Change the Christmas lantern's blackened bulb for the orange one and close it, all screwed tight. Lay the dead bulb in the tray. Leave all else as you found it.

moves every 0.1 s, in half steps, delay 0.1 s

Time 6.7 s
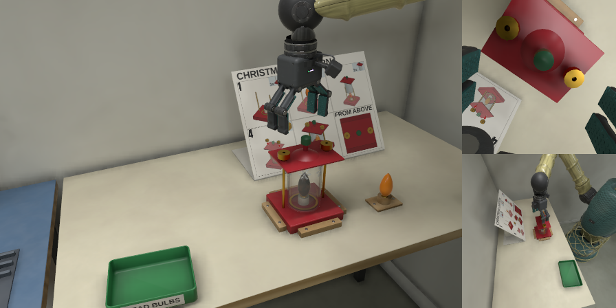C529 R531587439500600501423500436112e649512416

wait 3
Re499494502
hold
Re498488504
Re498486506
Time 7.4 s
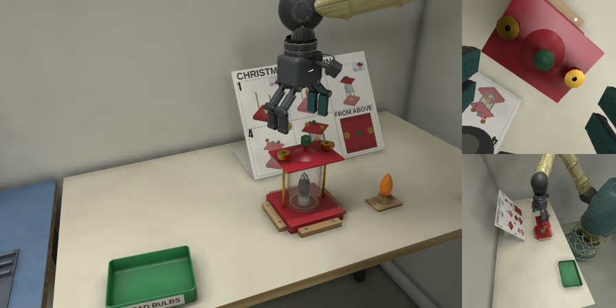C529 R531587439500600501423501436112e649510416

R498500499e498482506
Re498482506
Re497480507
Re497478507
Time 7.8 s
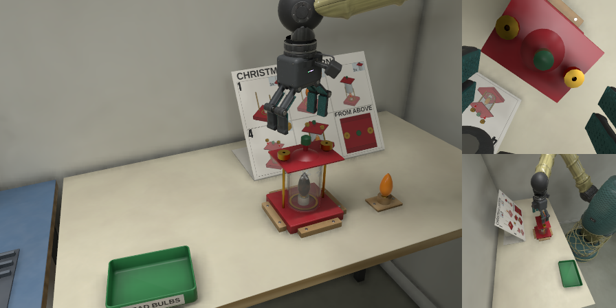C529 R531587439500600501423501436112e648507417

R501502498e497476507
Re496474509
Re496472509
Re493470510
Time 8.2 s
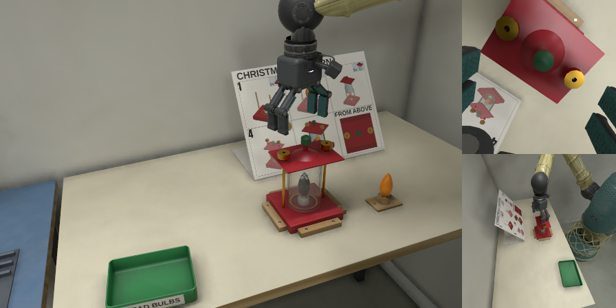C529 R531587439500600501423501436112e647500419

Re493470510
Re493468510
Re492468509
Re492468509
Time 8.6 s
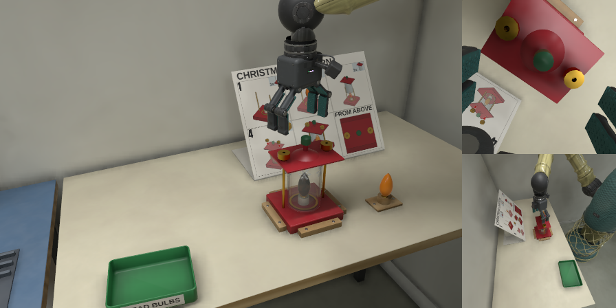C529 R531587439500600501423501436112e646495421

Re492470509
Re492470509
Re491470511
Re489468511
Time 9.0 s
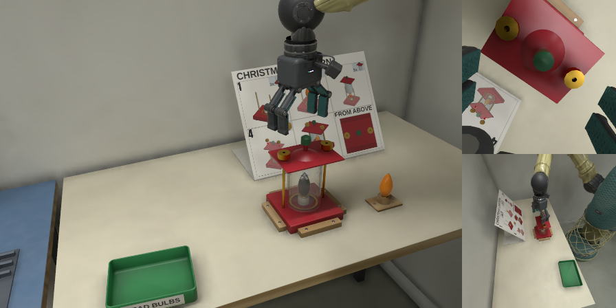C529 R531587439500600500423501436112e644489423

Re489468511
Re489468511
Re487468510
Re487470510
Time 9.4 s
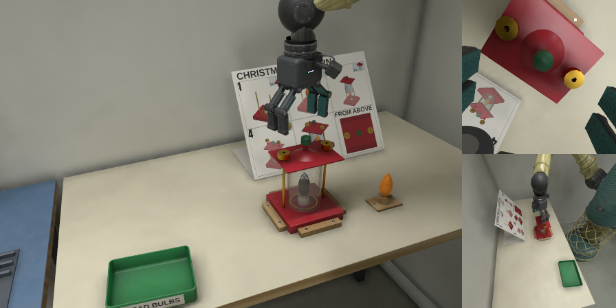C529 R531587439500600500423500436112e641480426

Re487470510
Re487470510
Re487470510
Re487472510
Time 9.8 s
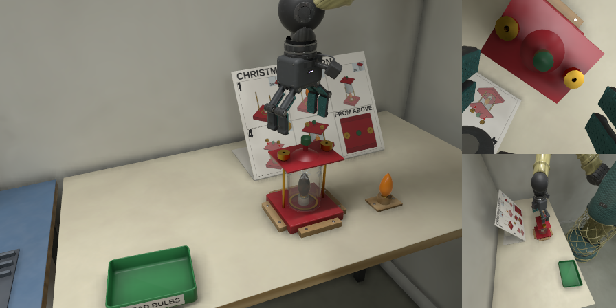C529 R531587438500600500423500436112e638474428

Re487472510
R500498500e485472511
Re485470511
Re485470511
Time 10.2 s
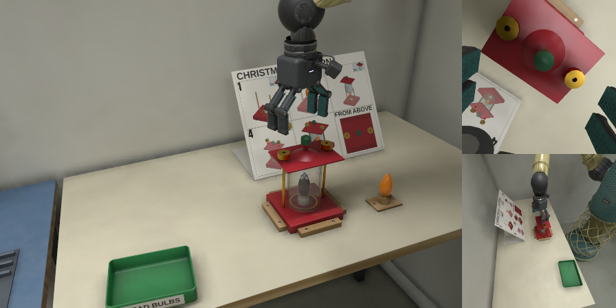C529 R531587439500600500423500436112e635467430

Re485476509
Re489482506
Re491484505
Re491486505
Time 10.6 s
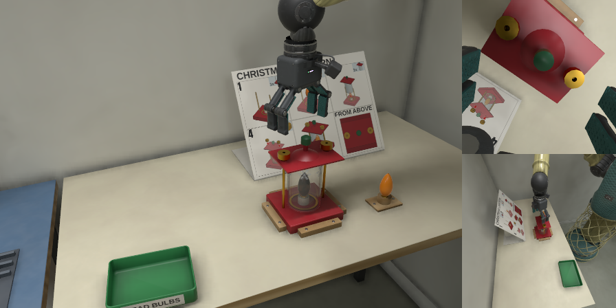C529 R531587439500600500423500436112e632463432

Re493488506
hold
Re495492502
R500496500
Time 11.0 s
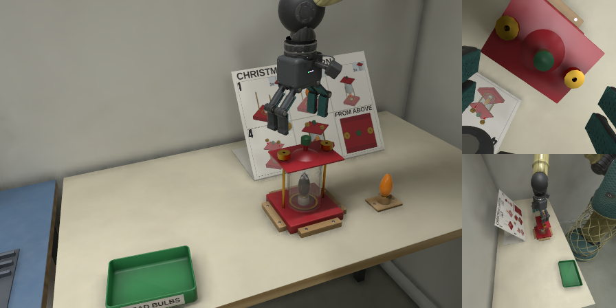C529 R531587439500600500423500436112e631461433

hold
hold
hold
R499496497500506500460
R497484497500536500460
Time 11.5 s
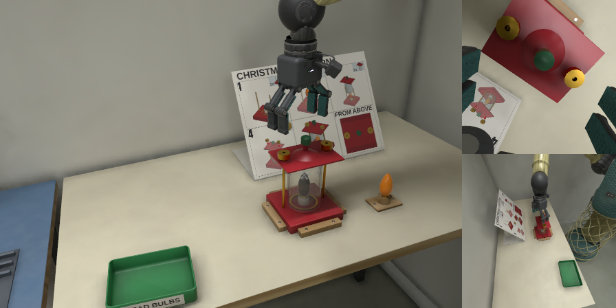C529 R531587439500600500423500436112e631460433

R496472494500568500460e482456466
R493464491500586500460e475448457
R489464485501592498477e470444448
R486468481500592500500e462446440
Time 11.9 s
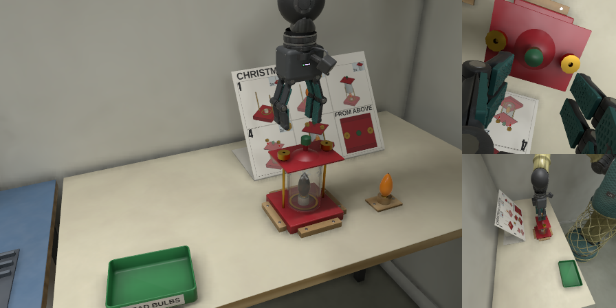C529 R530581437500600500402500482058e625450424

R483472478500592500500e458446436
R481478472500594500500e448450434
R480490470500594500500e440454431
R481506474500592500500e433464434
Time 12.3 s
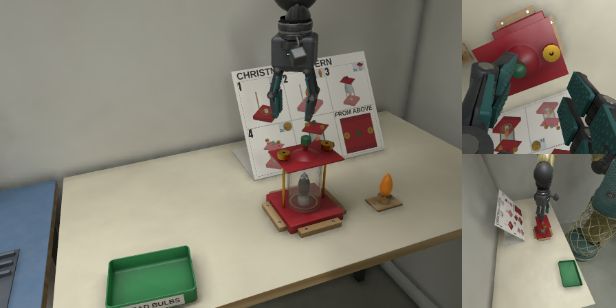C529 R527576433500600500409500542055e618441413

R485518480500588500500e432476440
R491522490500572500500
R497520497500552500500
R500510500500528500500
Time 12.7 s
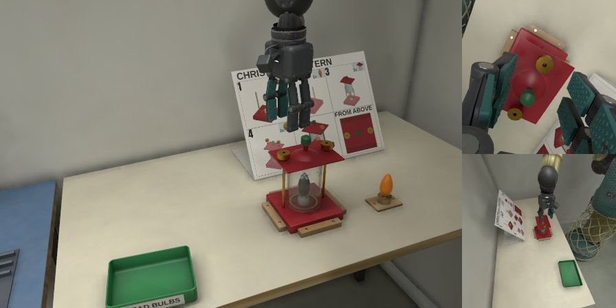C529 R524580429500600500456500590055e602435399

hold
hold
R496514505499498502478
R492530509
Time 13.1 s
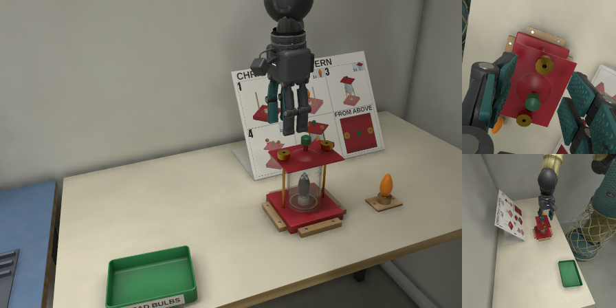C529 R524581429500600500463500593055e601435398

R494546508e477526523
R498552504e473526521
R500552500e471526516
R500544500e471522512
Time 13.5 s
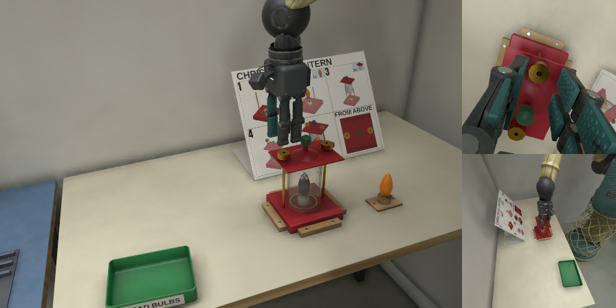C529 R523591430500600500463500593033e595441403

R501534498e479518508
R498522499e487512505
R501512498
hold
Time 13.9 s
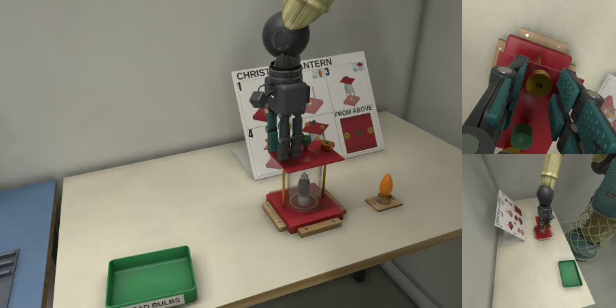C529 R523598430500600500463500593033e592444405

hold
R498498499500500500483
hold
R500500500
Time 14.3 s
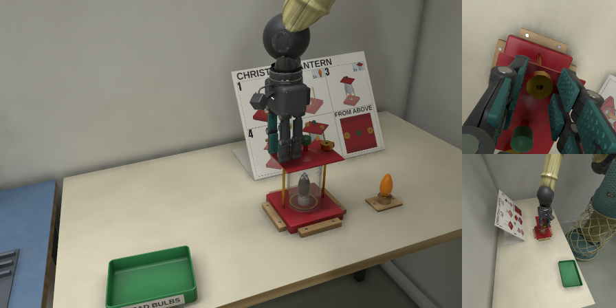C529 R523598430500600500463500593025e592444405

hold
hold
R500500500500500500493
R500500500500500500504
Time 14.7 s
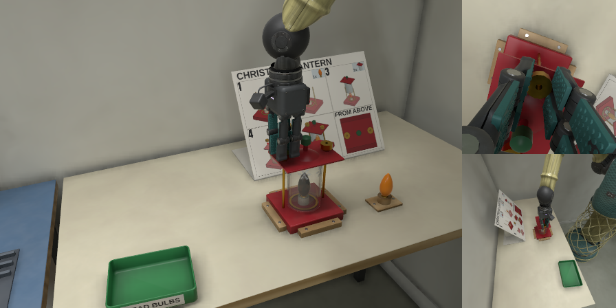C529 R523598430500600500463500593022e592444405

hold
hold
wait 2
R501500498500454500500
R501500498501406498500e546524555
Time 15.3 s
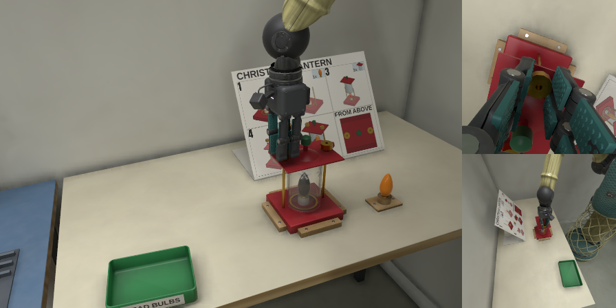C529 R523598430500600500451500587022e593445406

R502500501500388500500
R502502501497386501500e561538572
R500502500498386499500e559544571
R500502500500386500500
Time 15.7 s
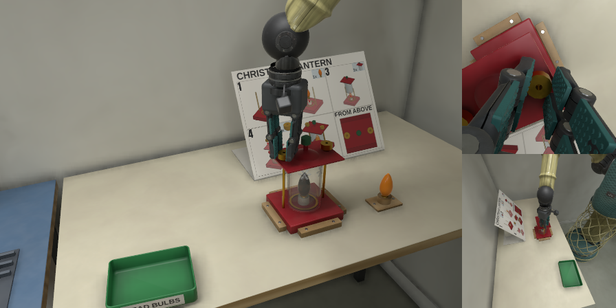C529 R523598430500600500402500522022e605452420

R501502498499386502500e554550562
R501502498499386502500e553554560
R501502498497386501500
R501502498498386499500e543554551
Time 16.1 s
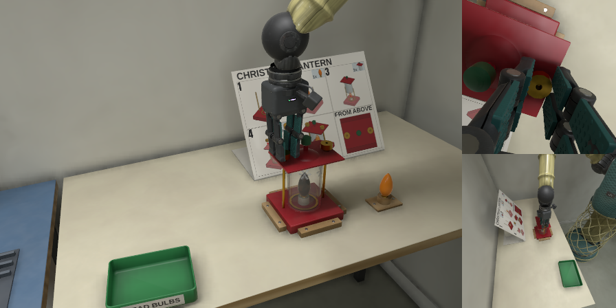C529 R523598430500600500419500441022e615462432

R500502500500386500500
R500502500499386502500e535552541
R500502500497388501500
R500502500498390499500e528548532
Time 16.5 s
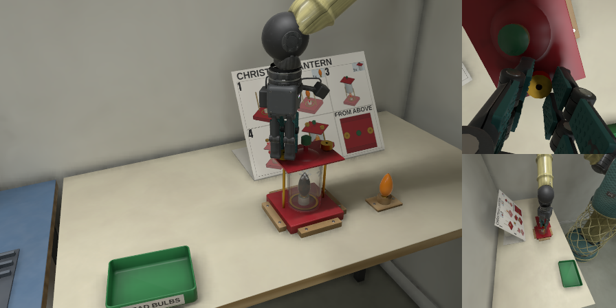C529 R523597430500600500490500401022e622472440

R501504498500392500500
R501504498499392502500e524542525
R501504498500392500500
R501504498500392500500e521538522
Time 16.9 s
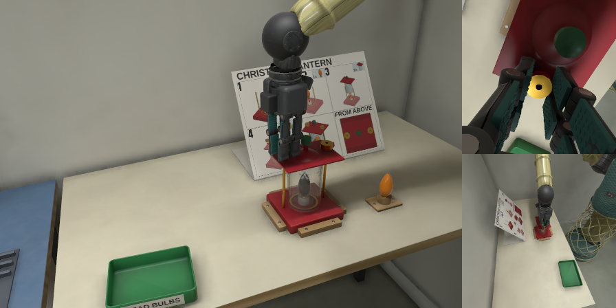C529 R523597430500600500564500423022e627480445

R501504498498392499500
R500504500498392499500e515540520
R501504498498392499500
R501504498500394500500
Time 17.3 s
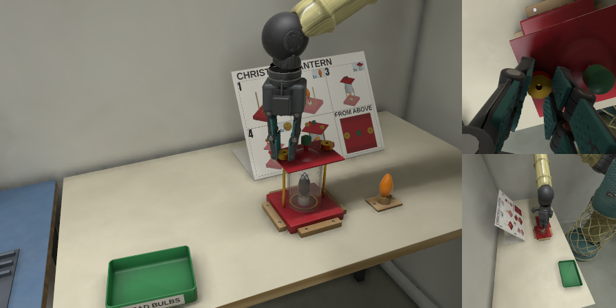C529 R523597430500600500599500483022e630486448

R501504498500396500500e512530514
R501504498498396499500
R503504499498396499500e512528512
R501504498498396499500
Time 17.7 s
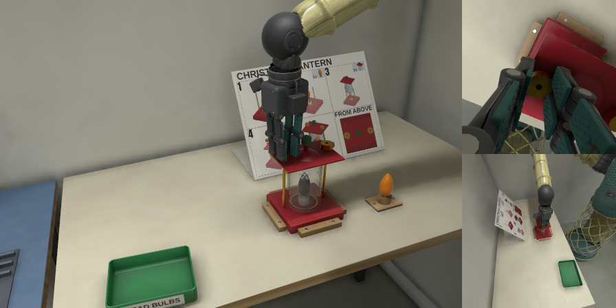C529 R523597430500600500582500557022e632491450

R501504498498404499500e509526510
R501504498500440500500
R503504499500478500500
hold
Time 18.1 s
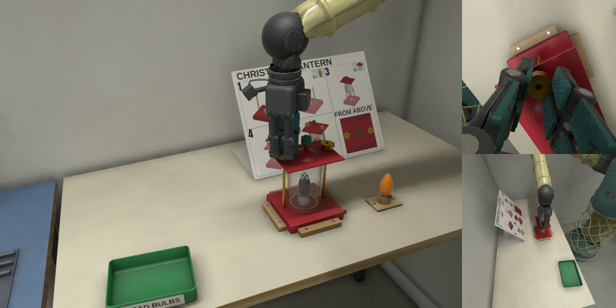C529 R523597430500600501540499592022e633496452

R501504498498500499500
hold
hold
R500500500500500500500
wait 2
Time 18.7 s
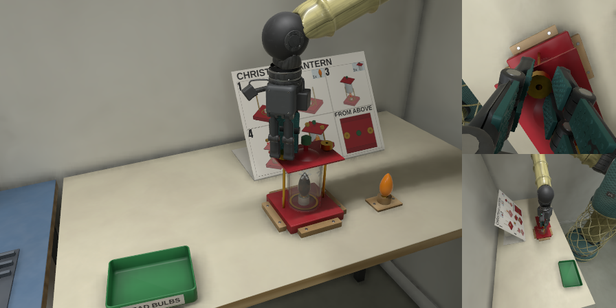C529 R523597430500600500539500592022e633496452

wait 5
R500500500500502500510
R500502500500512500500
R501504498500526500500
R501502498500558500500e497490497
R499500497500588500500
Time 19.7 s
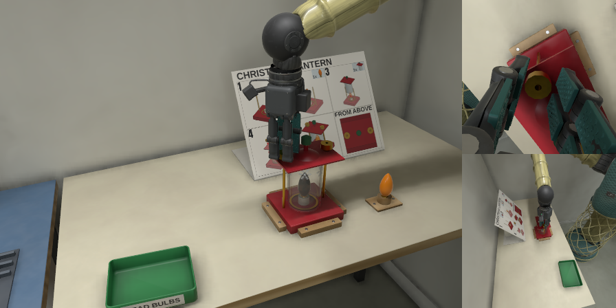C529 R523598430500600500553500585032e633495452

R500498500500602500500e493476491
R500498500500604500500e493478491
R500500500500606500500
R498500499500606500500e488474488
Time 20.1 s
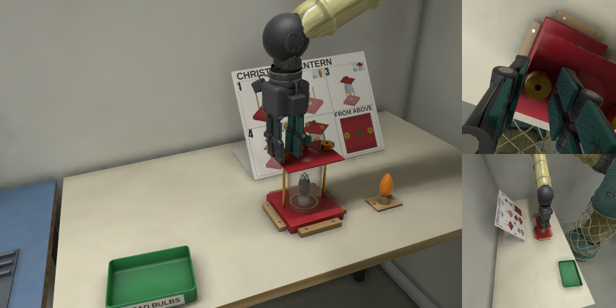C529 R523598430500600500594500535032e632491450

R499498497501604498500e489476489
R501498498501604498500
R500500500500606500500e487470486
R498498499500606500500
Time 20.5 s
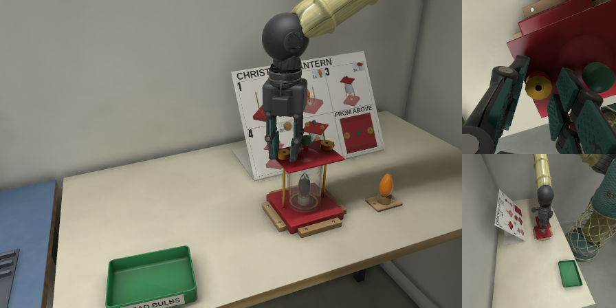C529 R523598430500600500587500450032e628483447

R500498500500604500500e486468483
R499500497500606500500
R499500497500608500500e481466479
R500498500501610498500
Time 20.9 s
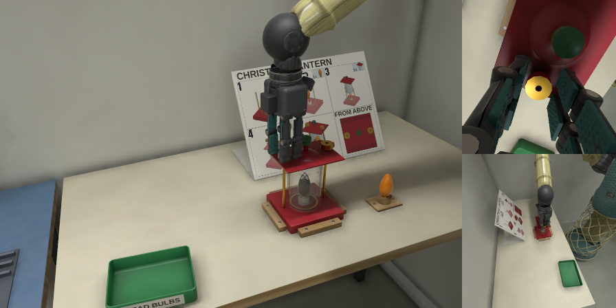C529 R523598430500600500535500406032e626477443

R500498500501610498500e476460475
R498498499500610500500
R501500498500610500500e472458468
R500498500500612500500
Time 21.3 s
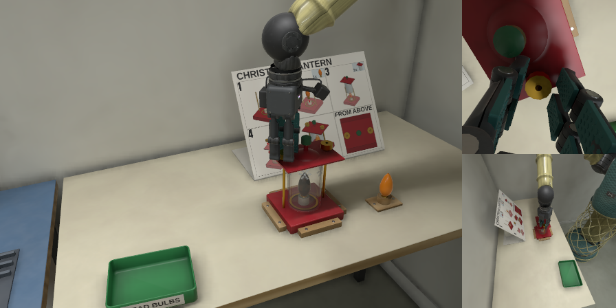C529 R523598430500600500455500411032e620469438

R498498499500614500500e464454456
R498498499500614500500
R501500498500614500500e455452448
R500498500500616500500
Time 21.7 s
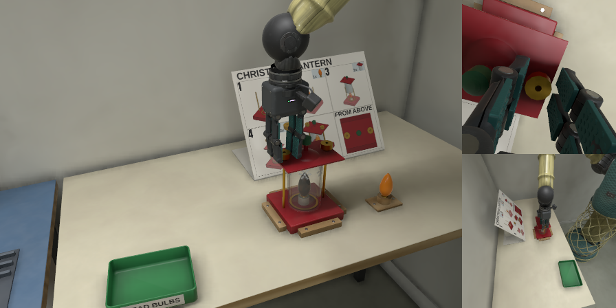C529 R523598430500600500401500485032e610456426

R498498499498616499500e447456440
R498498499499614497500e445462440
R500498500501614498500e446464438
R500498500502582501500
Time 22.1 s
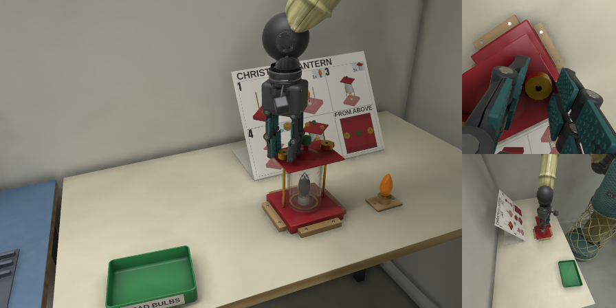C529 R523598430500600500424501565032e598447412

R501500498500534500487
R502500501500502500500
R499500502500490500500
R500500500500460500500
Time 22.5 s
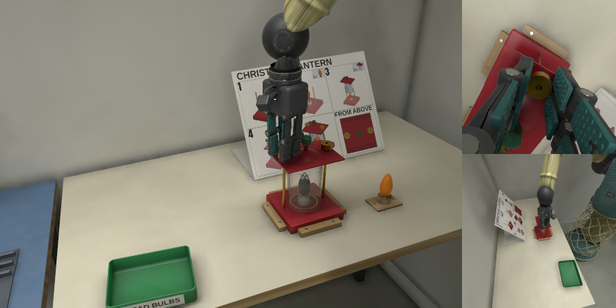C529 R523598430500600500443500582023e596446410

R500500500500422500500e539524547
R500500500500398500495e552536561
R500500500500390500500
R501500498499390502500e556546563
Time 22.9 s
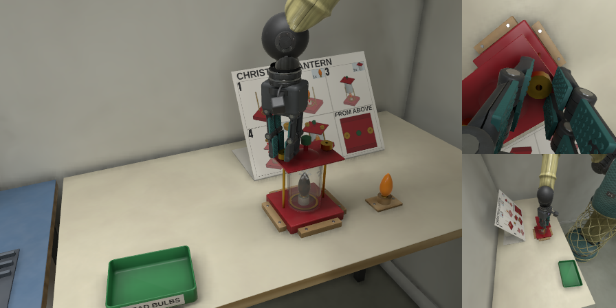C529 R523598430500600500407500536023e605452420

R501502498499392502500
R500502500497392501500e550552556
R500502500498392499500e547554553
R500502500500392500500
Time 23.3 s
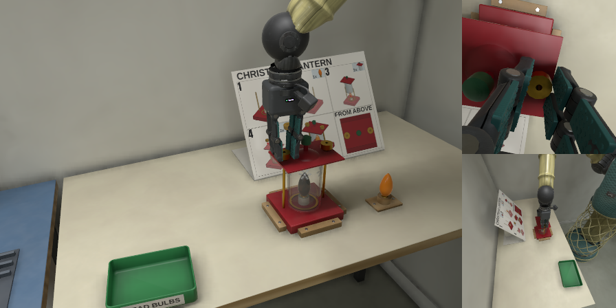C529 R523598430500600500409500458023e615462432

R501502498499392502500e538548543
R501502498499392502500
R501502498497392501500e532550538
R501502498498392499500
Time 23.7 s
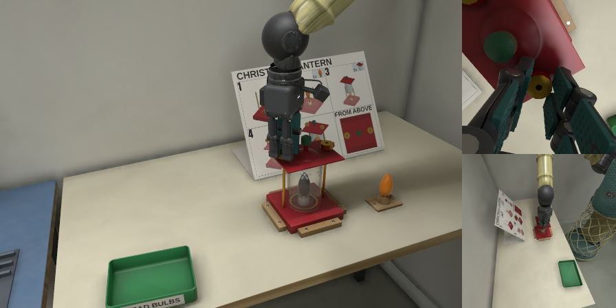C529 R523597430500600500468500405023e622472440

R501502498500392500500e527546529
R501502498500390500500
R501502498497392501500e522542525
R501502498498392499500
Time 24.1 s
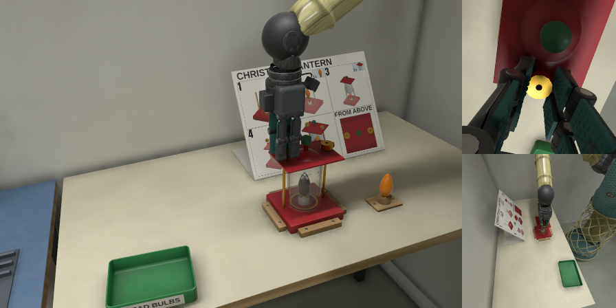C529 R523597430500600501546500411023e627480445

R501502498500392500500e517538520
R501502498500392500500
R501502498498392499500e514534517
R501502498498394499500
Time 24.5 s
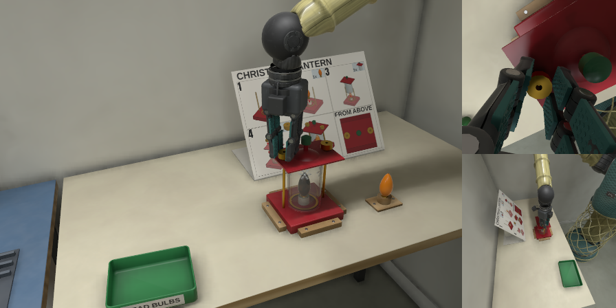C529 R523597430500600501596500472023e630487448

R501502498498396499500e513532514
R501502498499396502500
R503502499499396502500e513526510
R501502498500396500500e509526510
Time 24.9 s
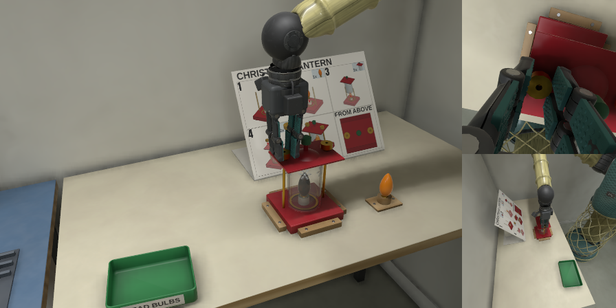C529 R523597430500600500592500539023e632492450

R501502498498398499500
R501502498498418499500
R501502498500456500500e503512503
hold
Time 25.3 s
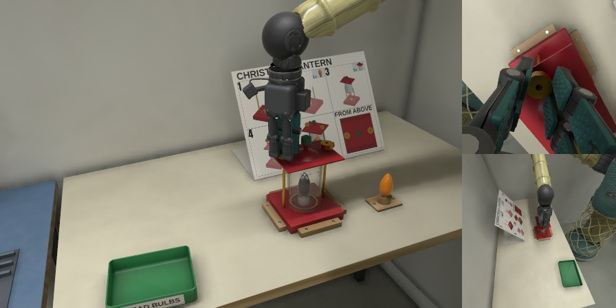C529 R523597430500600500544500590022e633495452

hold
hold
R501502498500512500510
R503502499500528500509
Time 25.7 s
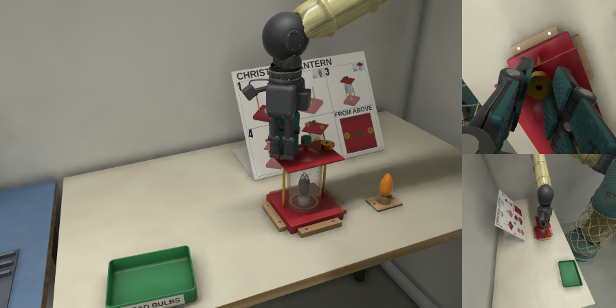C529 R523597430500600500540500592022e634496452

R500500500501560498500e494492498
R498498499500590500500
R498498499500602500500
R501498498500604500500e491474490
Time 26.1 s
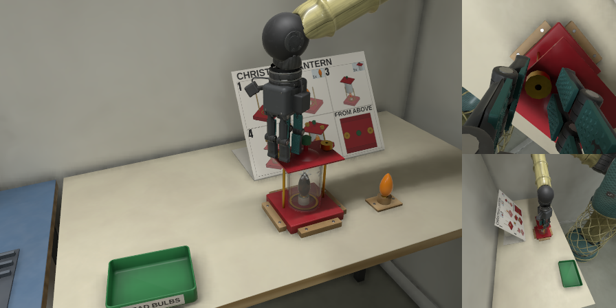C529 R523598430500600500579500561032e632492451

R499498497500606500500
R498500499500606500500e489476489
R498498499501604498500
R500500500501604498500e488474488
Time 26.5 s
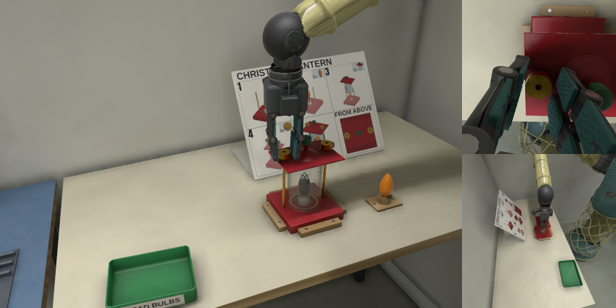C529 R523598430500600500599500487032e630487448

R500498500500606500500
R501500498500606500500e488472486
R500498500500604500500
R498500499500606500500e485464480
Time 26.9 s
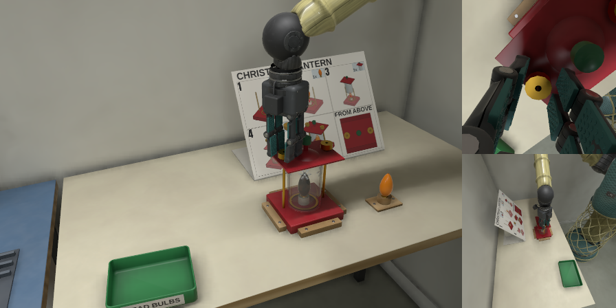C529 R523598430500600500568500427032e628482446

R498498499501610498500e481464479
R501498498501610498500
R500498500500610500500e477460473
R499500497500610500500
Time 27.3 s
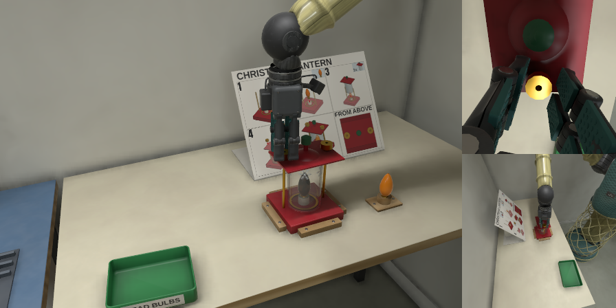C529 R523598430500600500484500401032e623472440

R498500499500610500500e472458468
R500498500500610500500
R500498500500612500500e465454461
R500498500501616498500e460452457
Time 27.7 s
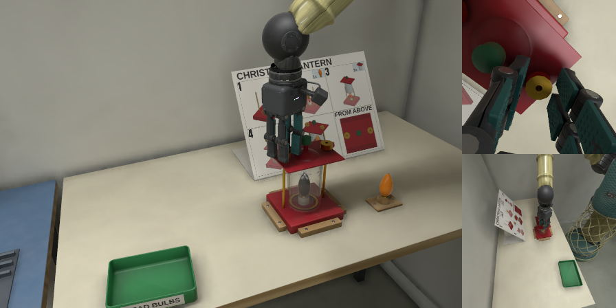C529 R523598430500600500417500445032e616462432

R498500499501616498500
R498498499500616500500e452452445
R501498498500614500500
R501498498500614500500e448458439
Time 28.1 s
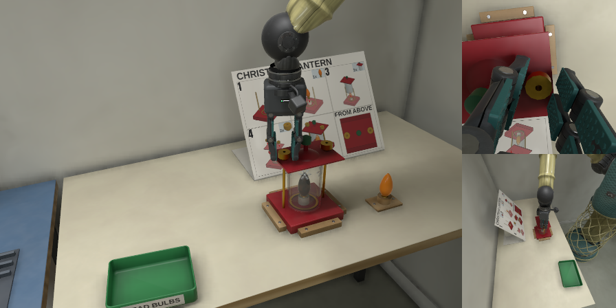C529 R523598430500600500404500528032e605452420

R500498500500614500500
R498498499500582500500
R498498499500534500487
R502500501500504500500e503502503
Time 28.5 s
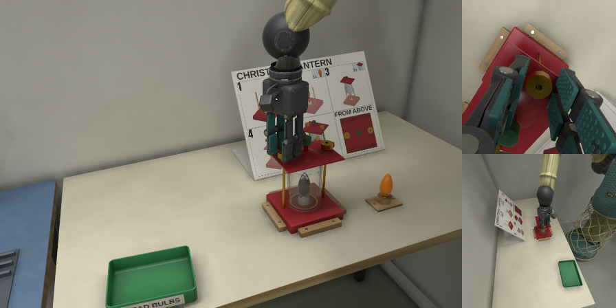C529 R523597430500600500441500581032e597446411

R504502502500490500500
R502502501500460500500
R501502498501420498500e539528547
R501502498500396500494
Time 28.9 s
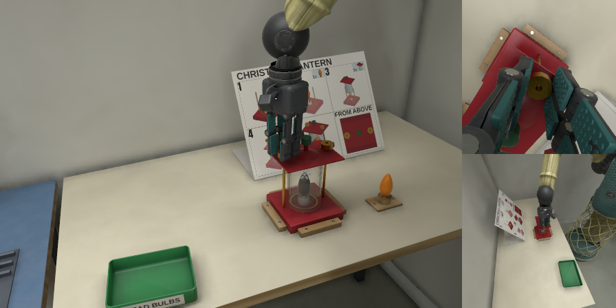C529 R523597430500600500428500569024e601449416

R502502501500390500500e554544562
R500502500500390500500
R500502500500390500500e549550558
R500502500497390501500
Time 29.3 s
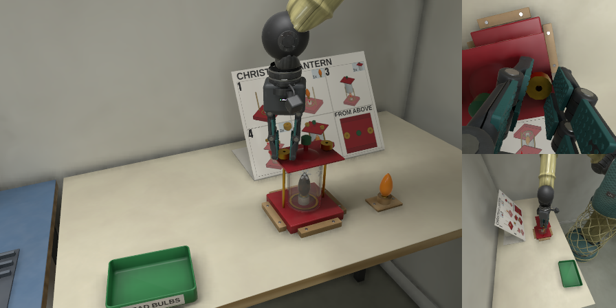C529 R523597430500600501400500497024e612458428

R500502500497390501500e543552551
R500502500499390502500e539550545
R498502499500390500500e535550541
R498502499500392500500
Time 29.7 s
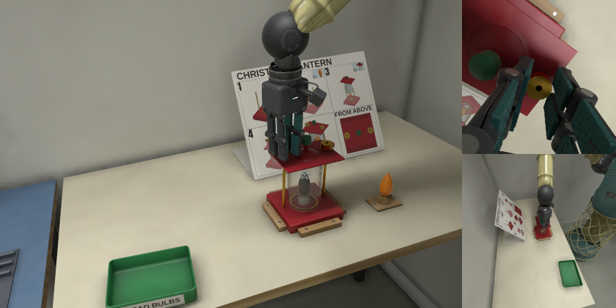C529 R523597430500600500426500433024e618465435

R498502499497392501500e529548534
R499502497497390501500e529550534
R499502497497390501500
R499502497499390502500e522542525
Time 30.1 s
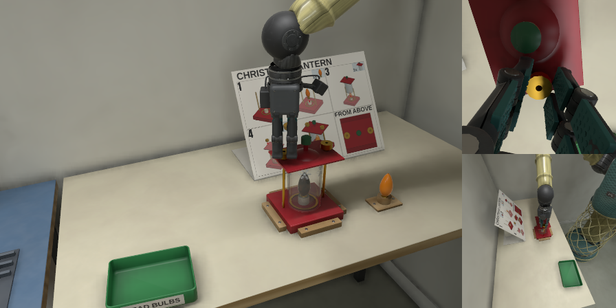C529 R523597430500600500507500400024e625477443

R499502497499390502500
R499502497498390499500e519540521
R501502498500390500500
R501502498500390500500e516536518
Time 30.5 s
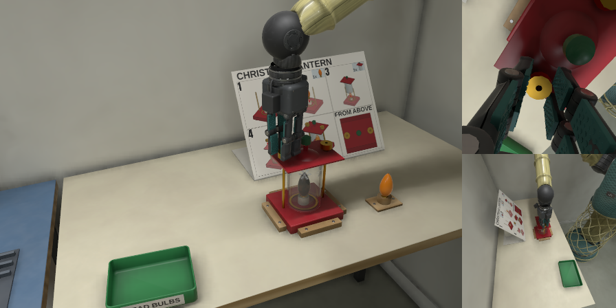C529 R523597430500600500577500436024e629484447

R501502498498392499500
R501502498498392499500e513534516
R501502498498394499500
R503502499500396500500e511528511
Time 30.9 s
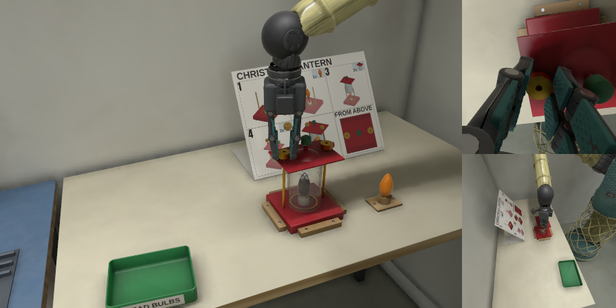C529 R523597430500600500599500511024e632491450

R503502499500396500500
R503502499500396500500e509526510
R503502499498396499500
R503502499498414499500e508520508
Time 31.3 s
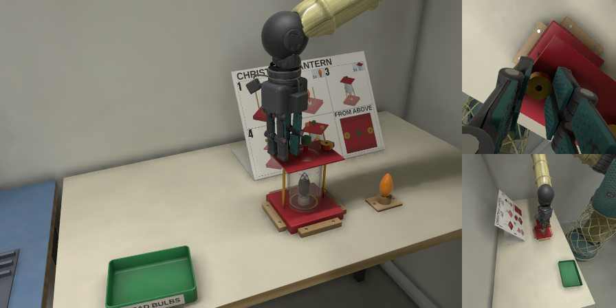C529 R522597430500600500564500576024e633495452

R503502499500454500500
hold
hold
R500500500
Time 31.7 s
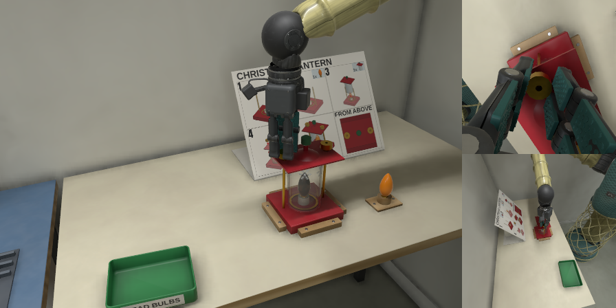C529 R522597430500600500539500592024e634497452

hold
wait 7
R503500499500512500510
R503502499500528500507
R503502499499558497500e497490497
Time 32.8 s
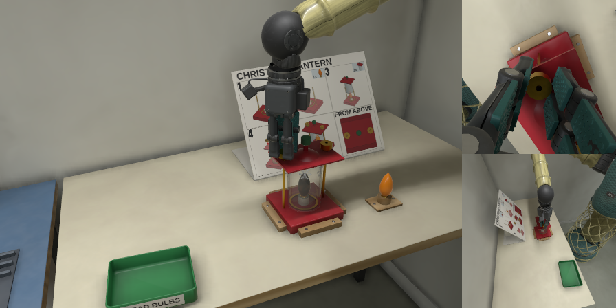C529 R523597430500600500545500589029e634496452

R500500500501588498500
R500498500500602500500e493478491
R499498497500604500500e495478491
R501500498500606500500e491480492
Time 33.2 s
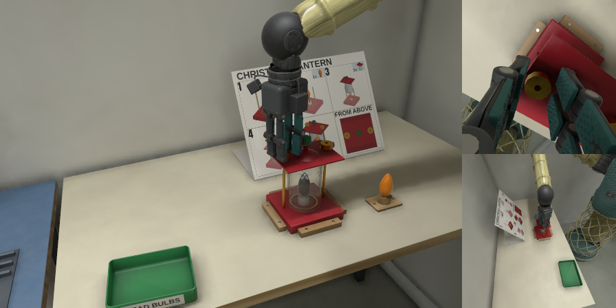C529 R523597430500600500590500544031e632492450

R500500500500606500500
R498500499500604500500e488472488
R498498499501604498500e488474488
R500498500501604498500
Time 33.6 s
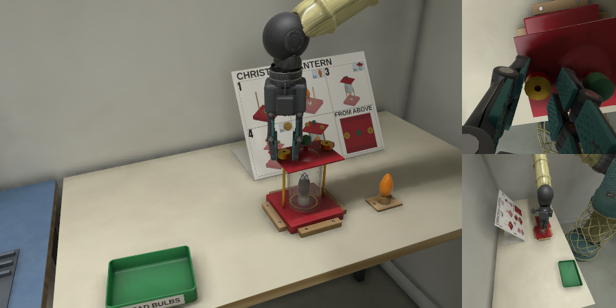C529 R523598430500600500597500478031e630487449

R501500498501606498500e485472485
R498498499500606500500
R500498500500604500500e485466480
R500498500500604500500e481464479
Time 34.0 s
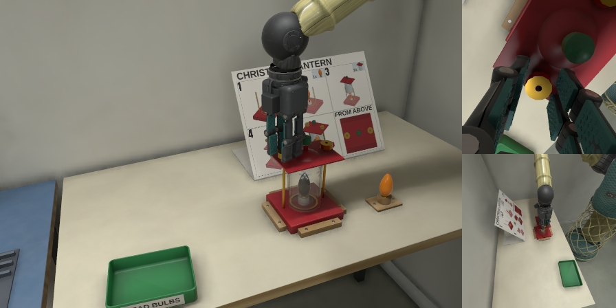C529 R523597430500600499544500410031e627479444

R499500497501606498500e479464478
R498500499501608498500
R500500500500610500500e473458471
R500498500500610500500e474458469
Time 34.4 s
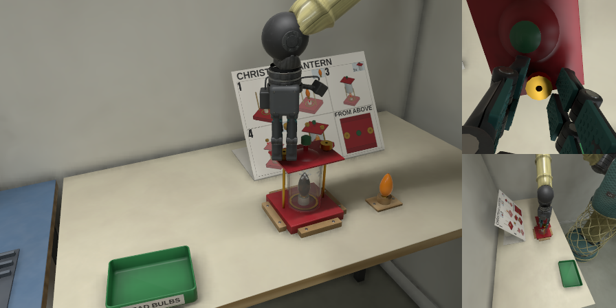C529 R523598430500600500477500403031e623473440

R501498498501612498500e469456465
R500498500501614498500
R498498499500614500500e461450455
R499500497500614500500e460454452
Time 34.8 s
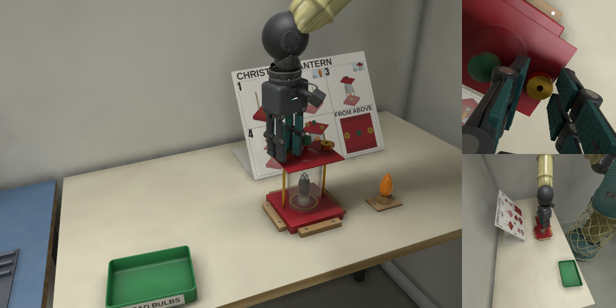C529 R523598430500600500412500452031e616463432

R501500498501616498500e453454447
R500500500501616498500
R497498501500614500500e448454439
R500498500500614500500e448460439
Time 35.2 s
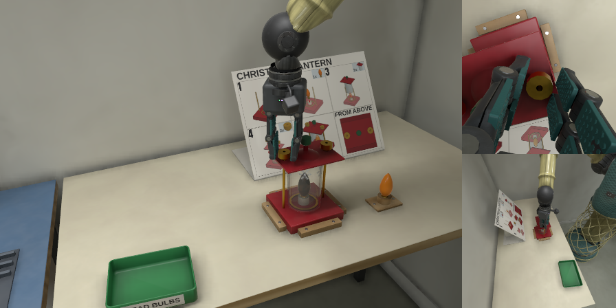C529 R523598430500600500411500546031e603450418

R500498500500586500500
R500498500500540500488
R501500498500506500500
R502500501501492498500
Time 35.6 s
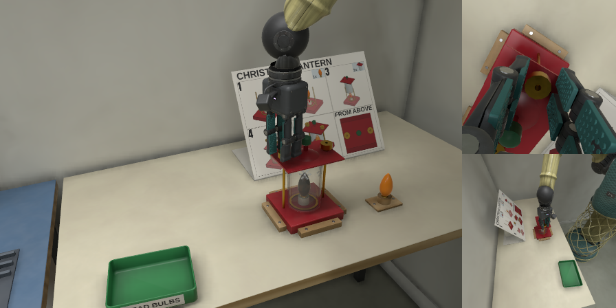C529 R523597430500600500444500583028e598447411

R500500500500464500500e520514524
R500500500500424500500e542528549
R500500500500398500496
R500500500500390500500e552542561
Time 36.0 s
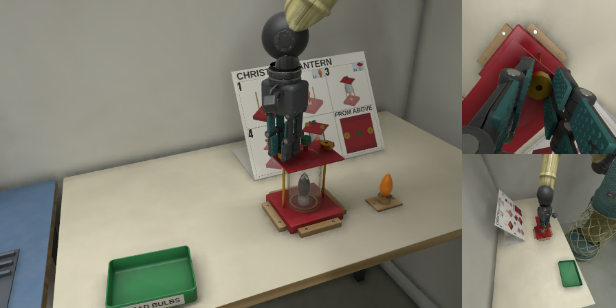C529 R523597430500600500417500556022e604451419

R501500498499390502500
R501500498499390502500e553550560
R501500498499390502500
R500500500497392501500e542552549
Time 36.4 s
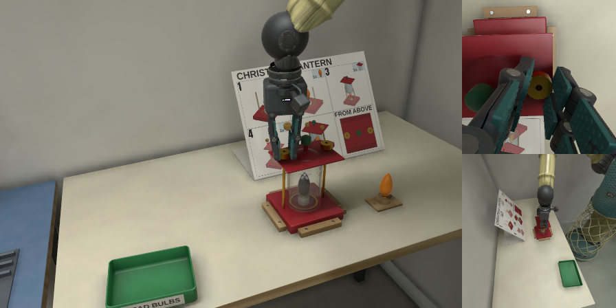C529 R523597430500600500401500488022e612458428

R498500499498392499500e539552545
R500500500500392500500
R500500500499392502500e533546536
R501502498499392502500e531548535
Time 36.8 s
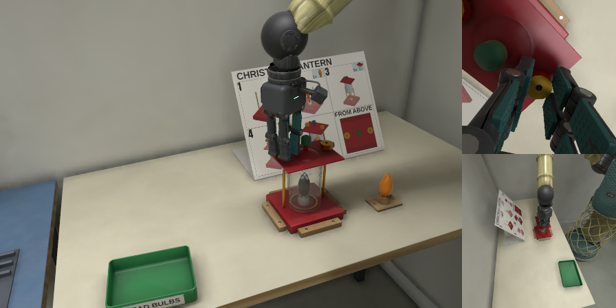C529 R523597430500600500440500420022e620468437

R501502498499392502500
R501502498499392502500e523544527
R499502497500392500500
R500502500498392499500e518542523
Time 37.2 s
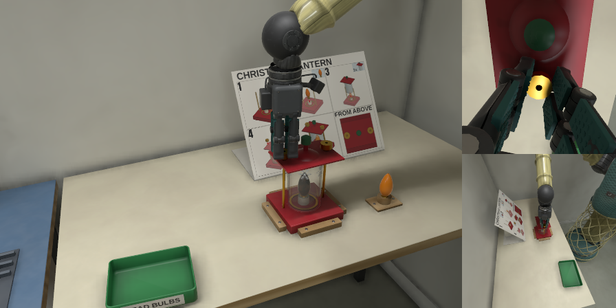C529 R523597430500600500526500403022e626479444

R500502500498392499500
R501502498499392502500e516536518
R499502497499392502500e516536518
R499502497500392500500
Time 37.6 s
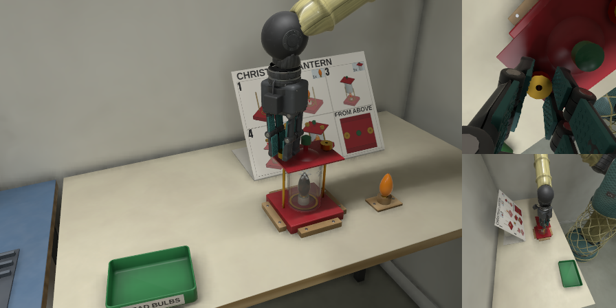C529 R523597430500600500588500452022e630486448

R499502497500394500500e513530514
R499502497498396499500
R500502500497396501500e508532512
R499502497499396502500
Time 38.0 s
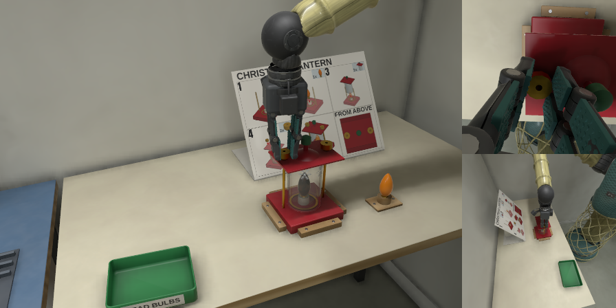C529 R523597430500600500598500518022e631491450

R499502497500398500500e509526510
R499502497500398500500
R499500497497412501500e508522508
R499502497498452499500
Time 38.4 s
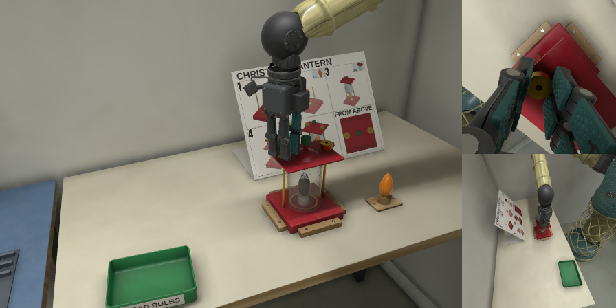C529 R523597430500600500551500586022e633497452

R499502497500486500500
hold
hold
R498502499500512500510
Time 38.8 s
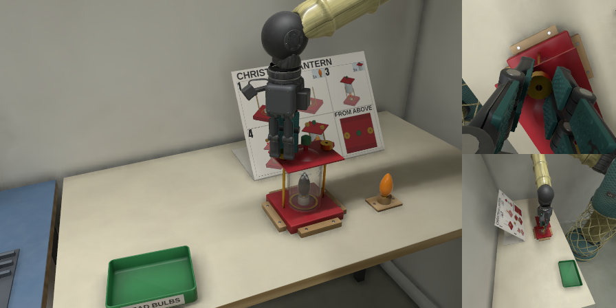C529 R523597430500600500539500592022e634497452

R498502499500528500509
R499500497500560500500e499492497
R501498498500590500500
R502498501500602500500e495476491
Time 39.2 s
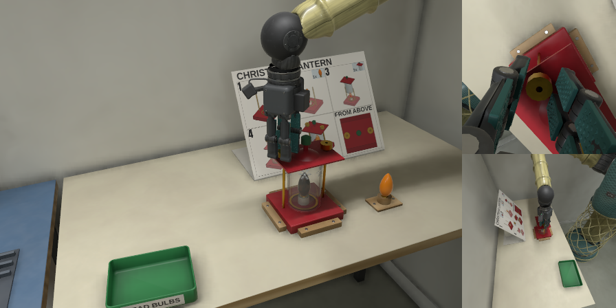C529 R522597430500600500566500575031e633495452

R500498500500604500500e497476492
R499500497500606500500
R499500497500606500500e489476489
R498498499501604498500
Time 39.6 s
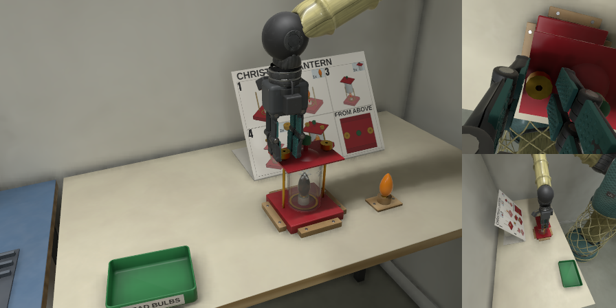C529 R523597430500600500599500516031e632491450

R500500500501604498500e489476489
R500498500500604500500
R501500498500606500500e488472486
R500498500500606500500
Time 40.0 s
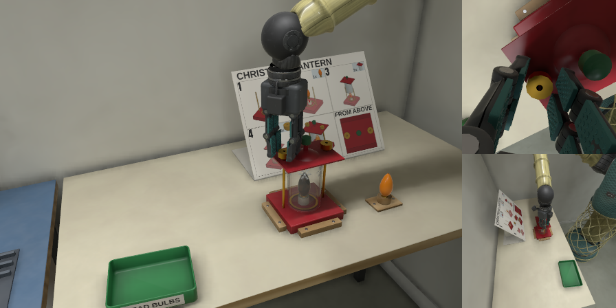C529 R523597430500600500582500442031e629485447

R500498500501604498500e484468482
R498498499501604498500
R498500499500606500500e481464479
R501500498500608500500e481464479
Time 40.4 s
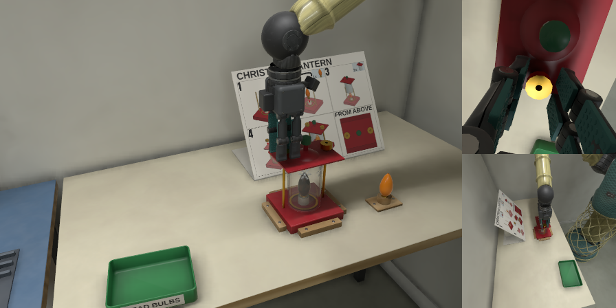C529 R523597430500600500507500400031e625476442

R501498498500610500500
R500498500501610498500e474456469
R498498499501612498500
R498498499500614500500e468456462
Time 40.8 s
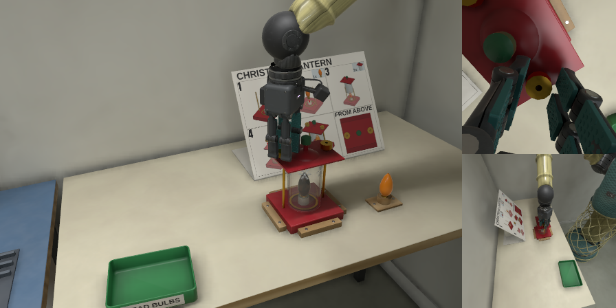C529 R523597430500600500440500420031e621469438

R500498500500614500500
R501498498500614500500e461452455
R499498497500616500500
R499500497500616500500e452454445
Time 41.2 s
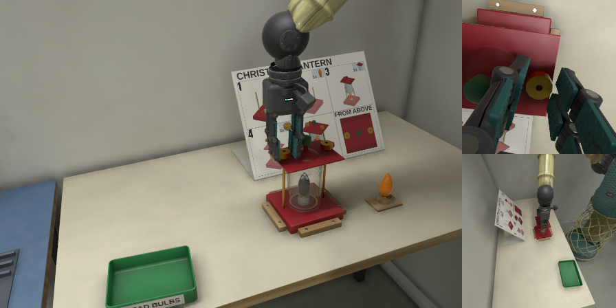C529 R523597430500600500400500504031e610456426

R500498500501614498500
R500498500501614498500e446460438
R499498502500586500500
R500500500500540500488
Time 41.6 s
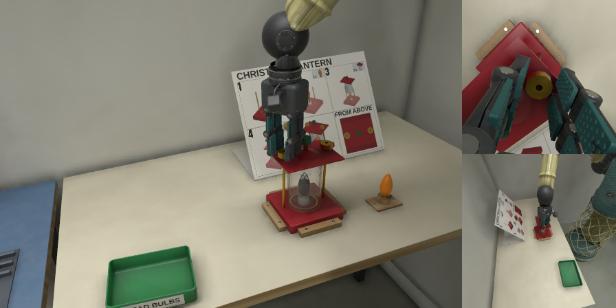C529 R523597430500600500430500571031e601449416

R502500501500506500500
R502500501500492500500
R500500500500464500500
R501500498500424500500e538526544
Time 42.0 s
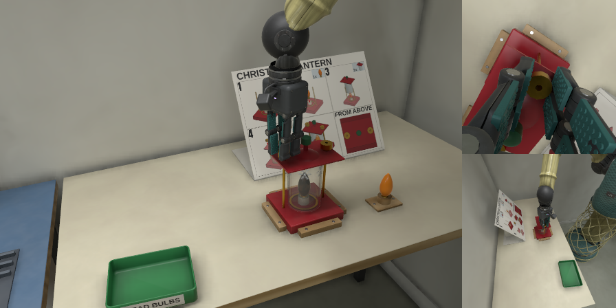C529 R523597430500600500439500579022e601448415

R501500498500398500496
R500500500499392502500e552546561
R500500500499392502500
R500500500499390502500e550552556
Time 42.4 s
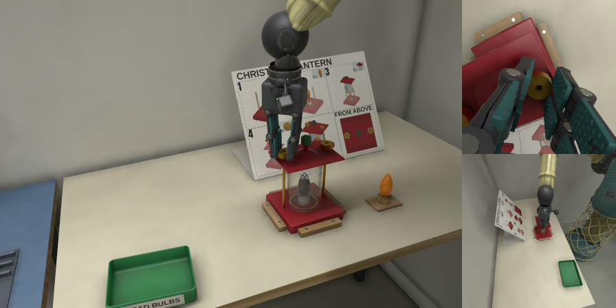C529 R523597430500600500402500519022e611456426

R500500500500390500500e546554555
R500500500500392500500
R500500500497392501500e536550542
R500500500498392499500e534550538
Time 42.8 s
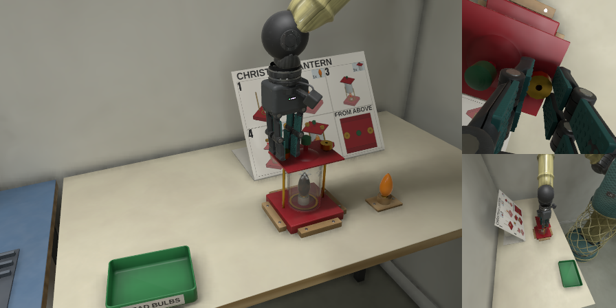C529 R523597430500600500419500441022e619467436

R500500500499392502500
R500500500499392502500e528544532
R500502500500392500500
R500502500500392500500e521542527
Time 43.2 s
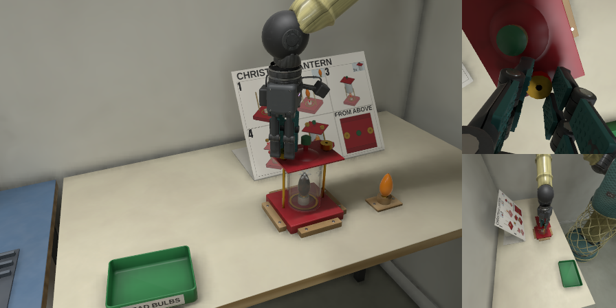C529 R523597430500600500476500403022e624474441

R500502500500394500500
R500502500499394502500e519540521
R500502500499392502500
R500502500500392500500e514536517
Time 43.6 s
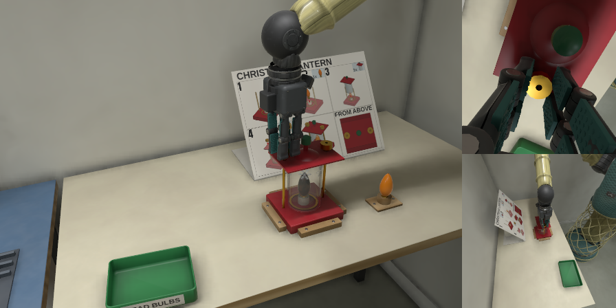C529 R523597430500600500561500421022e629484447

R498502499500394500500
R498502499500396500500e513530514
R500502500500396500500
R500502500498396499500e510530513
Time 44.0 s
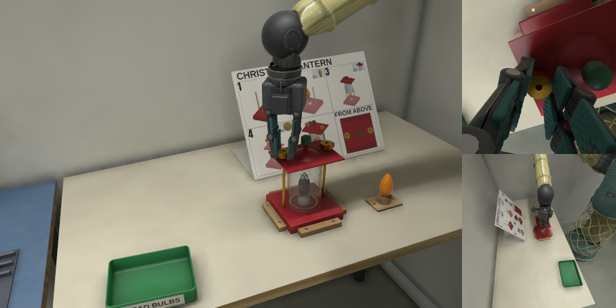C529 R523597430500600500599500488022e631490450

R499502497498398499500
R499500497499398502500e509526510
R499500497499396502500
R500500500500396500500e509522508
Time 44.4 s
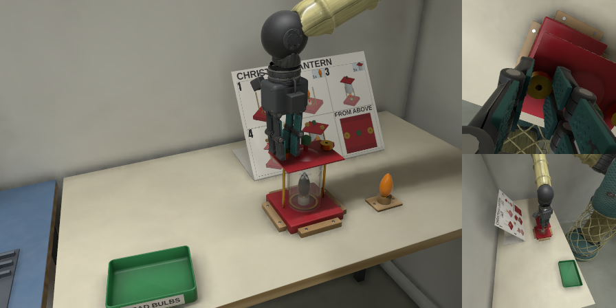C529 R523597430500600500580500560022e633495452

R500500500500410500500
R500498500500448500500
R499496497
hold
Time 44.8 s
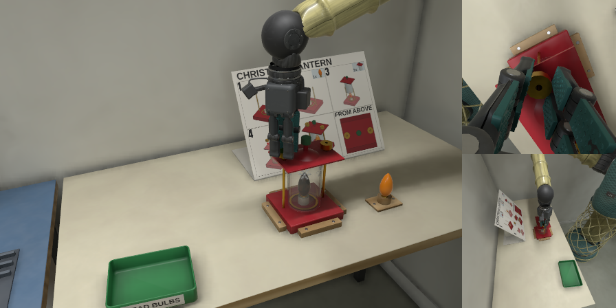C529 R523597430500600500539500592022e634497452

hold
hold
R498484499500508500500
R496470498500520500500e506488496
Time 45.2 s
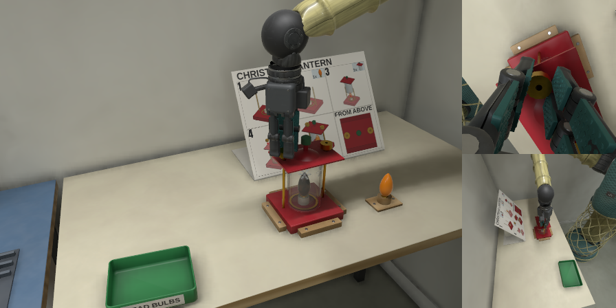C529 R523595430500600500541500591022e634496452

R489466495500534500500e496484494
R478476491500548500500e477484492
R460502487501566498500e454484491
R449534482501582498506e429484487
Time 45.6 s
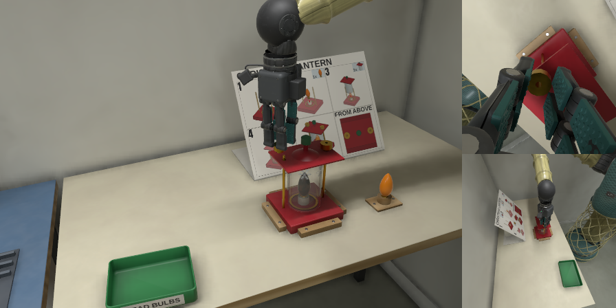C529 R519590429500600500565500576023e633494451

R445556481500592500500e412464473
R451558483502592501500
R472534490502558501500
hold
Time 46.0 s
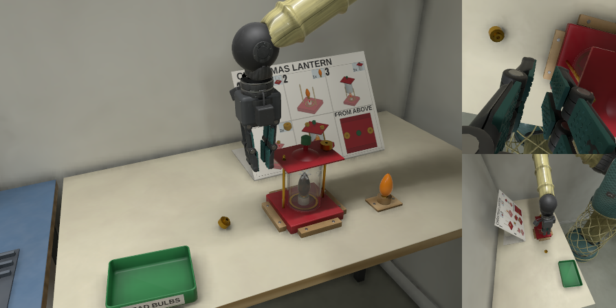C529 R508602425501600500598499520019e613488446

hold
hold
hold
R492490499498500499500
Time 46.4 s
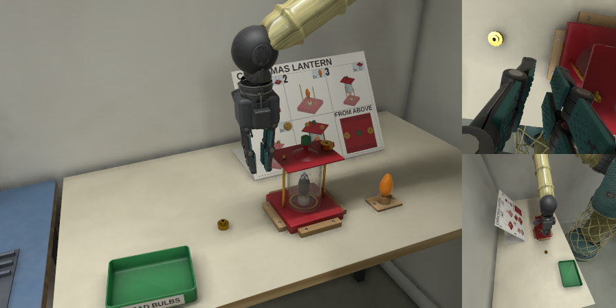C529 R508602425500600500598500519019e613488446

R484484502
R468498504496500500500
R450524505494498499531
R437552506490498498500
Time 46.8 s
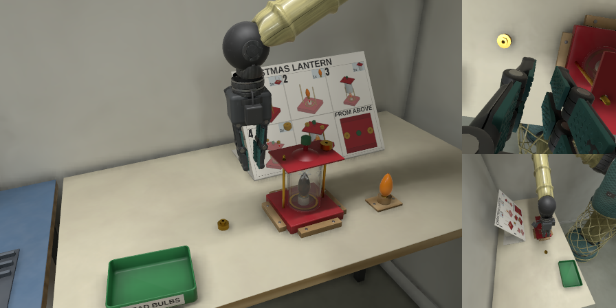C529 R502602426501600497598500520020e608490446

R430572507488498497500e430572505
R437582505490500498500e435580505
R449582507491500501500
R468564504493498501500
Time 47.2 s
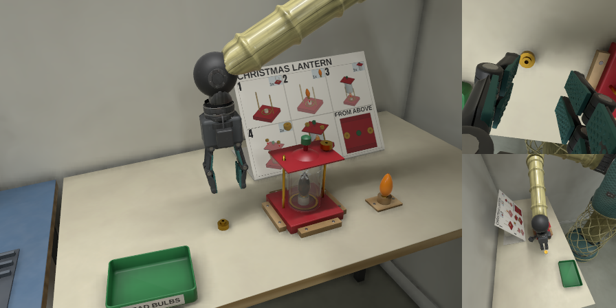C529 R488618427503599488598499520050e594506446

R487544501496498500500
R496522498
hold
hold
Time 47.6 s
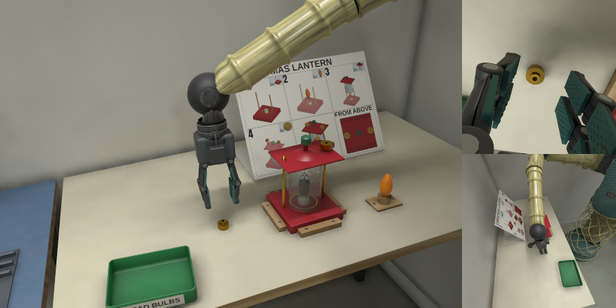C529 R486624427503599486598500521050e591511446

hold
R498522499500502500490
R496544498e490530502
R497554497
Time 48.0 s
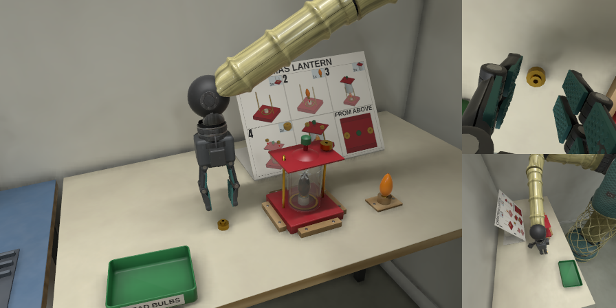C529 R486629427503599486598500521040e590514447

R501550498
R501538498
R500526500
R500512500
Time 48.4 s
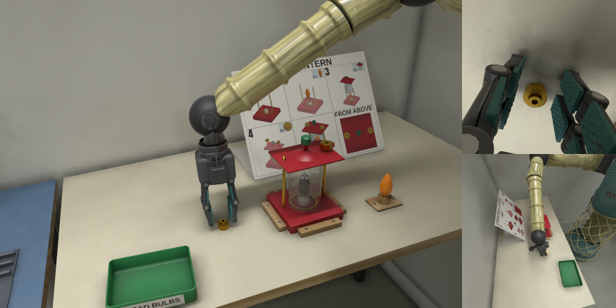C529 R486638427503599486598500520040e587518446

hold
hold
hold
R500500500500500500479
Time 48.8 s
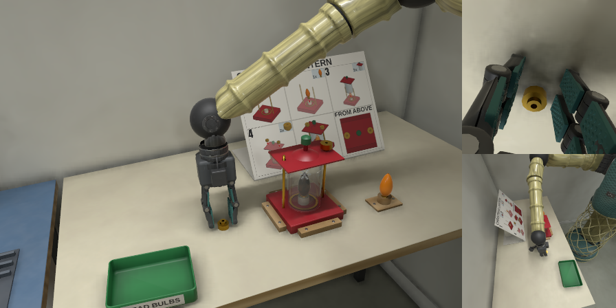C529 R486638427503599486598500520040e587519447

hold
hold
hold
hold
R498500499500500500492
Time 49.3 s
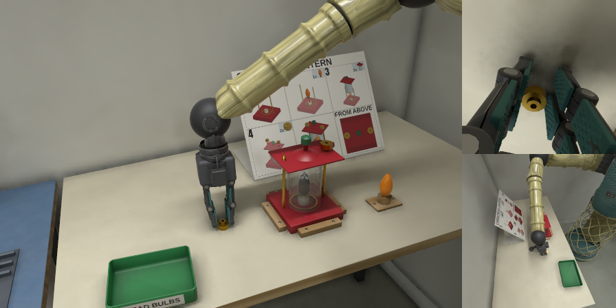C529 R486638427503599486598500520025e588519447

hold
hold
hold
R500480500
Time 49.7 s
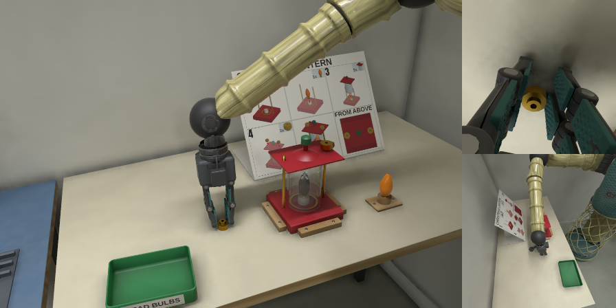C529 R486638427503599486598500520025e587519446

R500462500502500501500
R500458500508500501500e508468497
R501466498516500503500
R500474500529500504500
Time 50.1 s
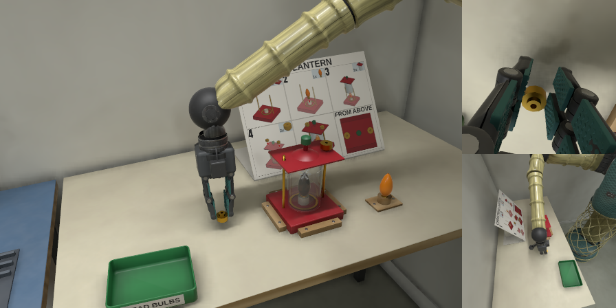C529 R486631427502600493598500520025e589512446

R499476502540502504500
R498480499543502506500e455420452
R499478497545502506500e449424446
R501480498545502506500e444430439
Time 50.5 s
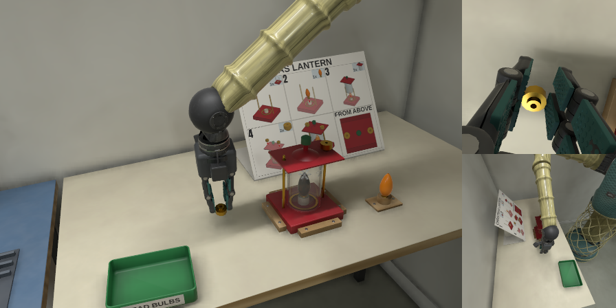C529 R486626427497597523598498519025e580495436

R502480496545502506500e438438432
R501482494545502506500e434450430
R499484491547502507500e431460427
R500490489547504507500e425478426
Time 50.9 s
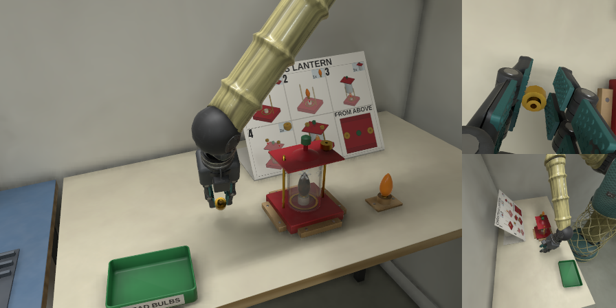C529 R486622427493584553599498517025e567484422

R502496486545504506500e421494425
R501504487545502506500e419508426
R502510490547502507500e418526428
R502514494547502507500e417540430
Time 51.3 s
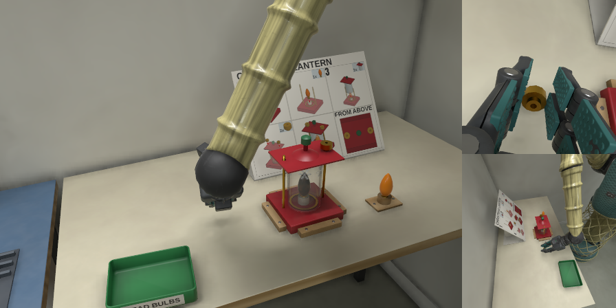C529 R487623424490562578599498514025e551485407

R499516497547502507500e431560453
R499516497547502507500e449584487
R503518499544502508500e465594507
R501524498533500505500e470580500
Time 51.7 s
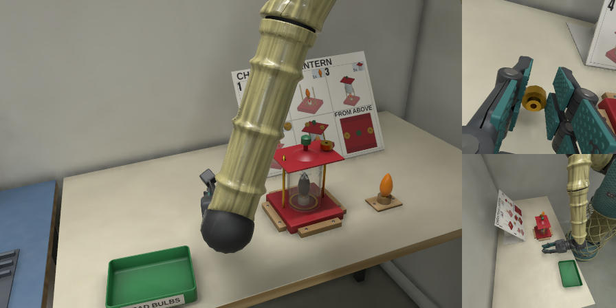C529 R486626424488537592599499513025e541495402

R501532498521500502500e472562490
R499532497510500502500e480544491
R501528498e487532494
R502518501e494516498
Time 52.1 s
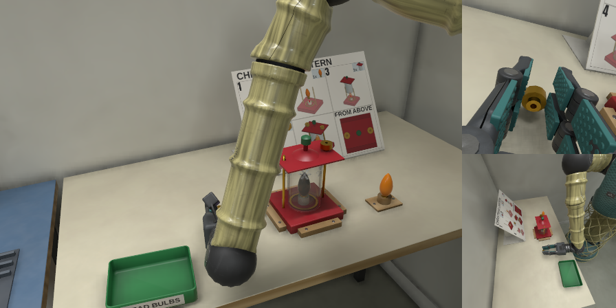C529 R486632424488524596599500513025e536509401

Re501504503
hold
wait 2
R500502500
R501506498
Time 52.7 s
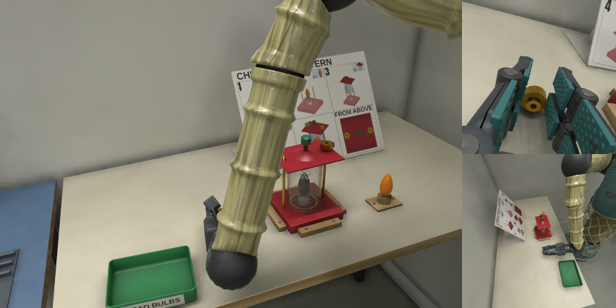C529 R486633424487525596599500513025e535511401

R501508498
R500508500
R500506500
R500500500
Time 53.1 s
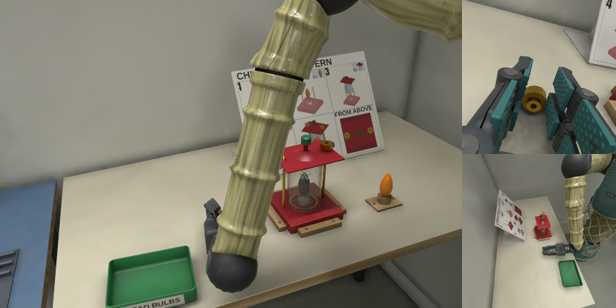C529 R486635424488525596599500513025e535512401

hold
hold
hold
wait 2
R500500500500500500519
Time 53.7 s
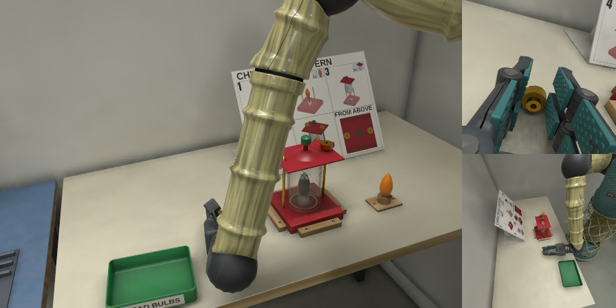C529 R486635424487525596599500513025e535512401

hold
hold
hold
hold
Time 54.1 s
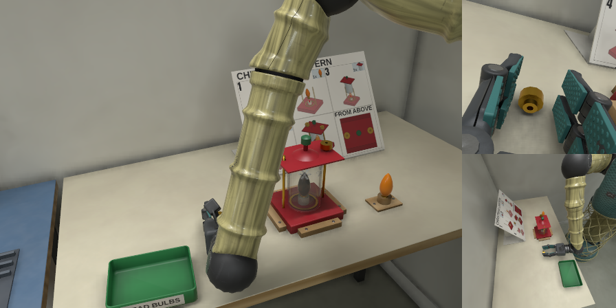C529 R486635424487525596599500513044e535512401

hold
R500478500
R501458498
R501454498496500498500e518456508
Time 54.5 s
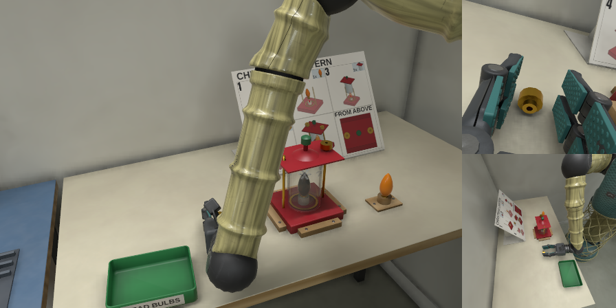C529 R486632424487524596599500513044e536507400

R501462498490500498500
R501472503475500498500
R500478504461500494500
R500480504455500494500e575448563
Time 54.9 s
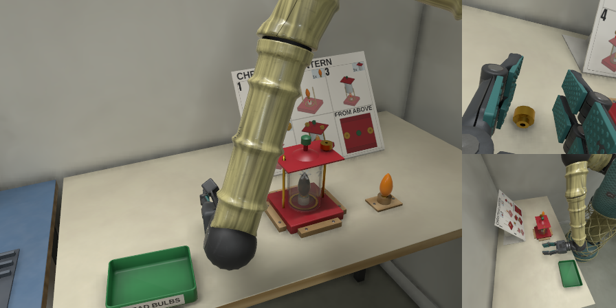C529 R487625424488537592599500513044e544497407

R500482504455500494505e582458568
R499484508454500496500e583466566
R498484510454500496500e584474564
R498484510453500493500e582488563
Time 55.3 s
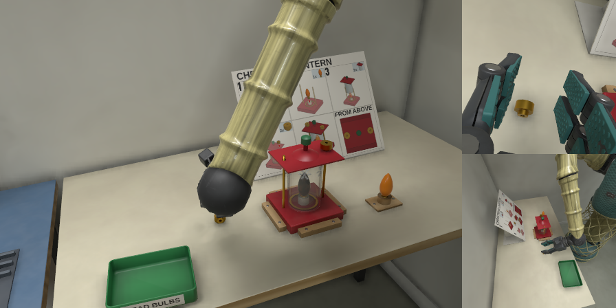C529 R487621425490562578599500513050e557490417

R499488513453500493500
R497492516454500496500
R497494516454500496500
R497498516452500495500e572534559
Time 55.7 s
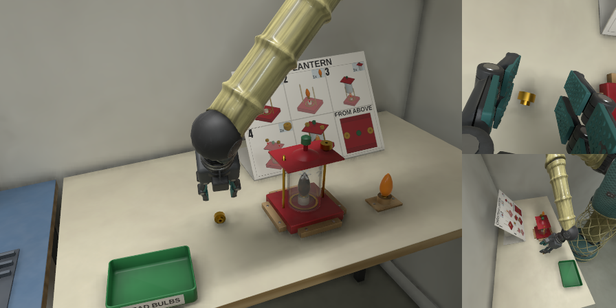C529 R486618428494584553599499513049e573489429

R498502519452500495500e568550560
R498508519454500496500e558560553
R498514514454500496500e548568546
R498518510455500494500e539574541
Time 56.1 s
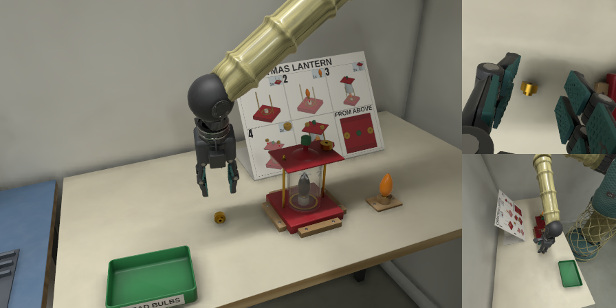C529 R486618431497597522599500513049e587498441

R499520506455500494500e531578535
R501522503455500494500e522582529
R502520501459500495500
R500512500475500498500
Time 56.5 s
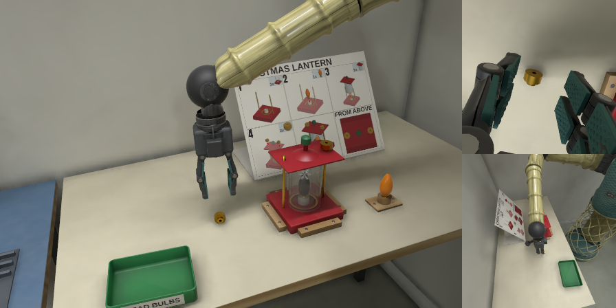C529 R485622433502599489599499513049e593514448

hold
hold
R501500498
R500506500500500500490
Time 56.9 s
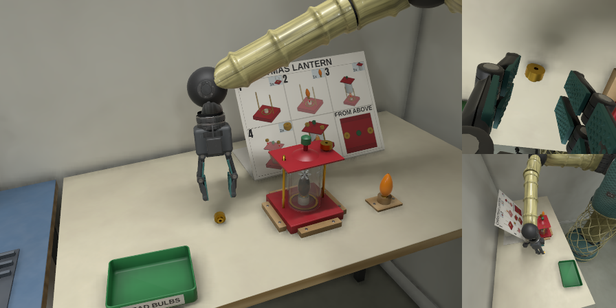C529 R485623433503598478599500513049e595519450

R496524498
R493542495500498500500
R495552496
R498552499500498500500e489534500
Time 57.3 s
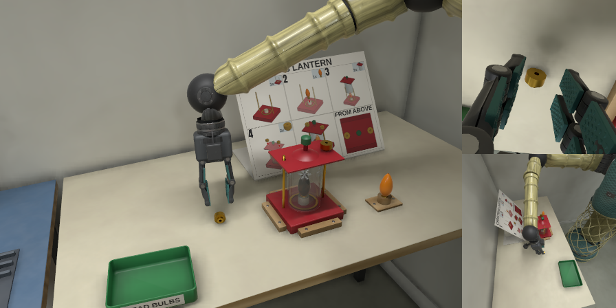C529 R485630432504597478599500514039e592523449

R502542501
R502526501
R500510500
hold
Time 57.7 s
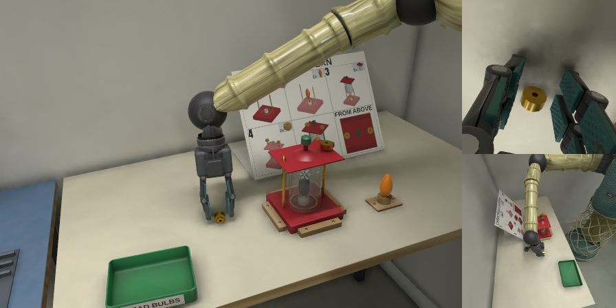C529 R485637432504597478599500515039e591528449

hold
R500502500500500500479
hold
hold
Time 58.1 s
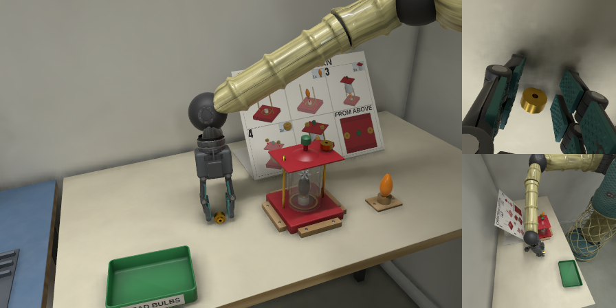C529 R484637432503597478599500515028e591528449

hold
hold
R501502498500500500494
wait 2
R500480500
R500462500502500501500
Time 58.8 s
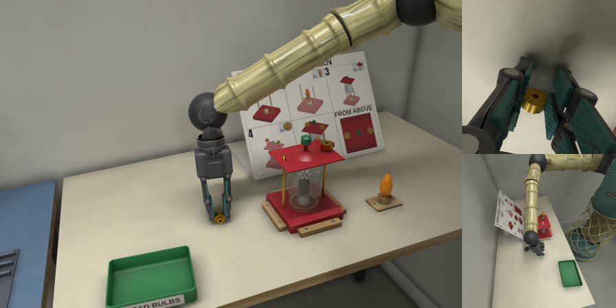C529 R484637432503597478599500515024e591528449

R500456500509498504500
R501466498516496509500e513464501
R497476501527494514500
R497480503537492520500
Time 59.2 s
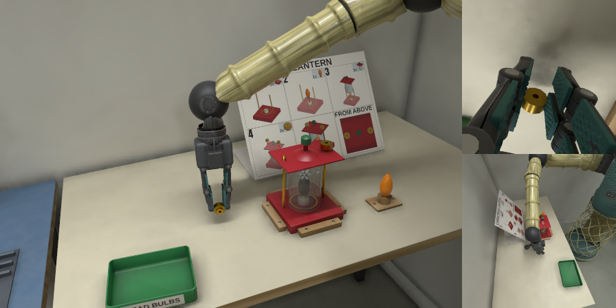C529 R485629432499599486599503517024e594518449

R497482501543490523500e498428484
R497480501543490521500e493430480
R498482504544490519500e483432473
R498482506545490517500e478438471
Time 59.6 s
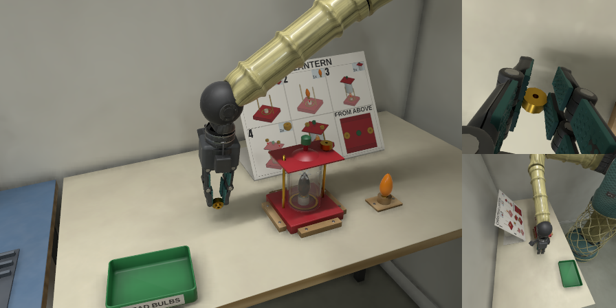C529 R484626433485598513596511525024e593506446

R496482505545490517500e474454474
R493482506545490517500e473472477
R493492506545492517500e467492481
R492502508548492516500e458508482
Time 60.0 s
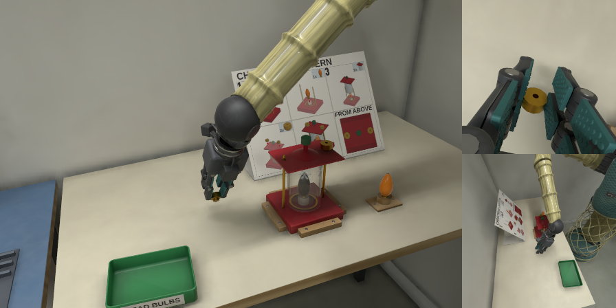C529 R483622434471586541592514536024e588496441

R492510508548492516500e452522484
R494512504548494514500e448534484
R497514503548496514500
R497514503548496514500
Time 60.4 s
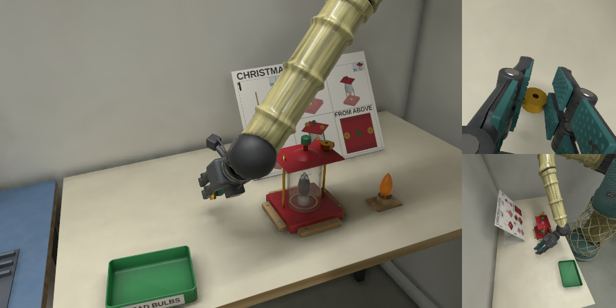C529 R482624436458561567588509547024e576502436

R497514501548496514500
R500514500546498513500e419540455
R500522500535500509500e417528445
R498526499524500506500e424520444
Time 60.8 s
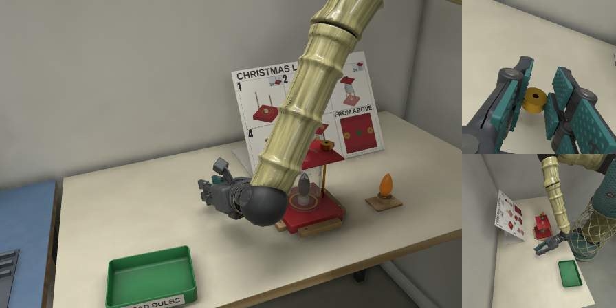C529 R481627436451534580586503551024e565507431

R498530499512500503500e434514446
R502530501e450506455
R502518501e472502473
hold
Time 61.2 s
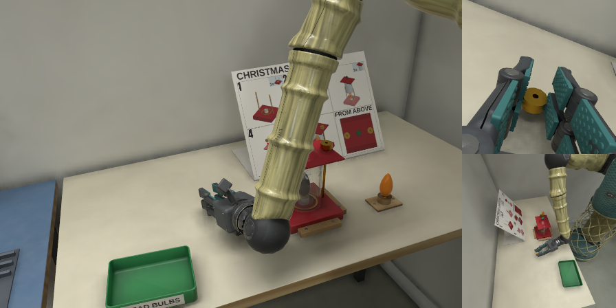C529 R481633436450524583586500552024e550510419

hold
hold
hold
R498502499e489500489
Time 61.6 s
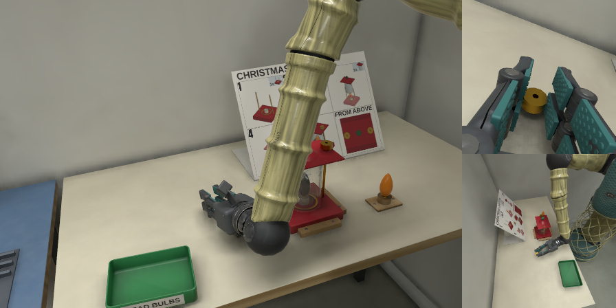C529 R481634436450524583586500551024e550510419

R500506500e482500481
R500506500e478496475
R500506500500502500500e478500475
R500506500
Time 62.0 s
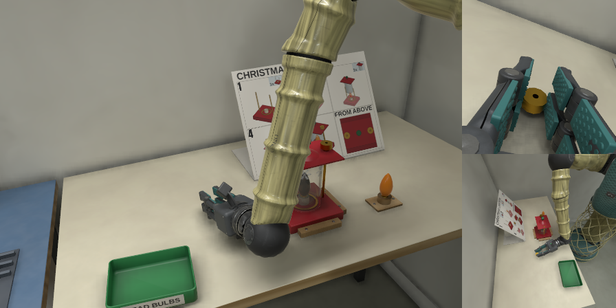C529 R481635436450524583586500552024e546509414

R500506500
R500500500
hold
hold
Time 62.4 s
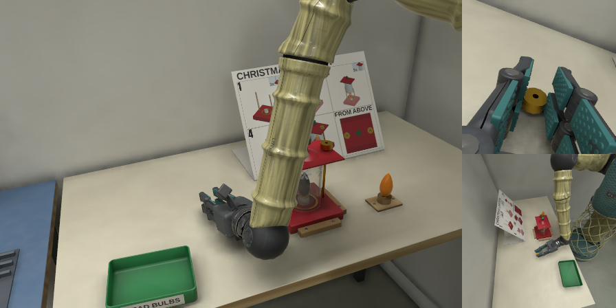C529 R481635436451524584586500551024e546509414

hold
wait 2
R500500500500500500521
hold
hold
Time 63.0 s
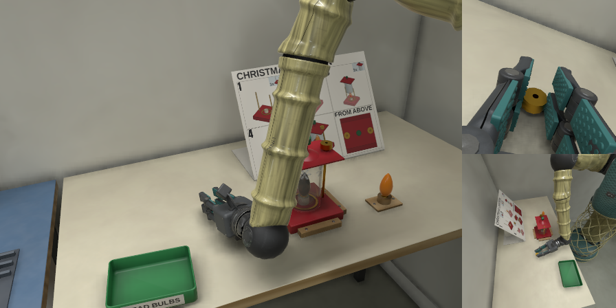C529 R481635436451524584586500551027e546509414

hold
hold
hold
R500476500500500500495
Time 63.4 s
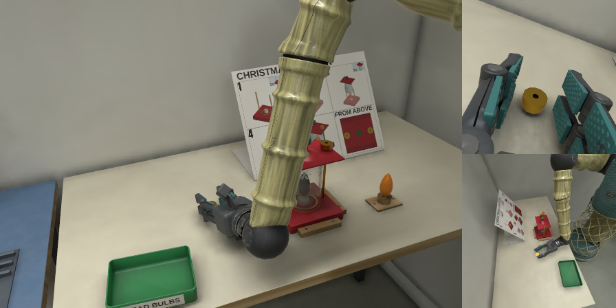C529 R481635436451524584586500551045e546509414

R500454500497500501500
R503438499485506515500e542448524
R505438498467512532500e571454552
R510442502450520546500e597462574
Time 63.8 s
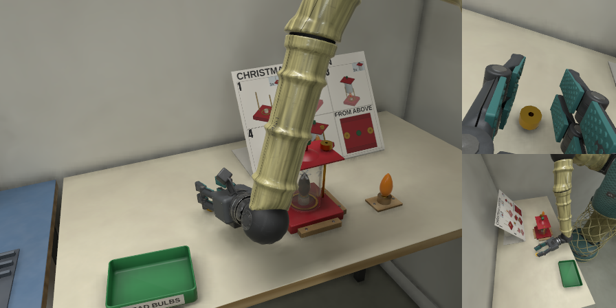C529 R481624436451529583587516546040e554499418

R514444502441526555500e615476586
R522446501439532556500e625490588
R526448500439536556500e628502583
R532450503439540556500e626512576
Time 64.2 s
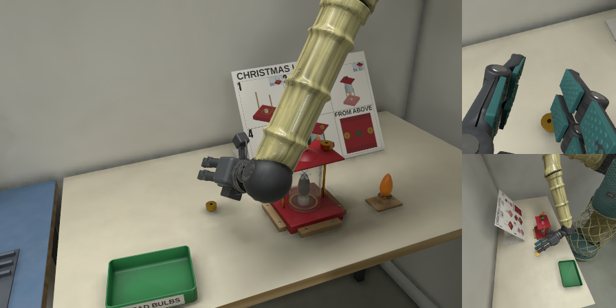C529 R486612436455545577577563508040e579496436

R536452502440544555500e623522568
R539456501441548551500e618528559
R540458502442550549500e613534551
R542460503445554548500e605532540
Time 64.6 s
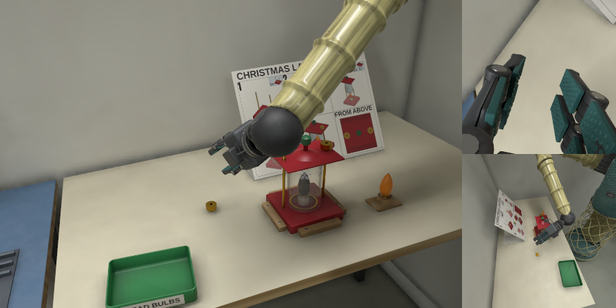C529 R494602436460561568543578455040e604501449

R544462504445558546500e597534533
R546464500447560543500e592538529
R547464503448562541500e587538524
R550468504449566537500e582530518
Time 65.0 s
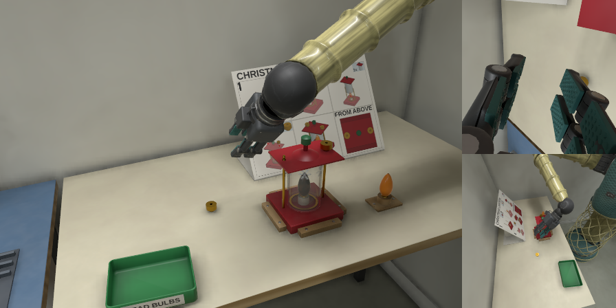C529 R503594437466574557490558419040e624509455

R553470503451570533500e575526513
R552470501452572532500e568530509
R551472502455574529500e566526509
R553476503457576525500e563518505
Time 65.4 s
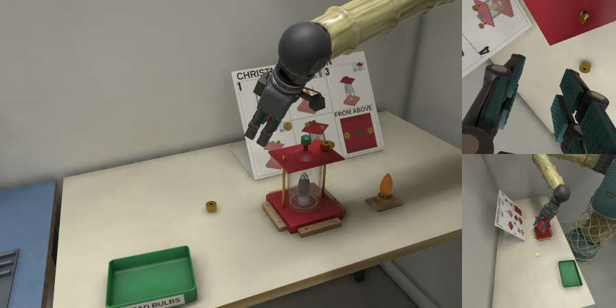C529 R515587437474585545438520424040e640514457

R556478502458578521500e556518502
R556478502460580518500e558514501
R558482503461582516500e557514498
R558484503462584512500e555510498
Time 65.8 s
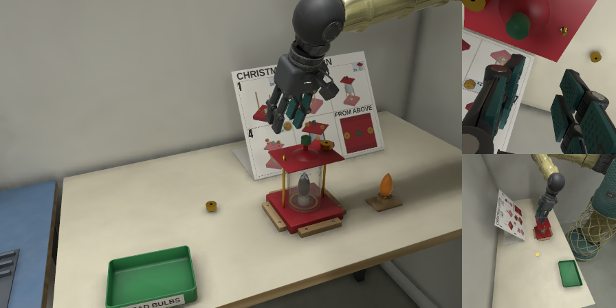C529 R527582438482594530405491471040e652517457

R558486501466584509500e547510496
R560492502468584504500e547512496
R560500502469586502500e546510494
R558512503470588498500e544516495
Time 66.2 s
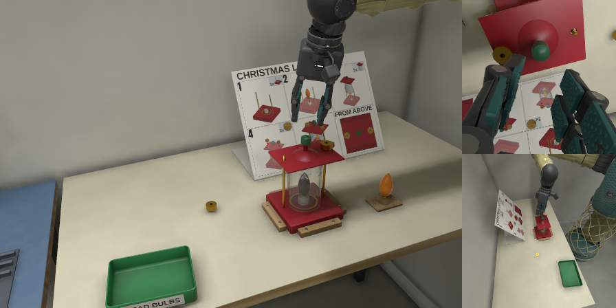C529 R540581439491598515407487535040e663519456

R551522502474584495500e535516495
R534530502479572493500e516516498
R515530500486554492500e499512502
R505520498492530494500
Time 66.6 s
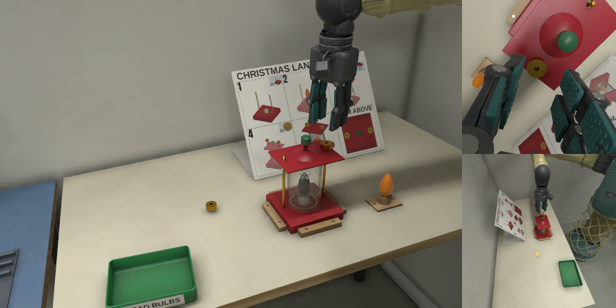C529 R547586439499600502438498578040e667523455

R501506498
hold
hold
hold
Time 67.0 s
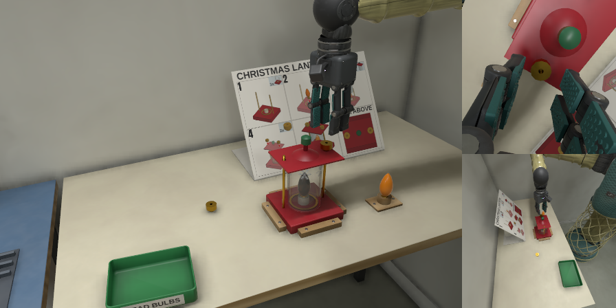C529 R548587439500600500441500581040e667523456

hold
hold
R498498499
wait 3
R498514499500500500493
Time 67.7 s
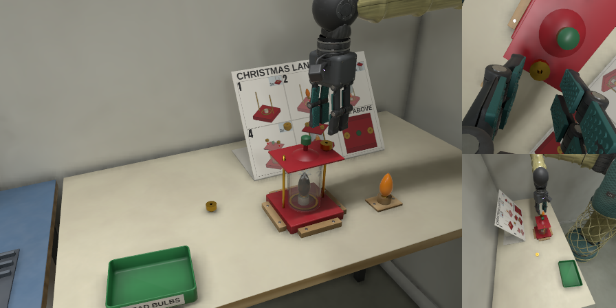C529 R547587439500600500441500581040e667523456

R496530498
R496540498
R498542499e497520503
R501534498e499520502
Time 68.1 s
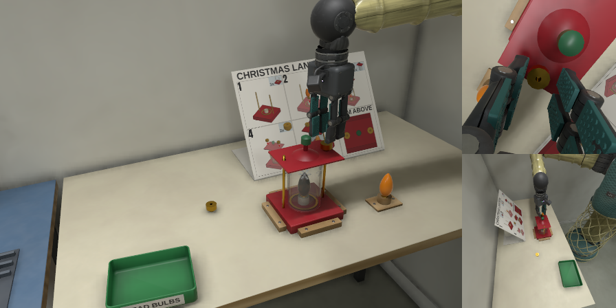C529 R547593439500600500441500581033e666524456

R501522498
R501510498
hold
hold
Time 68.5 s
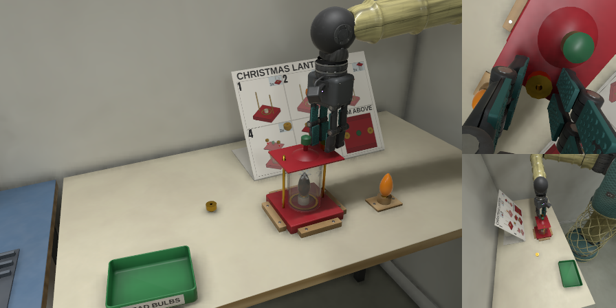C529 R547598439500600500441500581033e666527456

R498500499502500501483
hold
R498498499500500500500
hold
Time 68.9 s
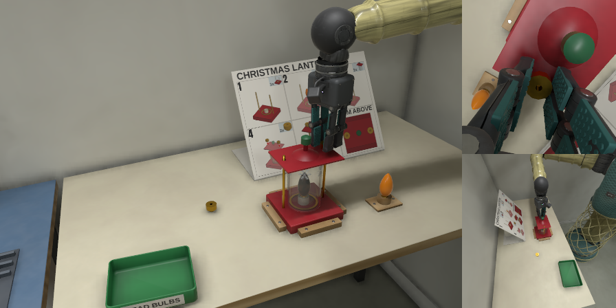C529 R547598439500600501441500581023e666527456

hold
R500498500500500500492
hold
hold
R498498499500458500500
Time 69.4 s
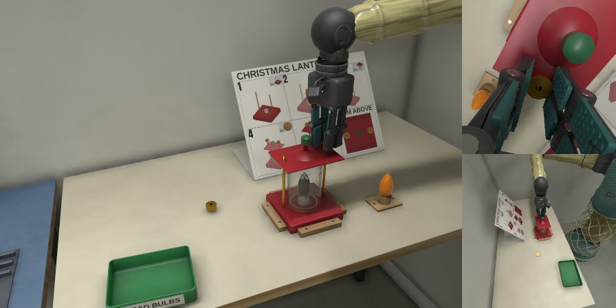C529 R547598439500600500441500581023e666527456

R498498499500414500500e502502501
R498498499500398500500
R498498499500398500500e502506501
R498498499500398500500
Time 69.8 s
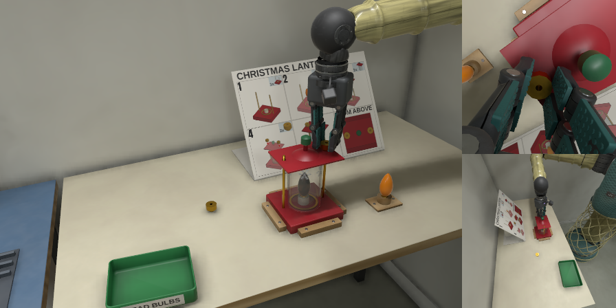C529 R547598439500600500406500534022e666527456

R498498499500396500500e500502500
R498498499500396500500
R498498499500398500500e502506501
R498498499500398500500
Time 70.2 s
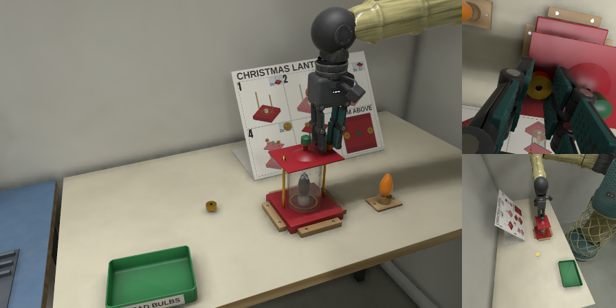C529 R547598439500600500409500459022e666528456

R500498500500396500500e500504500
R498496499500396500500
R498496499500398500500e500502500
R498496499500398500500
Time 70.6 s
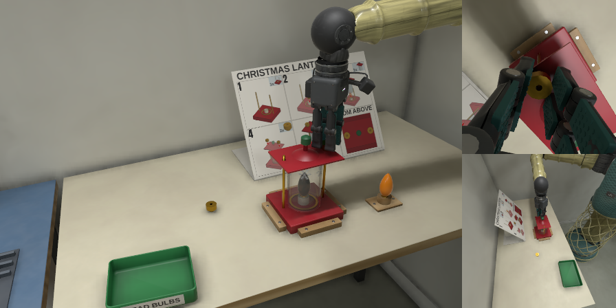C529 R547598439500600500463500407022e666528456

R500496500500396500500e498502499
R498496499500396500500
R498496499500398500500e502506501
R498496499500398500500
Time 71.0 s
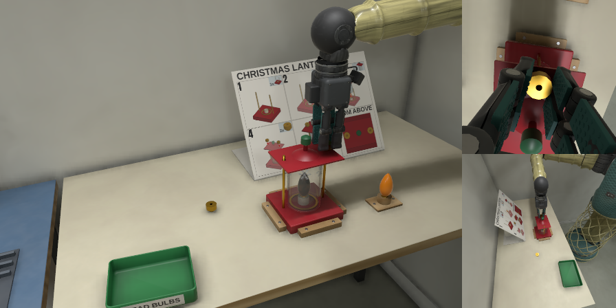C529 R547598439500600501538501407022e666529456

R500496500500396500500e504502500
R500496500500396500500
R500496500498398499500e500502500
R498496499498398499500
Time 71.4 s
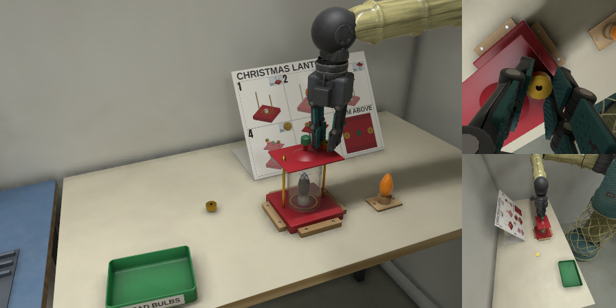C529 R547598439500600501587500451022e666529456

R498496499500396500500e502502501
R498496499500396500500
R500496500500398500500e500502500
R500496500500398500500e500506500
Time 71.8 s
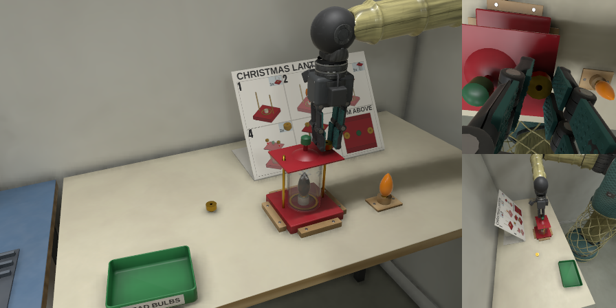C529 R547598439500600500597500526022e666529456

R500496500500398500500
R500496500500396500500e500502500
R498496499500396500500
R498496499500416500500
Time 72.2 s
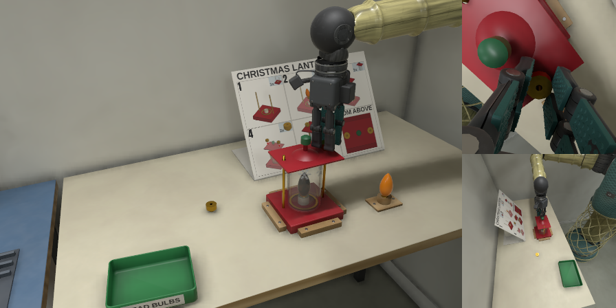C529 R547598439500600500543499590022e666530456

R498496499500456500500e500502500
hold
R500496500
hold
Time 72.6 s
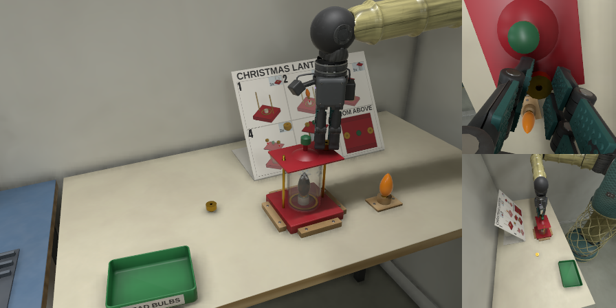C529 R547597439500600500516499599022e666530456

R499500497500500500500
hold
hold
hold
R498496499500524500510
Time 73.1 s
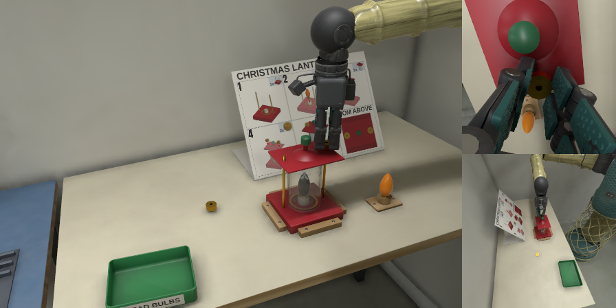C529 R547598439500600501515499599022e666530456

R498496499500548500509
R500496500500574500500e504500500
R501500498500592500500
R500500500500602500500e500502500
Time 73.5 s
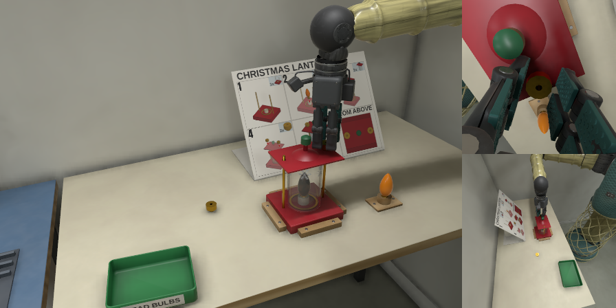C529 R547597439500600500554500584031e666529456

R498500499500602500500
R500500500500602500500e504502500
R501500498502604501500
R501500498502604501500e498500499
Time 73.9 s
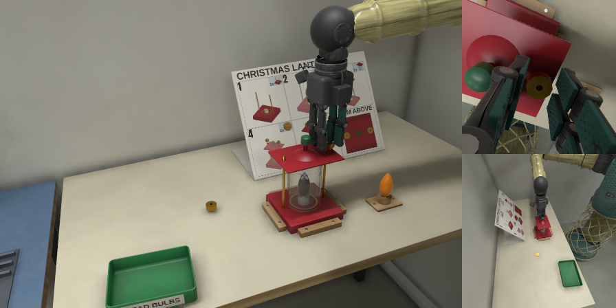C529 R547597439500600500597500524031e666529456

R498498499500602500500
R498498499500602500500e500498500
R498498499500604500500e500500500
R501500498500604500500
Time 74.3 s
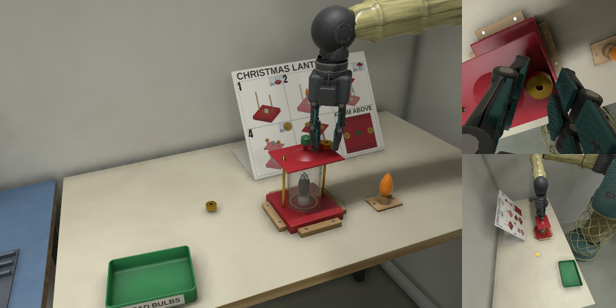C529 R547597439500600500586500449031e666529456

R500500500500602500500e500502500
R498498499501602498500
R498500499501604498500e497498501
R498500499500604500500
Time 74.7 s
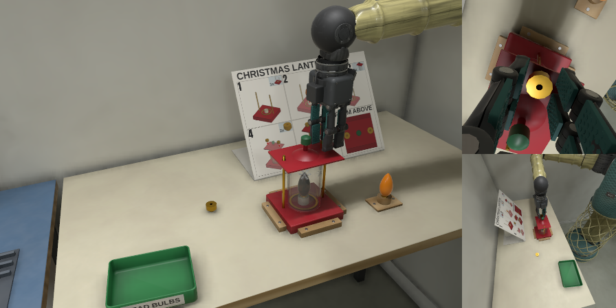C529 R547597439500600500536500407031e666529456

R501500498500602500500e504498500
R501498498500602500500e500504500
R501500498500604500500
R500500500500604500500e498496499
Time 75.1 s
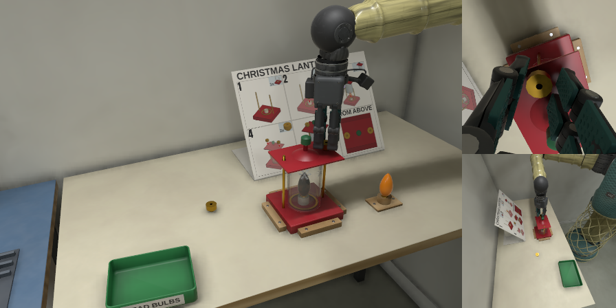C529 R547597439500600500461500408031e666528456

R498498499500602500500
R498500499500602500500e500498500
R500500500501604498500e502502501
R501500498501604498500
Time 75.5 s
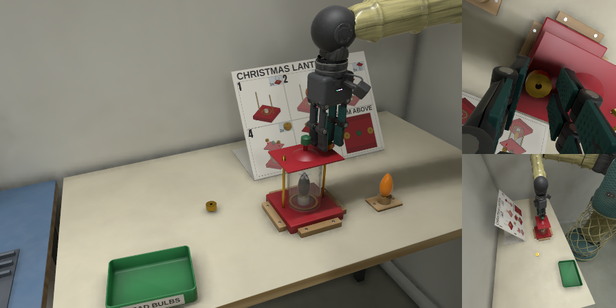C529 R547597439500600500404500471031e666528456

R499500497500602500500e500498500
R498500499500602500500
R500500500500604500500e498498499
R500498500500578500500
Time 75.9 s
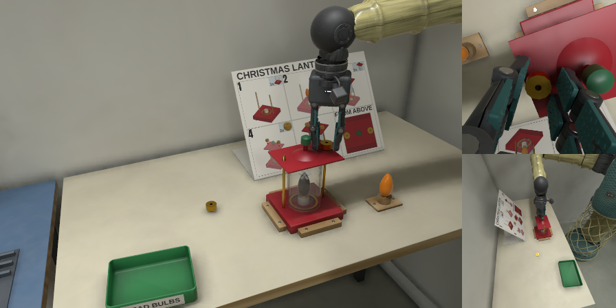C529 R547597439500600500411500546031e666527456

R501498498500534500487
R499498497500504500500
R499500497500492500500
R498500499500466500500e502506501
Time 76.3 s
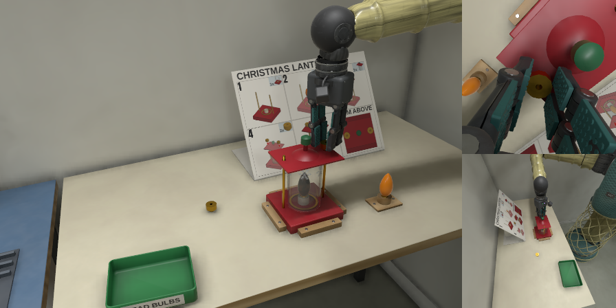C529 R547597439500600500425500566023e666526456

R498500499500428500500
R498500499500404500500e497506501
R498500499500398500500
R498500499499398502500e500508500
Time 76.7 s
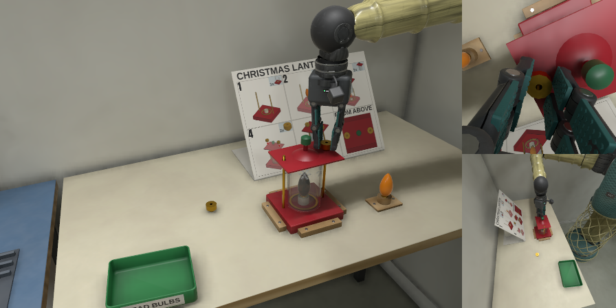C529 R547597439500600500401500517023e666527456

R498500499499396502500
R498500499500396500500e502504501
R498500499500398500500
R498500499500398500500e502506501
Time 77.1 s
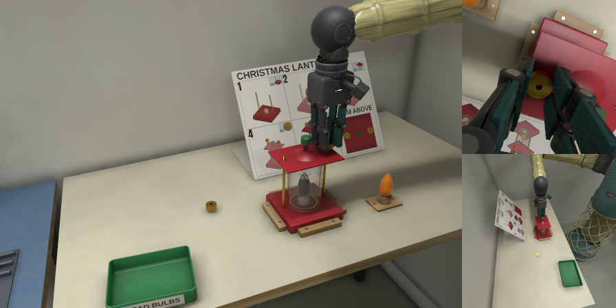C529 R547597439500600500417500443023e666527456

R498500499500398500500
R498500499499396502500e504504500
R498500499499396502500
R498500499500398500500e502506501
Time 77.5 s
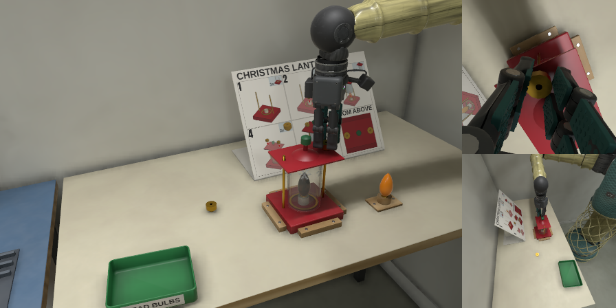C529 R547597439500600500480500402023e666528456

R498500499500398500500
R498500499500398500500e502506501
R498500499500396500500
R498500499499396502500e504504500
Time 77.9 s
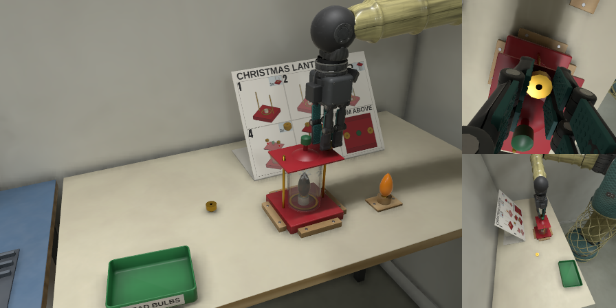C529 R547597439500600500553500415023e666529456

R498500499499398502500
R498500499500398500500e502508501
R498500499500398500500
R498500499500398500500e500502500
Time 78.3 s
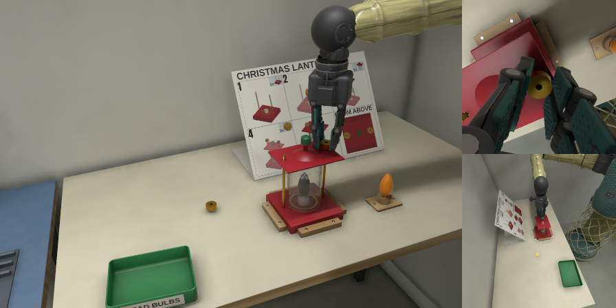C529 R547597439500600500597500476023e666529456

R498500499500396500500
R498500499500396500500e502506501
R498500499500398500500
R498498499498398499500e502502501
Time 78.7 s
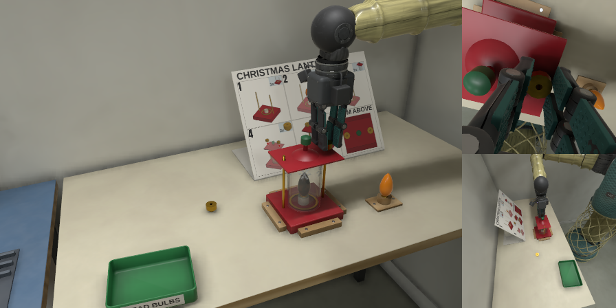C529 R547597439500600501591500542022e666529456

R498498499498396499500
R498498499500396500500e502508501
R498498499499414502500
R500500500499454502500
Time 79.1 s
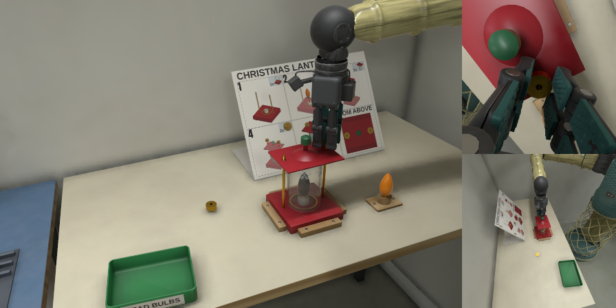C529 R547597439500600500536499593022e666530456

R500500500500486500500
hold
hold
R498500499500520500510
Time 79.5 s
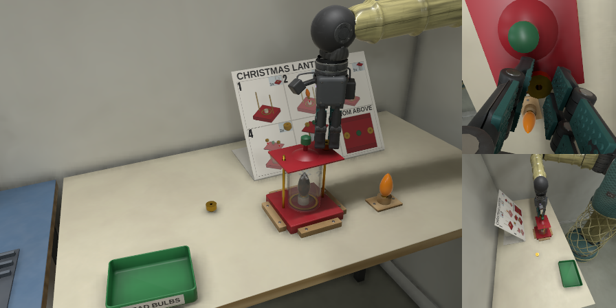C529 R547597439500600500516500599022e666530456

R498500499500546500509
R500500500500572500500e498502499
R500500500500592500500
R501500498500602500500e498500499
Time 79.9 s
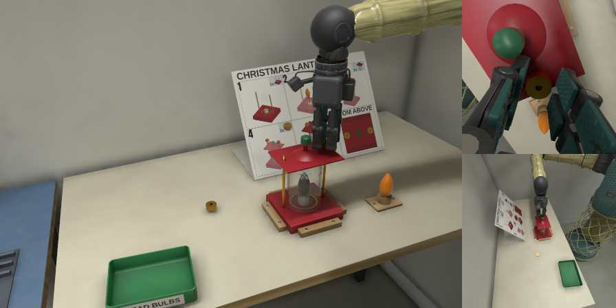C529 R547597439500600500553500585031e666530456

R498498499501604498500e497500501
R498500499501604498500
R498500499502602501500e500502500
R501500498502602501500
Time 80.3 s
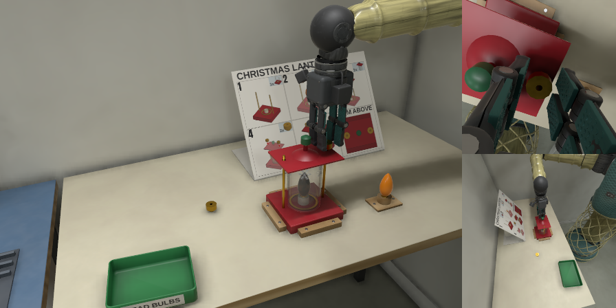C529 R547597439500600500595500532031e666529456

R501500498500604500500e498498499
R500498500500604500500
R498498499500602500500e500502500
R498498499500602500500
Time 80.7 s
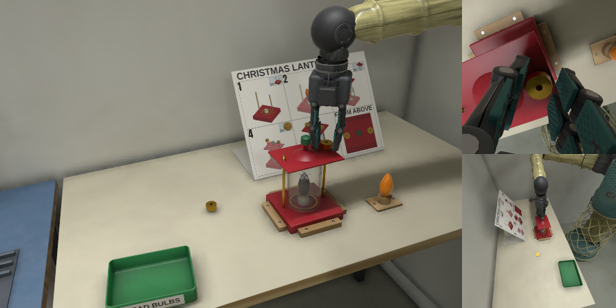C529 R547597439500600500586500449031e666529456

R501500498500604500500e500502500
R500500500501604498500
R500500500501602498500e496498500
R498500499500602500500
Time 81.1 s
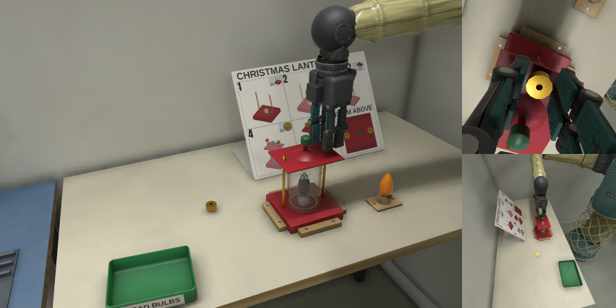C529 R547597439500600500526500404031e666528456

R499500497500604500500e500500500
R501498498500604500500
R500500500500602500500e498500499
R498498499500602500500
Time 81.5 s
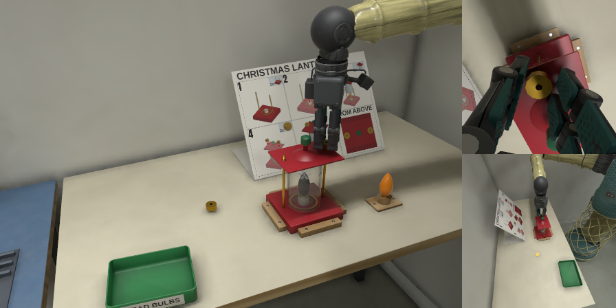C529 R547597439500600500452500412032e666528456

R499500497501604498500e497500501
R501500498501604498500
R500502500500602500500e498500499
R500500500502602501500e504502500
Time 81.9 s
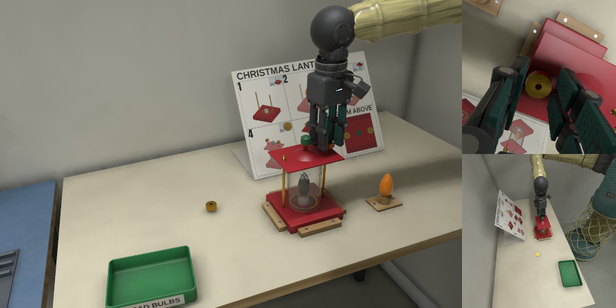C529 R547597439500600500404500471031e666527456

R500498500500604500500
R498498499500604500500e500498500
R499500497500602500500
R499500497500576500500e500500500
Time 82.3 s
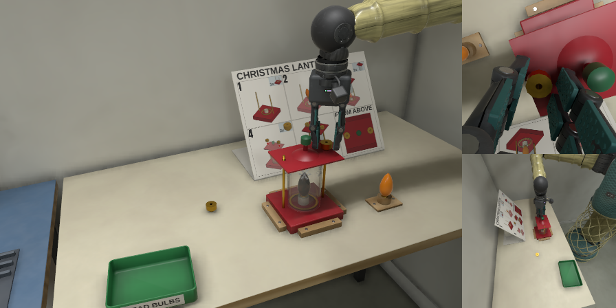C529 R547597439500600500411500546031e666527456

R500498500500534500487
R500500500500506500500
R500500500500494500500
R498500499500466500500
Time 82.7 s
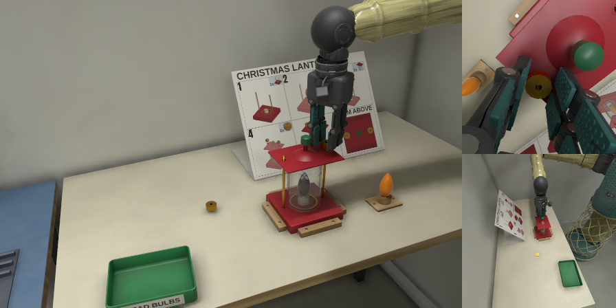C529 R547597439500600500424500566022e666527456

R498498499500428500500e502504501
R498498499500404500500
R498498499500396500500e502502501
R498498499500396500500
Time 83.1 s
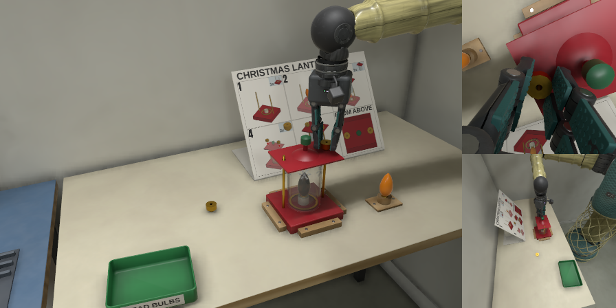C529 R547597439500600500401500517022e666527456

R498498499500398500500e502504501
R498498499500398500500
R498498499500396500500e502504501
R500498500500396500500
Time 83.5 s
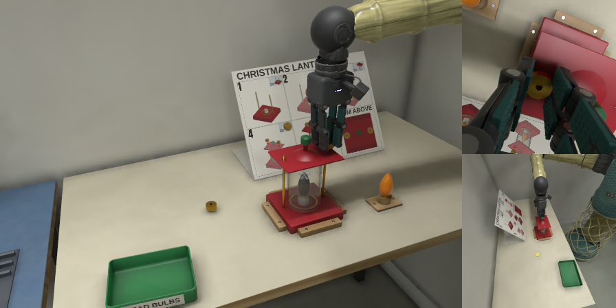C529 R547597439500600500417500444022e666528456

R500498500499398502500e503504499
R500498500500398500500
R500498500500398500500e500504500
R498498499500396500500
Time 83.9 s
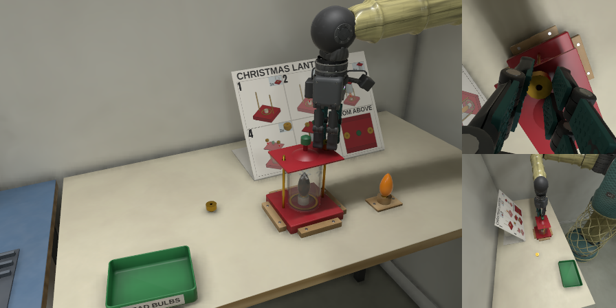C529 R547597439500600500480500402022e666528456

R498498499500396500500e502506501
R500498500500398500500
R500498500500398500500e500506500
R500498500500398500500
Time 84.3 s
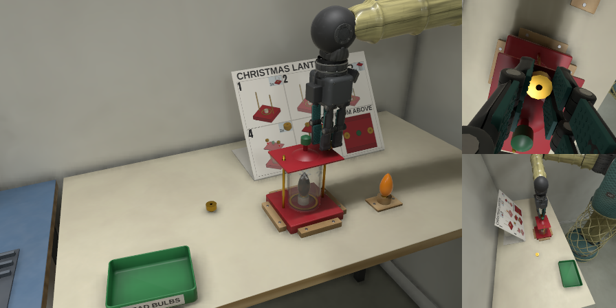C529 R547597439500600501553500415022e666529456

R500498500498398499500e500500500
R500498500498396499500e502506501
R498498499500396500500
R498498499500398500500e502500501
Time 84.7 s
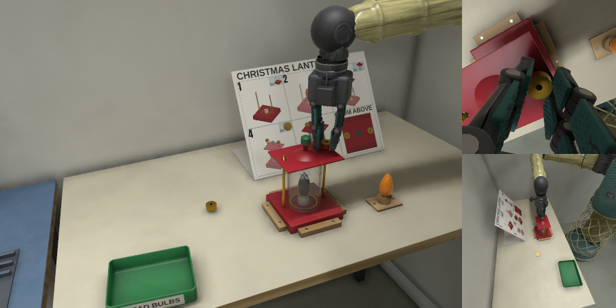C529 R547597439500600500597500477022e666529456

R498498499500398500500
R498498499500396500500e500502500
R500498500500396500500
R500498500499398502500e503502499
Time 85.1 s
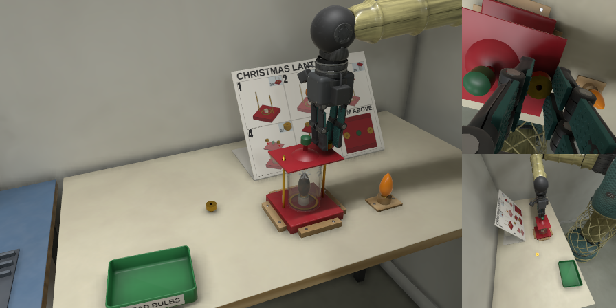C529 R547597439500600500586500551022e666529456

R498498499500398500500e502506501
R498498499500398500500
R498498499500412500500e500500500
R498498499500452500500
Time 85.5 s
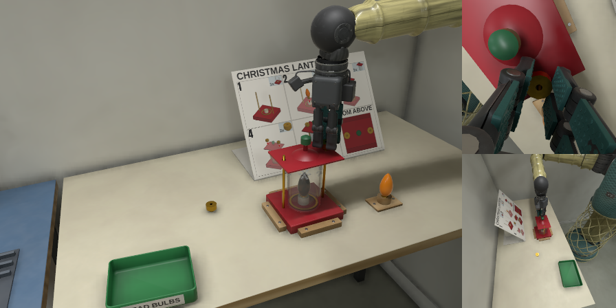C529 R547597439500600500536500593022e666530456

hold
hold
R498498499500522500510
R498498499500546500509e502504501
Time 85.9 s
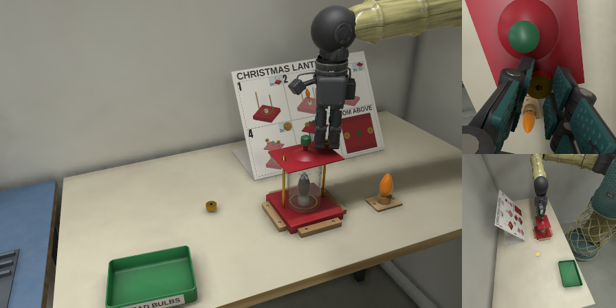C529 R547597439500600500517500598023e666530456

R500500500500572500500
R500502500500592500500e500498500
R500498500500602500500
R499500497500604500500e500502500
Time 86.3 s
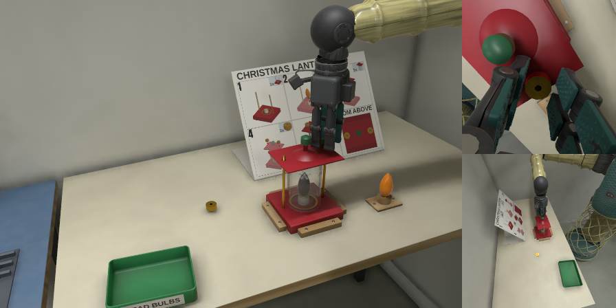C529 R547597439500600500568500573031e666529456

R499500497500604500500
R501500498500602500500e498500499
R500498500500602500500
R500500500500602500500e498498499
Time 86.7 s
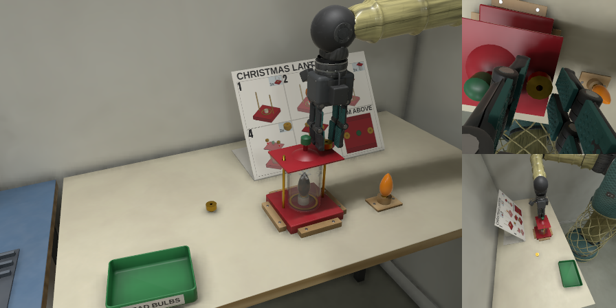C529 R547597439500600500600500505031e666529456

R498498499501604498500e497500501
R498498499501604498500
R498500499500602500500e500500500
R501500498502602501500
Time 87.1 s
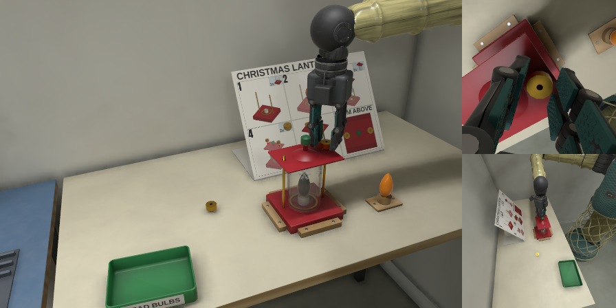C529 R547597439500600500581500441031e666528456

R501500498502604501500e498502499
R498498499500604500500
R498498499498602499500e500498500
R500498500500602500500
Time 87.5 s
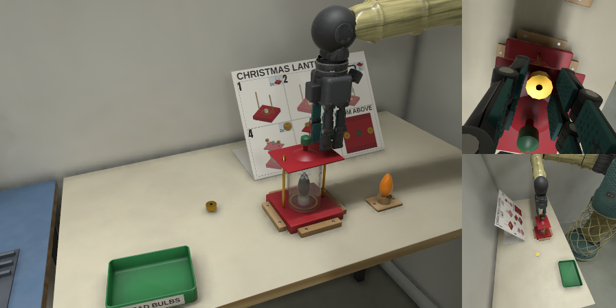C529 R547597439500600500508500400031e666528456

R501500498501604498500e502502501
R501500498501604498500
R498502499500602500500e500500500
R498498499500602500500
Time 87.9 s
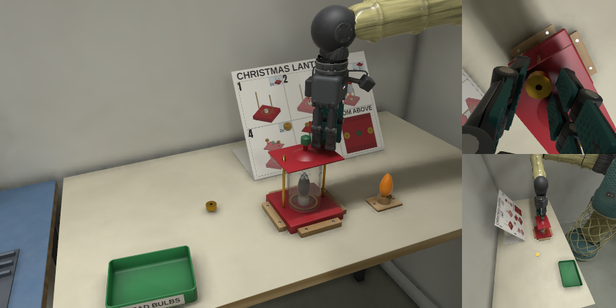C529 R547597439500600500436500423031e666528456

R501500498500604500500e498496499
R500498500500604500500e498498499
R500500500500602500500e500504500
R500500500500602500500
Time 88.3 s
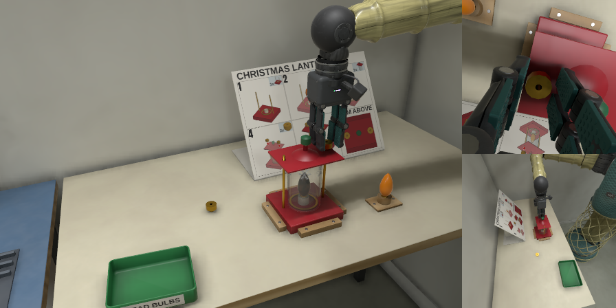C529 R547597439500600500402500480031e666527456

R501500498500604500500e498498499
R499498497500604500500
R498498499500576500500e500500500
R498498499500534500488
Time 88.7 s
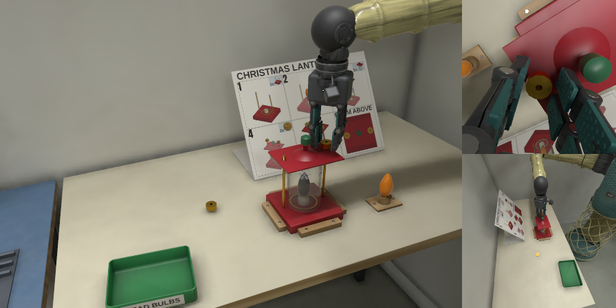C529 R547597439500600500420500560031e666527456

R501500498500506500500
R501500498500492500500
R498498499500464500500
R498498499500428500500e502502501
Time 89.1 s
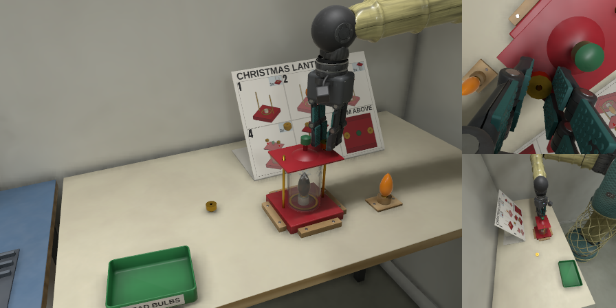C529 R547597439500600500421500562023e666526456

R498498499500406500495
R500498500500398500500e500502500
R500498500500396500500e500504500
R498498499500396500500
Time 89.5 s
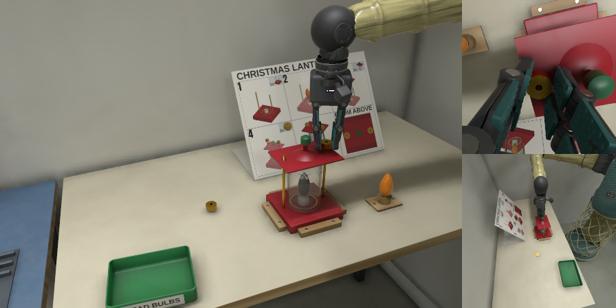C529 R547597439500600500400500507023e666527456

R498498499500398500500e497504501
R498498499500398500500
R498498499499398502500e504504500
R498498499499396502500
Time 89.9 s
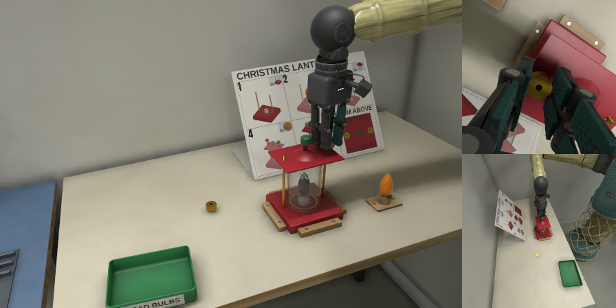C529 R547597439500600500423500436023e666527456

R498498499500396500500e502506501
R498498499500398500500
R498498499500398500500e502504501
R498498499499398502500
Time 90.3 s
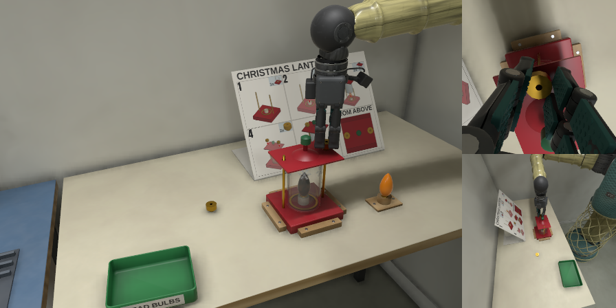C529 R547597439500600500499500400023e666528456

R498498499499398502500e504502500
R498498499500396500500e502506501
R498498499500396500500
R498498499500398500500e502504501
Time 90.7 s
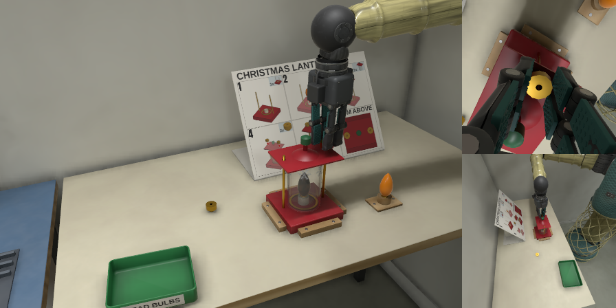C529 R547597439500600500569500428023e666529456

R498498499500398500500
R498498499499398502500e504504500
R500498500499396502500
R498498499500396500500e502506501
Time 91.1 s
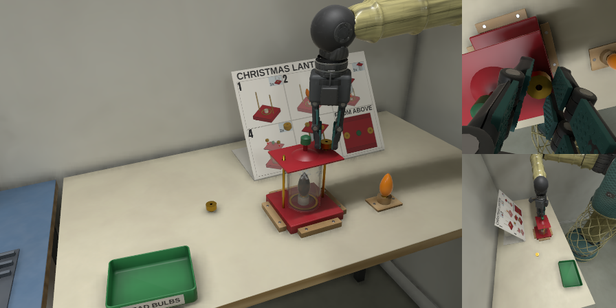C529 R547597439500600500599500486023e666529456

R498498499500398500500
R498498499500398500500e500500500
R501498498500398500500
R501498498500396500500e504502500
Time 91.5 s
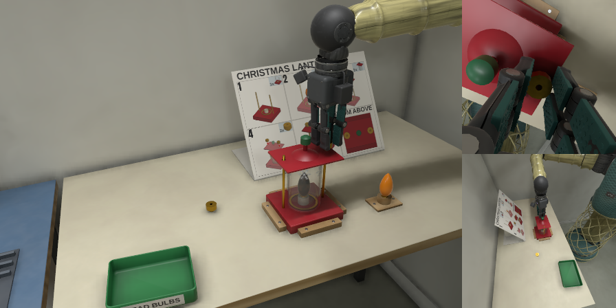C529 R547597439500600500581500558023e666530456

R500498500500396500500
R500498500500414500500e500504500
R498498499500454500500
R498498499500486500500
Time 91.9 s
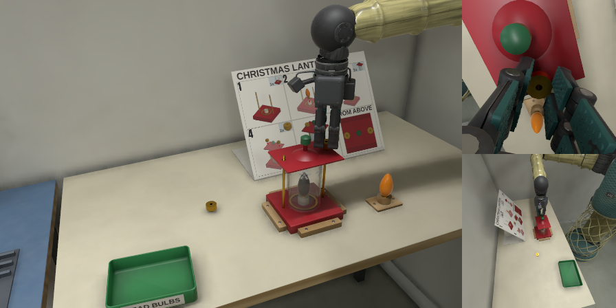C529 R547597439500600501518499598023e666530456

hold
hold
R500498500500520500510
R500498500500546500508
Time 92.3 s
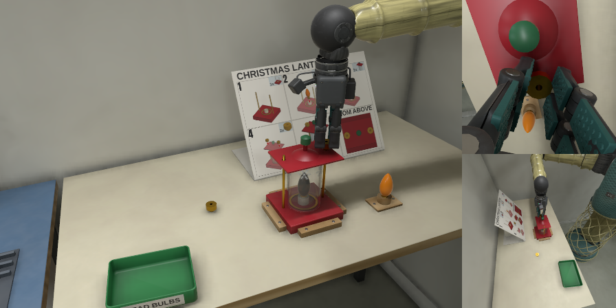C529 R547597439500600501516499599023e666530456

R501500498500574500500e500502500
R499500497500592500500
R499500497500600500500e502504501
R498500499500602500500
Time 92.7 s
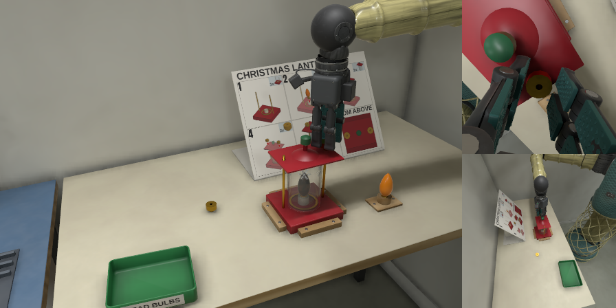C529 R547597439500600500561500579031e666529456

R500500500500604500500e498498499
R500498500500604500500
R501500498500604500500e498500499
R498500499500602500500
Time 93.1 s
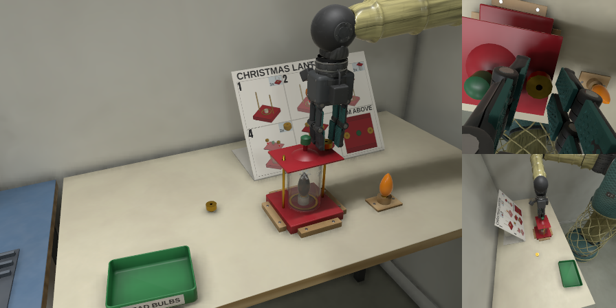C529 R547597439500600500600500505031e666529456

R498500499500602500500e500500500
R500498500501604498500e502504501
R501498498501604498500
R499500497500602500500e500496500
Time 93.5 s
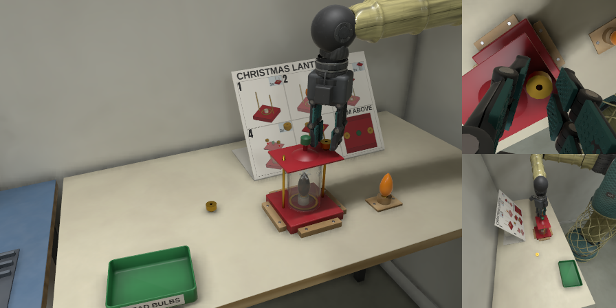C529 R547597439500600500581500441031e666529456

R499500497500602500500
R500500500500604500500e498500499
R500498500501604498500
R500500500501602498500e496500500
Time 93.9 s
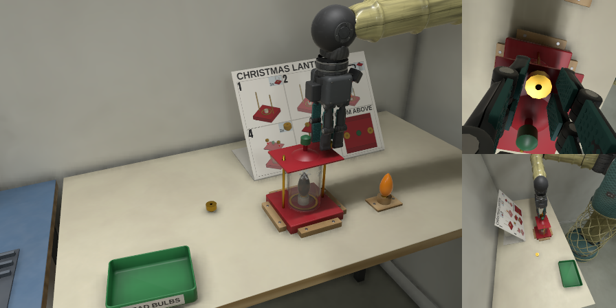C529 R547597439500600500517500401031e666528456

R498498499500602500500
R499502497500604500500e500500500
R500498500500604500500
R500500500500602500500e498500499
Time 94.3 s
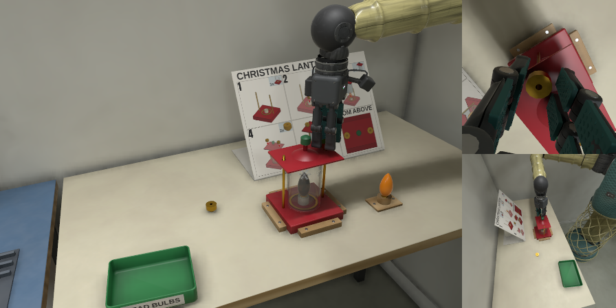C529 R547597439500600500436500423031e666527456

R500500500501602498500
R501500498501604498500e496502500
R499498497500604500500
R499500497500602500500e500500500
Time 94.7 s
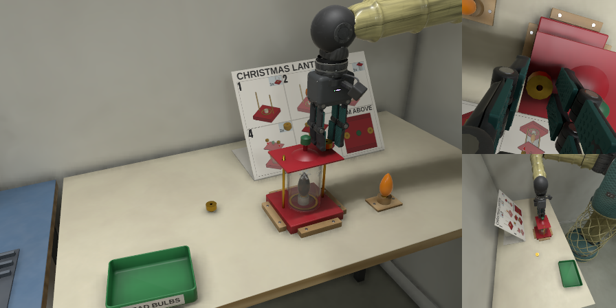C529 R547597439500600500402500480031e666527456

R500500500500602500500
R498500499500602500500e500500500
R498498499500576500500
R501500498500536500488
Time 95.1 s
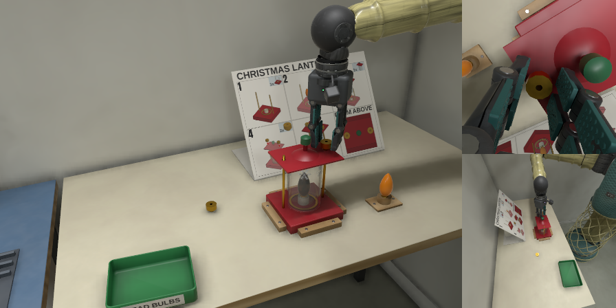C529 R547597439500600500420500559031e666527456

R500500500500506500500
R500498500500492500500
R498498499500466500500e502506501
R498498499500428500500
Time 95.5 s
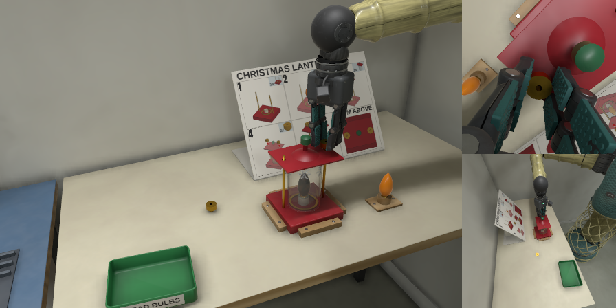C529 R547597439500600500421500562023e666527456

R498498499500404500495e502500501
R498498499500398500500
R498498499500398500500e502504501
R500498500499398502500
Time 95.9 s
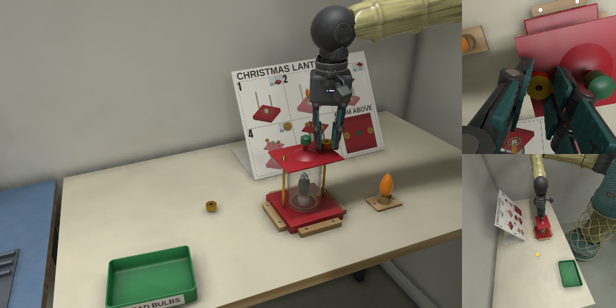C529 R547597439500600500400500507023e666527456

R501498498499396502500e504506500
R499498497502396501500
R499498497500398500500e502502501
R499498497500398500500e502508501
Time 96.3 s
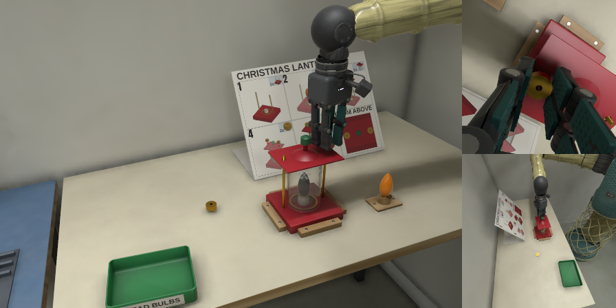C529 R547597439500600500430500429023e666527456

R499498497500396500500
R501498498500396500500e500502500
R501498498500398500500
R501498498500398500500e500506500
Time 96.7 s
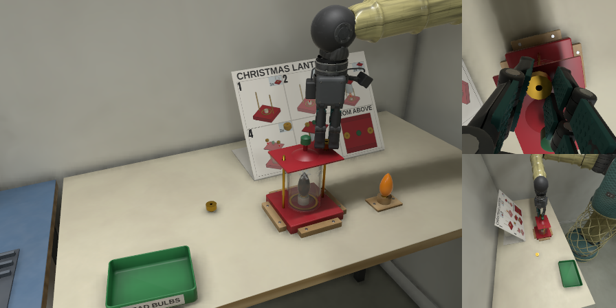C529 R547597439500600500499500400023e666528456

R499498497500398500500
R499498497497398501500e500506500
R499498497498396499500
R501498498500396500500e504502500
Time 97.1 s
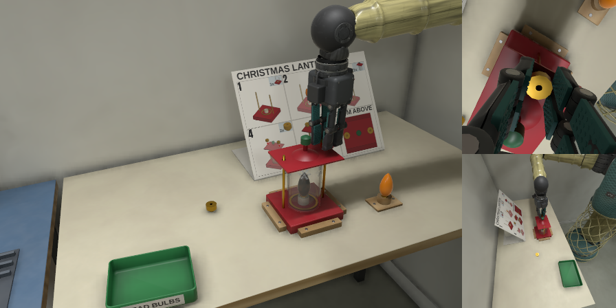C529 R547597439500600500569500427023e666529456

R501498498500398500500
R501498498500398500500e500504500
R499498497500396500500
R499498497498396499500e502502501
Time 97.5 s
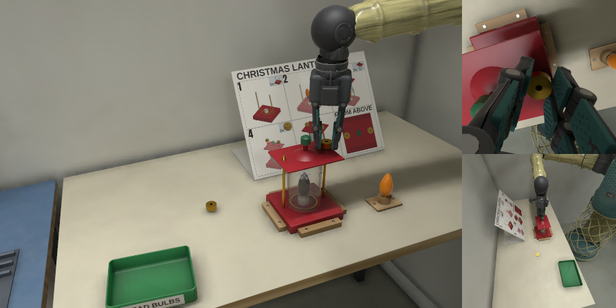C529 R547597439500600501599500486023e666529456

R499498497498398499500e502506501
R500498500499398502500
R501498498499398502500e503502499
R501498498500398500500
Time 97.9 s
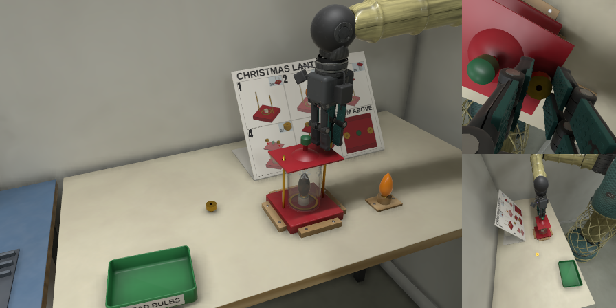C529 R547597439500600500575500566023e667529456

R499500497500398500500e502506501
R499498497500412500500
R501496498500452500500
hold
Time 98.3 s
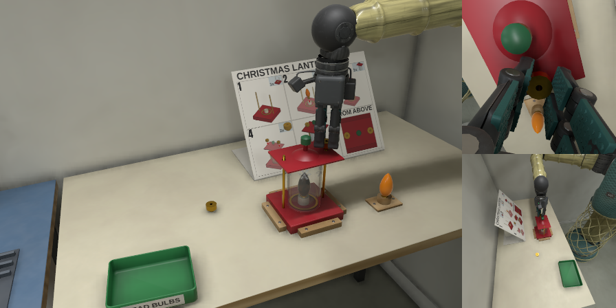C529 R547596439500600500517500598023e667530456

hold
R498498499
hold
hold
R501486498500502500500
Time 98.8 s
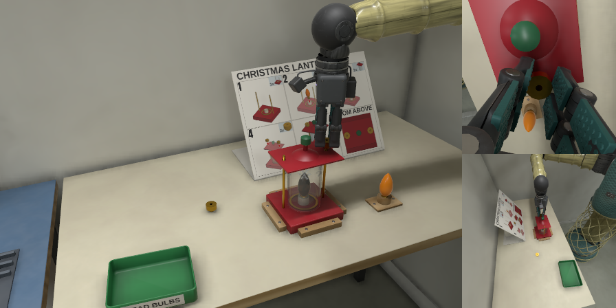C529 R547596439500600500516500599023e667529456

R498468499500508500500
R494442498500526500500e492482499
R485424494501540498500e487474501
R472428488501544498500e471468503
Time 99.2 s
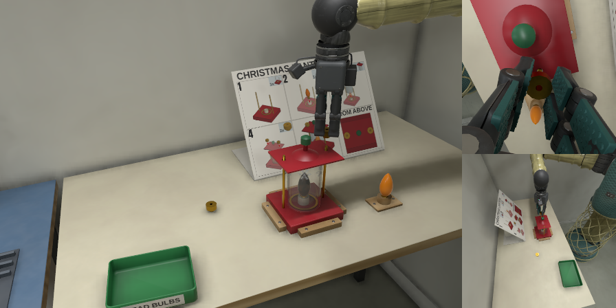C529 R546587438499600500529500596023e667527456

R457446484500544500500e455472504
R438476478500546500500
R422506473500548500500
R412536471500556500500e407502508
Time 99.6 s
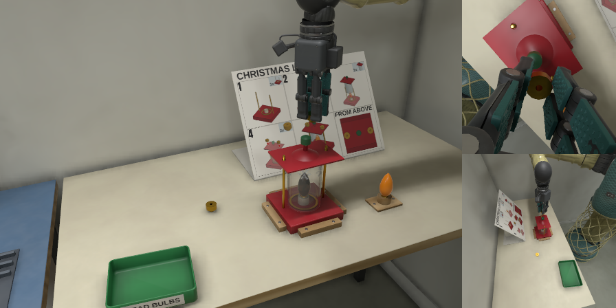C529 R534579434500600500563500578023e652520457

R409556468500562500500e404516507
R414574467502566501500e407524504
R419582470502568501500e409530500
R422588473501568503500e418536498
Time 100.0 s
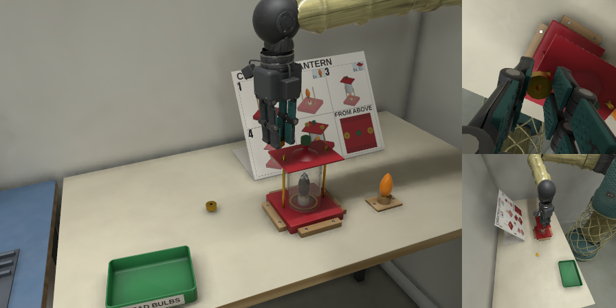C529 R515594427501600500592499539023e631525458

R429592474501566503500e420542494
R434598476502566501500e427546493
R438598478501566503500e430548490
R444602478501566503500e437556490
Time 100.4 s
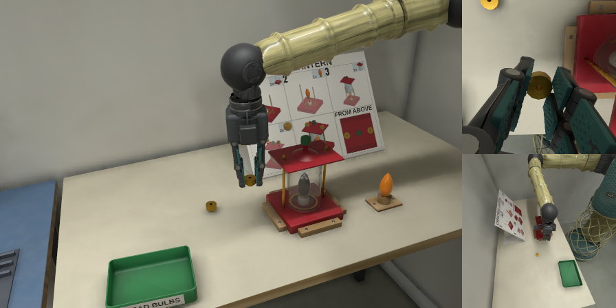C529 R502611423501600500600499497023e618531457

R453600482502562501500e446556488
R470586489502550501500e461546490
R485570494501536503500e479538493
R496544498501520503500e493524497
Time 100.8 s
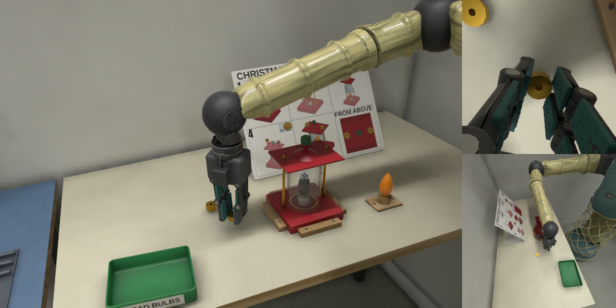C529 R493633419501600500589499454023e605544454

R500526500e496514498
R501516498
hold
hold
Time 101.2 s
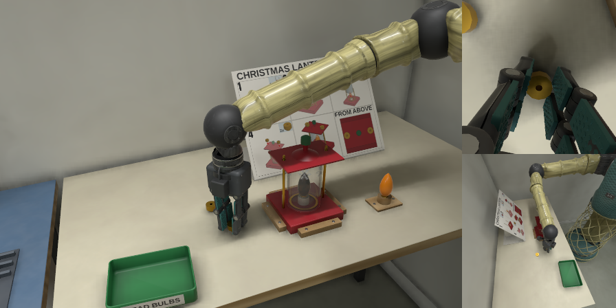C529 R493636420500600500587500452023e604546454

hold
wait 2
R502502501
hold
hold
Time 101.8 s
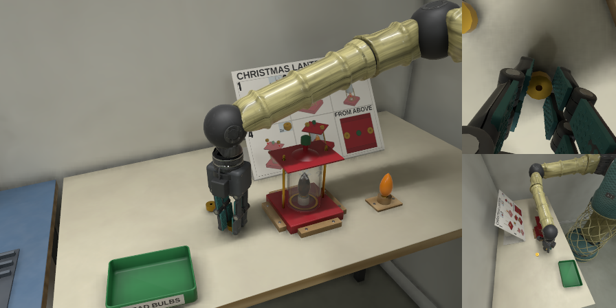C529 R493636420500600500588500452023e604546454

hold
R500502500500500500517
hold
hold
hold
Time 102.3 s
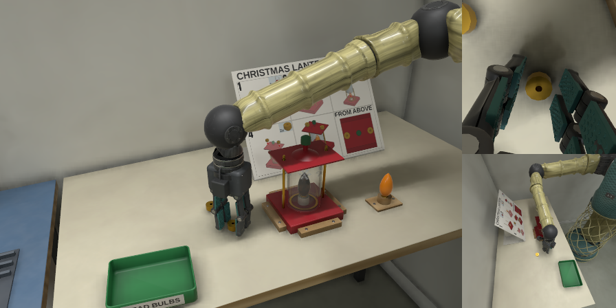C529 R493637420500600500588500452040e604546454

hold
hold
R501476498500510500500
R503448499500526500500e507472503
R512416503500554500500e521460507
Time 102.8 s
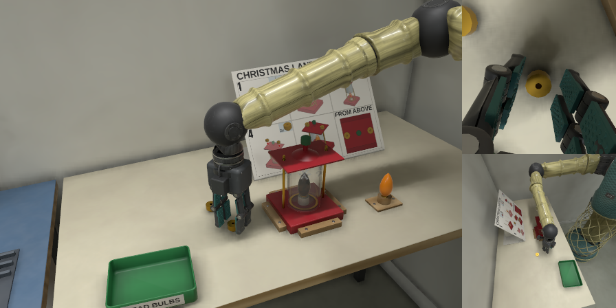C529 R493631420500600500583500444040e605543455

R523396508500582500500
R536384513500598500500e550440510
R548386516498602499506e561448511
R559390521499602497500e568448509
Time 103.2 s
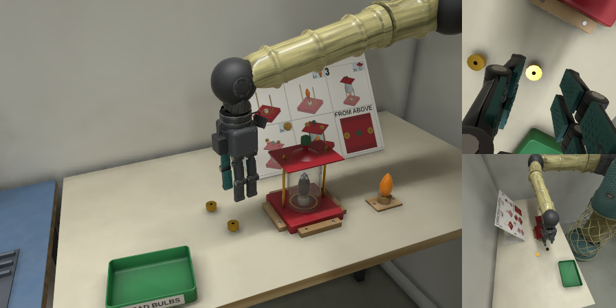C529 R501608422499600500530500405041e616532457

R566394524499604497500e571444507
R574404525499604497500e581450504
R581408528500604500500e589452501
R591420532499602497500e598458499
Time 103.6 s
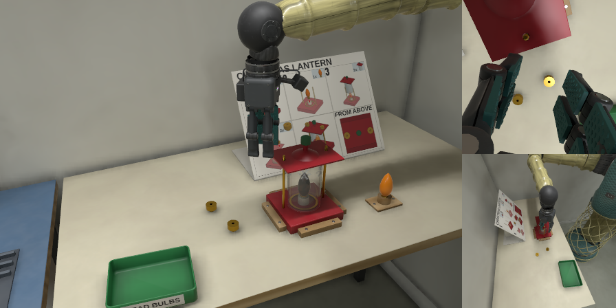C529 R516587428499600501455500411046e633521458

R591436530499596497500e600464495
R580466528499580497500e583484494
R560494522499562497500e567498496
R538520514499546497500e542504498
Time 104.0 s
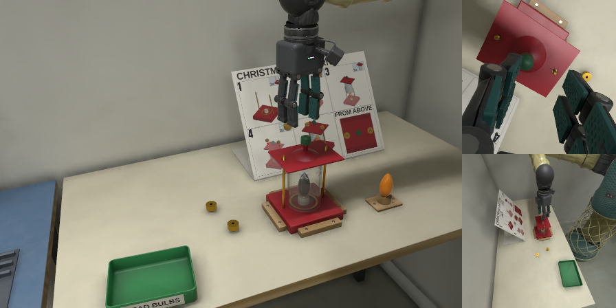C529 R533579434500600500412500452046e652517457

R517532505500534500500e515512500
R506522501500520500500
hold
R500500500
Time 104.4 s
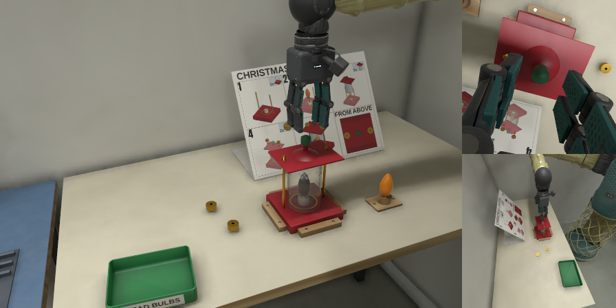C529 R536583435500600500406499467046e654518457

hold
hold
hold
R496514498501500498494
R494532498
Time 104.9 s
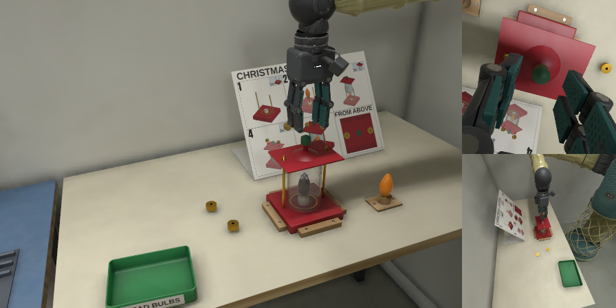C529 R536583435500600500406500467046e654518457

R496542498
R498542499
R500534500
R501522498
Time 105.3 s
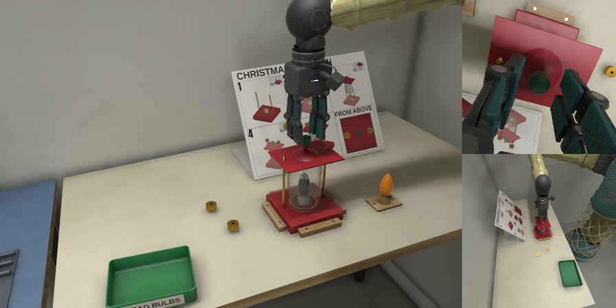C529 R535592435501600500406501467040e652521457

R499510497
hold
R500500500
R500500500500500500471
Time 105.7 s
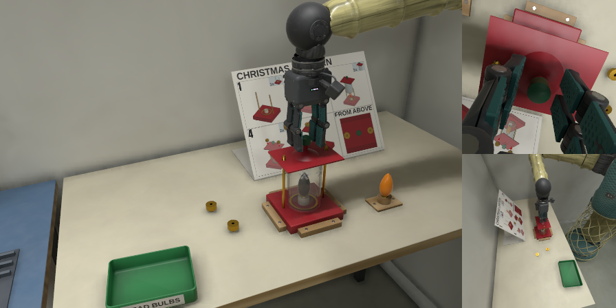C529 R535594434500600500406500467040e652521457

hold
hold
hold
hold
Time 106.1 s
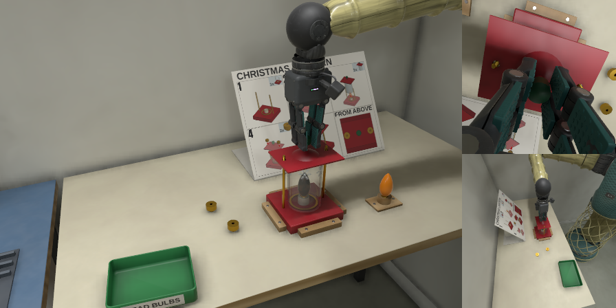C529 R535594435500600500406500467018e652521457

hold
R500486500
R500468500
R498442499
R499420497e507470494
R499400497e509464493
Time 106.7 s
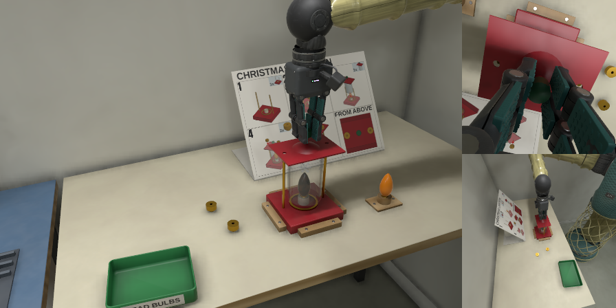C529 R535586435500600500406500467018e653516456

R498388499e504458491
R496380500e500452489
R493382501500500500500e494452489
R480394507e482454490
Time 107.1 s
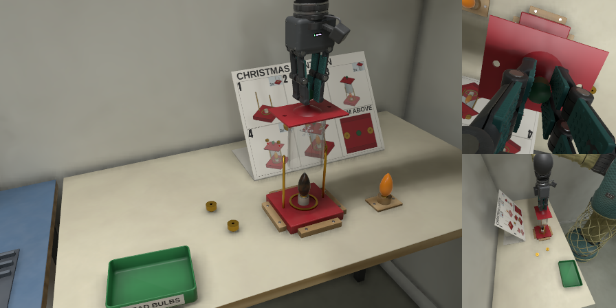C529 R535562435500600500406500467018e654507454

R465416515e466462492
R446452525e450476496
R429486533e437490499
R415522542e422506504
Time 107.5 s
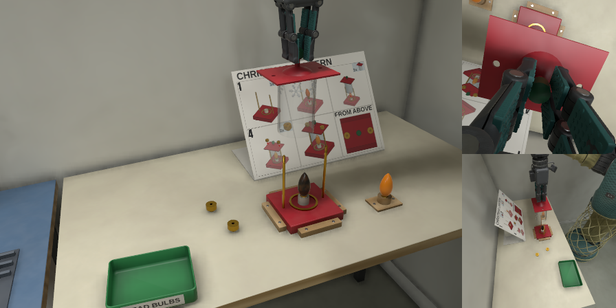C529 R526547439500600499406500467018e643501453

R406548547e413518504
R404568546e416528503
R410578542e417534501
R415584540e422536499
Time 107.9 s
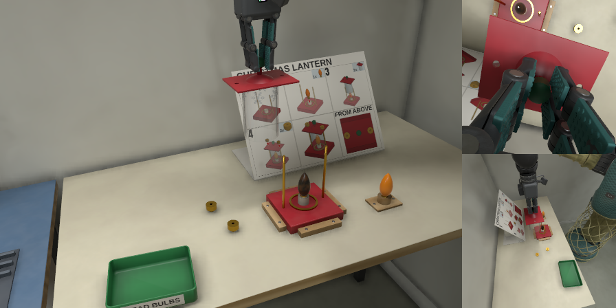C529 R509556447501600499406501467018e629505454

R419588537e423542497
R421592536e425550496
R426596536e424552494
R434598533e431554492
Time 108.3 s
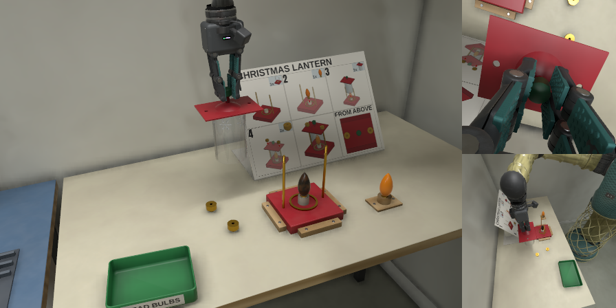C529 R489577457501600499406500467018e608516453

R442596528e441548490
R460578518e457540493
R479558508e477532497
R495538502
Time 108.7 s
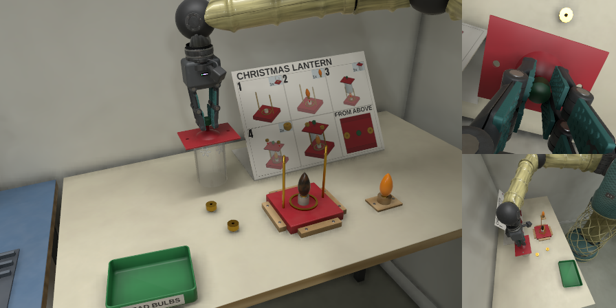C529 R479594462501600499406500467018e599524451

R501524503
R500512500
hold
hold
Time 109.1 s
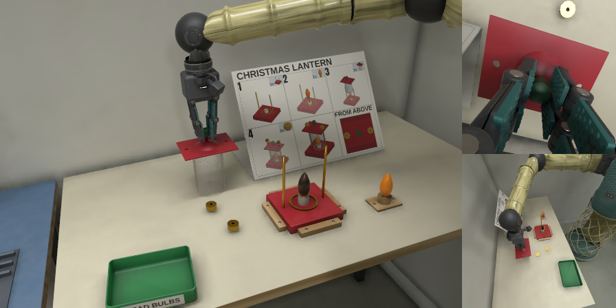C529 R478600462500600500406500467018e597527451

hold
hold
hold
R500500500500500500522
hold
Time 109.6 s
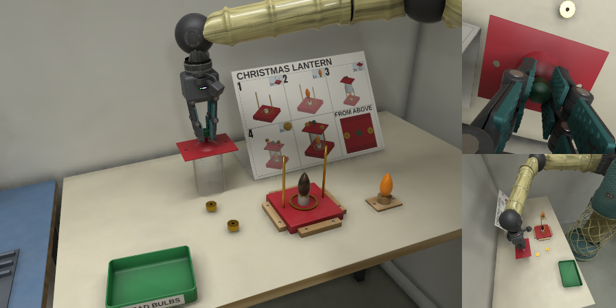C529 R478600462500600500406500467021e597527451

hold
hold
hold
hold
R501476498500502500495
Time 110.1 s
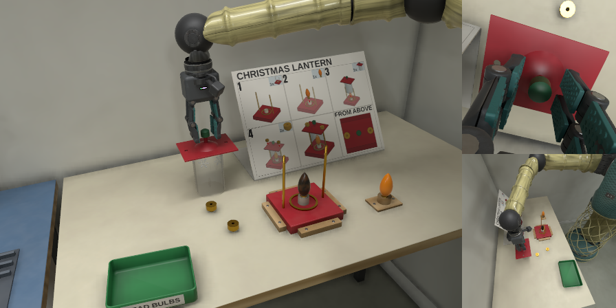C529 R478600462500600500406500467040e597527451

R503448497500506500500e509474499
R514422493502522501500e519462502
R530412485500538500500e535452504
R556418470500546500500e559450510
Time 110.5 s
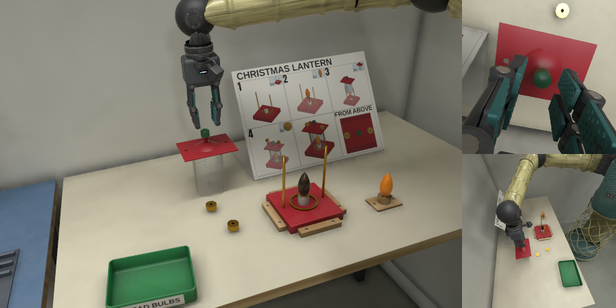C529 R481586461500600500402500482035e602519452

R580434460500550500500e583456514
R601462452498552499500e598468516
R610484447498554499500e605478514
R613506444499554497500e606488513
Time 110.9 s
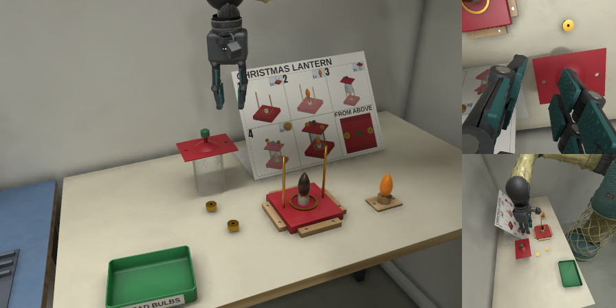C529 R498577452499600501401499515035e617512454

R613520444497554497500e603496509
R609538444496554498500e602506507
R605550449498554499500e590516504
R591566456498554499500e575522502
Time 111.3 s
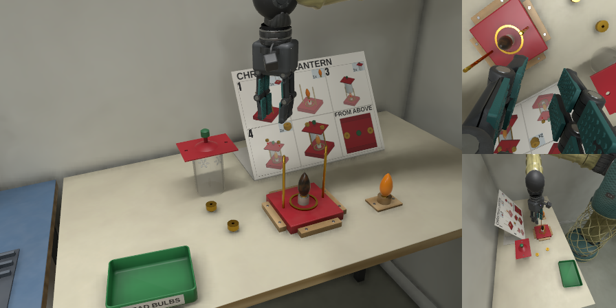C529 R525584440499600501418499557035e644512456

R572580464496550498500e556528502
R543590477497536497500e528534506
R517588490499520497500e501538507
R503572497
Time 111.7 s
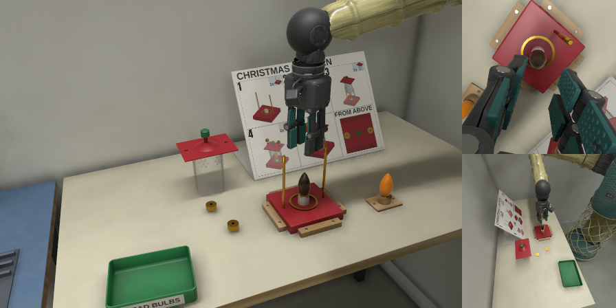C529 R535599435500600500436500577035e651517457

R501552498500502500500
R501526498
R499508497
hold
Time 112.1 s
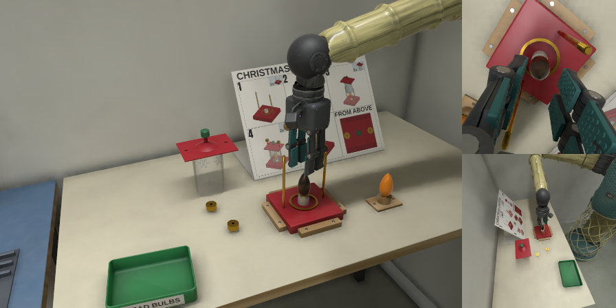C529 R535609435500600500437500578035e650521458

hold
hold
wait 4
R499516497
R499538497
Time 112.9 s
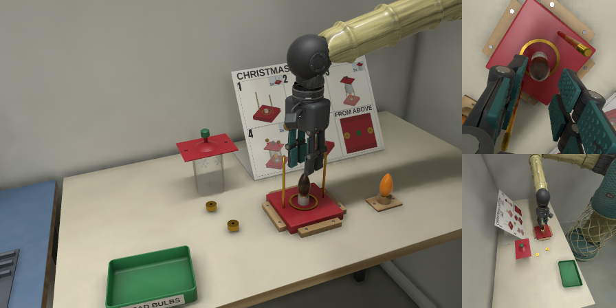C529 R535609435500600500437500578035e650522458

R498552499
R497552501
R500542500
R501528498
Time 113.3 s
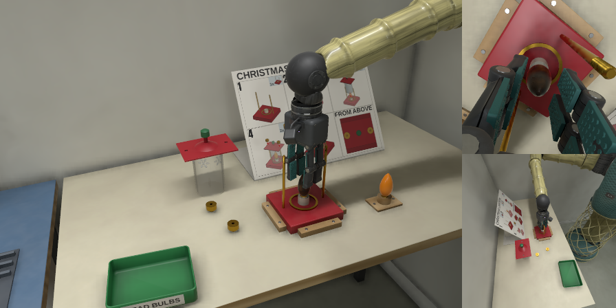C529 R535620434500600500437500578035e647525458

R501512498
hold
R500500500
R500500500500500500486
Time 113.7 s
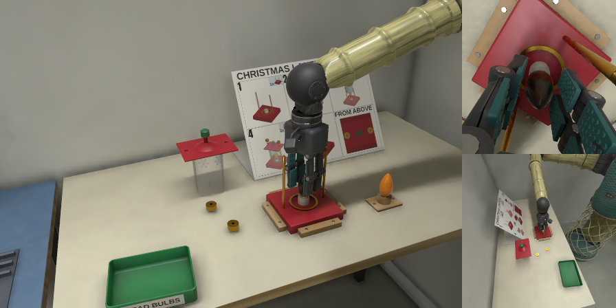C529 R535622434500600500437500578035e647526458

hold
hold
hold
hold
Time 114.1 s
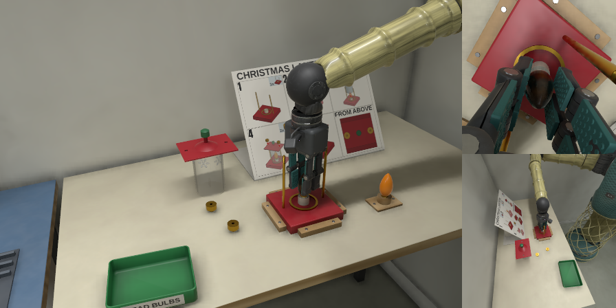C529 R535622434500600500437500578025e647526458

R498498499500500500495
hold
hold
R498498499500458500500
R500498500500416500500e500502500
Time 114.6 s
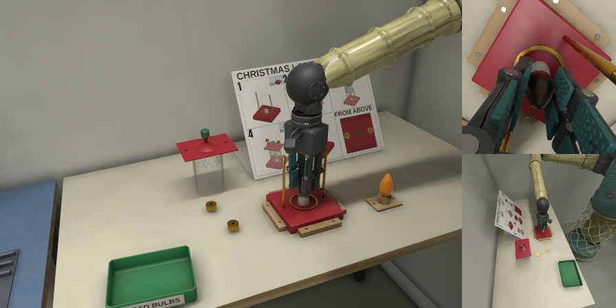C529 R535622434500600500435500576025e647525458

R500498500500398500500
R500498500499396502500e504498500
R500498500500396500500e500502500
R500498500500398500500
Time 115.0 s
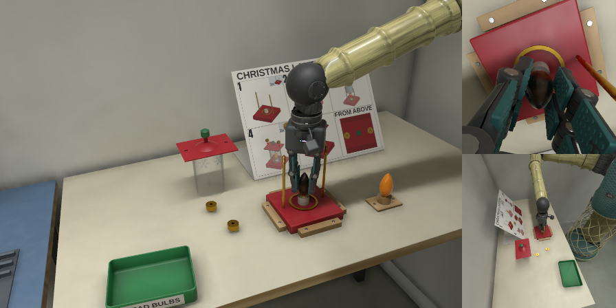C529 R535622435500600500401500511025e647526458

R500498500500398500500e500500500
R501498498500396500500
R500498500500396500500e500500500
R500498500500398500500
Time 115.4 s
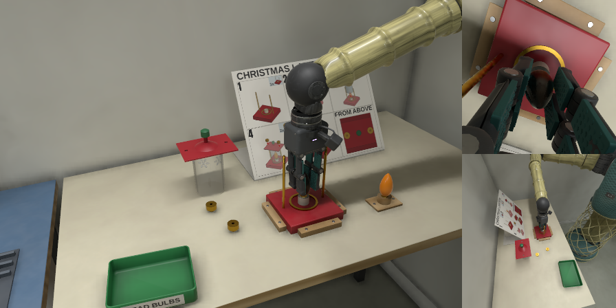C529 R535622434500600500421500439025e647525458

R500498500500398500500e500502500
R500496500500396500500
R500496500498396499500e506500501
R500496500498398499500
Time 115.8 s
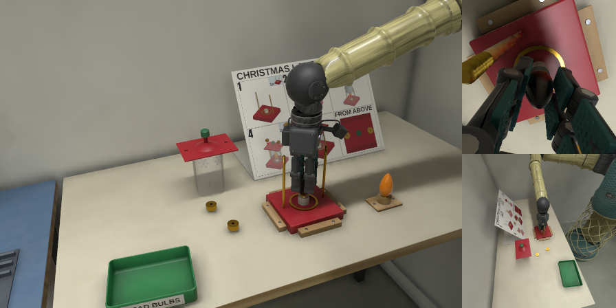C529 R535622434500600500477500403025e647525458

R500496500500398500500e500502500
R500496500500396500500
R500496500500396500500e504498500
R500496500500398500500
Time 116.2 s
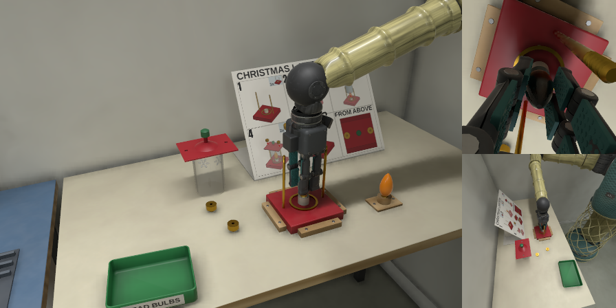C529 R535622434500600500559500419025e647525458

R500496500498398499500e500502500
R500496500498396499500
R500496500500396500500e500502500
R500496500500398500500
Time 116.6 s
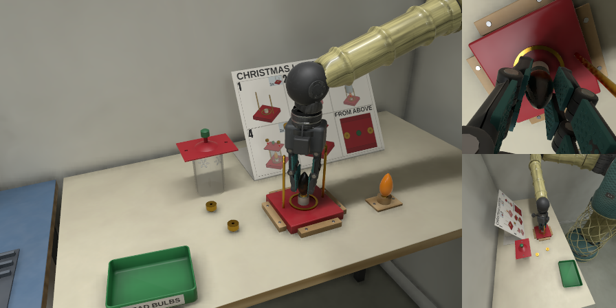C529 R535622434500600500596500473025e647525458

R500496500500398500500e500502500
R500496500500396500500
R500496500500396500500e500502500
R500496500500398500500
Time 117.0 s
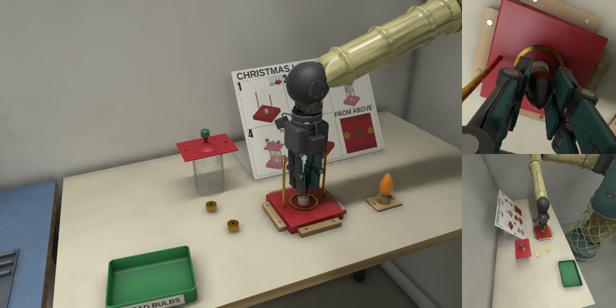C529 R535622434500600500583500556025e647525458

R500496500500398500500e504498500
R500496500500398500500
R500496500500416500500e500502500
R498496499500456500500
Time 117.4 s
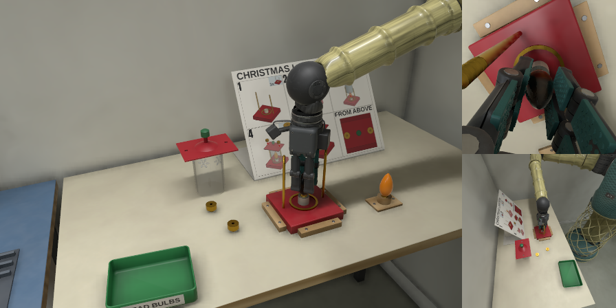C529 R535622434500600500523500597025e647525458

hold
hold
R498500499500500500500
hold
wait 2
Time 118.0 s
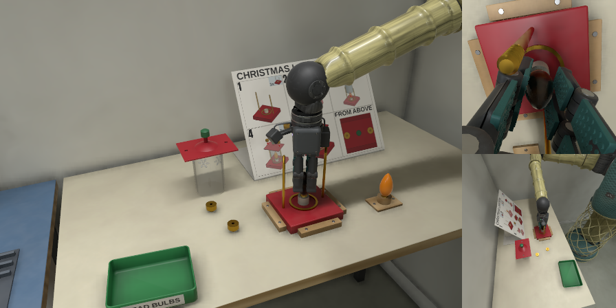C529 R535622434500600500511500599025e647525458

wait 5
R500498500500512500510
R500496500500528500509
R501498498500558500500e500504500
R501500498500586500500
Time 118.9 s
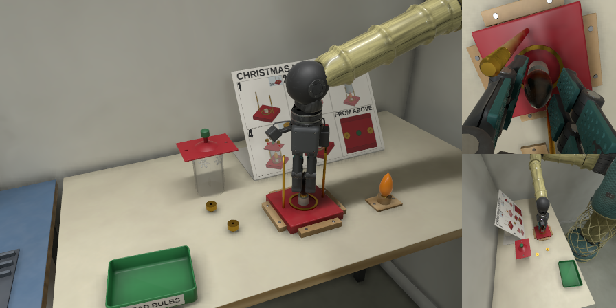C529 R535621434500600501533499594034e647525458

R501500498500600500500e500504500
R498498499500602500500
R498500499500602500500e500502500
R498498499500604500500
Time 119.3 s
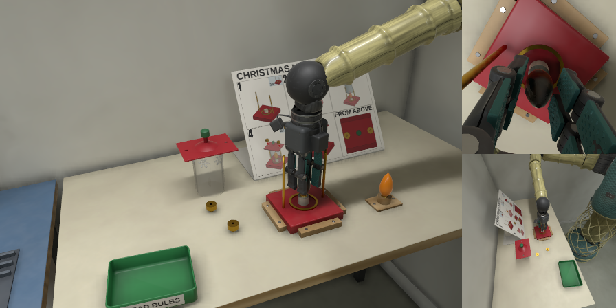C529 R535621435500600500589500546034e647525458

R501500498500604500500e500504500
R500500500500602500500
R500502500500602500500e500502500
R500500500500604500500e498500499
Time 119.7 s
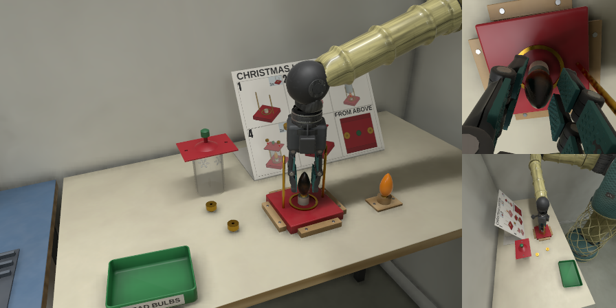C529 R535621435500600500598500481034e647525458

R501500498501604498500e502502501
R501498498501602498500
R498500499500602500500e500502500
R498500499502602501500
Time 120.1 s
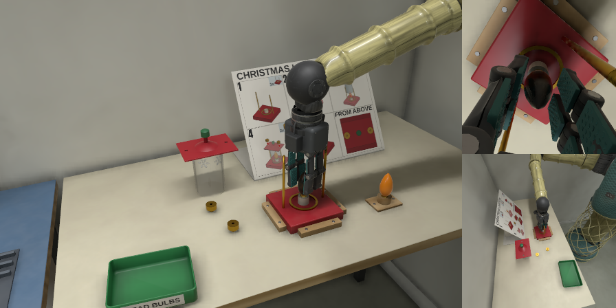C529 R535621434500600500549500413034e647525458

R500500500500602500500e500502500
R500498500500604500500e500502500
R501500498500604500500e500504500
R501500498500602500500e498500499
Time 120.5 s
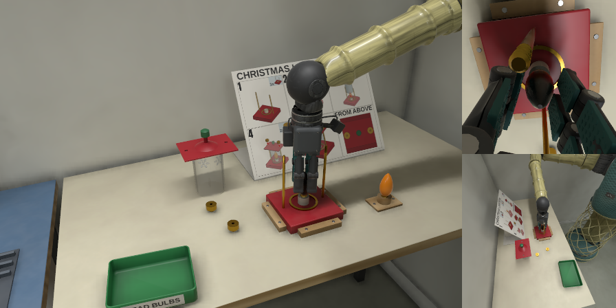C529 R535621434500600500474500403034e647525458

R500500500500602500500e500502500
R498500499500602500500e502504501
R498500499500604500500
R500498500501604498500e500498500
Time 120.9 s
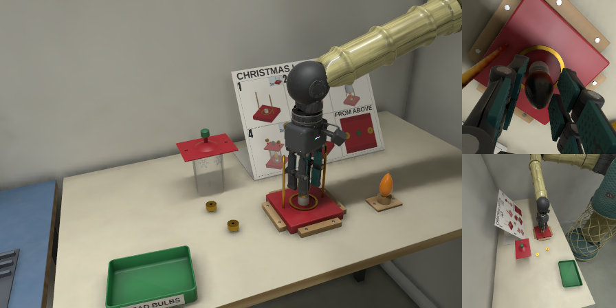C529 R535622434500600500414500449034e647525458

R500498500501602498500
R501500498500600500500e500502500
R498498499500568500500
R501500498500528500488
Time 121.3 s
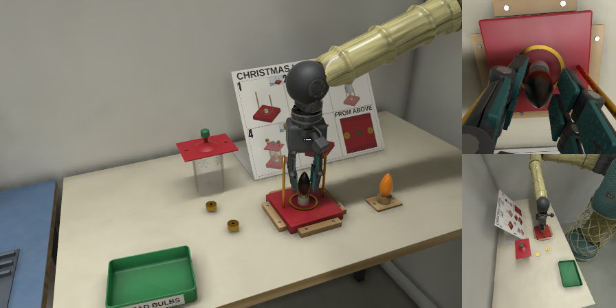C529 R535621434500600500400500510034e647525458

R500500500500502500500
R500500500500490500500
R498500499500458500500e502504501
R498500499500420500500
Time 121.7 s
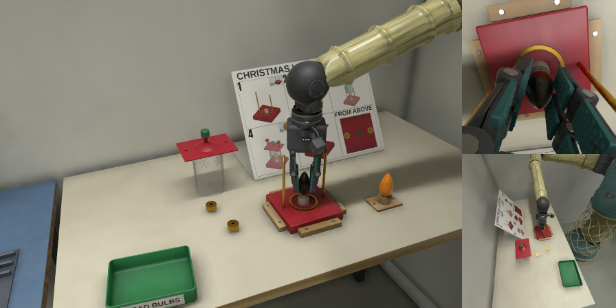C529 R535621434500600500400500502025e647525458

R500500500500398500496e500502500
R500500500500394500500
R500500500500394500500e500502500
R499500497500394500500
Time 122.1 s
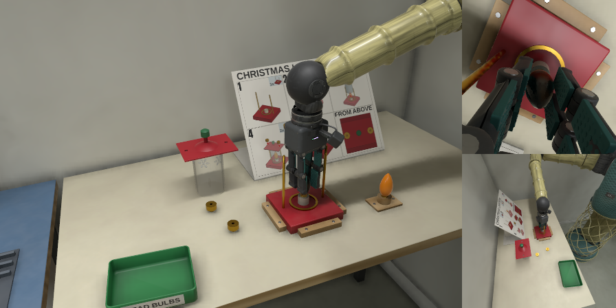C529 R535621435500600500421500439025e647525458

R501500498498396499500e502506501
R501500498498396499500
R501498498498394499500e500504500
R501498498500394500500
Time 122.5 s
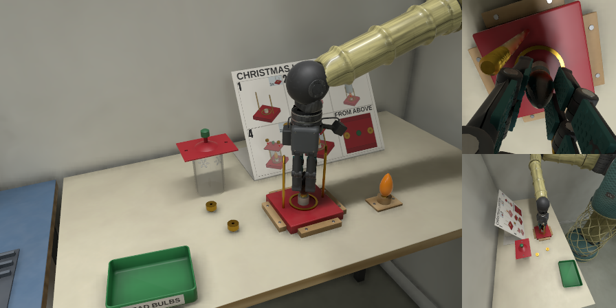C529 R535621435500600500487500401025e647525458

R501498498497396501500e504500500
R500498500498396499500e500502500
R500498500500394500500
R500498500500394500500e500500500
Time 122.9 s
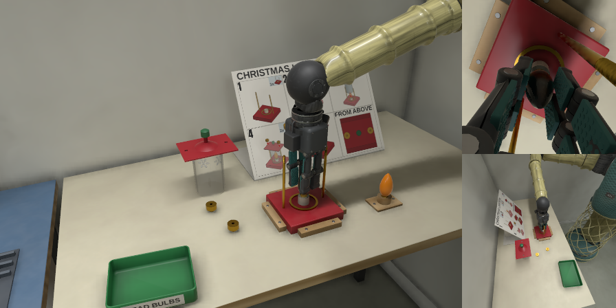C529 R535621434500600500561500421025e647525458

R500498500500394500500
R500498500500396500500e500502500
R500498500500396500500
R500498500500394500500e500502500
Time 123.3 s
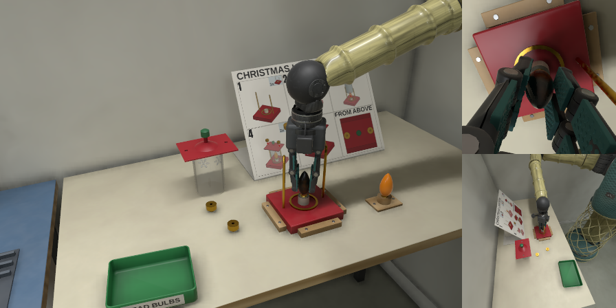C529 R535621434500600500600500496025e647525458

R500498500500394500500
R500498500500396500500e500504500
R500498500500396500500
R500498500500394500500e498498499
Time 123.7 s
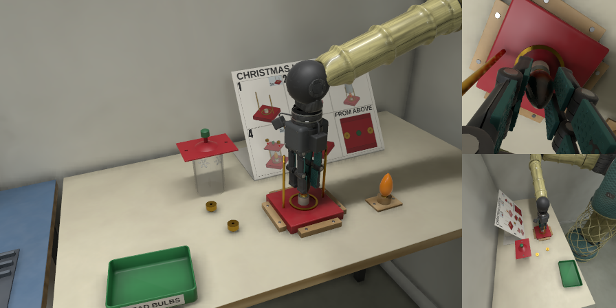C529 R535621434500600500580500561025e647525458

R500498500500394500500e500500500
R500498500500398500500
R500498500500430500500e500500500
R500498500500470500500
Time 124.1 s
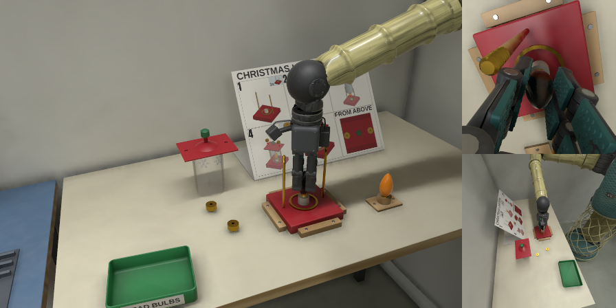C529 R535621434500600500517500599025e647525458

hold
hold
R498500499500512500510
R498500499500528500509
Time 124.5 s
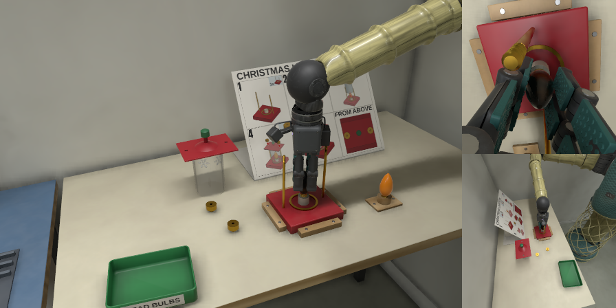C529 R535621434500600500514500599026e647525458

R500500500500560500500e500502500
R500500500500588500500
R501500498500600500500e498500499
R499498497500602500500e500504500
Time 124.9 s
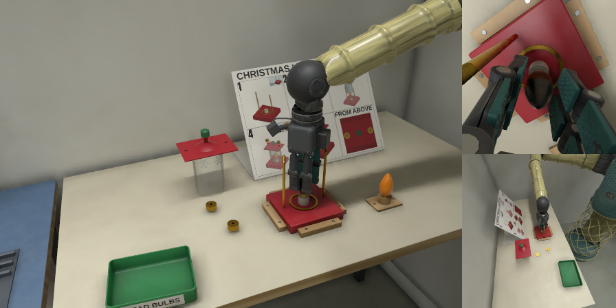C529 R535621435500600500565500576034e647525458

R501500498500602500500
R500500500501602498500e502498501
R500500500501604498500e502502501
R498500499500604500500e500504500
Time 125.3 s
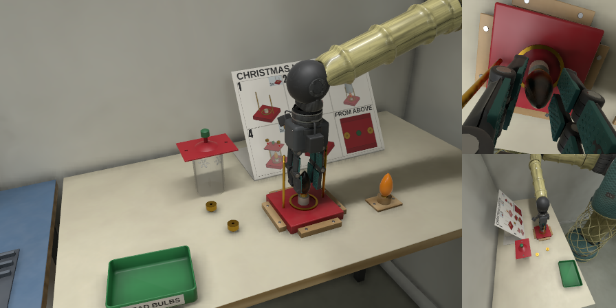C529 R535621434500600500600500509034e647525458

R498498499500602500500e500502500
R501500498500602500500
R500500500500602500500e500500500
R498500499501604498500e497502501
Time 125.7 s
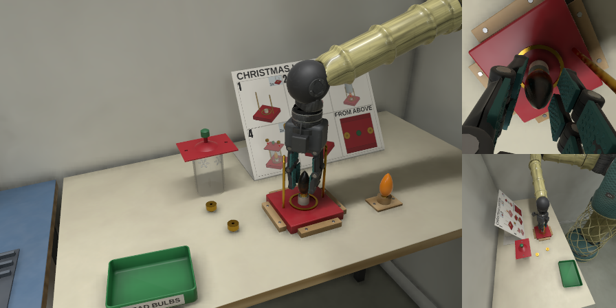C529 R535621434500600500578500438034e647525458

R500500500501604498500e496502500
R500500500500602500500
R501498498500602500500e504498500
R499498497500602500500e500504500
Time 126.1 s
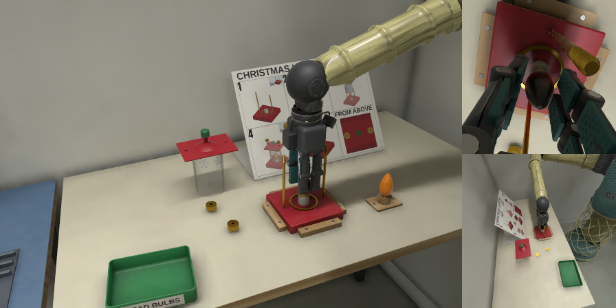C529 R535621435500600500512500401034e647525458

R498500499501604498500e502502501
R500500500501604498500e502502501
R500500500500602500500
R500500500502602501500e500500500
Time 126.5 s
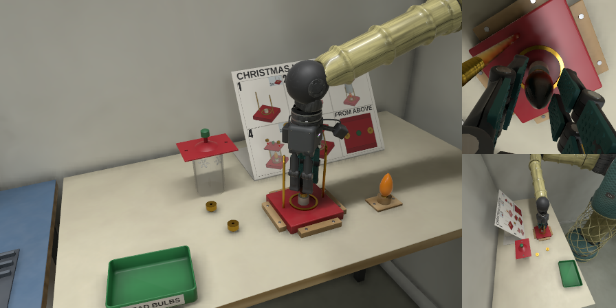C529 R535621435500600500440500420034e647525458

R499500497500602500500
R499500497500604500500e500502500
R500498500500604500500
R500500500500600500500e500502500
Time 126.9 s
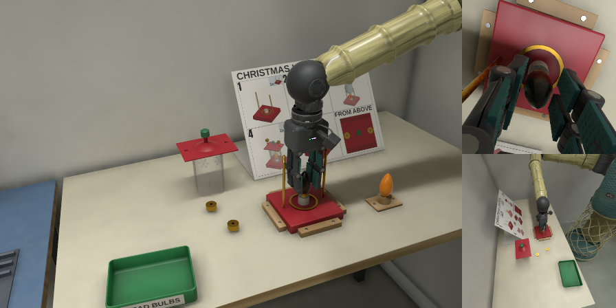C529 R535621434500600500401500485034e647525458

R500498500500568500500
R500500500501528498487
R500500500500502500500
R499500497500488500500
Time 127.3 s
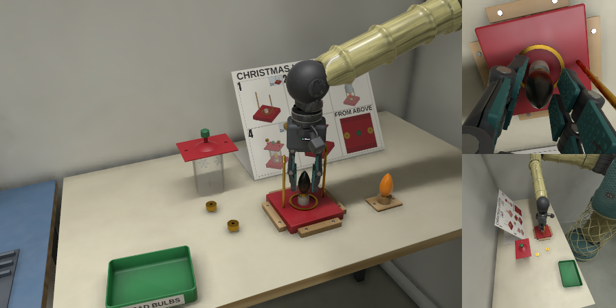C529 R535621435500600500401500515025e647525458

R499500497500456500500e502504501
R499500497500420500500
R501500498500400500500e500504500
R501500498498394499500
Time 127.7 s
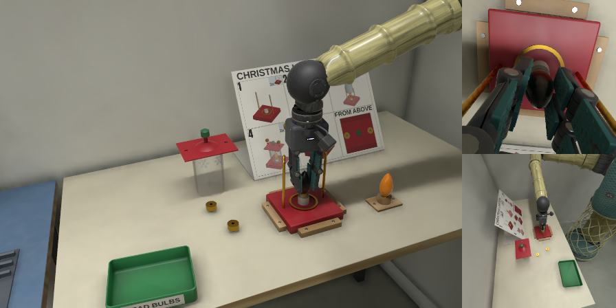C529 R535621435500600500406500465025e647525458

R501500498498394499500e500502500
R499500497500394500500
R501500498500394500500e500502500
R501500498500394500500e500502500
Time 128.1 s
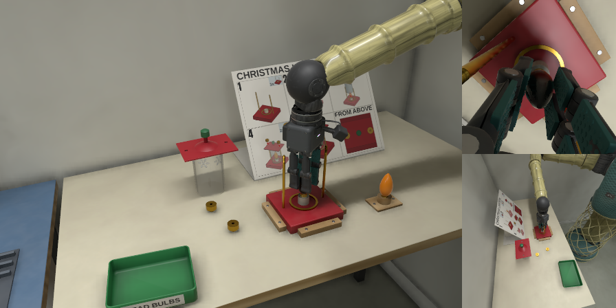C529 R535621435500600500450500413025e647525458

R501500498500396500500e500504500
R501500498500396500500
R500500500498394499500e502502501
R500500500500394500500
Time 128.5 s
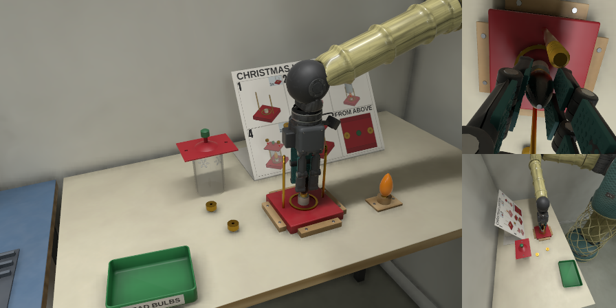C529 R535621434500600500535500406025e647525458

R501500498500396500500e500504500
R500500500500396500500
R500500500498394499500e500500500
R500500500500394500500e500502500
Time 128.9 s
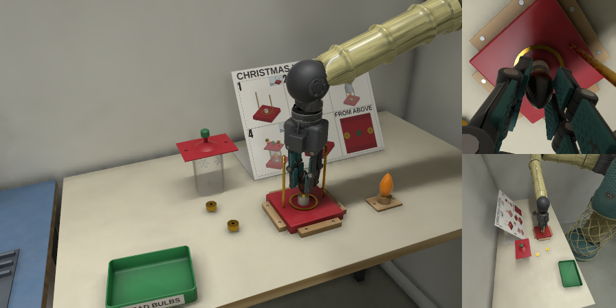C529 R535621434500600500591500459025e647525458

R500500500500394500500e500502500
R500500500500396500500e500502500
R500500500500396500500
R500500500500394500500e500502500
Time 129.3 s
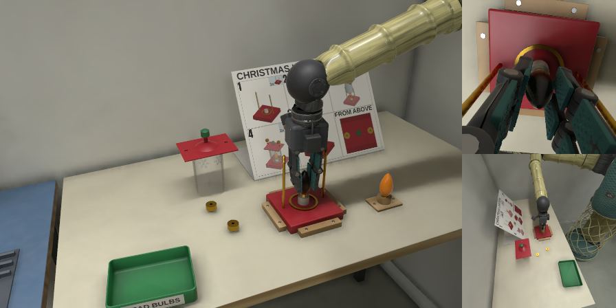C529 R535621434500600500594500535025e647525458

R500500500500394500500
R500500500500396500500e500502500
R500500500500396500500e500502500
R500500500498398499500e502504501
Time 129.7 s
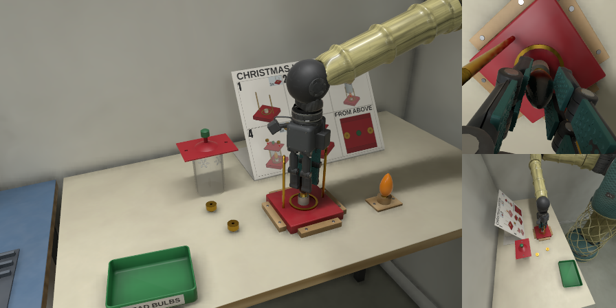C529 R535621434500600500542500591025e647525458

R498500499500430500500
R498500499500470500500
hold
hold
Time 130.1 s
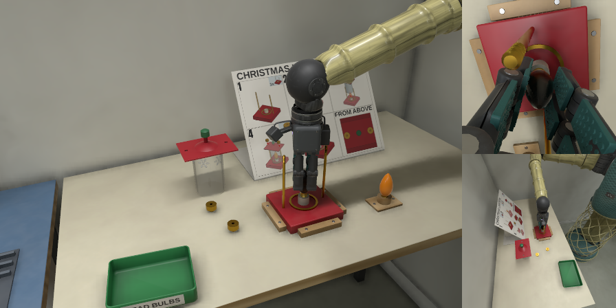C529 R535621434500600500511500599025e647525458

R500500500500512500510
R500500500500528500509
R498500499500558500500e502504501
R498498499500586500500
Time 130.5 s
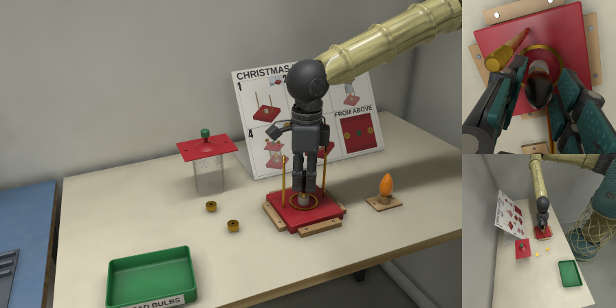C529 R535621435500600500525500597034e647524458

R501500498500600500500e500504500
R501498498500604500500
R501500498500604500500e504502500
R498498499500602500500
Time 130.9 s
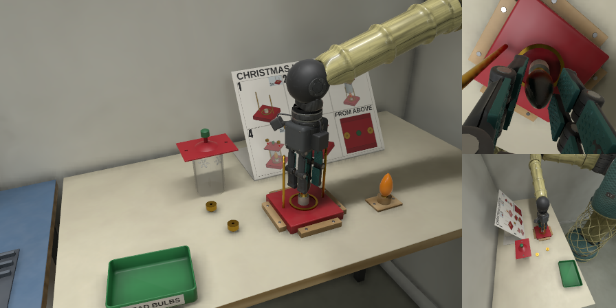C529 R535620434500600500584500554034e647525458

R500500500501602498500e502500501
R499498502501604498500e502500501
R500500500500604500500e500504500
R498500499502602501500
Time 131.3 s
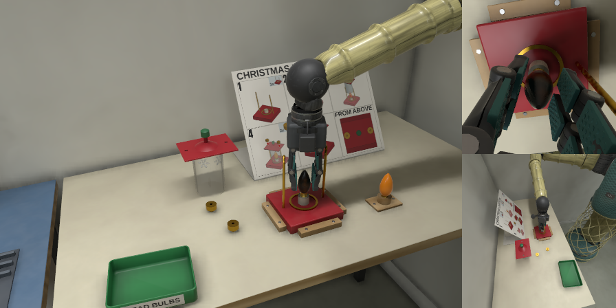C529 R535621435500600500598500480034e647525458

R499500497501602498500e496500500
R499500497501602498500
R500500500500604500500e500506500
R500498500500604500500
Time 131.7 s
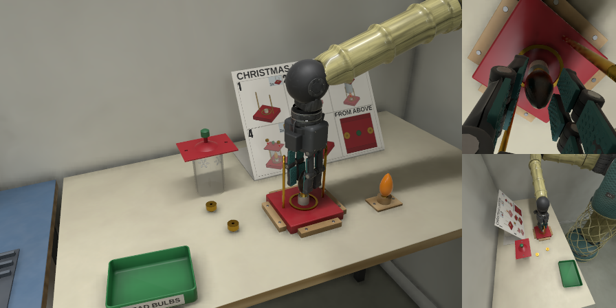C529 R535621434500600500557500418034e647524458

R501500498500602500500e500504500
R498500499500602500500
R500500500500602500500e498502499
R500498500501602498500e502504501
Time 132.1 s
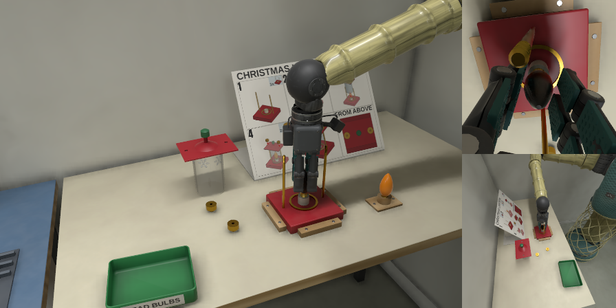C529 R535621434500600500484500401034e647525458

R501500498501604498500
R498500499500604500500e500498500
R498498499500602500500e500504500
R501500498500602500500
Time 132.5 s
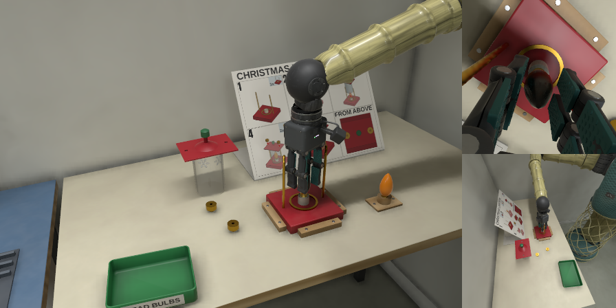C529 R535621434500600500420500441034e647525458

R500500500500602500500e498498499
R500500500501600498500e502504501
R500500500501570498500
R500500500500528500488
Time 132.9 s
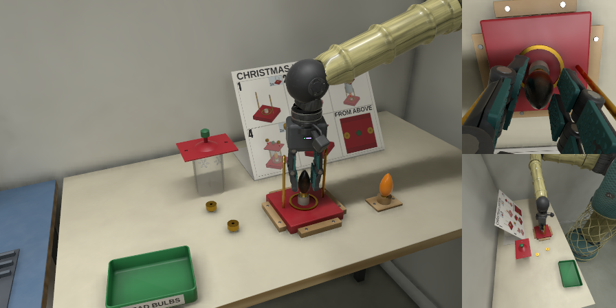C529 R535621435500600500401500513034e647525458

R499498497500502500500
R499498497500490500500
R500498500500456500500
R500498500499418502500e504498500
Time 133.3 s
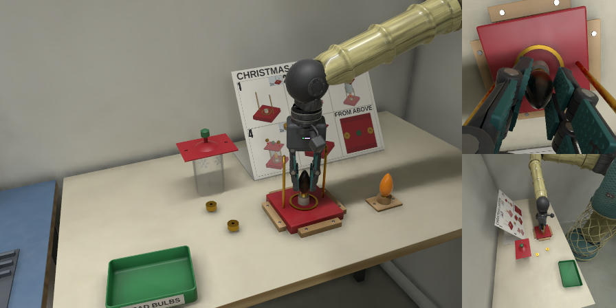C529 R535621434500600500400500508025e647525458

R500498500499400502496e506504501
R500498500500396500500
R500498500499396502500e504500500
R500498500499394502500e504504500
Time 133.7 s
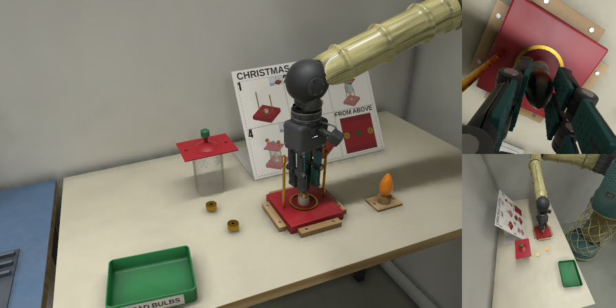C529 R535621434500600500427500432025e647524458

R500498500499394502500e500506500
R500498500499394502500
R500498500499396502500e504500500
R500498500500396500500e500506500
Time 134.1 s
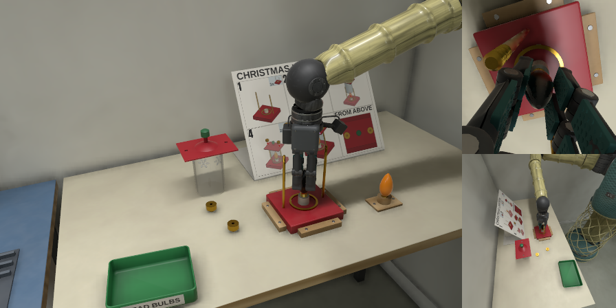C529 R535620434500600500497500400025e647525458

R500498500500394500500
R500498500500394500500e498496499
R498498499500396500500e500502500
R500498500500396500500
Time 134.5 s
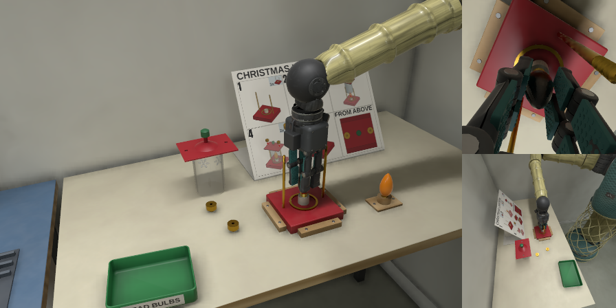C529 R535620434500600500568500427025e647525458

R500498500498394499500e500498500
R498498499500394500500e502504501
R498498499500394500500
R498498499500394500500e502502501
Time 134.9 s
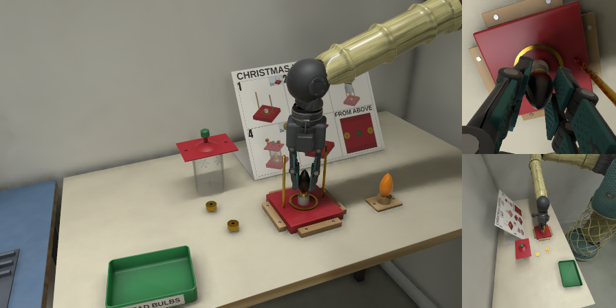C529 R535620434500600500600500497025e647524458

R498498499500396500500
R500498500500396500500e500504500
R500498500500394500500
R500498500500394500500e500502500
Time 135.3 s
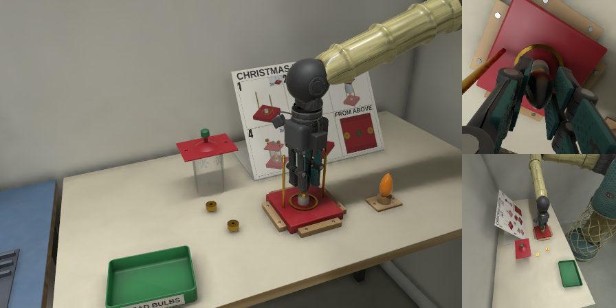C529 R535620435500600500573500568025e647525458

R499498497500396500500
R499500497498398499500e500500500
R498498499498430499500
R500496500500472500500
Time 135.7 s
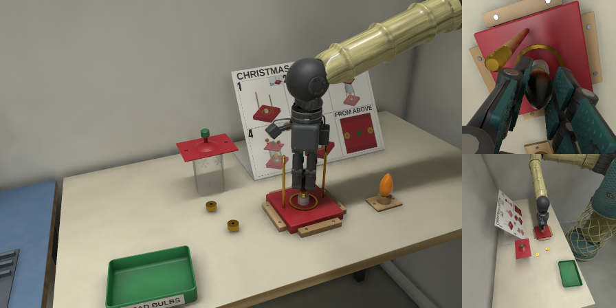C529 R535620435500600500514500599025e647525458

R501494498
R501496498500500500500
hold
hold
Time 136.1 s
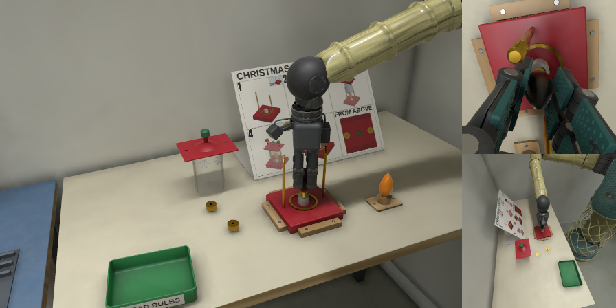C529 R535619434500600500511500599025e647524458

R498486499
R498466499
R501438498e512480497
R501416498e519470495
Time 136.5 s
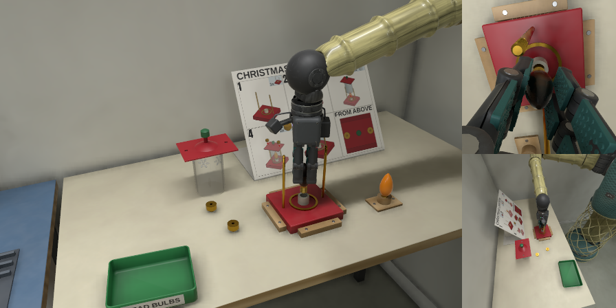C529 R535612434500600500511500599025e649521458

R498400499501502503500e521458492
R493392495503502508500e520456489
R480398487505504513500e517456490
R466412479506508516500e501462492
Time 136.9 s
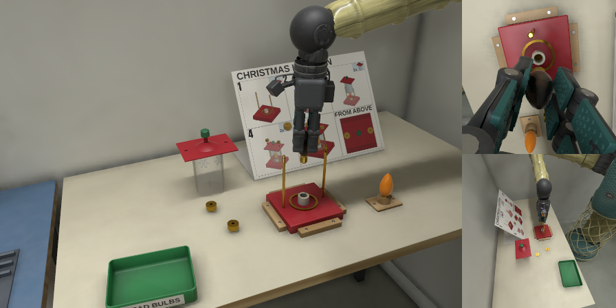C529 R534593434496600502513499599025e653515456

R446436464508508517500e474470495
R425458451509508519500e451478498
R410484442508508521500e430486501
R403504437509508524500e419494500
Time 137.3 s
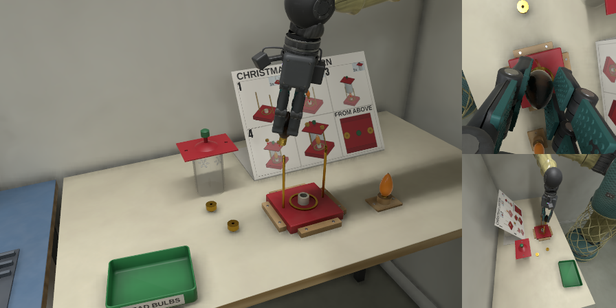C529 R518580424481598509520494598025e643507455

R404520435509510525500e416500499
R404532435508510527500e410510496
R406540436508508527500e407520495
R408546436509508525500e403528493
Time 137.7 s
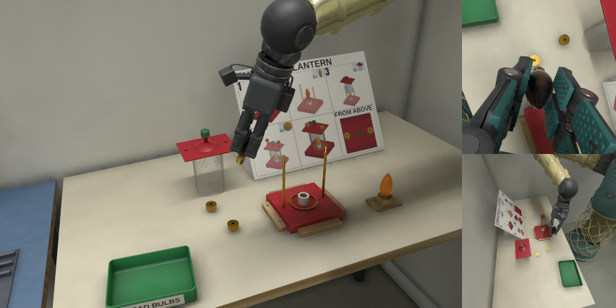C529 R498586410465592517528493596025e623508454

R409552439507508525500e402538491
R410554440506508527500e404552490
R412558441506508527500e404558485
R414562441508508527500e404566481
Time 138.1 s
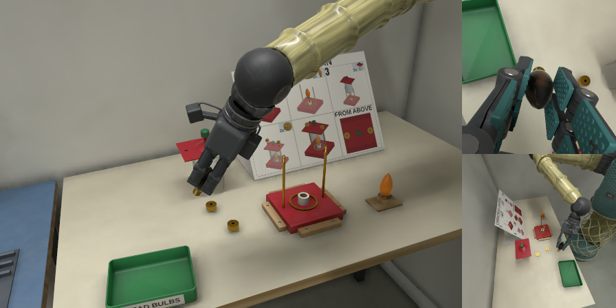C529 R478597397450583524535494593025e602517452

R416566442508506527500e411578479
R419568446505506528500e417588475
R426570449506506527500e421592471
R435570455505506524500
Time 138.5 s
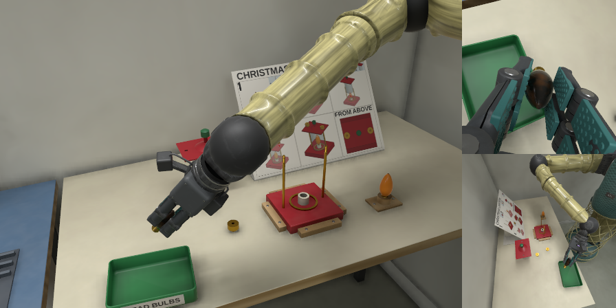C529 R461611385437572530541497591025e583534446

R455558468505504519500
R476542481503502514500e476552485
R490522493e493534495
R498510499
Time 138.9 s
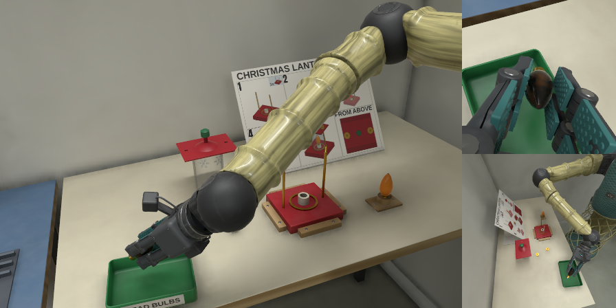C529 R454620381431564533543500590025e576546442

hold
hold
hold
hold
hold
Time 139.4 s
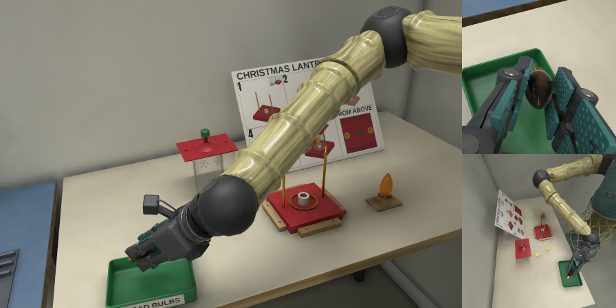C529 R454621381431564533543500590025e576546442

R502500501
hold
R500500500
hold
hold
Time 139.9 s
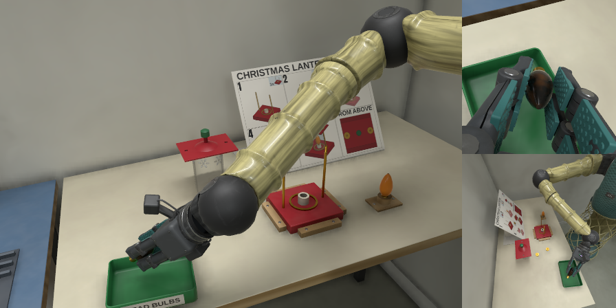C529 R454621381431564533543500590025e576546442

R500518500
R500536500
R500544500
R500538500e498528495
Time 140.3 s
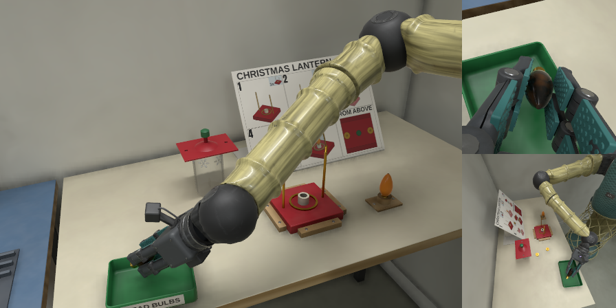C529 R454627381431564533543500590025e575549442

R500528500
R502522501
hold
R500502500
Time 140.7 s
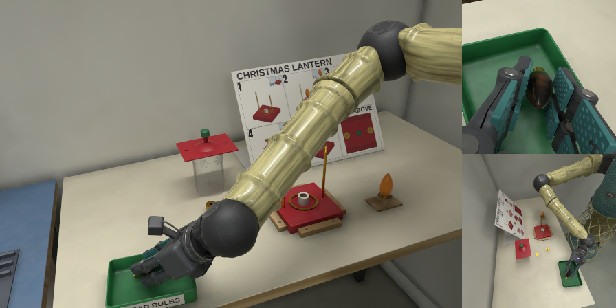C529 R454632381431564533543500590025e576552441

hold
hold
R500500500500500500517
hold
hold
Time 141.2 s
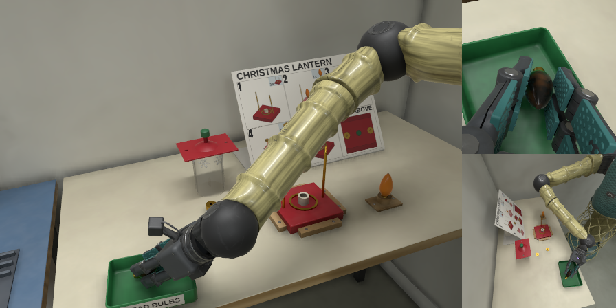C529 R454632381431564533543500590035e576552441

hold
hold
hold
hold
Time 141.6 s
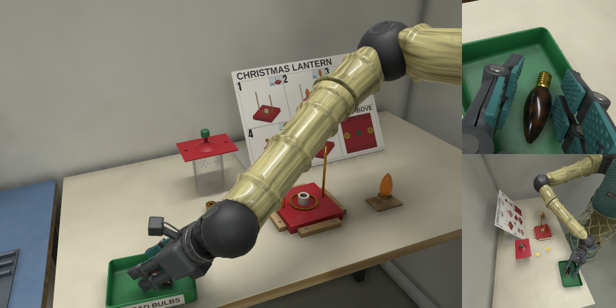C529 R454632381431564533543500590042e576552441

hold
hold
R501478498
R501454498e501474503
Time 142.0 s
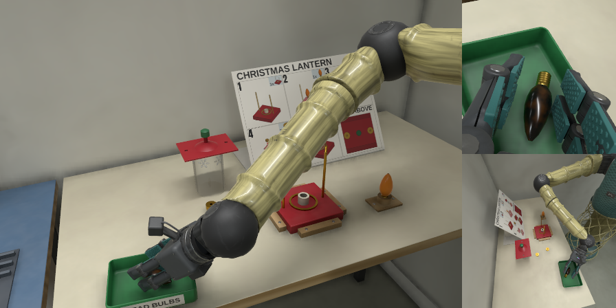C529 R454632381431564533543500590042e576552441

R502442501498502499500e508466508
R508446501494504498500e511468509
R530448511485510494500e533468520
R559448521474518489500e555466530
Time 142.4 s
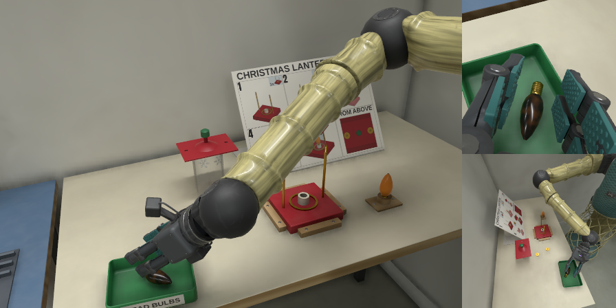C529 R456620381432566532545502589042e579544444

R584448532467524486500
R600448536464528482508e591468541
R608454538463532480500
R612458539464534478500
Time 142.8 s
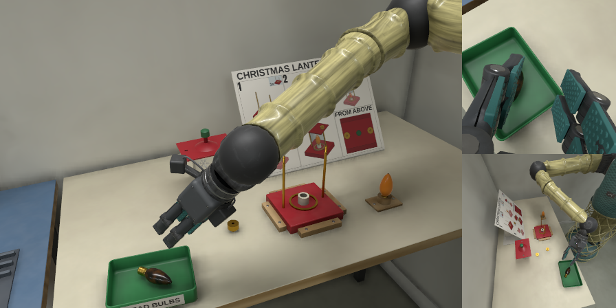C529 R472610387443578527559515579043e593538450

R612458539466536477500e600478530
R612462539469536476500e600488525
R613466542472536475500e597486518
R614468543472538473500e596482515
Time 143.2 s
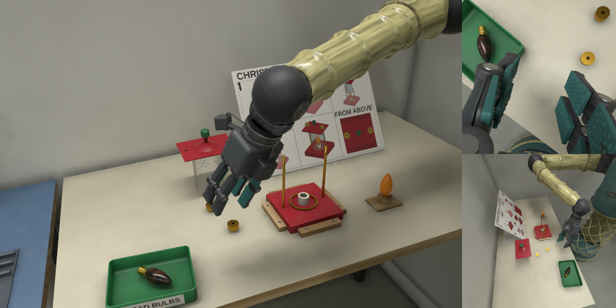C529 R499600397465592517582522554050e619532458

R615470541475540472500e594484510
R615472541477538473500e593478505
R612486537480536472500e586494502
R599488538483534473500e576492500
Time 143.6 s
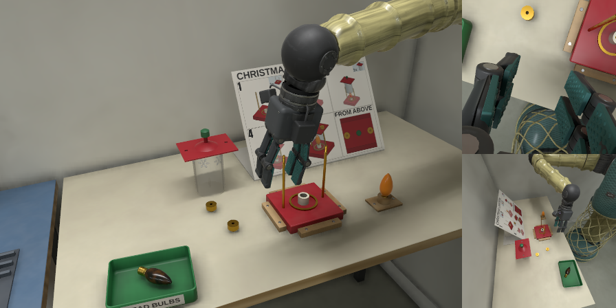C529 R520595405483598507595514529050e635530459

R572508524490526478500e546502498
R542514514494518484500
R517512505
hold
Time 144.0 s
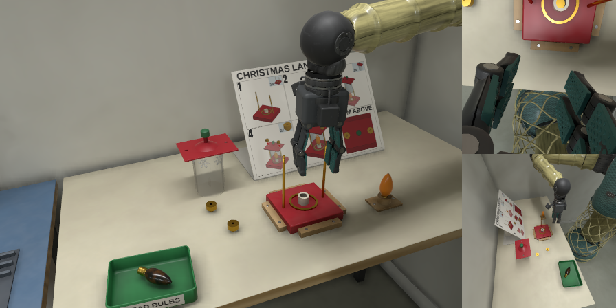C529 R536595410498600500600502509050e648530459

R502500501
hold
hold
R498500499e494474498
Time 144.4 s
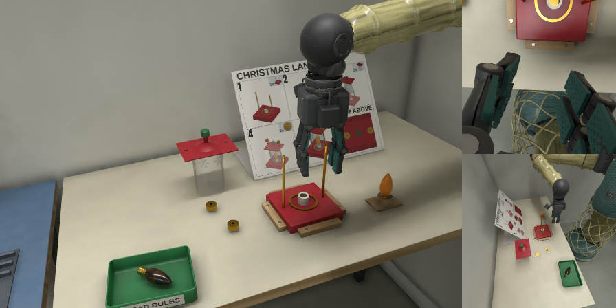C529 R537596411500600500600500508050e648530459

Re493446495
Re494434493
Re493434491
Re492432488
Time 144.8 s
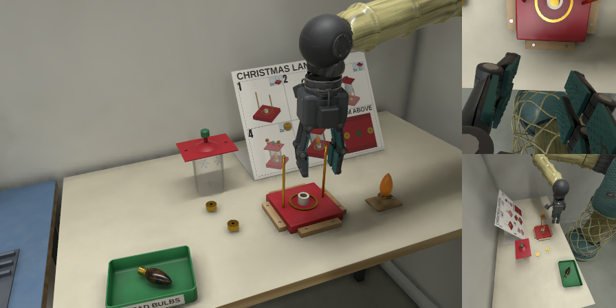C529 R537596411500600500600500508050e647517457

Re490434487
R499498497e488434486
Re487432484
Re486434481
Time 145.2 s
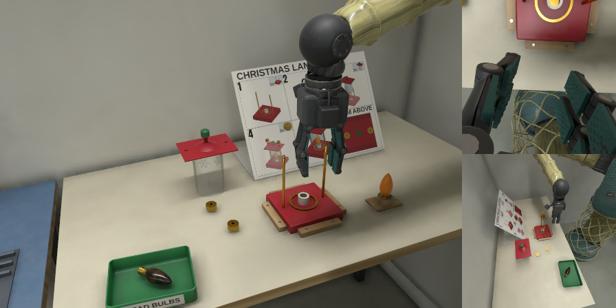C529 R537596411500600500600500508050e644503454

Re485434480
Re483432478
Re481432474
R498498499e480432472
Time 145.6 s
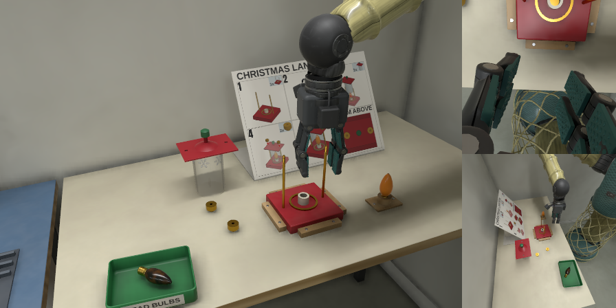C529 R537596411500600500600500508050e640489450

Re476432470
Re475434467
Re474434465
Re471436461
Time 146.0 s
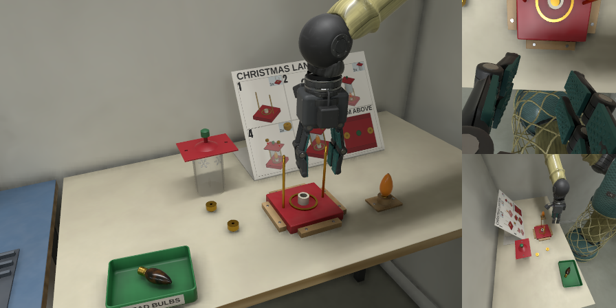C529 R537596411500600500600500508050e635475443

Re469436461
R500498500500502500500e468438458
Re465440455
Re463444454
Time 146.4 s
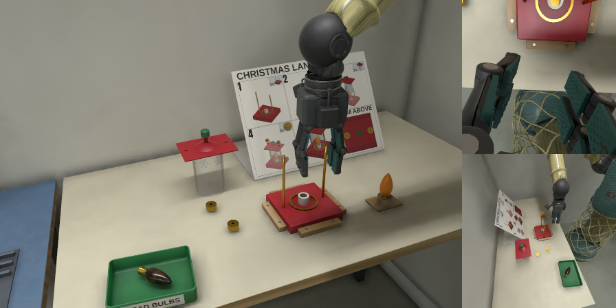C529 R537596411500600500600500508050e628461434

R499498497e462446451
Re462450451
R500498500e475468467
Re490486487
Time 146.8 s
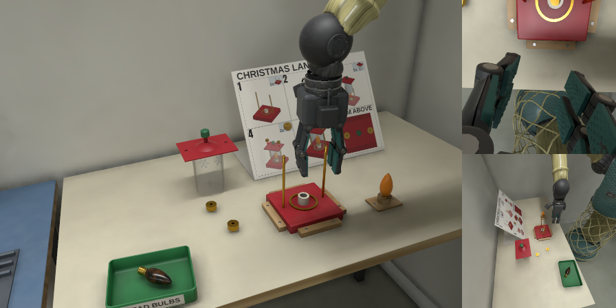C529 R537596411500600500600500508050e620452424

hold
hold
hold
hold
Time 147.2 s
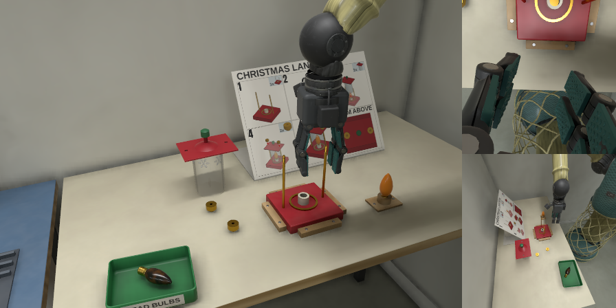C529 R537596411500600500600500508050e620451424

R510490507500496500500
R528482516500494500500
R558488531500490500500
R583502544500486500500
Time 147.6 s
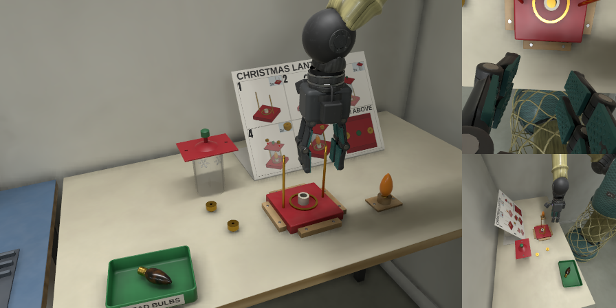C529 R541593413500600500599500511050e629451425

R598518555500484500500e606524526
R603530559500482500500
R606540558500482500500
R602546557501482498500e596540519
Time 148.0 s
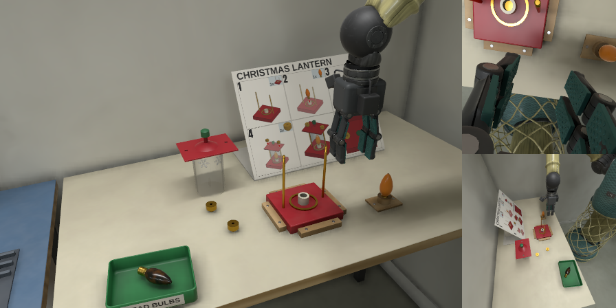C529 R562598425499600500597501523050e652458431

R595552554501482498500
R584556547501484498500
R558552533501488498500
R532542518501492498500
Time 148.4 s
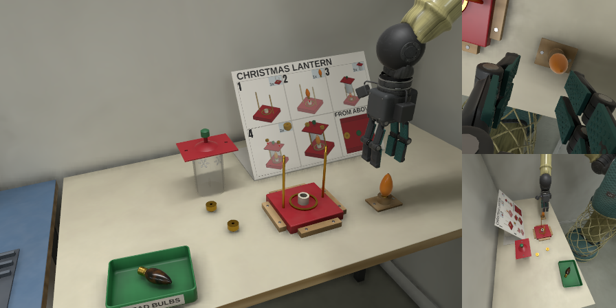C529 R582609437499600499594501535050e667467434

R513522506
R502506501
hold
hold
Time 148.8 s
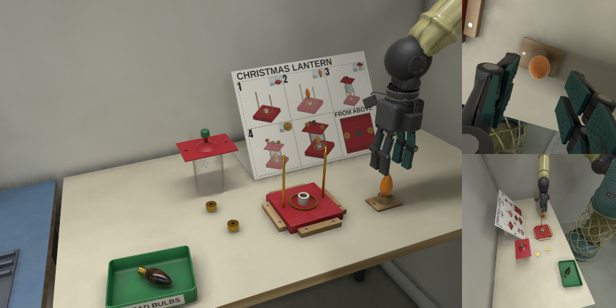C529 R584614438500600499593500537050e667468435

hold
hold
R499498497
hold
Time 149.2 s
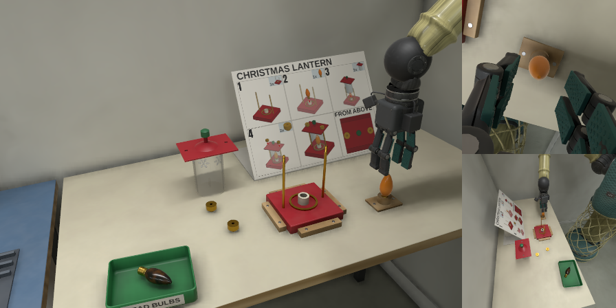C529 R584613438500600500593500537050e667468435

R498498499
hold
hold
R497520501500500500492e491512511
R497540503e478522521
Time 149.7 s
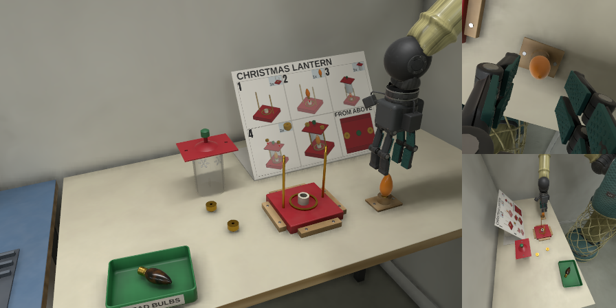C529 R584615438500600500593500537049e666468436

R498556504e467526525
R499556502e466526523
R501546498502500501500e473522517
R501528498e483516510
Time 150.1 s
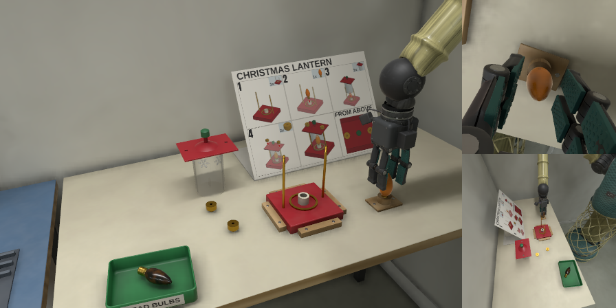C529 R584626439500600500593500537042e659474441

R499512497
hold
hold
hold
R500500500500500500480
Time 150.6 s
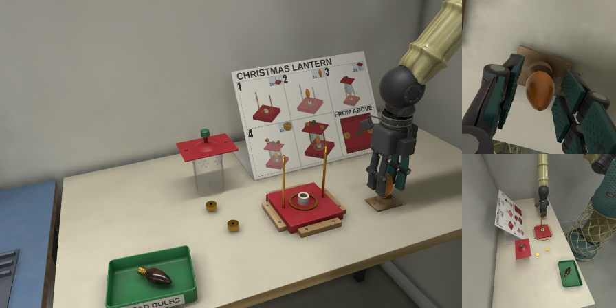C529 R584628438500600500593500537042e658475441

hold
hold
hold
hold
R501498498500500500495
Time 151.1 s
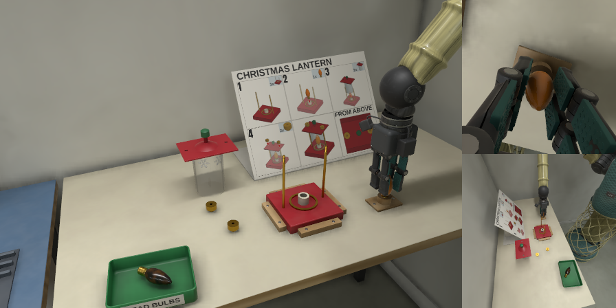C529 R584628438500600500593500537026e658475442

hold
hold
R498500499
hold
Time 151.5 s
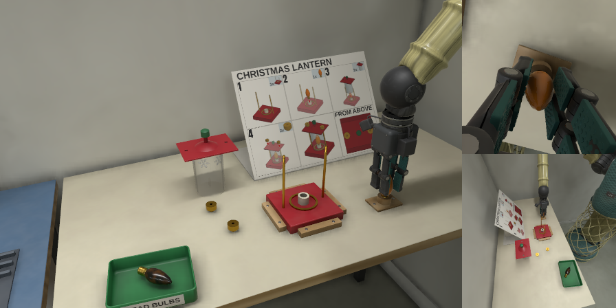C529 R584628438500600500593500537025e658475441

hold
R500480500
R498458499
R493428497500498500500e537468475
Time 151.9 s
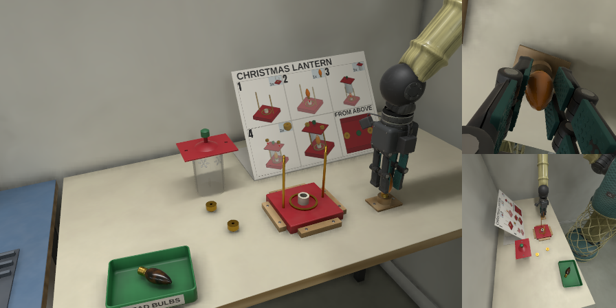C529 R584625439500600500593500537025e659474441

R482406497500494500500e542462468
R465394496500494500500e528458466
R448392495499494497500e506460470
R426398494499494497500e482462477
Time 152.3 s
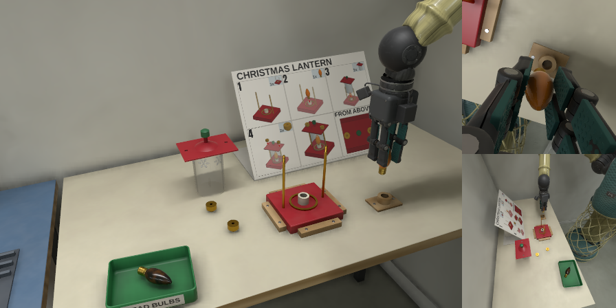C529 R577602438500600500591500541025e666464433

R412408493498494499500e463468484
R401424492500494500500e443472491
R395438492500494500500
R388462491499494502500
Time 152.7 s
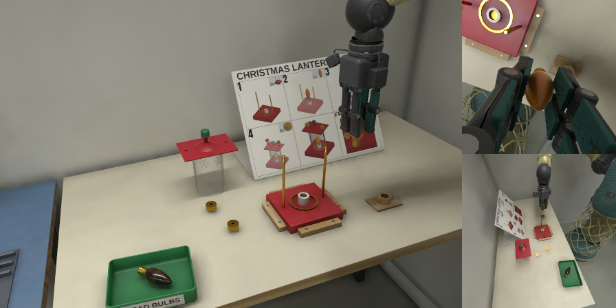C529 R557585436501600500589499545025e654457430

R390490492499494502500
R409522494499494502500
R433550495501494503500
R460582498501496503500
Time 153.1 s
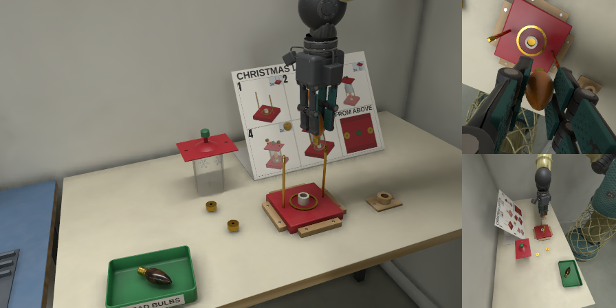C529 R537589435501600500587500549025e634459432

R478602499e436546527
R492608499e444550528
R500600500502498501500e451544523
R503574499e463534515
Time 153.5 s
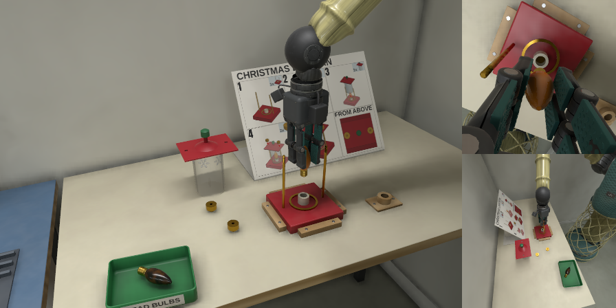C529 R534608434500600500587500550025e624466436

R501546498e477522508
R500522500e489510504
R502508501e497502503
Re500498500
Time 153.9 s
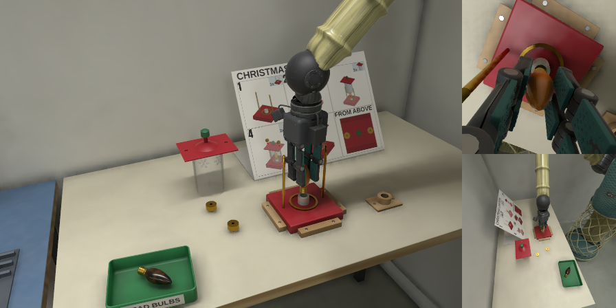C529 R534617434500600500586500550025e618472439

hold
hold
R501504498
R501508498
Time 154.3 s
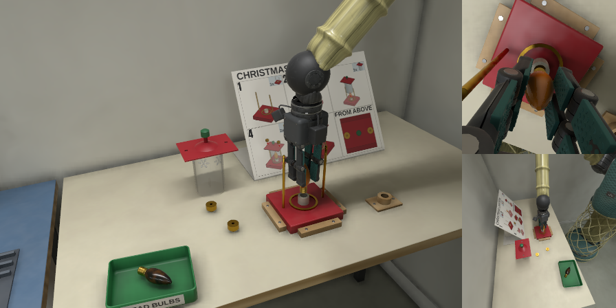C529 R535617434500600500586500550025e618472439

R501510498
R501510498
R501510498
R500508500
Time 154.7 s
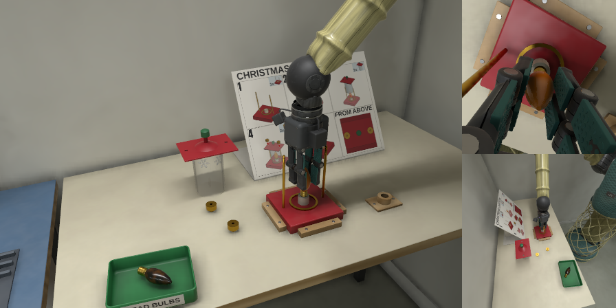C529 R535619434500600500587500550025e616473439

R500508500
R498510499
hold
R500500500
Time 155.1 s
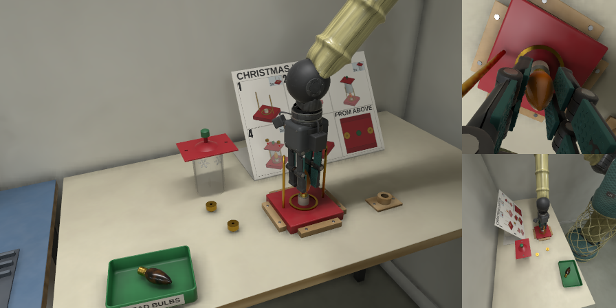C529 R535621434500600500587500550025e616473439

hold
hold
hold
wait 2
R499500497498548499500
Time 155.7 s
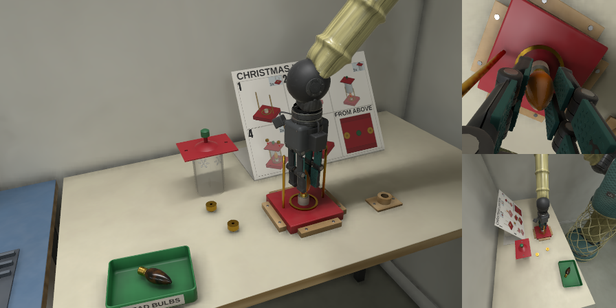C529 R535621434500600500586500550025e616473439

R499500497498594499500
R499500497501612498500
R499500497501614498500e445460455
R499500497501614498500
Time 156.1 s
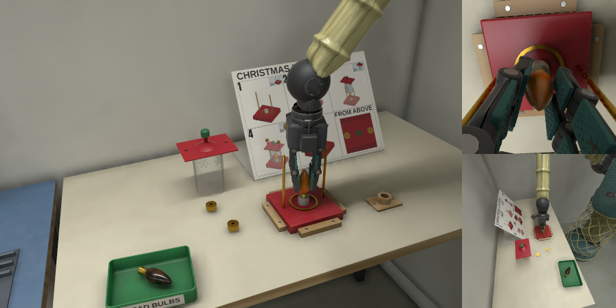C529 R535621434499600499597500476025e606466432

R500500500501612498500
R500500500501612498500
R500500500502612496500
R500498500500612496500
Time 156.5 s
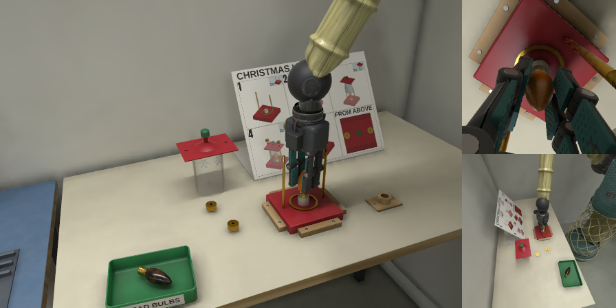C529 R535621434499600500547500412025e593458420

R498498499500614496500
R498498499502614496500
R498498499501612498500
R500498500501612498500
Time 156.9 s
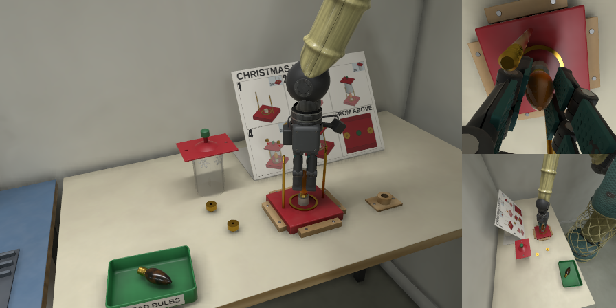C529 R535621434500600499465499406025e581455410

R500498500501612498500
R500498500502612496500
R500498500502612496500
R500498500503612499500
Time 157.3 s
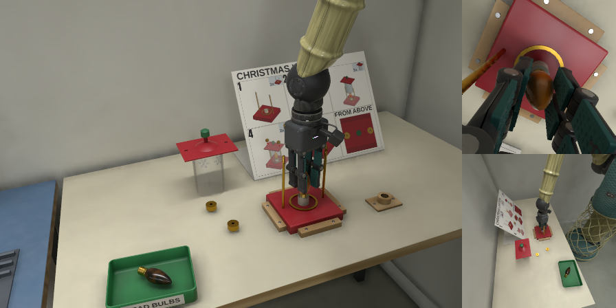C529 R535621434500600499411500455025e573454402

R499498502503612497500
R499498502502612496500e454504454
R498498499501612498500e457506458
R500498500501612498500
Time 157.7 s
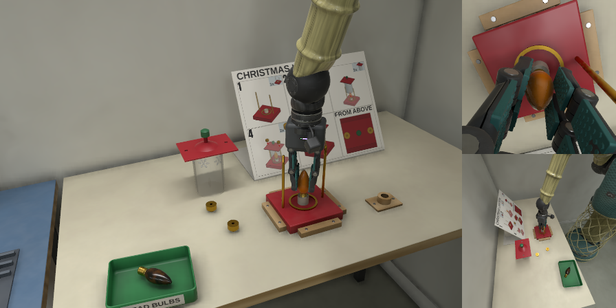C529 R535621434500600500411500546025e562454391

R500498500501612498500
R500498500501604498500
R500498500501594498500e465512461
R500498500501590498500e483506480
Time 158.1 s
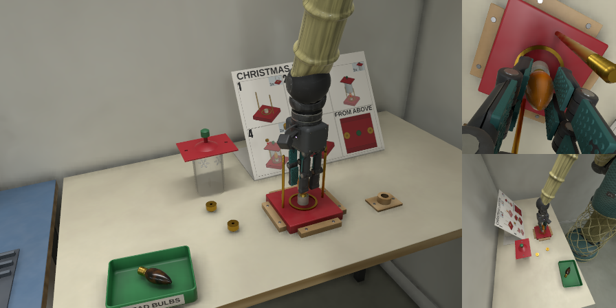C529 R535621434500600500462500592025e554457383

R500498500501590498500e493502491
R500498500501584498500e494502493
R500498500500552500500e496502494
R500498500500518500500
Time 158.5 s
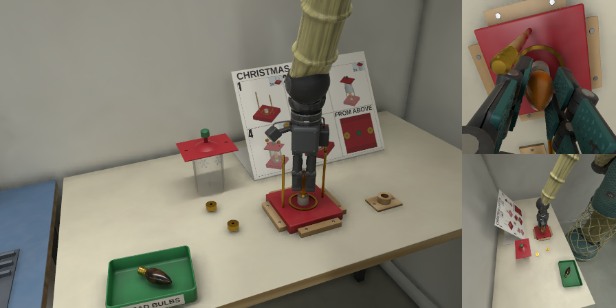C529 R535622434500600500525500597025e552458380

hold
hold
R503498499499466502510e534486537
R503498499499428502509
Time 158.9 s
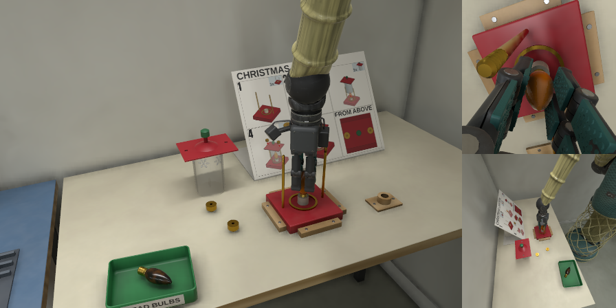C529 R535621434500600500517500599030e554457382

R502498501499402502500e554484558
R500500500500388500500
R498500499500382500500
R499500497500382500500e551496553
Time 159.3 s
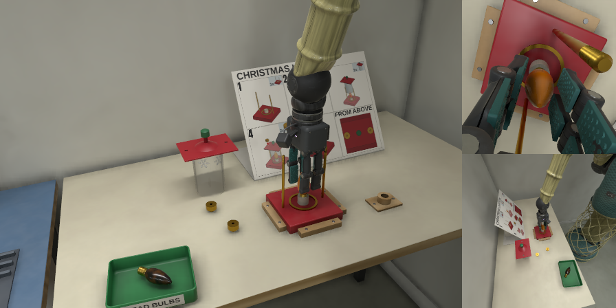C529 R535621434500600500441500580034e564454394

R500500500500384500500
R502500501500382500500
R501500498499382502500
R499500497499382502500
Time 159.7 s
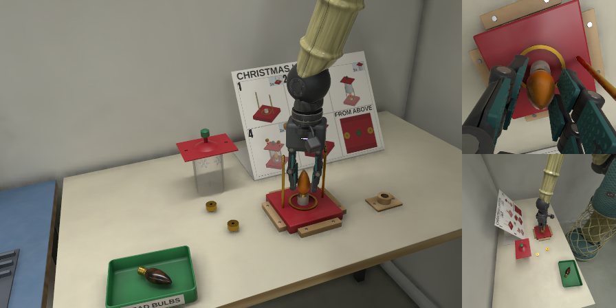C529 R535621434500600500401500516034e572454401

R500500500500382500500
R500500500500382500500e554510551
R499500497500384500500
R500500500499384502500
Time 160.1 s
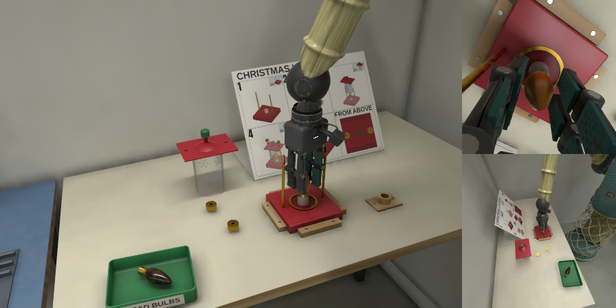C529 R535621434500600500433500426034e586456415

R502500501499382502500
R502500501502382501500e567528557
R501500498502382501500
R499500497500382500500
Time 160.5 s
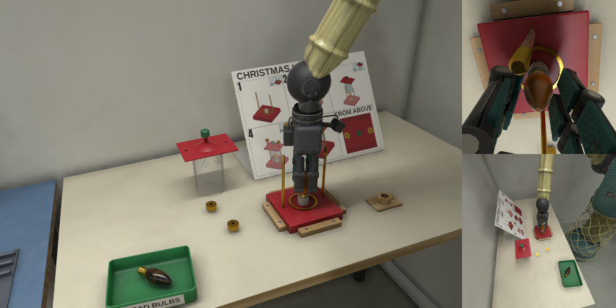C529 R535621434500600500515500401034e600462427

R500500500500382500500
R500500500499382502500
R500500500499384502500
R500500500500392500500e550544541
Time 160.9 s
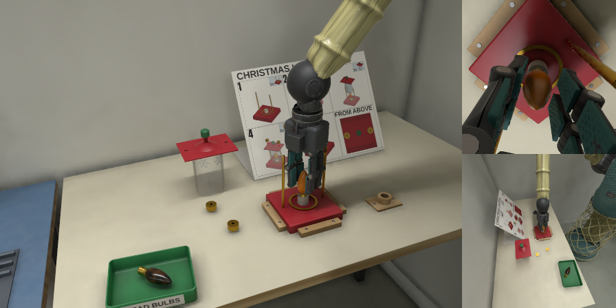C529 R535621434500600500586500449034e613471437

R501502498500430500500
R500500500500474500488
R499500497500500500500
R499498497500514500500
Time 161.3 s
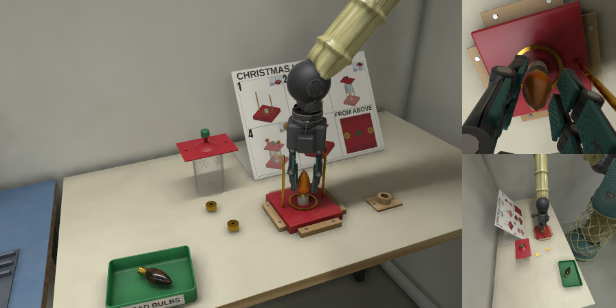C529 R535621434500600500597500477025e617475440

R501500498500550500500
R501500498500590500500
R501500498501612498496e451460462
R501500498501616498500
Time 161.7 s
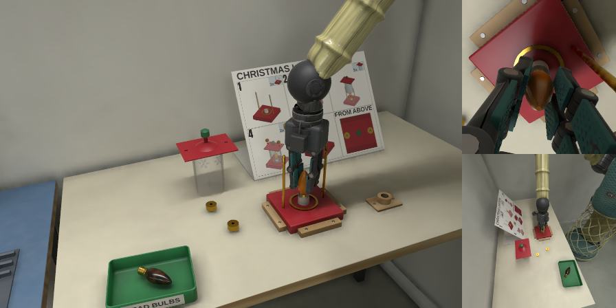C529 R535621434499600500570500429025e610469435

R501500498499616497500
R501500498499616497500
R501500498501614498500
R501500498501614498500
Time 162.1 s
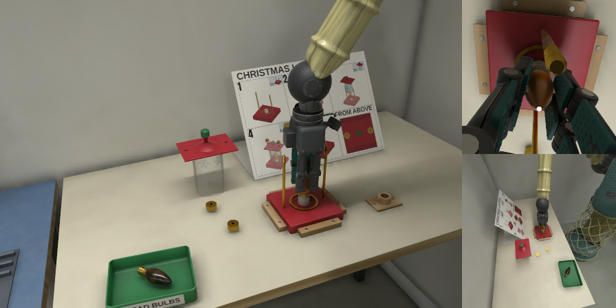C529 R535622434499600500492499400025e597460424

R500500500499614497500e440476448
R500500500499614497500
R500498500499614497500
R500498500501614498500e446486449
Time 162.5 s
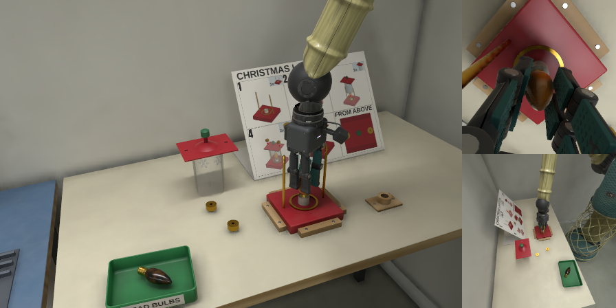C529 R535622434499600499426499433025e587457416

R500498500501614498500
R500498500499614497500
R500498500499614497500
R500498500501614498500
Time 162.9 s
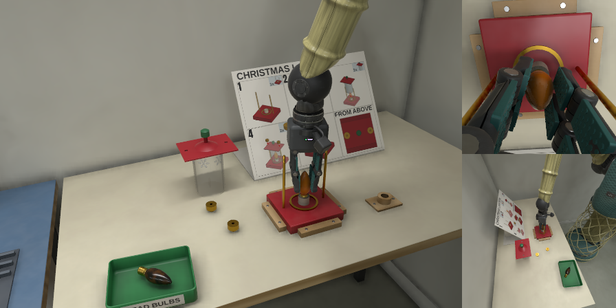C529 R535622434499600499403499523025e575454404

R500498500502614496500
R500498500500614496500e450502450
R500498500499614497500
R500498500498614499500
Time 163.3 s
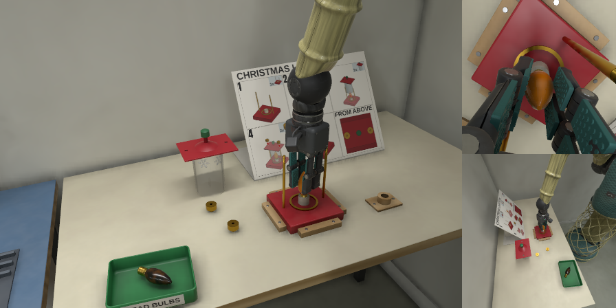C529 R535622434500600500444500583025e567454396

R500498500499614497500
R500498500499608497500
R498498499501570498500
R500498500500526500500
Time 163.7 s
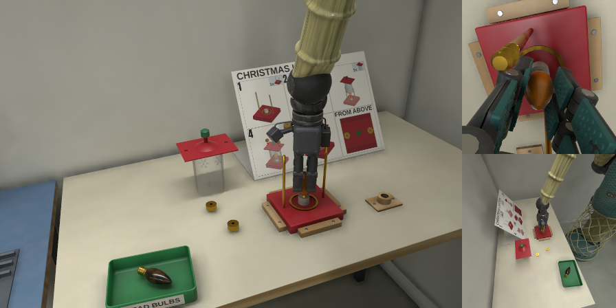C529 R535622434500600499521501598025e556456386

R502498501500504500500
hold
R500498500501496498510
R500498500501468498509
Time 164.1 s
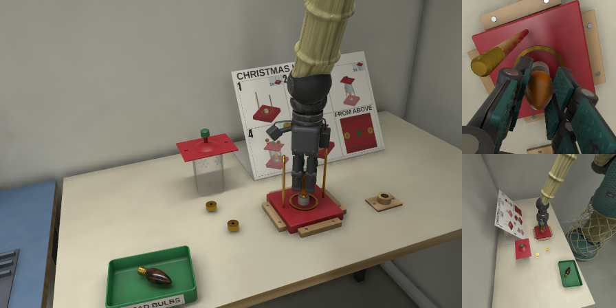C529 R535622434500600499526501597025e554457384

R501498498500432500500
R501500498500406500500
R500500500500390500500
R500500500500382500500e554492556
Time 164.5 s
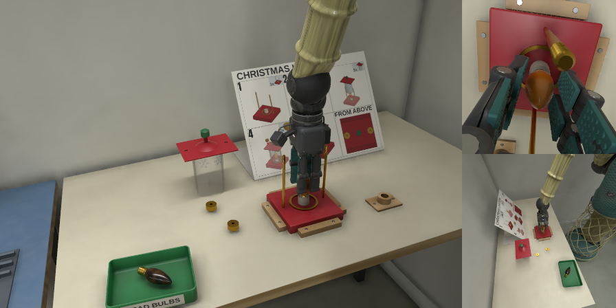C529 R535622434501600500462500593034e561455391

R501500498499382502500
R500500500499382502500
R500500500500382500500
R498500499500382500500
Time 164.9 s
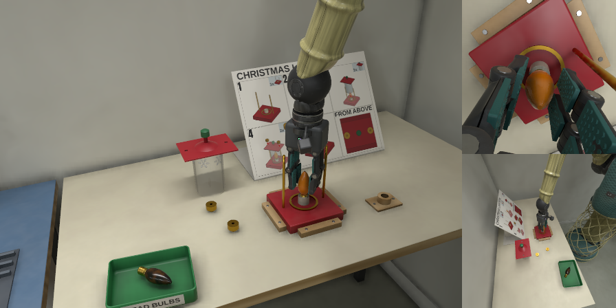C529 R535622434500600500408500539034e570454400

R499500497500382500500
R502500501500382500500
R502500501500382500500e555510554
R498500499499384502500
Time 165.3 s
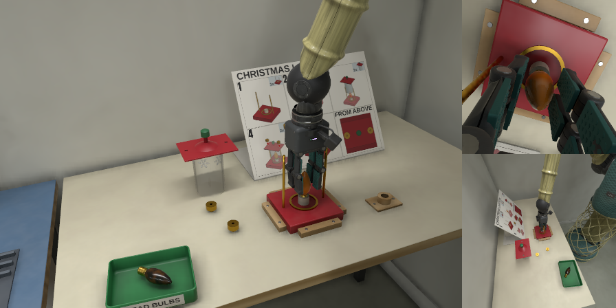C529 R535622434500600500417500444034e583456412

R500500500499384502500
R501500498500382500500
R501500498500382500500
R500500500500382500500e567534557
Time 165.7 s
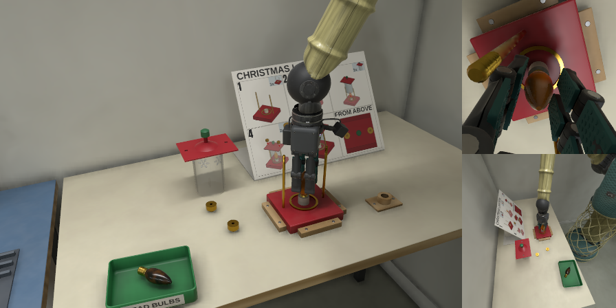C529 R535622434500600500491500400034e596460424

R500500500500382500500
R500500500499382502500
R498500499499382502500e563544551
R500500500500384500500
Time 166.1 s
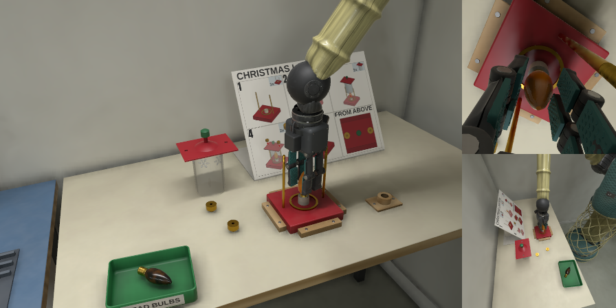C529 R535622434500600500564500423034e606467432

R500500500500390500500e549542538
R501502498500426500500
R501500498500470500488
R499500497500498500500
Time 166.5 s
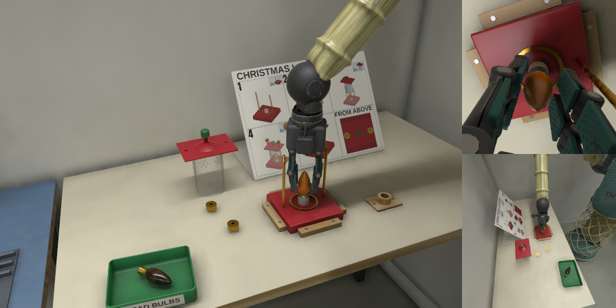C529 R535622435500600500598500478032e616475440

R498500499500512500500
R500500500500546500500
R500500500500586500500e467470475
R498500499500610500496
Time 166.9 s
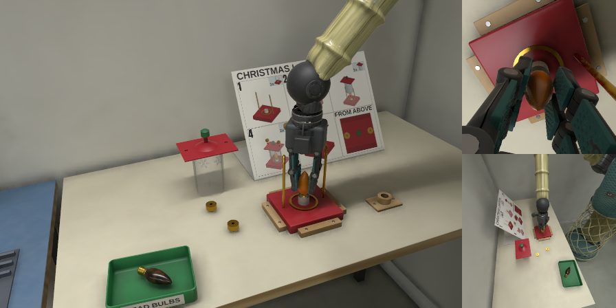C529 R535622434500600500590500456025e615473439

R498500499501616498500e446458457
R500500500501616498500
R500500500501614498500
R500500500501614498500e434464446
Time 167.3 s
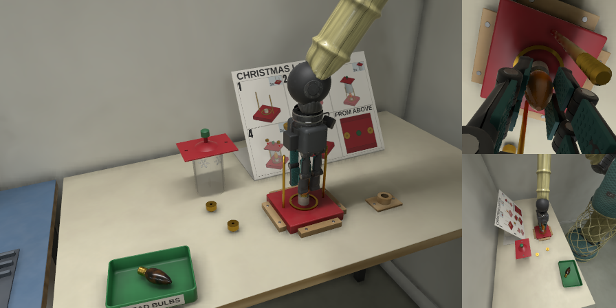C529 R535622434499600499515499401025e601463428

R500500500501614498500
R500500500501614498500
R500498500502614496500e437478445
R500498500500616496500
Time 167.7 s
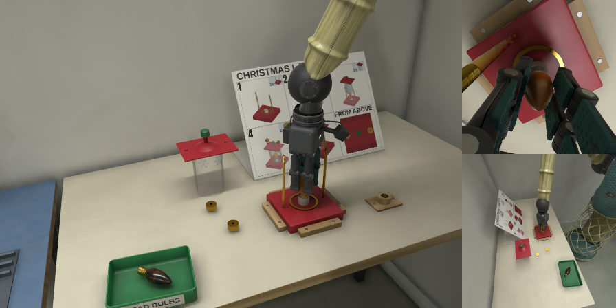C529 R535622434499600499444499417025e591458419

R500498500501616498500
R500498500501614498500
R500498500501612498500
R500498500501614498500
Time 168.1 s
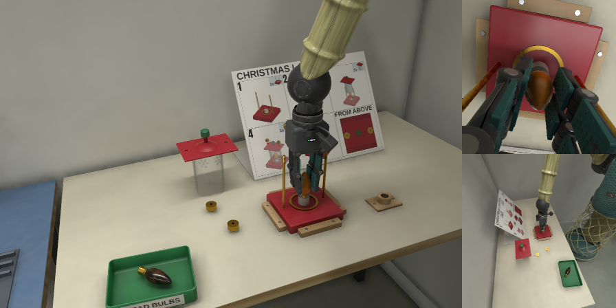C529 R535622434499600499400499499025e577455407

R500498500501614498500
R500498500501614498500
R500498500499614497500e453502452
R500498500499614497500
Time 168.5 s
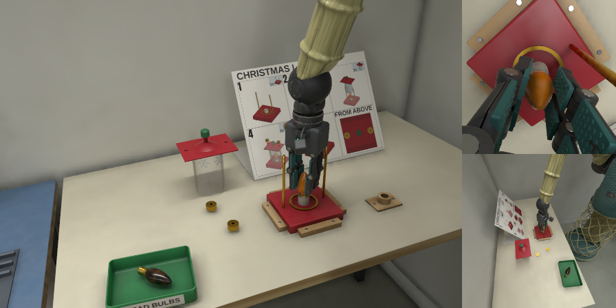C529 R535622434499600500426499568025e569454399

R501498498499614497500
R501498498499614497500e450508450
R500498500499610497500
R500498500501574498500
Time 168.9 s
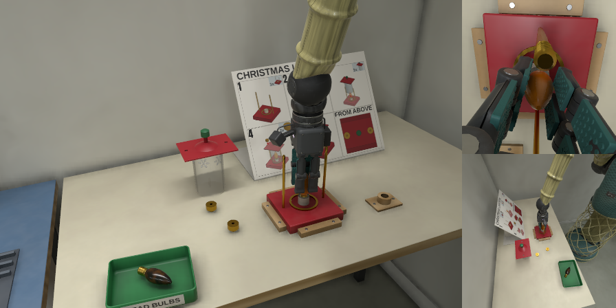C529 R535623434500600499513501599025e557456387

R500498500501530498500
R500498500500506500500
hold
R500498500500496500510
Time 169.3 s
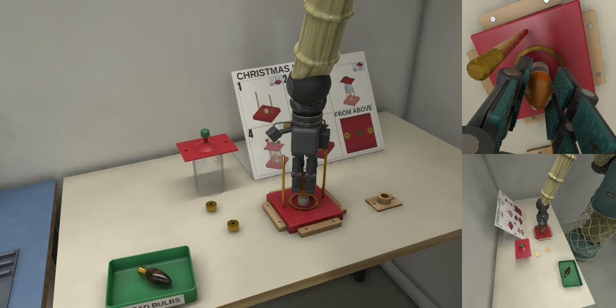C529 R535623434500600500526500596025e555457384

R500498500500470500509
R501498498500436500500
R503500499500408500500
R501500498500392500500
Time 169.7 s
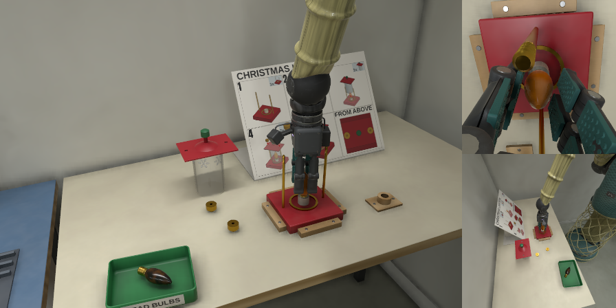C529 R535622434500600500484500599034e559456389

R500500500502384501500e551492553
R498500499500382500500
R500500500500382500500
R500500500500382500500
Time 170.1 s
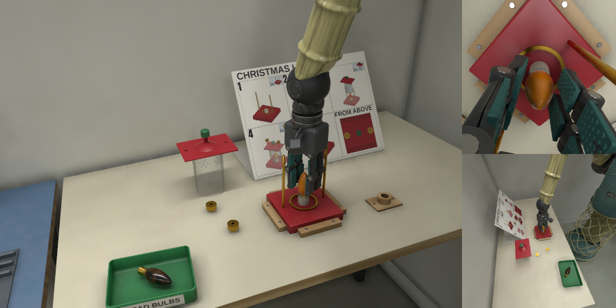C529 R535622434500600500414500551034e569454400

R500500500500382500500
R498500499500382500500
R500500500500382500500e556508552
R501500498500382500500
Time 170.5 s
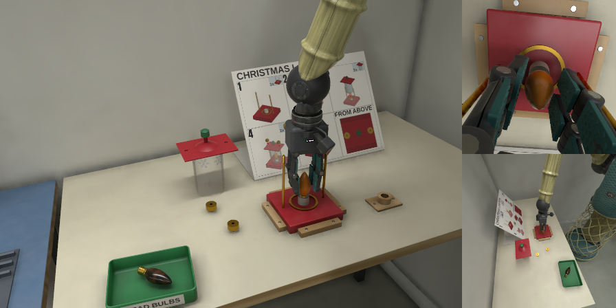C529 R535622434500600500403500476034e577455407

R501500498498382499500
R500500500498382499500
R500500500500384500500
R500500500499384502500
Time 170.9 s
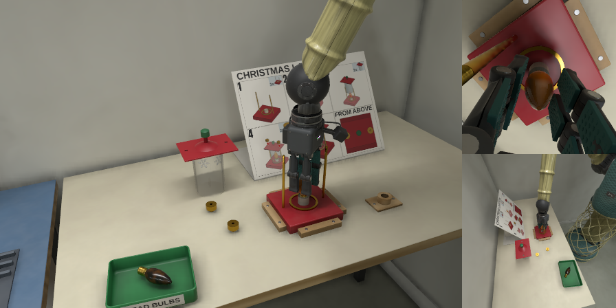C529 R535622434501600500468500405034e592459421

R501500498499382502500e570534560
R500500500500382500500
R500500500500382500500
R498500499500382500500e563546551
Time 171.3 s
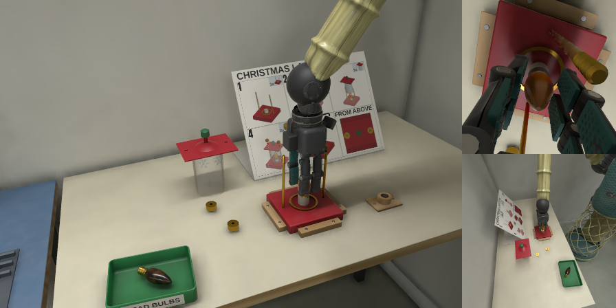C529 R535622434500600500553500415034e606467433

R501500498499384502500
R503502499499388502500
R500500500500420500500
R498500499500466500487
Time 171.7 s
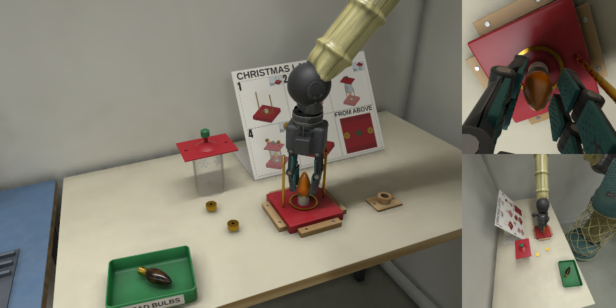C529 R535622435500600500597500475034e616475440

R496498498500496500500
R501500498500510500500
R500500500500542500500e489488491
R500500500500582500500
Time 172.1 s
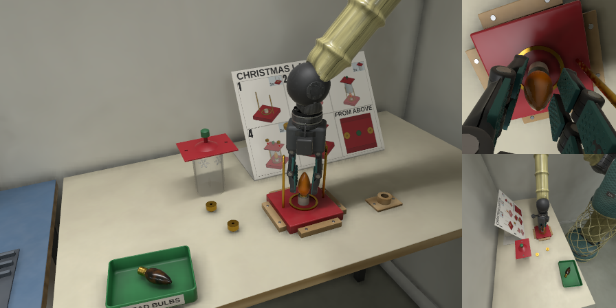C529 R535623434500600500596500472031e616475440

R501498498501606498500e456462466
R499498497501614498500
R500498500500616500495
R500498500500616500500
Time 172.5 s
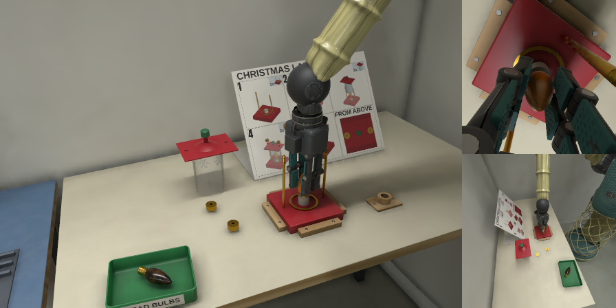C529 R535623434499600499539500408025e605466432

R498498499501614498500e438464447
R498498499501612498500
R500498500501614498500
R500498500501614498500
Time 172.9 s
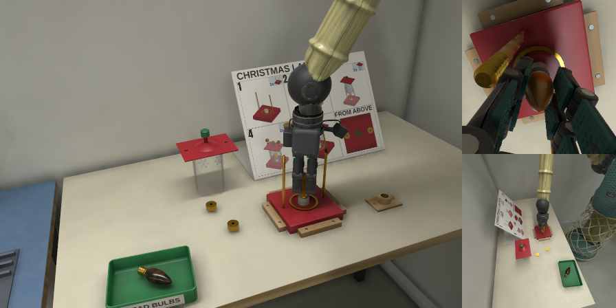C529 R535623434499600500466499406025e595461424

R500498500501614498500
R500498500499614497500e447484451
R500498500499612497500
R500498500501612498500
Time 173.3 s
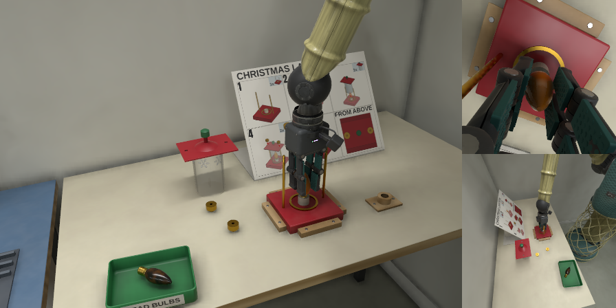C529 R535623434499600499403499474025e580456410

R500498500501614498500e451492453
R500498500501612498500
R500498500501592498500
R500496500501564498500
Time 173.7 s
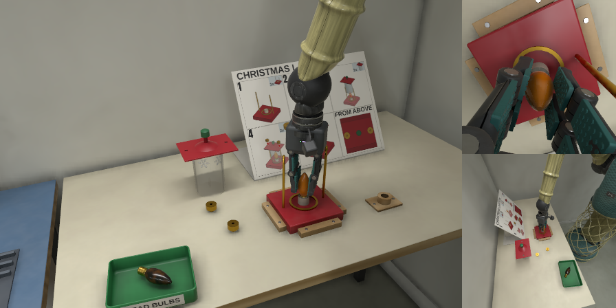C529 R535623434499600500414499550025e571455401

R500496500501546498500
R500496500499540497500
R500496500498540499500
R500498500500542500500
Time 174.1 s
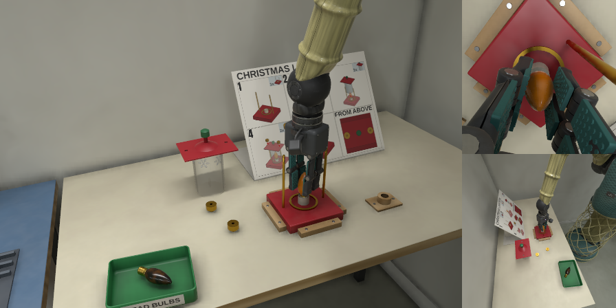C529 R535623434500600500435500576025e567455397

R500498500501542498500
R500496500499542497500
R500496500500542500500e487500484
R500498500500542500500
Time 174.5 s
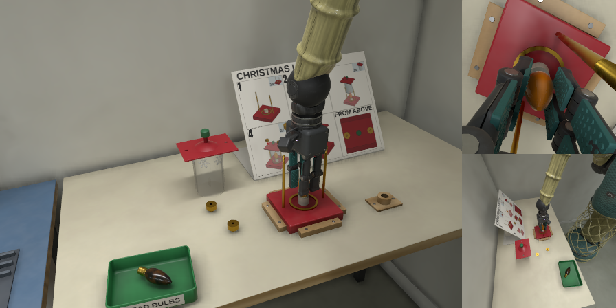C529 R535623434500600500461500592025e563455394

R500498500500530500500
R498498499500516500500
R500500500500500500500
hold
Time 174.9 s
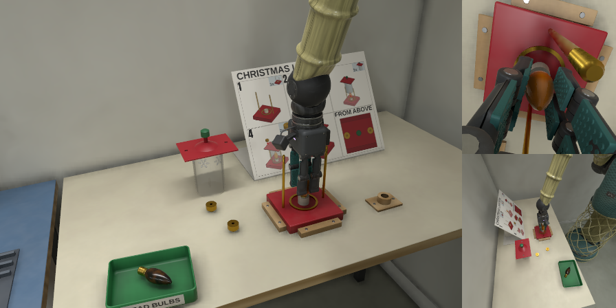C529 R535623434500600500472500596025e562456392

hold
hold
hold
R500500500500498500510
hold
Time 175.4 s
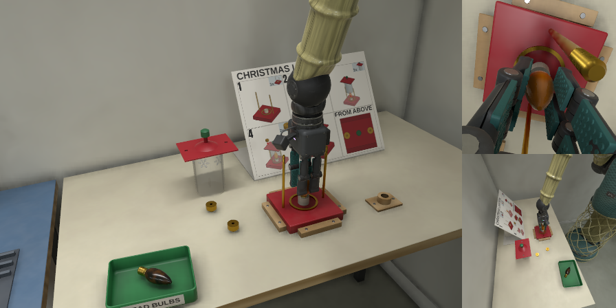C529 R535623434500600500471500596026e562456392

hold
hold
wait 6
R501478498
R501454498500502500500
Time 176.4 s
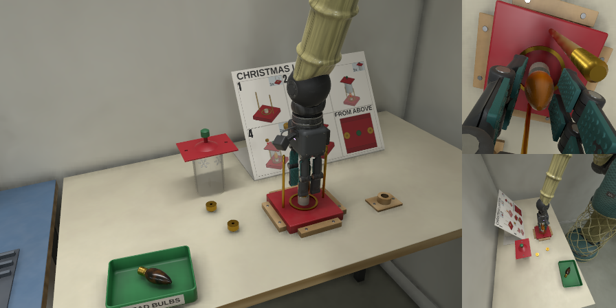C529 R535623434500600500471500596035e562455391

R501426498
R501410498
R500408500
R498420499
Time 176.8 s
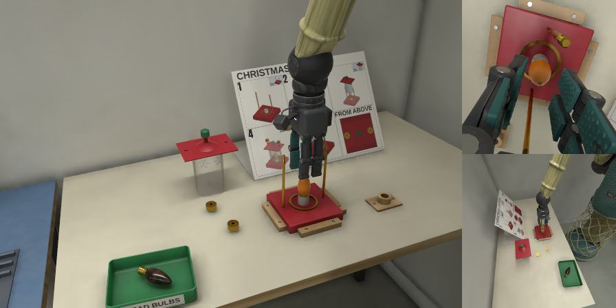C529 R536606434500600500472500596035e568443381

R488438503
R473452512500498500500
R448460525e492500488
R423462539500498500500e478514495
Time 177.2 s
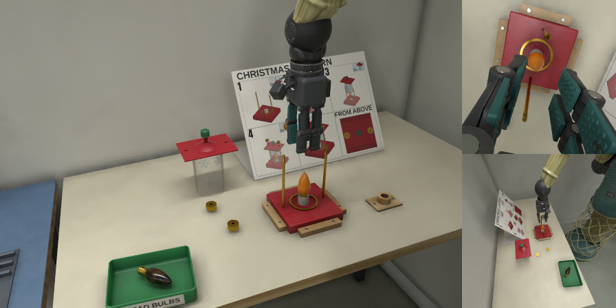C529 R532594436500600500471500596035e569439375

R406466547e464528502
R399472548500498500511e467534516
R398478550500498500500e469540526
R398484550500498500500e475542539
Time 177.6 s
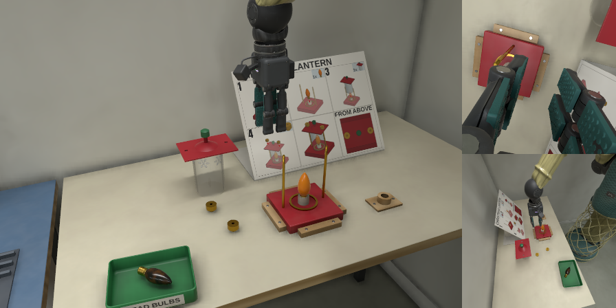C529 R511587446500600500470500595041e562446377

R397488552e477548549
R397494552501498503500e470556544
R403504548501496503500e461564535
R415512542e460564528
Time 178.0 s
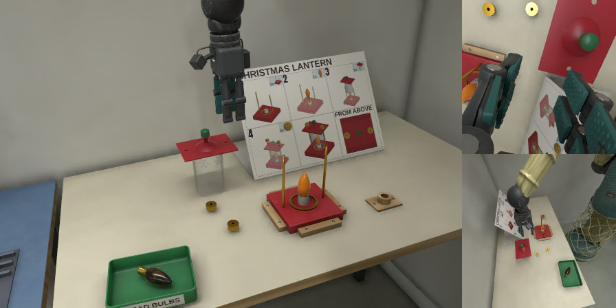C529 R489585457501600499468501595046e555458386

R442520529e470552524
R469524517
R489514506
hold
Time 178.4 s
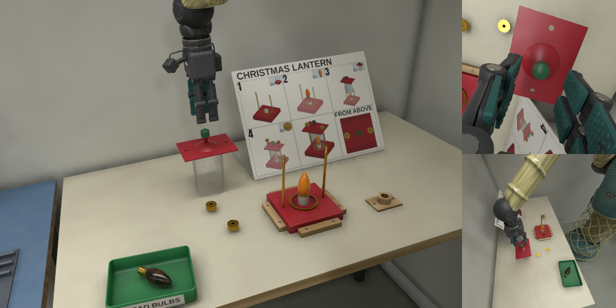C529 R478589462501600499467501595046e550467390

hold
hold
R502518501500498500494
R501534498
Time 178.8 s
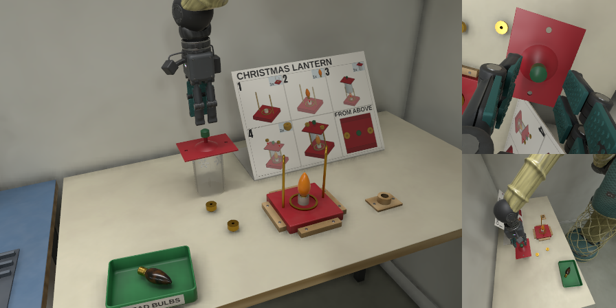C529 R478589462500600500467500594046e550467390

R502544496
R501544498
R500536500
R500524500
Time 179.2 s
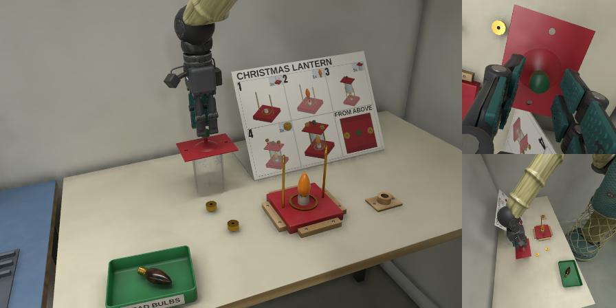C529 R478598462500600500467500594040e548472392

R500512500
hold
hold
R501498498500500500471
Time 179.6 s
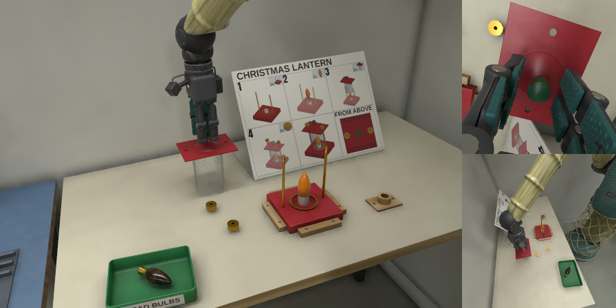C529 R478601462500600500467500594040e547473393

hold
hold
hold
hold
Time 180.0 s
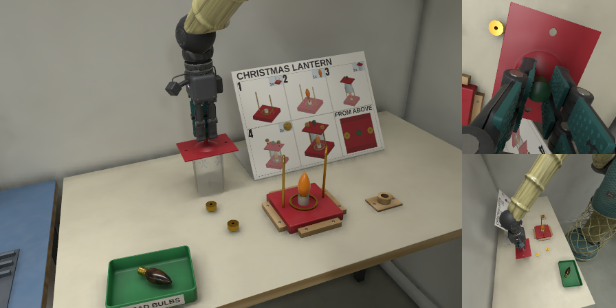C529 R478601462500600500467500594018e547473393

hold
R500500500500500500490
hold
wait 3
R500478500
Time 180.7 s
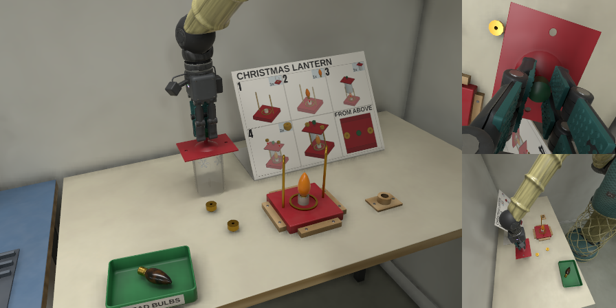C529 R478601462500600500467500594018e547473393

R503452499
R514418493
R529396482
R550390474
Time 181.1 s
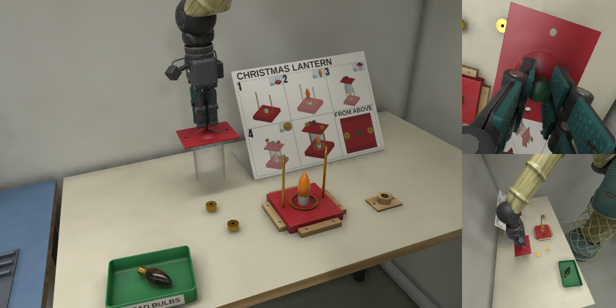C529 R480589461500600500467500594018e550467390

R567398466e559408458
R580412460e567408455
R591422456e571414452
R597432452e572420448
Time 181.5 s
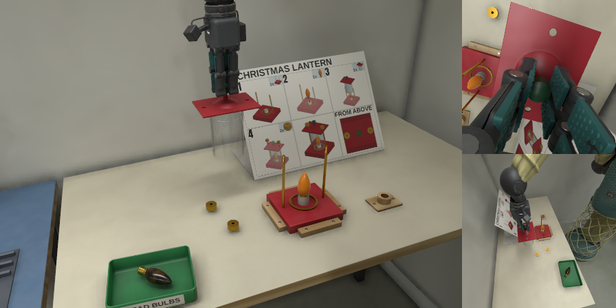C529 R498566453500600501467499594018e566443377

R602438450e575424447
R605448447498502499500e576430445
R608460446e575438447
R605474449e571448452
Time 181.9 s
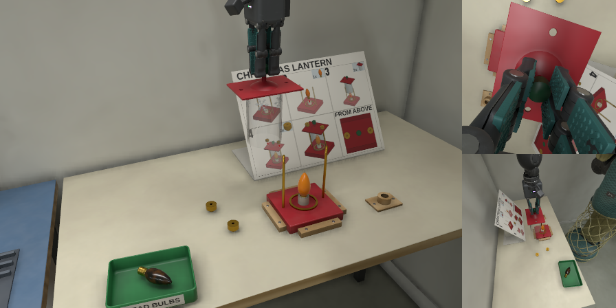C529 R520555442499600501467499595018e582427366

R594486453e562458461
R567504466e540476478
R539516480e518490493
R516514494e502500501
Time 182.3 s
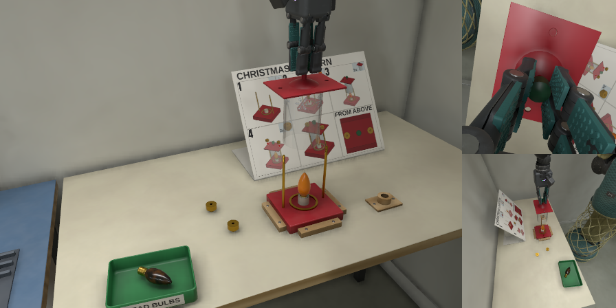C529 R535555434499600500467500595018e592421360

hold
R501498498
hold
hold
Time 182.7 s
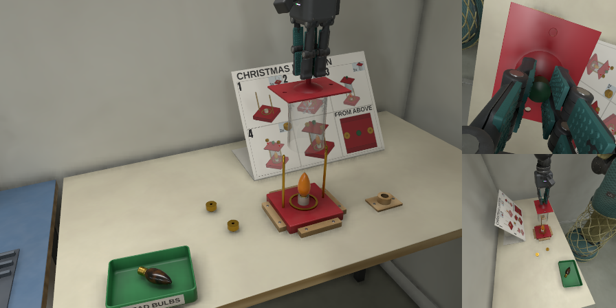C529 R536556434500600500467500595018e591421360

hold
R498518499
R498540499
R500564500
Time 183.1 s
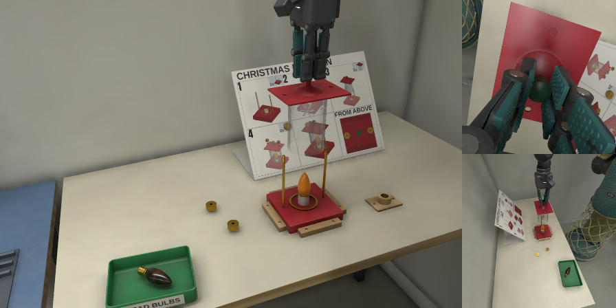C529 R535559434500600500467500595018e591422361

R500578500e472526540
R500588500e467532547
R500586500e465534546
R501580498e468534543
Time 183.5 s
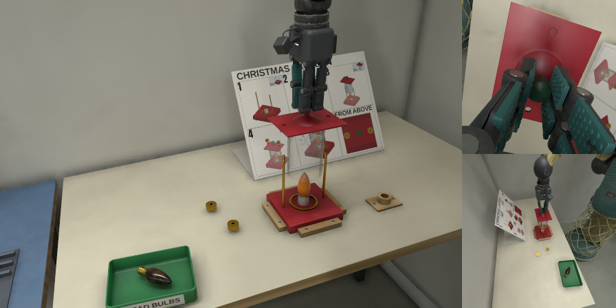C529 R535578435500600500467500595018e583429372

R501570498e471532538
R501548498e480524526
R501530498e487514516
R501520498e491510511
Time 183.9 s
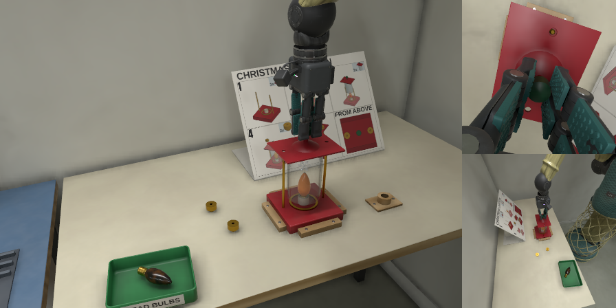C529 R535590434500600500467500594018e578435378

R500516500e493510510
R500516500e494510508
R500514500e494508508
R501508498e496504505
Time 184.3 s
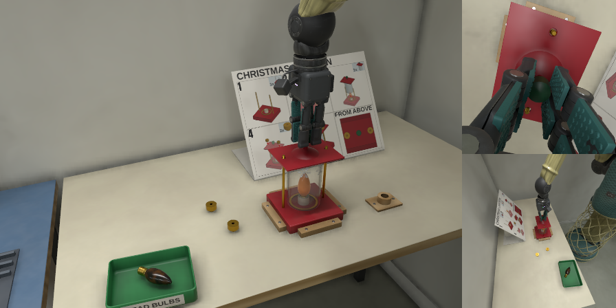C529 R535594434500600500467500594018e576437380

Re499502502
hold
hold
R500500500500500500521
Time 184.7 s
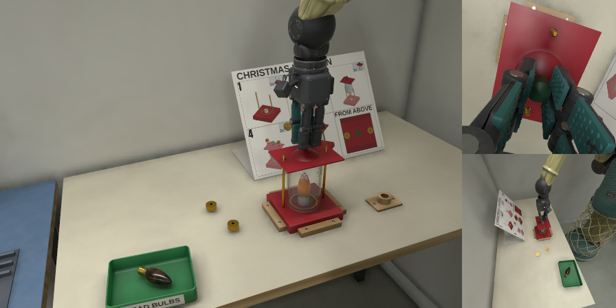C529 R535594434500600500467500594018e576437380

hold
hold
hold
hold
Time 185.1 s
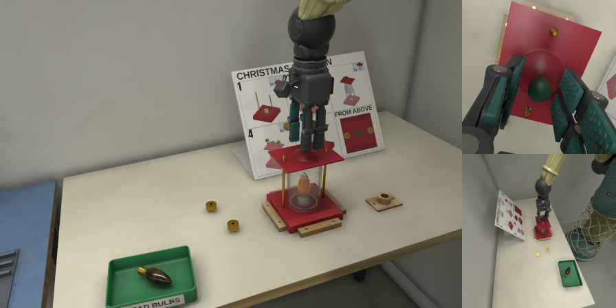C529 R535594434500600500467500594039e576437380

hold
R500476500500496500500
R498452499500486500500
R487432499500460500500
R474428500500436500500e552472501
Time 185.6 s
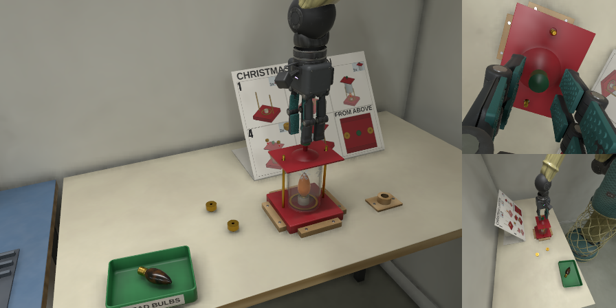C529 R534586434500600500454500589039e581433377

R450450505500424500500e541488522
R430478507500420500500e515512541
R410512507501412498500e493534562
R399534507500402500510e480554578
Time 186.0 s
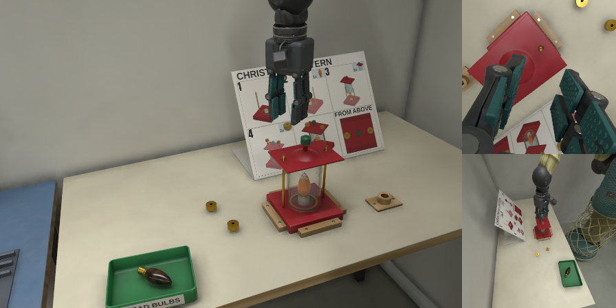C529 R520580435501600500412500547039e585434385

R401552508500396500500e473568584
R407562508499396502500
R412572508499396502500
R416578508501396503500
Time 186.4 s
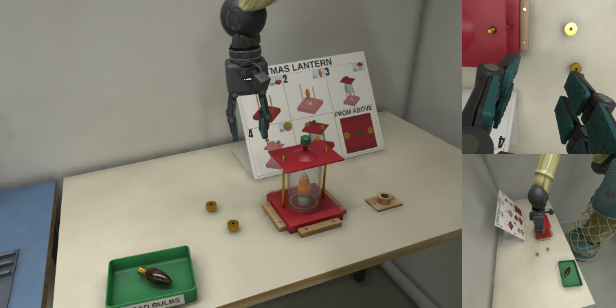C529 R502590437501600500402501481049e581446399

R421582506501396503500
R427586503499396502500e469604572
R437592504499398502500e473608569
R448592504501404503500e476602557
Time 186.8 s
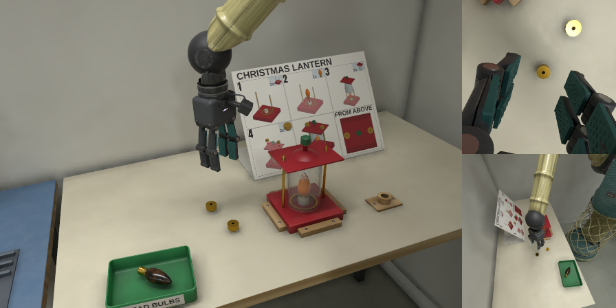C529 R484610438501600500452500412049e572472418

R467576501501424503500e483580540
R486554498501448503500
R496528498501472503500
hold
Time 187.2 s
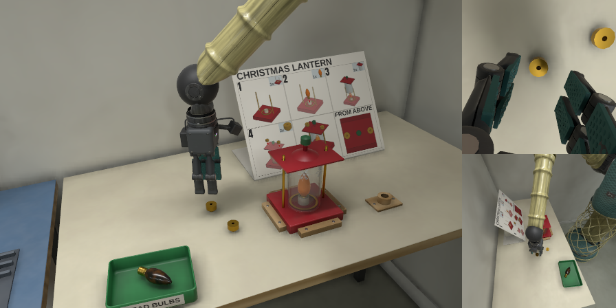C529 R480623439500600500492500400049e569485424

hold
hold
R500518500500502500488
R502538501
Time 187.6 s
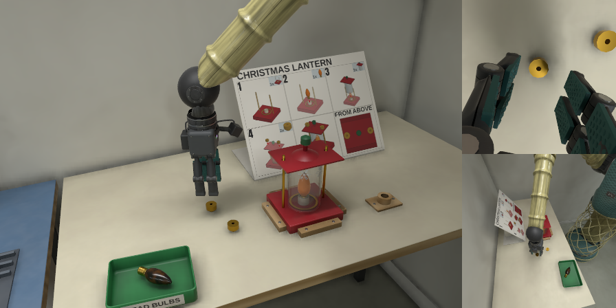C529 R480624439500600500492500400047e569486424

R502554501
R500554500
R501542498
R501528498
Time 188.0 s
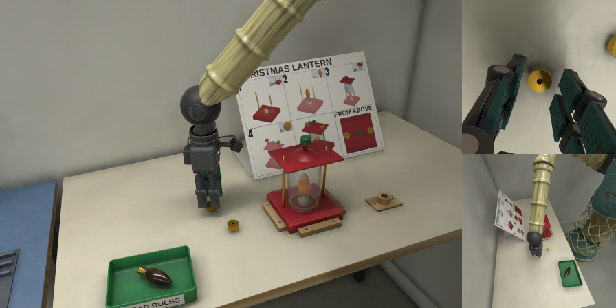C529 R480635439500600500492500400037e565492425

R500512500
R500504500
hold
R500500500500500500478
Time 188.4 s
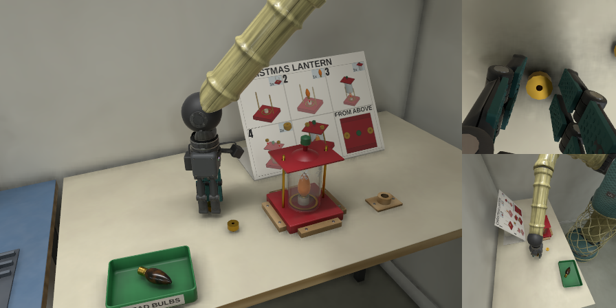C529 R480636439500600500492500400037e565493425

hold
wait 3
R500498500500500500492
hold
hold
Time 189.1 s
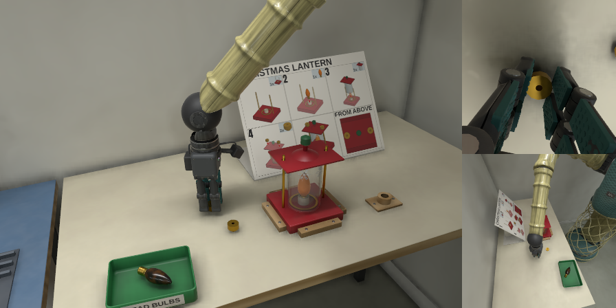C529 R480636439500600500492500400022e565494425

R501500498
R501488498500492500500
R501468498500480500500e522486509
R510442498500456500500e542474518
R527420494500428500500e563460525
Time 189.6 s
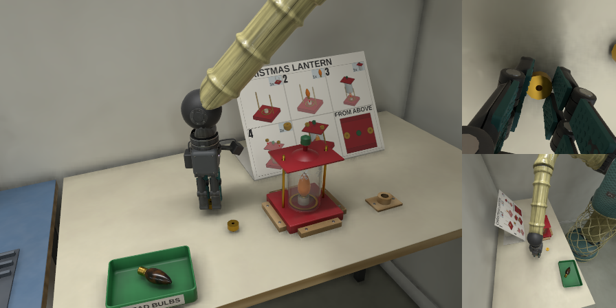C529 R480632439500600500503500400022e569490427

R541408491498410499500e582456533
R550408489498402499500e590460534
R556414487498400499500e594464534
R560418487498400499500e600468532
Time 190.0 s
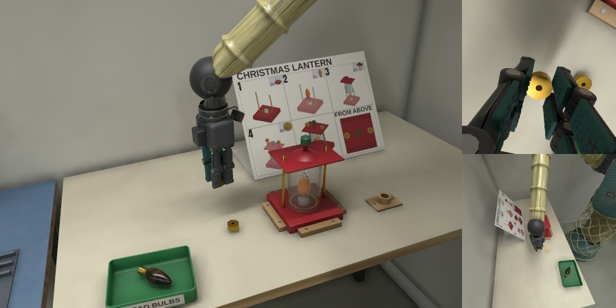C529 R488615437500600500557501418022e583483432

R566420487499400497500e602474531
R572422485499400497500e603482529
R574426484498400499500e605484525
R576430485498400499500e606490522
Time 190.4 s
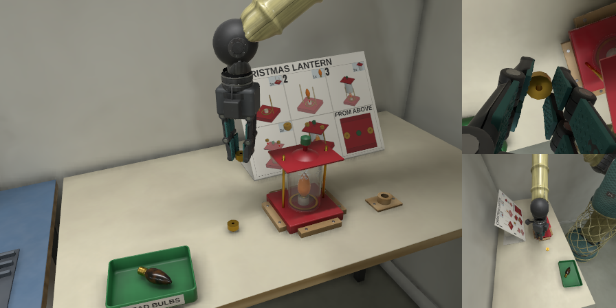C529 R503596434500600500599500487022e610476439

R574438484498404499500e602496520
R572450483499412497500e593502516
R560470487501430498500e572506514
R541494491499452497500e543512512
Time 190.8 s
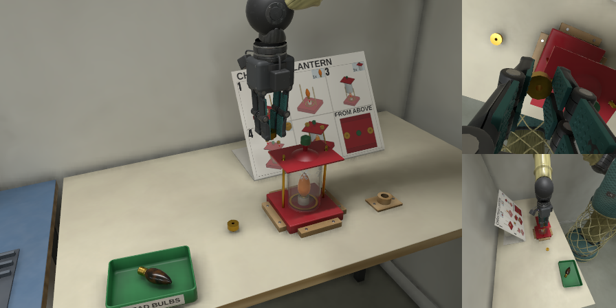C529 R519583431499600501585500552022e630475443

R519506495499472497500e518512508
Re503508503
R501502498
hold
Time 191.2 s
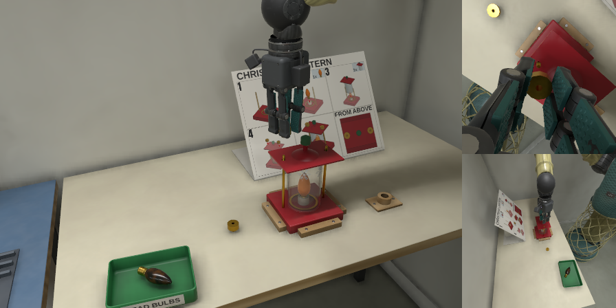C529 R523584430500600500575500566022e632477444

R501500498
R498510499
R497528501
R497542501
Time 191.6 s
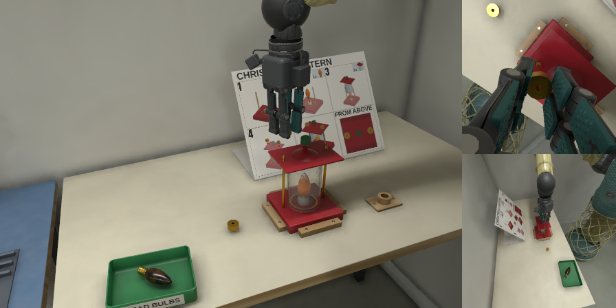C529 R523586430500600500575500566022e631478444

R497548501
R500540500
R501528498
R499516497
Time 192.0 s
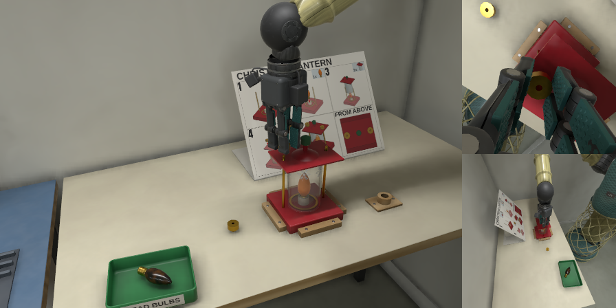C529 R523595430501600500575500566022e628481445

R498512499
R500508500
R500504500
hold
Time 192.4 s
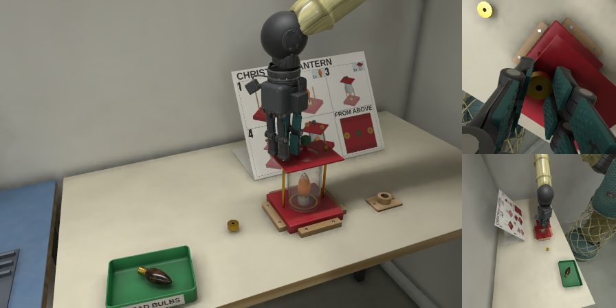C529 R523597430500600500575500566022e627481446

hold
R500502500500544500500e499494497
R500502500500588500500
R500502500500604500500e484468482
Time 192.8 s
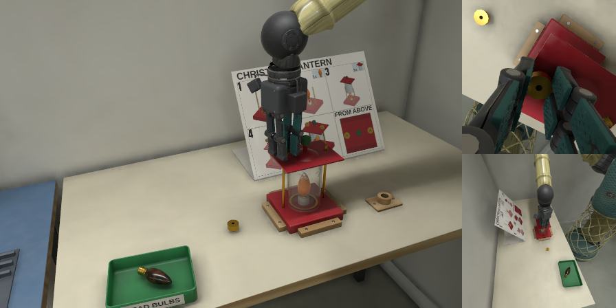C529 R523597430500600500592500540022e626479444

R500502500500606500500
R500502500500608500500e478462475
R500502500501610498500
R500502500501612498500e470458468
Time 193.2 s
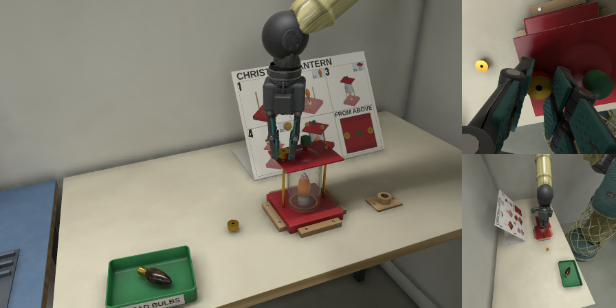C529 R523597430500600499592500462022e622471439

R501502498501612498500
R501502498501612498500e465454461
R501502498501614498500
R501502498501616498500e453452452
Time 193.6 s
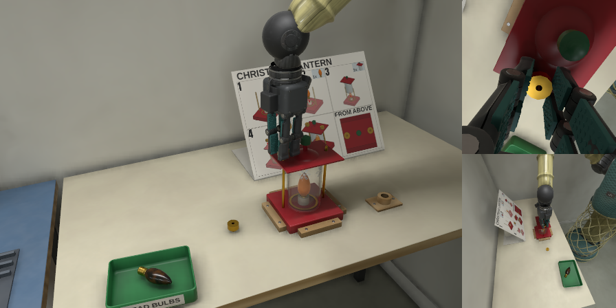C529 R523597430499600500543500410022e617464433

R501502498501616498500
R501502498499616497500
R501502498499618497500e444458439
R501502498501618498500
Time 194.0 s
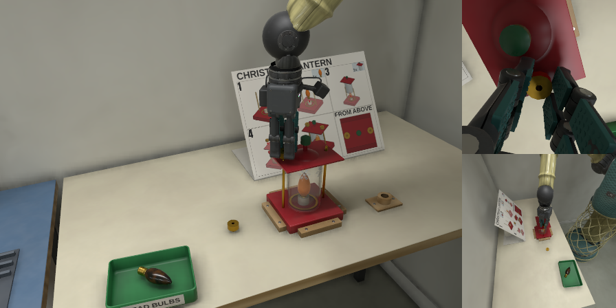C529 R523597430500600500459500409022e607453422

R501502498501616498500
R501502498501616498500e438468432
R501502498501616498500
R501502498498618499500
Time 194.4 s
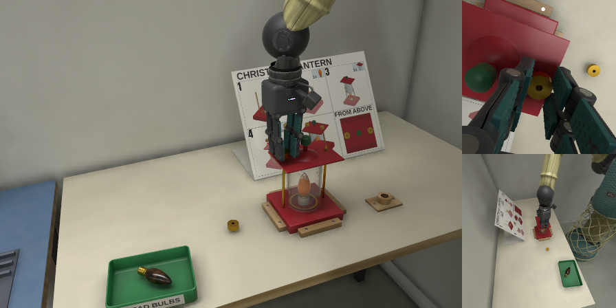C529 R523597430500600500401500484022e592444405

R501502498498618499500
R501502498501616498500
R499500497501616498500e437492429
R499500497499616497500
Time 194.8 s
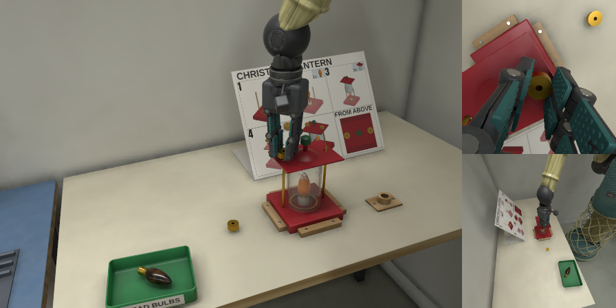C529 R523598430499600500425499566022e579441390

R501500498499616497500
R500500500501594498500
R498500499501550498500e473504471
hold
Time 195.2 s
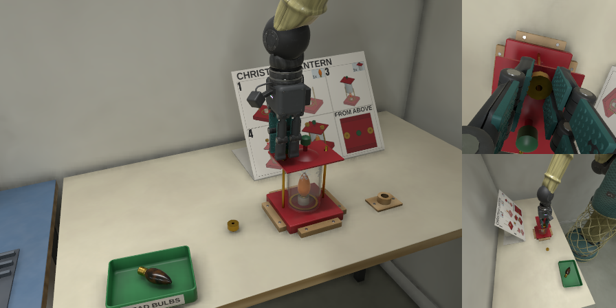C529 R523598430500600500478500598022e570441380

R500500500
hold
R500500500500482500510
R500500500500446500509
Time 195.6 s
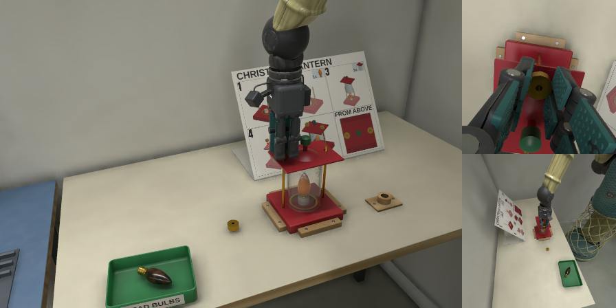C529 R523598430500600500476500597024e570441380

R501500498500414500500
R501500498500398500500
R500500500500392500500e553504564
R498500499500390500500
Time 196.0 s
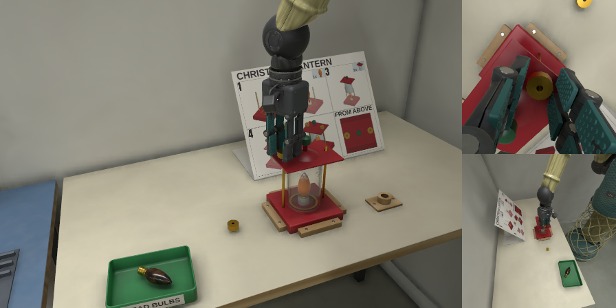C529 R523598430500600500418500558031e580441391

R500502500500390500500e556512567
R500502500500390500500
R500500500500392500500
R500500500500392500500e557524566
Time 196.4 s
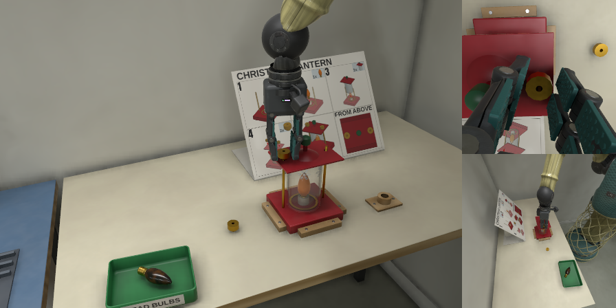C529 R523598430500600500402500479031e591444405

R501500498500390500500
R500500500500390500500
R500500500500392500500e557540566
R498500499500392500500
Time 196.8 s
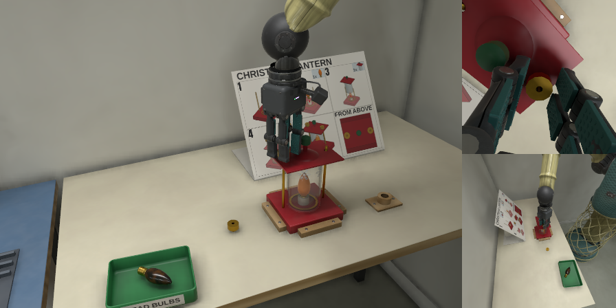C529 R523598430500600500449500414031e604451419

R500502500500390500500
R501500498500390500500e550548556
R501500498500390500500
R500500500500392500500
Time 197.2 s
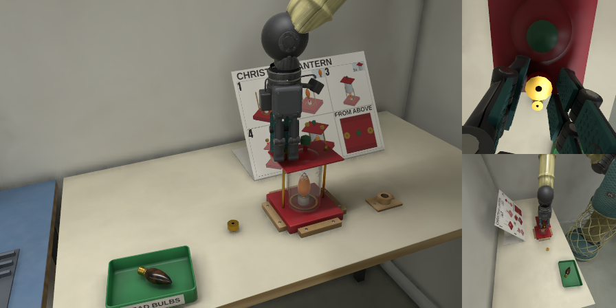C529 R523598430500600501528501404031e614461431

R500502500498392499500e536548544
R498500499498390499500
R500500500499390502500e533548536
R501500498499390502500
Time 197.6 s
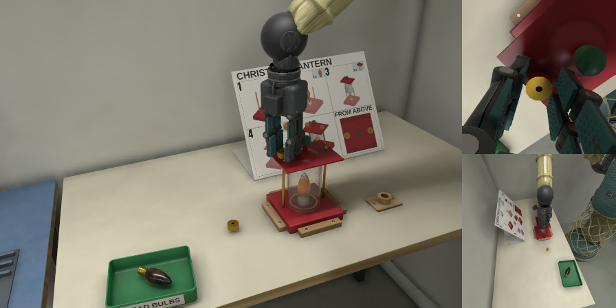C529 R523598431500600500589500455031e621471439

R499500497500390500500e525544528
R498500499500390500500
R498502499500392500500e522540525
R500500500500392500500
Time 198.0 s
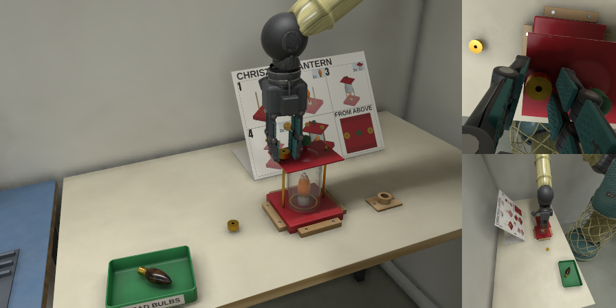C529 R522598430500600500594500534031e626480445

R501500498500410500500
R498500499499452502500
R499500497500488500488
R500500500500504500500
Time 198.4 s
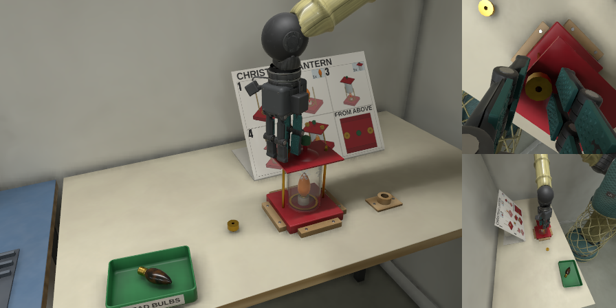C529 R523598430500600500572500569031e628483446

R500500500500524500500e500498500
R500500500500562500500
R500500500500594500500e487470484
R500500500500606500494
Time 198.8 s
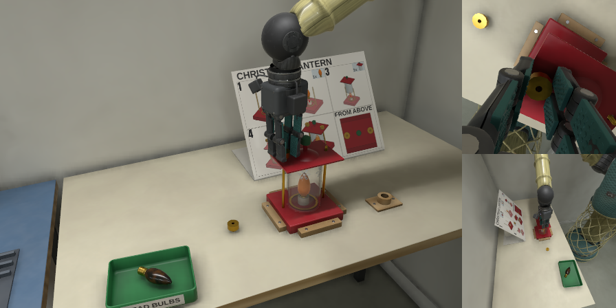C529 R523598430500600500594500535024e626480445

R500500500500608500500e481466479
R500500500501608498500
R501500498501610498500e473460471
R501500498501612498500
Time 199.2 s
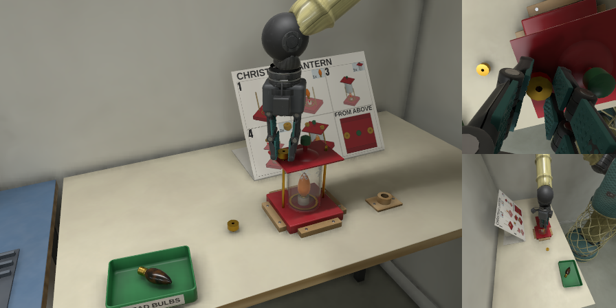C529 R523598430500600500590500456023e622472439

R501500498501612498500e467454464
R501500498501612498500
R501500498501614498500e460452457
R501500498501616498500
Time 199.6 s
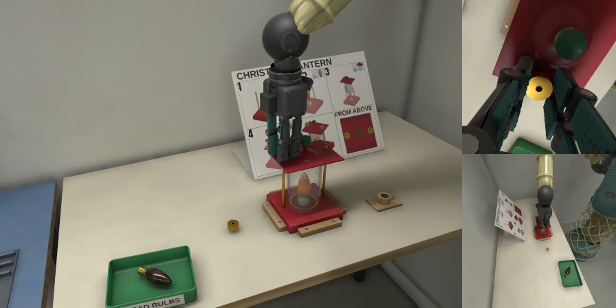C529 R523598430499600500537500407023e617464433

R501500498501618498500
R501500498499618497500e448452443
R501498498499616497500
R501498498500616500500e444458437
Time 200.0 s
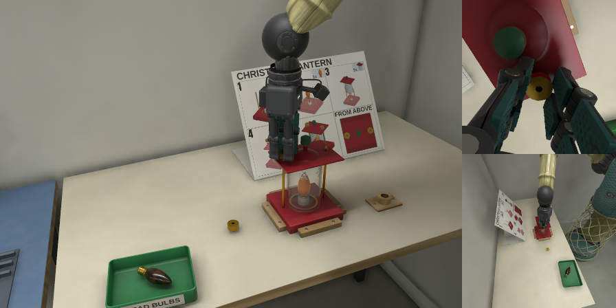C529 R523598430500600500443500418023e604451419

R501498498501616498500
R498498499501616498500
R500498500501616498500e441472429
R500498500501618498500
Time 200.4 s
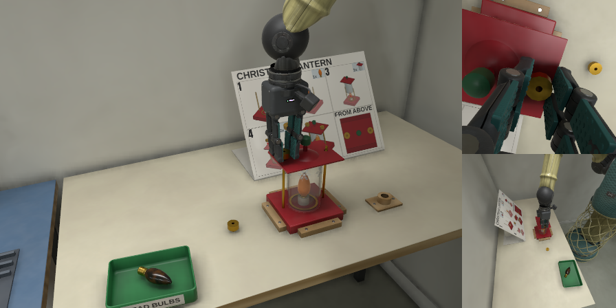C529 R523598430500600499402500480023e594445408

R500498500501618498500
R500498500501616498500e439484430
R501498498501616498500
R500498500501616498500
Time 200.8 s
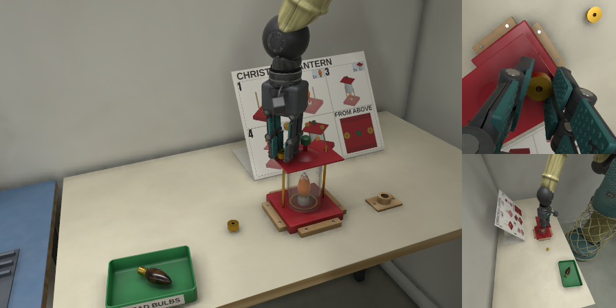C529 R523598430499600499429500571023e579441391

R500498500501614498500e442500432
R500498500501580498500
R500498500501534498500
hold
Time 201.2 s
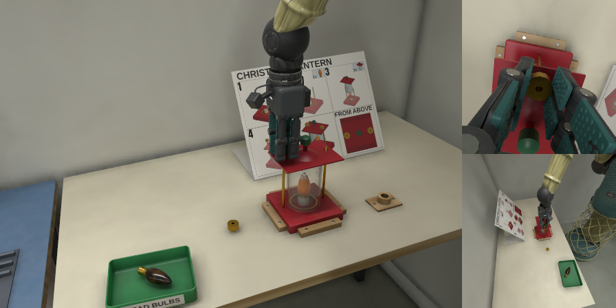C529 R523598430500600500480500598023e571441381

hold
R501498498500462500510
R501498498500424500508
R500498500500402500500e550500556
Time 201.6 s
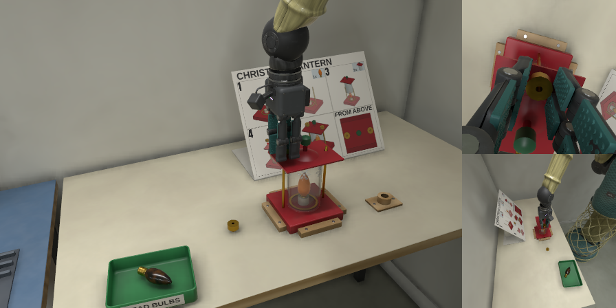C529 R523598430500600500454500589032e574441385

R500500500500394500500
R500500500500390500500
R501500498500390500500e554512567
R498500499500390500500
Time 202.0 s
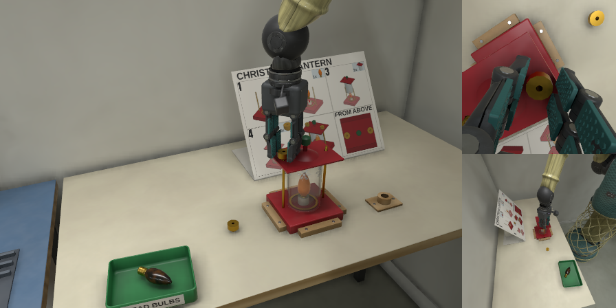C529 R523598430500600500404500528031e586442398

R500500500500390500500
R500500500500392500500e559526566
R501500498500392500500
R500500500500390500500
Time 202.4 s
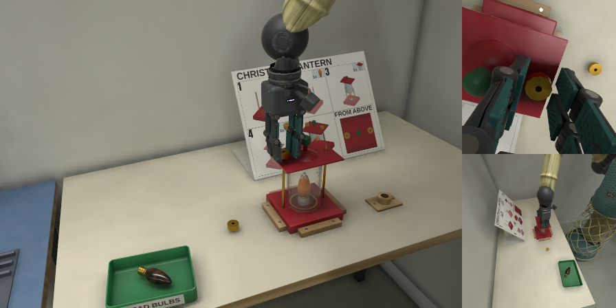C529 R523598430500600500414500449031e598447412

R500500500500390500500e555538565
R500500500500392500500
R500500500500392500500
R501500498500390500500e549550558
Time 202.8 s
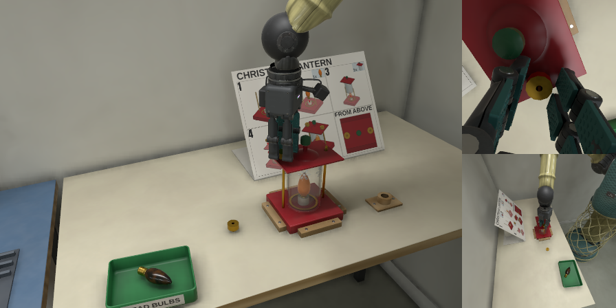C529 R523598430500600500469500405031e606453422

R499500497500390500500
R500502500500390500500
R500502500500390500500e538550544
R498500499498390499500
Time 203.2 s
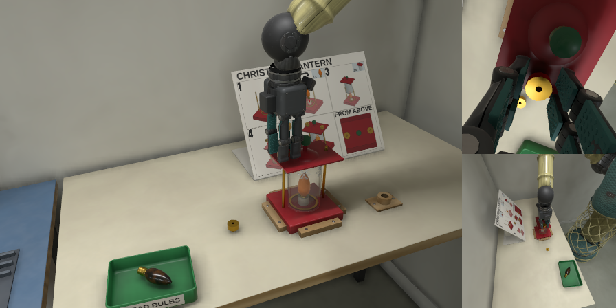C529 R523598430500600501549500413031e616463433

R500500500498390499500
R500500500499390502500e530544530
R499500497499392502500
R501500498500394500500e523544527
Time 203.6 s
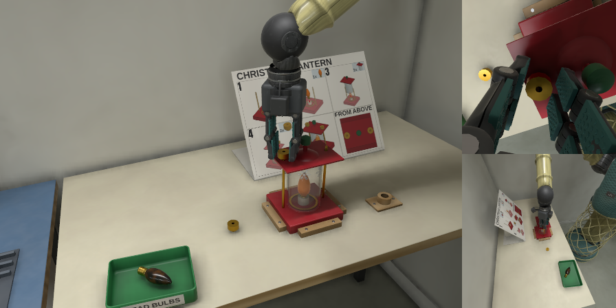C529 R523598430500600500597500476031e623473441

R500500500500394500500
R500500500500394500500
R500500500500398500500e516532518
R499498497500430500500
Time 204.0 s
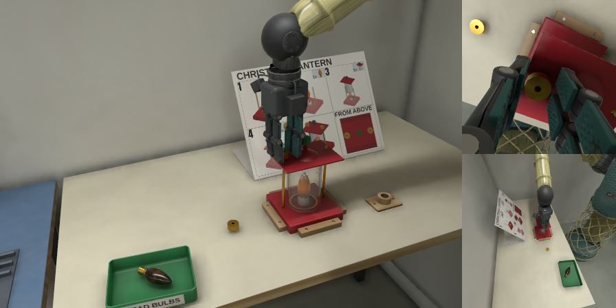C529 R523598430500600500585500552031e627481445

R498500499500472500488
R500500500500498500500
R501500498500512500500
R501500498500544500500
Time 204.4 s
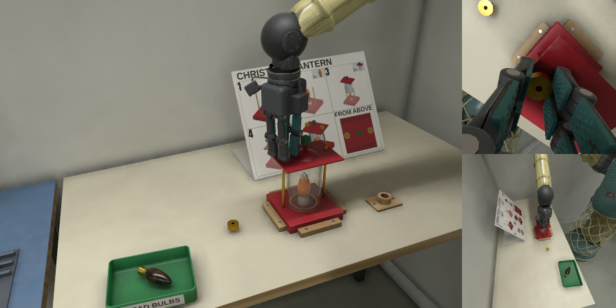C529 R523598430500600500574500567022e628484447

R501500498500580500500e490478487
R501500498500602500496
R501500498500608500500e483464480
R501500498500608500500
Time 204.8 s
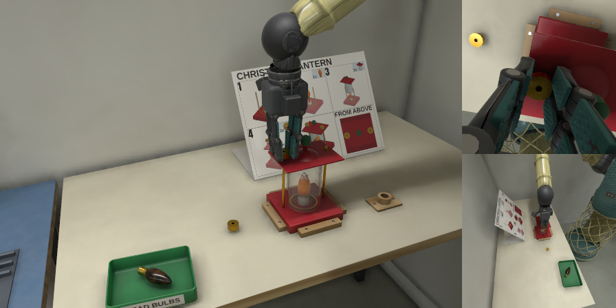C529 R523598430500600500600500505022e625478443

R501500498501610498500e477462477
R499500497501610498500
R499500497500610500500
R499500497500612500500e467456464
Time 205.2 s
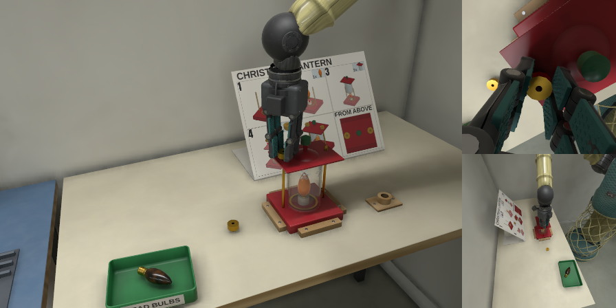C529 R523598430499600500572500431022e620468437

R501500498501614498500
R501500498499616497500e459452454
R499500497499618497500e456452451
R499500497501618498500
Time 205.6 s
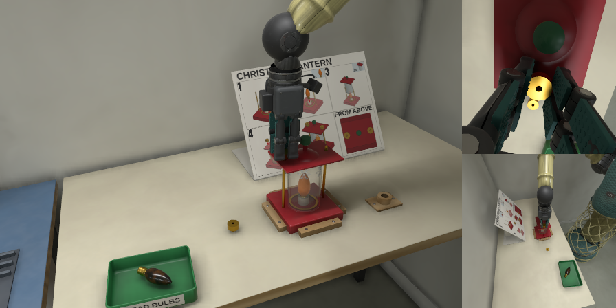C529 R523598430500600500494500400022e612459428

R499500497501616498500e447452440
R501498498501616498500
R501498498501616498500
R501498498501618498500e438462432
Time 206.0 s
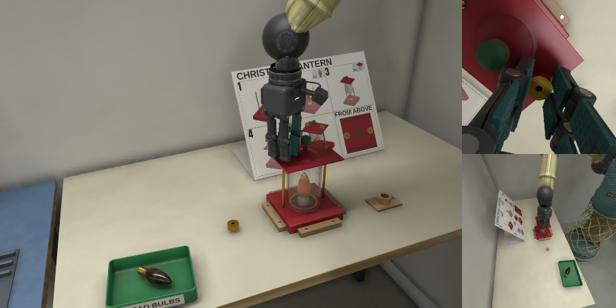C529 R523598430499600499420499440022e600449415

R499498497501618498500
R500498500501616498500
R500498500501616498500e439476430
R500498500501616498500
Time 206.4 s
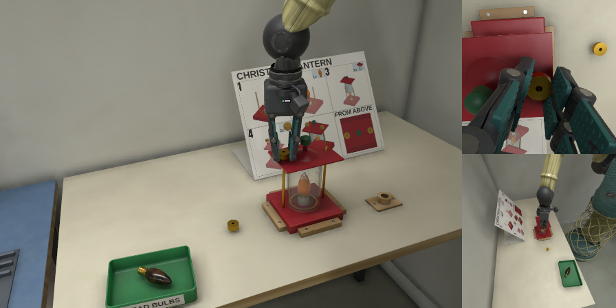C529 R523598430499600500403499523022e588443401

R500498500501616498500
R500498500501616498500e439492428
R501498498499616497500
R500498500499602497500
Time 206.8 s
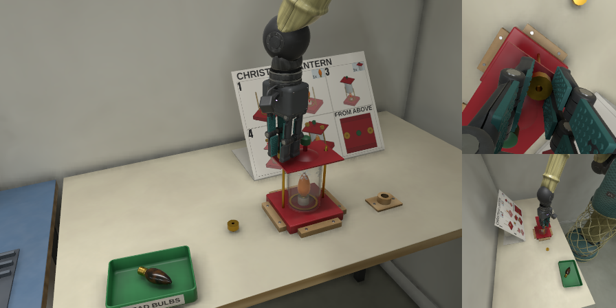C529 R523598430499600500455500590022e576441387

R500498500501558498500
hold
hold
R501498498500466500510
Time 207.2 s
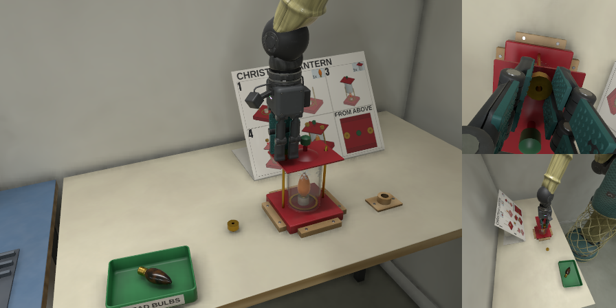C529 R523598430500600500480500598022e571441382

R501498498500428500509e537498542
R501498498500400500500
R502500501500388500500e557504566
R500500500500382500500
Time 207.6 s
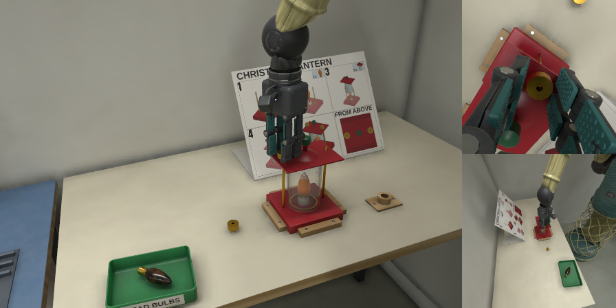C529 R523598430500600500423500564031e581441393

R498500499500382500500e561514570
R498500499500382500500
R500500500500382500500
R500500500499382502500e564530573
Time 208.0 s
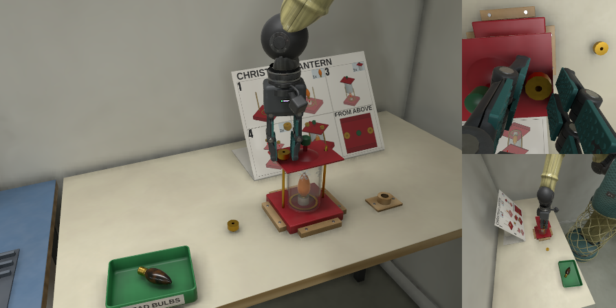C529 R523598430501600500402501481031e593445407

R500500500499382502500
R502500501500382500500e561542572
R500500500500382500500
R498500499500382500500
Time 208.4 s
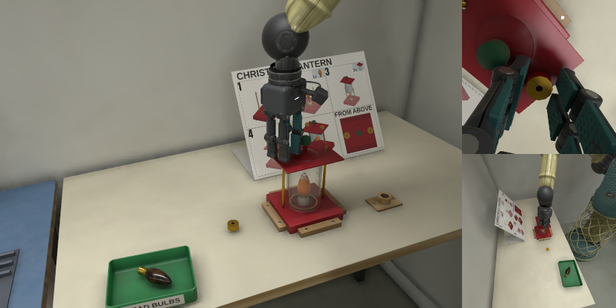C529 R523598430500600500444500417031e603451419

R501500498500382500500e551550559
R501502498500384500500
R500502500500386500500e544552549
R500500500500388500500
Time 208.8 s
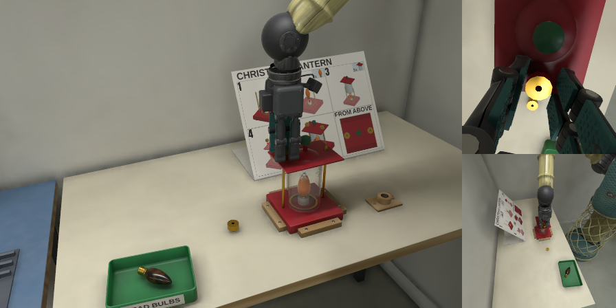C529 R523598430500600500537500407031e616464434

R500500500500388500500
R499500497500390500500e531546535
R499500497500392500500
R500500500498392499500
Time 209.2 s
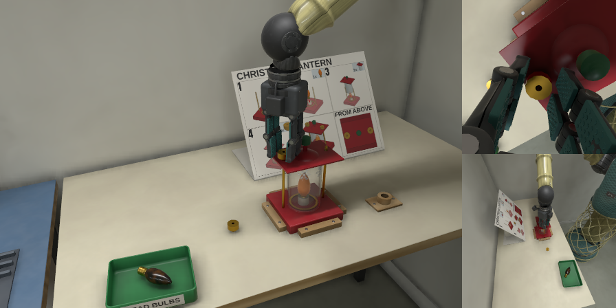C529 R523598430500600501593500464031e623474441

R500500500498392499500e524540525
R498500499499412502500
R500500500499454502500
R501500498500490500488
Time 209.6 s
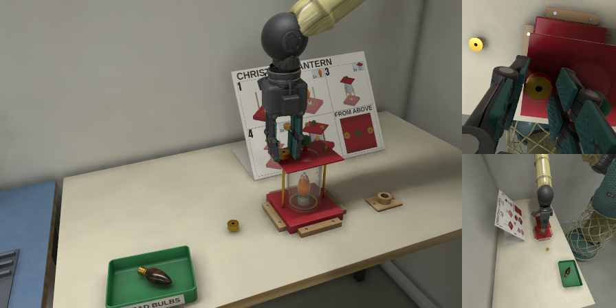C529 R523598430500600500597500524031e627480445

R499500497500506500500
R498498499500528500500
R500500500500568500500e488478488
R500500500500598500500e482468481
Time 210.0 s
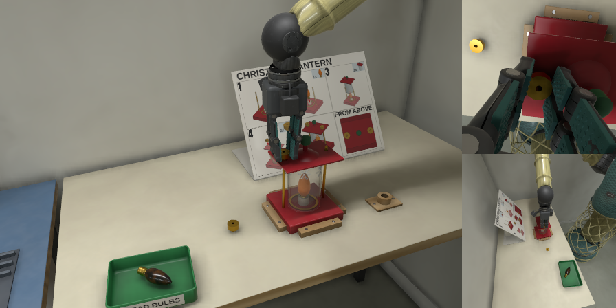C529 R523598430500600500600500509022e626479444

R500500500501610498496e478462475
R500500500501610498500
R500498500501608498500e472456468
R500498500501610498500
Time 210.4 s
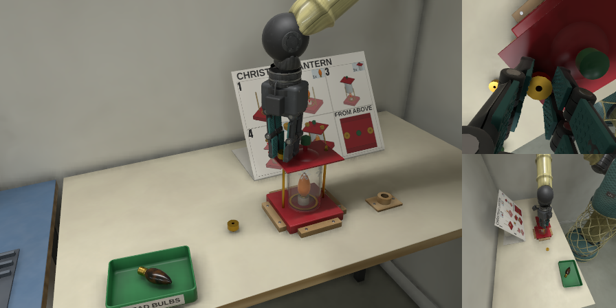C529 R523598430499600500569500427022e620469438

R500498500501612498500e465452461
R501498498501614498500
R501498498501614498500e456452451
R501498498501614498500
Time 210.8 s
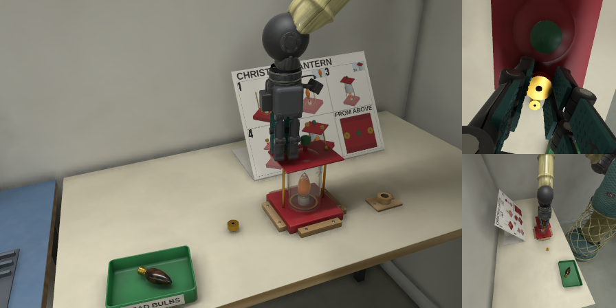C529 R523598430500600500491500400022e612459429

R501498498501616498500
R501498498501616498500e445454440
R498498499501614498500
R500498500501614498500
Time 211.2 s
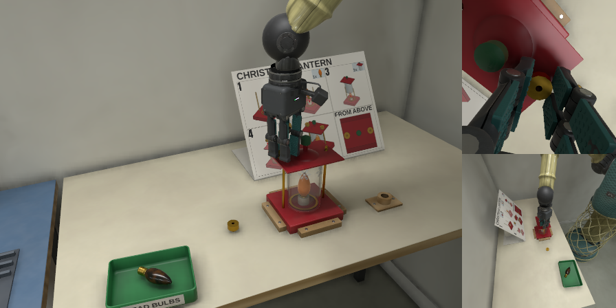C529 R523598430500600500419500441022e601450416

R500498500501614498500
R500498500501614498500e442472432
R501498498501614498500
R501498498501614498500
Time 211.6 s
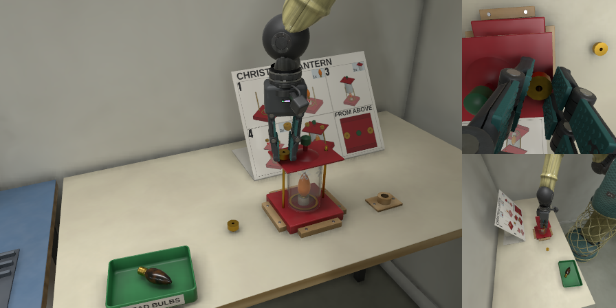C529 R523598430499600500401500512022e592445406

R499498497501614498500e440484431
R499498497501614498500
R500498500501614498500
R500498500501604498500
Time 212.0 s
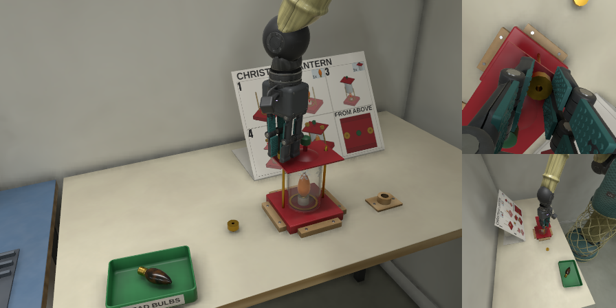C529 R523598430499600500454500589022e576441388

R500498500501562498500e469500465
hold
R500496500500502500500
hold
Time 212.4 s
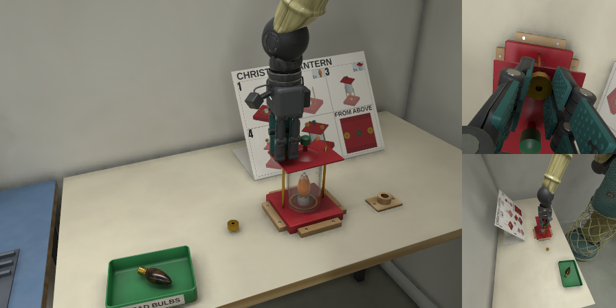C529 R523598430500600500480500598022e572441383

R501498498500492500510
R501498498500460500509
R501498498500426500500
R502500501500402500500
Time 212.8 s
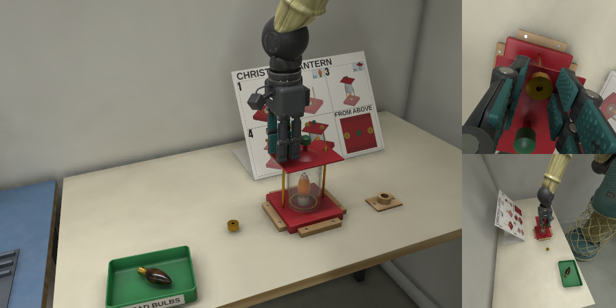C529 R523598430500600500461500592031e574441385

R500500500500388500500e556508567
R498500499500382500500
R500500500500382500500
R500500500500382500500e562522572
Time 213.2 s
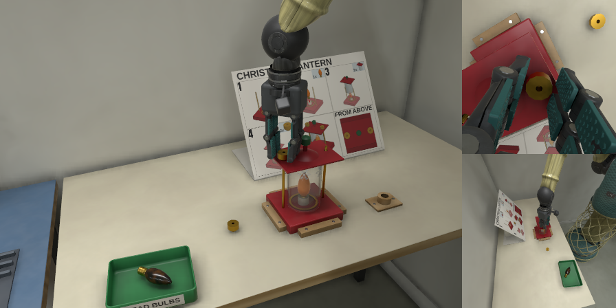C529 R523598430500600500403500523031e588443401

R500500500500382500500
R500500500500382500500
R500500500500382500500e563538571
R501500498500382500500
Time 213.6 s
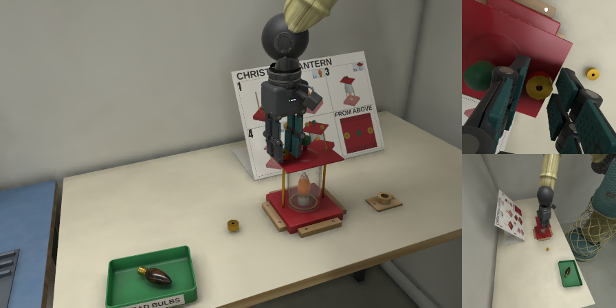C529 R523598430500600501421500439031e601450416

R500500500498382499500
R500502500498382499500e553552564
R498502499500384500500
R500500500499386502500e545550552
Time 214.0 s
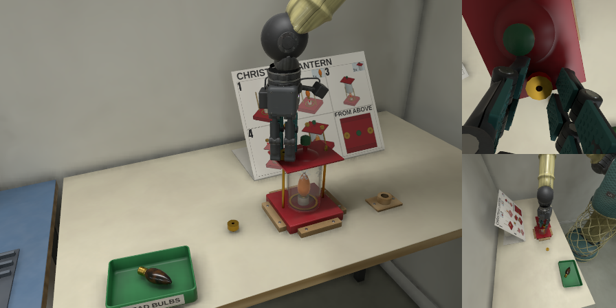C529 R523598430500600500497500400031e613460429

R501500498499386502500
R500500500500386500500e538550543
R498502499500388500500
R498500499500390500500e530546532
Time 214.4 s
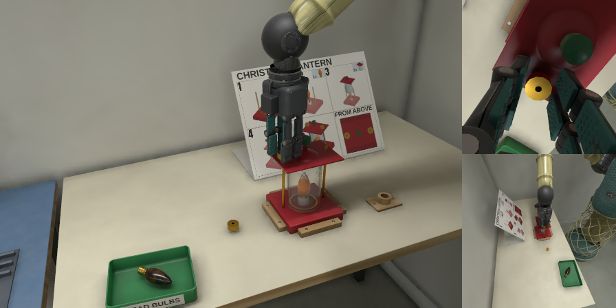C529 R523598430500600500573500432031e621470439

R499500497500390500500
R501500498500392500500e523542527
R500500500499392502500
R500502500499416502500
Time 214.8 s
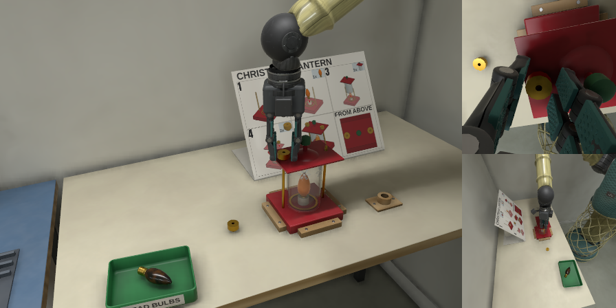C529 R523598430500600500600500506031e626479444

R500500500500460500500
R498498499500492500488
R499498497500506500500
R501500498500532500500e495494496
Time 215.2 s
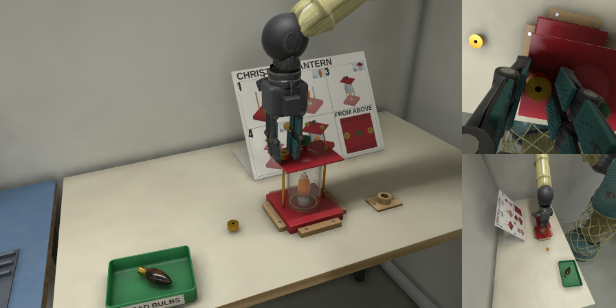C529 R523598430500600500597500522022e627480445

R500500500500572500500
R500500500500600500500e480468481
R500500500501610498496
R500500500501610498500e475460472
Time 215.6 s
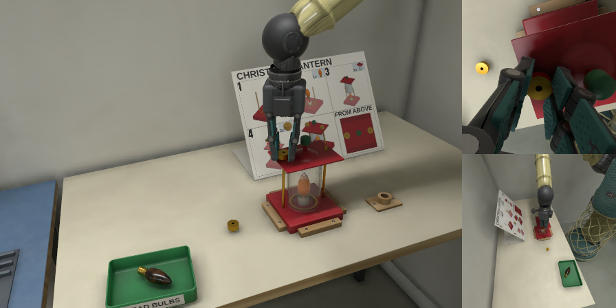C529 R523598430499600500591500459022e623474441

R500500500501610498500
R500500500501610498500e468456467
R500500500501612498500
R500500500500614500500
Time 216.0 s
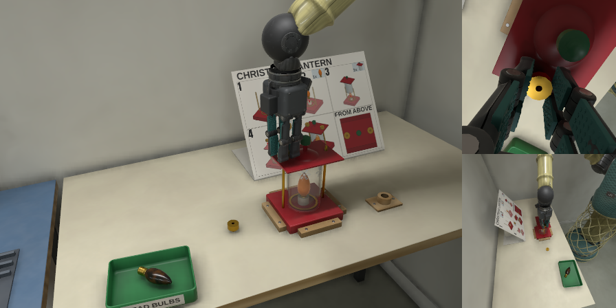C529 R523598430500600500541500409022e619467436

R500500500500614500500e460452452
R500500500501614498500
R500500500499616497500e450454444
R499500497501616498500
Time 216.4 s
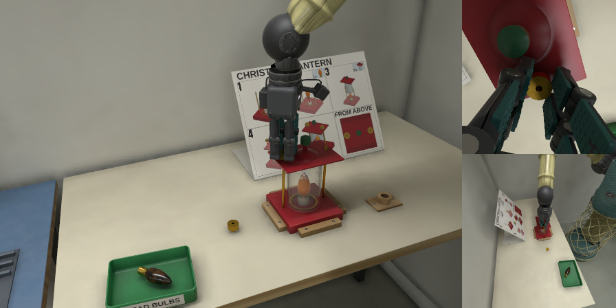C529 R523598430500600499449499414022e608455423

R499498497501614498500e442458436
R501498498501614498500
R500498500501614498500e441466434
R500498500501614498500
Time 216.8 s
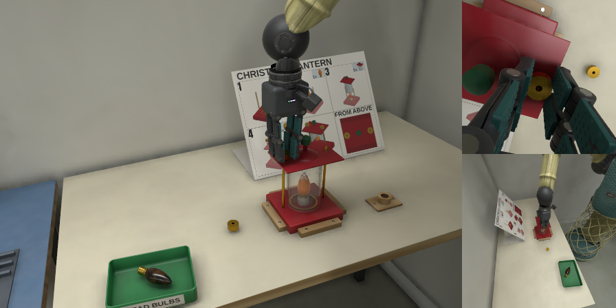C529 R523598430499600500402499483022e596446410

R500498500501614498500
R501498498501614498500e437478429
R499498497501614498500
R501498498501614498500
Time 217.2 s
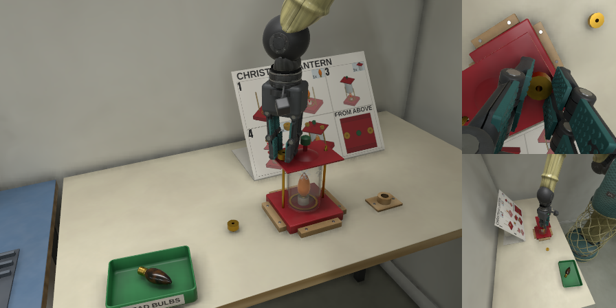C529 R523598430499600500416499554022e586443399

R501498498499614497500e443494434
R500498500499600497500
R500498500501558498500
hold
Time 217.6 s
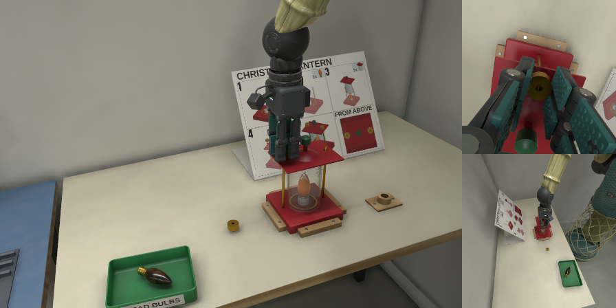C529 R523599430500600500479500598022e573441385

hold
R500498500500500500511
hold
hold
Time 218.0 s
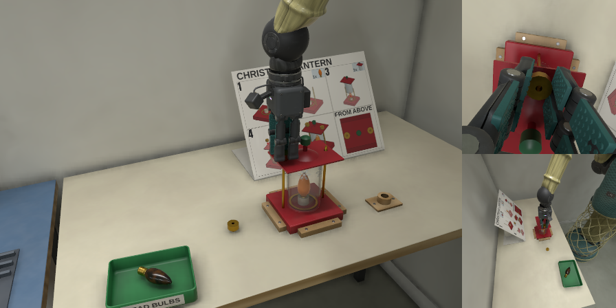C529 R523598430500600500480500598033e573441384

hold
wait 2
R501478498
R497458497500494500500
R485452494500466500500e535478500
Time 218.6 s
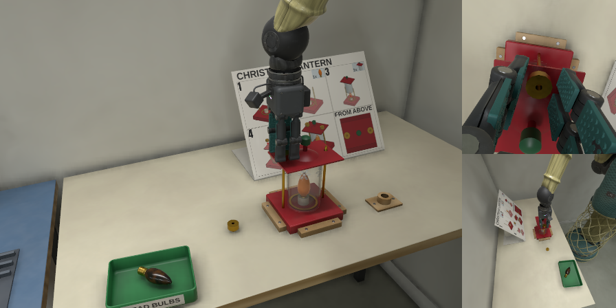C529 R523595430500600500480500598033e575439382

R473462491500434500500e539488521
R455482487500412500500e528504536
R441500481500400500500e513520547
R436518477500396500500e502532557
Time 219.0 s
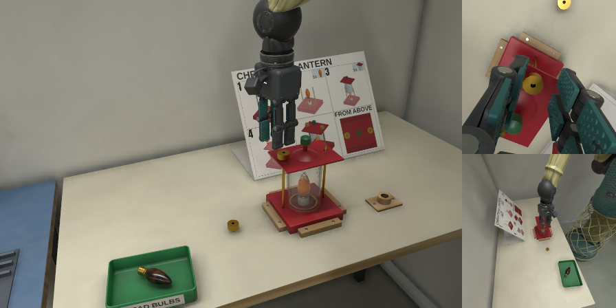C529 R517589428500600500441500581033e580438386

R440528478500398500517e497542562
R444538483500398500500e494550565
R450546485499396502500
R457552484499396502500
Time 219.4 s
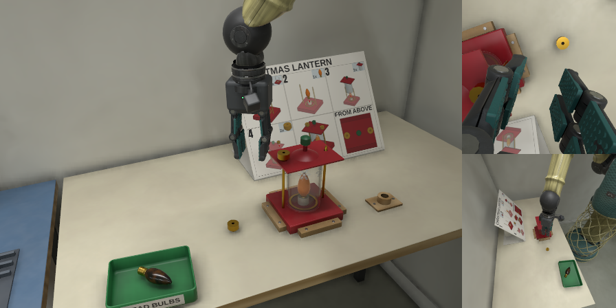C529 R504595424501600500401501517047e580446399

R462556486499398502500
R468560488499398502500e493570567
R475564492500396500500e496576566
R483568495502398501500e496576559
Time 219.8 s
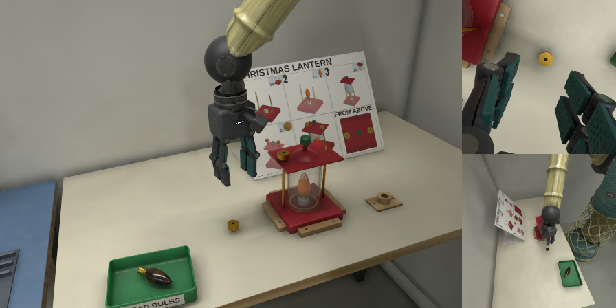C529 R495608421501600500424500435050e577465416

R489566495499402502500
R493552495499420502500
R498538499499442502500
R499520497502470501500
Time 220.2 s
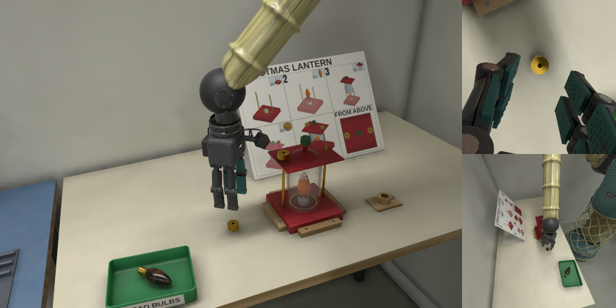C529 R493621420500600500480500402050e577478426

R501506498502490501500
hold
hold
R502520501500502500488
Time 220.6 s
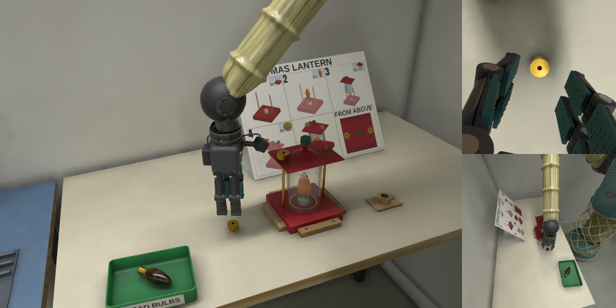C529 R493622420500600500489500401050e577478426

R503540499
R502552496e483534510
R501552498e483536510
R500542500e483528504
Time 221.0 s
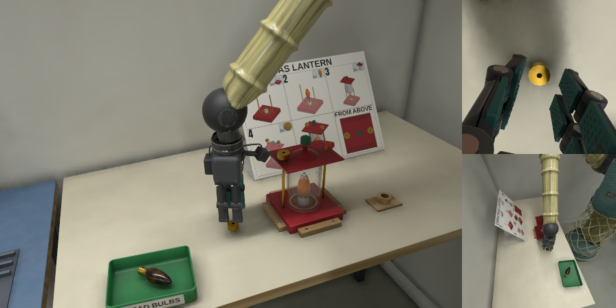C529 R493629420500600500488500401038e574482426

R500528500e487516499
R501512498500500500500e494508499
hold
hold
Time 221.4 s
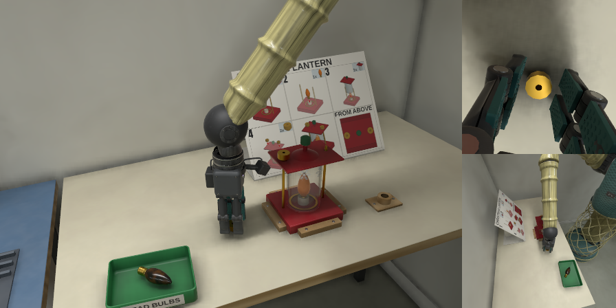C529 R493636419500600500488500401038e571487427

R499500502500500500478
hold
hold
hold
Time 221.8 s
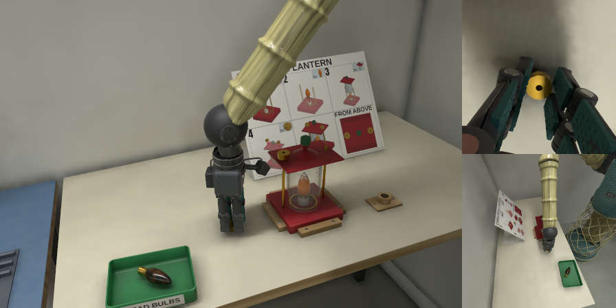C529 R493636420500600500488500401022e571487427

hold
R501498498500500500492
hold
hold
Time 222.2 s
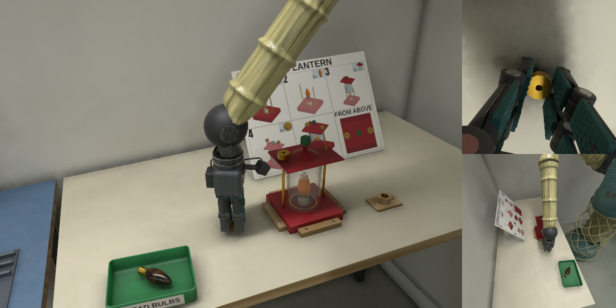C529 R493636419500600500488500401022e571487427

R500500500
R500496500500498500500
R500476500500486500500
R502450501500470500500
R510420502500440500500
R518398503500414500500e585470534
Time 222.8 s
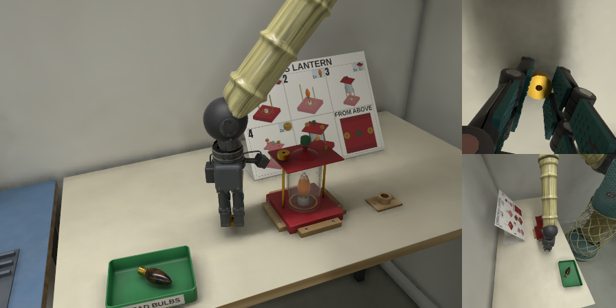C529 R494629420500600500505500400022e578482429

R529388508500400500500
R542390514498396499500
R551396518498396499500e614482538
R560404522498398499500e617492537
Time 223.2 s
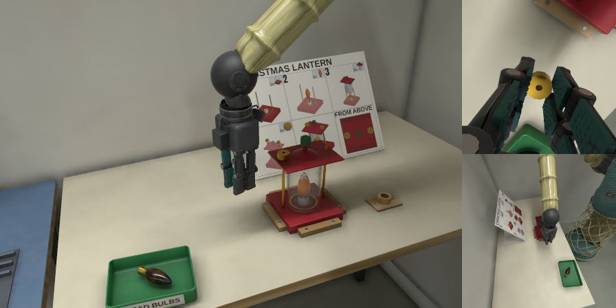C529 R501606422499600500571501429022e601476437

R570414524499400497500e618496533
R578420527501400498500e621500528
R584430527500400500500e622508524
R588438529498402499500e621514522
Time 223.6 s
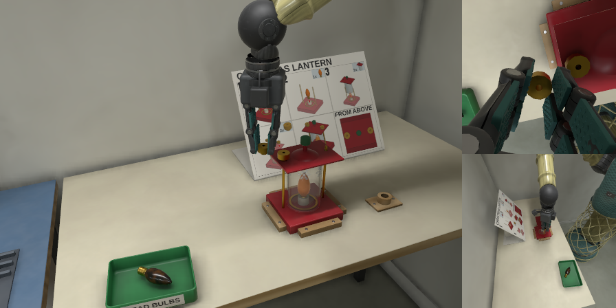C529 R516587428499600501600501496022e627476443

R591452530499404497500e618522518
R595466532499404497500e618530514
R593482531501408498500e613538511
R584502527501418498500e596540510
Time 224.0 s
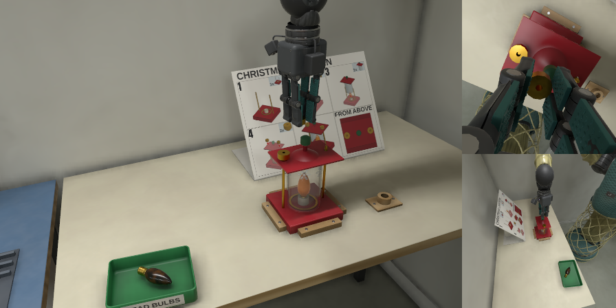C529 R536578435499600500578501563022e653482446

R565524521501432498500e566540509
R536538513499448497500
R515534504499464497500
hold
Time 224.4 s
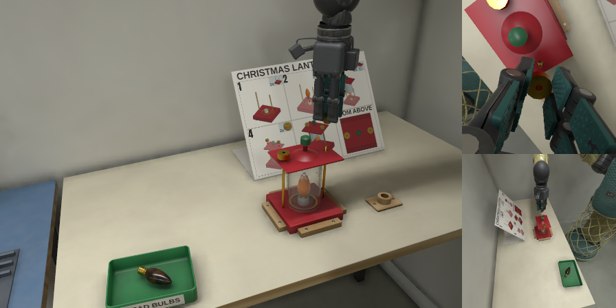C529 R547583439500600500541500591022e662489448

R501504498
hold
hold
R496518500
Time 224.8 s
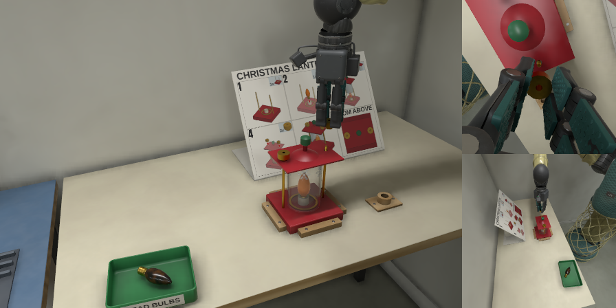C529 R548584439500600500538500593022e662489448

R494536499
R496546500
R498544499e493522510
R501534498
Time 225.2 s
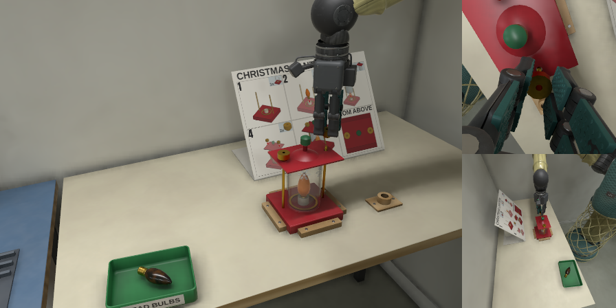C529 R547592439501600500538500593022e659493450

R500520500
R500514500
R501512498
hold
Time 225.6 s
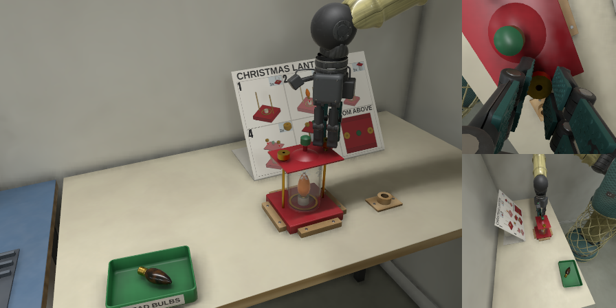C529 R547597439500600500538500592022e659494450

R500504500
hold
hold
R500504500500542500500
R500504500500584500500e495488496
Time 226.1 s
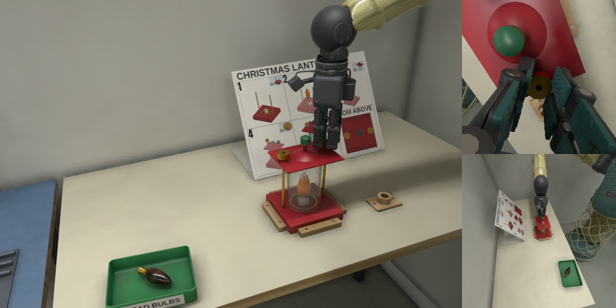C529 R547597439500600500548500587022e658493450

R500504500500602500500
R500504500500604500500e493484495
R500502500500606500500
R500502500500606500500e490482493
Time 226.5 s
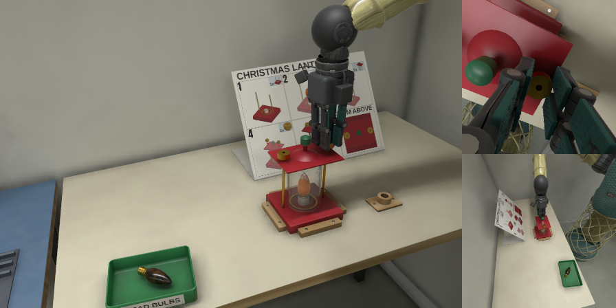C529 R547597439500600500595501530022e657489449

R500502500501604498500
R500502500501604498500e488480493
R500502500501604498500
R500502500501604498500e486476492
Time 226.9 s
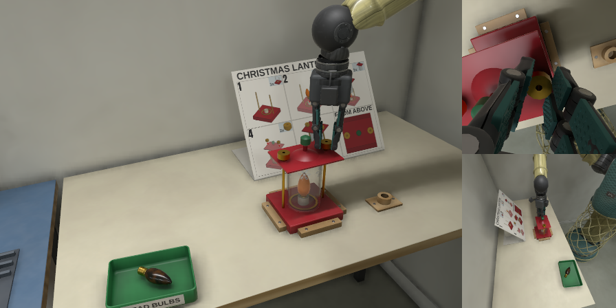C529 R547597439499600500589501455022e655485447

R500502500501604498500
R500502500500604500500e483474488
R500502500498604499500
R500502500499606497500e480472487
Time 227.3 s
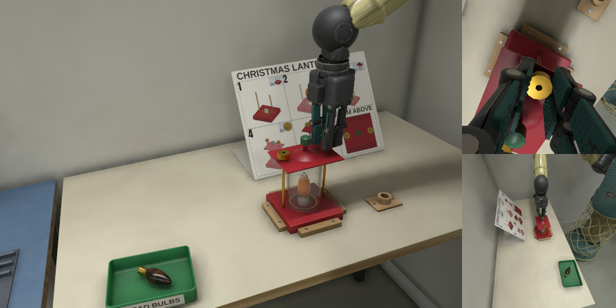C529 R547597439499600500541501409022e653480445

R501502498501608498500
R501502498501608498500e477466483
R501502498498608499500
R501502498498608499500e472462479
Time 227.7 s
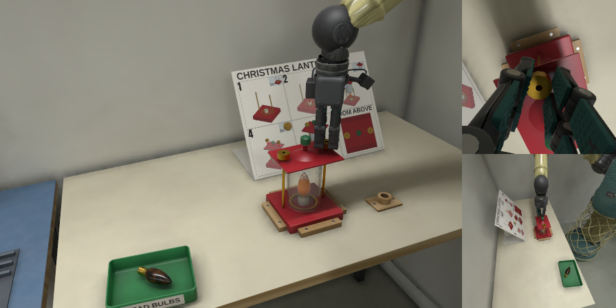C529 R547597439500600500463500407022e649473442

R501502498501610498500e467460475
R501502498501610498500
R501502498498608499500e461456470
R501500498499608497500e457456468
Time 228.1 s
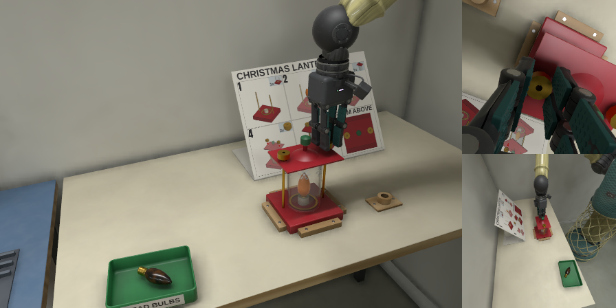C529 R547597439499600500407499463022e643465436

R501500498499608497500
R501500498501608498500e448452458
R501500498501608498500
R501500498501608498500e440454452
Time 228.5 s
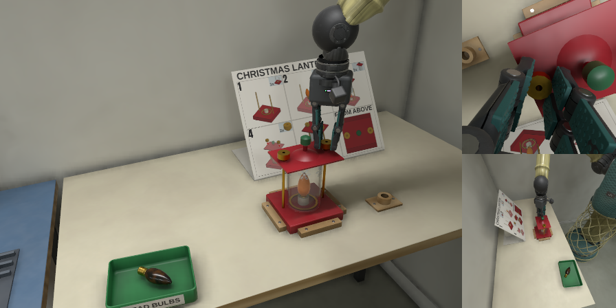C529 R547597439499600500414499551022e630452426

R501500498499608497500
R501500498499610497500e432458445
R501500498501588498500
R498500499501546498500
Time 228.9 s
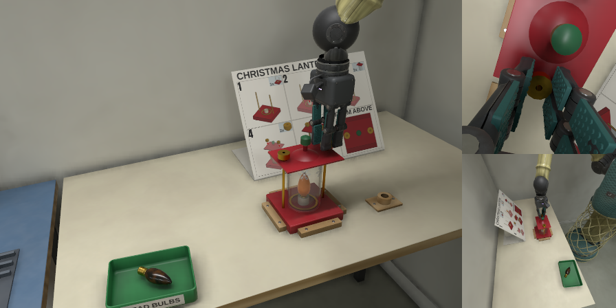C529 R547597439499600500467500594022e621446418

hold
R500500500
R500500500500498500504
R500500500500492500510
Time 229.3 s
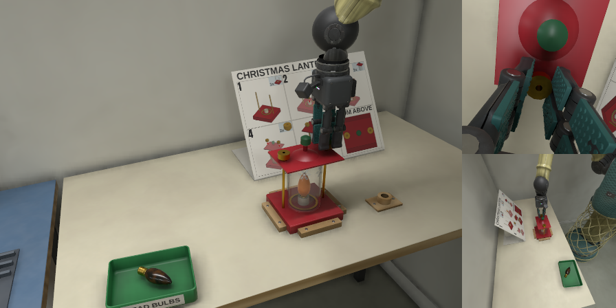C529 R547597439500600500478500598022e616443415

R500500500500480500500e514508513
R500500500500456500500
R499500497500420500500e549530543
R499500497500394500500
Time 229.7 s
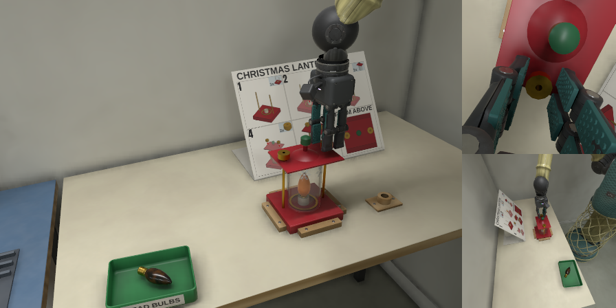C529 R547597438500600500446500584032e622447420

R500500500500386500500e565550556
R500500500500386500500
R500500500500386500500e558554549
R498500499500386500500
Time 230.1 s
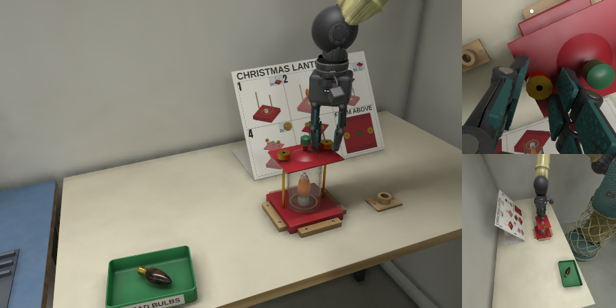C529 R547597438500600500401500515032e635457431

R500500500499388502500e546552539
R500500500499390502500e543550536
R501502498500392500500e537548531
R498502499500392500500
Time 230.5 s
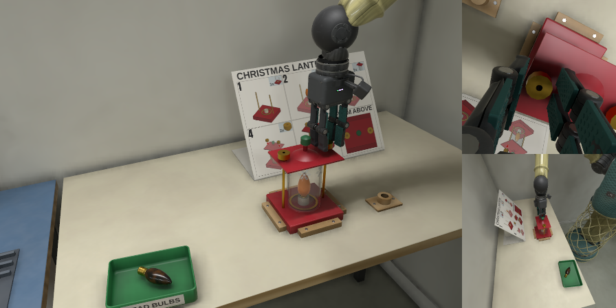C529 R547597439500600500422500437032e645468439

R498500499500390500500e527540523
R498498499502390501500
R501500498500394500500e524538521
R501500498500396500500
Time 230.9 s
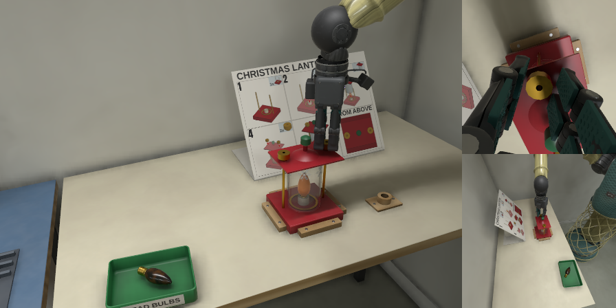C529 R547597439500600500492500400032e650476443

R500502500499396502500e522534516
R498500499499394502500
R499500497500396500500e516530513
R500500500500396500500
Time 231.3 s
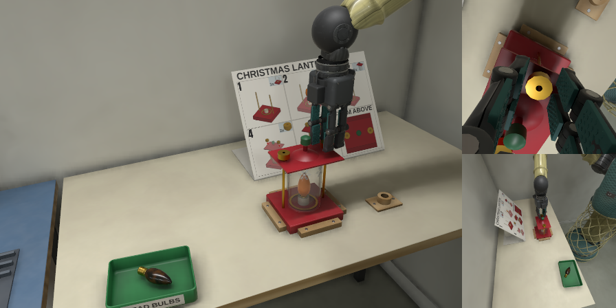C529 R547597439500600500564500423032e653482446

R500500500500396500500e514530513
R498500499500396500500
R498500499500396500500e511524509
R498500499499396502500
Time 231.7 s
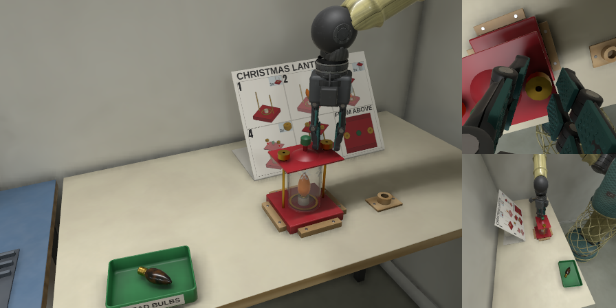C529 R547597439500600500600500491032e656488448

R501500498499396502500e512522507
R501498498500394500500
R500500500500400500500e508520508
R498500499500434500500
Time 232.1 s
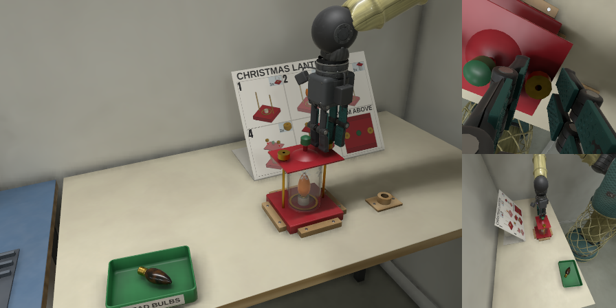C529 R547597439500600500578500563032e658492450

R500500500500476500487
R501500498500500500500
R499500497500512500500
R498500499500546500500
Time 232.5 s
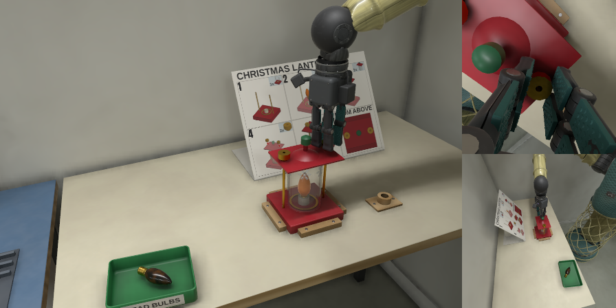C529 R547597439500600500573500568022e658493450

R498500499500582500500e495488496
R498500499500600500496
R499500497500602500500e494482493
R499500497500602500500
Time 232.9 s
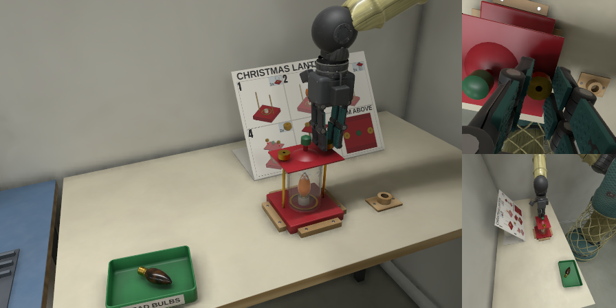C529 R547597439500600500600500508022e657489449

R499500497500604500500e491480492
R499500497501604498500
R499500497501602498500e486478492
R499500497500604500500
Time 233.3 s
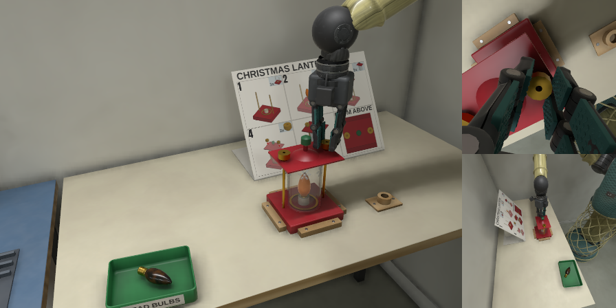C529 R547597439500600500583500444022e655485447

R498500499500606500500e485474489
R498500499500606500500
R498500499500608500500e482470486
R498500499500608500500e480470485
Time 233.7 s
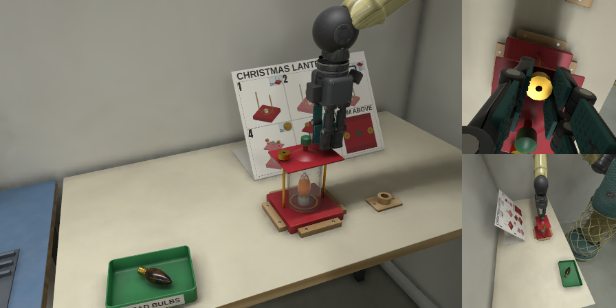C529 R547597439499600500519500402022e652479445

R498500499498608499500e478468484
R498500499498608499500e475466483
R498500499501608498500e474464480
R498500499501608498500
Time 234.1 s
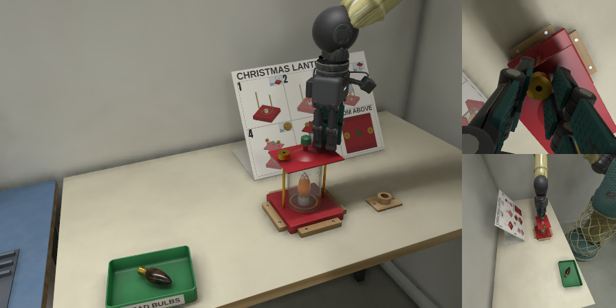C529 R547598439500600500434500425022e646470440

R498500499500608500500e466458472
R499500497500608500500e464456472
R499500497501608498500e461456470
R499500497501608498500
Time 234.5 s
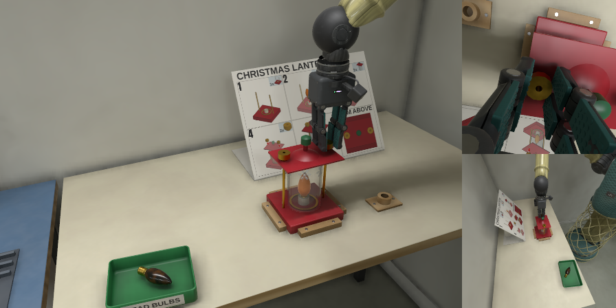C529 R547598439500600500400500496022e639461434

R499500497500608500500e452452460
R499500497498608499500
R498500499498608499500e444454454
R498500499501608498500e441456451
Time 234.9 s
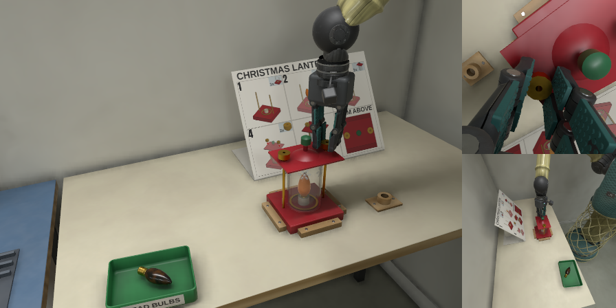C529 R548598439499600500428500569022e628451425

R499498497501606498500
R498498499501582498500
R498498499501540498500
hold
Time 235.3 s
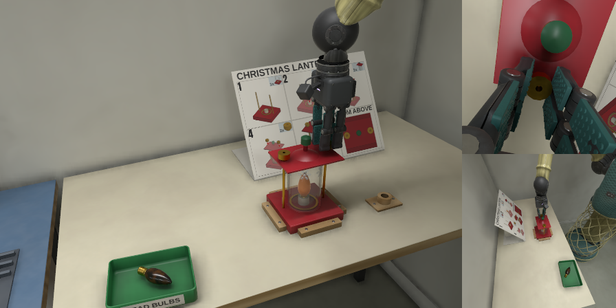C529 R547598439500600500477500597022e618444416

R498498499500500500500
hold
R498498499500492500510e511504509
R498498499500480500509e519510517
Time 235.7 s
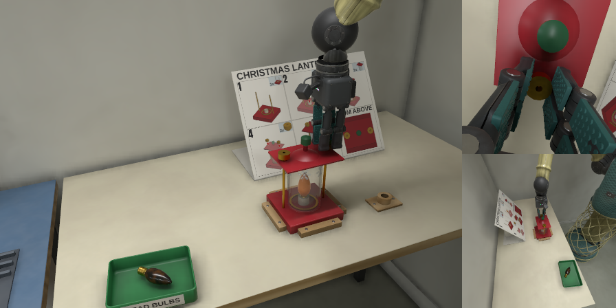C529 R547598439500600500477500597022e617444416

R501500498500452500500
R503502499500416500500e553534544
R500500500500392500500
R501500503499386502500e566552554
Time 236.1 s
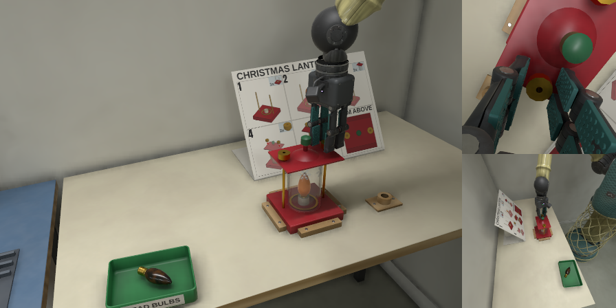C529 R547598438500600500436500577031e624448422

R500500500500386500500e562554553
R499500497500386500500
R498500499500386500500e546550539
R498500499500388500500
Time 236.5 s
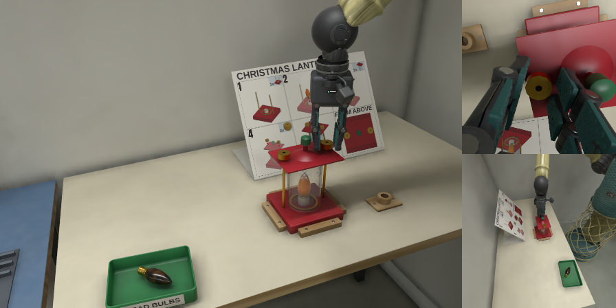C529 R547597438500600500400500502031e637459432

R500500500500390500500e539548532
R500500500500390500500
R500500500499390502500e530546526
R499500497499392502500e529542523
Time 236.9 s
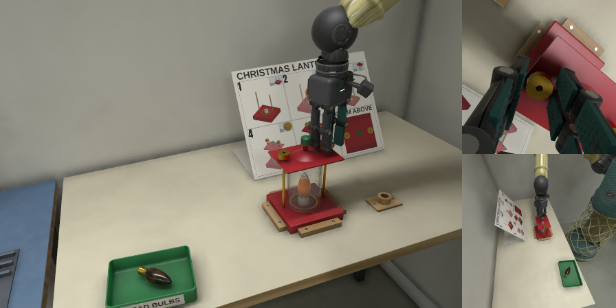C529 R547598439500600500431500428031e645469439

R501500498500392500500e524540521
R500500500500392500500
R498500499500394500500e517534516
R498500499500396500500
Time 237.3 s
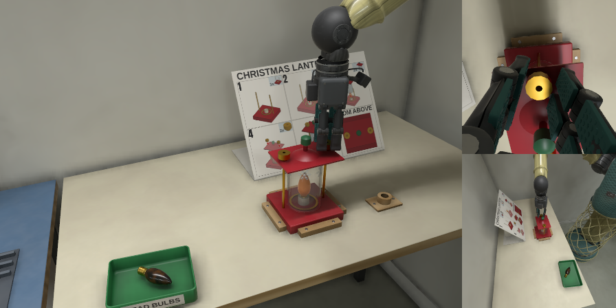C529 R547597439500600500514500401031e651479445

R498500499500396500500e516530513
R500500500499396502500
R500500500499396502500e517528512
R501500498500396500500
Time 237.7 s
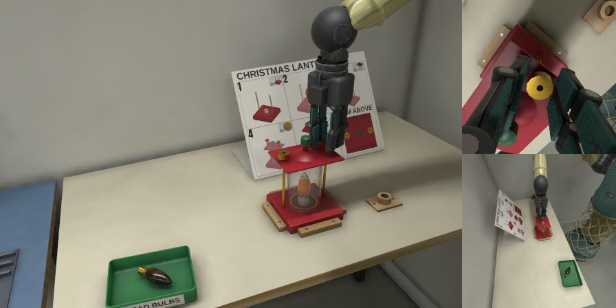C529 R547598439500600500579500439031e655485447

R498498499502396501500e511524509
R498500499500396500500
R499500497500396500500e511524509
R500500500499396502500
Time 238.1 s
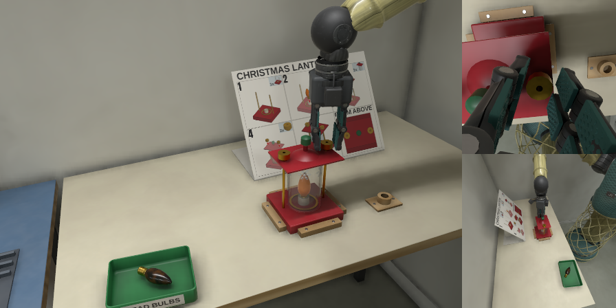C529 R547597439500600500599500512031e657490449

R500500500499396502500e510522507
R498498499500402500500
R499498497500438500500
R501500498500478500488
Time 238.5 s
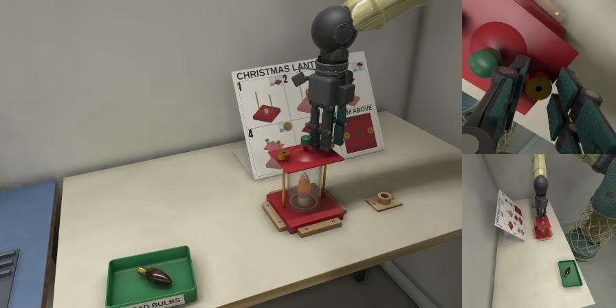C529 R547597439500600500573500568031e658493450

R501500498500502500500e504506502
R500500500500516500500e502504501
R498500499500550500500
R498500499500584500500e493484495
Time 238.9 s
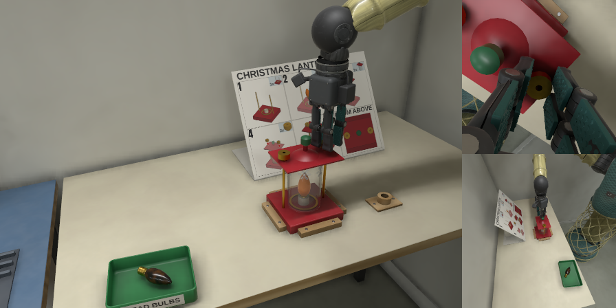C529 R547597439500600500577500564023e658493450

R498500499500600500495
R498500499500602500500e492482494
R498500499501602498500
R498500499501604498500e490480493
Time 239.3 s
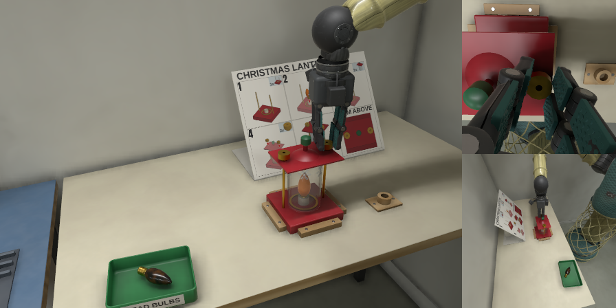C529 R547597439500600500599500487023e656488448

R498500499501604498500
R498500499500602500500e489478491
R498500499500604500500
R498500499500606500500e487474490
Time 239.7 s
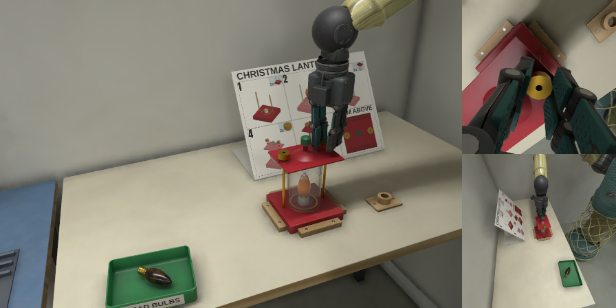C529 R547597439500600500562500421023e654483446

R498500499500608500500
R498500499500608500500e486472487
R498500499499608497500
R498500499499608497500e478468484
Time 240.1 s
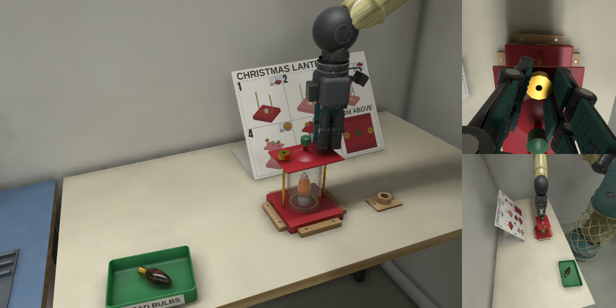C529 R547597439500600500486500401023e650477443

R499500497500608500500
R499500497500608500500e477464482
R499500497501608498500
R499500497501608498500e469460476
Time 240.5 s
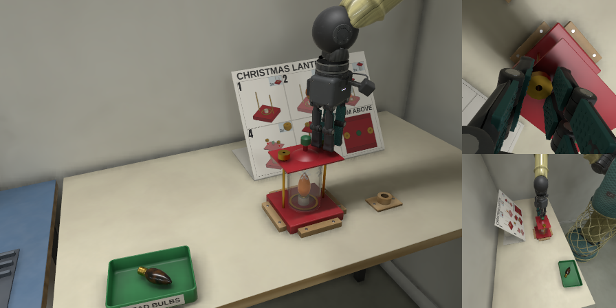C529 R547598439500600500425500434023e647471440

R499500497500608500500
R499500497500606500500e463458469
R499500497500608500500
R499500497498608499500e455454463
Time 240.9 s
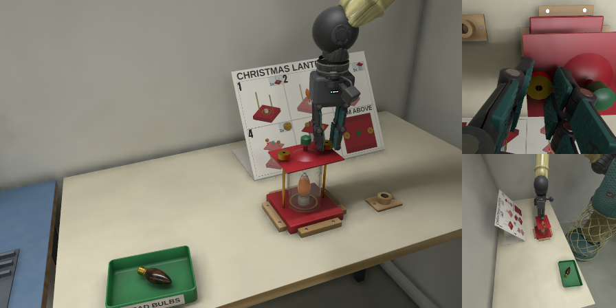C529 R547598439499600500400499508023e640462435

R499500497499608497500e451456462
R499500497499608497500
R499500497501608498500e440454452
R499500497501606498500
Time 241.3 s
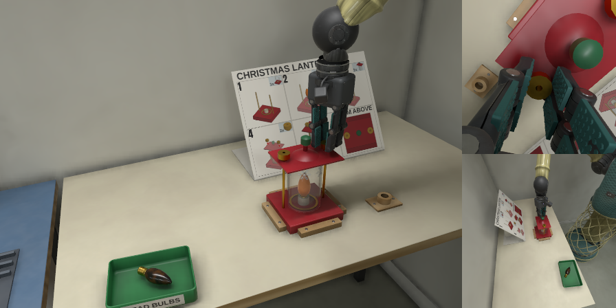C529 R547598439499600500437500578023e629452426

R498498499501580498500
R498498499500536500500
R498498499500508500500
hold
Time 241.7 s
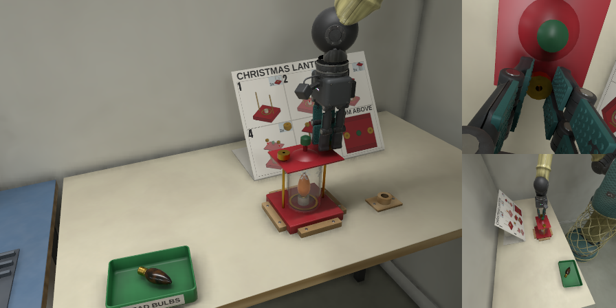C529 R547598439500600500478500598023e619445418

hold
hold
R500498500500486500510e513508510
R501498498500466500508
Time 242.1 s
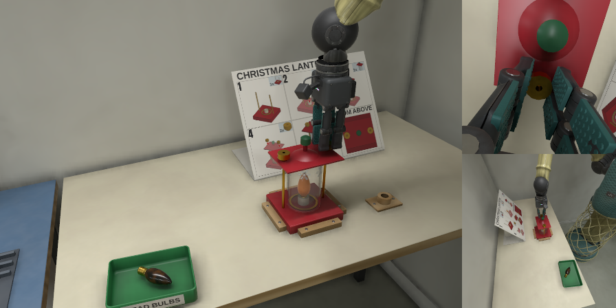C529 R547598439500600500477500597023e619445418

R501500498500432500500e541528535
R500502500500402500500e557542550
R500502500500388500500e562550553
R500500500500386500500
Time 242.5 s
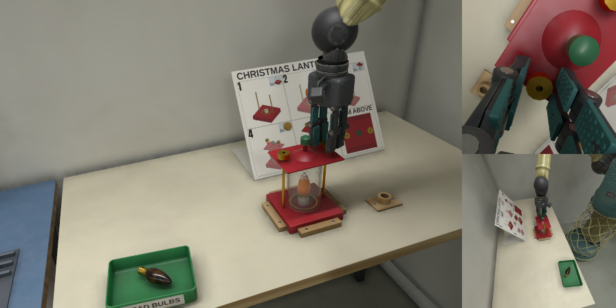C529 R547598439500600500421500562031e631453428

R499500497500386500500e555552545
R498498499500386500500
R500500500499386502500e546552539
R500500500499388502500e541550535
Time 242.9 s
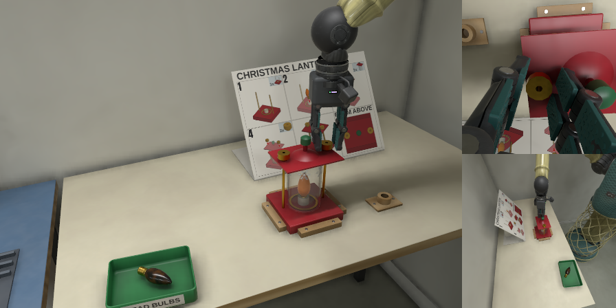C529 R547597438500600500402500481031e641464436

R500502500500390500500e533546529
R498500499500392500500
R498500499500392500500e527540523
R501500498500392500500
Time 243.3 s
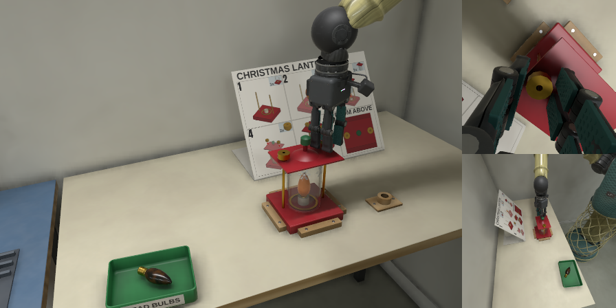C529 R547598439500600500446500416031e648473442

R500500500499392502500e523536518
R498500499499394502500e522536516
R498500499500396500500
R499500497500396500500e514530513
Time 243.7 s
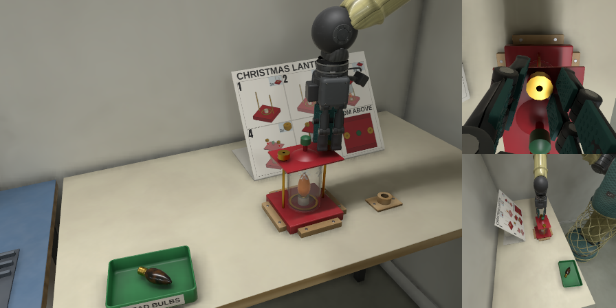C529 R547598439500600500523500403031e652480445

R500500500500396500500
R500500500501396503500e517528512
R500500500499394502500
R499500497500394500500e513526510
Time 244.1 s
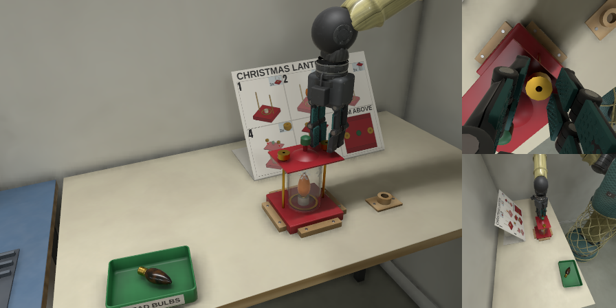C529 R547598439500600500585500447031e655486447

R498500499500396500500
R498500499500396500500e509522508
R500498500500396500500
R501500498500396500500e514520508
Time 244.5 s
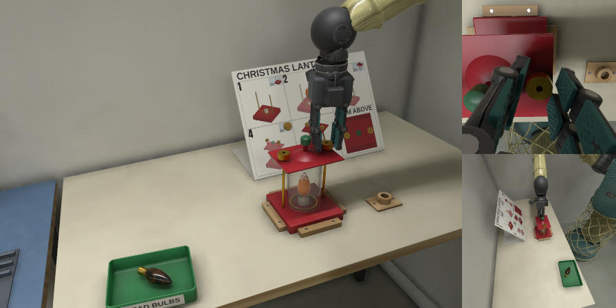C529 R547598439500600500599500512031e656490449

R500500500499396502500
R500500500499418502500
R500500500500460500500
R499500497500492500488e499506502
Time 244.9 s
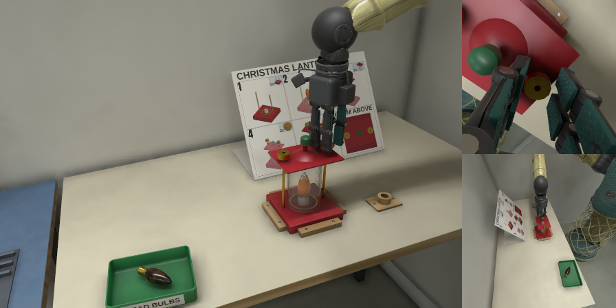C529 R547598439500600500571500571031e658493450

R499500497500506500500e502504501
R500500500500532500500e498498499
R500500500500570500500
R500500500500594500500e493484495
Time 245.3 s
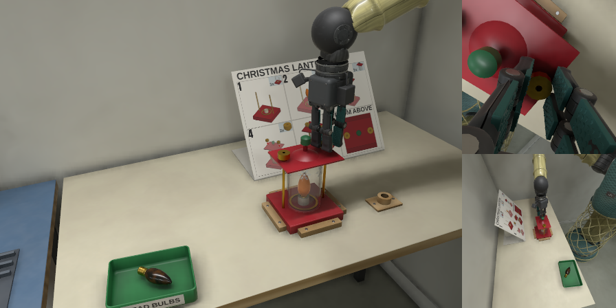C529 R547598439500600500586500551023e658493450

R500500500501602498495
R500500500501604498500e490482493
R500500500501604498500
R500500500501602498500e490480493
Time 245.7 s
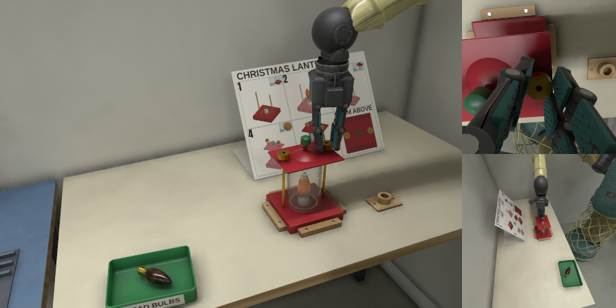C529 R547598439500600500597500477023e656489448

R500500500501602498500
R500500500501604498500e489474491
R500500500501604498500
R500500500501602498500e485474489
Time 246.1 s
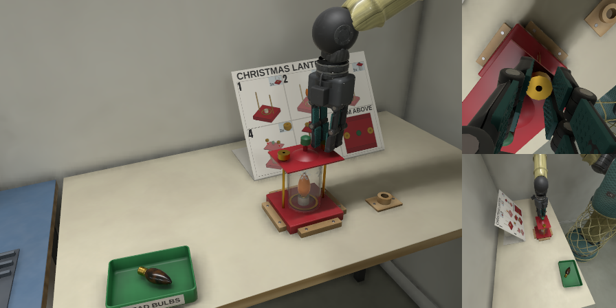C529 R547598439499600500554500416023e654483446

R500500500499604497500
R498500499498606499500e481472488
R500500500501608498500e482470486
R500500500501608498500
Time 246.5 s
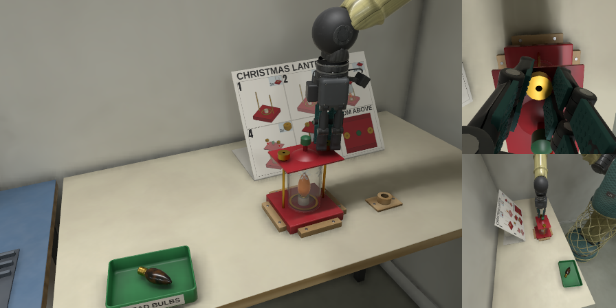C529 R547598439500600500478500402023e650477444

R500500500500608500500e477464482
R500500500500608500500e476464481
R500500500501608498500e472462479
R500500500499608497500
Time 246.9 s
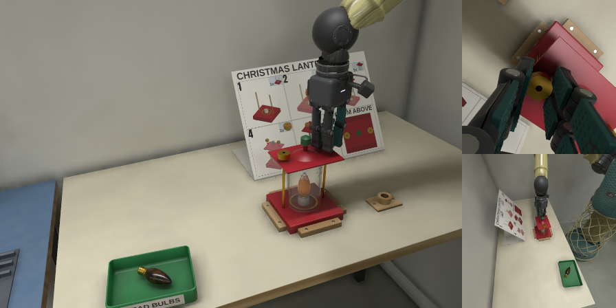C529 R547598439500600500415500448023e645469440

R498500499500608500500e466458472
R499500497501608498500
R501500498501608498500e458454467
R501500498501608498500
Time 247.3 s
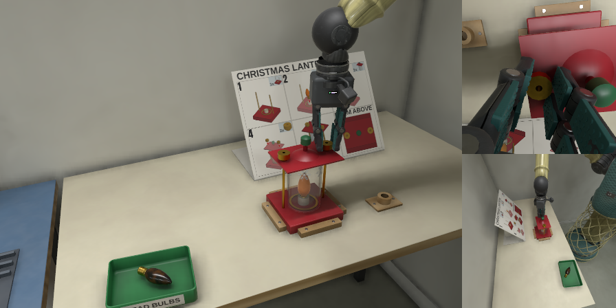C529 R547598439500600500403500526023e638460433

R501500498501608498500e450452459
R500500500501608498500
R498498499499608497500e442454453
R498498499499600497500
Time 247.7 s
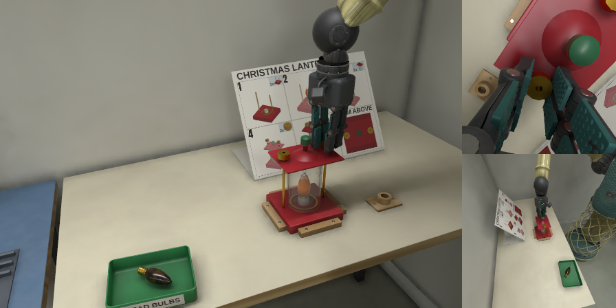C529 R547598439499600500443500582023e629452426

R500498500501562498500e463474469
R500498500501522498500
R500498500500504500500
hold
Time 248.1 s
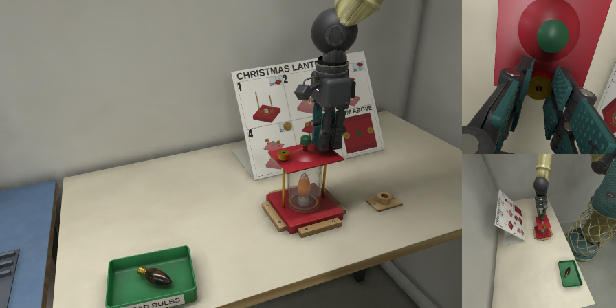C529 R547598439500600500478500598023e621447420

R500498500500498500510
R500498500500486500509
R501498498500468500500
R501500498500432500500e539526532
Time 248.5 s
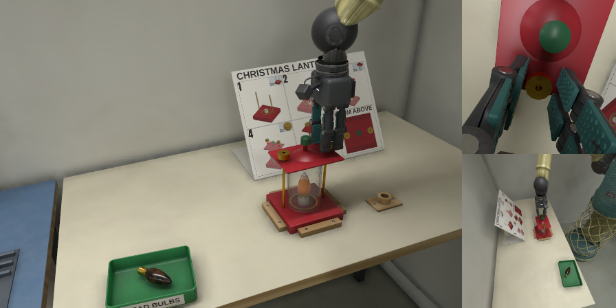C529 R547598438500600500467500595032e623448421

R498502499500402500500e556542548
R500502500500388500500e560550552
R500500500500386500500
R498498499499386502500e552552542
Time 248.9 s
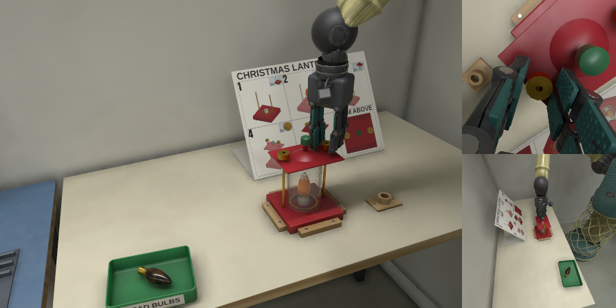C529 R548598439500600500415500553032e632455429

R499500497499386502500e550554541
R500500500500386500500e543550536
R502502501500388500500
R500500500500392500500e531542524
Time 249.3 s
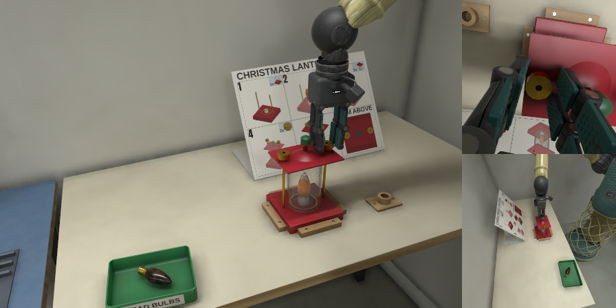C529 R547598439500600500408500461032e644468439

R499500497500392500500
R498500499499392502500e525540522
R498500499499394502500e528538521
R500500500502396501500e523536518
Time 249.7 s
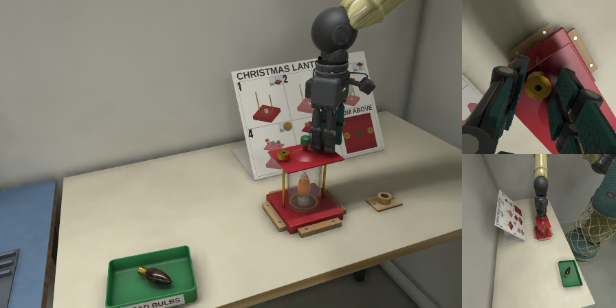C529 R547598439500600500463500407032e650476443

R501500498502396501500
R499500497500396500500e516528513
R498500499500396500500
R499500502500396500500e515528511
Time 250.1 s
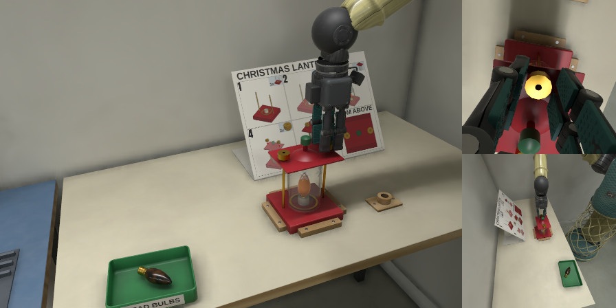C529 R547598438500600500530500405032e653481446

R500500500500396500500
R501500498500396500500e513528510
R498498499500396500500
R501500498500396500500e511524509
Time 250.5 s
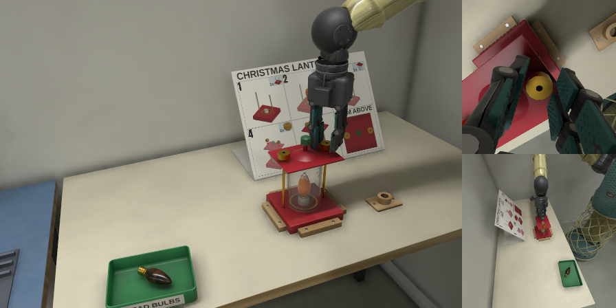C529 R547598439500600500593500462032e656488448

R498500499499394502500
R500500500499394502500e510520507
R500500500500396500500e508522508
R498498499500396500500
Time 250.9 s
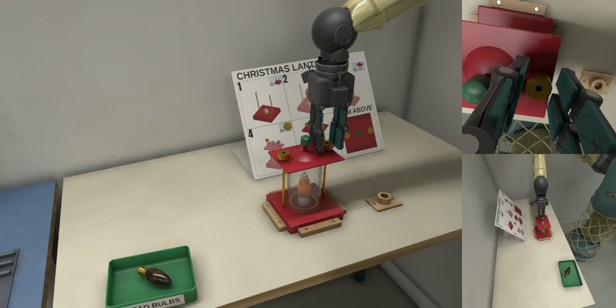C529 R547598439500600500596500530032e657491449

R498498499500416500500e507516505
R501500498500456500500
R501500498500490500485
R498500499500506500500
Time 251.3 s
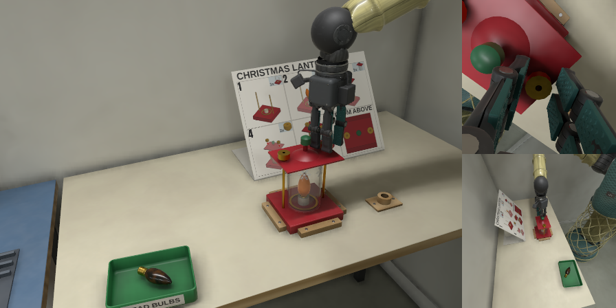C529 R547598439500600500571500571031e659495450

R498500499500528500500
R498500499500564500500e497490497
R498500499500592500500
R498500499500604500493e493482495
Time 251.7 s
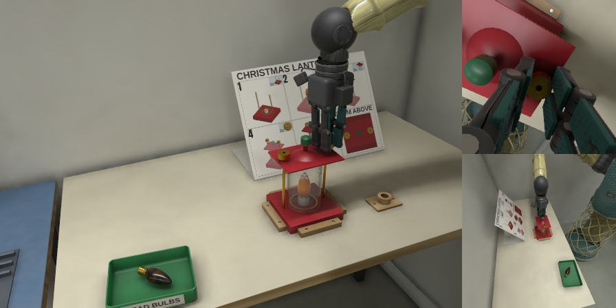C529 R547598439500600500593500536022e658492450

R498500499500606500504
R498500499501604498500e492480494
R498500499501604498500
R498500499501604498500e491478492
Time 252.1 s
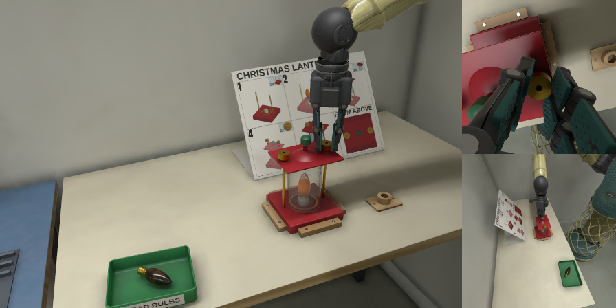C529 R547598439500600500595500468022e656489449

R498500499501604498500
R498500499501604498500e484476491
R498500499500604500500
R498500499500604500500e487474490
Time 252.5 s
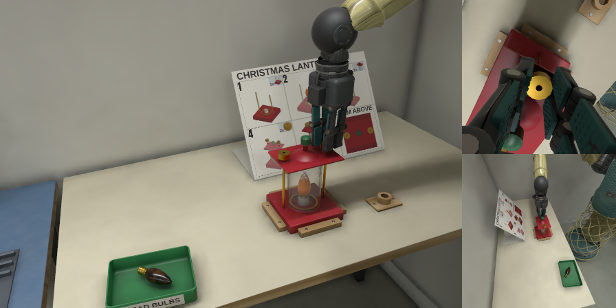C529 R547598439500600500537500407022e653483446

R498500499500604500500
R498500499500604500500e484472487
R498500499501604498500
R499500497501604498500e478468484
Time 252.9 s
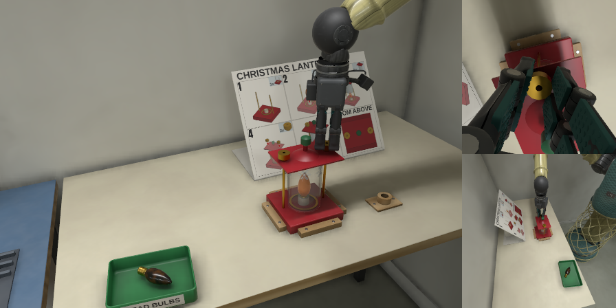C529 R547598439499600500470500405022e651478444

R499500497500606500500
R499500497500608500500e474464480
R499500497500608500500
R499500497498592499500e474466480
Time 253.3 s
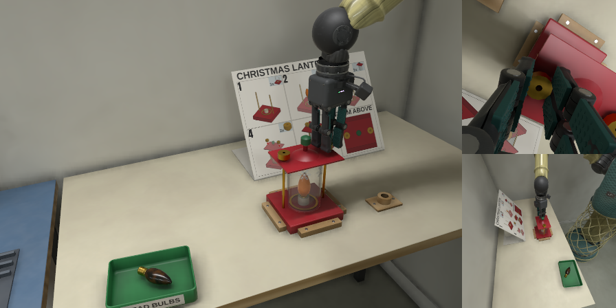C529 R547598439499600500407500464022e644468439

R498500499498566499500
R498500499500550500500e483482488
R498498499501548498500
R498498499501548498500e484482487
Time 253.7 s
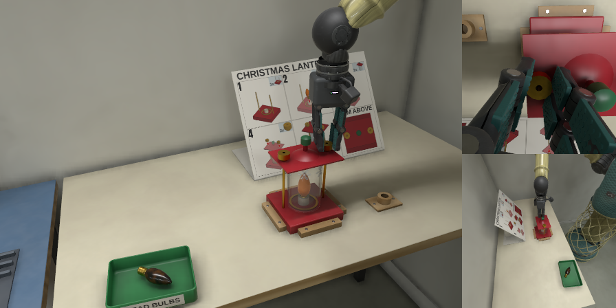C529 R547598439500600500400500507022e640463436

R498498499500546500500
R498498499500546500500
R498498499500548500500
R498498499500540500500e484482487
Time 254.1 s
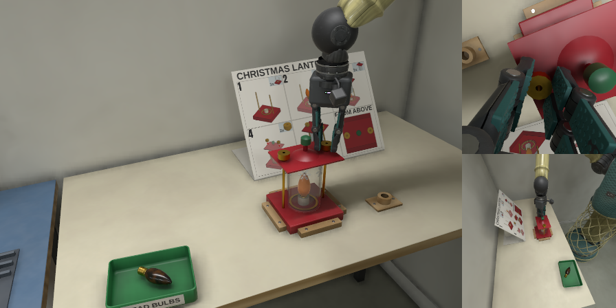C529 R547598439500600500407500536022e638460433

R498498499500526500500
R500500500500496500500
hold
hold
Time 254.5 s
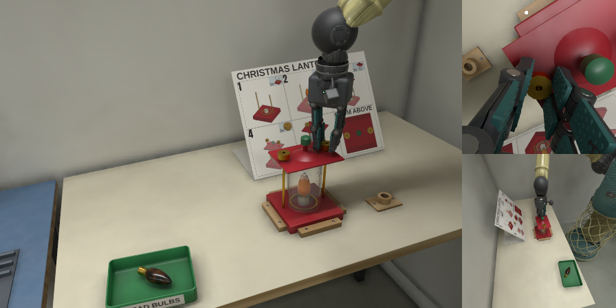C529 R547598439500600500411500545022e636458432

hold
hold
R500500500500500500511
hold
hold
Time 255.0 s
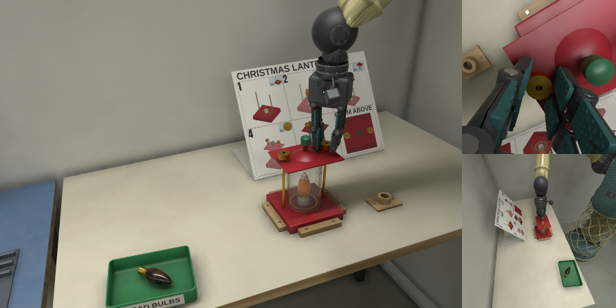C529 R547598439500600500411500545032e636458432

hold
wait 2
R499478497
R497454497500492500500
R489430495500460500500e541494496
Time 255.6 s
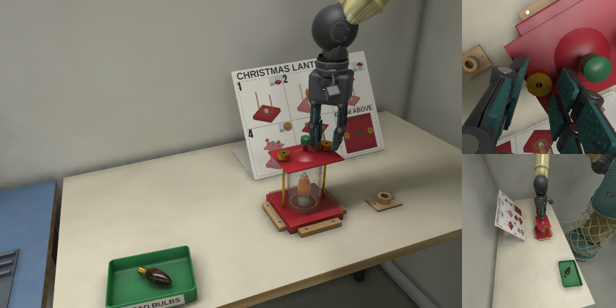C529 R547593438500600500409500543033e638456431

R477420492500428500500e545508506
R458430486500414500500e519516512
R439450480500414500500e485522515
R424482474501414498500e456530522
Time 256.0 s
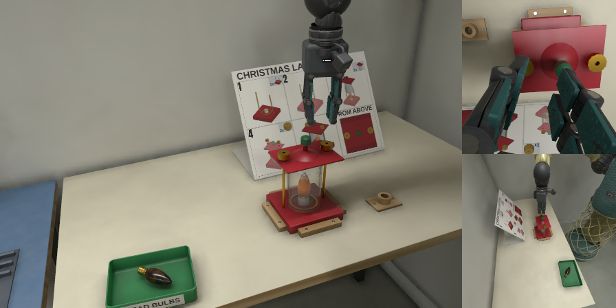C529 R541580436500600500400500494033e644458432

R420508474500414500500e439538526
R430540476500414500500e436550531
R447564482500416500500e442558534
R470576489499430502500e458558532
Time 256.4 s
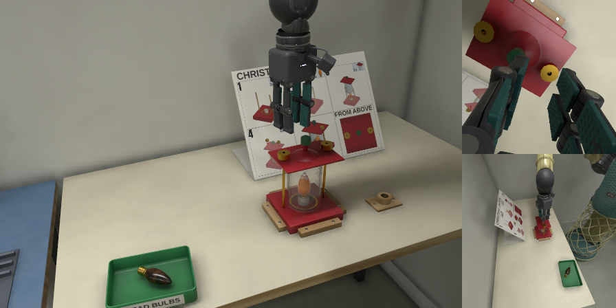C529 R524586431501600500429501430033e629469439

R485572494499448502500e473550528
R497554497499470502500
R501534498
R501516498
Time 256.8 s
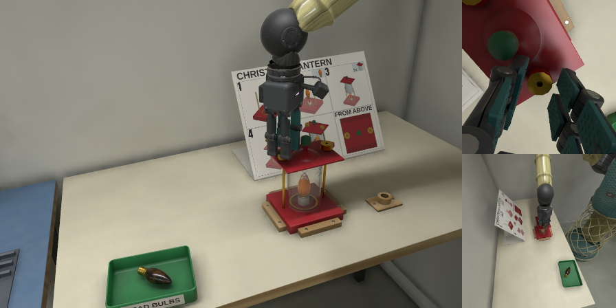C529 R523597430500600500448500414033e625477443

R500506500502500501483
R500500500
hold
hold
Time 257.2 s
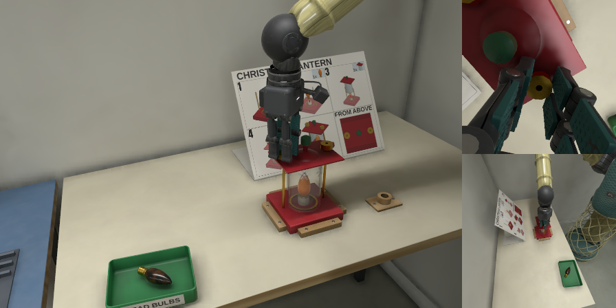C529 R523598430500600500449500414022e624477443

hold
R500500500500502500493
R500500500500502500504
hold
hold
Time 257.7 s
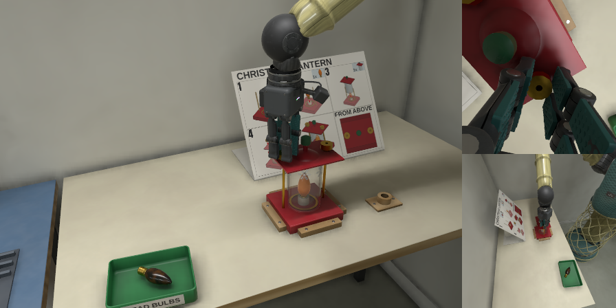C529 R523598430500600500448500415022e624476443

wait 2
R500500500500520500500
R500500500500540500500e492488492
R500498500500550500500
R500498500500552500500
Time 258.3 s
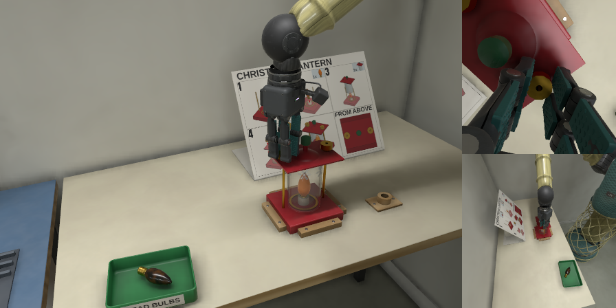C529 R523598430500600500433500426022e623474441

R498498499501550498500e488482488
R498498499501548498500
R498498499500538500500
R500498500500526500500
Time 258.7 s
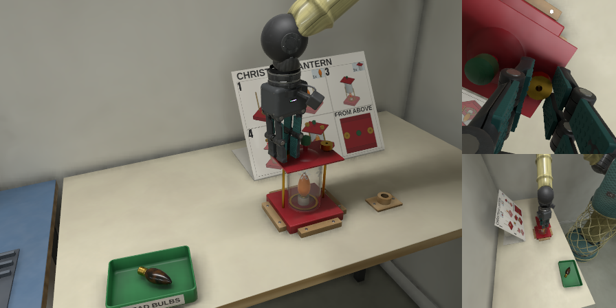C529 R523598430500600500412500453022e621471439

R500498500500518500500
R500498500500518500500
R498498499500518500500
R498498499500518500500
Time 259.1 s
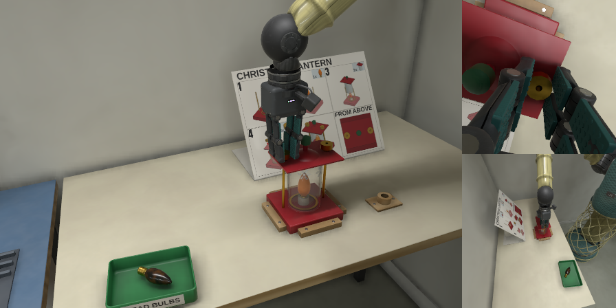C529 R523598430500600500406500465022e620469437

R498498499500518500500e497496497
R498498499500520500500
R500500500500494500500
hold
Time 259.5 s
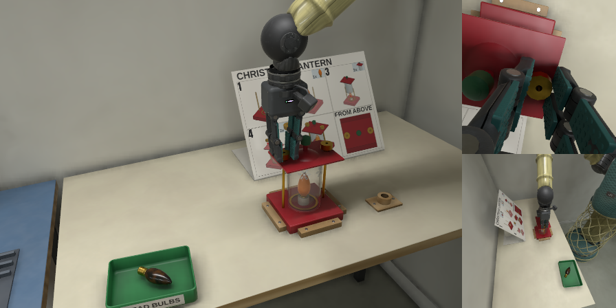C529 R523598430500600500403500475022e619468437

hold
hold
hold
R498500499500500500511
hold
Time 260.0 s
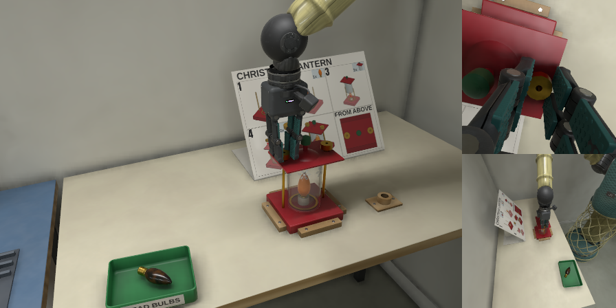C529 R523598430500600500405500470022e619469437

hold
hold
hold
hold
R501476498
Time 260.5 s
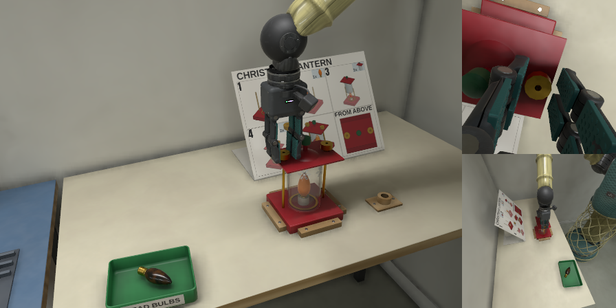C529 R522598430500600500405500470033e619469437

R501450498502498501500
R503430497502490501500e535476489
R508426491500476500500e545482496
R525428476498454499500e561486500
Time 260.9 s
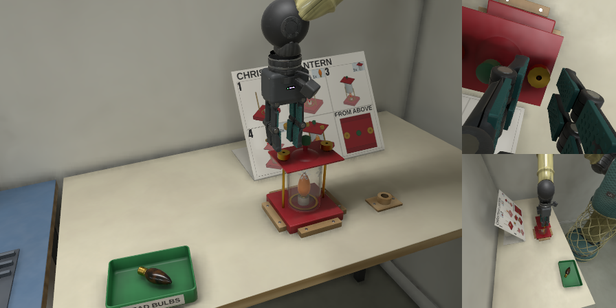C529 R523589430500600501406500467033e623465435

R542434463498436499540e572490500
R543450462500440500540e563496501
R532464472500456500540e546500500
R514484487498478499531e523502501
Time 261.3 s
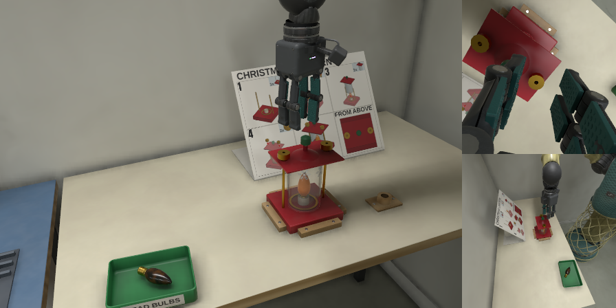C529 R530575424499600500425500434049e637462435

Re506502502
R498500499
R499498497501500498500
hold
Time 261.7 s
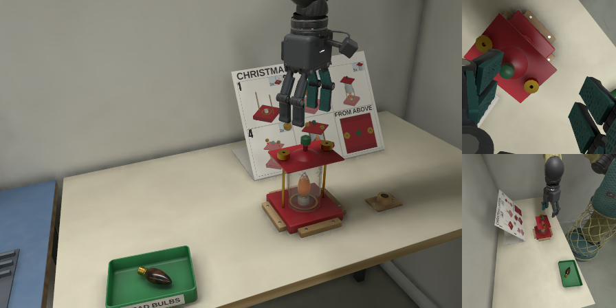C529 R532573422500600500432500427080e640463435

hold
hold
hold
R500500500
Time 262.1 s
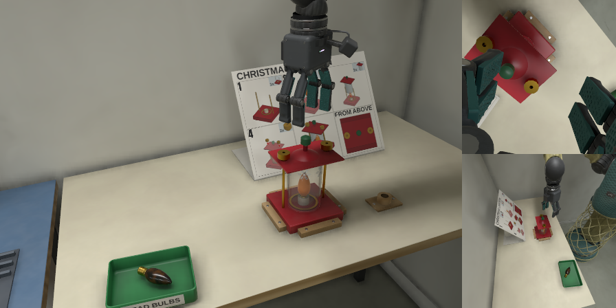C529 R532573422500600500432500427080e640462435

hold
hold
hold
hold
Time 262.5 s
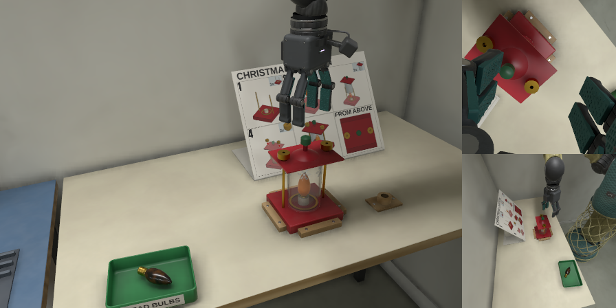C529 R532573422500600500432500427080e640462435

hold
hold
hold
hold
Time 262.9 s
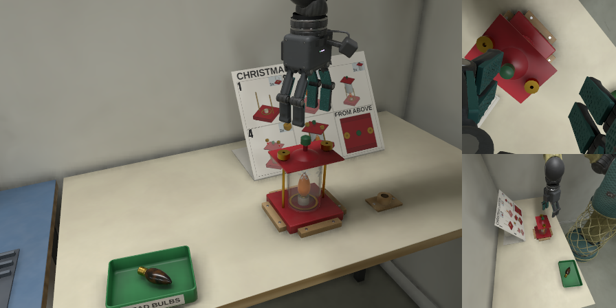C529 R532573422500600500432500427080e640462435

done
